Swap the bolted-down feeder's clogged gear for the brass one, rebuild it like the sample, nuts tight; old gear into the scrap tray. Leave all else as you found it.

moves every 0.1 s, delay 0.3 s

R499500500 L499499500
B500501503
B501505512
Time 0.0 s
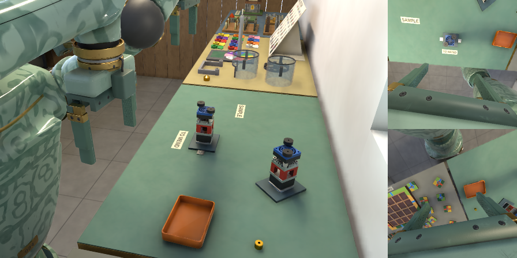C530 R466568364500600500536500593110e431528303 L494554471500600500464500407110e474531409

R500499501 B502510525
B503515538
B503519550
B504522559
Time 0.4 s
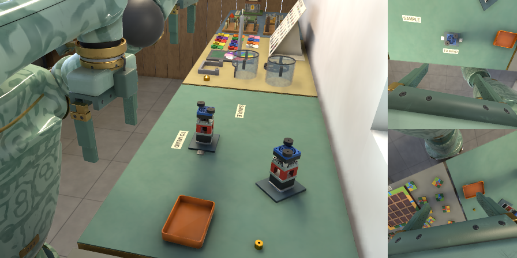C530 R468568369500600501533499594110e436528307 L492554477500600501467501406110e475531414

L499500501 B504525567
B504528573
B504530578
B504531579
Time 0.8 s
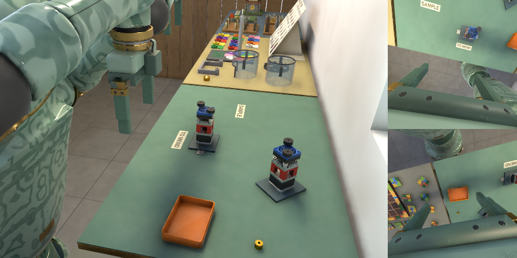C530 R476568394500600501517499599110e454528327 L481554504500600500483500401110e475531439

B504531578
B504529576
B504527571
B504524564
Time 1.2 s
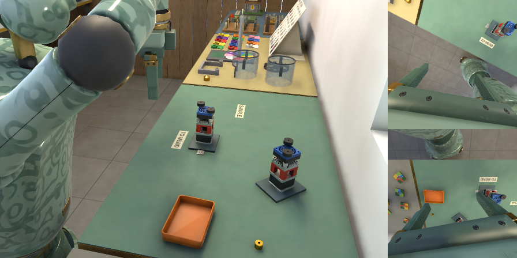C530 R479568431500600500494500600110e473528360 L459554539500600500506500400110e468531474

B504521555
B503517545
B502513533
B502508521
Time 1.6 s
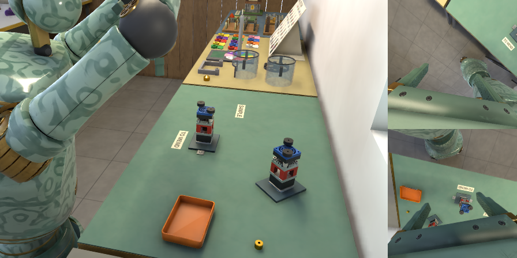C530 R476568461500600500475500597110e483528390 L435554563500600500525500403110e456531501

hold
hold
hold
hold
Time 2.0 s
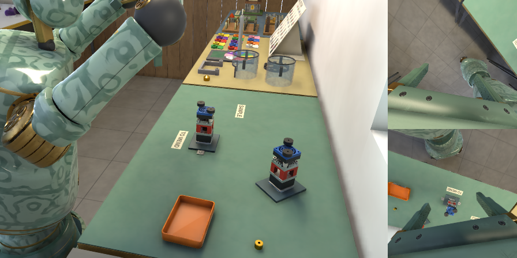C530 R473568471500600500469500595110e485528401 L426554571500600500531500405110e451531510

hold
hold
hold
R503502500500517500460
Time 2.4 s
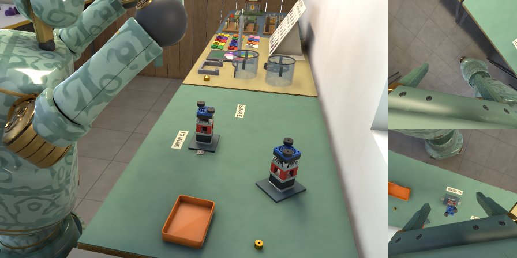C530 R473568471500600500469500595110e485528401 L426554570500600500531500405110e451531510

R507504501500534500460
R510506502500546500460
R511506502500550499460
R511506502500552499500
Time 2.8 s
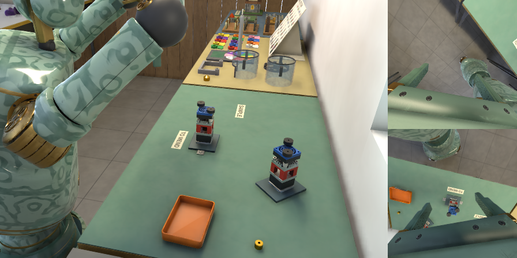C530 R475569471500600500492500600074e486528401 L426554570500600500531500405110e451531510

R511506503500553500500
R511507502500553500500
R511507502500552500500
R511506502500552499500
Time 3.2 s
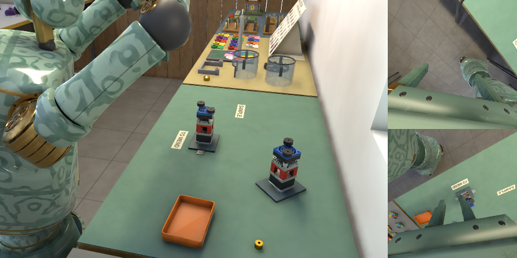C530 R479572472500600500562500579034e487530402 L426554570500600500531500405110e451531510

R511506502500553499500
R511507502500553500500
R511507503501553500500
R511507503500552499500
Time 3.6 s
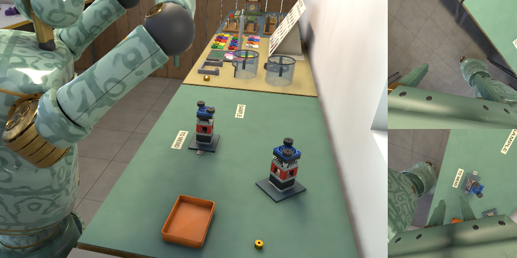C530 R484575473500600500599500514034e489533402 L426554570500600500531500405110e451531510

R511506502500552499500
R511506502500553499500
R511506502500553500500e506511502
R511507502500552500500
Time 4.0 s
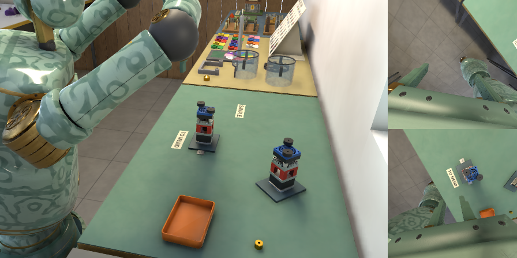C530 R489578474500600500581500442034e491535403 L426554570500600500531500405110e451531510

R511507502500552500500
R511506503500553499500
R510506502500553499500
R511507502500552500500
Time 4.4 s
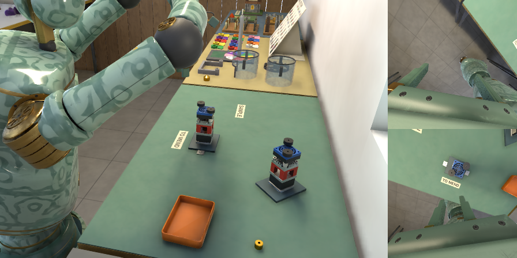C530 R495581475500600500518500402034e493540404 L426554570500600500531500405110e451531510

R511507502500552500500
R511506502500552500500
R511506503500553499500
R511506503500553499500
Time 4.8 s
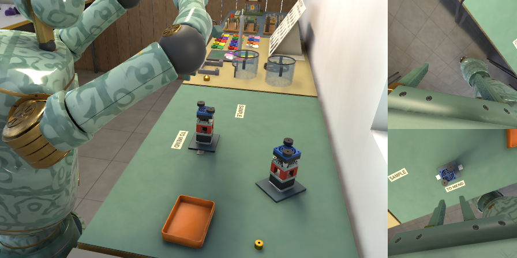C530 R499584476500600500445500417034e494543405 L426554570500600500531500405110e451531510

R511507502500552500500
R510506502500548500500
R508505501500541500500e504512504
R504503501500525499500e503509503
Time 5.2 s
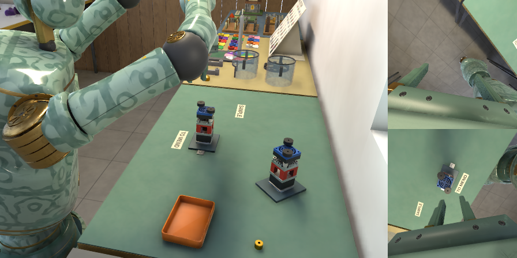C530 R504587477500600500402500478034e496547407 L426554570500600500531500405110e451531510

Re501503501
R500499500500501500500
hold
hold
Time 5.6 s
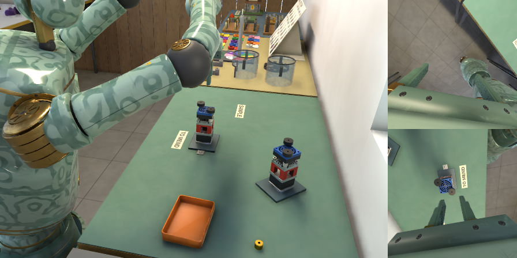C530 R507589477500600500402500517034e497550408 L426554570500600500531500405110e451531510

hold
hold
R499499499
R498499499
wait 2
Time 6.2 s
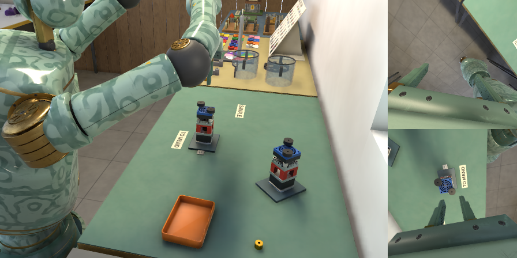C530 R507588477500600500401500517034e497550408 L426554570500600500531500405110e451531510

R500499500
hold
hold
hold
hold
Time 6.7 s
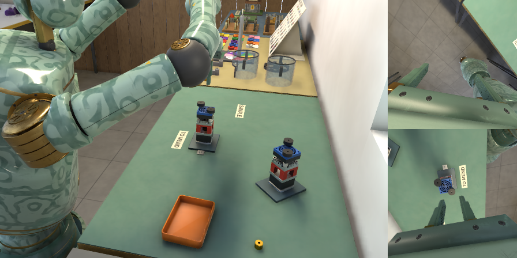C530 R507588477500600500401500517034e497550408 L426554570500600500531500405110e451531510

hold
R499504499500502500500
R500511499500505500500
R500521499501508500500
R500528499500510500500
R500528499500508500500
R500524500500505500500
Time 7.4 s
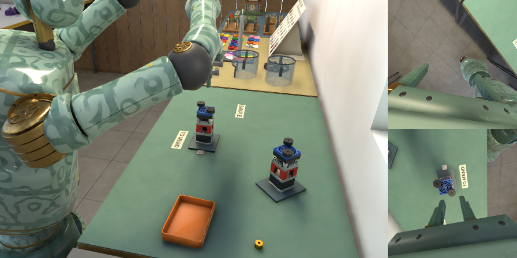C530 R507593477500600500403500523034e498553407 L426554570500600500531500405110e451531510

R499518500
R499512499
R499506499
R500501500
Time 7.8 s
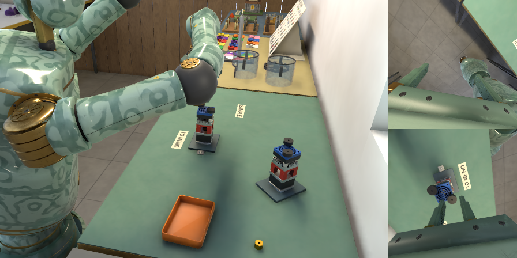C530 R507603477500600500405500531034e501560406 L426554570500600500531500405110e451531510

hold
hold
hold
hold
hold
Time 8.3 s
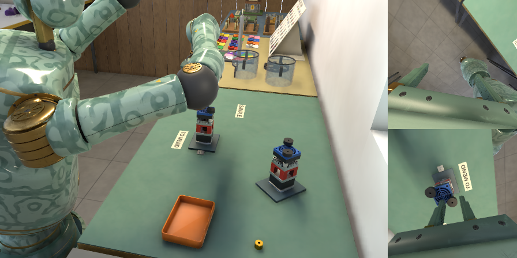C530 R507605477500600500405500531034e501561406 L426554570500600500531500405110e451531510

R500501500
R500502500500498500466
R500501499500488500500
R499500499500475500500
R499500499500459500500
R499500499500447500500
R500500499500441500500
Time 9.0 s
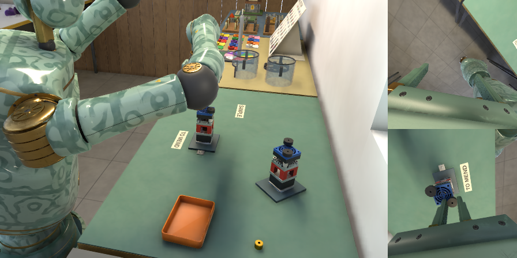C530 R507606477500600500401500514022e501561406 L426554570500600500531500405110e451531510

R500500499500440500500
R500500499500439500500
R500500499500439500500
R500500499500440500500
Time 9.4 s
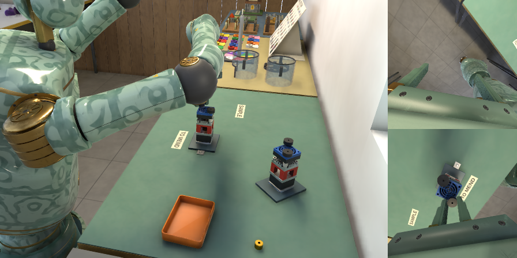C530 R507606477500600500421500438022e500557406 L426554570500600500531500405110e451531510

R500500499500441500500
R500500499500440500500
R500500499500440500500
R500500499500440500500
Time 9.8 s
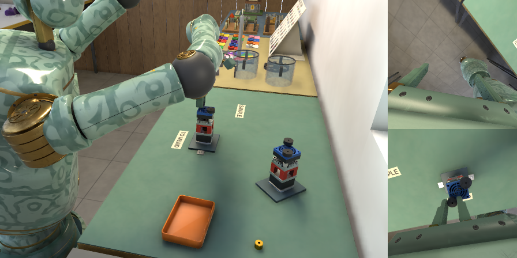C530 R507606477500600500496500400022e499554405 L426554570500600500531500405110e451531510

R500500499500440500500
R500500500500440500500
R500500500500440500500
R500500500500440500500
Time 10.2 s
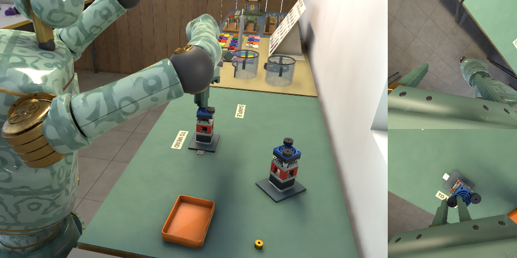C530 R507606477500600500574500433022e498552405 L426554570500600500531500405110e451531510

R500500499500440500500
R500500499500440500500
R500500500500440500500
R499500500500440500500
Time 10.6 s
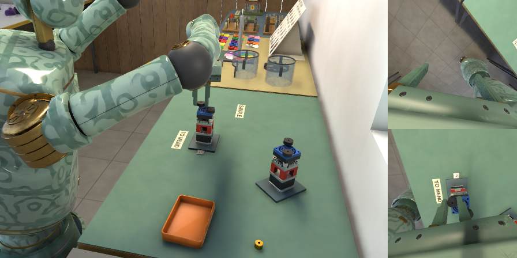C530 R507605477500600500599500513022e497550405 L426554570500600500531500405110e451531510

R499500500500440500500
R499500499500440500500
R499500499500441500500
R499500499500440500500
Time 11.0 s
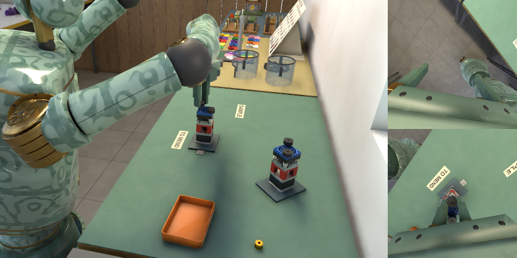C530 R507605477500600500553500585022e497548406 L426554570500600500531500405110e451531510

R499500499500442500500
R499500499500452500500
R499500499500467500510
R499500499500493500500
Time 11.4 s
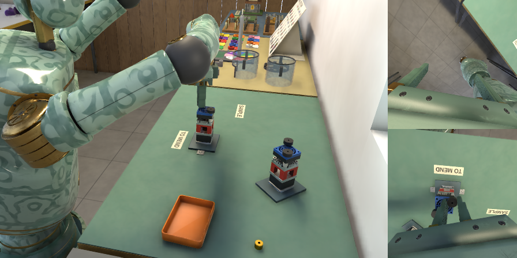C530 R507605477500600500471500596022e496547406 L426554570500600500531500405110e451531510

R499500499500519500500
R500499500500541500500
R500499500500555500500e502505499
R499499500500561500500
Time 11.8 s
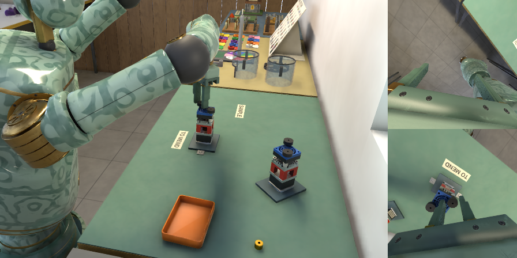C530 R507606477500600500457500590032e496547406 L426554570500600500531500405110e451531510

R499499500500562500500
R500500500500562500500
R500500500500562500500
R499499499500561500500
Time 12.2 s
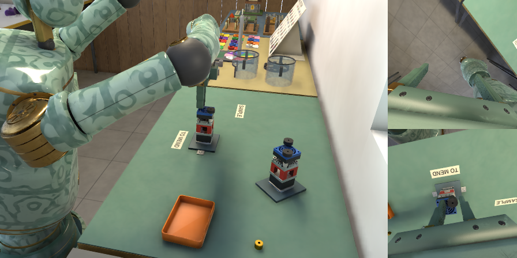C530 R507605477500600500538500592032e497549406 L426554570500600500531500405110e451531510

R499499499500562499500
R499500500500562499500
R499500500500562500500
R500499500500562500500
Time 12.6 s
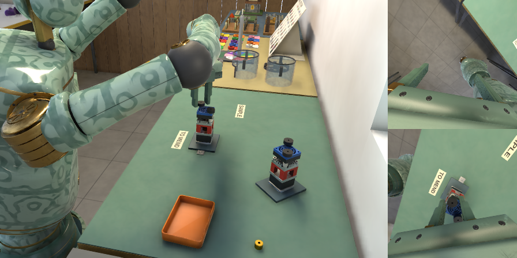C530 R507605477500600500596500528032e497550405 L426554570500600500531500405110e451531510

R500499499500562500500
R499499500500561500500
R499500500500561500500
R500500500500562500500
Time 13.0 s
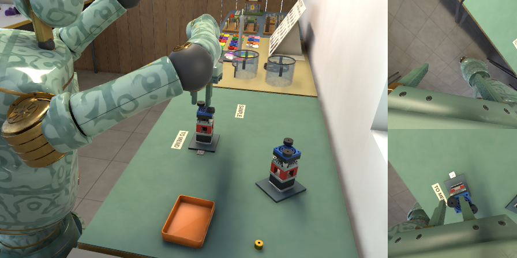C530 R507606477500600500581500442032e498551405 L426554570500600500531500405110e451531510

R500499499500562500500e504510500
R500499500500562500500
R499500500500561500500
R499499500500561499500
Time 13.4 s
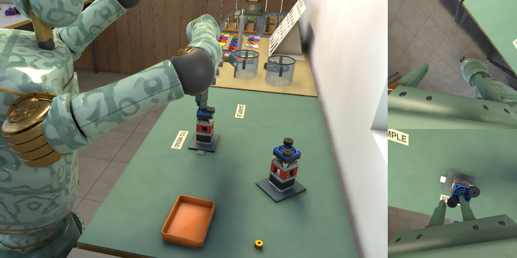C530 R507605477500600500506500400032e499554405 L426554570500600500531500405110e451531510

R499499499500562500500
R500500499500562500500
R500500500500562500500
R499500500500562500500
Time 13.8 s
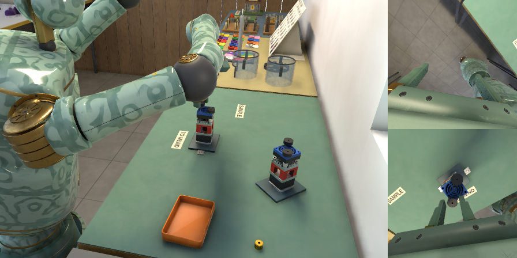C530 R507605477500600501426500433032e500557405 L426554570500600500531500405110e451531510

R499499500500560500500
R499499500500549500500
R499499500500536501500
R500500499500519500500
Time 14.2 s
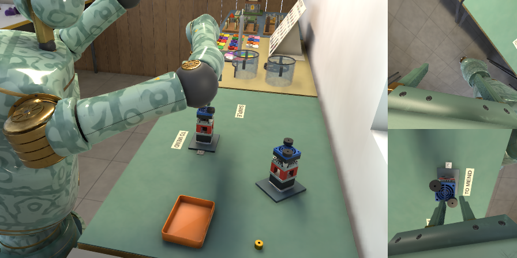C530 R507606477501600500401500515032e501560406 L426554570500600500531500405110e451531510

R499499499500507500500
R499499500
hold
R500500500500497500467
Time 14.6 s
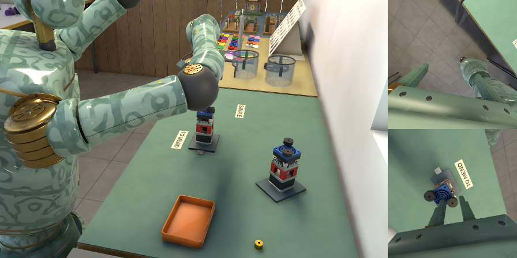C530 R507606477500600500412500548032e501562406 L426554570500600500531500405110e451531510

R500500500500487500500
R500499499500474500500
R500499499500458500500
R500499499500446500500
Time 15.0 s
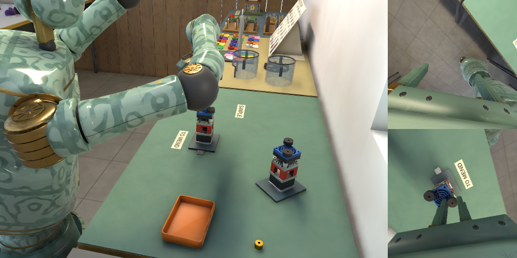C530 R507606477500600500409500541023e501562406 L426554570500600500531500405110e451531510

R500499499500440500500
R500499500500438500500
R500499499500438500500
R500499499500438500500
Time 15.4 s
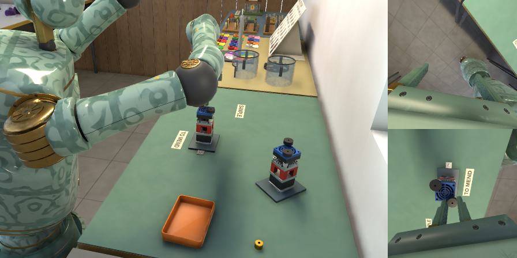C530 R507606477500600500404500471022e500558406 L426554570500600500531500405110e451531510

R500499499500438500500
R500499499500438500500
R500499499500438500500
R500499499500438500500
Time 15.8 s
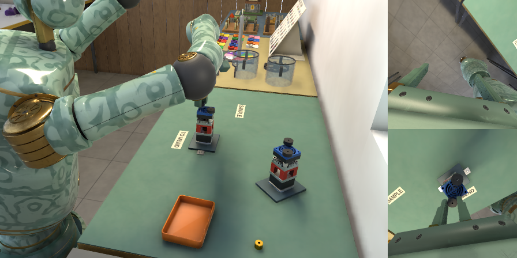C530 R507605477500600500463500407022e499555405 L426554570500600500531500405110e451531510

R500500499500438500500
R500500500500438500500
R500500500500438500500
R500500499500439500500
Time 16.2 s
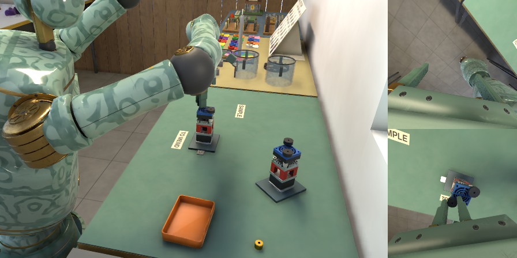C530 R507605477500600500550500413022e498552405 L426554570500600500531500405110e451531510

R500500499500439500500
R500500499500438500500
R500500499500438500500
R500500500500438500500
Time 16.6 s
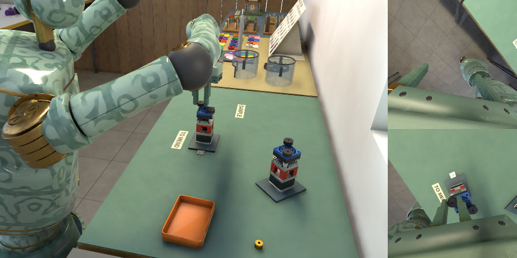C530 R507605477500600500599500484022e498550405 L426554570500600500531500405110e451531510

R500500500500438500500
R500500499500438500500
R500500499500438500500
R500500499500438500500
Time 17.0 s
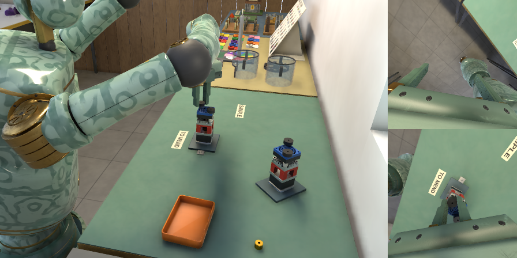C530 R507605477500600500574500567022e497548406 L426554570500600500531500405110e451531510

R499500499500438500500
R499500499500440500500
R499500499500451500500
R499500499500466500510
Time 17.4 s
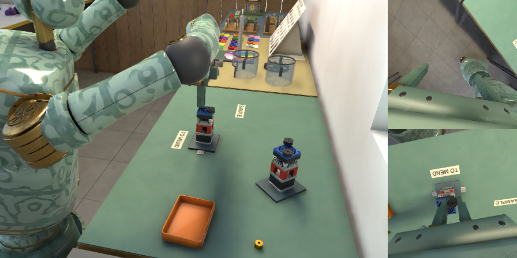C530 R507605477500600500493500600022e496547406 L426554570500600500531500405110e451531510

R500500499500493500500
R500499500500519500500
R499499500500541500500
R499499500500554500500
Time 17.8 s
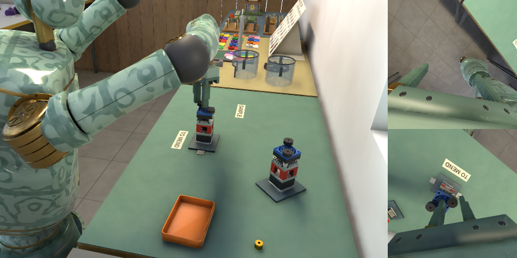C530 R507606477500600500448500586032e496547406 L426554570500600500531500405110e451531510

R499499500500560500500
R499499500500562500500e503507500
R499499500500562500500
R500500499500562500500
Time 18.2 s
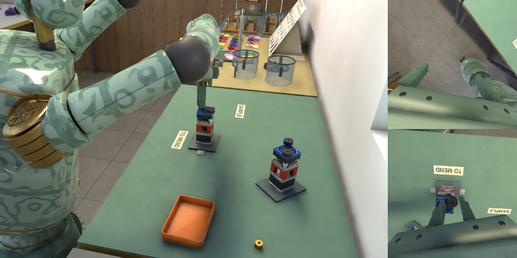C530 R507605477500600500516500599032e496547406 L426554570500600500531500405110e451531510

R500500499500562499500
R499500500500562499500
R499499500500562500500
R499499500500562500500
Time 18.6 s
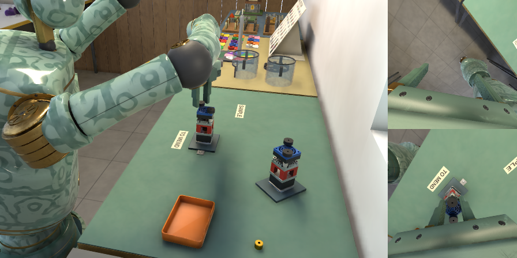C530 R507605477500600500587500549032e497550405 L426554570500600500531500405110e451531510

R500499500500562500500
R500500500500561500500
R499500499500561500500
R499499499500562499500
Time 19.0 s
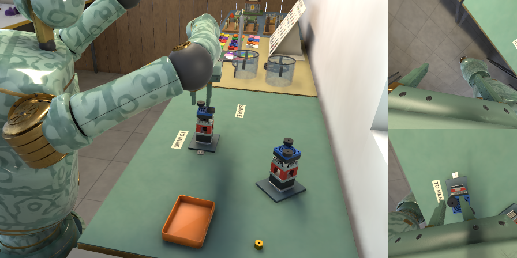C530 R507605477500600500592500462032e498551406 L426554570500600500531500405110e451531510

R499499500500562499500
R500499500500562500500
R500500500500561500500
R500500499500562500500
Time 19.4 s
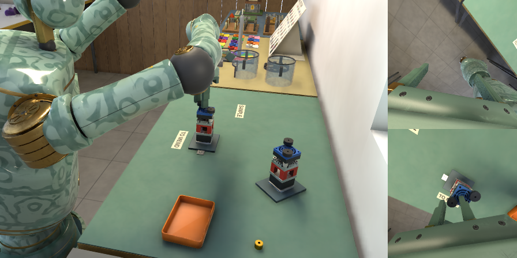C530 R507605477500600500528500404032e499553405 L426554570500600500531500405110e451531510

R499500500500562500500
R499499500500562500500
R499499500500561500500
R499499499500561500500
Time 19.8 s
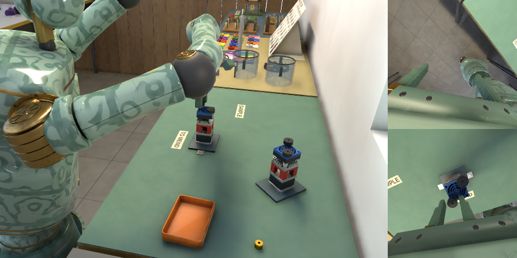C530 R507605477500600500442500418032e499555405 L426554570500600500531500405110e451531510

R500500499500562500500
R500499500500560500500e503513501
R499500500500549500500
R499500500500536500500
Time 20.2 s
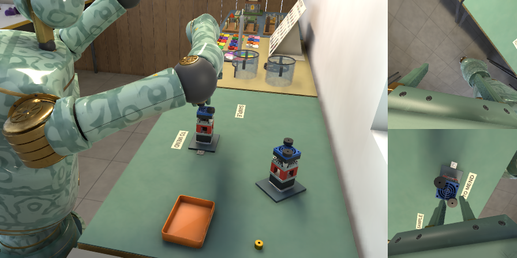C530 R507605477500600500400500494032e500558406 L426554570500600500531500405110e451531510

R499499500500520500500
R499499500
hold
hold
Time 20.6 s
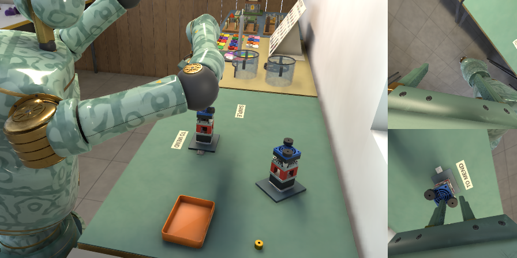C530 R507605477500600500411500546032e501562406 L426554570500600500531500405110e451531510

R500499499500487500467
R500499499500473500500
R500499500500457500500
R500499500500446500500
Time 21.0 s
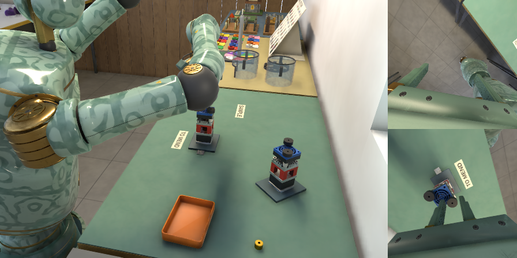C530 R507606477500600500409500541023e501562406 L426554570500600500531500405110e451531510

R500499500500440500500
R500499499500439500500
R500499499500438500500
R500499499500438500500
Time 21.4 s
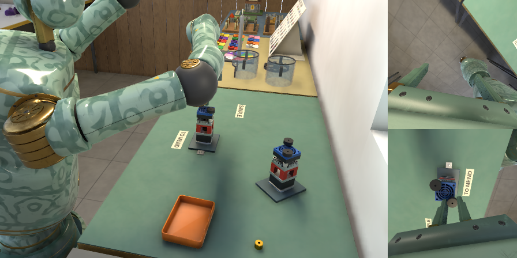C530 R507605477500600500404500470023e500558406 L426554570500600500531500405110e451531510

R500499499500438500500
R500499500500439500500
R500499500500438500500
R500499499500438500500
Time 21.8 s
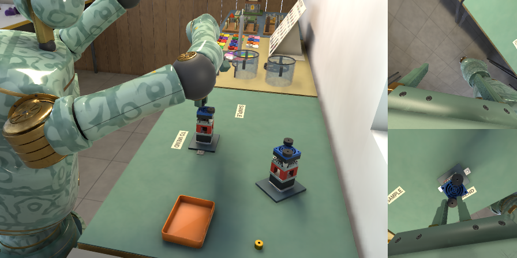C530 R507605477500600500464500407023e499555406 L426554570500600500531500405110e451531510

R500499499500438500500
R500499499500439500500
R500499499500439500500
R500499499500438500500
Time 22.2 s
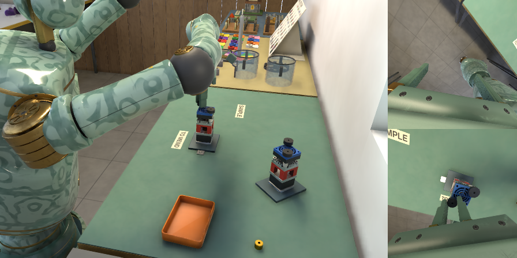C530 R507605477500600500550500414023e498552405 L426554570500600500531500405110e451531510

R500499499500438500500
R500499499500438500500
R500499499500438500500
R500499499500438500500
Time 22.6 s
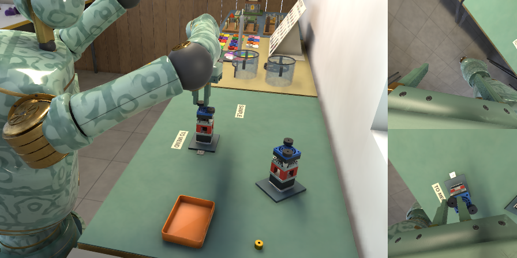C530 R507605477500600500599500485023e498550405 L426554570500600500531500405110e451531510

R500499499500439500500
R500499499500439500500
R500499499500438500500
R500499499500438500500
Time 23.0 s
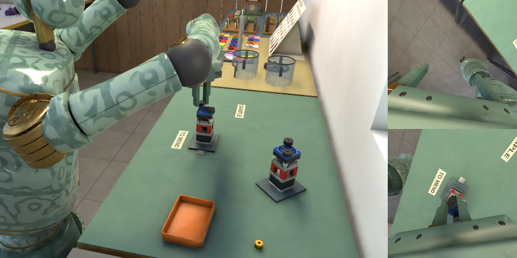C530 R507605477500600500574500568023e497548405 L426554570500600500531500405110e451531510

R500499499500438500500
R500499499500440500500
R500499499500451500500
R500499499500466500510
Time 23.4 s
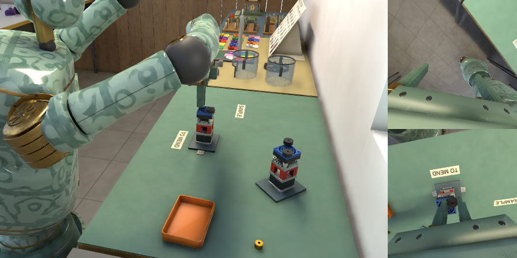C530 R507605477500600500493499600023e496547406 L426554570500600500531500405110e451531510

R500499499500493500500
R500499499500519500500
R499500500500541500500
R499500500500555500500
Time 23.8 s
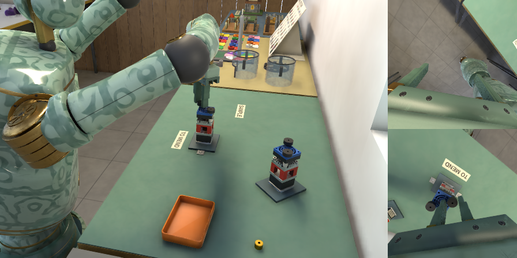C530 R507605477500600500448500586033e496547406 L426554570500600500531500405110e451531510

R499499500500561500500
R499499500500562500500
R499499500500562500500
R499500500500562500500e503507500
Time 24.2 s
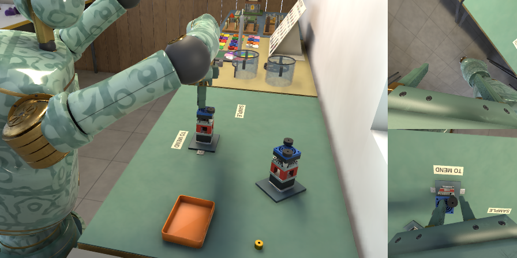C530 R507605477500600500517500599033e496547406 L426554570500600500531500405110e451531510

R499500500500562500500
R500500499500562500500
R500499499500562500500
R499499500500561500500
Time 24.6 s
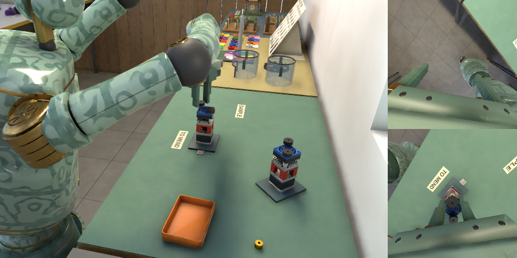C530 R507605477500600500588500548033e497549406 L426554570500600500531500405110e451531510

R499499500500562500500
R499500500500562499500
R500500499500562499500
R499499500500562500500
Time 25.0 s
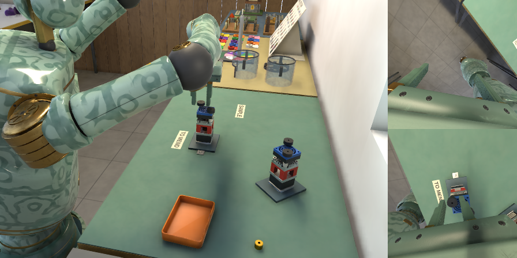C530 R507605477500600500592501462033e498551405 L426554570500600500531500405110e451531510

R500499500500562500500
R499500500500562500500
R499499499500561500500
R499499499500562500500
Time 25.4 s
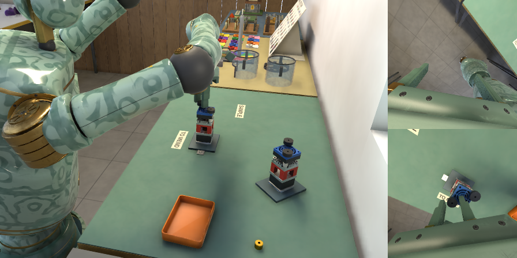C530 R507605477500600500528500404033e498553405 L426554570500600500531500405110e451531510

R500499500500562500500
R500500500500562500500
R500500500500561500500
R499499500500562500500
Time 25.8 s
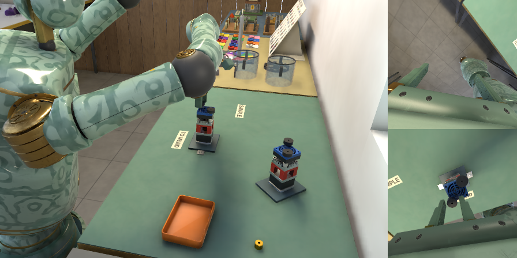C530 R507605477500600500442500419033e499555405 L426554570500600500531500405110e451531510

R499499500500562500500e503512501
R499500500500559500500
R500500499500549500500
R499499499500536500500
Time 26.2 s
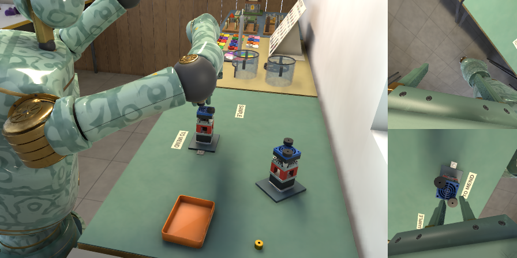C530 R507605477500600500400500494033e500558406 L426554570500600500531500405110e451531510

R499499500500520500500
hold
hold
hold
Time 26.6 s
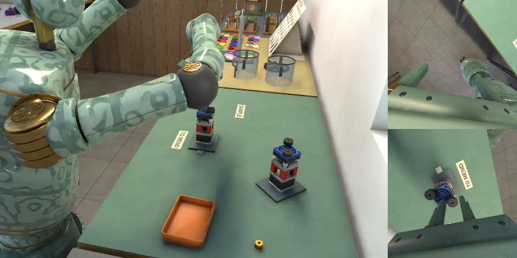C530 R507605477500600500412500547033e501561406 L426554570500600500531500405110e451531510

R499499499500487500467
R499499499500473500500
R500499499500457500500
R500499499500445500500
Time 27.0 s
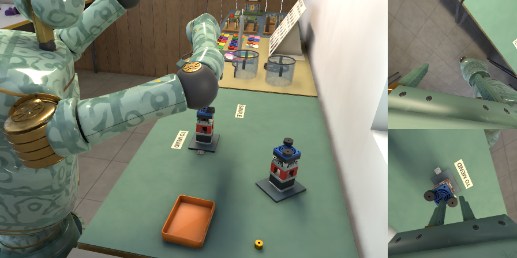C530 R507605477500600500409500542023e501561406 L426554570500600500531500405110e451531510

R500499499500439500500
R500499499500438500500
R500499499500438500500
R500499499500439500500
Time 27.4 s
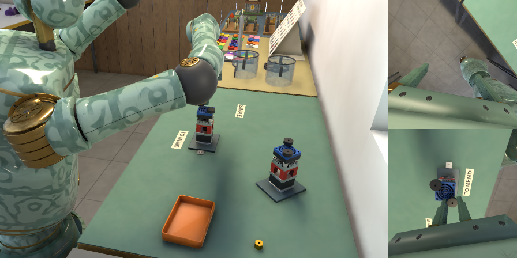C530 R507605477500600500404500471022e500558406 L426554570500600500531500405110e451531510

R500499499500438500500
R500500499500438500500
R500500499500438500500
R500499499500438500500
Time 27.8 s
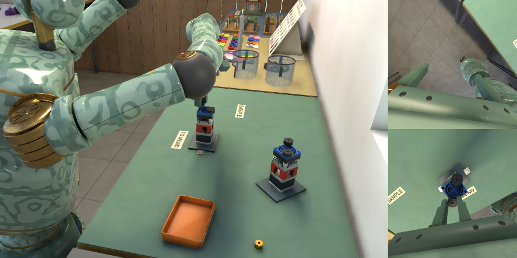C530 R507605477500600500463500407022e499554405 L426554570500600500531500405110e451531510

R500500499500438500500
R500500499500438500500
R500500499500438500500
R500500499500438500500
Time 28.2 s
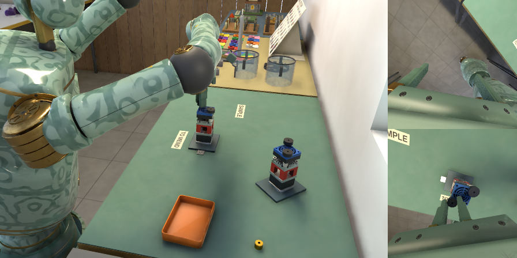C530 R507605477500600500550500413022e498552405 L426554570500600500531500405110e451531510

R500500499500438500500
R500500499500438500500
R500500499500438500500
R500500499500438500500
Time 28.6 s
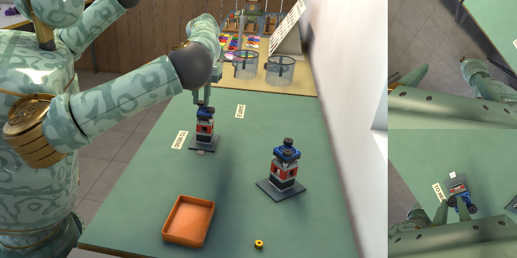C530 R507605477500600500599500485022e497550405 L426554570500600500531500405110e451531510

R500500499500438500500
R500500499500438500500
R499500499500438500500
R499500499500438500500
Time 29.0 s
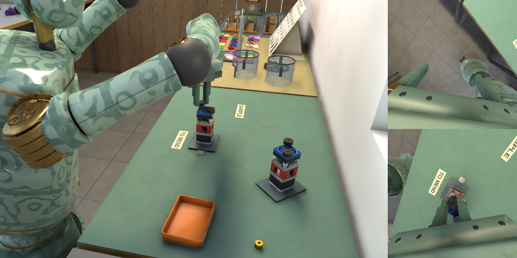C530 R507605477500600500574500568022e497548405 L426554570500600500531500405110e451531510

R499500499500438500500
R499500499500440500500
R499500499500451500500
R499500499500466500510
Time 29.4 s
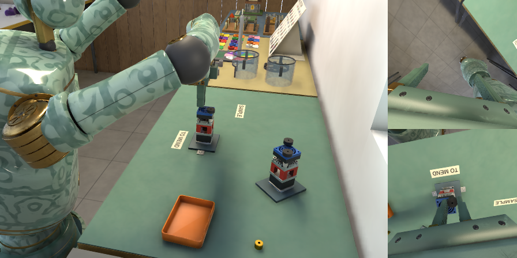C530 R507605477500600500493500600022e496547406 L426554570500600500531500405110e451531510

R499500499500492500500
R500499499500518500500
R500499500500541500500
R499499500500554500500
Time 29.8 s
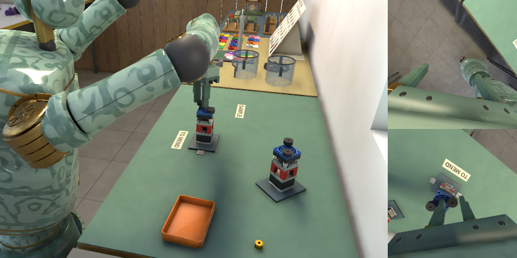C530 R507605477500600500448500585032e496547406 L426554570500600500531500405110e451531510

R499500500500560500500
R499499500500561500500
R499499500500561500500
R500499500500561499500e502505499
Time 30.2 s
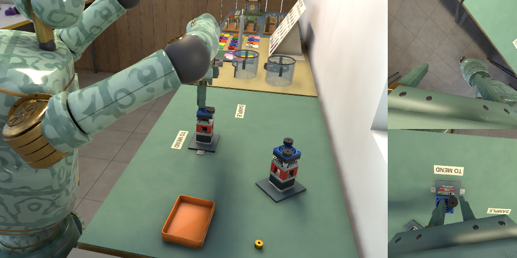C530 R507605477500600500515500599032e496547406 L426554570500600500531500405110e451531510

R500500500500561499500
R499500500500561500500
R499500499500560500500
R500499499500560500500
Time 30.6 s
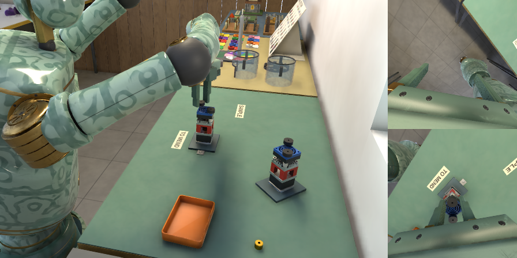C530 R507605477500600500586500551032e497549406 L426554570500600500531500405110e451531510

R500499500500561500500
R499499500500561500500
R499500500500561500500
R499500500500561499500
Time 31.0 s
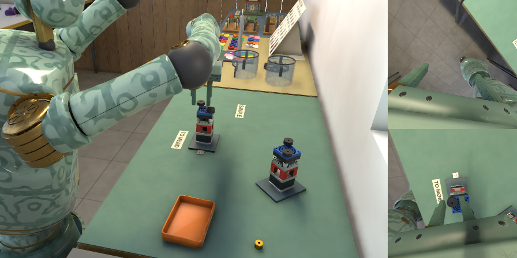C530 R507605477500600500594500466032e498550406 L426554570500600500531500405110e451531510

R499499500500561499500
R499499499500560500500
R500500499500561500500
R500500500500561500500
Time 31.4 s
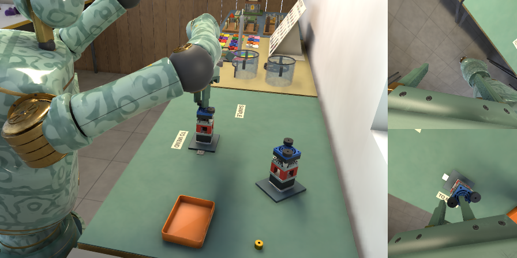C530 R507605477500600500533500406032e498552406 L426554570500600500531500405110e451531510

R499499500500561500500
R499499500500560500500
R500499499500560500500e503509501
R500500500500560500500
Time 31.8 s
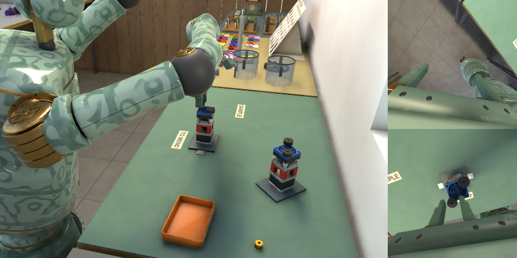C530 R507605477500600500448500414032e499554405 L426554570500600500531500405110e451531510

R499500500500561500500
R499499500500559500500
R499499499500549500500
R500500499500535500500
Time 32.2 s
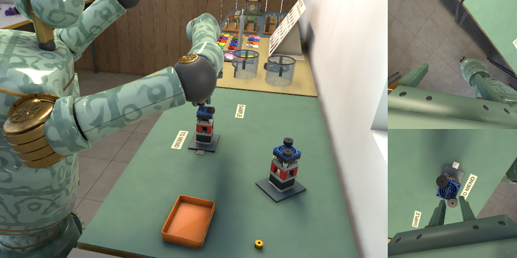C530 R507605477500600500401500485032e500558406 L426554570500600500531500405110e451531510

R500500500500519500500
R499499500500507500500
hold
hold
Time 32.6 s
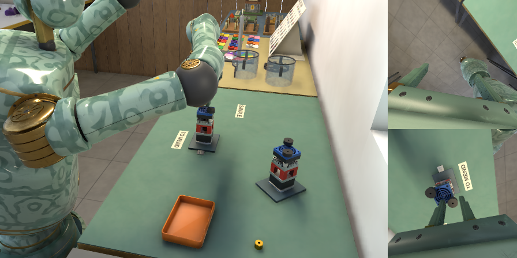C530 R507605477500600500407500538032e501560406 L426554570500600500531500405110e451531510

R500499500500487500467
R500499500500473500500
R500499500500458500500
R500499500500446500500
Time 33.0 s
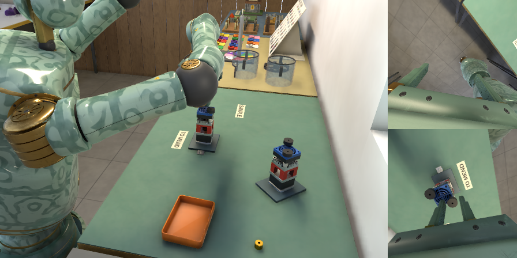C530 R507605477500600500405500533022e500559406 L426554570500600500531500405110e451531510

R500499500500440500500
R500499500500439500500
R500499499500439500500
R499499499500439500500
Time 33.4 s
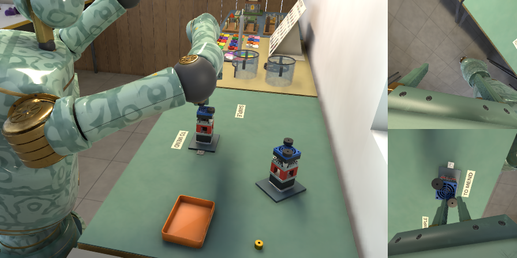C530 R507605477500600500407500462022e500556406 L426554570500600500531500405110e451531510

R499499499500439500500
R499499499500440500500
R499499499500440500500
R499499499500439500500
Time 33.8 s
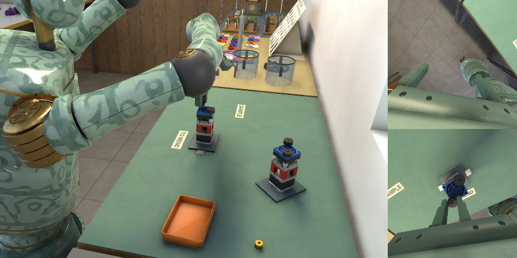C530 R507605477500600500470500404022e499553405 L426554570500600500531500405110e451531510

R499499499500439500500
R499499499500439500500
R499499499500439500500
R500499499500439500500
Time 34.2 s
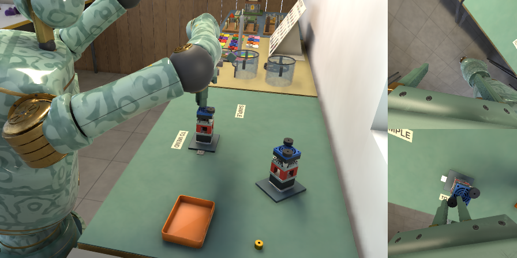C530 R507605477500600500555500416022e498551405 L426554570500600500531500405110e451531510

R500498499500439500500
R500498499500439500500
R500498499500439500500
R500498499500439500500
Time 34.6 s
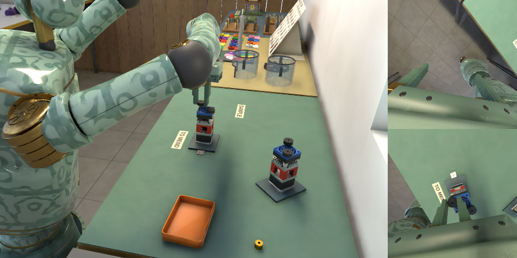C530 R507605477500600500599500489022e497549406 L426554570500600500531500405110e451531510

R500498499500440500500
R500498499500440500500
R500498499500439500500
R500498499500439500500
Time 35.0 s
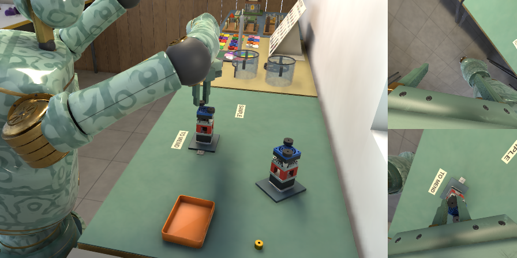C530 R507605477500600500572500570022e497548406 L426554570500600500531500405110e451531510

R500498499500439500500
R500498499500441500500
R500498499500452499500
R500498499500465499500
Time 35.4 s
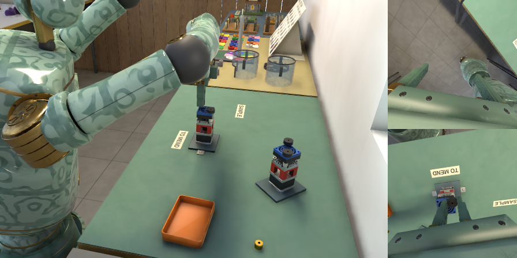C530 R507605477500600501492499600022e496547406 L426554570500600500531500405110e451531510

R500497499499481499500
R500496500499493500500
hold
hold
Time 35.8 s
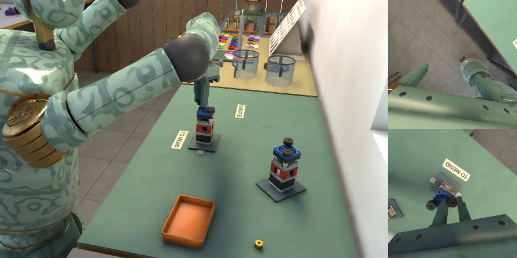C530 R507604477500600501442500582022e496546406 L426554570500600500531500405110e451531510

R499499499
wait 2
R499494500
R498488500500504500500
R493488502500521500500
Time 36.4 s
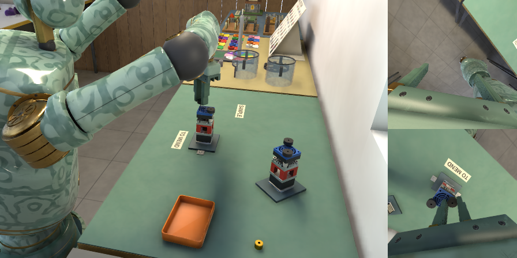C530 R507603477500600500441500581022e495545406 L426554570500600500531500405110e451531510

R488493503500539500500
R484499504500550500500
R483503504500554500500
R483506504500555500500
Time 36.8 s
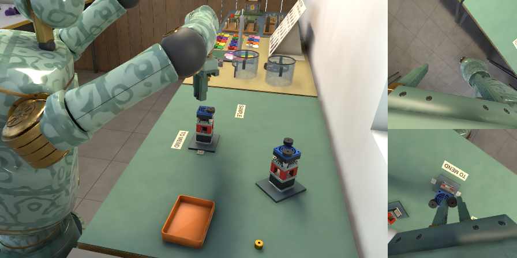C530 R505600478500600500467500594022e494543407 L426554570500600500531500405110e451531510

R483508504501555500500e504509503
R483510504501555500500
R483513504500555500500
R482515504500555500500
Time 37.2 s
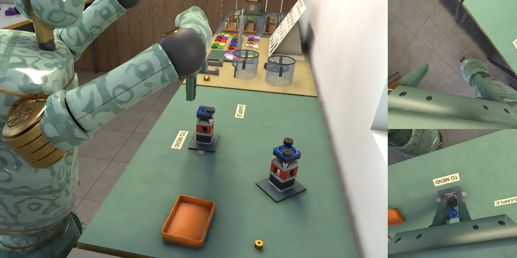C530 R498602480500600500544500590022e495545408 L426554570500600500531500405110e451531510

R482517504500555500500
R483521504500555500500
R483527504500555500500
R484536504500553500500
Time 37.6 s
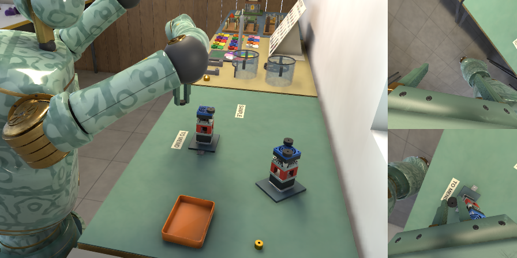C530 R491609482500600500595500532022e496550410 L426554570500600500531500405110e451531510

R485543504500548500500
R490544502501533500500
R494538501501518500500
R498526500
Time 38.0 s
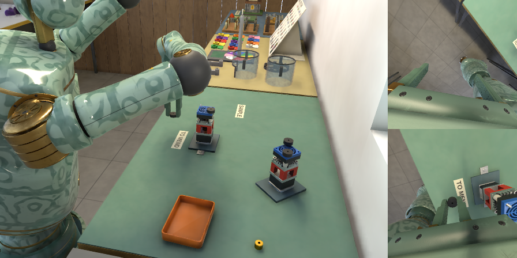C530 R484623484500600500591500458022e498560414 L426554570500600500531500405110e451531510

R499514500500502500500
R500505500
hold
hold
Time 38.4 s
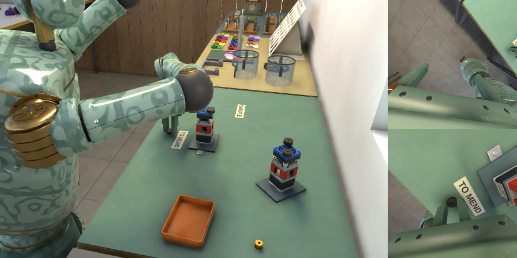C530 R483635484500600500583501444022e499567415 L426554570500600500531500405110e451531510

R499501499500500500511
R499499499
hold
hold
hold
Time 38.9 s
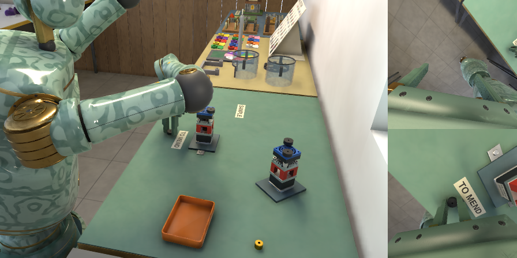C530 R483635484500600500583500444033e499567415 L426554570500600500531500405110e451531510

hold
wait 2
R500492500
R500483500500501500500
R502469499500506500500
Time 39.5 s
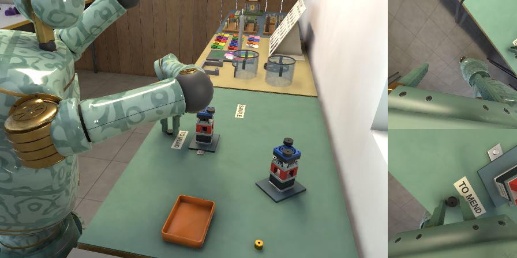C530 R483635484500600500583500444033e499567415 L426554570500600500531500405110e451531510

R505459497500513500500
R511455493500528500500
R516457490499542500500
R518465489499549500500e501489487
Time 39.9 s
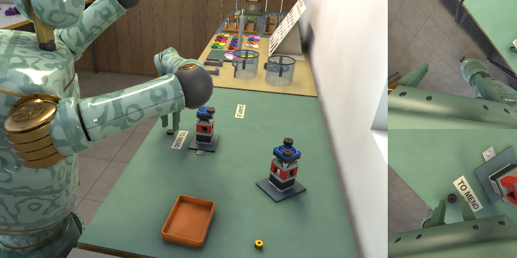C530 R484626484500600501579501439033e498561413 L426554570500600500531500405110e451531510

R519473489500551500500e502493487
R519479489500552500500e502495489
R520482489500553500500
R520486489499552500500
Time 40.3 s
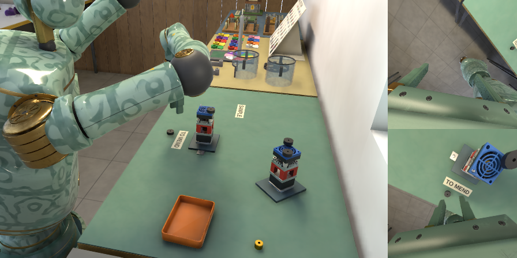C530 R490610480500600500531500405033e499555407 L426554570500600500531500405110e451531510

R519488489499552500500
R519490489500552500500
R519492488500553499500
R519494488500552500500
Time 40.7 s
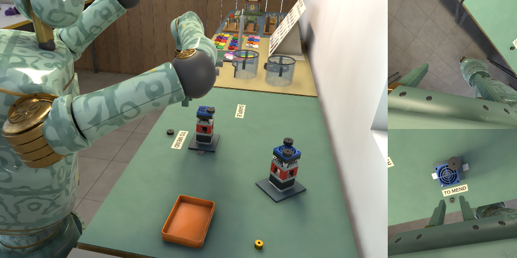C530 R499603475500600500457500410033e499553403 L426554570500600500531500405110e451531510

R520496489500552500500
R519498489500552500500
R518501489500550500500
R513507492500536500500
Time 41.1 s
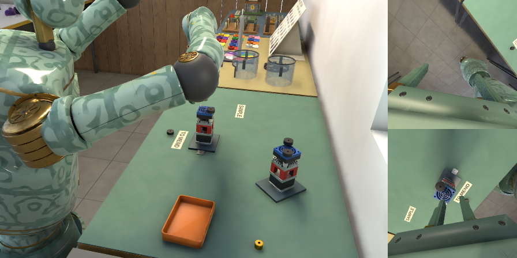C530 R507599470500600501406500465033e501554398 L426554570500600500531500405110e451531510

R507513495500521500500
R503514498499509500500
R500512500
R499507500
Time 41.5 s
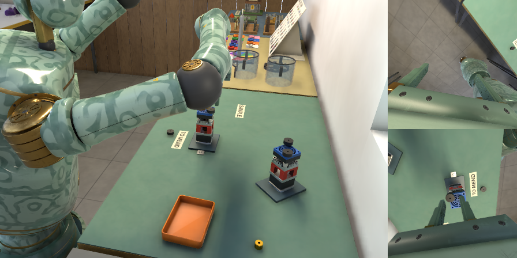C530 R514601466500600501403500525033e502558395 L426554570500600500531500405110e451531510

hold
hold
hold
hold
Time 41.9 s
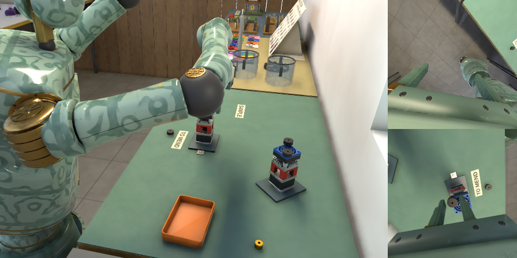C530 R514606466500600500405500530033e503560395 L426554570500600500531500405110e451531510

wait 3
R500500501501498499467
R500500501501488499500
R500500500500476500500
R500500500500460500500
R500500500500447500500
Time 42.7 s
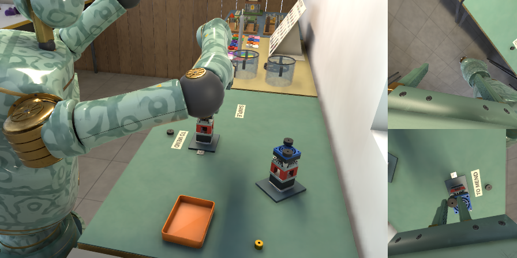C530 R514606466500600501403500523023e503560395 L426554570500600500531500405110e451531510

R500500500500442500500
R500500500500441499500
R500500500500441499500
R500500500500440499500
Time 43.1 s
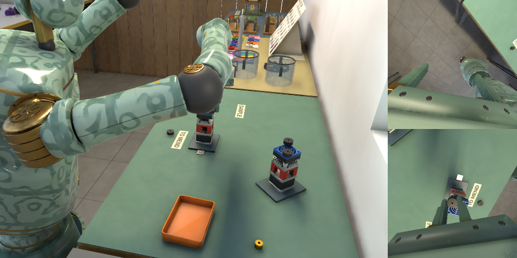C530 R514606466500600501410500456022e502557395 L426554570500600500531500405110e451531510

R500500500500441499500
R500500500500441499500
R500500500500441499500
R500500500500441499500
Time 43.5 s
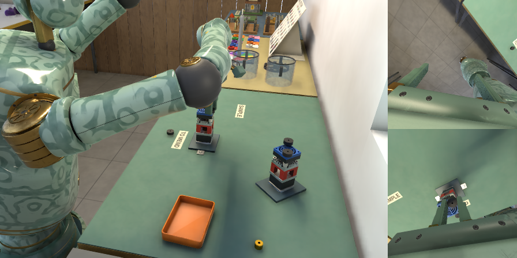C530 R514606466500600500474500403022e501554395 L426554570500600500531500405110e451531510

R500500500500440499500
R500500500500440499500
R500500500500441499500
R500500500500441500500
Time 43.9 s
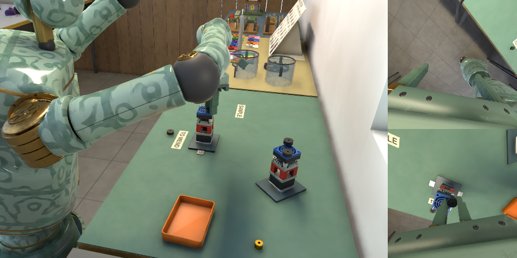C530 R514606466500600500557500418022e500551395 L426554570500600500531500405110e451531510

R500500500500441500500
R500500500500441500500
R500500500500441500500
R500500500500441500500
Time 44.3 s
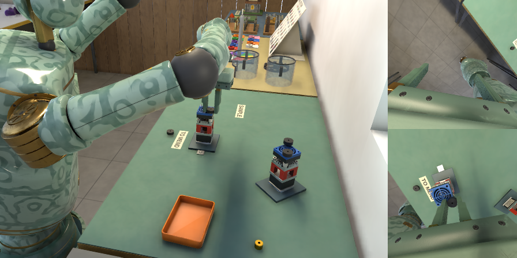C530 R514606466500600500599500489022e499550395 L426554570500600500531500405110e451531510

R500500500500441500500
R500500500500440500500
R500500500500441500500
R500500500500441500500
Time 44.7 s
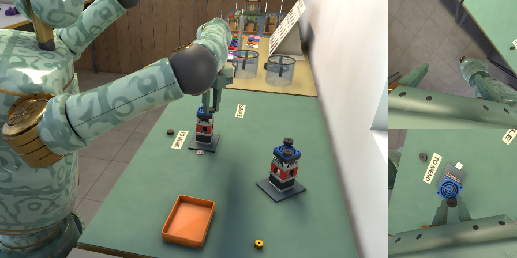C530 R514606466500600500573500568022e499548396 L426554570500600500531500405110e451531510

R500500500500441500500
R500500500500442500500
R499500500500452500500
R500500500500467500510
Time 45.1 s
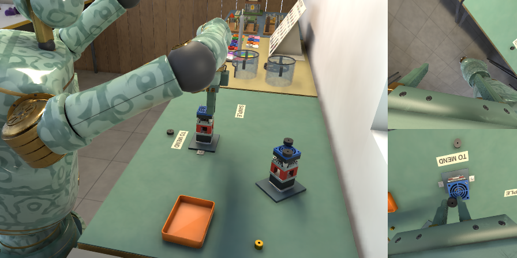C530 R514606466500600500497500600022e498547396 L426554570500600500531500405110e451531510

R500500500500494500500
R499500500500519500500
R499500500500542500500
R499499499500555500500
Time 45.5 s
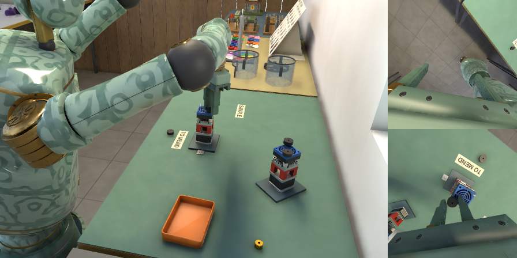C530 R514606466500600500453500588032e498546396 L426554570500600500531500405110e451531510

R500499499500561500500
R500499500500562500500
R499499500501562500500
R499499500501561499500
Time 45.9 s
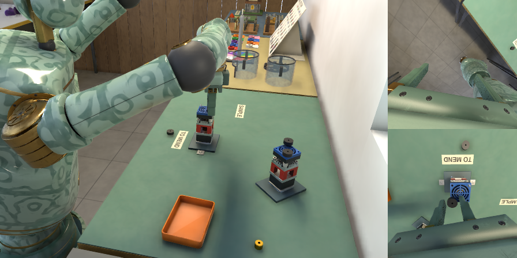C530 R514606466500600500522500597032e498547396 L426554570500600500531500405110e451531510

R499500499500561500500
R499500500500562500500
R500499500500562500500
R500499500500562500500
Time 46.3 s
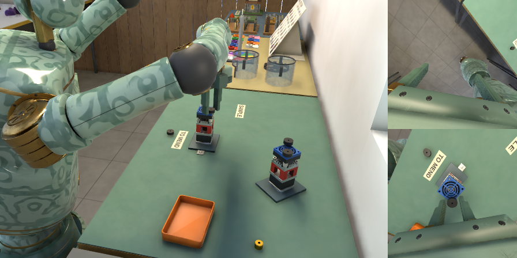C530 R514606466500600500590500544032e499548395 L426554570500600500531500405110e451531510

R500500499500562500500e503508498
R499500500500562500500
R499499500500562500500
R499499500500562499500
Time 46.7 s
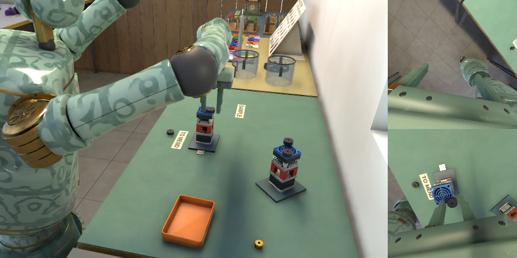C530 R514606466500600500590500457032e500550395 L426554570500600500531500405110e451531510

R500500499500562500500
R500500499500561500500
R500499500500561500500
R499499500500562500500
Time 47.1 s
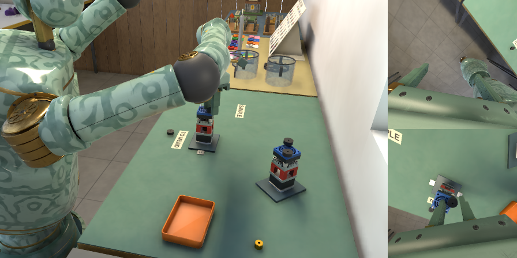C530 R514606466500600500522500402032e501553395 L426554570500600500531500405110e451531510

R499499500500562500500
R499500500500562500500
R499500500500561500500
R499500500500562500500
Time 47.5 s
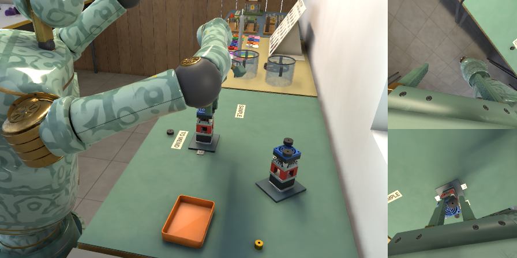C530 R514606466500600500438500422032e501555395 L426554570500600500531500405110e451531510

R500499500500562500500
R499499500500560500500
R499499500500549500500
R499500499500536500500
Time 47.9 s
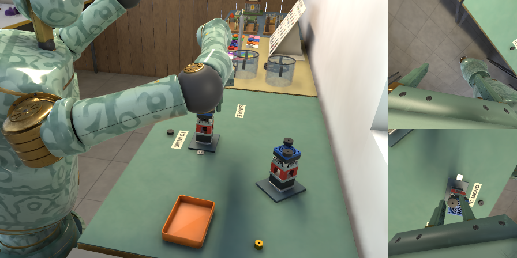C530 R514606466500600500400500500032e502558395 L426554570500600500531500405110e451531510

R500500499500519500500
R499500499500507500500
R499499500
hold
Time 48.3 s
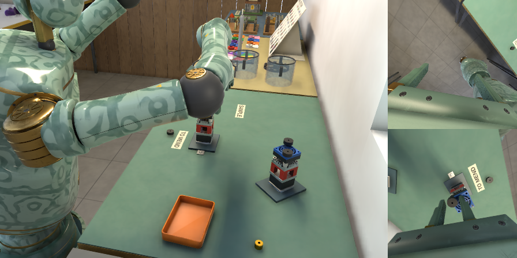C530 R514606466500600500414500552032e503561395 L426554570500600500531500405110e451531510

R500499500500497500467
R500499500500487500500
R500499500500474500500
R500499500500458500500
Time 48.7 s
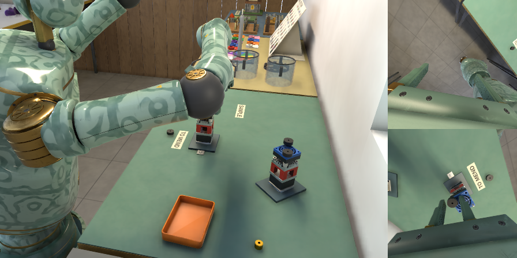C530 R514606466500600500414500552023e503561395 L426554570500600500531500405110e451531510

R500499500500445500500
R500499500500440500500
R500499500500439500500
R500499500500438500500
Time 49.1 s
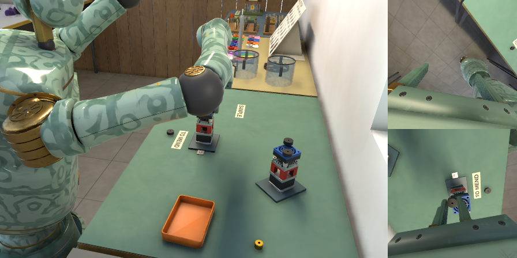C530 R514606466500600500400500498022e502558395 L426554570500600500531500405110e451531510

R500499500500438500500
R500499500500438500500
R500499500500439500500
R500499500500438500500
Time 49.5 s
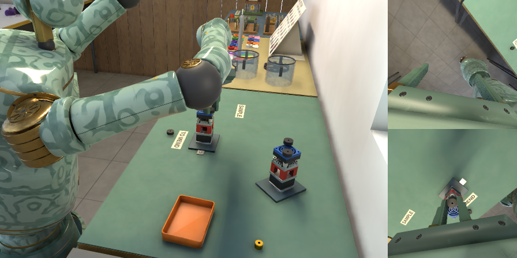C530 R514606466500600500439500421022e501555395 L426554570500600500531500405110e451531510

R500499500500438500500
R500499500500438500500
R500499500500439500500
R500499500500438500500
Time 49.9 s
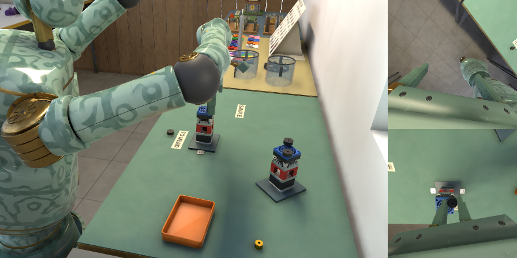C530 R514606466500600500524500403022e500552395 L426554570500600500531500405110e451531510

R500499500500438500500
R500499500500438500500
R500499500500438500500
R500499500500438500500
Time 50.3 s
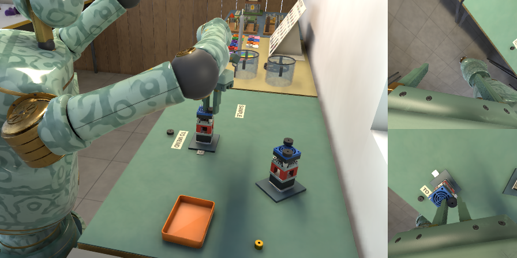C530 R514606466500600500591500458022e500550395 L426554570500600500531500405110e451531510

R500499500500438500500
R500499500500439500500
R500499500500438500500
R500499500500438500500
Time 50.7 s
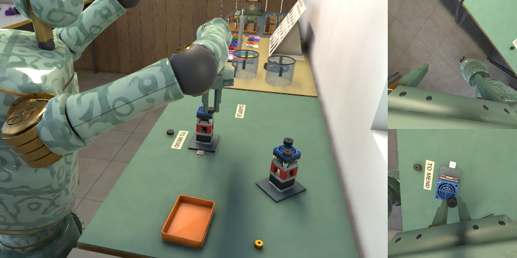C530 R514606466500600500589500545022e499548395 L426554570500600500531500405110e451531510

R500499500500438500500
R500499500500439500500
R500500500500441500500
R500499500500450500500
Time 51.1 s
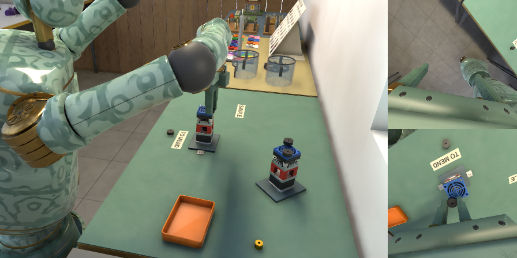C530 R514606466500600500521500598022e498547396 L426554570500600500531500405110e451531510

R500499500500465500510
R500499500500493500500
R499500500500519500500
R499500499500541500500
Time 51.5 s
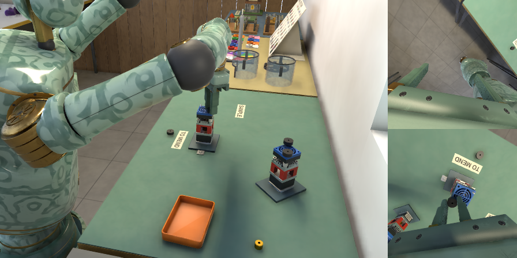C530 R514605466500600500452500588032e498546396 L426554570500600500531500405110e451531510

R499500499500554500500
R499499500500561500500
R499499500500562500500
R499499500500562500500
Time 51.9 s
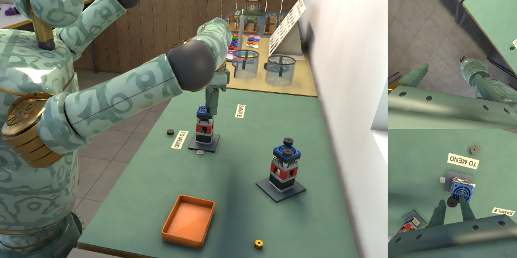C530 R514606466500600500499500600032e498547396 L426554570500600500531500405110e451531510

R499500499500562500500
R500500500500562500500
R500499500500562499500
R499499500500562499500
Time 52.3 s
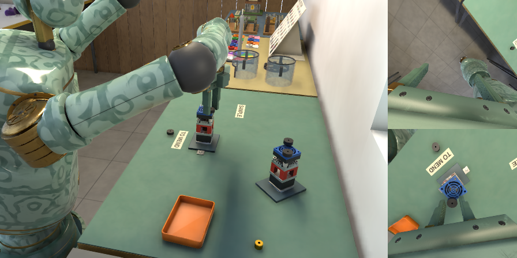C530 R514606466500600500578500562032e499548396 L426554570500600500531500405110e451531510

R499499499501562500500
R500500499501561500500e504509498
R500500500500561500500
R499500500500562500500
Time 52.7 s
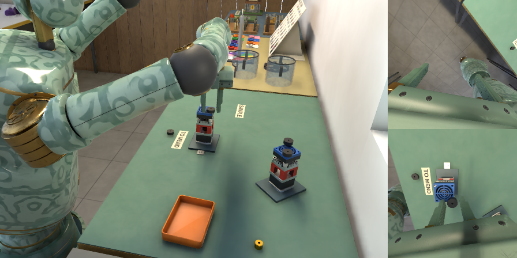C530 R514605466500600500597500478032e499549395 L426554570500600500531500405110e451531510

R499499500500562500500
R499499499500561500500
R500499500500561500500
R500499500500562500500
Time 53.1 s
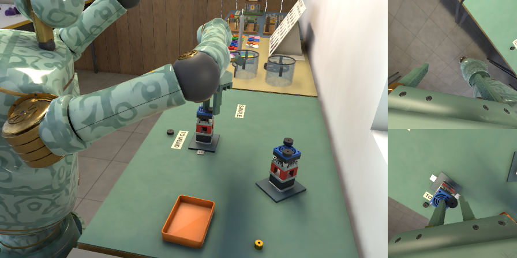C530 R514606466500600500544500410032e500552395 L426554570500600500531500405110e451531510

R499499500500562500500
R499500500500562500500
R499500500500561500500
R499500500500562500500
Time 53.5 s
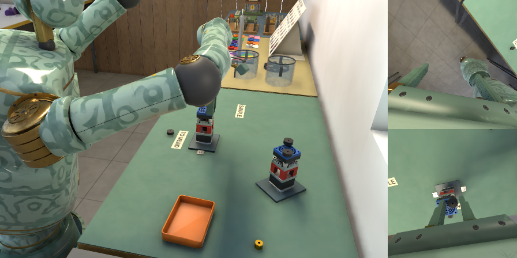C530 R514605466500600500457500410032e501554395 L426554570500600500531500405110e451531510

R500499500500562500500
R499499499500561500500
R499499499500559500500
R499500500500549500500
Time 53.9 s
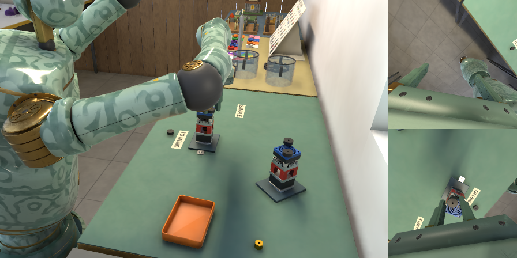C530 R514606466500600500403500477032e502557395 L426554570500600500531500405110e451531510

R500500500500536500500
R500499500500520500500
hold
hold
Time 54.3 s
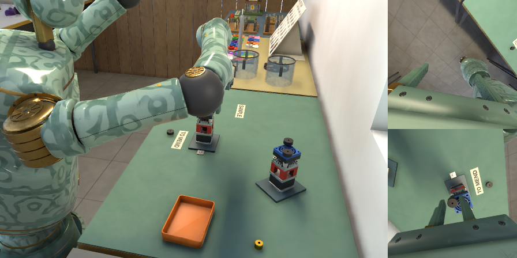C530 R514606466500600500411500546032e503560395 L426554570500600500531500405110e451531510

hold
R499500500500487500467
R499500500500473500500
R499499500500457500500
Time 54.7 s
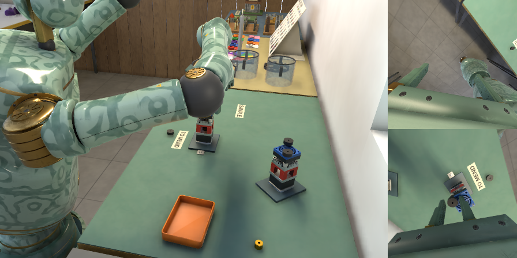C530 R514606466500600500414500552032e503560395 L426554570500600500531500405110e451531510

R500499500500446500500
R500499500500440500500
R500499499500438500500
R500499499500438500500
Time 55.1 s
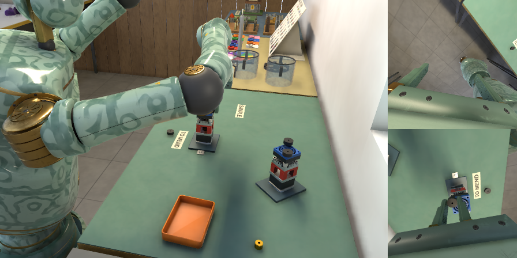C530 R514606466500600500400500498022e502558395 L426554570500600500531500405110e451531510

R500499500500438500500
R500499500500439500500
R500499500500438500500
R500499500500438500500
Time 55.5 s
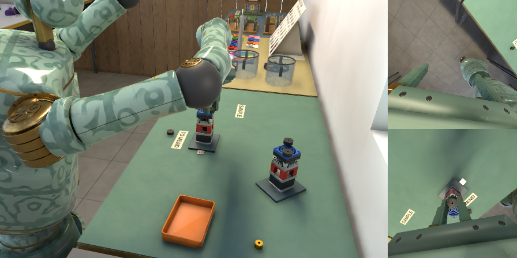C530 R514606466500600500439500420022e501555395 L426554570500600500531500405110e451531510

R500499500500438500500
R500499500500439500500
R500499500500439500500
R500499500500438500500
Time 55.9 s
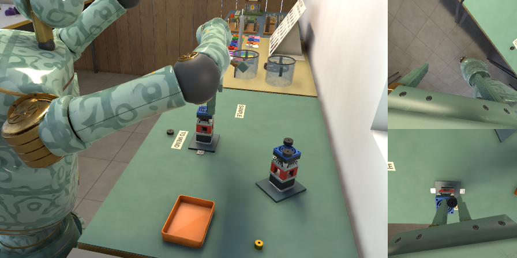C530 R514606466500600500525500403022e500552395 L426554570500600500531500405110e451531510

R500499500500438500500
R500499500500438500500
R500499500500438500500
R500499500500438500500
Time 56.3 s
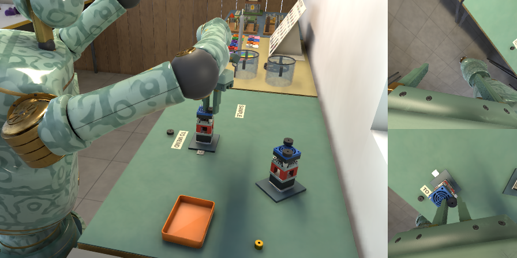C530 R514606466500600500591500458022e500550395 L426554570500600500531500405110e451531510

R500499500500438500500
R500499500500438500500
R499499500500438500500
R499499500500438500500
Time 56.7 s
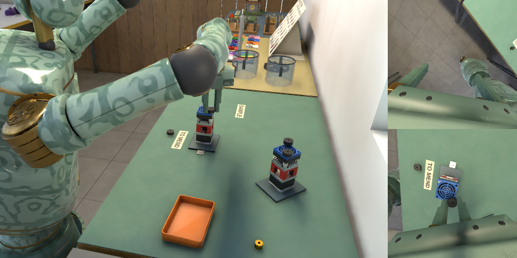C530 R514605466500600500589500545022e499548395 L426554570500600500531500405110e451531510

R499499500500438500500
R499499500500438500500
R499499500500440500500
R499499500500450500500
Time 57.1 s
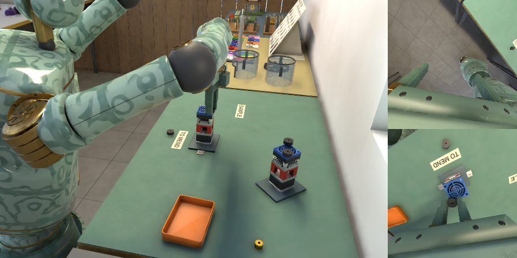C530 R514605466500600500520500598022e498547396 L426554570500600500531500405110e451531510

R499499500500466500510
R499499500500493500500
R499500500500519500500
R500500499500541500500
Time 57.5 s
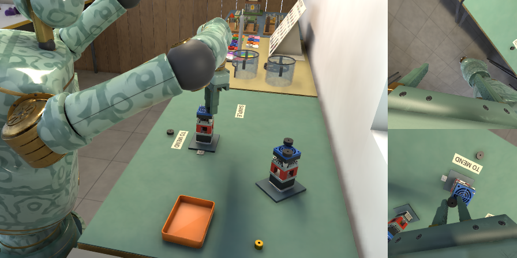C530 R514605466500600500452500588033e498546396 L426554570500600500531500405110e451531510

R500500499500555500500
R500499500500561500500
R499499500500562499500
R499499500500562499500
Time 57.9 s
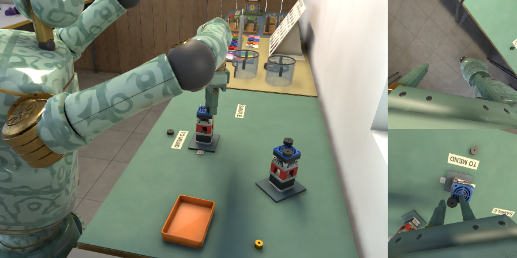C530 R514605466500600500500500600032e498547396 L426554570500600500531500405110e451531510

R499499499501562500500
R500499499501562500500
R500500500500562500500
R499500500500562500500
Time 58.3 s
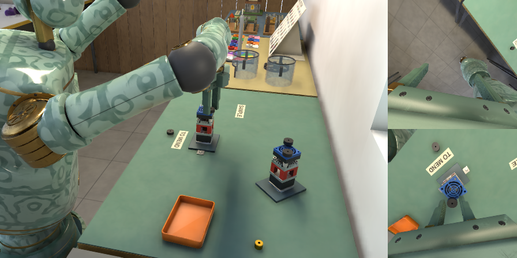C530 R514605466500600500578500563032e499548395 L426554570500600500531500405110e451531510

R499499500500562500500
R499499499500562500500
R500499500500561500500
R500500500500561500500
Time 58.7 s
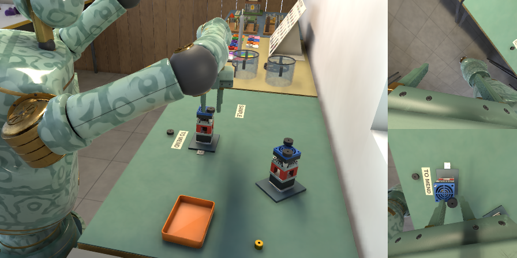C530 R514605466500600500598500478032e499549395 L426554570500600500531500405110e451531510

R499500500500562500500
R499500499500562499500e503508498
R499499500500562499500
R500499500500562500500
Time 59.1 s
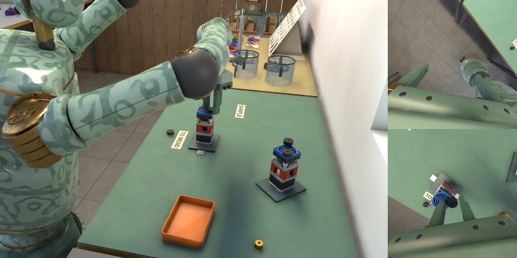C530 R514606466500600500544500410032e500551395 L426554570500600500531500405110e451531510

R500499500500562500500
R499499499500562500500
R499499500501562500500
R499500500500562500500
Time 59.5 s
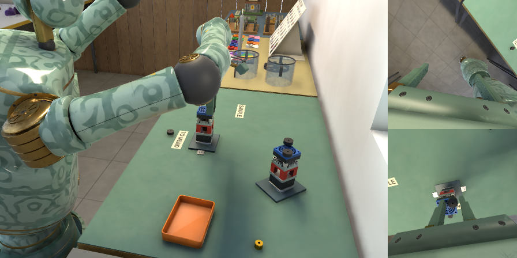C530 R514605466500600500457500410032e501554395 L426554570500600500531500405110e451531510

R499500500500561500500
R499500500500561500500
R500499500501560500500
R500499499500550500500
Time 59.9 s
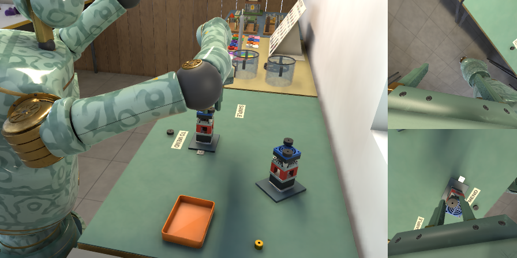C530 R514605466500600500403500477032e502557395 L426554570500600500531500405110e451531510

R499500500500536500500
R499500500500519500500
hold
R500499499500501500500
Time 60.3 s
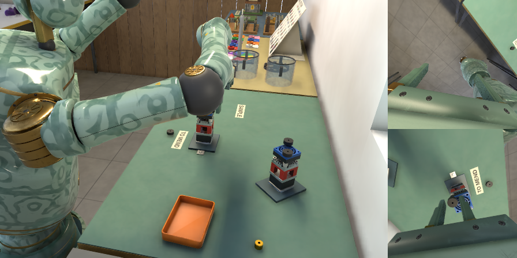C530 R514605466500600500412500547032e503559395 L426554570500600500531500405110e451531510

hold
R499499500500498500467
R499499500500487500500
R500499500500474500500
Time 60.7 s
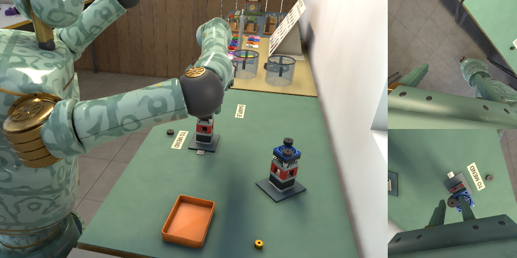C530 R514605466500600500415500552032e503560395 L426554570500600500531500405110e451531510

R500499500500458500500
R500499500500445500500
R500499500500439500500
R500499500500438500500
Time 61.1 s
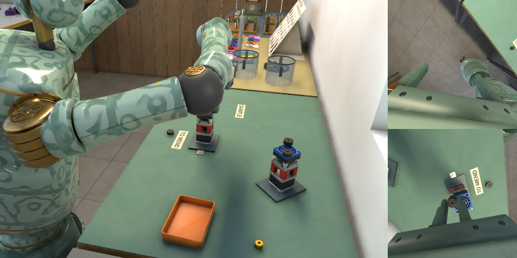C530 R514605466500600500402500519022e502558395 L426554570500600500531500405110e451531510

R500499500500438500500
R500499500500439500500
R500499500500439500500
R500499500500438500500
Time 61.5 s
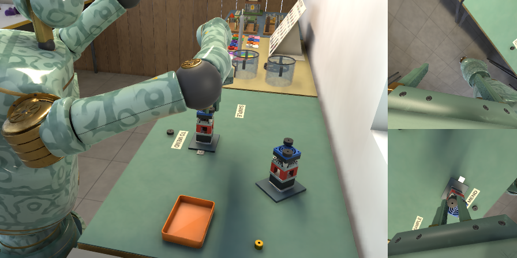C530 R514605466500600500423500436022e501555395 L426554570500600500531500405110e451531510

R500499500500438500500
R500499500500438500500
R500499500500438500500
R500499500500438500500
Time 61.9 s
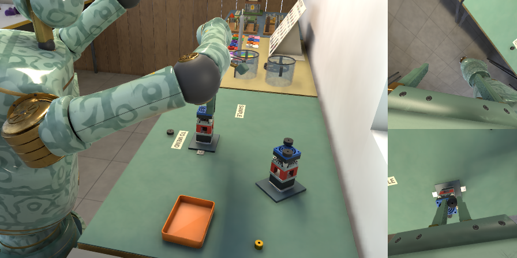C530 R514605466500600500502500400022e500552395 L426554570500600500531500405110e451531510

R500499500500438500500
R500499500500438500500
R500499500500439500500
R500499500500439500500
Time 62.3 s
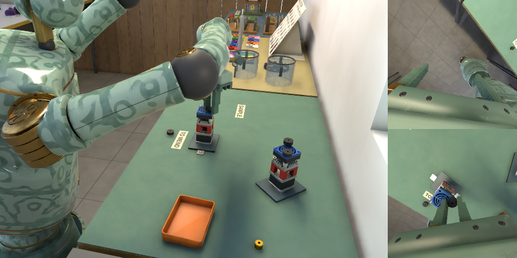C530 R514605466500600500580500439022e500550395 L426554570500600500531500405110e451531510

R500499500500438500500
R500499500500438500500
R500499500500438500500
R500499500500438500500
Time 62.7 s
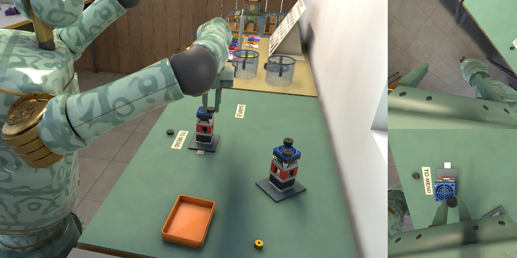C530 R514605466500600500597500524022e499548395 L426554570500600500531500405110e451531510

R500499500500438500500
R500499500500438500500
R500499500500438500500
R499499500500440500500
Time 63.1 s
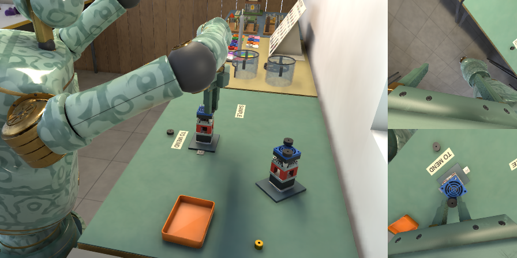C530 R514605466500600500542500591022e498547396 L426554570500600500531500405110e451531510

R499499500500451500500
R499499500500466500510
R500499500500492500500
R500499500500518500500
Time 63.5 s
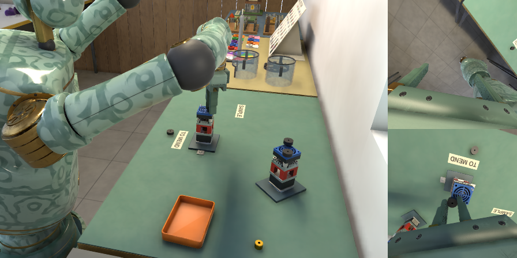C530 R514605466500600500462500592022e498546396 L426554570500600500531500405110e451531510

R499500499500541500500
R499500499500555500500
R499500500500561500500
R500499500500561500500
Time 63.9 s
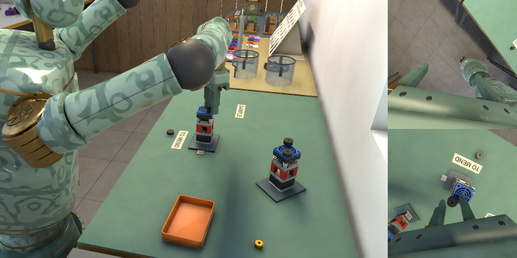C530 R514605466500600500478500598032e498546396 L426554570500600500531500405110e451531510

R499499500500561500500
R499499500500562499500
R499500500500562499500
R500500500501562500500
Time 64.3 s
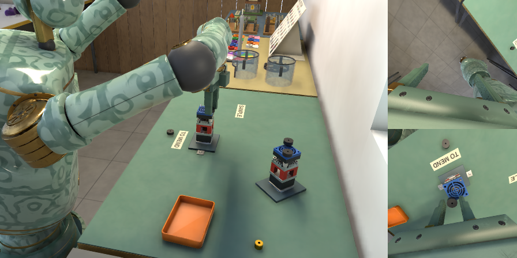C530 R514605466500600500561500579032e498547396 L426554570500600500531500405110e451531510

R500499499501561500500
R499499499500561500500
R499499500500561500500
R500500500500562500500
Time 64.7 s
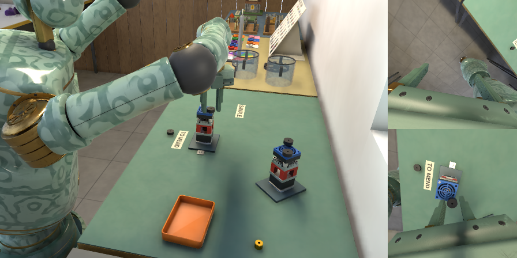C530 R514605466500600501600500502032e499549395 L426554570500600500531500405110e451531510

R500500499500562500500
R499499500500561500500
R499499500500561500500
R499499500500562500500e503508500
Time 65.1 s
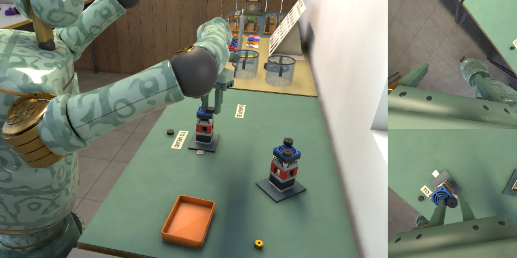C530 R514605466500600500564500423032e500550395 L426554570500600500531500405110e451531510

R500500499500561500500
R500500499500561500500
R499499500500561500500
R499499500500562500500
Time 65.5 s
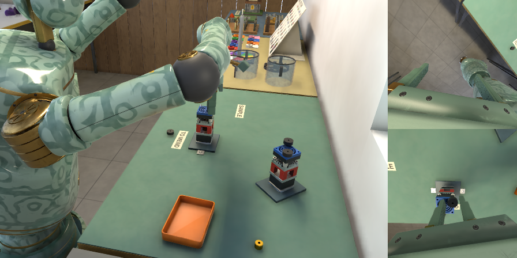C530 R514605466500600500480500402032e501553395 L426554570500600500531500405110e451531510

R499500500500562500500
R499500500500561500500
R499499500500561500500
R499499500500560500500
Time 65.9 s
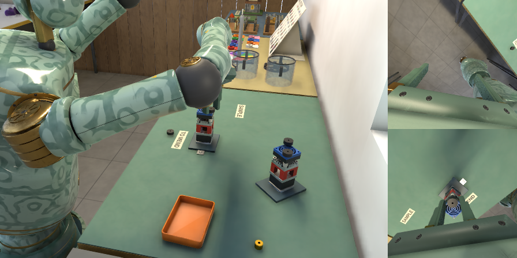C530 R514605466500600500411500454032e502555395 L426554570500600500531500405110e451531510

R500499500500549500500
R500500500500536500500
R499500500500520500500
hold
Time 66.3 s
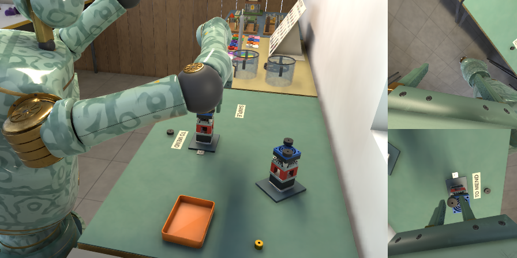C530 R514605466500600500406500533032e502558395 L426554570500600500531500405110e451531510

hold
R500499499
R500499499500497500467
R500499499500487500500
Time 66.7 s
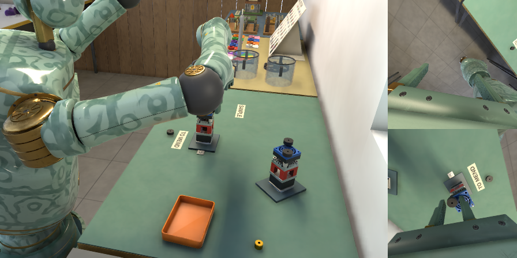C530 R514605466500600500413500549032e502559395 L426554570500600500531500405110e451531510

R500499500500474500500
R500499500500458500500
R500499500500446500500
R500499500500440500500
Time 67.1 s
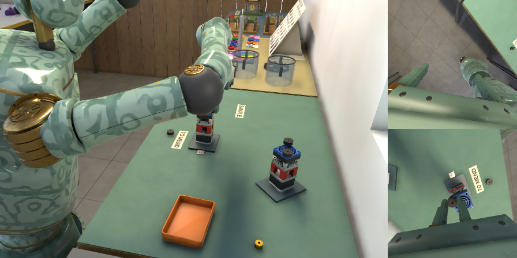C530 R514605466500600500405500532022e502558395 L426554570500600500531500405110e451531510

R500499500500439500500
R500499499500439500500
R500499500500438500500
R500499500500439500500
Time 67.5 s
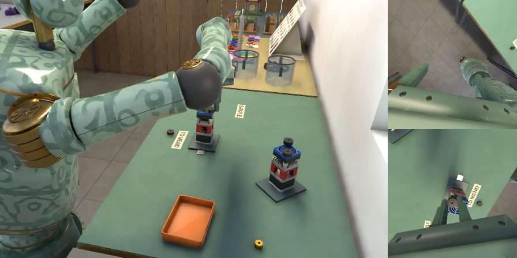C530 R514605466500600500412500452022e501555395 L426554570500600500531500405110e451531510

R500499500500439500500
R500499500500438500500
R500499500500438499500
R500499500500438499500
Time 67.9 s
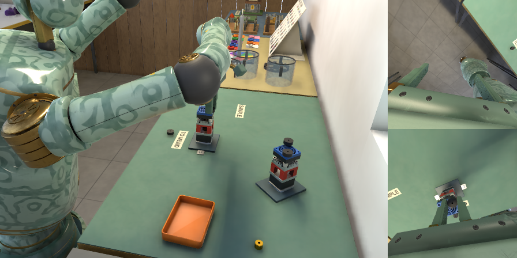C530 R514605466500600501482500402022e501552395 L426554570500600500531500405110e451531510

R500499500500439500500
R500499500500439500500
R500498500500438499500
R500498500500438499500
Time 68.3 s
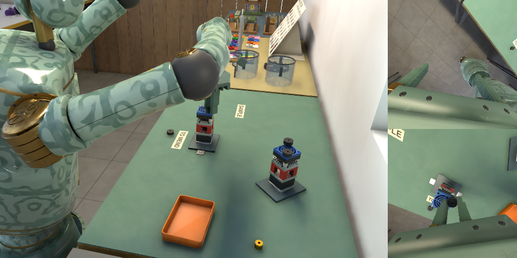C530 R514605466500600500565501424022e500550395 L426554570500600500531500405110e451531510

R500498500500438500500
R500498500500439500500
R500498500500439499500
R500498500500438500500
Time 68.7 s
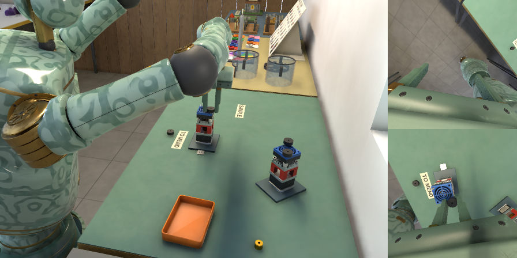C530 R514605466500600500600500504022e499548395 L426554570500600500531500405110e451531510

R500498500500438500500
R500498500500438499500
R500498500500439500500
R499498500500439500500
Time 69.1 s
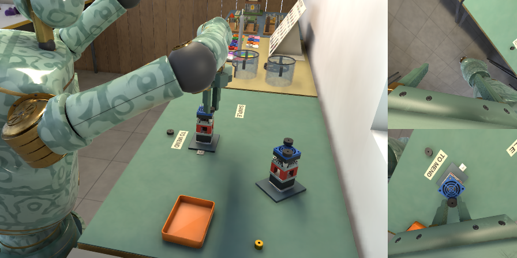C530 R514605466500600500560500580022e498547396 L426554570500600500531500405110e451531510

R499498500500440500500
R499498500500450500500
R499498500500464500500
R500498499500481500500
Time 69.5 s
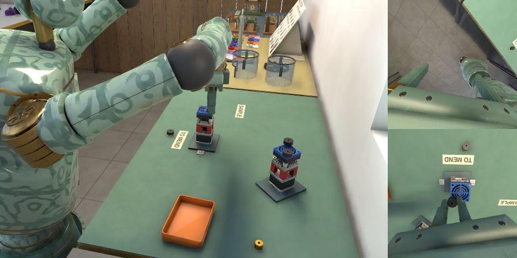C530 R514605466500600500477500597022e498546396 L426554570500600500531500405110e451531510

R500497499500493500500
hold
R499498500
hold
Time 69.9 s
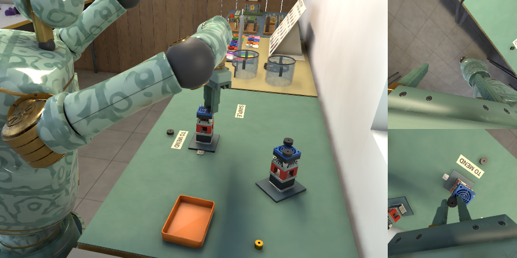C530 R514604466500600500446500584022e498545396 L426554570500600500531500405110e451531510

hold
R499494500
R500489500500502500500
R507489499500512500500
R514494498500524500500
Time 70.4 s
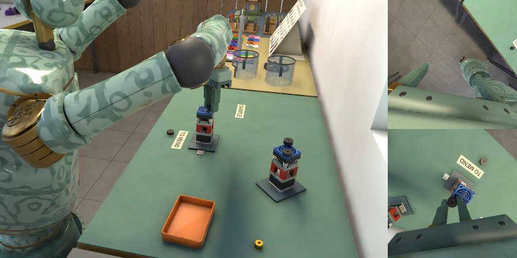C530 R514604466500600500446500584022e497545396 L426554570500600500531500405110e451531510

R522502498500536500500
R527510498500544500500
R530518498500547499500
R530525498500547499500
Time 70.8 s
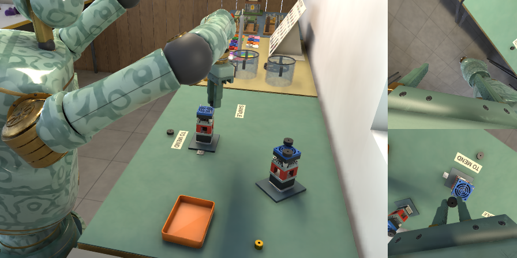C530 R518600466500600500467500594022e497545397 L426554570500600500531500405110e451531510

R527534498500545499500
R524541499500541499500
R519546499501532499500
R513547499501522499500
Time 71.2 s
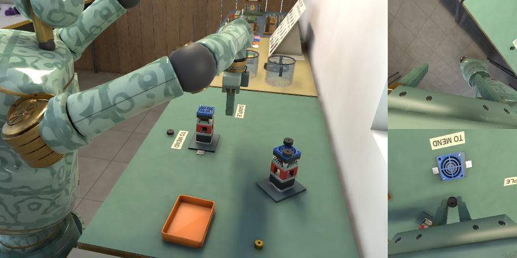C530 R531609465500600500534500594022e500553400 L426554570500600500531500405110e451531510

R507540499500512500500
R502531500500505500500
R500519501
R499510500
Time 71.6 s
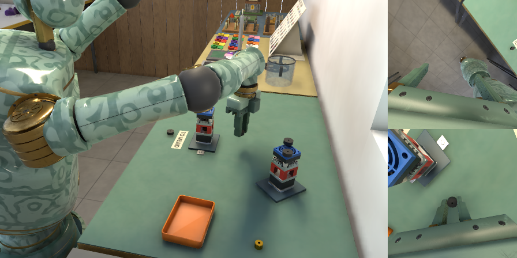C530 R538628464500600500569500572022e502565403 L426554570500600500531500405110e451531510

R499503500
R499502499
hold
hold
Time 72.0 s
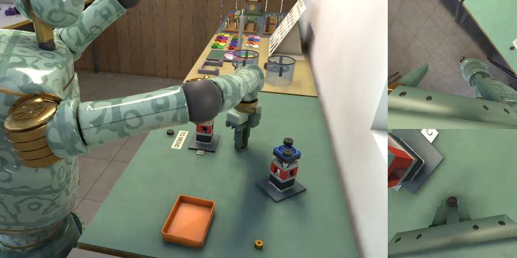C530 R539635464500600500571500570022e503568403 L426554570500600500531500405110e451531510

R499501499500499500510
R499499499
hold
hold
hold
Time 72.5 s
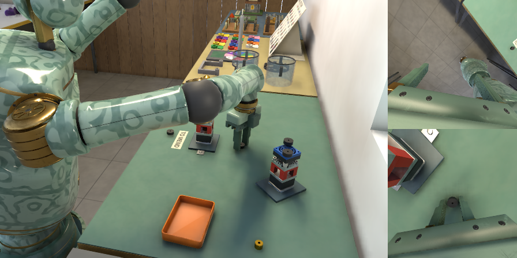C530 R538635464500600500571500571032e503568402 L426554570500600500531500405110e451531510

hold
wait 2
R499492500
R499483500500501500526
R498468500500502500500
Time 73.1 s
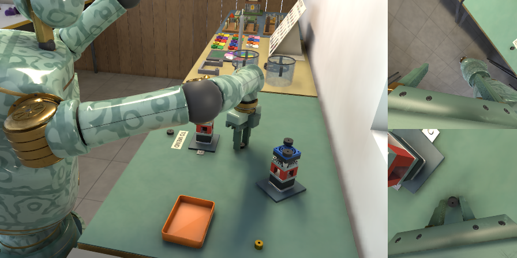C530 R538635464500600500570500571032e503567402 L426554570500600500531500405110e451531510

R496456501500504500500
R491449502500509500500
R484449504500516500500
R475452506500526500500
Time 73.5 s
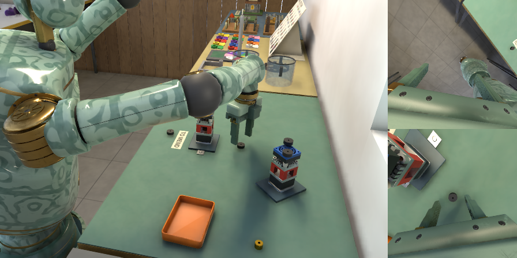C530 R538623464500600500573500569058e502561402 L426554570500600500531500405110e451531510

R466459508500535500500
R457472510500544500500
R453485511500548500500
R460500509500541501500
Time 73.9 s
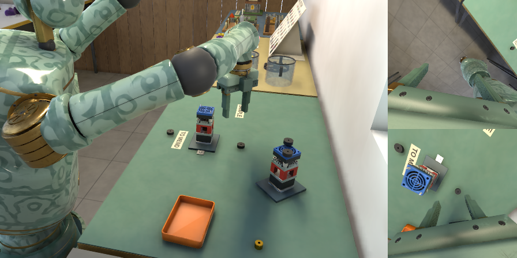C530 R528603467501600501592499539058e498549401 L426554570500600500531500405110e451531510

R471511507500530501500
R484520504500517501500
R494524501
R499521499
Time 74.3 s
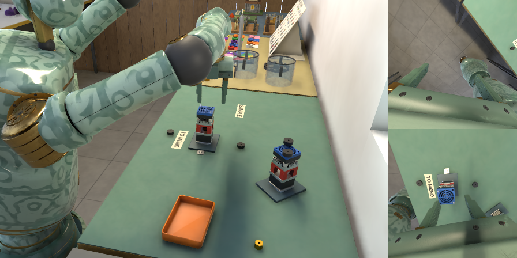C530 R512602471501600500598499483058e497547401 L426554570500600500531500405110e451531510

R500514499
R500507500
R500502500500500500460
R500500500500500500460
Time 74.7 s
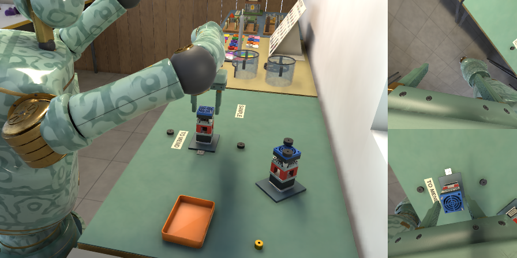C530 R511610472500600500597500477058e499551401 L426554570500600500531500405110e451531510

R499499500500500500460
R499499500500500500490
R499499500500500500490
R500499499500500499490
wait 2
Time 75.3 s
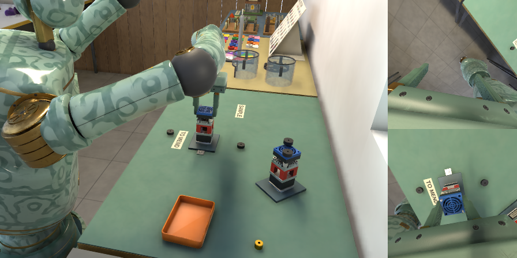C530 R510611472500600500597500477045e499552401 L426554570500600500531500405110e451531510

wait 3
R499493500
R499486500
R499478500
R500474498
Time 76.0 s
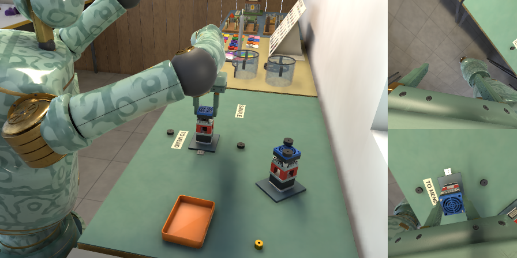C530 R511611472501600500597499477045e499551401 L426554570500600500531500405110e451531510

R503476492
R506484483
R511495470
R515505460
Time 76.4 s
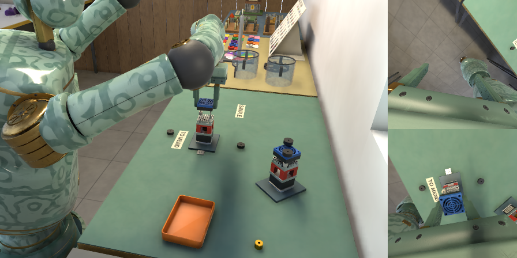C530 R511602471501600500597499477045e497546400 L426554570500600500531500405110e451531510

R516518458
R515529462
R511538470
R508544477500500500500
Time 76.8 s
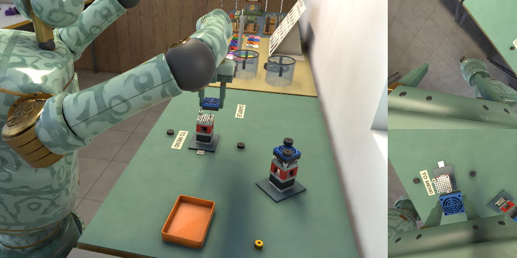C530 R516601458501600500597499477045e499547386 L426554570500600500531500405110e451531510

R505548485
R503548491
R501541496
R500531498
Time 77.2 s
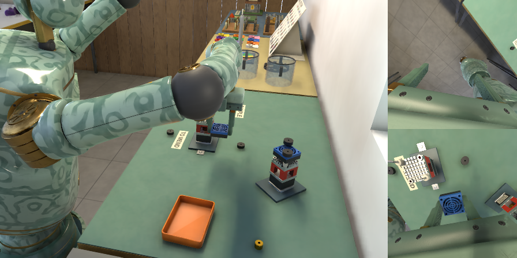C530 R520618446500600500597500477045e502557376 L426554570500600500531500405110e451531510

R499519500
R499510500
R499504500
hold
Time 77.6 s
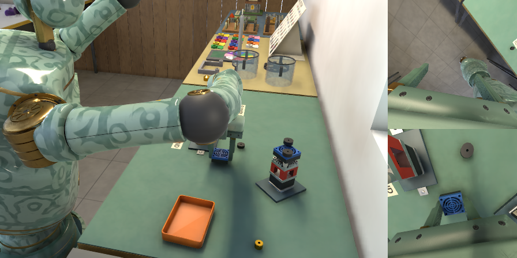C530 R521634444500600500597500477045e504564376 L426554570500600500531500405110e451531510

hold
R500500500500500500513
hold
R500499500
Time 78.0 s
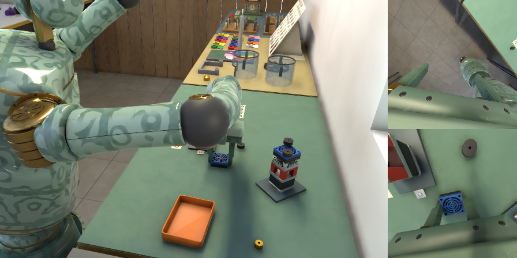C530 R521636445500600500597500477045e504565376 L426554570500600500531500405110e451531510

hold
hold
hold
hold
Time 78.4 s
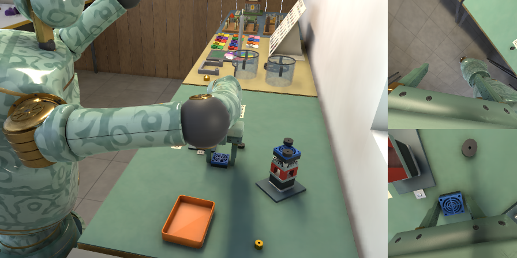C530 R521636445500600500597500477058e504565376 L426554570500600500531500405110e451531510

hold
R499493500
R499484500
R499471501
R498461502500500500465
R495454509
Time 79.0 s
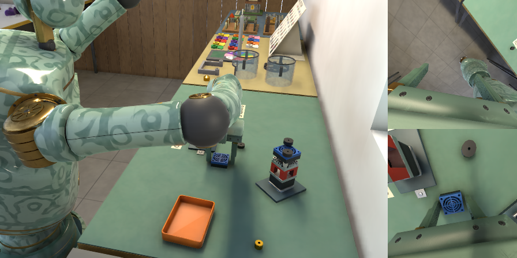C530 R521633445500600500597500477058e503563376 L426554570500600500531500405110e451531510

R492452516
R488455526
R485462533
R482470540
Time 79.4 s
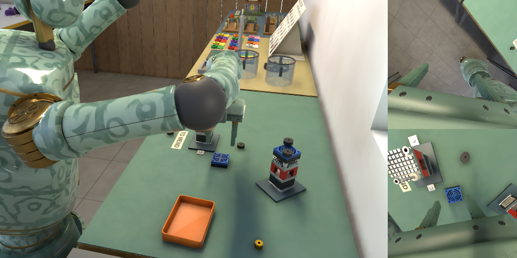C530 R519615448501600500597500477058e501554379 L426554570500600500531500405110e451531510

R480478544
R480488544
R482497540
R487506528
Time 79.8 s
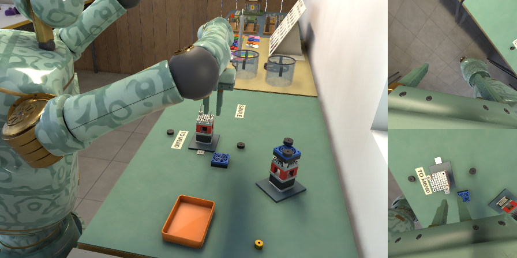C530 R513602464500600500597500477023e498546394 L426554570500600500531500405110e451531510

R493513515
R497521505
R499527500
R499523499
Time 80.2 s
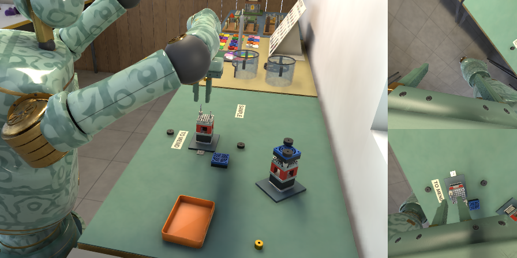C530 R507603477500600500597500477023e497548406 L426554570500600500531500405110e451531510

R500515500
R500506500
hold
hold
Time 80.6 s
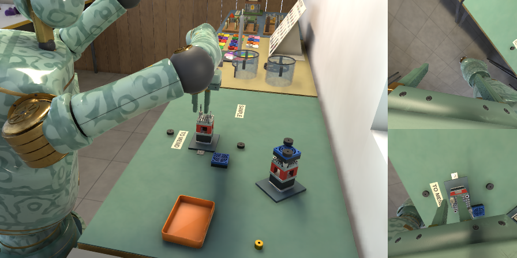C530 R507613477500600500597500477023e498553406 L426554570500600500531500405110e451531510

R499499499500500500477
hold
hold
hold
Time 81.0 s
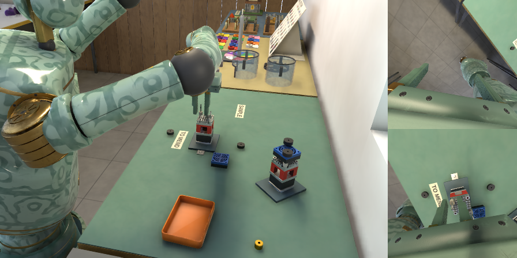C530 R507613477500600500597500477010e499553406 L426554570500600500531500405110e451531510

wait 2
R500494500
R500486500
R499476500
R499471500
R497475501
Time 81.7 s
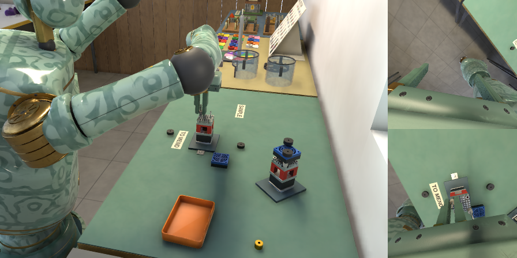C530 R507611477500600500597500477010e498552406 L426554570500600500531500405110e451531510

R493484504
R485497510
R477508516
R470520521
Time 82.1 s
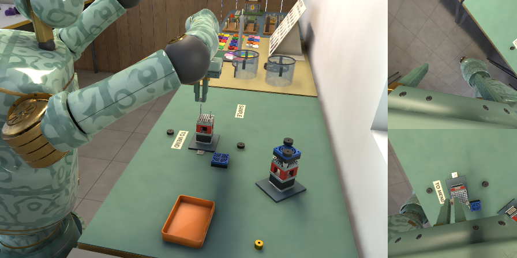C530 R506601478500600500597500477010e496546406 L426554570500600500531500405110e451531510

R467528523
R469535522
R473539519
R478542515
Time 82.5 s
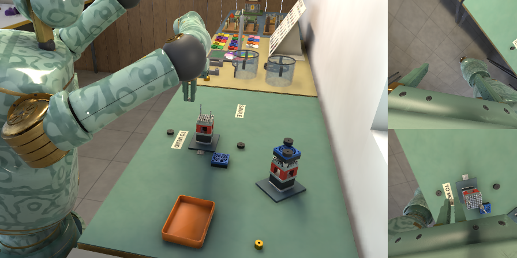C530 R495608486501600500597499477010e494550414 L426554570500600500531500405110e451531510

R482543511
R489539507
R495531503
R498519501501500500500
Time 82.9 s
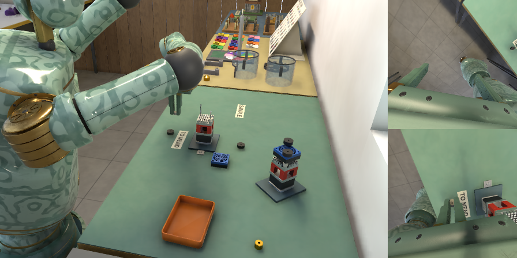C530 R485626493500600500597499477010e494560423 L426554570500600500531500405110e451531510

R499510500
R500504500
hold
hold
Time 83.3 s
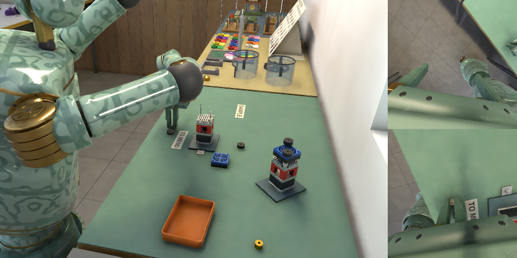C530 R484636494500600500597500477010e494566424 L426554570500600500531500405110e451531510

R500500499500500500514
R500499499
hold
hold
hold
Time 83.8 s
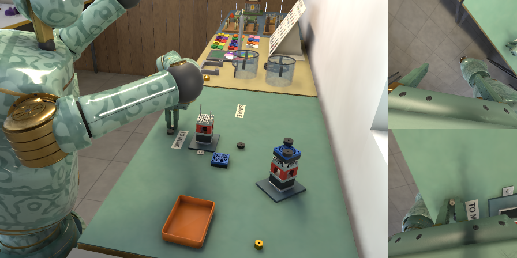C530 R484636494500600500597500477024e494566424 L426554570500600500531500405110e451531510

hold
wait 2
R500492500
R500483500
R501468498
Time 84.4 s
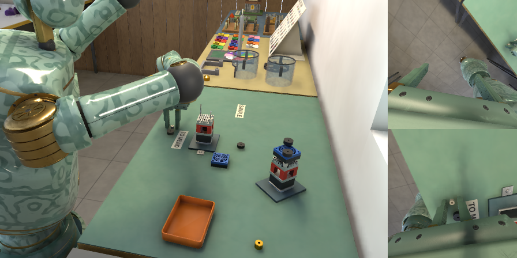C530 R484636494500600500597500477024e494566424 L426554570500600500531500405110e451531510

R503457496
R510451490
R517452484e502475480
R525457476
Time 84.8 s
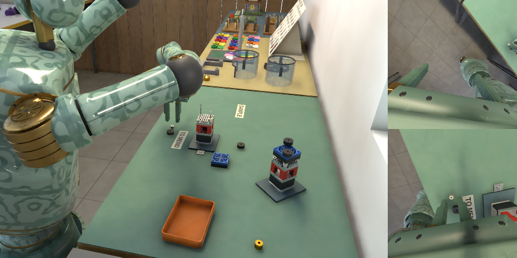C530 R485624493501600501597500477024e494559422 L426554570500600500531500405110e451531510

R531465471
R536473467
R538481465
R538489465
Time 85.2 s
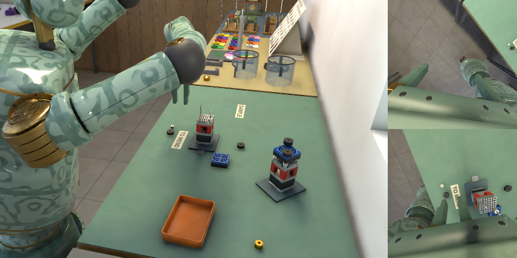C530 R495606484500600501597500477024e495549412 L426554570500600500531500405110e451531510

R535497467
R525505476
R514512486
R505521495
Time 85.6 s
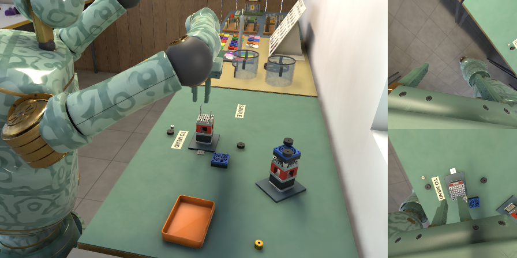C530 R510601470500600501597500477024e498547398 L426554570500600500531500405110e451531510

R501527499
R499524500
R499516500
R499507500
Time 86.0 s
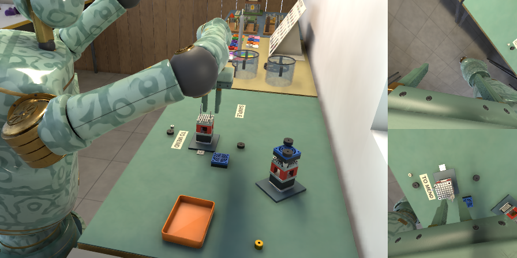C530 R514609466500600501597500477024e500551395 L426554570500600500531500405110e451531510

hold
hold
R500499500500500500476
hold
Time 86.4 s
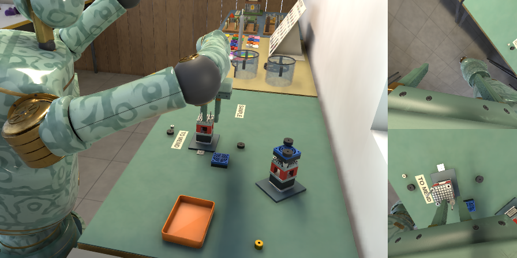C530 R514613466500600500597500477024e501553395 L426554570500600500531500405110e451531510

hold
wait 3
R499492499
R499483499
R499473500
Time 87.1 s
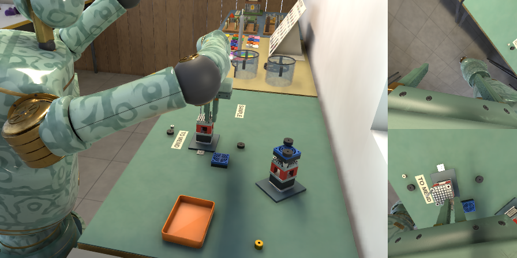C530 R514613466500600500597500477010e501553395 L426554570500600500531500405110e451531510

R500469499
R505477497
R513490493
R524506488
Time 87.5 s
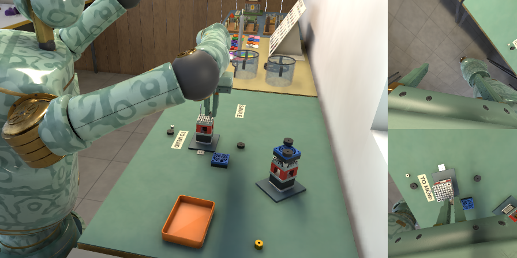C530 R514605466500600501597500477010e499548395 L426554570500600500531500405110e451531510

R532520483
R535533482
R533541483
R526546486
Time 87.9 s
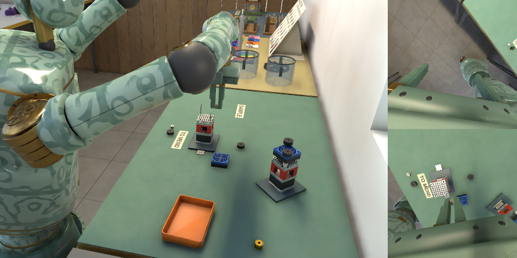C530 R521603462500600501597500477010e500549393 L426554570500600500531500405110e451531510

R518550490
R510546494
R504538498
R501524499
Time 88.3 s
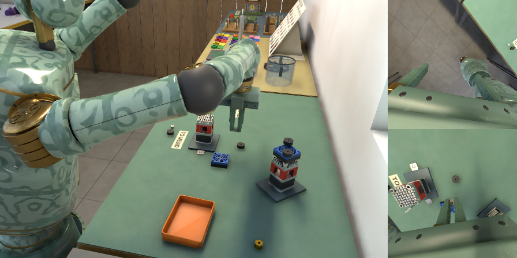C530 R534621456500600500597500477010e503561391 L426554570500600500531500405110e451531510

R499513500
R499504500
hold
hold
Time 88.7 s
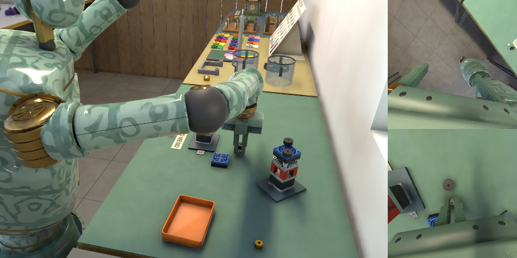C530 R536635455500600500597500477010e505567391 L426554570500600500531500405110e451531510

R499500500500500500514
R499499500
hold
hold
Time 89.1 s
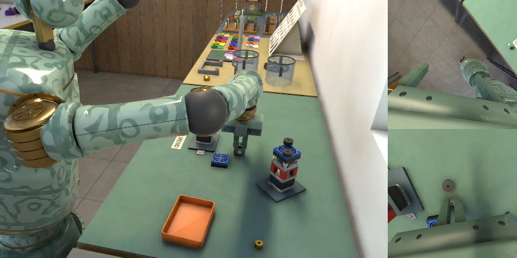C530 R536636455500600500597500477024e505568391 L426554570500600500531500405110e451531510

hold
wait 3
R499491500
R499482500500500500534
R498466501
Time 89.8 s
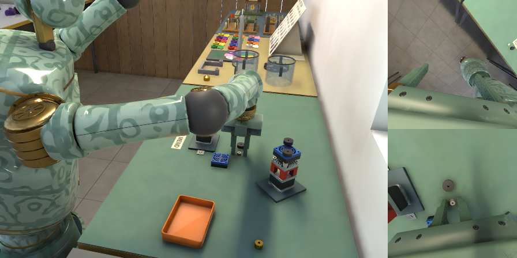C530 R536636455500600500597500477024e505567391 L426554570500600500531500405110e451531510

R496454502
R490447506
R483447510
R474452516
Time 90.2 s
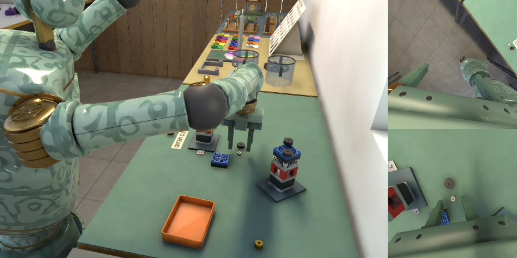C530 R535626455500600501597500477058e503560390 L426554570500600500531500405110e451531510

R467460521
R460474526
R458487527
R466501522
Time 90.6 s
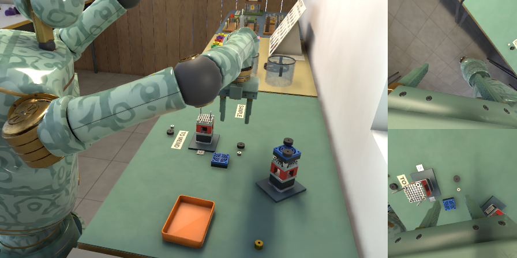C530 R527605460501600501597500477058e499549394 L426554570500600500531500405110e451531510

R477512514
R488524507
R496531502
R500535500
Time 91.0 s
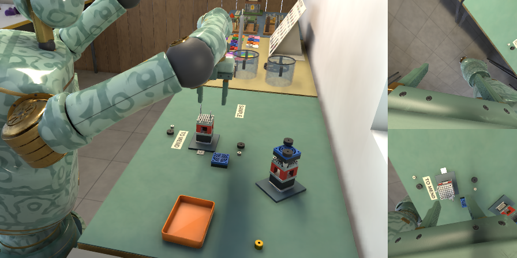C530 R512601471501600500597499477058e498547400 L426554570500600500531500405110e451531510

R500534499
R499526499
R499516499
R499507500
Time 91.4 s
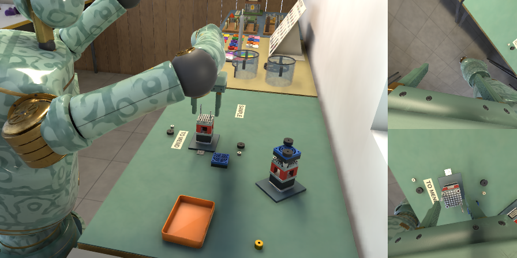C530 R511614472500600500597500477058e500555400 L426554570500600500531500405110e451531510

R500502500
hold
hold
R499499500500500500460
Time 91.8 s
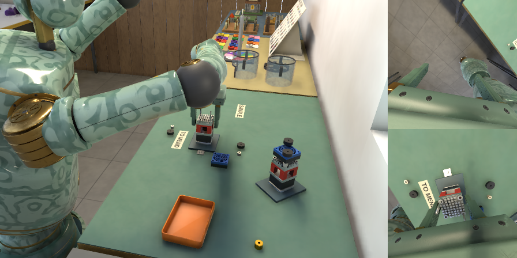C530 R511621472500600500597500477058e501558400 L426554570500600500531500405110e451531510

R499499500500500500460
R499499500500500500460
R500499500500500500490
R500499500500500500490
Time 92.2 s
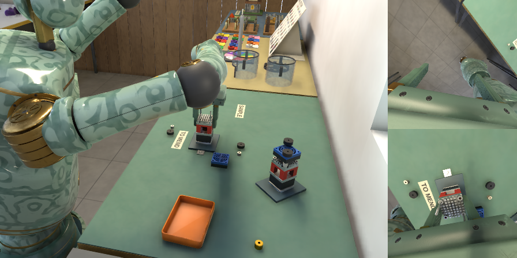C530 R511621472500600500597500477045e501558400 L426554570500600500531500405110e451531510

R499499499500500500490
hold
hold
R500499500
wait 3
R499492500
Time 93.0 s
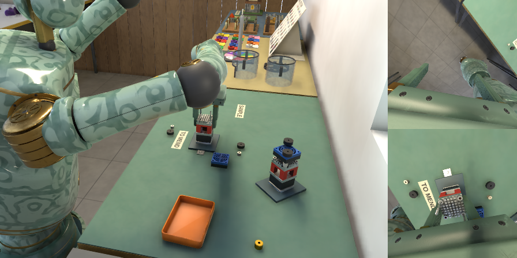C530 R511621472500600500597500477045e501558400 L426554570500600500531500405110e451531510

R499484500
R499473500
R500465499
R500461499
R499462500
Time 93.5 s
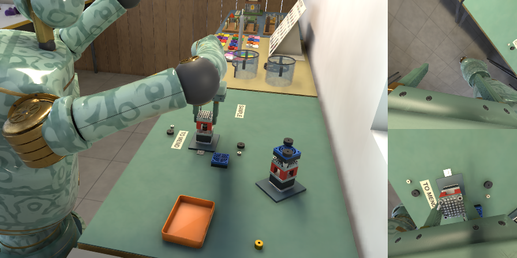C530 R511615472500600500597500477045e500554400 L426554570500600500531500405110e451531510

R499468503
R497476508
R494486522
R490495535
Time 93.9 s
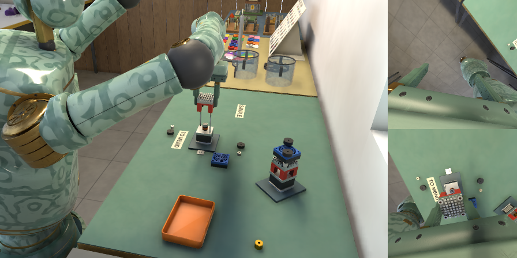C530 R511600472500600500597500477045e497546401 L426554570500600500531500405110e451531510

R488511542
R488526541
R490540534
R493547525
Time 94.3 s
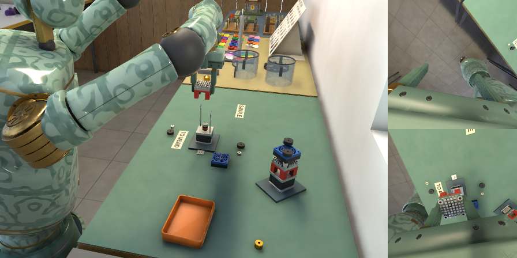C530 R507598485500600500597500477045e493546414 L426554570500600500531500405110e451531510

R496551515
R497552508
R498546504
R499535501
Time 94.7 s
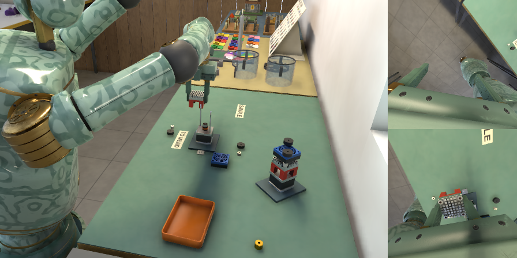C530 R505616496500600500597500477045e491557425 L426554570500600500531500405110e451531510

R499522500
R499512499
hold
hold
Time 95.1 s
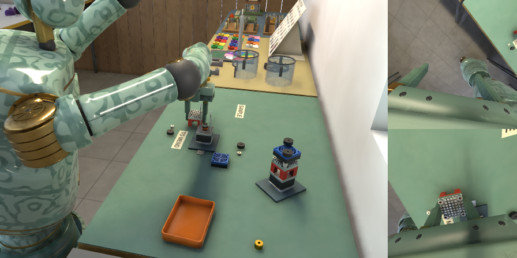C530 R504632497500600500597500477045e493567426 L426554570500600500531500405110e451531510

hold
R500500499500500500513
R500499499
hold
hold
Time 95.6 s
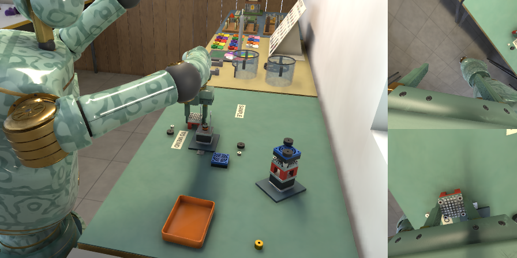C530 R504633497500600500597500477045e493567426 L426554570500600500531500405110e451531510

hold
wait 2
R499492500
R499484500
R500473500
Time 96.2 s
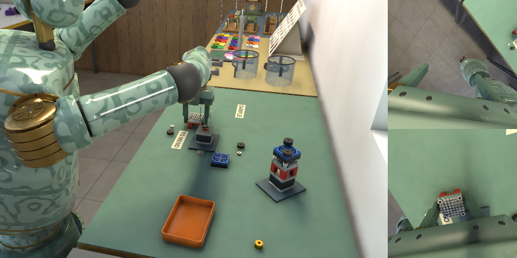C530 R504633497500600500597500477058e493567426 L426554570500600500531500405110e451531510

R501465498500500500468
R502457490
R504454480
R508458469
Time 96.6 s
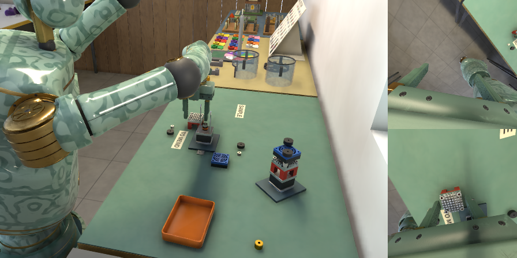C530 R504625497500600500597500477058e492561426 L426554570500600500531500405110e451531510

R510465462
R511474458
R510483459
R508496469
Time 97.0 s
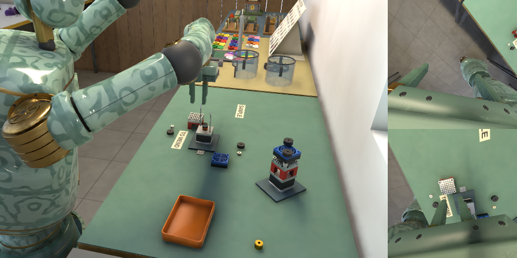C530 R507607487500600501597500477026e494550414 L426554570500600500531500405110e451531510

R505507481
R502521492
R500530497
R499534499
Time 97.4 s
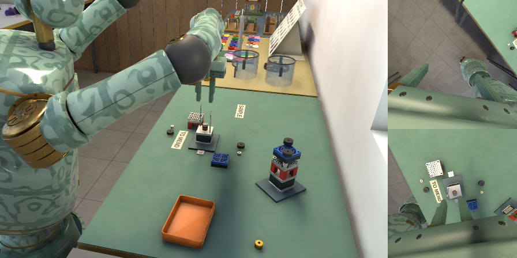C530 R510602473500600501597500477026e497547401 L426554570500600500531500405110e451531510

R499532499
R500524500
R499515500
R499506500
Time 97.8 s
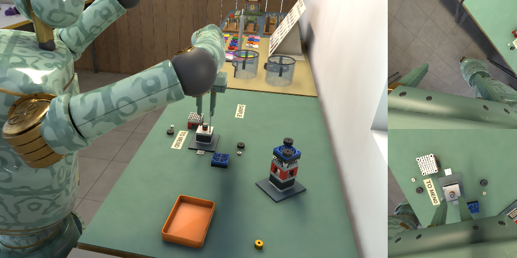C530 R511614472500600500597500477026e500554401 L426554570500600500531500405110e451531510

hold
hold
R500499500500500500474
hold
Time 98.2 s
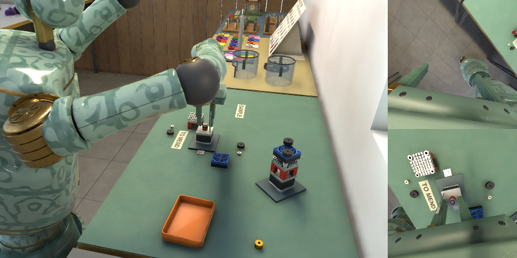C530 R511620472500600500597500477026e501556401 L426554570500600500531500405110e451531510

hold
hold
hold
hold
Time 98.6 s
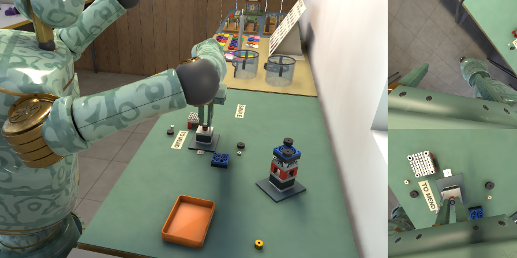C530 R511620472500600500597500477013e501556401 L426554570500600500531500405110e451531510

R499495499
R499490499
R500483500
R500477500
R499471500
R499467500
R497470500
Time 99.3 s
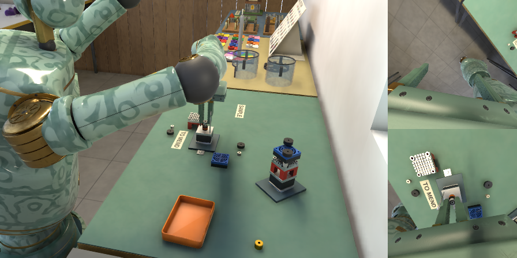C530 R511615472500600500597500477013e500553401 L426554570500600500531500405110e451531510

R493477500
R484491500
R473504501
R465518502e505512500
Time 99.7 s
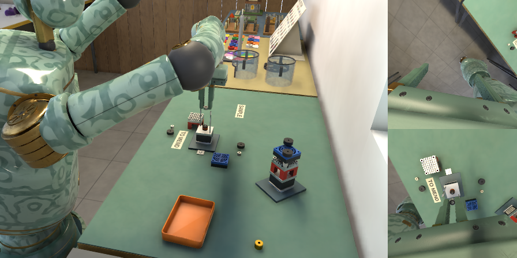C530 R510603472500600500597500477013e497546401 L426554570500600500531500405110e451531510

R461528502e507518502
R461535502e506519506
R464538501
R469541501
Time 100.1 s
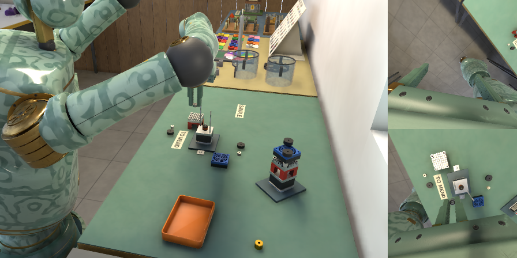C530 R498607473500600500597500477013e499550401 L426554570500600500531500405110e451531510

R475543501
R484539501
R491531500
R497520500501500500500
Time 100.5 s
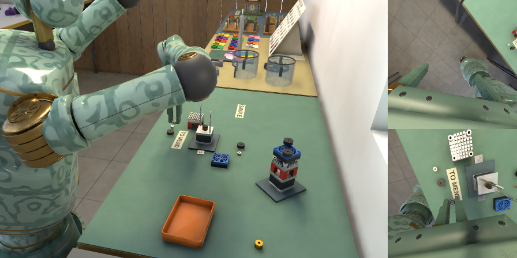C530 R485623474500600500597500477013e501559405 L426554570500600500531500405110e451531510

R499510500
R500504499
hold
hold
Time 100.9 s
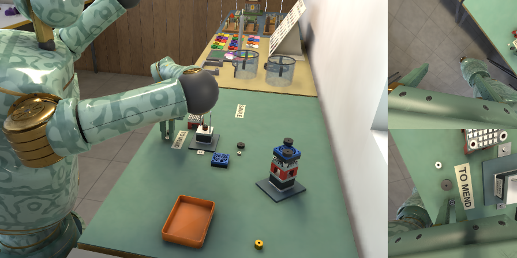C530 R481635474500600500597500477013e501565406 L426554570500600500531500405110e451531510

hold
R500500499500500500513
R500499499
hold
hold
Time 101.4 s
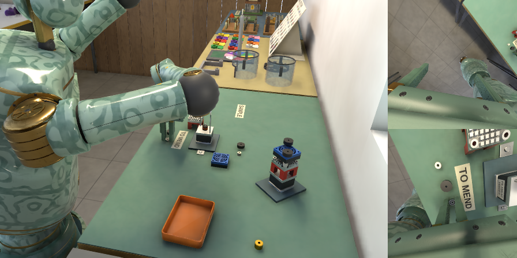C530 R481636474500600501597500477022e502565406 L426554570500600500531500405110e451531510

R499499500
hold
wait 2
R500492500
R501483500500500500503
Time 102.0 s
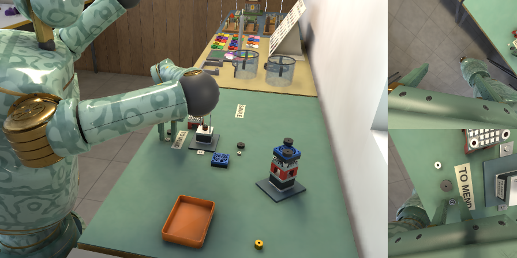C530 R481635474500600501597500477026e502565406 L426554570500600500531500405110e451531510

R508470499
R516460498
R526456498
R533457498
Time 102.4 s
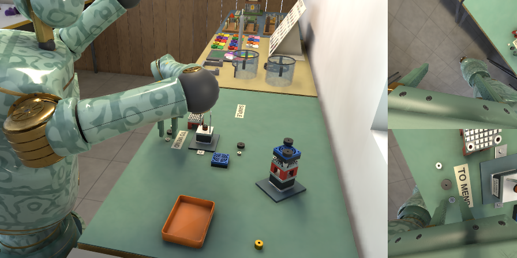C530 R483629474500600501597500477029e501561405 L426554570500600500531500405110e451531510

R539460498
R541464497
R539471497
R533480498
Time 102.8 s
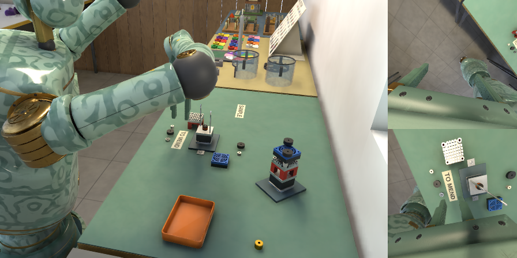C530 R496611473500600501597500477029e499551400 L426554570500600500531500405110e451531510

R521494499
R511509499499500499500
R504523500
R500533500
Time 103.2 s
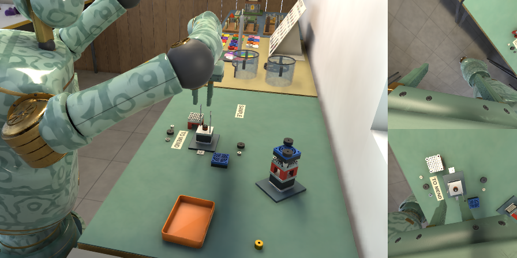C530 R510602472499600501597501477029e498547400 L426554570500600500531500405110e451531510

R499537500
R499535499
R499526500
R499516500
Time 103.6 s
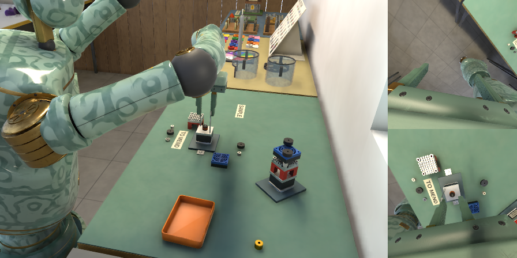C530 R511615472500600500597500477029e500554401 L426554570500600500531500405110e451531510

R499507500
hold
hold
R500499500500500500471
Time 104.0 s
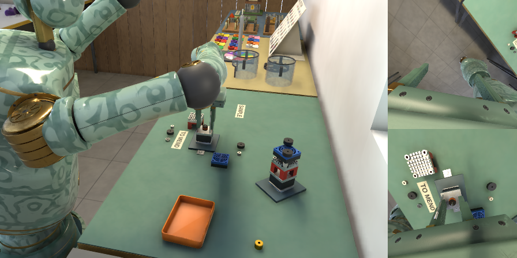C530 R511623472500600500597500477029e501559401 L426554570500600500531500405110e451531510

hold
hold
hold
hold
hold
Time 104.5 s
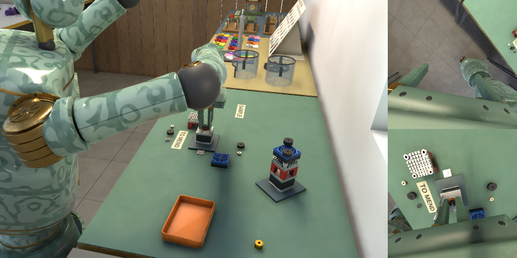C530 R511623472500600500597500477015e501559401 L426554570500600500531500405110e451531510

R499495499
R499490499
R499485499
R500481500
R500480500
R500475500
R499470499
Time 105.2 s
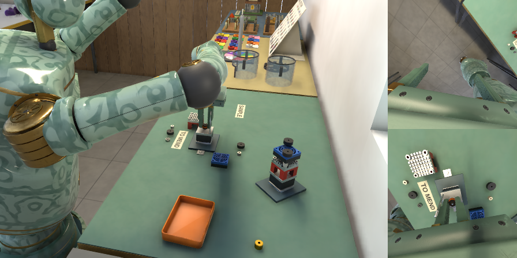C530 R511620472500600500597500477015e501556401 L426554570500600500531500405110e451531510

R499468499
R499470499
R499473498
R498482491
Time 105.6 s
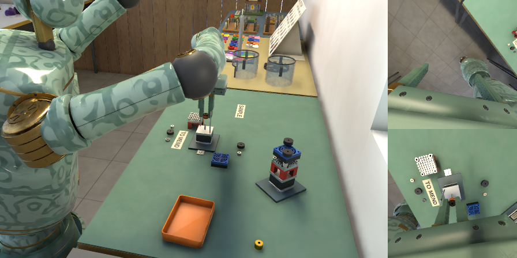C530 R511609472500600500597500477015e499550400 L426554570500600500531500405110e451531510

R497493480
R495503465
R494508453
R493511447
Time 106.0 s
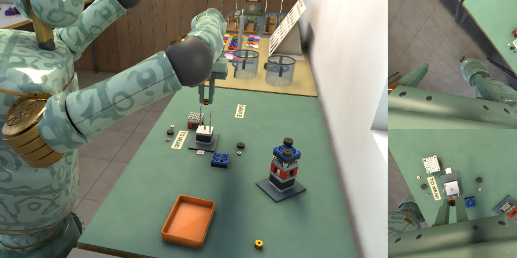C530 R510600469500600500597500477015e498545396 L426554571500600500531500405110e451531510

R493513445
R492515445
R492516445
R492517446
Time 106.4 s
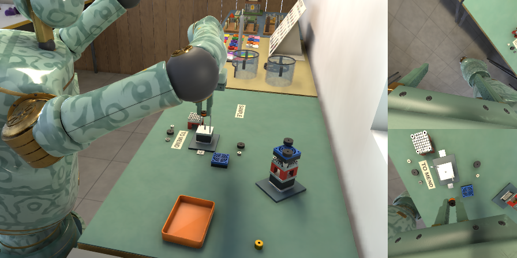C530 R508604450501600501597500477015e498547375 L426554570500600500531500405110e451531510

R493517446
R493518446
R493520447
R493521447
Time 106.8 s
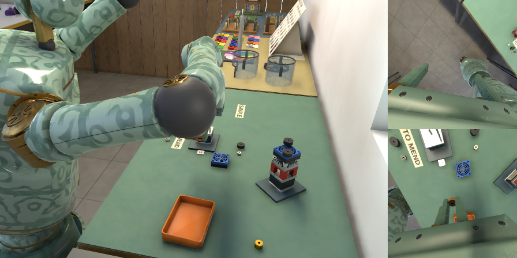C530 R504611428500600501597500477015e494553353 L426554570500600500531500405110e451531510

R493522447
R493524449
R493527452
R494527461
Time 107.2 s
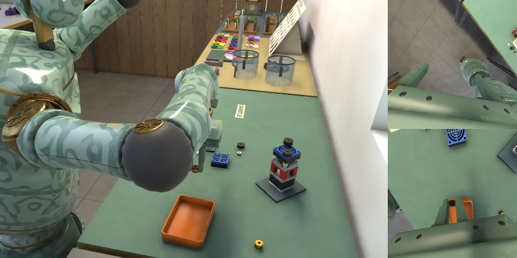C530 R501619406500600501597500477015e482561333 L426554570500600500531500405110e451531510

R496526472
R498519484
R499512494
R499505499
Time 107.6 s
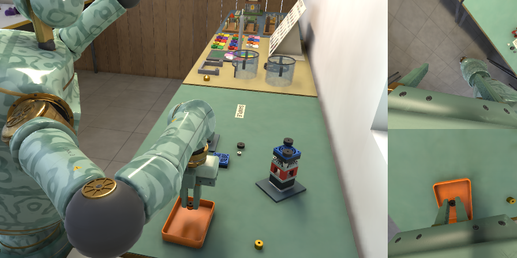C530 R499630388500600501597500477015e470572320 L426554570500600500531500405110e451531510

hold
hold
R500501500500500500514
R500500500
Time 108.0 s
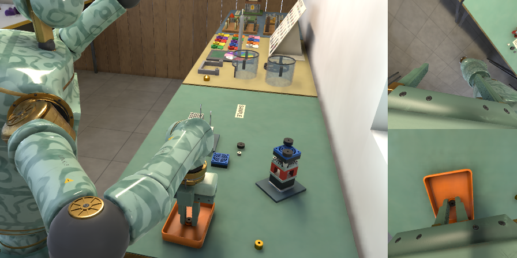C530 R498634385500600500597500477015e469573319 L426554570500600500531500405110e451531510

hold
hold
hold
hold
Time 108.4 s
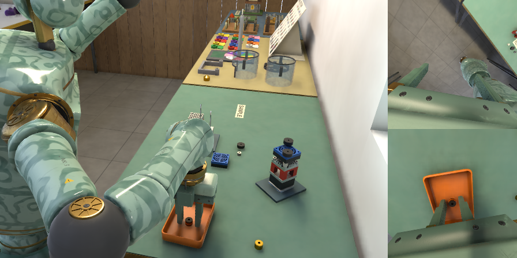C530 R498635385500600500597500477029e469573319 L426554570500600500531500405110e451531510

hold
R499494500
R500487499
R503480498
R509476496
R521479491
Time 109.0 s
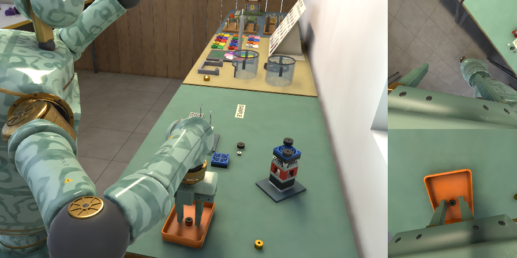C530 R498632385500600500597500477029e468572319 L426554570500600500531500405110e451531510

R533484486
R541492483
R545497481
R546503481e512492508
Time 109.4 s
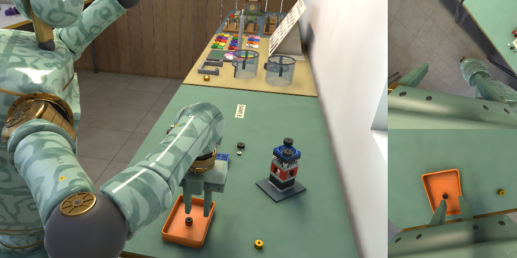C530 R507624381500600501597500477029e469571320 L426554570500600500531500405110e451531510

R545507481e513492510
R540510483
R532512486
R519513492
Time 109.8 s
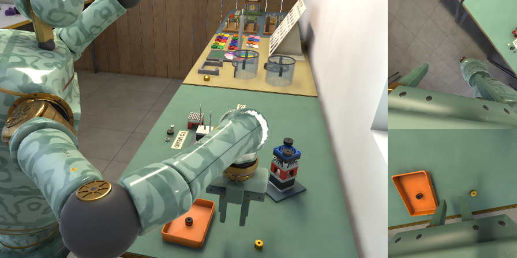C530 R525624373500600501597501477029e473568323 L426554570500600500531500405110e451531510

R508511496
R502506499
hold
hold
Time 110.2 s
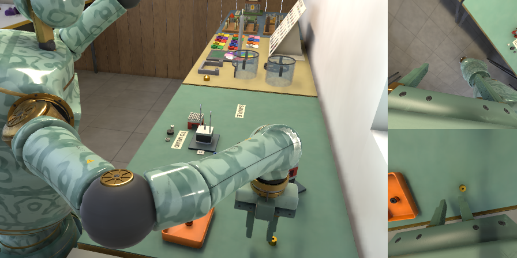C530 R535629369500600501597500477029e477568326 L426554570500600500531500405110e451531510

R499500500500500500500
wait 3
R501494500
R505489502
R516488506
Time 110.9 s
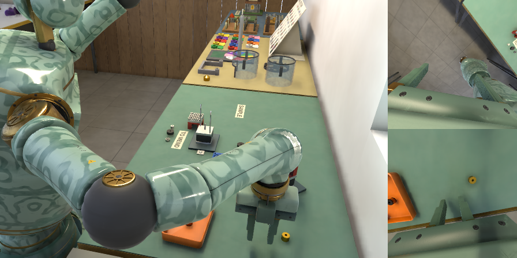C530 R535630369500600500597500477029e477568326 L426554570500600500531500405110e451531510

R527491510
R532499513
R530506512
R520510508
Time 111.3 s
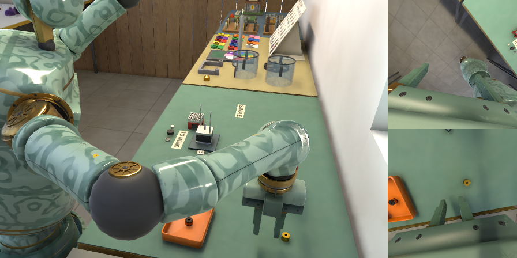C530 R541626371500600501597500477029e482566331 L426554570500600500531500405110e451531510

R508510503
R502506500
hold
hold
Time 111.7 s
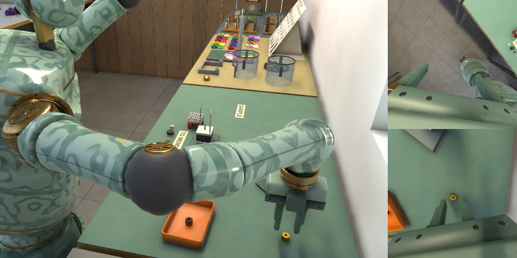C530 R550629375500600500597500477029e488566338 L426554570500600500531500405110e451531510

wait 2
R500505500
R500510500
R500512500
R499509500
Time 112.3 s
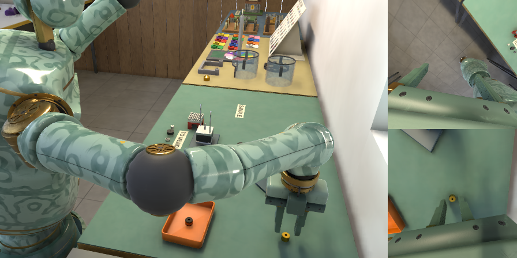C530 R550631375500600500597500477029e488567338 L426554570500600500531500405110e451531510

R499505500
hold
hold
R500499500500500500471
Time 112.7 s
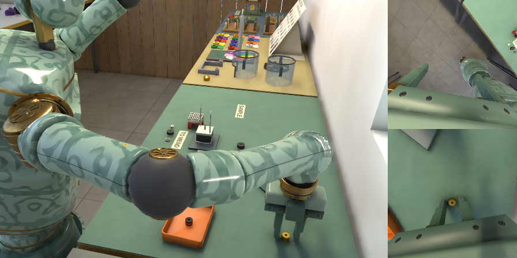C530 R550635375500600500597500477029e489568338 L426554570500600500531500405110e451531510

hold
hold
hold
hold
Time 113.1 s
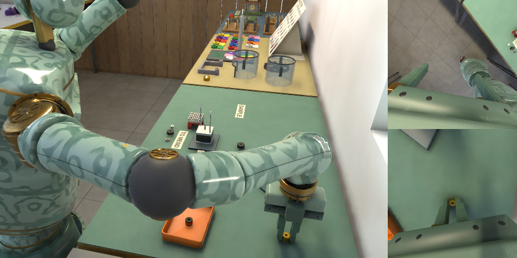C530 R551635375500600500597500477015e489568338 L426554570500600500531500405110e451531510

hold
R499492500
R498484503
R493475515
R488470528
R483470538e504481511
R480473543
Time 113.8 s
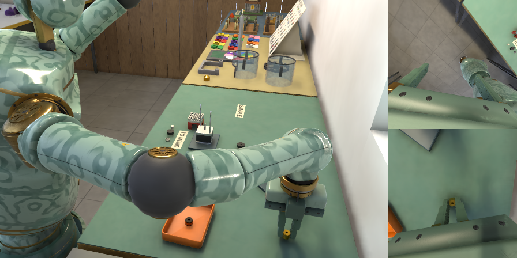C530 R550631376500600501597500477015e489566339 L426554570500600500531500405110e451531510

R479476546
R479479548
R479481549
R479482549
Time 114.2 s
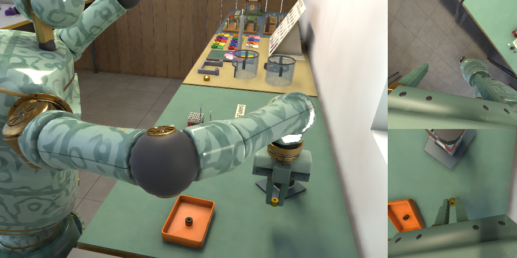C530 R543619392501600500597499477015e491559344 L426554570500600500531500405110e451531510

R479484549
R478485549
R478485549
R478486549
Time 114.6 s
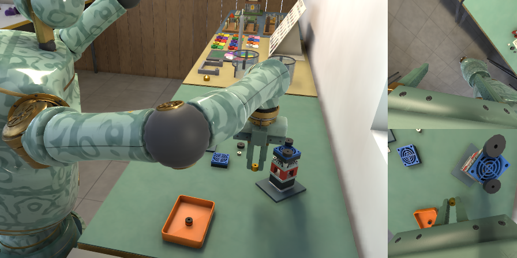C530 R535611413500600500597500477015e495554355 L426554570500600500531500405110e451531510

R478487550
R478488550
R478488549
R478489549
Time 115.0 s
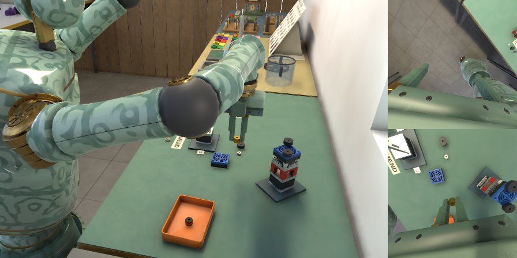C530 R526605434500600500597500477015e499550370 L426554570500600500531500405110e451531510

R478491550
R479493549
R482495541
R486499531
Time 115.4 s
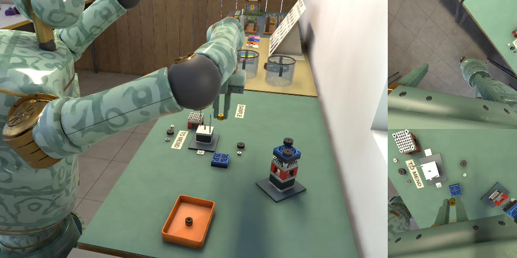C530 R517601455500600500597500477015e499548388 L426554570500600500531500405110e451531510

R492509517
R497519506
R499528501
R500533500
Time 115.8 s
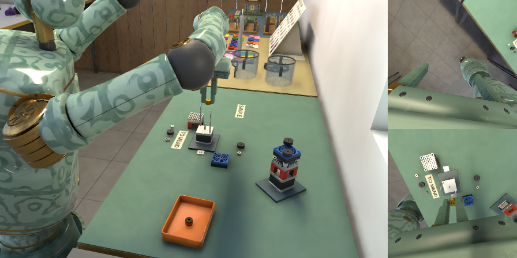C530 R511600471500600500597500477015e498548401 L426554570500600500531500405110e451531510

R500529499
R499520499
R499509499
hold
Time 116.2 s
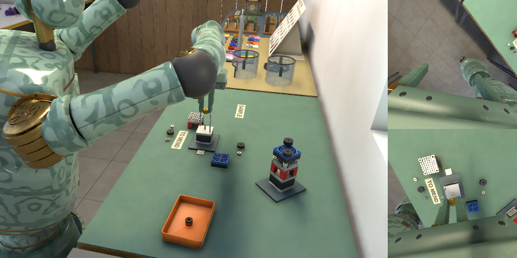C530 R511612472500600500597500477015e500555401 L426554570500600500531500405110e451531510

R500500500
hold
hold
hold
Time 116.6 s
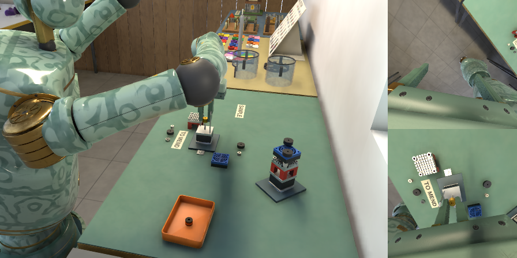C530 R511616472500600500597500477015e501556400 L426554570500600500531500405110e451531510

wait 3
R499501499
R499503499
R499504500
R500504500
R500504500
R499504499
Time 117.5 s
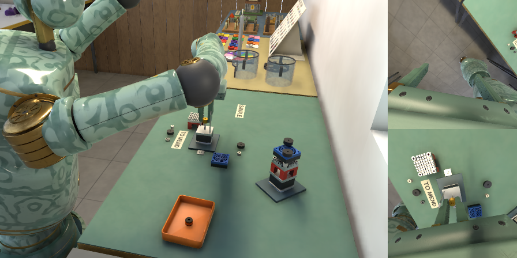C530 R511617472500600500597500477015e501557400 L426554570500600500531500405110e451531510

R499505500
R500506500
R500507500
R500507500
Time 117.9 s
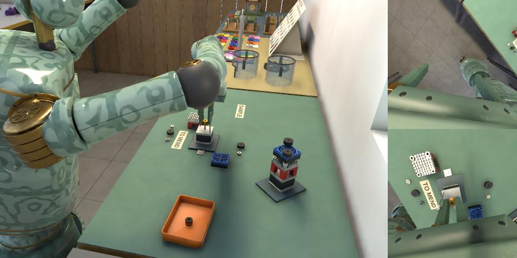C530 R511619472500600500597500477015e501558400 L426554570500600500531500405110e451531510

R500506500
R500506500
R500506500
R500507500
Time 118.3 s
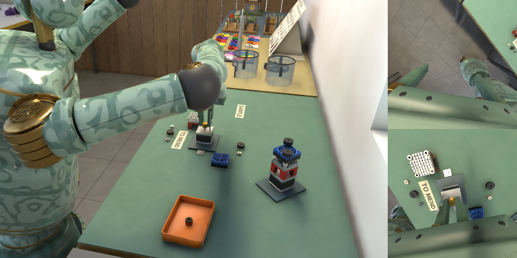C530 R511621472500600500597500477015e502559400 L426554570500600500531500405110e451531510

R500507500
R500507500
R500509500
R500511500
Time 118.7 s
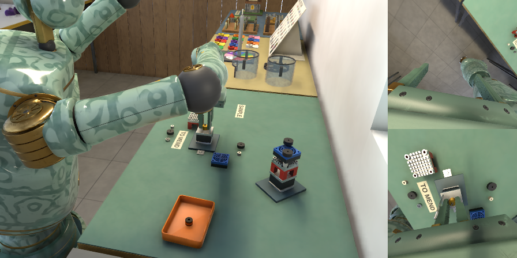C530 R511623472500600500597500477015e502560401 L426554570500600500531500405110e451531510

R500513500
R500514500
hold
R500513500
R500510500
R500508500
R500505500
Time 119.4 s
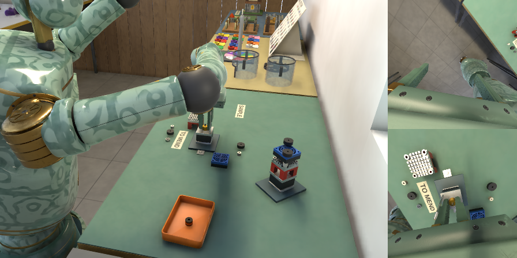C530 R511623472501600501597500477015e502561401 L426554570500600500531500405110e451531510

R500503500
R499500500
R499499500
hold
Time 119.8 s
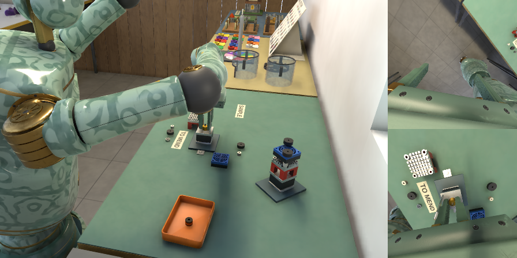C530 R511623472500600500597500477015e502560400 L426554570500600500531500405110e451531510

hold
R500498500500500500514
hold
R499499500
hold
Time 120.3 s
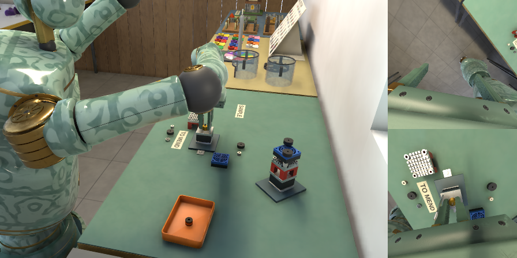C530 R511623472500600500597500477016e502560401 L426554570500600500531500405110e451531510

hold
hold
R500493500
R500485500
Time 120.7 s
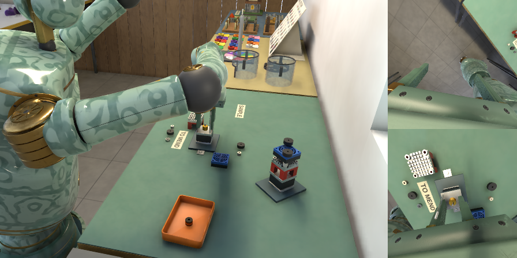C530 R511623472500600500597500477029e502560401 L426554570500600500531500405110e451531510

R500475500
R499468499
R499465499
R499466499
R497474500
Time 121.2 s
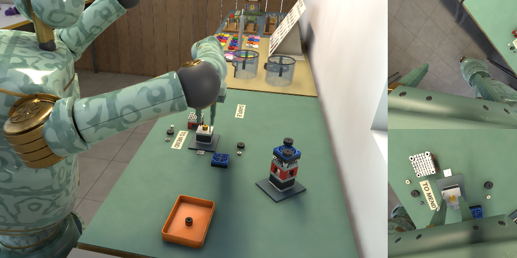C530 R511615472500600500597500477029e500555400 L426554570500600500531500405110e451531510

R492484501500500500497
R481498501
R470509501
R461519502
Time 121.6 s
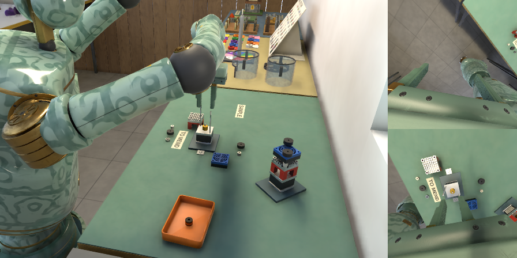C530 R510603472500600500597500477029e498549400 L426554570500600500531500405110e451531510

R458526502
R460533502
R464537502
R471540502
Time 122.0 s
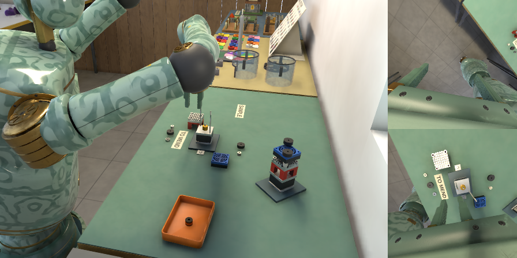C530 R497608473500600500597500477026e499551401 L426554570500600500531500405110e451531510

R479539501
R489530500
R496519499
R499509499
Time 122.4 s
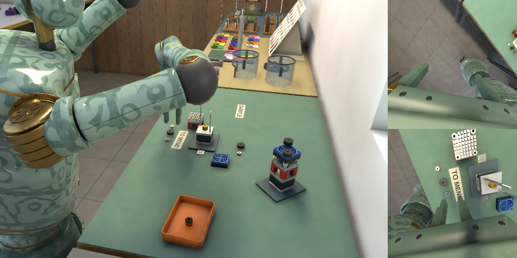C530 R483624474500600500597500477026e501561405 L426554570500600500531500405110e451531510

hold
hold
hold
hold
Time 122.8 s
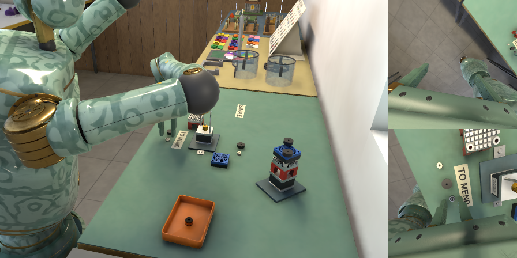C530 R482631474500600500597500477026e502564406 L426554570500600500531500405110e451531510

R499504500
R499509500
R500510500
R500508500
hold
R499501499
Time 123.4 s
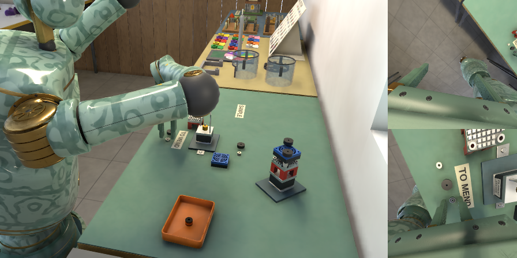C530 R481634474500600500597500477026e502566406 L426554570500600500531500405110e451531510

R500500499
R500500500500500500474
hold
hold
hold
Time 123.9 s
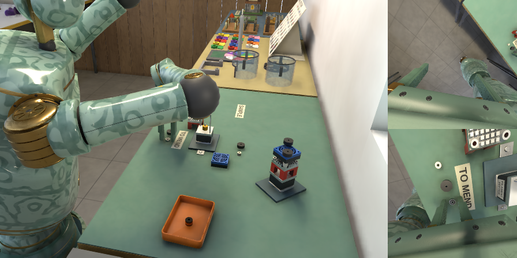C530 R482635474500600500597500477026e502566406 L426554570500600500531500405110e451531510

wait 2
R500492499
R501483499
R507469499
R515459499
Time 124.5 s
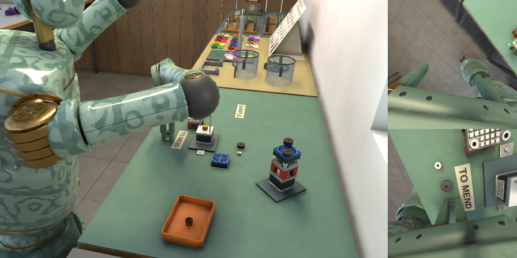C530 R482635474500600500597500477013e502566406 L426554570500600500531500405110e451531510

R524453499
R530454498
R536457497
R540462497
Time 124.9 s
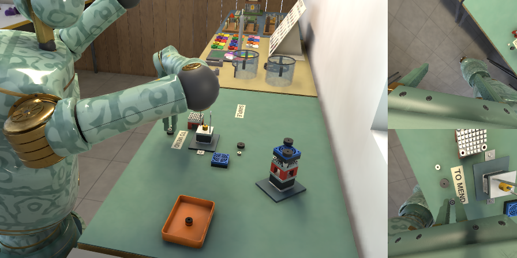C530 R486621474500600500597500477013e500557403 L426554570500600500531500405110e451531510

R540470497
R535481498
R524498499
R513513499
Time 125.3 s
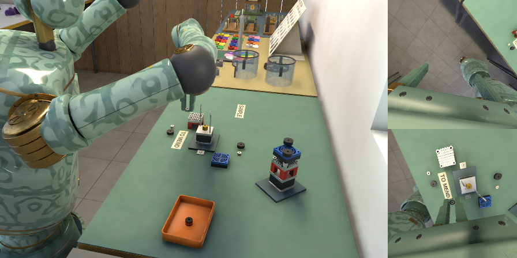C530 R502604472499600500597501477013e498548400 L426554570500600500531500405110e451531510

R505527499
R501534499
R499530500
R499521500
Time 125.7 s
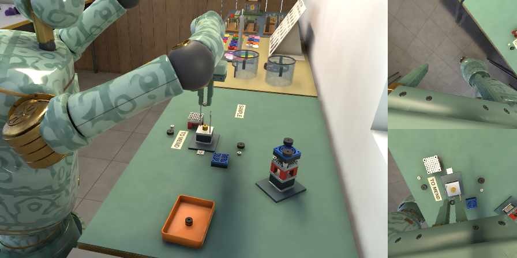C530 R511605472500600500597500477013e499551400 L426554570500600500531500405110e451531510

R499510500
hold
hold
hold
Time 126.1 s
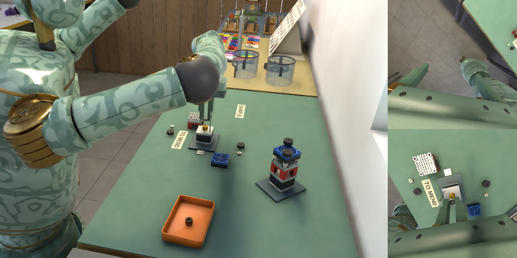C530 R511616472500600500597500477013e501556400 L426554570500600500531500405110e451531510

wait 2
R499500500
R499502500
R499503500
R499504500
R499504500
R500505500
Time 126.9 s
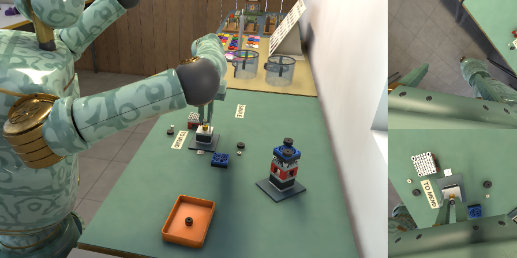C530 R511617472500600500597500477013e501557400 L426554570500600500531500405110e451531510

R500505499
R500506499
R499507499
R499508500
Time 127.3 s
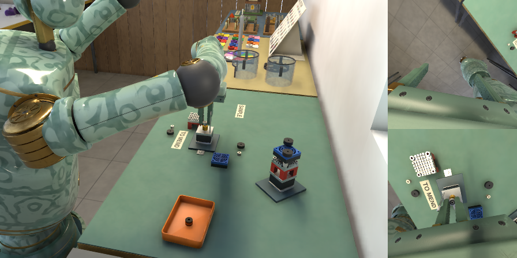C530 R511619472500600500597500477013e501558400 L426554570500600500531500405110e451531510

R499508500
R499510500
R499511500
hold
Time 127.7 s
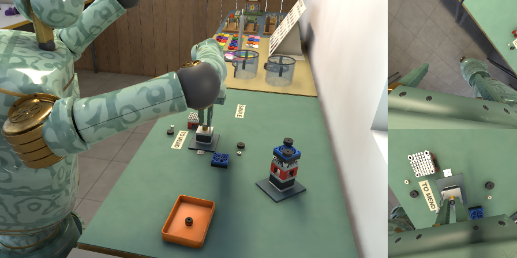C530 R511620472500600500597500477013e501558400 L426554570500600500531500405110e451531510

R499510500
R499508500
R499505500
R499503500
R499500500
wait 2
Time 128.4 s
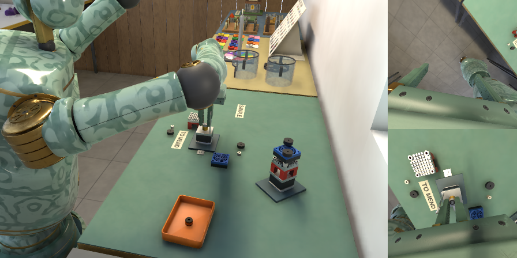C530 R511620472500600500597500477013e501558400 L426554570500600500531500405110e451531510

hold
R499500500500500500513
hold
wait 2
R500499499
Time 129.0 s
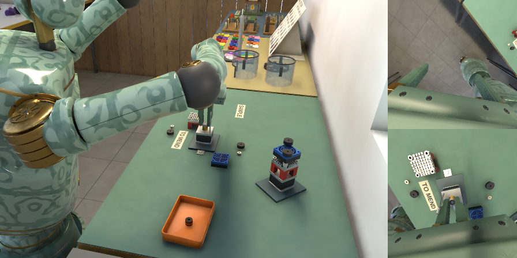C530 R510620472500600500597500477026e501558401 L426554570500600500531500405110e451531510

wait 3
R500493500
R500486500
R499475500
R499468500
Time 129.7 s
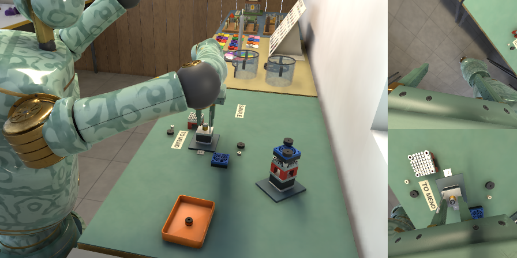C530 R511619472500600500597500477026e501558400 L426554570500600500531500405110e451531510

R499466500
R499470501500500500532
R498479507
R496488515
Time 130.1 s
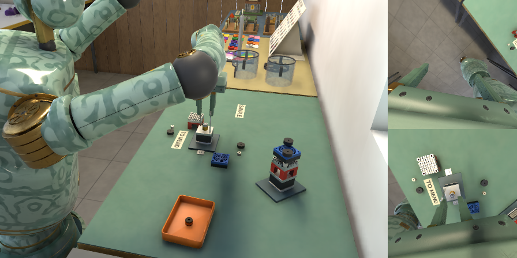C530 R511607472500600500597500477026e499551400 L426554570500600500531500405110e451531510

R492500528
R489510538
R488521542
R489529539
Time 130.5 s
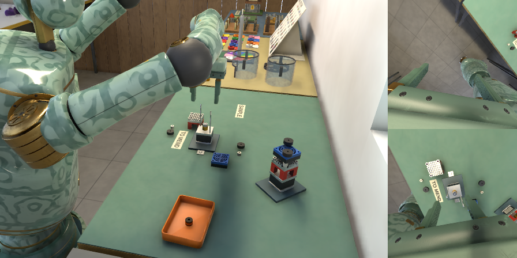C530 R509602478500600500597500477058e496548407 L426554570500600500531500405110e451531510

R491536530
R493537521
R496530511
R498520504
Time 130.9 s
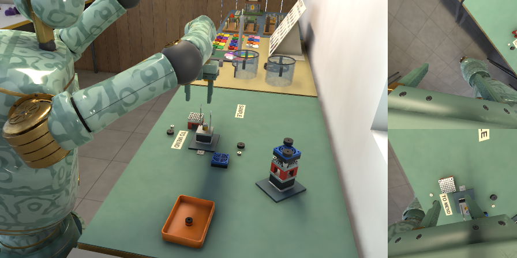C530 R505613494500600500597500477058e492556423 L426554570500600500531500405110e451531510

R500509500
R500503499
hold
hold
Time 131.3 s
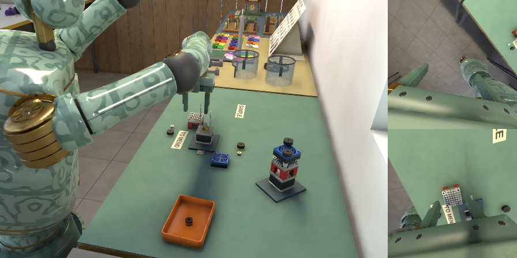C530 R504623497500600500597500477058e492562426 L426554570500600500531500405110e451531510

hold
R500505500
R500511500
R500518500
R499521500
R499517500
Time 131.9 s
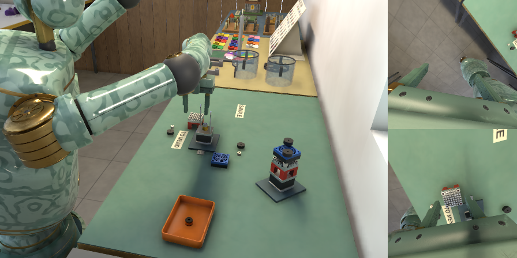C530 R504624497500600500597500477058e493563426 L426554570500600500531500405110e451531510

R499511500
R500505500
hold
hold
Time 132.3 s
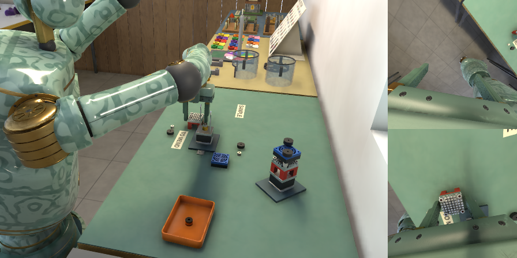C530 R504632497500600500597500477058e493567426 L426554570500600500531500405110e451531510

R499499499500501500460
R499499499500501500460
R500499500500500500460
R500499500500500500490
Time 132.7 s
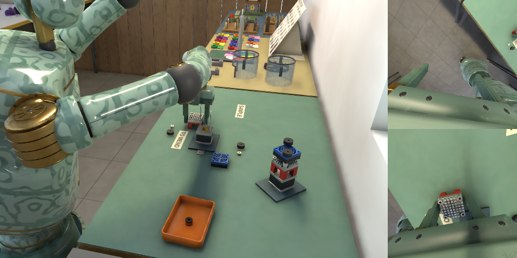C530 R504633497500600500597500477058e493568426 L426554570500600500531500405110e451531510

R499499500500500500490
R499499499500500500490
hold
hold
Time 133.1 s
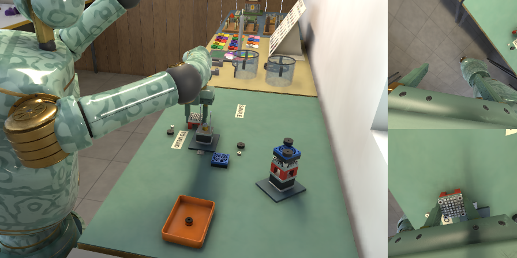C530 R504633497500600500597500477045e493568426 L426554570500600500531500405110e451531510

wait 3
R500493500
R500484500
R500470499
R500458497
R501450493
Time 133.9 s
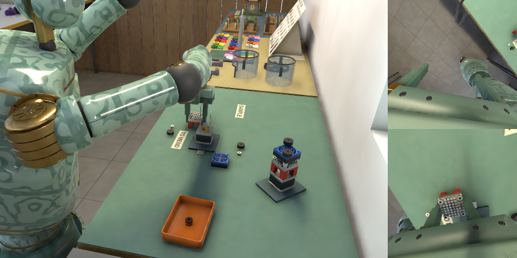C530 R504630497500600500597500477045e493566426 L426554570500600500531500405110e451531510

R502448488
R504450480
R507455472
R510465462
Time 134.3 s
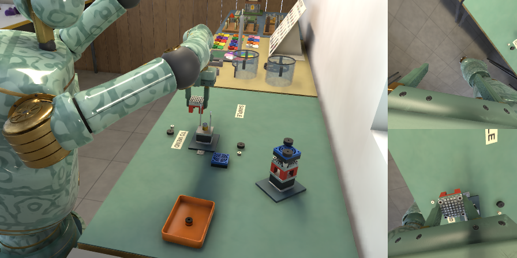C530 R505611494500600500597500477045e492555423 L426554570500600500531500405110e451531510

R511477456
R510493460
R508506469
R504513483499499500500
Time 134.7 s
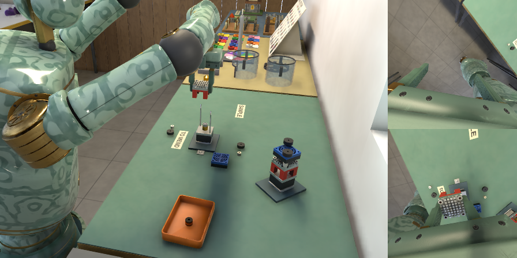C530 R508596480500600501597500477045e494545409 L426554570500600500531500405110e451531510

R501513493
R499508499500500500500
R499502500
hold
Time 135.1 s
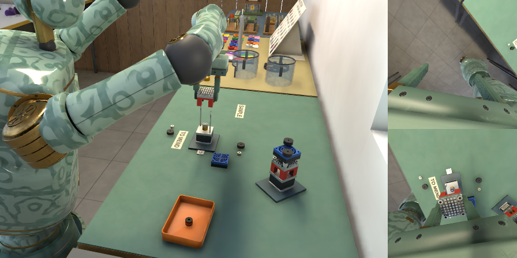C530 R511600472500600500598500478045e497546401 L426554570500600500531500405110e451531510

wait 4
R500500500
R500501500
R499503500
R499503500
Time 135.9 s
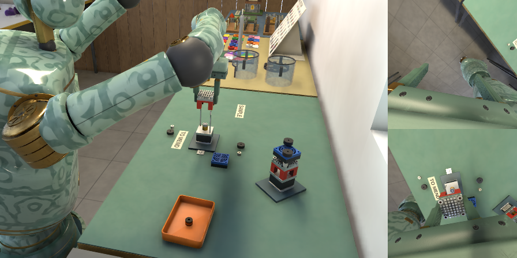C530 R511601472500600501597500477045e497547400 L426554570500600500531500405110e451531510

R499504499
R499504499
R499505499
R500504500
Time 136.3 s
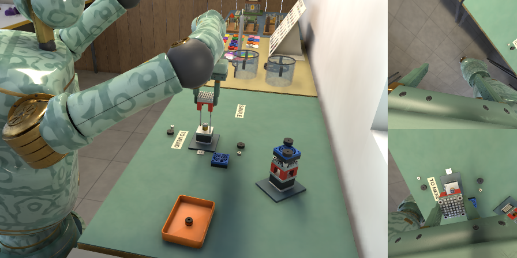C530 R511602472500600500597500477045e498548400 L426554570500600500531500405110e451531510

R500505500
R499505500
R499505500
R500504500
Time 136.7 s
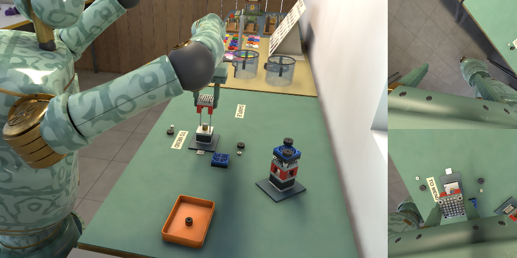C530 R511605472500600500597500477045e498549400 L426554570500600500531500405110e451531510

R500504499
R499504499
R499505500
R499505500
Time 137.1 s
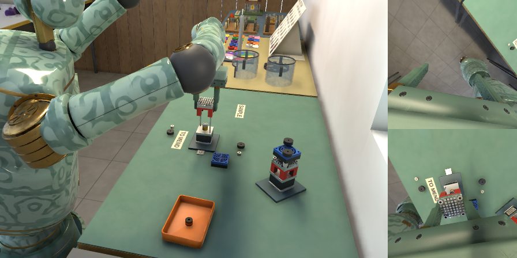C530 R511607472500600500597500477045e499550400 L426554570500600500531500405110e451531510

R499505500
R499504499
R500504499
R500504500
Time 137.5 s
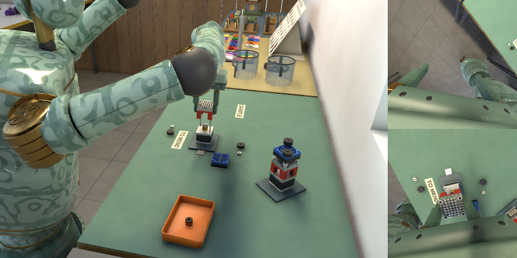C530 R511609472500600500597500477045e499551400 L426554570500600500531500405110e451531510

R499505500
R499505500
R499505500
R500505500
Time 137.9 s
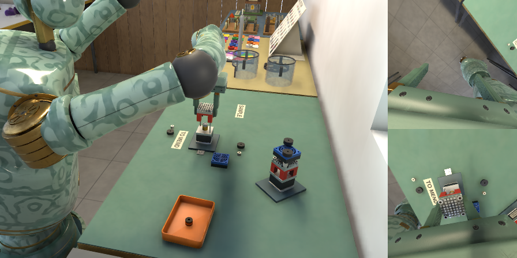C530 R511612472500600500597500477045e500553400 L426554570500600500531500405110e451531510

R499505500
R499504499
R499504499
R500504499
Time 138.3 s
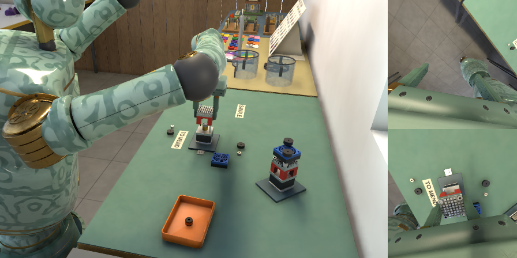C530 R511614472500600500597500477045e500554400 L426554570500600500531500405110e451531510

R500505500
R500505500
R499505500
R499505500
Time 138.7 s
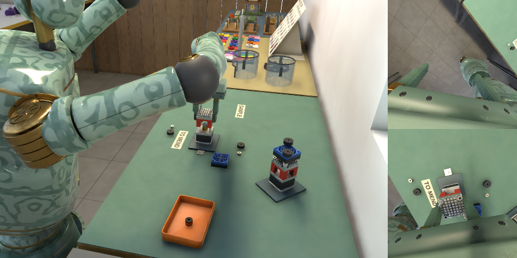C530 R511616472500600500597500477045e501555400 L426554570500600500531500405110e451531510

R499505500
R499504499
R499504499e502507499
R500504500
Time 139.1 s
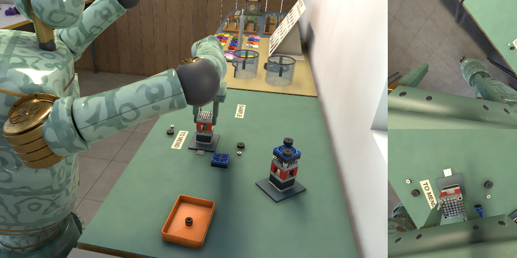C530 R511619472500600500597500477045e501557400 L426554570500600500531500405110e451531510

R500503500
hold
hold
R499500500500500500513
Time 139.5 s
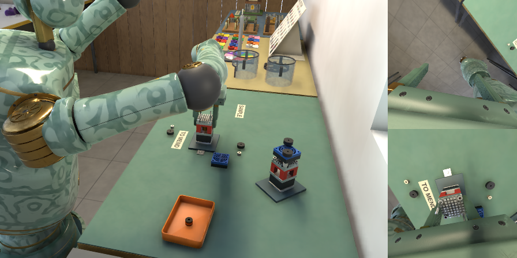C530 R511621472500600500597500477045e502559400 L426554570500600500531500405110e451531510

R499499500
hold
hold
hold
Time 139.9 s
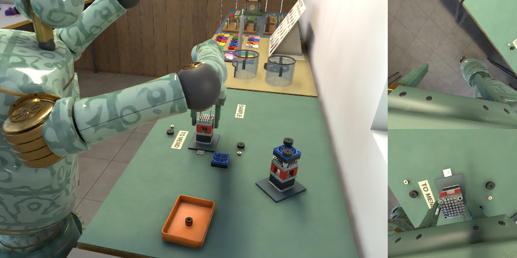C530 R511621472500600500597500477058e502559400 L426554570500600500531500405110e451531510

hold
R500492499
R500484499
R499473500
R499467500
R499465500
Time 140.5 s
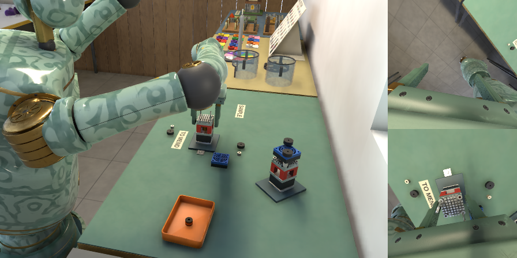C530 R511618472500600500597500477058e501557400 L426554570500600500531500405110e451531510

R498469501500500500465
R492477506
R483486513
R472496523
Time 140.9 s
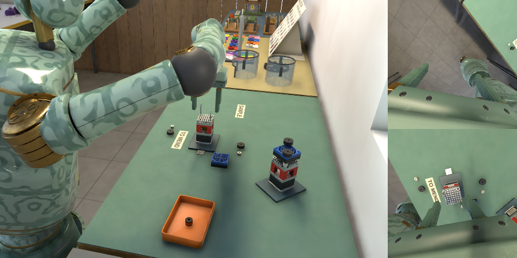C530 R510604472500600501597500477056e498549400 L426554570500600500531500405110e451531510

R463504530
R460514532
R462523531
R468534526
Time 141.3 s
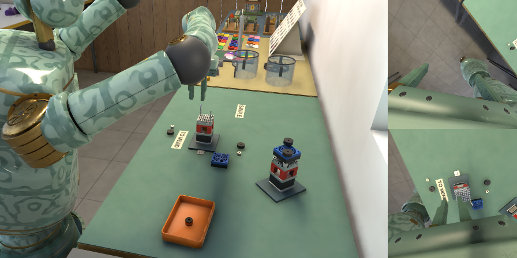C530 R500602481500600500597500477023e496548409 L426554570500600500531500405110e451531510

R475542520
R483546513
R490545507
R495535503
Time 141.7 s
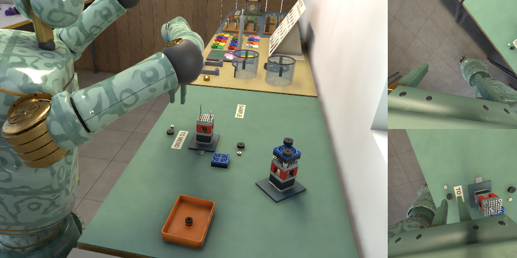C530 R487615492500600500597500477023e493555421 L426554570500600500531500405110e451531510

R498522501
R500510500
hold
hold
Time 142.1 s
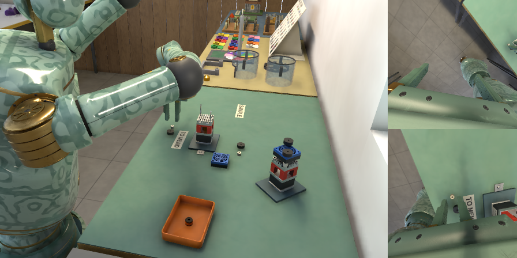C530 R484630494500600500597500477023e494564424 L426554570500600500531500405110e451531510

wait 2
R499504499
R499510499
R500512499
R500509500
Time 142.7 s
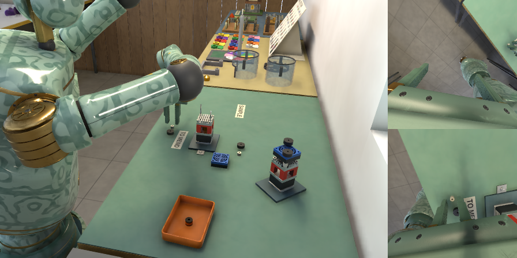C530 R484631494500600500597500477023e494565424 L426554570500600500531500405110e451531510

hold
R499501500
hold
R499500500500500500477
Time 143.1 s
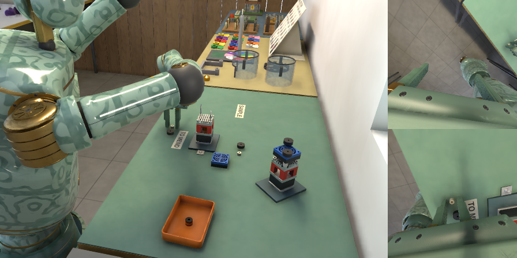C530 R484636494500600500597500477023e495568424 L426554570500600500531500405110e451531510

hold
hold
hold
hold
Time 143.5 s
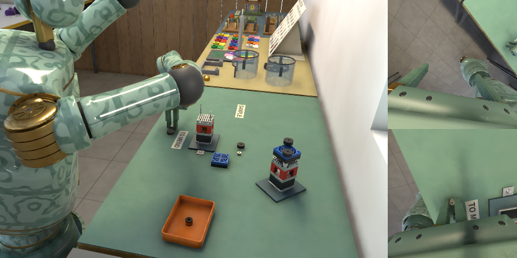C530 R484636494500600500597500477010e495568424 L426554570500600500531500405110e451531510

hold
R500493499
R501484499
R504472497
R507462494
R513456489
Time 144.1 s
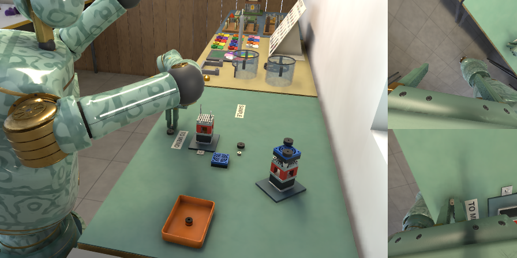C530 R484633494500600500597500477010e495566423 L426554570500600500531500405110e451531510

R519455486
R525458482
R528462479
R531467477
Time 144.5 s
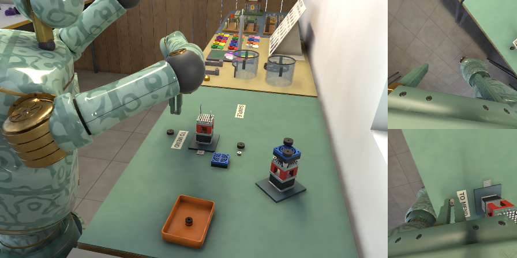C530 R490616490500600501597500477010e495555418 L426554570500600500531500405110e451531510

R531474477
R526485481
R518495487
R509504493
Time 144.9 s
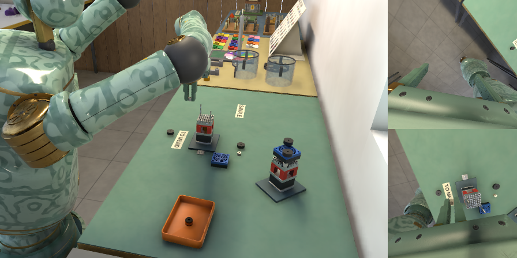C530 R502602481500600501597501477010e496548409 L426554570500600500531500405110e451531510

R503509498
R499508500
R499503500
hold
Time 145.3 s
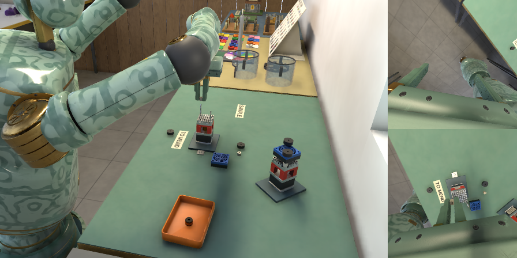C530 R507602477500600500597500477010e497548406 L426554570500600500531500405110e451531510

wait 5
R499501500
R499503500
R499504499
R500504499
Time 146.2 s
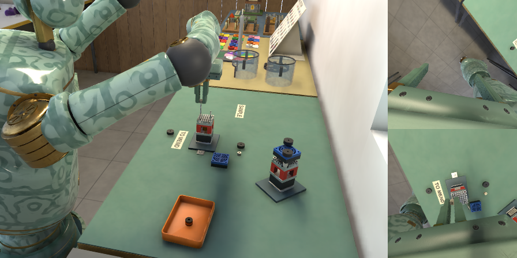C530 R507604477500600500597500477010e497549406 L426554570500600500531500405110e451531510

R500505500
R500505500
R499505500
R499505499
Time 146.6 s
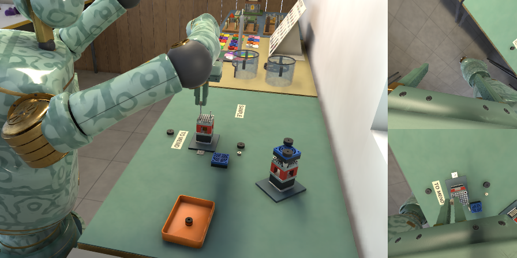C530 R507606477500600500597500477010e497550406 L426554570500600500531500405110e451531510

R499506499
R500505500
R500505500
R499505500
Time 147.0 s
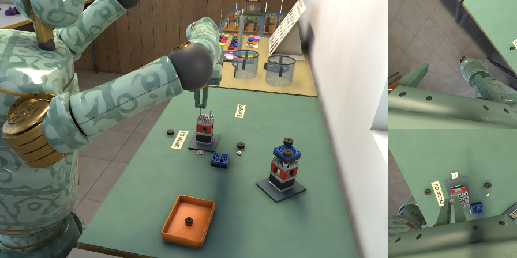C530 R507608477500600500597500477010e498551405 L426554570500600500531500405110e451531510

R499505500
R499505500
R499505499
R500505499
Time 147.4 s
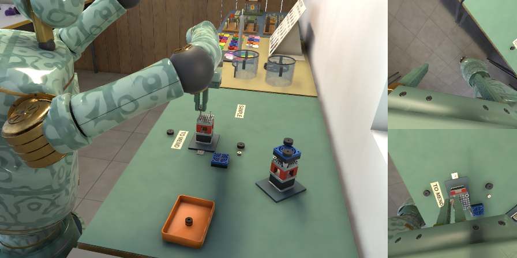C530 R507611477500600500597500477010e498552406 L426554570500600500531500405110e451531510

R500504500
R500503500
hold
hold
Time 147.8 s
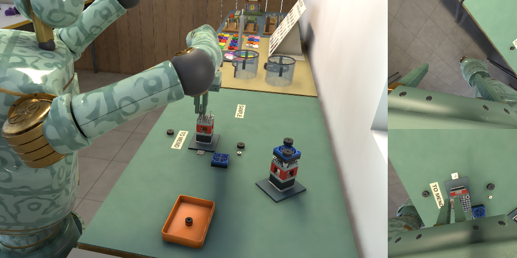C530 R507613477500600500597500477010e499554406 L426554570500600500531500405110e451531510

hold
R499499500500500500514
hold
hold
hold
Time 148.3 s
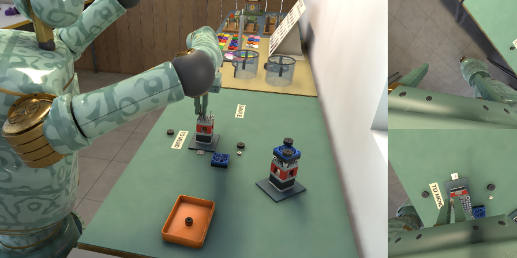C530 R507613477500600500597500477019e499554406 L426554570500600500531500405110e451531510

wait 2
R500492500
R500484499
R499475499
R500472498
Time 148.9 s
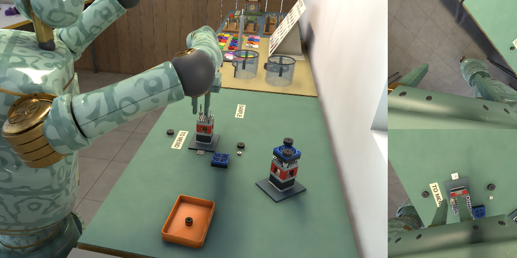C530 R507612477500600500597500477024e499553406 L426554570500600500531500405110e451531510

R507477494
R517485487
R529495478
R538502470
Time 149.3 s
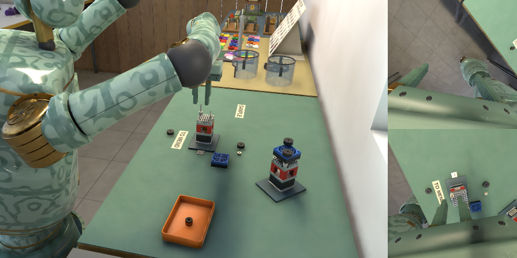C530 R508602476500600500597500478024e497548405 L426554570500600500531500405110e451531510

R541512468
R541522469
R535533473
R528541477
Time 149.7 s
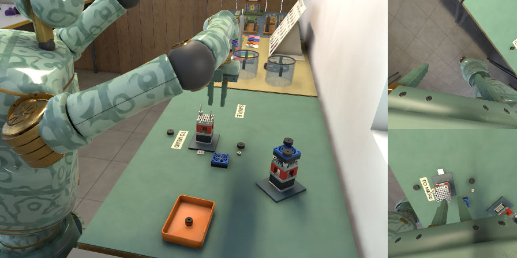C530 R523603465499600501597501477024e499549397 L426554570500600500531500405110e451531510

R518546485500500499500
R511546492
R504536496
R501523499
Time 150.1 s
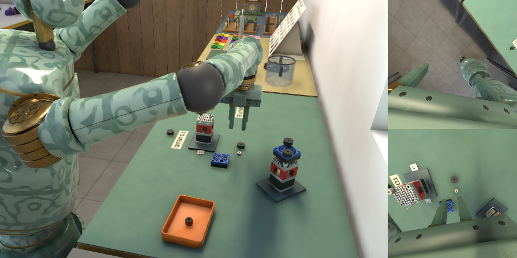C530 R535619455500600500597501477024e503558391 L426554570500600500531500405110e451531510

R499511500
hold
hold
hold
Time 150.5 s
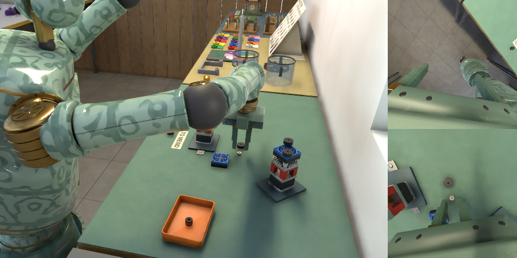C530 R536631455500600500597500477024e504565391 L426554570500600500531500405110e451531510

hold
R499504500
R499509500
R499512500
R500510500
hold
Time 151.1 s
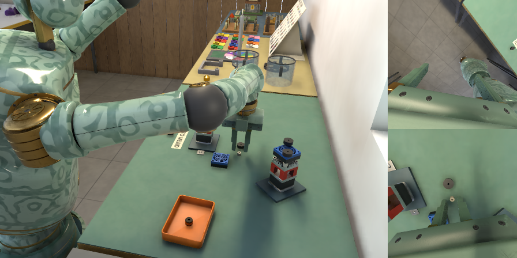C530 R536633455500600500597500477024e504566391 L426554570500600500531500405110e451531510

hold
R499499500500500500476
hold
hold
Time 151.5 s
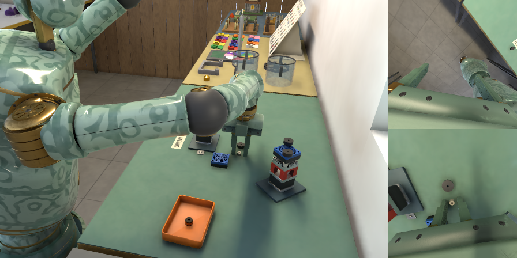C530 R536636455500600500597500477024e505567391 L426554570500600500531500405110e451531510

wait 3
R499494499
R499486500
R496473501
R493462503
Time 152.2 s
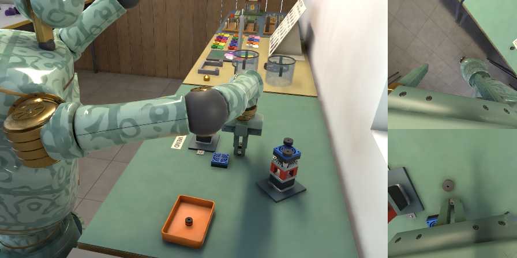C530 R536635455500600500597500477010e504567391 L426554570500600500531500405110e451531510

R487456506
R481455509
R475457512
R472460514
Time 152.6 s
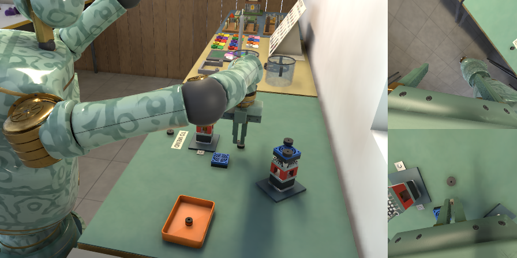C530 R533621456500600501597500477010e503559390 L426554570500600500531500405110e451531510

R469466516
R468473516
R474485512
R482495508
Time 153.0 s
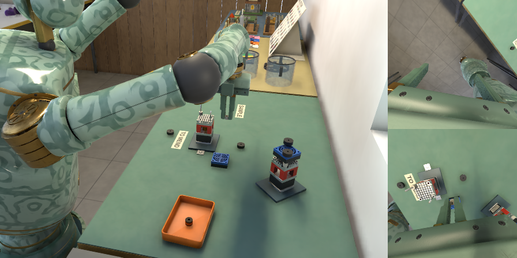C530 R522604462500600500597500477010e499549393 L426554570500600500531500405110e451531510

R491505504
R497509502
R499507500
hold
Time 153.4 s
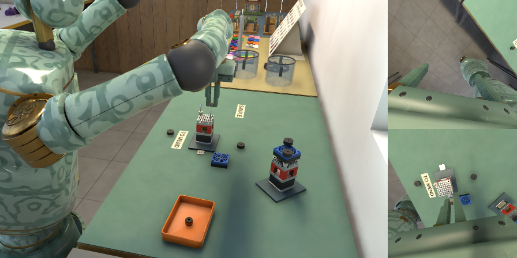C530 R514601466500600500597500477010e498547395 L426554570500600500531500405110e451531510

hold
hold
hold
hold
hold
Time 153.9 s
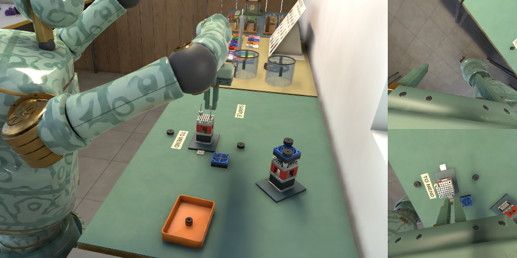C530 R514603466500600500597500477010e499548395 L426554570500600500531500405110e451531510

R500500500
R500502500
R500503500
R500504500
R499504500
R499505499
R500505499
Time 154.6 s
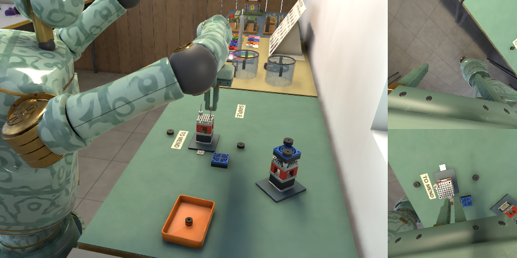C530 R514604466500600500597500477010e499549396 L426554570500600500531500405110e451531510

R500505500
R499505500
R499505500
R499505499
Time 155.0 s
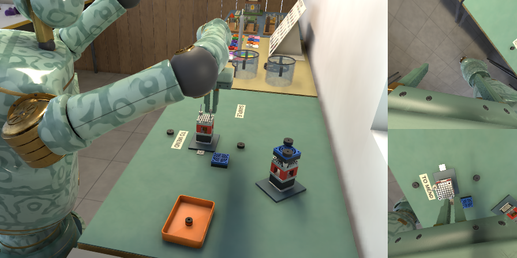C530 R514607466500600500597500478010e500550395 L426554570500600500531500405110e451531510

R499505499
R500505500
R500505500
R499505500
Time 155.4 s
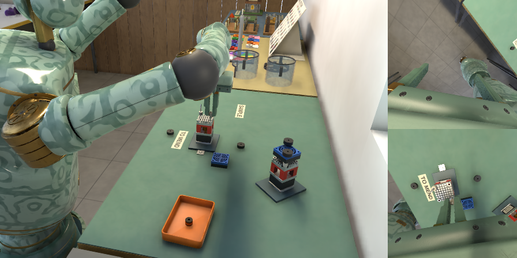C530 R514609466500600500597500477010e500551395 L426554570500600500531500405110e451531510

R499505500
R499505500
R499505500
R500503499
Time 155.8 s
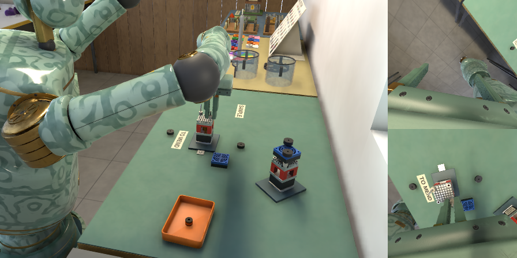C530 R514611466500600500597500477010e501552395 L426554570500600500531500405110e451531510

hold
hold
hold
R499500500500500500514
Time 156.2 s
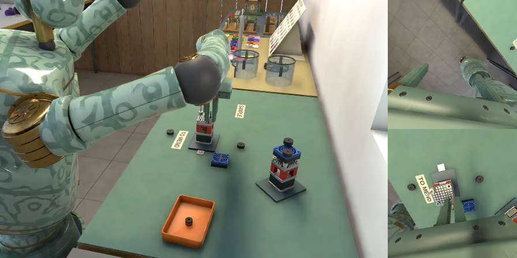C530 R514613466500600500597500477010e501553395 L426554570500600500531500405110e451531510

hold
hold
hold
hold
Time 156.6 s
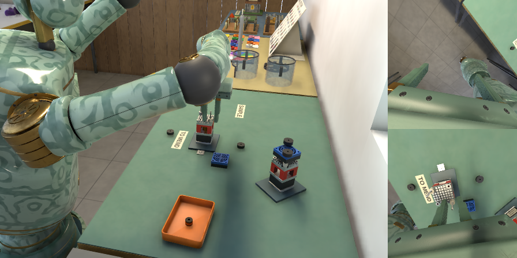C530 R514613466500600500597500477024e501553395 L426554570500600500531500405110e451531510

R500499500
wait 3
R499493500
R499485500
R499476499
R500472498500500500534
R502478492
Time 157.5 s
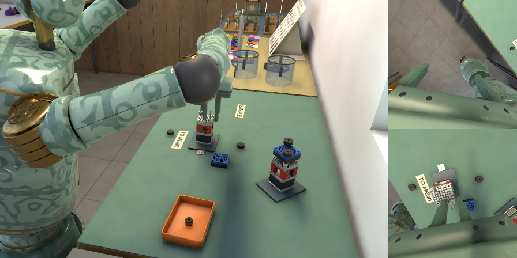C530 R514610466500600500597500477024e500552395 L426554570500600500531500405110e451531510

R505489484
R509505472
R512518464
R512530463
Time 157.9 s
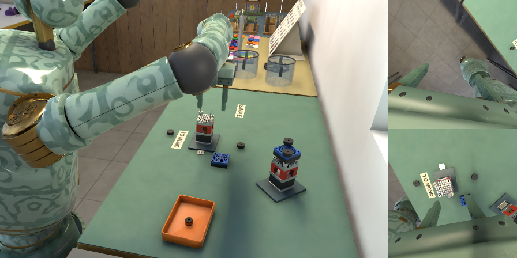C530 R515602463500600501597500478058e499547392 L426554570500600500531500405110e451531510

R510538467
R507543476
R504543485
R501533493
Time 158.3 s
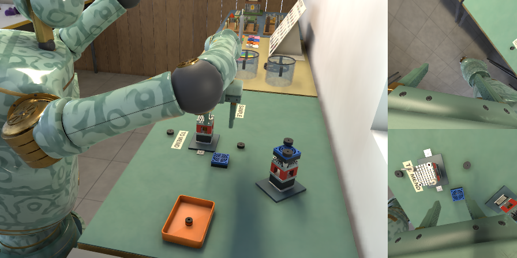C530 R520613449500600501597500478058e501553379 L426554570500600500531500405110e451531510

R500522497
R500510500
hold
R499499500
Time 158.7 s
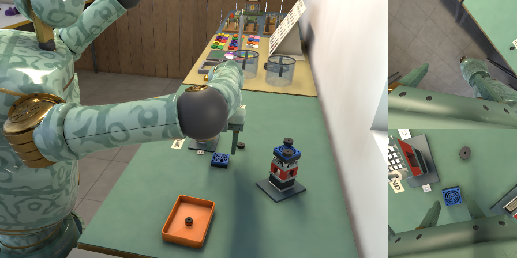C530 R521628444500600500597500478058e503561375 L426554570500600500531500405110e451531510

hold
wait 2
R499503500500501500500
R499507500
R499512500
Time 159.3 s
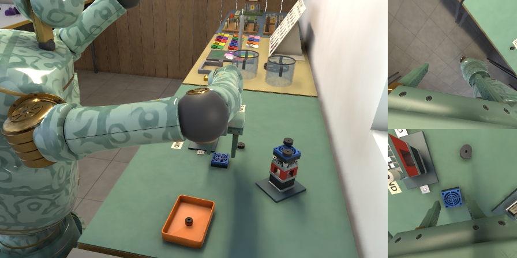C530 R521629444500600500597500477058e503562375 L426554570500600500531500405110e451531510

R499514499
R499512499
R499508499
R499504500
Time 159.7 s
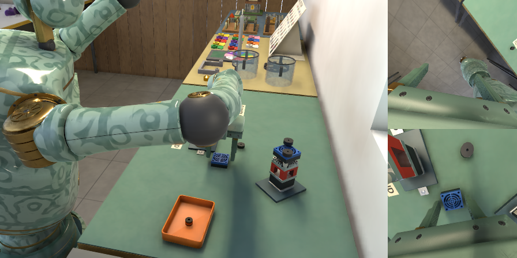C530 R521633444500600500597500477058e504564376 L426554570500600500531500405110e451531510

hold
R500499500
R500499500500500500460
R500499500500500500460
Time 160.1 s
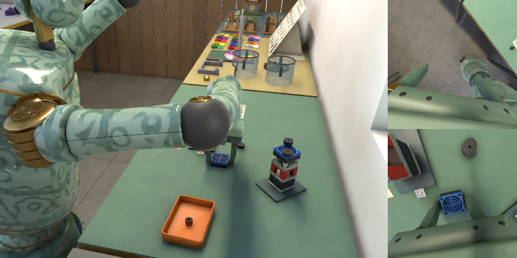C530 R521636444500600500597500477058e504566376 L426554570500600500531500405110e451531510

R499499500500500500460
R499499499500500500490
R499499499500500500490
R500499500500500500490
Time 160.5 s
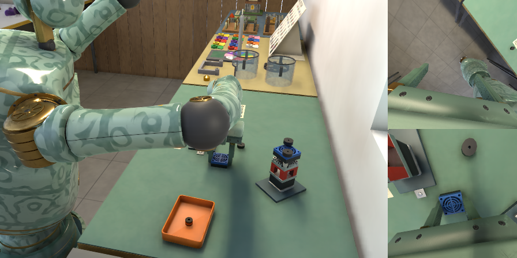C530 R521636444500600500597500477045e504566376 L426554570500600500531500405110e451531510

hold
hold
hold
hold
hold
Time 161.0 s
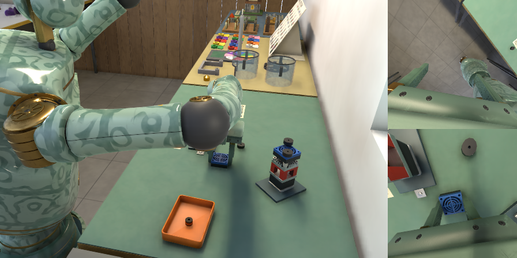C530 R521636444500600500597500477045e504565376 L426554570500600500531500405110e451531510

R499493499
R499483500
R499468501
R498457504
R496450509
R494448514
R491451522
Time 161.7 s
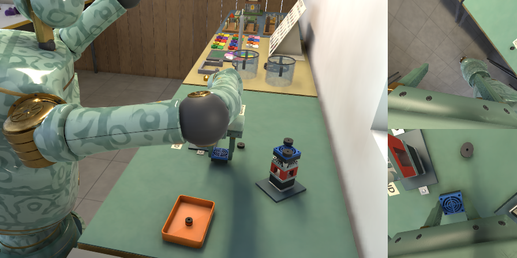C530 R521626445500600500597500477045e502559376 L426554570500600500531500405110e451531510

R488457531
R484468540
R482479544
R484494539
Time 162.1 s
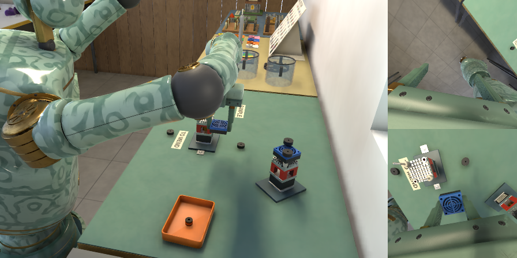C530 R518606452500600500597500477045e500548384 L426554570500600500531500405110e451531510

R487504530
R493511516
R497512505
R500508500
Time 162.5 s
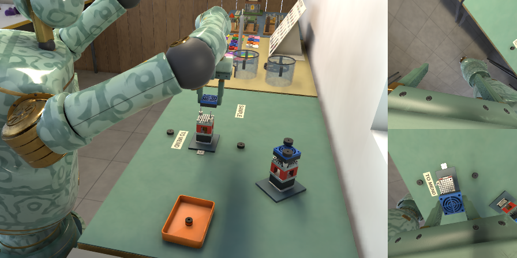C530 R511599469500600500597500477045e497546399 L426554570500600500531500405110e451531510

hold
hold
hold
hold
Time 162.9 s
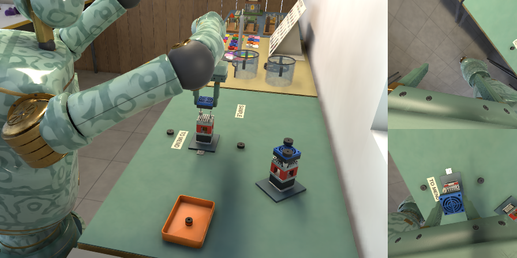C530 R511603472500600500597500477045e498548400 L426554570500600500531500405110e451531510

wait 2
R499500499
R499502499500499499500
R499503500
R500503500
R500504500
R499505500
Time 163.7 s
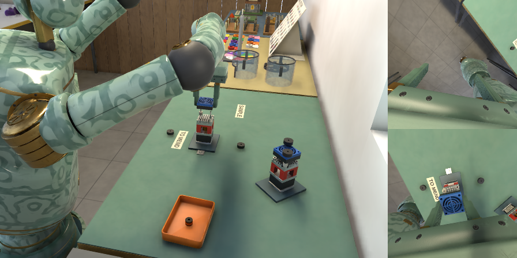C530 R510604471500600500597500478045e498549400 L426554570500600500531500405110e451531510

R499505500
R499505500
R499505499
R499505499
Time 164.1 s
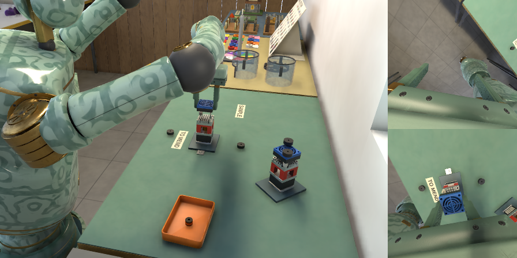C530 R510606472500600500597500478045e499550400 L426554570500600500531500405110e451531510

R500505500
R500505500
R499505500
R499504500
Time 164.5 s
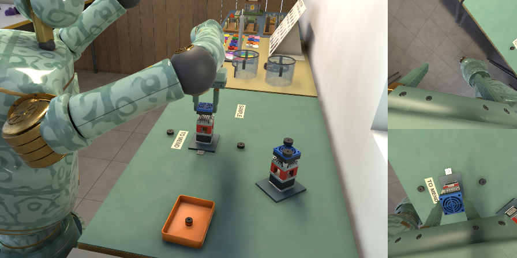C530 R510608471500600500597500478045e499551400 L426554570500600500531500405110e451531510

R500503500
hold
hold
R499500499500500500513
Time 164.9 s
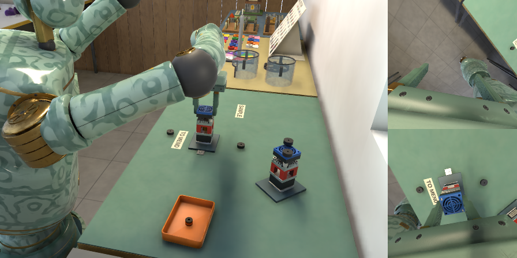C530 R510611472500600500597500478045e500552400 L426554570500600500531500405110e451531510

hold
hold
hold
hold
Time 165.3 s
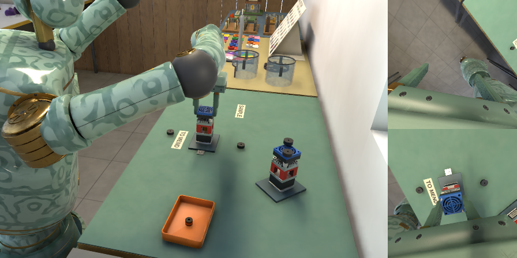C530 R510611472500600500597500478058e500552400 L426554570500600500531500405110e451531510

hold
R500493500
R500486500
R499479500
R497477501500498500475
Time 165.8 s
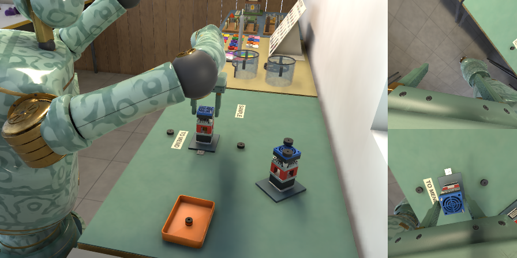C530 R511610472500600500597500478058e499552400 L426554570500600500531500405110e451531510

R489480504500487500500
R479486509500474500500
R468496513500462500500
R462504516500455500500
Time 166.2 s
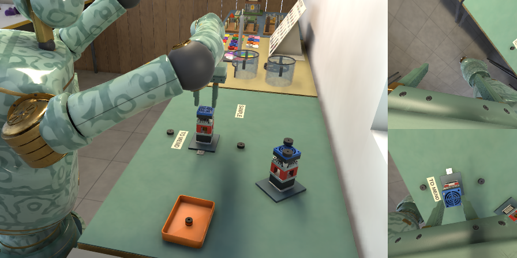C530 R509602472500600501599500485033e497547401 L426554570500600500531500405110e451531510

R461515517500452500500
R462525516500454500500
R468535513500461500500
R475541510500470500500
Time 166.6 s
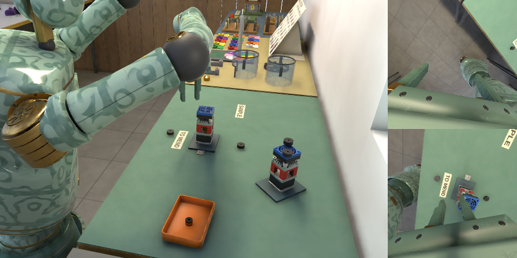C530 R495603479501600500590499544033e495546407 L426554570500600500531500405110e451531510

R484544506500481500500
R491543503500490501500
R496532501501496501500
R499520500
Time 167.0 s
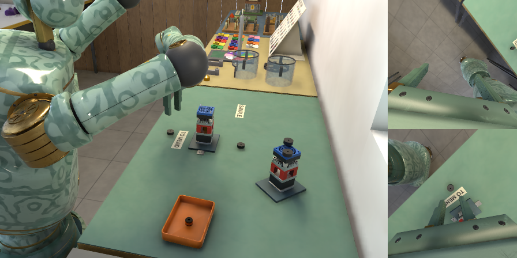C530 R484620484501600500561500580033e496554414 L426554570500600500531500405110e451531510

R500508500
hold
hold
hold
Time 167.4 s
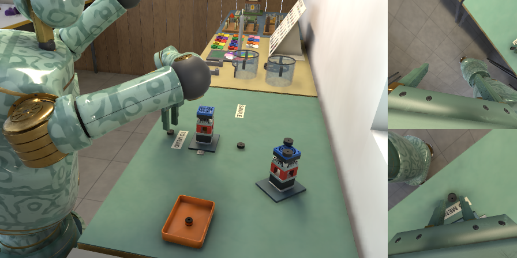C530 R483630484500600501558500582033e498560415 L426554570500600500531500405110e451531510

hold
R499505500
R499511500
R499513500
R499510500
hold
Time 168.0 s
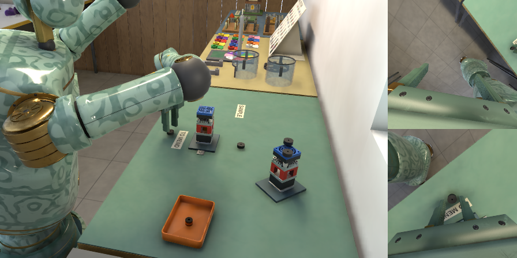C530 R483632484500600501558500582033e498561415 L426554570500600500531500405110e451531510

hold
hold
R500500500500500500467
hold
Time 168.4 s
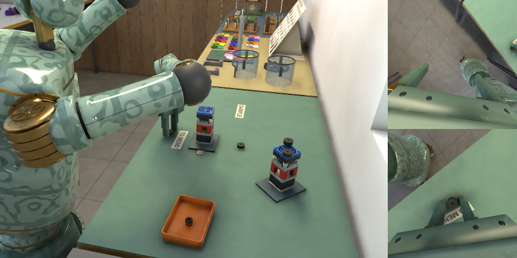C530 R483635484500600501558499582033e498563415 L426554570500600500531500405110e451531510

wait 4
R499493499
R500484499500499500500
R503471499500496499500
R506460498500492499500
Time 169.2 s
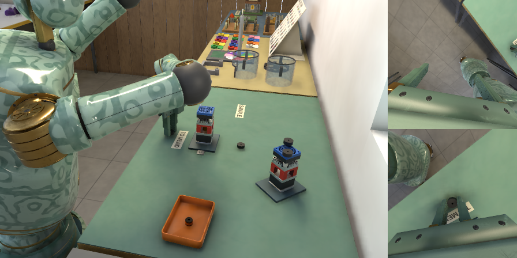C530 R483635484500600501558500582022e498563415 L426554570500600500531500405110e451531510

R511454496499484500500
R517452495499476500500
R524455493500466500500
R530460491500457500500
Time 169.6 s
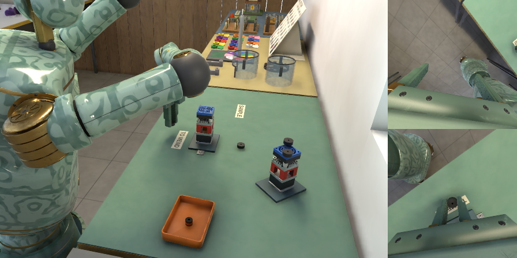C530 R485622484501600501550499586022e496553413 L426554570500600500531500405110e451531510

R533468490499452500500
R534477491499452500500
R529488492500458499500
R522498493500467499500
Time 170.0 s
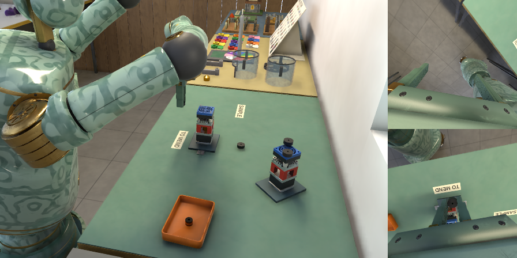C530 R496604480500600501500499600022e494544407 L426554570500600500531500405110e451531510

R512506496500481499500
R504510499
R500508500
R499503500500500500500
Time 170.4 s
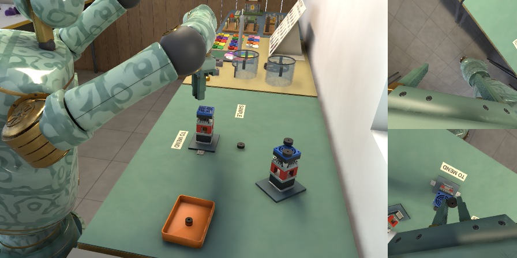C530 R507600477500600501448500585022e495544406 L426554570500600500531500405110e451531510

hold
hold
hold
hold
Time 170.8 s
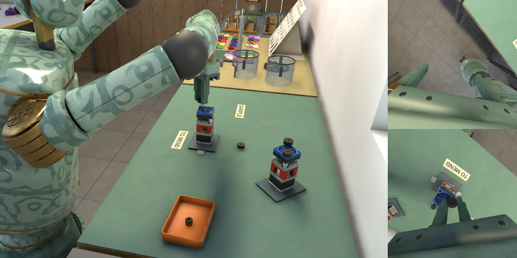C530 R507603477500600501446500584022e495545406 L426554570500600500531500405110e451531510

hold
R499501499
R499502499
R499503500
R500504500
R500504500
R499503500
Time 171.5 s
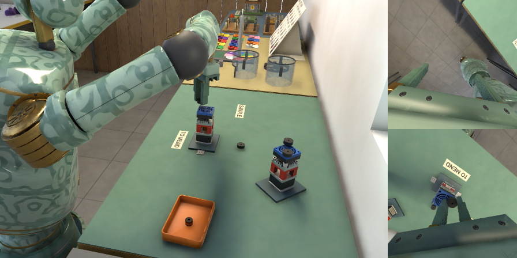C530 R507603477500600501446500584022e495545406 L426554570500600500531500405110e451531510

hold
hold
R500501499500512500500
R500501500500526500500
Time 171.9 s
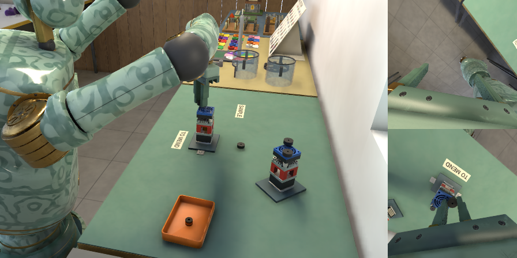C530 R507605477500600500446500584022e496546406 L426554570500600500531500405110e451531510

R500501500500541500500
R500501500500553500500
R500501500500559500500
R500501500500560500500e502505498
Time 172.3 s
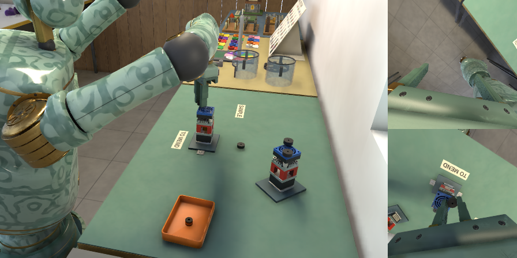C530 R507605477500600500468500595022e496546406 L426554570500600500531500405110e451531510

R500501499500561500500
R500501499500561500500
R500501499500560500500
R500501499500560500500
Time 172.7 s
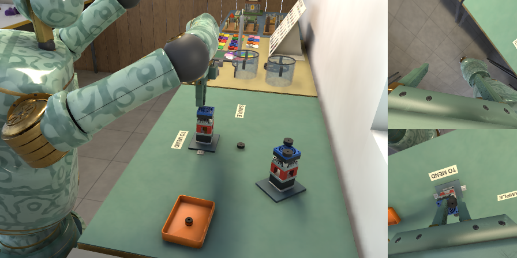C530 R507605477500600500549500587022e496547406 L426554570500600500531500405110e451531510

R500501499500561500500
R500501499500561500500
R500500499500561500500
R500500499500560500500
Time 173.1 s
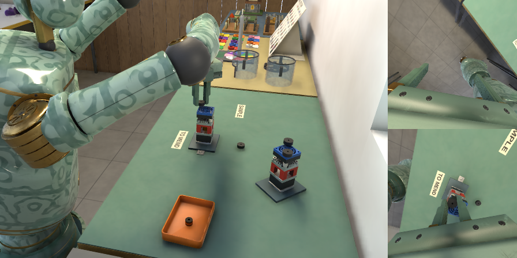C530 R507605477500600500598500519022e497548406 L426554570500600500531500405110e451531510

R499500499500561500500e503507499
R499500499500560500500
R499500499500560500500
R499500499500560500500
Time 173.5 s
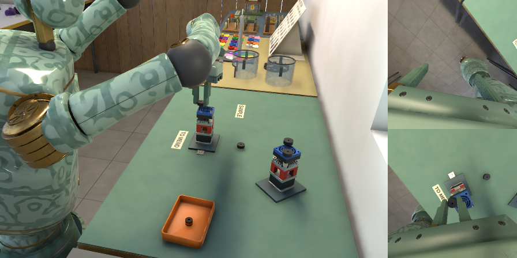C530 R507605477500600500578500437022e497550406 L426554570500600500531500405110e451531510

R499500499500560500500
R499500499500560500500
R499500499501560500500
R499500499501560500500
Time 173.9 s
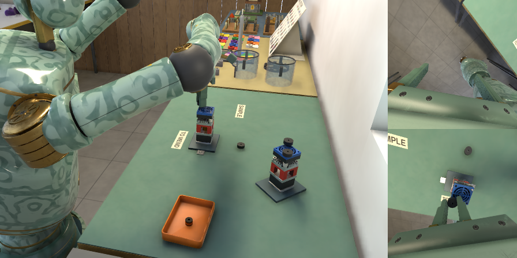C530 R507605477500600500502500400022e498552406 L426554570500600500531500405110e451531510

R499500500501560500500
R499500500500560500500
R499500500500559500500
R499500500500558500500
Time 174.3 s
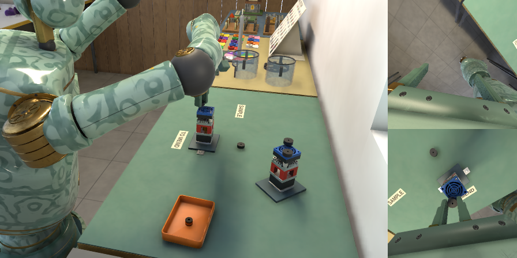C530 R507605477500600500425500434022e499554405 L426554570500600500531500405110e451531510

R499500500500548500500
R499500500500533500511
R499500500500507499500
R500499500500481499500
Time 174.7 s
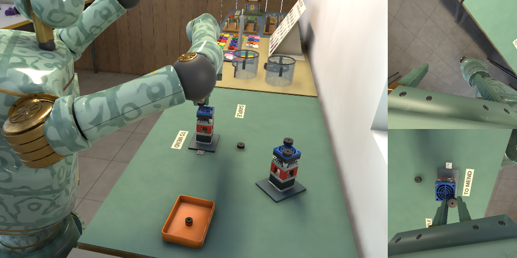C530 R507605477500600500401500512022e500557405 L426554570500600500531500405110e451531510

R500499499500458500500
R500499499500445500500
R499500500500439500500
R499499500500439500500
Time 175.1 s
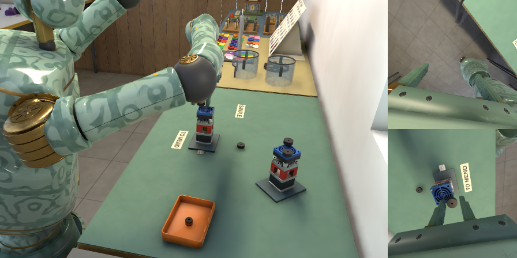C530 R507605477500600500401500510033e500556405 L426554570500600500531500405110e451531510

R499499500500439500500
R500499500500438500500
R500499500500438500500
R500499500500438500500
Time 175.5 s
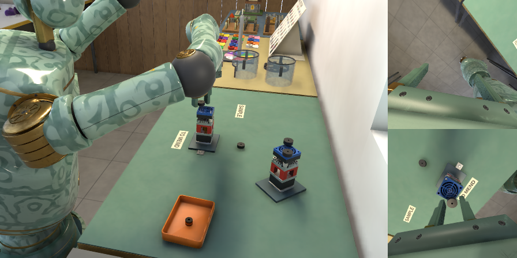C530 R507605477500600500428500431033e499553405 L426554570500600500531500405110e451531510

R499499499500438500500
R499499499500439500500
R499499500500438500500
R500499500500438500500
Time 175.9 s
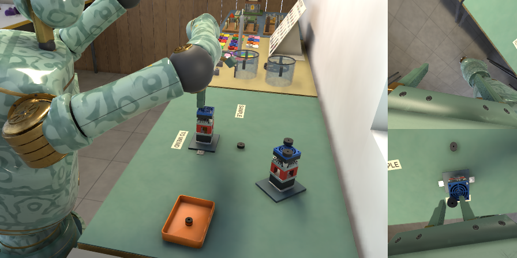C530 R507605477500600500509500400033e498551405 L426554570500600500531500405110e451531510

R500499500500438500500
R500500500501438500500
R499500500500438500500
R499499499500438500500
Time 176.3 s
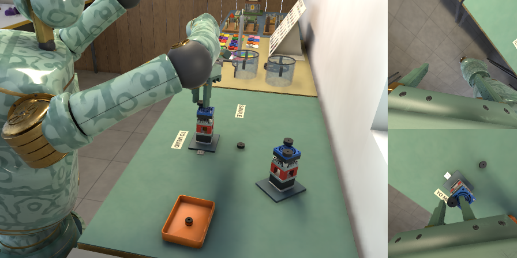C530 R507605477500600500583500445033e497549406 L426554570500600500531500405110e451531510

R499499500500438500500
R499500500500438500500
R500500500500438500500
R500499499500438500500
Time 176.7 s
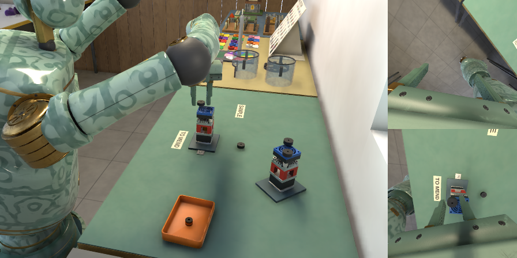C530 R507605477500600500595500531033e496548406 L426554570500600500531500405110e451531510

R499499499500438500500
R499499500500438500500
R499499500500439500500
R500499500500441500500
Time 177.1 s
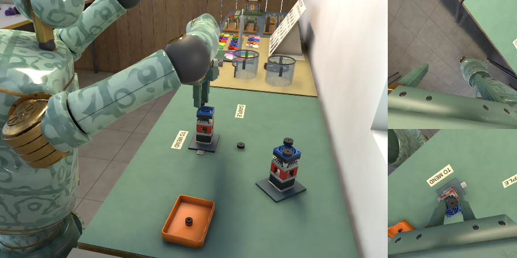C530 R507605477500600500535500594033e496547406 L426554570500600500531500405110e451531510

R500500499500451500500
R500500500500464500500
R499499500500480500500
R499499500
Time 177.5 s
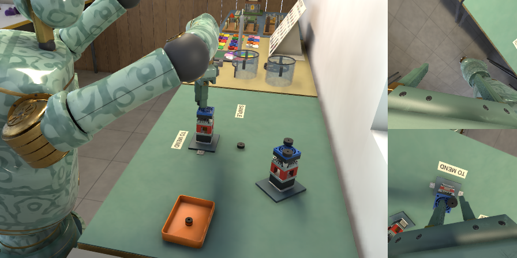C530 R507605477500600501451500587033e496546406 L426554570500600500531500405110e451531510

hold
hold
R499499499500512500467
R499499500500527500500
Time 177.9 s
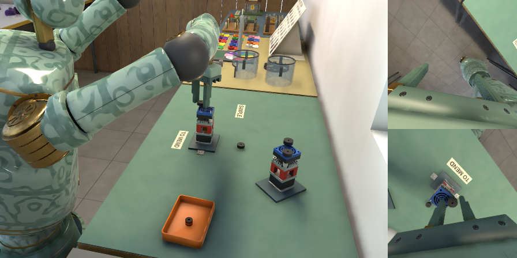C530 R507605477500600501431500573033e496546406 L426554570500600500531500405110e451531510

R500499500500543500500
R500500500500555500500
R500499499500561500500
R500499499500561500500
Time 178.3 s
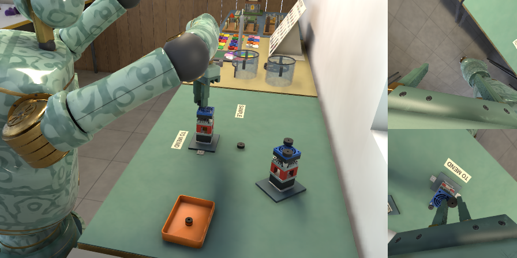C530 R507605477500600500452500588022e496546406 L426554570500600500531500405110e451531510

R500499499500562500500
R500499499500562500500
R500499499500562500500e503507500
R500499499500562500500
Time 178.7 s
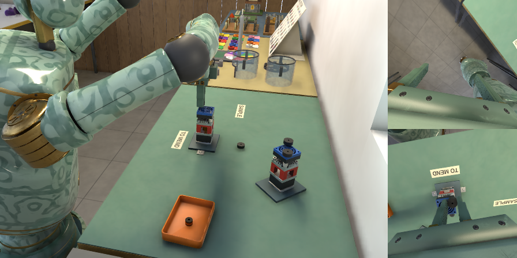C530 R507605477500600500536500593022e496547406 L426554570500600500531500405110e451531510

R500499499500562500500
R500499499500562500500
R499499499500562500500
R499499499500562500500
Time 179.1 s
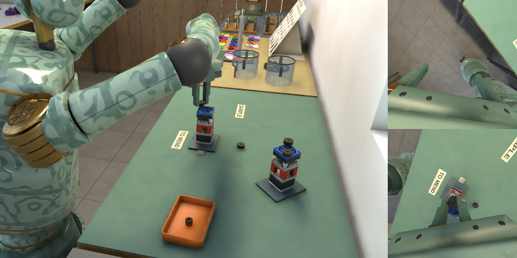C530 R507605477500600500595500530022e497549406 L426554570500600500531500405110e451531510

R499499499500562500500
R499499499500562500500
R499499499500562500500
R499499499500562500500
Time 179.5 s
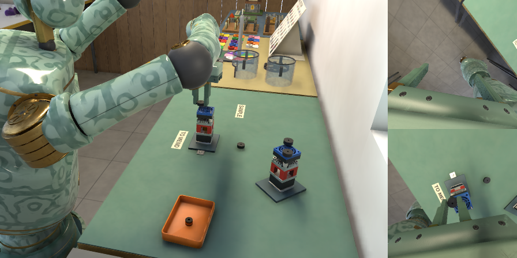C530 R507605477500600500583500444022e498550406 L426554570500600500531500405110e451531510

R499499499500562500500
R499499499500561500500
R499499499500562500500
R499499499500562500500
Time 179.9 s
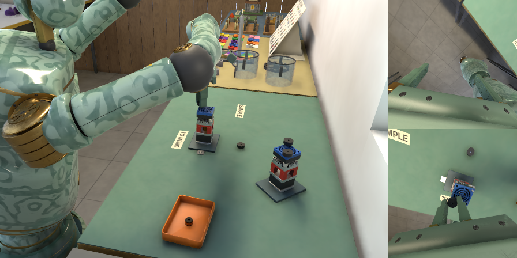C530 R507605477500600500508500400022e498552405 L426554570500600500531500405110e451531510

R499499500500562500500
R499499500500562500500
R499499500500562500500
R499499500500560500500
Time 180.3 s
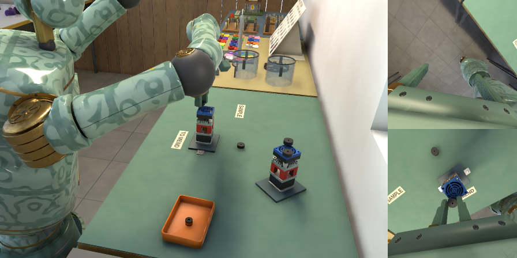C530 R507605477500600500427500431022e499554405 L426554570500600500531500405110e451531510

R499499500500549500500
R499499500500534500510
R499499500500507500500
R500499500500481500500
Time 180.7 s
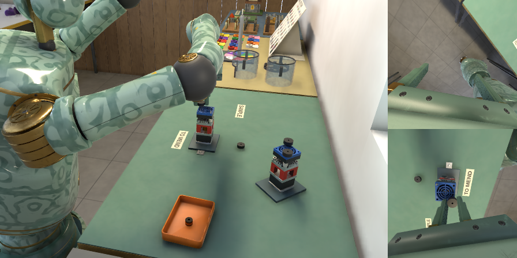C530 R507605477500600500401500511022e500557405 L426554570500600500531500405110e451531510

R500500500500459500500
R499500499500446500500
R499500499500439500500
R499499500500438499500
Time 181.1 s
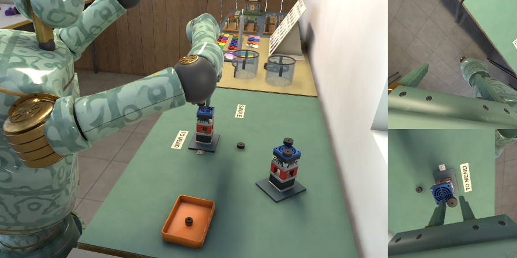C530 R507605477500600500401500510032e500556406 L426554570500600500531500405110e451531510

R500499500500438499500
R499499500500438500500
R500499499500439500500
R500499500500439500500
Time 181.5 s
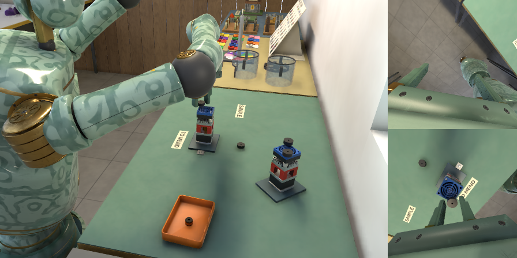C530 R507605477500600500428500431032e499553405 L426554570500600500531500405110e451531510

R499499500500438500500
R499499500500438500500
R499499499500438500500
R500500499500438500500
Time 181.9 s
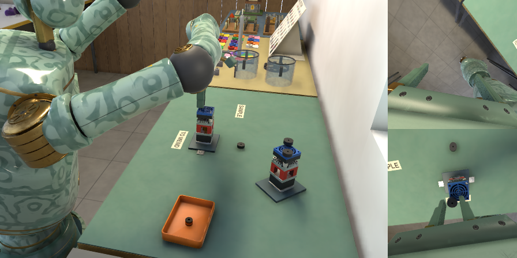C530 R507605477500600500509500400032e498551406 L426554570500600500531500405110e451531510

R499500500500438500500
R500499500500439500500
R500499500500438500500
R499499500500438500500
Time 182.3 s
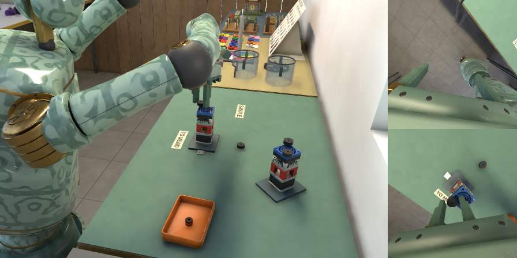C530 R507605477500600500583500445032e497549406 L426554570500600500531500405110e451531510

R499500500500439500500
R499500499500438500500
R500499499500438500500
R500499500500438500500
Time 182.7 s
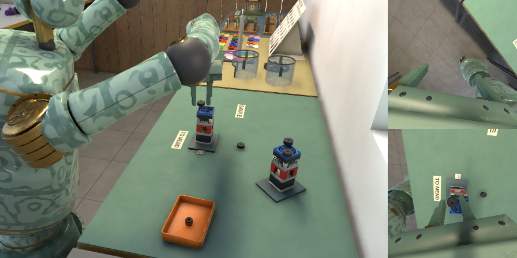C530 R507605477500600500595500531032e496548406 L426554570500600500531500405110e451531510

R499499500500438500500
R499499500500439500500
R500499499500439500500
R500499500500440500500
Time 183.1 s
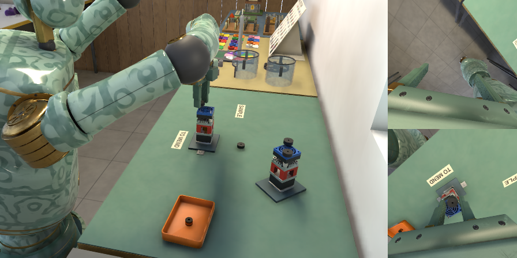C530 R507605477500600500535500594032e496547406 L426554570500600500531500405110e451531510

R499500500500450500500
R499500500500464500500
R499500499500481500500
R500499499500493500500
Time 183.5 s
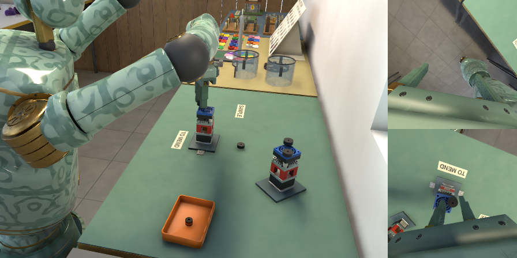C530 R507605477500600501452499588032e496546406 L426554570500600500531500405110e451531510

hold
hold
R499499500500513500467
R499499500500527500500
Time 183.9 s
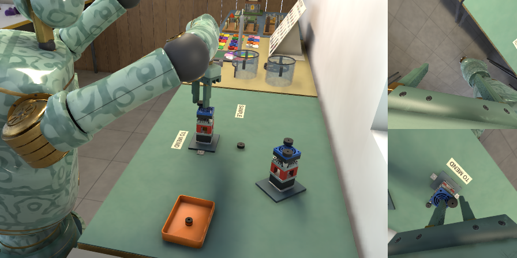C530 R507605477500600501431499573032e496546405 L426554570500600500531500405110e451531510

R500500500500543500500
R500500500499555500500
R500500500500561500500
R500500499500562500500
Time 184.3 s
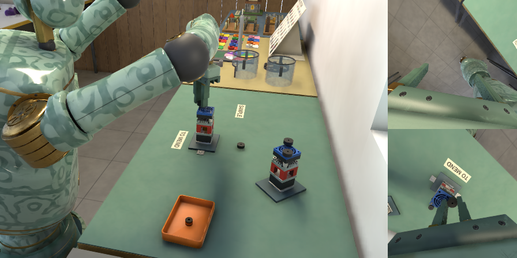C530 R507605477500600501452499588023e496546406 L426554570500600500531500405110e451531510

R500500499500562500500
R500500499500562500500
R500500499500562500500
R500500499500562500500
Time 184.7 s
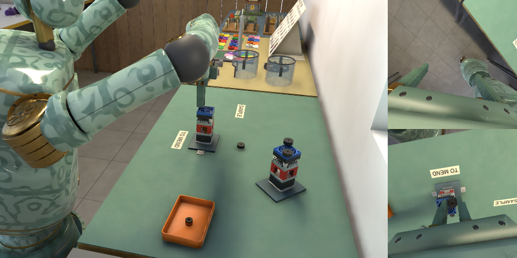C530 R507605477500600501537499593022e496547406 L426554570500600500531500405110e451531510

R500500499500561500500
R500500499500562500500e503507498
R499500499500562500500
R499499499500562500500
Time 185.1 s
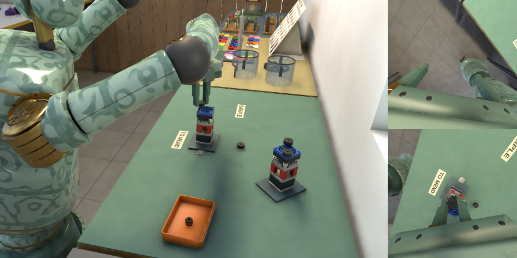C530 R507605477500600500596500529022e496548406 L426554570500600500531500405110e451531510

R499499499500562500500
R499500499500562500500
R499499499500562500500
R499499499500561500500
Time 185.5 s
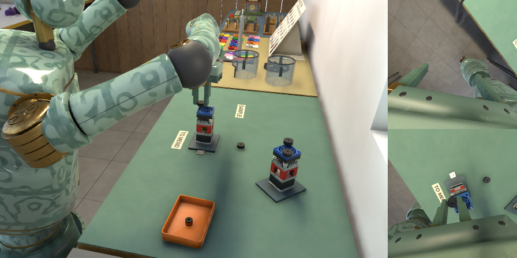C530 R507605477500600500583500443022e497550406 L426554570500600500531500405110e451531510

R499499499501561500500
R499499499501562500500
R499499499500562500500
R499499500500562500500
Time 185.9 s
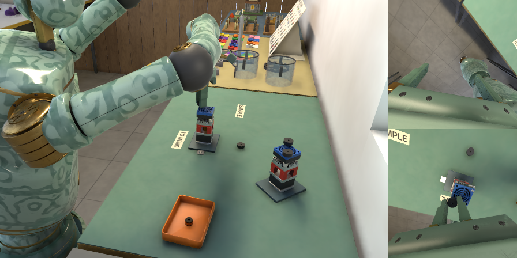C530 R507605477500600500508500400022e498552406 L426554570500600500531500405110e451531510

R499499500501562500500
R499499500500562500500
R499499500500562500500
R499499500500560499500
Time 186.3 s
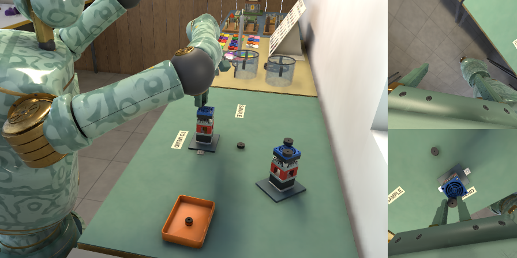C530 R507605477500600500427500432022e499554405 L426554570500600500531500405110e451531510

R499499500500549500500
R499499500500534500510
R499499500500507499500
R500499500500481499500
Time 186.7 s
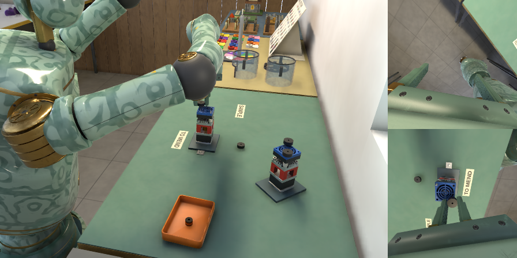C530 R507605477500600500401500512022e500556405 L426554570500600500531500405110e451531510

R500500500500459500500
R500500499500446500500
R499500499500439500500
R499499500500438500500
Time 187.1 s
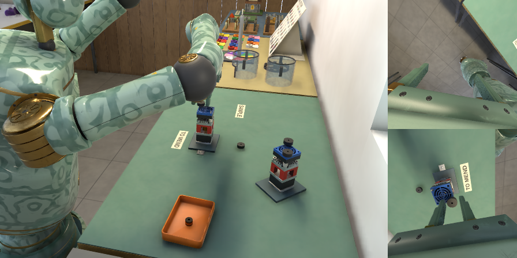C530 R507605477500600500401500511032e499556406 L426554570500600500531500405110e451531510

R499499500500438500500
R500499500500439500500
R500499499500438500500
R499499500500438500500
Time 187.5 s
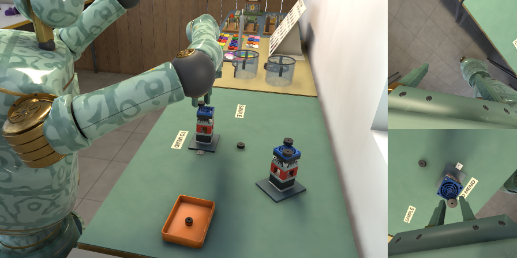C530 R507605477500600500428500431032e499553405 L426554570500600500531500405110e451531510

R499500500500438500500
R499499500500438500500
R500499499500438499500
R499499499501438500500
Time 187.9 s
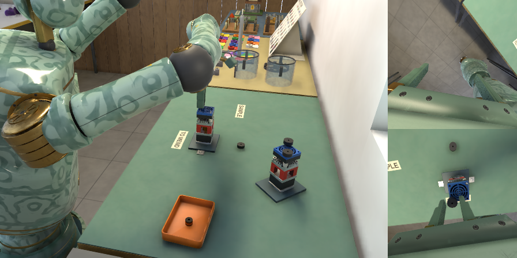C530 R507605477500600500508500400032e498551406 L426554570500600500531500405110e451531510

R499500500500438500500
R500500500500438500500
R500499500500439500500
R499499500500438500500
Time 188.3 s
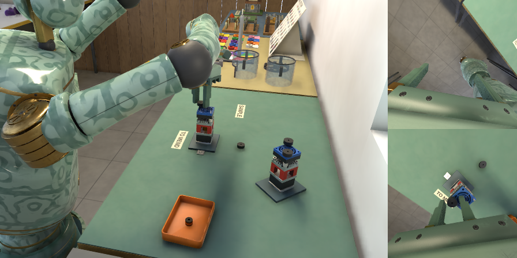C530 R507605477500600500583500445032e497549406 L426554570500600500531500405110e451531510

R499499500500438500500
R499500500500438500500
R500499499500439500500
R500499499500438500500
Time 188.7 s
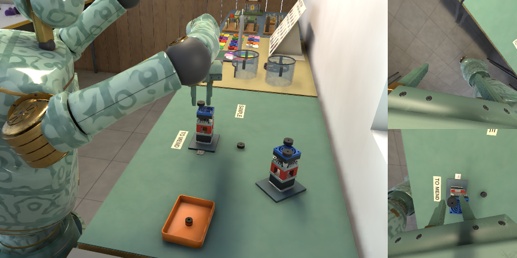C530 R507605477500600500595500531032e496548406 L426554570500600500531500405110e451531510

R500499500500438500500
R499500500500438500500
R499499500500439500500
R499499499500441500500
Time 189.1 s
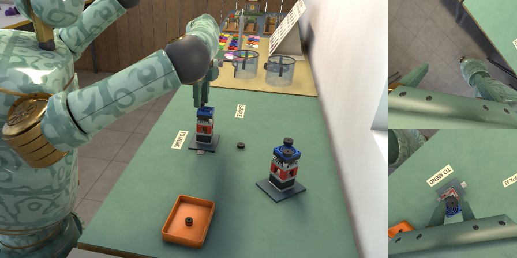C530 R507605477500600500535500593032e496547406 L426554570500600500531500405110e451531510

R500499499500450500500
R500500500500464500500
R499500500500481500500
R499500500500493500500
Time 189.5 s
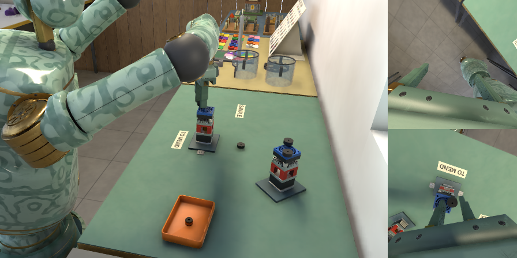C530 R507605477500600501452499588032e496546406 L426554570500600500531500405110e451531510

hold
hold
R499499500500513500467
R499499500500527500500
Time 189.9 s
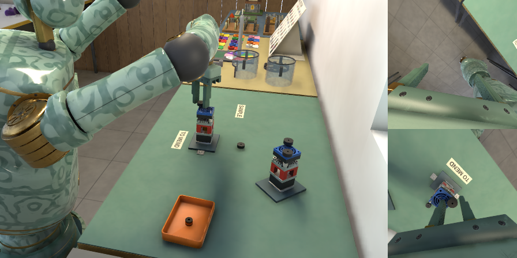C530 R507605477500600501432499573032e496546406 L426554570500600500531500405110e451531510

R499499499500543500500
R499499499500555500500
R499499499500561500500
R499499499500562500500
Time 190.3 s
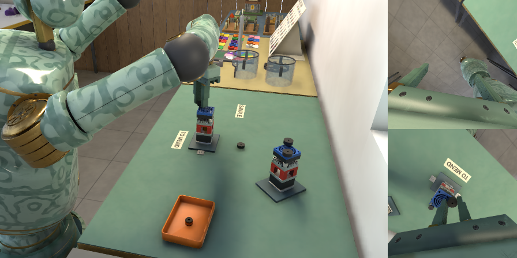C530 R507605477500600501453499588023e496546406 L426554570500600500531500405110e451531510

R499499499500562500500
R499499499500562500500
R499499499500562500500
R499499499500561500500
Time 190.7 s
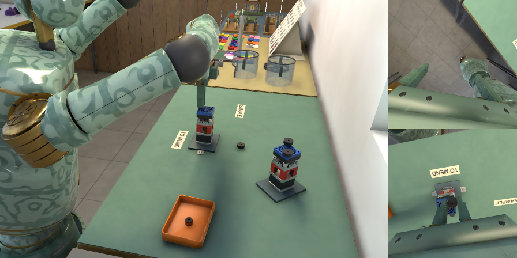C530 R507605477500600501537499593022e496547406 L426554570500600500531500405110e451531510

R499499500500561500500e502505500
R499499499500562500500
R499499499500562500500
R499499499500562500500
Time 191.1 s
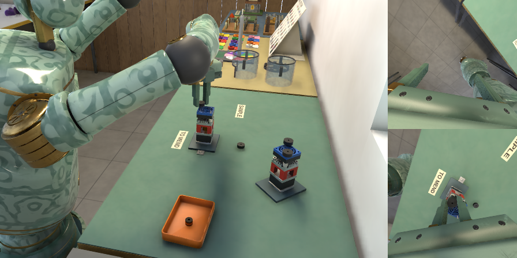C530 R507605477500600500595500530022e497548406 L426554570500600500531500405110e451531510

R499499499500562500500
R499499500501562500500
R499499500501562500500
R499499499501562500500
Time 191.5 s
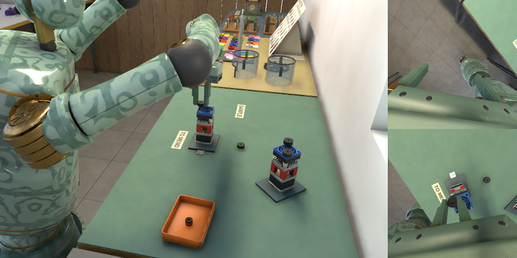C530 R507606477500600500583500444022e497549406 L426554570500600500531500405110e451531510

R499499499501562500500
R499499499501562500500
R499499500501562500500
R499499500501561500500
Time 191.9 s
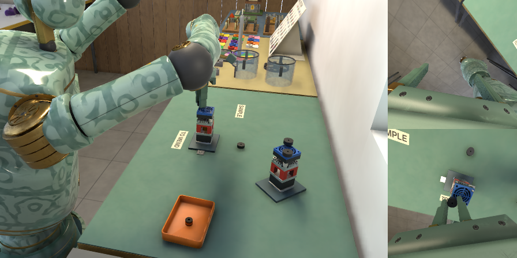C530 R507606477500600500507500400022e498551406 L426554571500600500531500405110e451531510

R499499500501561500500
R499499499501562499500e504510499
R499499499500562499500
R499499499500560499500
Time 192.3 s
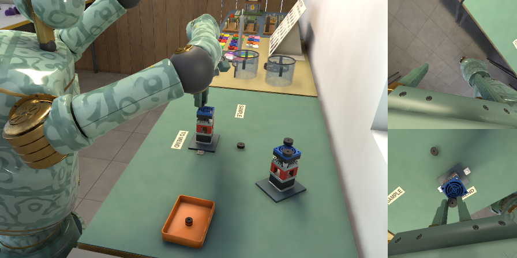C530 R507606477500600500427500432022e499553406 L426554570500600500531500405110e451531510

R499499500500550499500
R499499500500534499510
R499499499500507499500
R500499499500482499500
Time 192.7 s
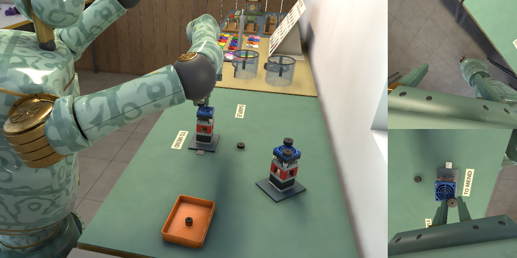C530 R507606477500600500401500512022e500557406 L426554570500600500531500405110e451531510

R500499500500460500500
R500500500500446500500
R499500500500440500500
R499499499500439500500
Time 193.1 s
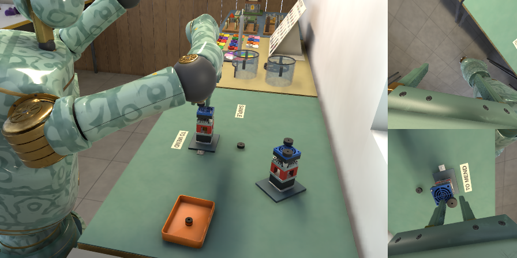C530 R507605477500600500401500512032e500556405 L426554570500600500531500405110e451531510

R499499499500439500500
R500499500500439500500
R500499500500439500500
R500499500500439500500
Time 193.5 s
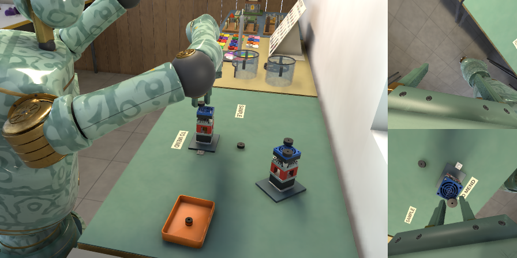C530 R507606477500600500426500432032e499553405 L426554570500600500531500405110e451531510

R499500499500440500500
R499499500501440500500
R499499500501439500500
R500499500500439499500
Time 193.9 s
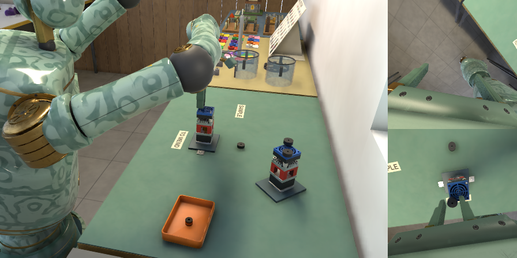C530 R507606477500600500506500400032e498551406 L426554570500600500531500405110e451531510

R500500500500439499500
R499500500500439500500
R499499499500439500500
R499499499500439500500
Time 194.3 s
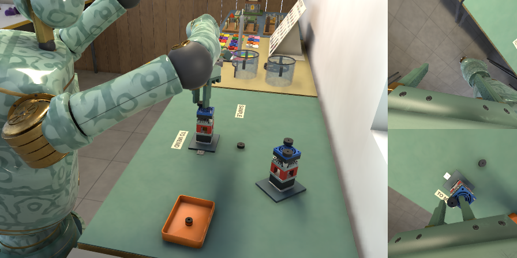C530 R507606477500600500580500441032e497549406 L426554570500600500531500405110e451531510

R500499500500439500500
R500499500500439500500
R499499500500440500500
R499500499500439500500
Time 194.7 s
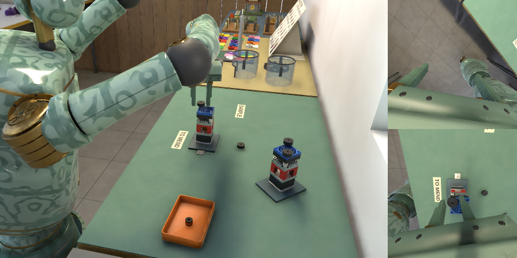C530 R507606477500600500597500525032e497548406 L426554570500600500531500405110e451531510

R499500500500439500500
R500499500500439500500
R500499500500439500500
R499499499500441500500
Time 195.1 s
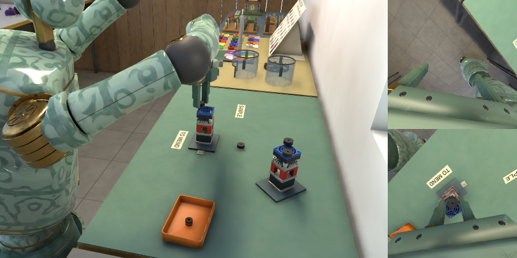C530 R507606477500600500543500591032e496547406 L426554570500600500531500405110e451531510

R499499499500451500500
R500499500500465500500
R500500500500481500500
hold
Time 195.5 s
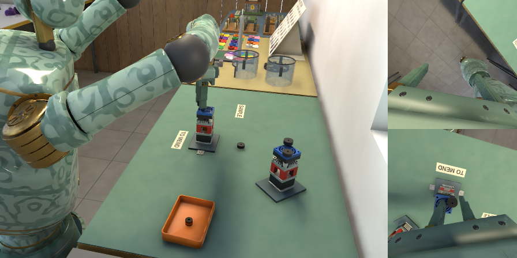C530 R507605477500600501460499591032e496546406 L426554570500600500531500405110e451531510

hold
hold
R499499500500512500467
R499499500500526500500
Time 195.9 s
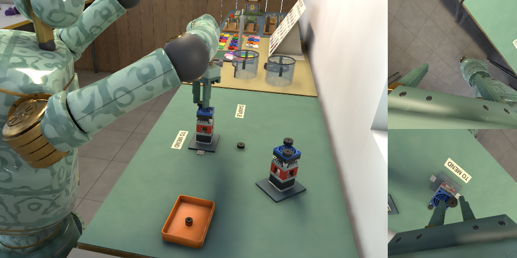C530 R507606477500600501439499579032e496546406 L426554570500600500531500405110e451531510

R500499500500542499500
R500499499500554500500
R500499499500560500500
R500499499499561500500
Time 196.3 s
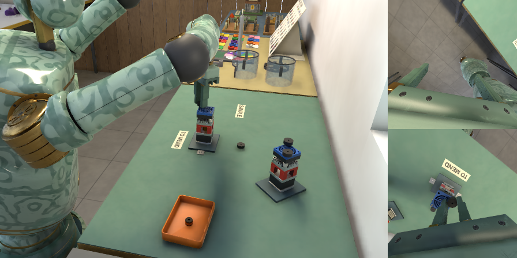C530 R507606477500600501460499592022e496546406 L426554570500600500531500405110e451531510

R500499499500561500500
R500499499500561500500
R499499499500561500500
R499499499500561500500
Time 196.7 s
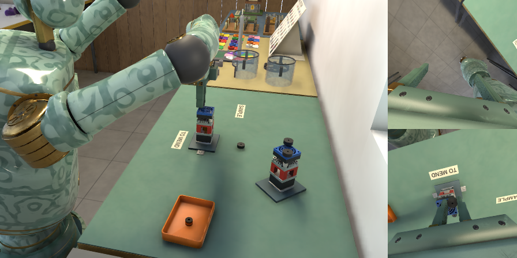C530 R507606477500600501543499590022e496547406 L426554570500600500531500405110e451531510

R499499499500561500500
R499499499500561500500
R499499499500561500500
R499499499500561500500
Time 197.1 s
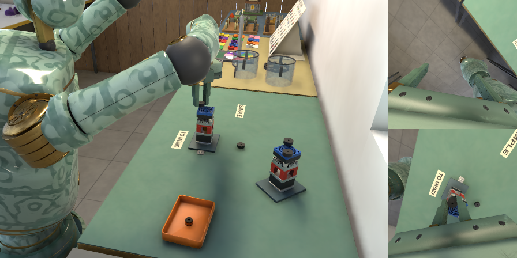C530 R507606477500600501597500523022e497548406 L426554570500600500531500405110e451531510

R499499499500560500500e503507500
R499499499500561500500
R499499499500561500500
R499499499500561500500
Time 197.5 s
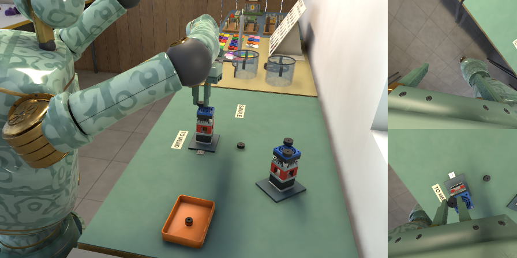C530 R507606477500600500580500440022e497550406 L426554570500600500531500405110e451531510

R499499499501561500500
R499499499501561500500
R499499500501560500500
R499499500501561500500
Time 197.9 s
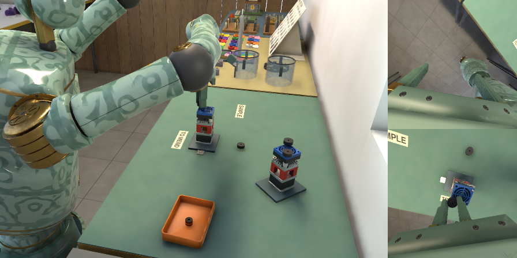C530 R507606477500600500504500400022e498552406 L426554570500600500531500405110e451531510

R499499500501561500500
R499499500501561500500
R499499500501560500500
R499499500501559500500
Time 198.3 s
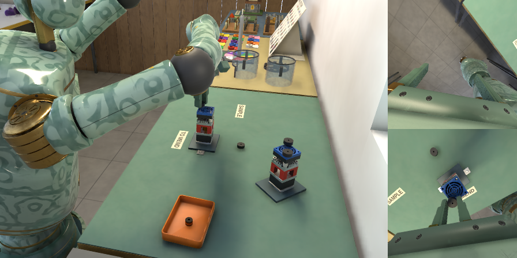C530 R507606477500600500425500433022e499554406 L426554570500600500531500405110e451531510

R499499500501549500500
R499499500500536500511
R499499500500517500500
R499499500500490500500
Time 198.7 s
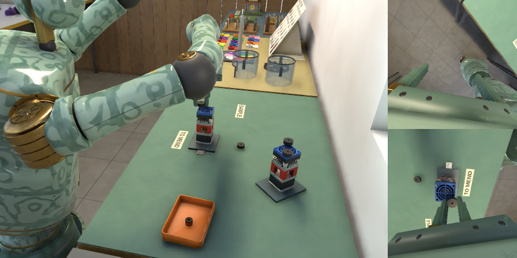C530 R507606477500600500401500511022e500556405 L426554570500600500531500405110e451531510

hold
hold
hold
hold
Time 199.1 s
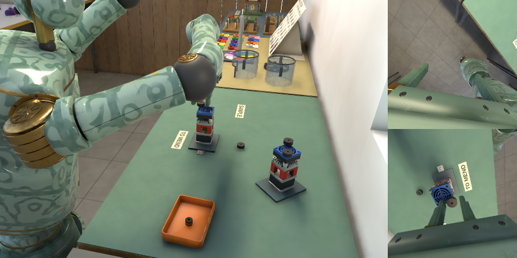C530 R507606477500600500402500521033e500556406 L426554570500600500531500405110e451531510

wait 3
R500493499
R501486499501498499500
R504484498501489499500
R508487496500478500500
R514492494499464500500
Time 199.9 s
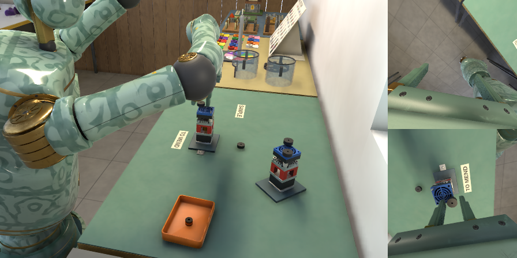C530 R507604477500600500402500520033e499554405 L426554570500600500531500405110e451531510

R519496493500453500500
R521500492500448500500
R521503491500447499500
R521505491500447499500
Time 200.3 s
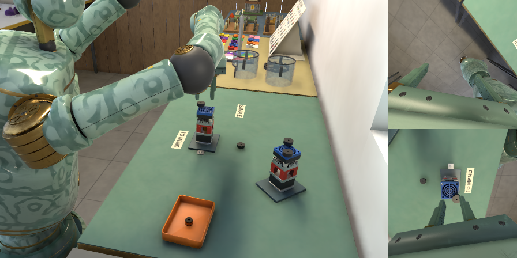C530 R512600475500600500402500481033e498551404 L426554570500600500531500405110e451531510

R521507491500447500500
R521510491500447500500
R521512492500447499500
R521515492500447499500
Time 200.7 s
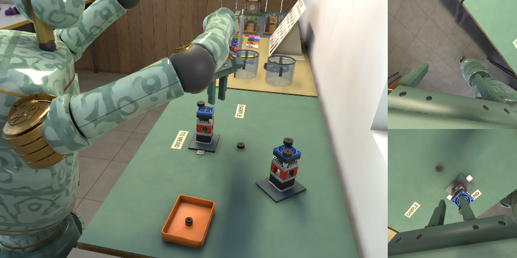C530 R521601472500600501442501419033e499551403 L426554570500600500531500405110e451531510

R521518492500447500500
R521525491500447500500
R520532492500449499500
R516539493500458499500
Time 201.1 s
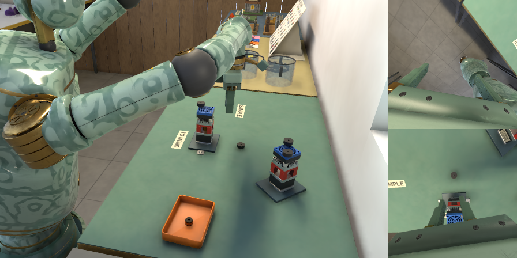C530 R530607468500600500515500401033e500554402 L426554570500600500531500405110e451531510

R511542495500469499500
R506534497500483500500
R502522499
R500510500
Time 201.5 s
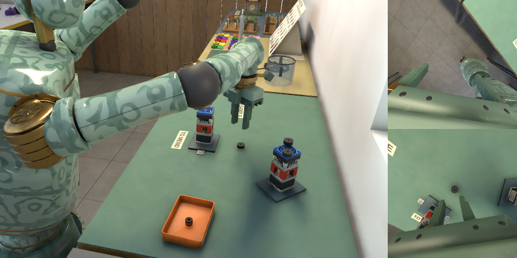C530 R537622465500600500573500431033e502563402 L426554570500600500531500405110e451531510

R499502500501500499500
R499499500
R499499500500500500500
hold
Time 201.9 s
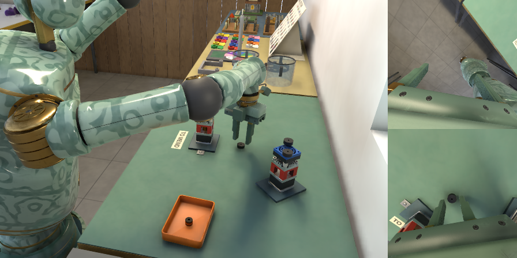C530 R539630464500600500579500439033e503566402 L426554570500600500531500405110e451531510

hold
hold
R499505500
R499510500
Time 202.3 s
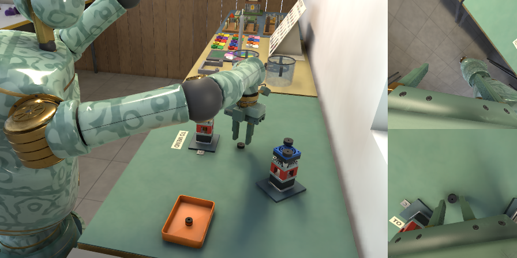C530 R539630465500600500579500439033e503566402 L426554570500600500531500405110e451531510

R499512500
R500509500
R500505499
hold
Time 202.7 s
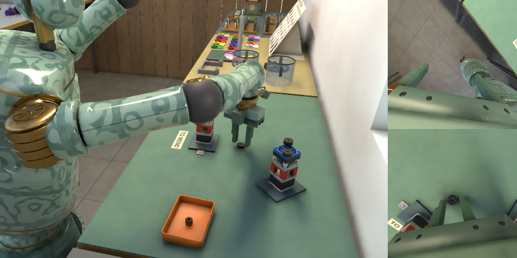C530 R538634465500600500579500439033e503568402 L426554570500600500531500405110e451531510

hold
R499499500500500500467
hold
hold
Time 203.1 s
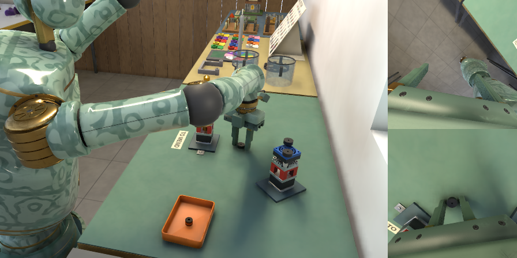C530 R539635464500600500579500439033e503569402 L426554570500600500531500405110e451531510

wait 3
R499493500
R499484500500498500500
R497470500500490500500
R494459500500481500500
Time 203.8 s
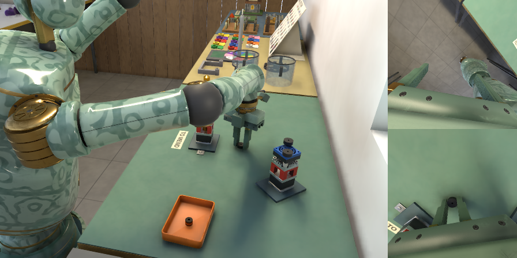C530 R538635465500600500579500439022e503568402 L426554570500600500531500405110e451531510

R489456500500468500500
R485459500500456500500
R484466500500451500500
R484472500499449500500
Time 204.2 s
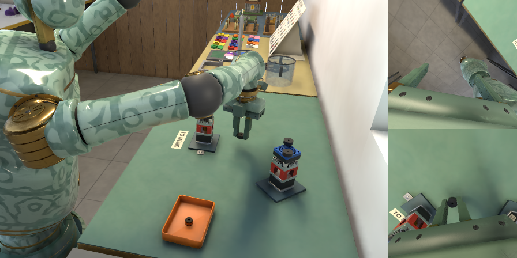C530 R537621465500600501590500455022e502559401 L426554570500600500531500405110e451531510

R484478500499449501500
R484481500500449500500
R483484500500449500500
R483486500500449500500
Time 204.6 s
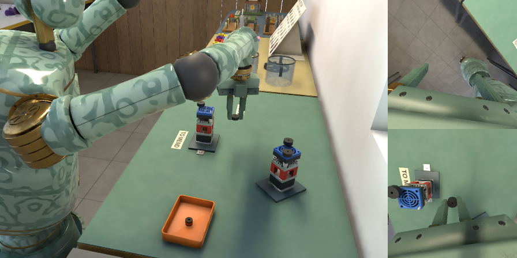C530 R530608465501600500597499525022e499551399 L426554570500600500531500405110e451531510

R484488501499449501500
R484490501499449501500
R483492501500448500500
R483495500500449500500
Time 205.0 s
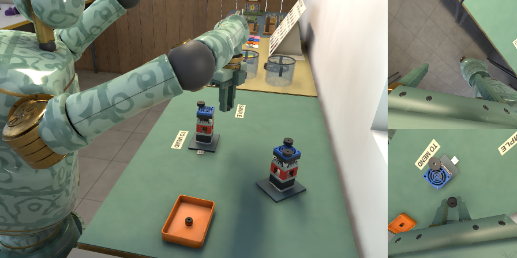C530 R524602465501600501554499584022e497546398 L426554570500600500531500405110e451531510

R485498500500451500500
R487502500500457500500
R491507500500473501500
R496510500
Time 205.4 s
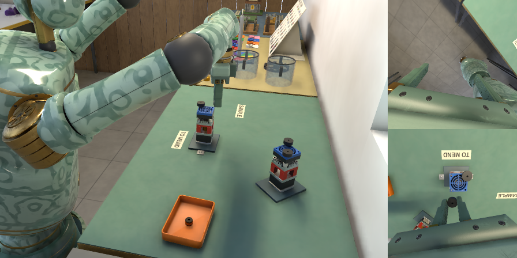C530 R517599466501600500483500599022e496543396 L426554570500600500531500405110e451531510

R499508500500498500500
hold
hold
hold
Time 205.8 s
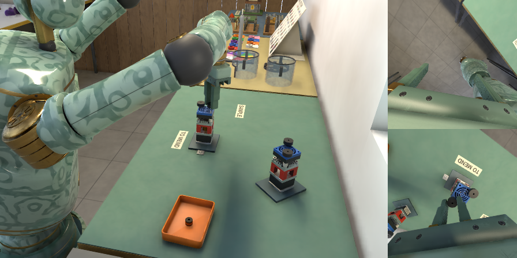C530 R514602466500600500452500588022e497545396 L426554570500600500531500405110e451531510

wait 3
R499501500
R499502500
R499503500
R500504500
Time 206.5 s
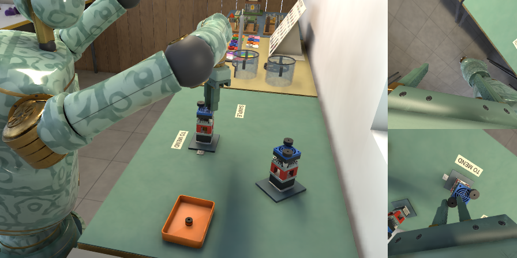C530 R514603466500600500452500588022e497545396 L426554570500600500531500405110e451531510

R500504500
R499503500
R499501500
hold
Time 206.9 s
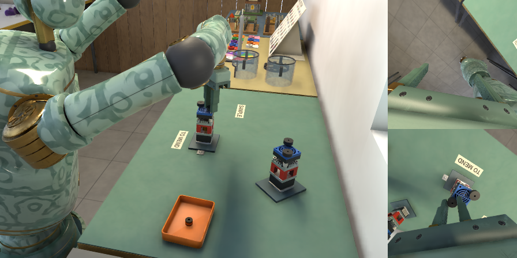C530 R514604466500600500452500588022e498546396 L426554570500600500531500405110e451531510

hold
R499500500500512500500
R499500500500526500500
R499500500500541500500
R500500500500553500500
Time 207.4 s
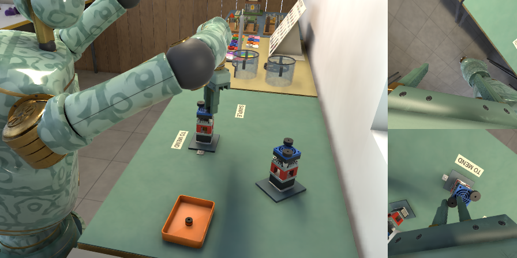C530 R514605466500600500453500588022e498546396 L426554570500600500531500405110e451531510

R500500500500559500500
R500500500500560500500
R500500500500560500500
R500500500500560500500
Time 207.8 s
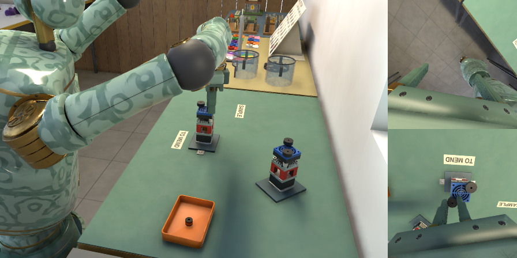C530 R514605466500600500516500599022e498547396 L426554570500600500531500405110e451531510

R500500500500560500500
R500500499500560500500
R499500499500560500500
R499500500500560500500
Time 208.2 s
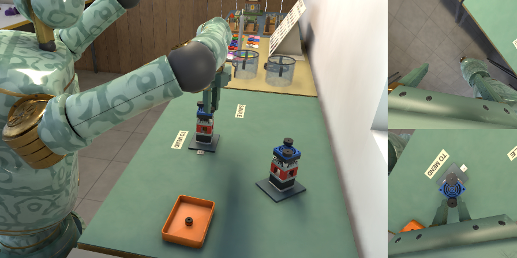C530 R514605466500600500586500552022e499548396 L426554570500600500531500405110e451531510

R499500500500560500500
R499500500500560500500
R499500499500560500500
R499500499500559500500
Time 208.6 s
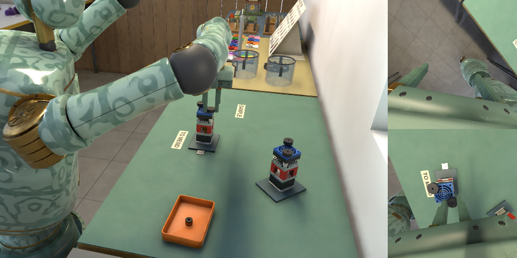C530 R514605466500600500595500468022e499549395 L426554570500600500531500405110e451531510

R499500499500560500500
R499500500500560500500
R499500500500560500500
R499500500500560500500
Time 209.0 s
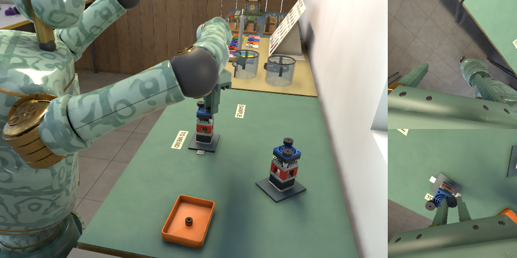C530 R514605466500600500537500407022e500550395 L426554570500600500531500405110e451531510

R499500500500560500500
R499500500500560500500
R499500500500559500500
R499500500500560500500
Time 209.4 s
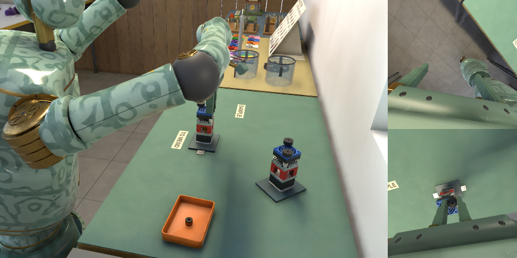C530 R514605466500600500453500412022e500552395 L426554570500600500531500405110e451531510

R499500500500560500500
R499500500500558500500
R499500500500548500500
R499499500500533500511
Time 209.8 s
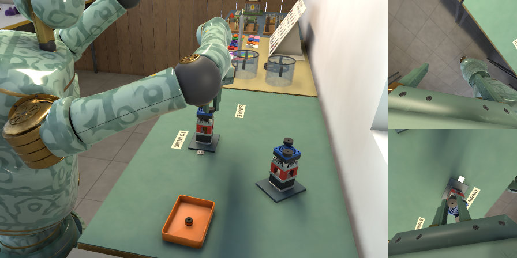C530 R514605466500600500402500479022e501554395 L426554570500600500531500405110e451531510

R499499500500506500500
R500500500500481500500
R500500500500459500500
R500499499500445500500
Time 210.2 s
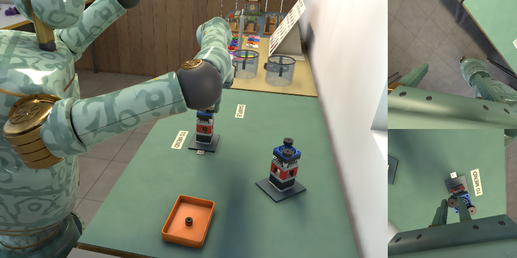C530 R514605466500600500407500537033e502556395 L426554570500600500531500405110e451531510

R499499500500439500500
R499499499500438500500
R499499500500438500500
R500499500500439500500
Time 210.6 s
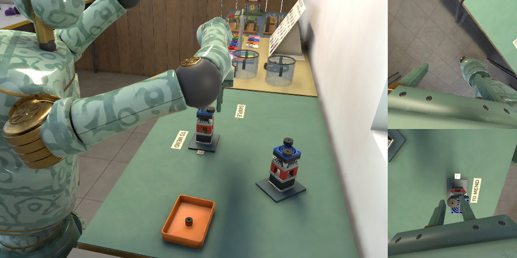C530 R514605466500600500403500475033e501554395 L426554570500600500531500405110e451531510

R500499500500439500500
R499499499500438500500
R499500499500438500500
R499499500501438500500
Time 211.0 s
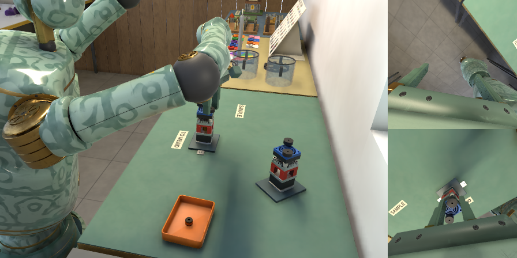C530 R514605466500600500458500409033e500551395 L426554570500600500531500405110e451531510

R500499500501438500500
R500499499500438500500
R500499500500438500500
R499499500500438500500
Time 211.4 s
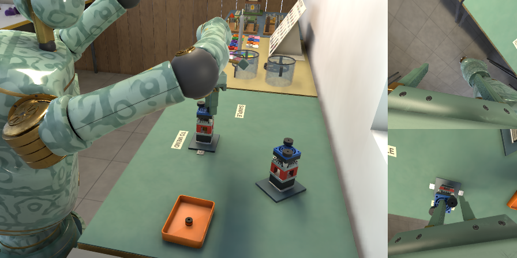C530 R514605466500600501545500411033e499549395 L426554570500600500531500405110e451531510

R499500500500438500500
R499500500500438500500
R500499500500439500500
R500499499500439500500
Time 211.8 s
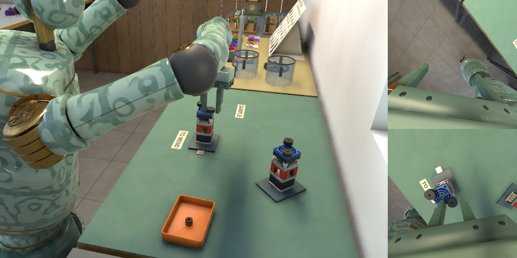C530 R514605466500600500598500480033e499548395 L426554570500600500531500405110e451531510

R499499499500438500500
R499499500500438500500
R499499500500438500500
R500500500500438500500
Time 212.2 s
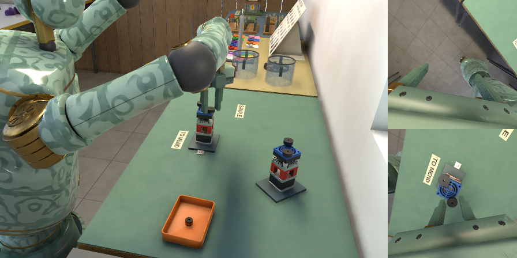C530 R514605466500600500577500564033e498547396 L426554570500600500531500405110e451531510

R500500500500438500500
R500499500500440500500
R499499500500451500500
R499499499500464500500
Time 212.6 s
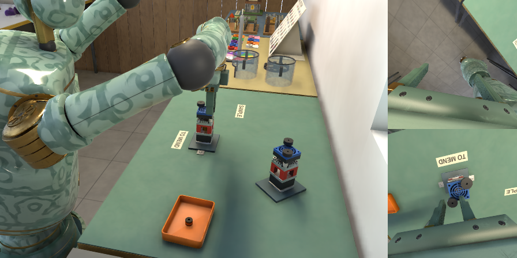C530 R514605466500600500498500600033e498546396 L426554570500600500531500405110e451531510

R499500499500480500500
hold
hold
hold
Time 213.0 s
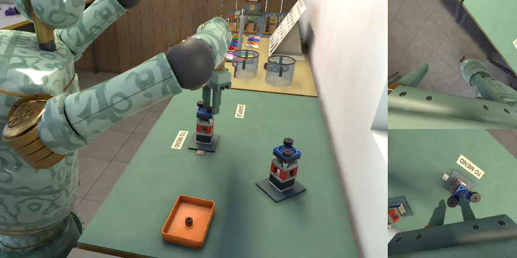C530 R514605466500600500438500579033e498546396 L426554570500600500531500405110e451531510

R500499500500513500467
R500499500500527500500
R500499500500543500500
R500499500500555500500
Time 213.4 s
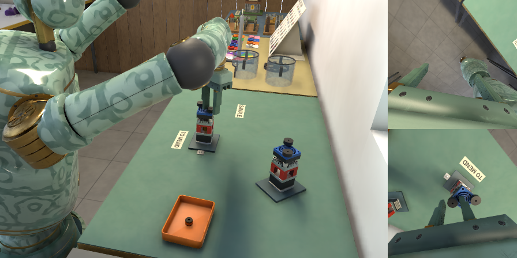C530 R514605466500600500438500578033e498546396 L426554570500600500531500405110e451531510

R500499500500561500500
R500499500500562500500
R500499500500562500500
R500499499500561500500
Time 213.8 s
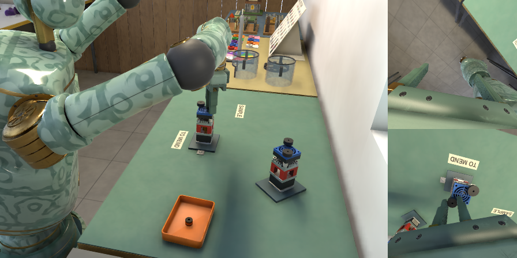C530 R514605466500600500500500600022e498546396 L426554570500600500531500405110e451531510

R500499499500561500500
R499499499500562500500
R499499500500562500500
R499499500500562500500
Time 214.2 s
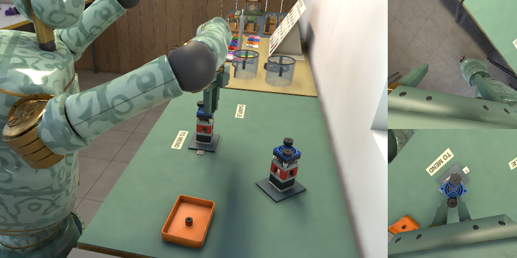C530 R514605466500600500578500563022e498547395 L426554570500600500531500405110e451531510

R499499500500562500500
R499499499500562500500
R499499499500561500500
R499499499500562500500
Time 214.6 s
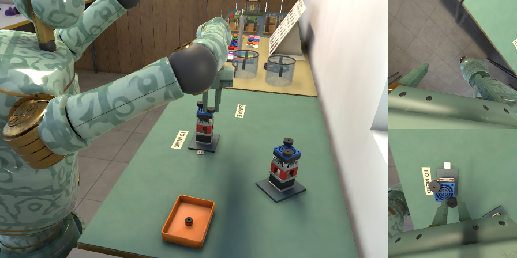C530 R514605466500600500598500478022e499548395 L426554570500600500531500405110e451531510

R499499500500562500500
R499499500500562500500
R499499500500562500500
R499499500500562500500
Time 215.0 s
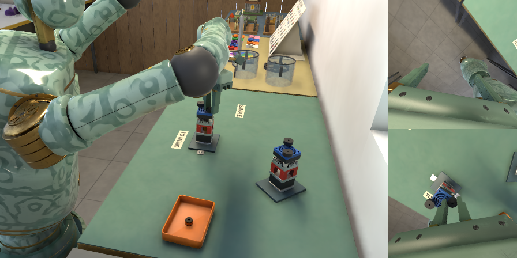C530 R514605466500600500544500410022e500550395 L426554570500600500531500405110e451531510

R499499500500561500500
R499499500500562500500
R499499500500562500500
R499499500500561500500
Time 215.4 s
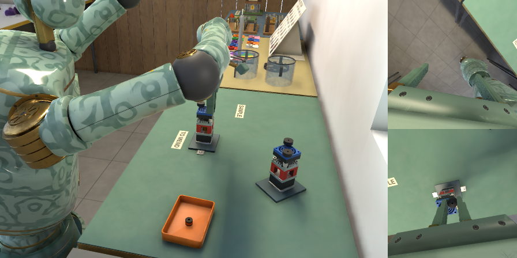C530 R514605466500600500457500410022e500552395 L426554570500600500531500405110e451531510

R499499500500561500500
R499499500500560500500
R499499500500550500500
R499499500500534500511
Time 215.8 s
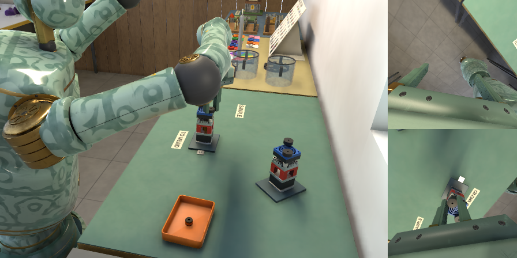C530 R514605466500600500403500477022e501554395 L426554570500600500531500405110e451531510

R499499500500507500500
R500499500500481500500
R500500500500459500500
R499500500500445500500
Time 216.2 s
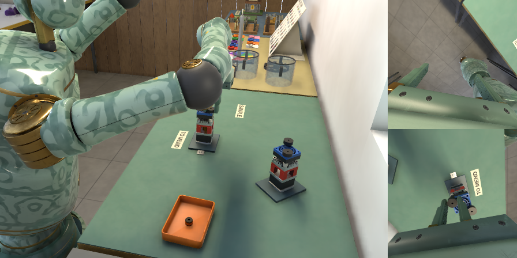C530 R514605466500600500407500537033e502556395 L426554570500600500531500405110e451531510

R499499499500439500500
R499499499500438500500
R500499500500439499500
R499500500500439500500
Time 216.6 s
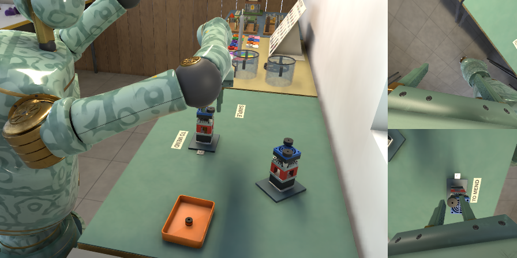C530 R514605466500600500403500475033e501554395 L426554570500600500531500405110e451531510

R499499500500438500500
R500499499500438500500
R500499499500438500500
R500499500500438500500
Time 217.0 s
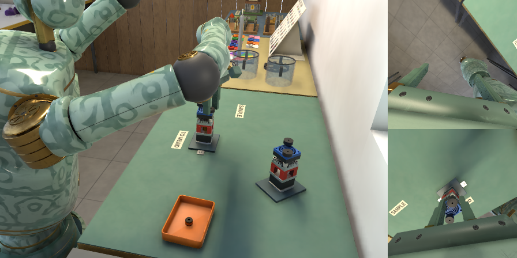C530 R514605466500600500458500409033e500551395 L426554570500600500531500405110e451531510

R500499500500439500500
R499499500501438500500
R499500500501438500500
R499500499500438500500
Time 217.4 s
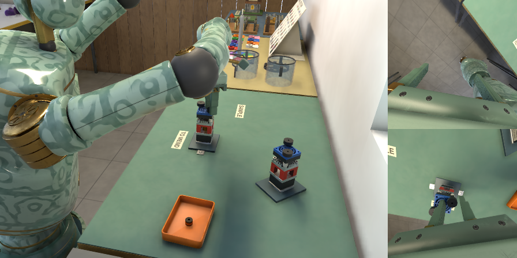C530 R514605466500600500545500411033e499549396 L426554570500600500531500405110e451531510

R499499499500438500500
R500499500500438500500
R500499500500439500500
R499499500500438500500
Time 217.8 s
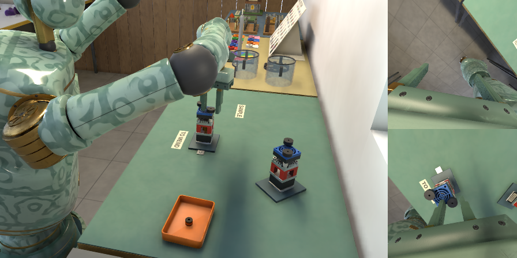C530 R514605466500600500598500480033e499548395 L426554570500600500531500405110e451531510

R499499500500438500500
R499500500500438500500
R500500500500439500500
R500499500500438500500
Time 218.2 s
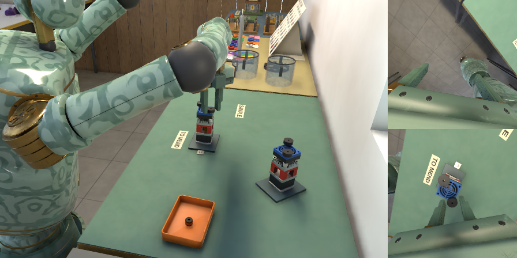C530 R514605466500600500577500564033e498547396 L426554570500600500531500405110e451531510

R499499499500438500500
R499499499500441500500
R500500500500451500500
R500499500500464500500
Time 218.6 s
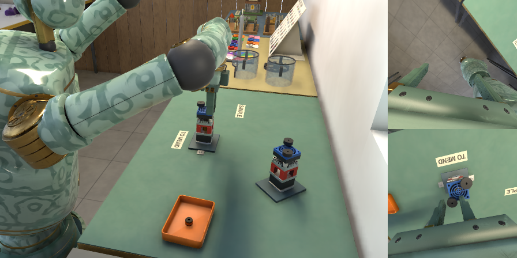C530 R514605466500600500498500600033e498546396 L426554570500600500531500405110e451531510

R499499500500480500500
hold
hold
hold
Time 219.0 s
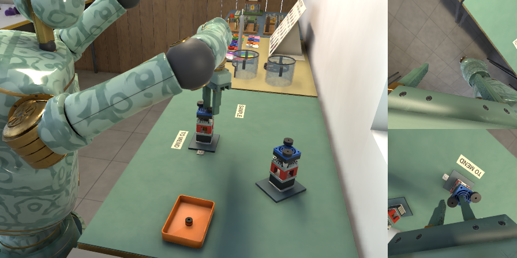C530 R514605466500600500439500579033e498546396 L426554570500600500531500405110e451531510

R500500500500513500467
R500500499500527500500
R499499499500543500500
R499499499500555500500
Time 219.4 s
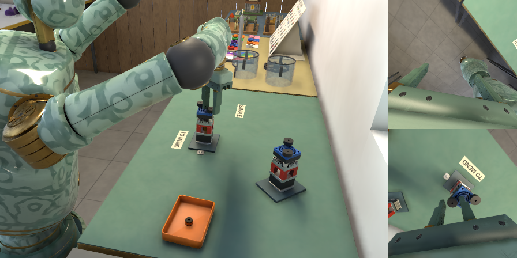C530 R514605466500600500438500579033e498546396 L426554570500600500531500405110e451531510

R499499500500560500500
R499499500500561500500
R499499500500562500500
R499499500500562500500
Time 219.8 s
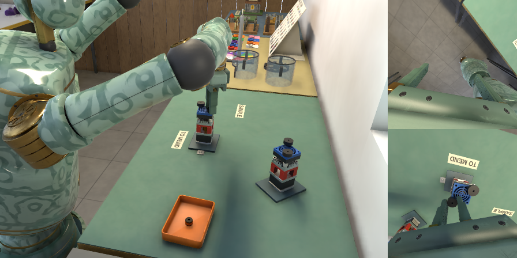C530 R514605466500600500500500600022e498546396 L426554570500600500531500405110e451531510

R499499500500562500500
R499499500500562500500
R499499500500562500500
R499499500500562500500
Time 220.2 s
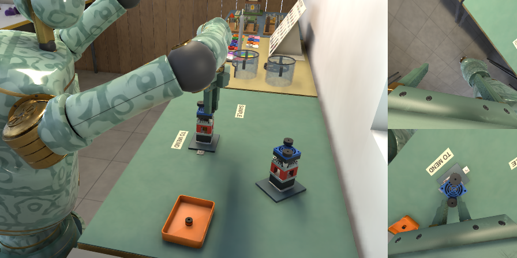C530 R514605466500600500578500563022e498547395 L426554570500600500531500405110e451531510

R499499500500562500500
R499499500500562500500
R499499500500562500500
R500499500500562500500
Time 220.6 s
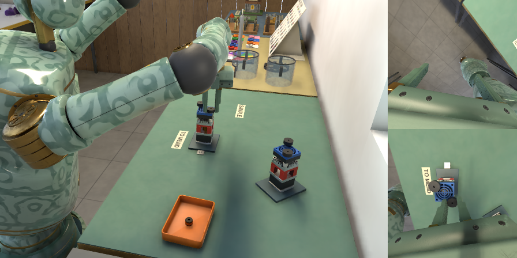C530 R514605466500600500598500478022e499548395 L426554570500600500531500405110e451531510

R500499500500562500500
R500499500500561500500
R500499500500562500500
R500499500500562500500
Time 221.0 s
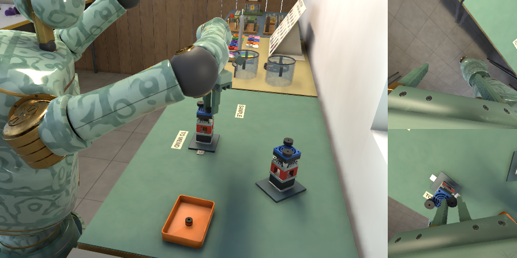C530 R514605466500600500544500410022e500550395 L426554570500600500531500405110e451531510

R500499500500562500500
R500499500500562500500
R500499500500562500500
R500499500500562500500
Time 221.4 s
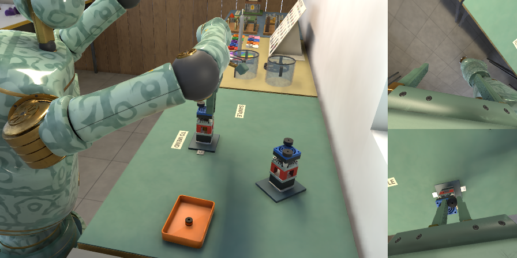C530 R514605466500600500457500410022e500552395 L426554570500600500531500405110e451531510

R499499500500562500500
R499499500500559500500
R499499500500549500500
R499499500500534500510
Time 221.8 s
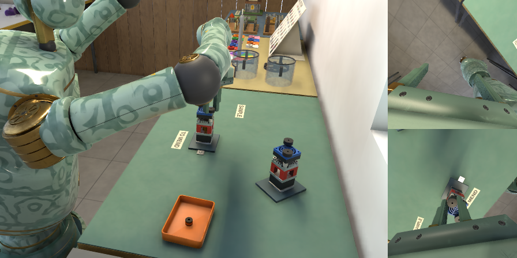C530 R514605466500600500403500478022e501554395 L426554570500600500531500405110e451531510

R499499500500507500500
R499500499500481500500
R500500499500459500500
R500499500500445500500
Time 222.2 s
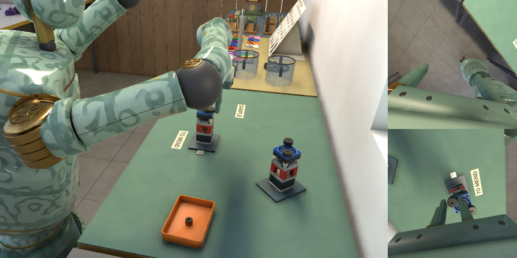C530 R514605466500600500407500537032e502556395 L426554570500600500531500405110e451531510

R499499500500440500500
R499499500500438500500
R499499499500438500500
R499500499500438500500
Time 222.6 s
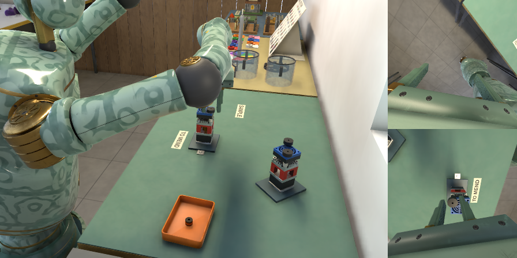C530 R514605466500600500403500476032e501553395 L426554570500600500531500405110e451531510

R500500500501438500500
R500499500500438500500
R500499500500439500500
R499499500500439500500
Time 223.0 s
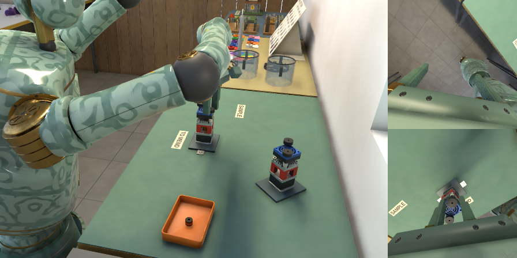C530 R514605466500600500458500409032e500551395 L426554570500600500531500405110e451531510

R499499499501438500500
R499499499501438500500
R500500500500438500500
R500500500500438500500
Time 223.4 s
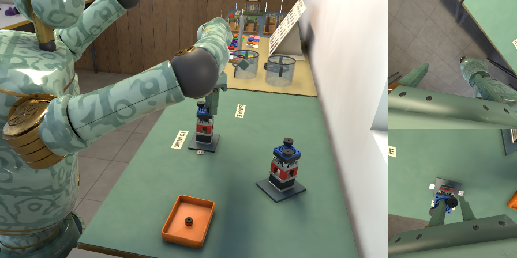C530 R514605466500600500545500411032e499549395 L426554570500600500531500405110e451531510

R499499500500438500500
R499499499500438500500
R499499500500438500500
R500499500501439500500
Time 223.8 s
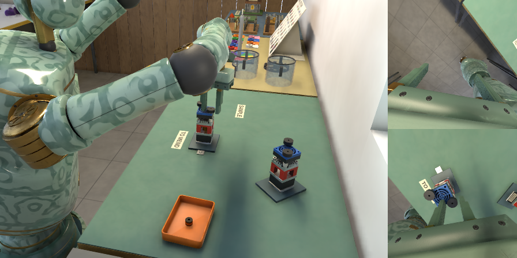C530 R514606466500600500598500479032e499548396 L426554570500600500531500405110e451531510

R500499500501439500500
R499500499500438500500
R499500500500438500500
R499499500500438500500
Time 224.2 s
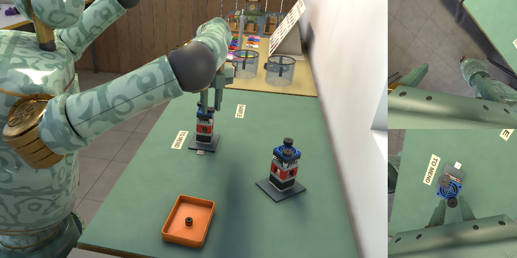C530 R514605466500600501577500563032e498547395 L426554570500600500531500405110e451531510

R500499500500438500500
R500499499500440500500
R500499500500451500500
R499499500500464500500
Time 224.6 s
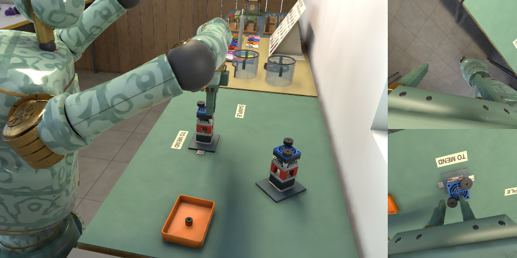C530 R514605466500600501498499600032e498546396 L426554570500600500531500405110e451531510

R499500500500480500500
hold
hold
hold
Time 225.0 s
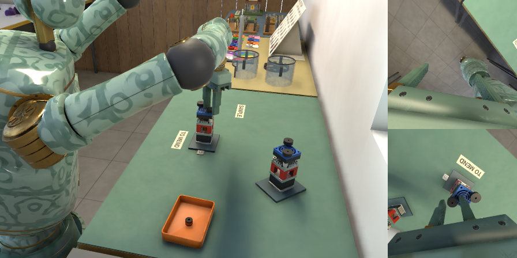C530 R514605466500600500439499579032e498546396 L426554570500600500531500405110e451531510

R499499500500513500467
R499499500500527500500
R499499499500543500500
R499499500500555500500
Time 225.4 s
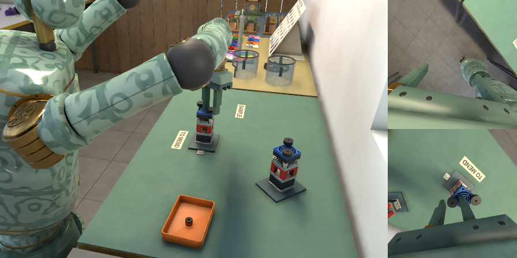C530 R514606466500600500438499579032e498546396 L426554570500600500531500405110e451531510

R499499500500561500500
R499499500500562500500
R499499500500561500500
R499499500500562500500
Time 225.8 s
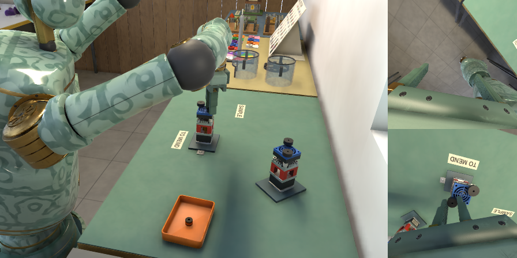C530 R514606466500600501500499600022e498547396 L426554570500600500531500405110e451531510

R499499500500562500500
R499499500500562500500
R499499500500562500500
R499499500500562500500
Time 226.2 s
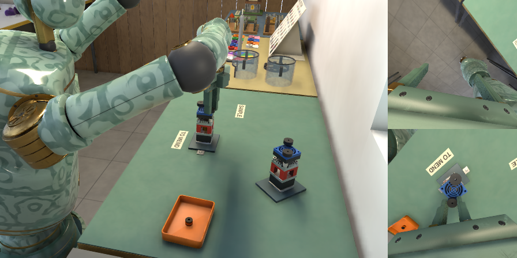C530 R514606466500600501578500562022e499547395 L426554570500600500531500405110e451531510

R499499500500562500500
R499499500500562500500
R499499500500562500500
R499499500500561500500
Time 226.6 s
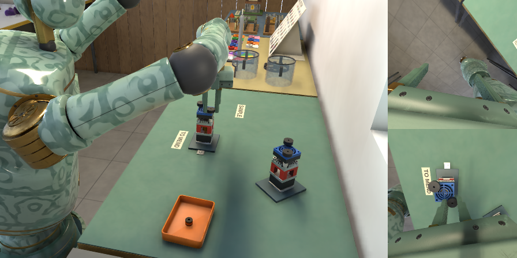C530 R514606466500600500598500478022e499549395 L426554570500600500531500405110e451531510

R499499500500561500500
R499499500500562500500
R499499500500562500500
R499499500500562500500
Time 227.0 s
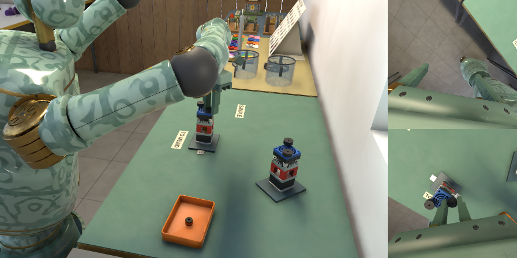C530 R514606466500600500544500410022e500550395 L426554570500600500531500405110e451531510

R499499500500562500500
R499499500501562500500
R499499500501562500500
R499499500500562500500
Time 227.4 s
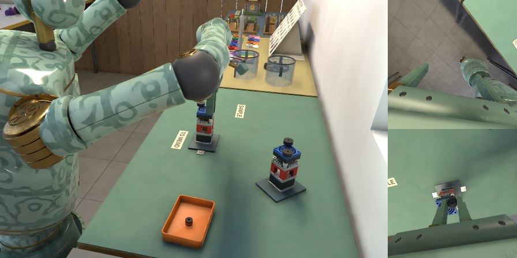C530 R514606466500600500457500410022e500552395 L426554570500600500531500405110e451531510

R499499500500561500500
R499499500500560500500
R499499500500549500500
R499499500500534500510
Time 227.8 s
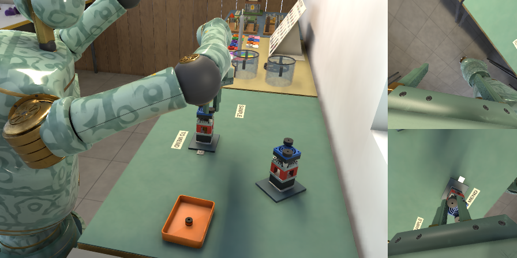C530 R514606466500600500403500477022e501554395 L426554570500600500531500405110e451531510

R499499500500508500500
R499499500500482500500
R500499499500459500500
R500499499500446500500
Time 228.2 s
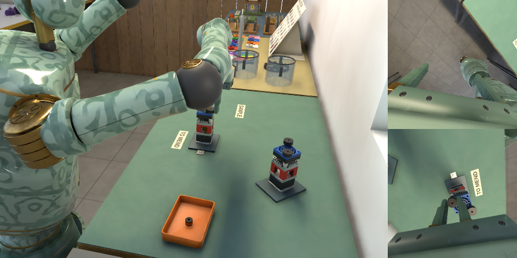C530 R514606466500600500407500537032e502556395 L426554570500600500531500405110e451531510

R500500500500441500500
R499500500500439500500
R499499500501439500500
R499499499501439500500
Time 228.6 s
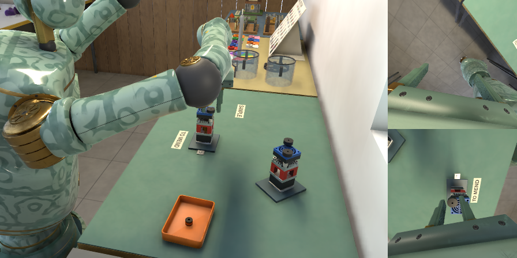C530 R514606466500600500403500477032e501554395 L426554570500600500531500405110e451531510

R500499499500439500500
R500499500500439499500
R499499500500439500500
R499500500500440500500
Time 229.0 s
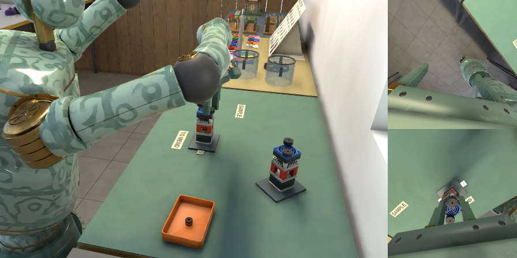C530 R514606466500600501456500410032e500551395 L426554570500600500531500405110e451531510

R500500500500440500500
R499499500500439500500
R499499499500439500500
R499499499500439500500
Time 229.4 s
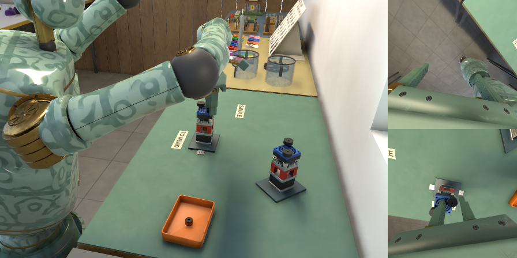C530 R514606466500600500541500409032e499550396 L426554570500600500531500405110e451531510

R500499500501439500500
R500499500501439500500
R500499500500439500500
R499499499500440500500
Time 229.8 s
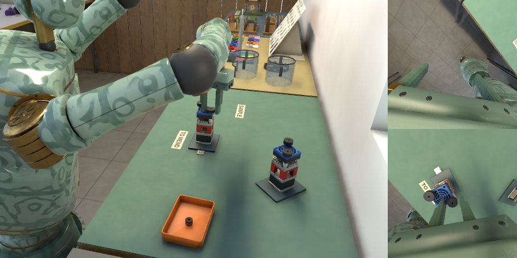C530 R514606466500600500596500474032e499548395 L426554570500600500531500405110e451531510

R499500500500440500500
R499500500500439500500
R500499500500439500500
R500499500500439500500
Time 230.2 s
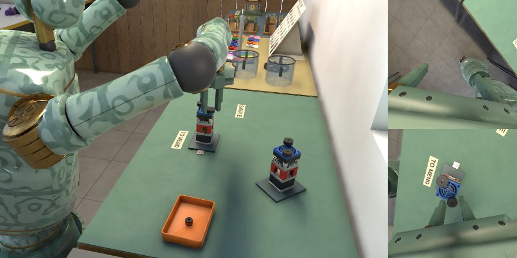C530 R514605466500600501582500557032e498547395 L426554570500600500531500405110e451531510

R499499500500439500500
R499500499500442500500
R499500499500452500500
R500499500500464500500
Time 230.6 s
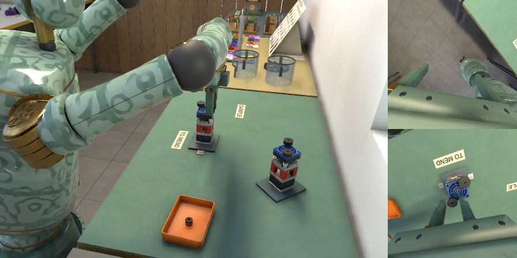C530 R514606466500600500507500600032e498546396 L426554570500600500531500405110e451531510

R500499500500480500500
hold
hold
hold
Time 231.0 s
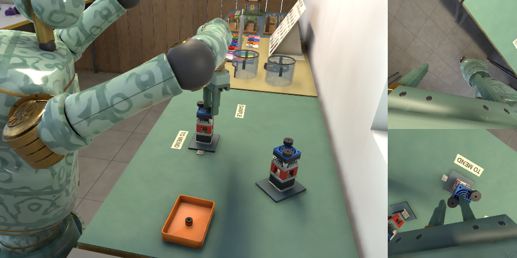C530 R514606466500600501447499585032e498546396 L426554570500600500531500405110e451531510

R499499500500513500467
R499499500500527500500
R499499500500542499500
R499499500500553499500
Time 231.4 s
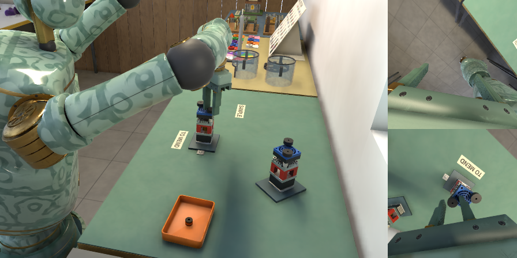C530 R514606466500600500446499584031e498546396 L426554570500600500531500405110e451531510

R499499500500559500500
R499499500500561500500
R499499500500561500500
R499499500500561500500
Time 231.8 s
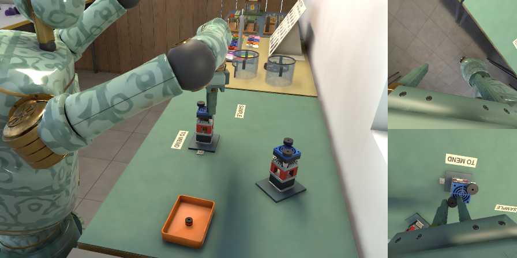C530 R514606466500600501508499600022e498547396 L426554570500600500531500405110e451531510

R499499500500561500500
R499499500500561500500
R499499500500561500500
R499499500500561500500
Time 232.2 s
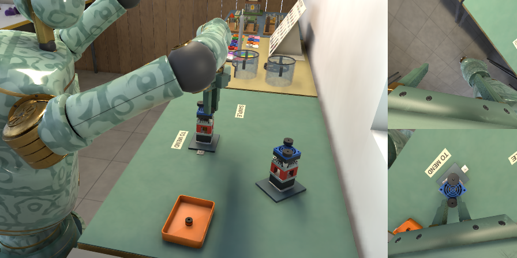C530 R514606466500600500582500557022e499547396 L426554570500600500531500405110e451531510

R499499500500561500500
R499499500500560500500
R499499500500560500500
R499499500500561500500
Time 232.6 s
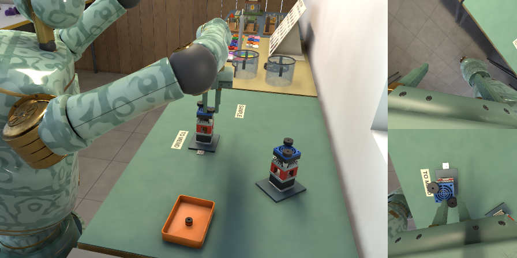C530 R514606466500600500596500472022e499549395 L426554570500600500531500405110e451531510

R499499500500561500500
R499499500500561500500
R499499500500561500500
R499499500500561500500
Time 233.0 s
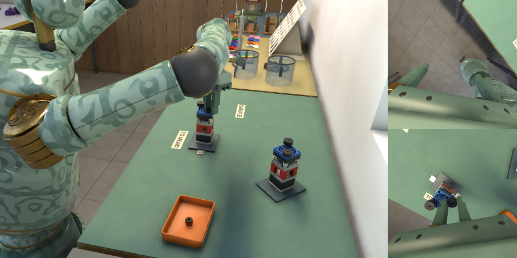C530 R514606466500600500540500408022e500550395 L426554570500600500531500405110e451531510

R499499500500560500500
R499499500500560500500
R499499500500561500500
R499499500500561500500
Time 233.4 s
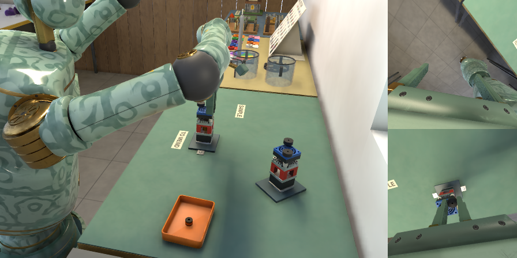C530 R514606466500600500455500411022e500552395 L426554570500600500531500405110e451531510

R499499500500561500500
R499499500500558500500
R499499500500541500500
R499499500500523500500
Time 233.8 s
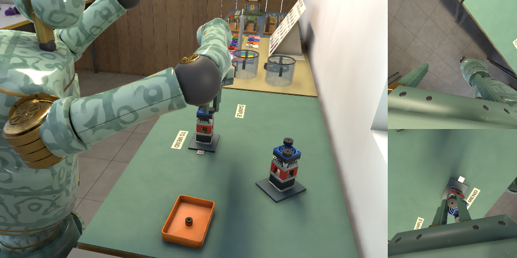C530 R514606466500600500402500478022e501554395 L426554570500600500531500405110e451531510

R499499500500495500500
hold
hold
hold
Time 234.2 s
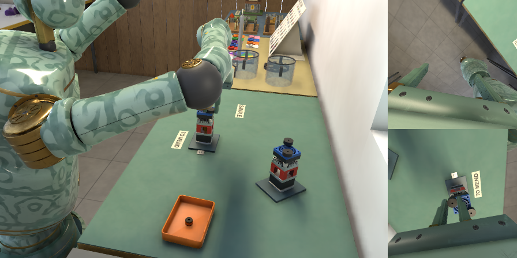C530 R514606466500600500403500526022e502555395 L426554570500600500531500405110e451531510

hold
R499499500500499500511
hold
hold
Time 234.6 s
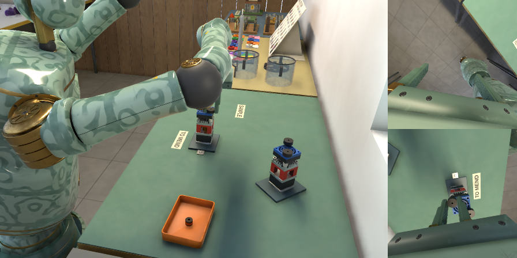C530 R514606466500600500401500517022e501555395 L426554570500600500531500405110e451531510

hold
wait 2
R500494499
R500486500
R501474502
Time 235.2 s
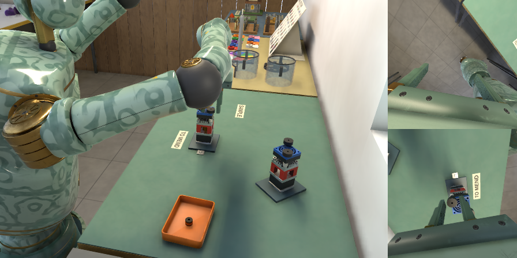C530 R514606466500600500401500516033e501555395 L426554570500600500531500405110e451531510

R502465504500500500527
R505460506
R507462508
R506471507
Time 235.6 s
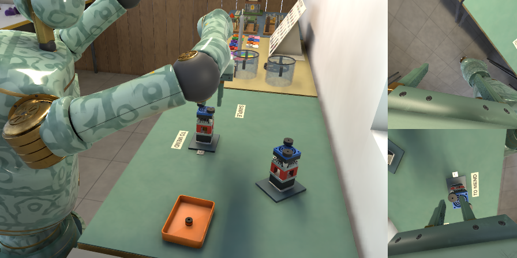C530 R515596467500600500401500516033e499550397 L426554570500600500531500405110e451531510

R504482504
R502491501
R500497500
hold
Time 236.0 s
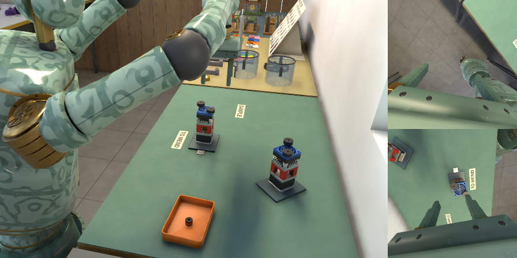C530 R517584470499600500401499516060e495543402 L426554570500600500531500405110e451531510

hold
hold
hold
hold
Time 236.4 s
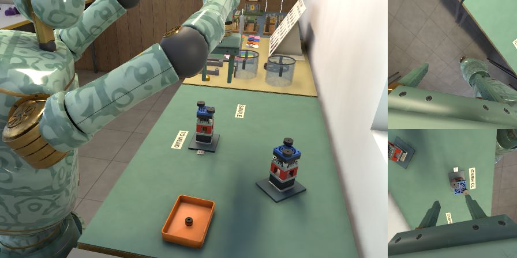C530 R517583470500600500401500516060e495542403 L426554570500600500531500405110e451531510

hold
hold
hold
hold
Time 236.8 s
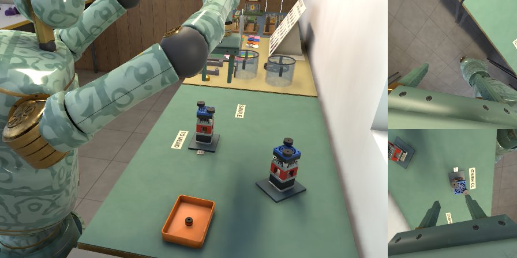C530 R517583470500600500401500516060e495542403 L426554570500600500531500405110e451531510

hold
hold
hold
hold
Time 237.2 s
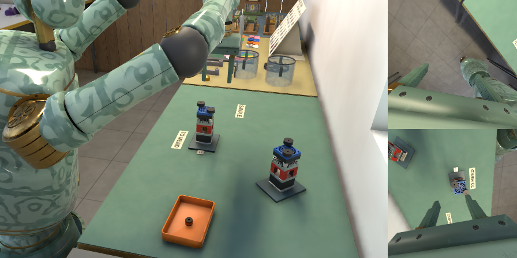C530 R517583470500600500401500516060e495542403 L426554570500600500531500405110e451531510

done
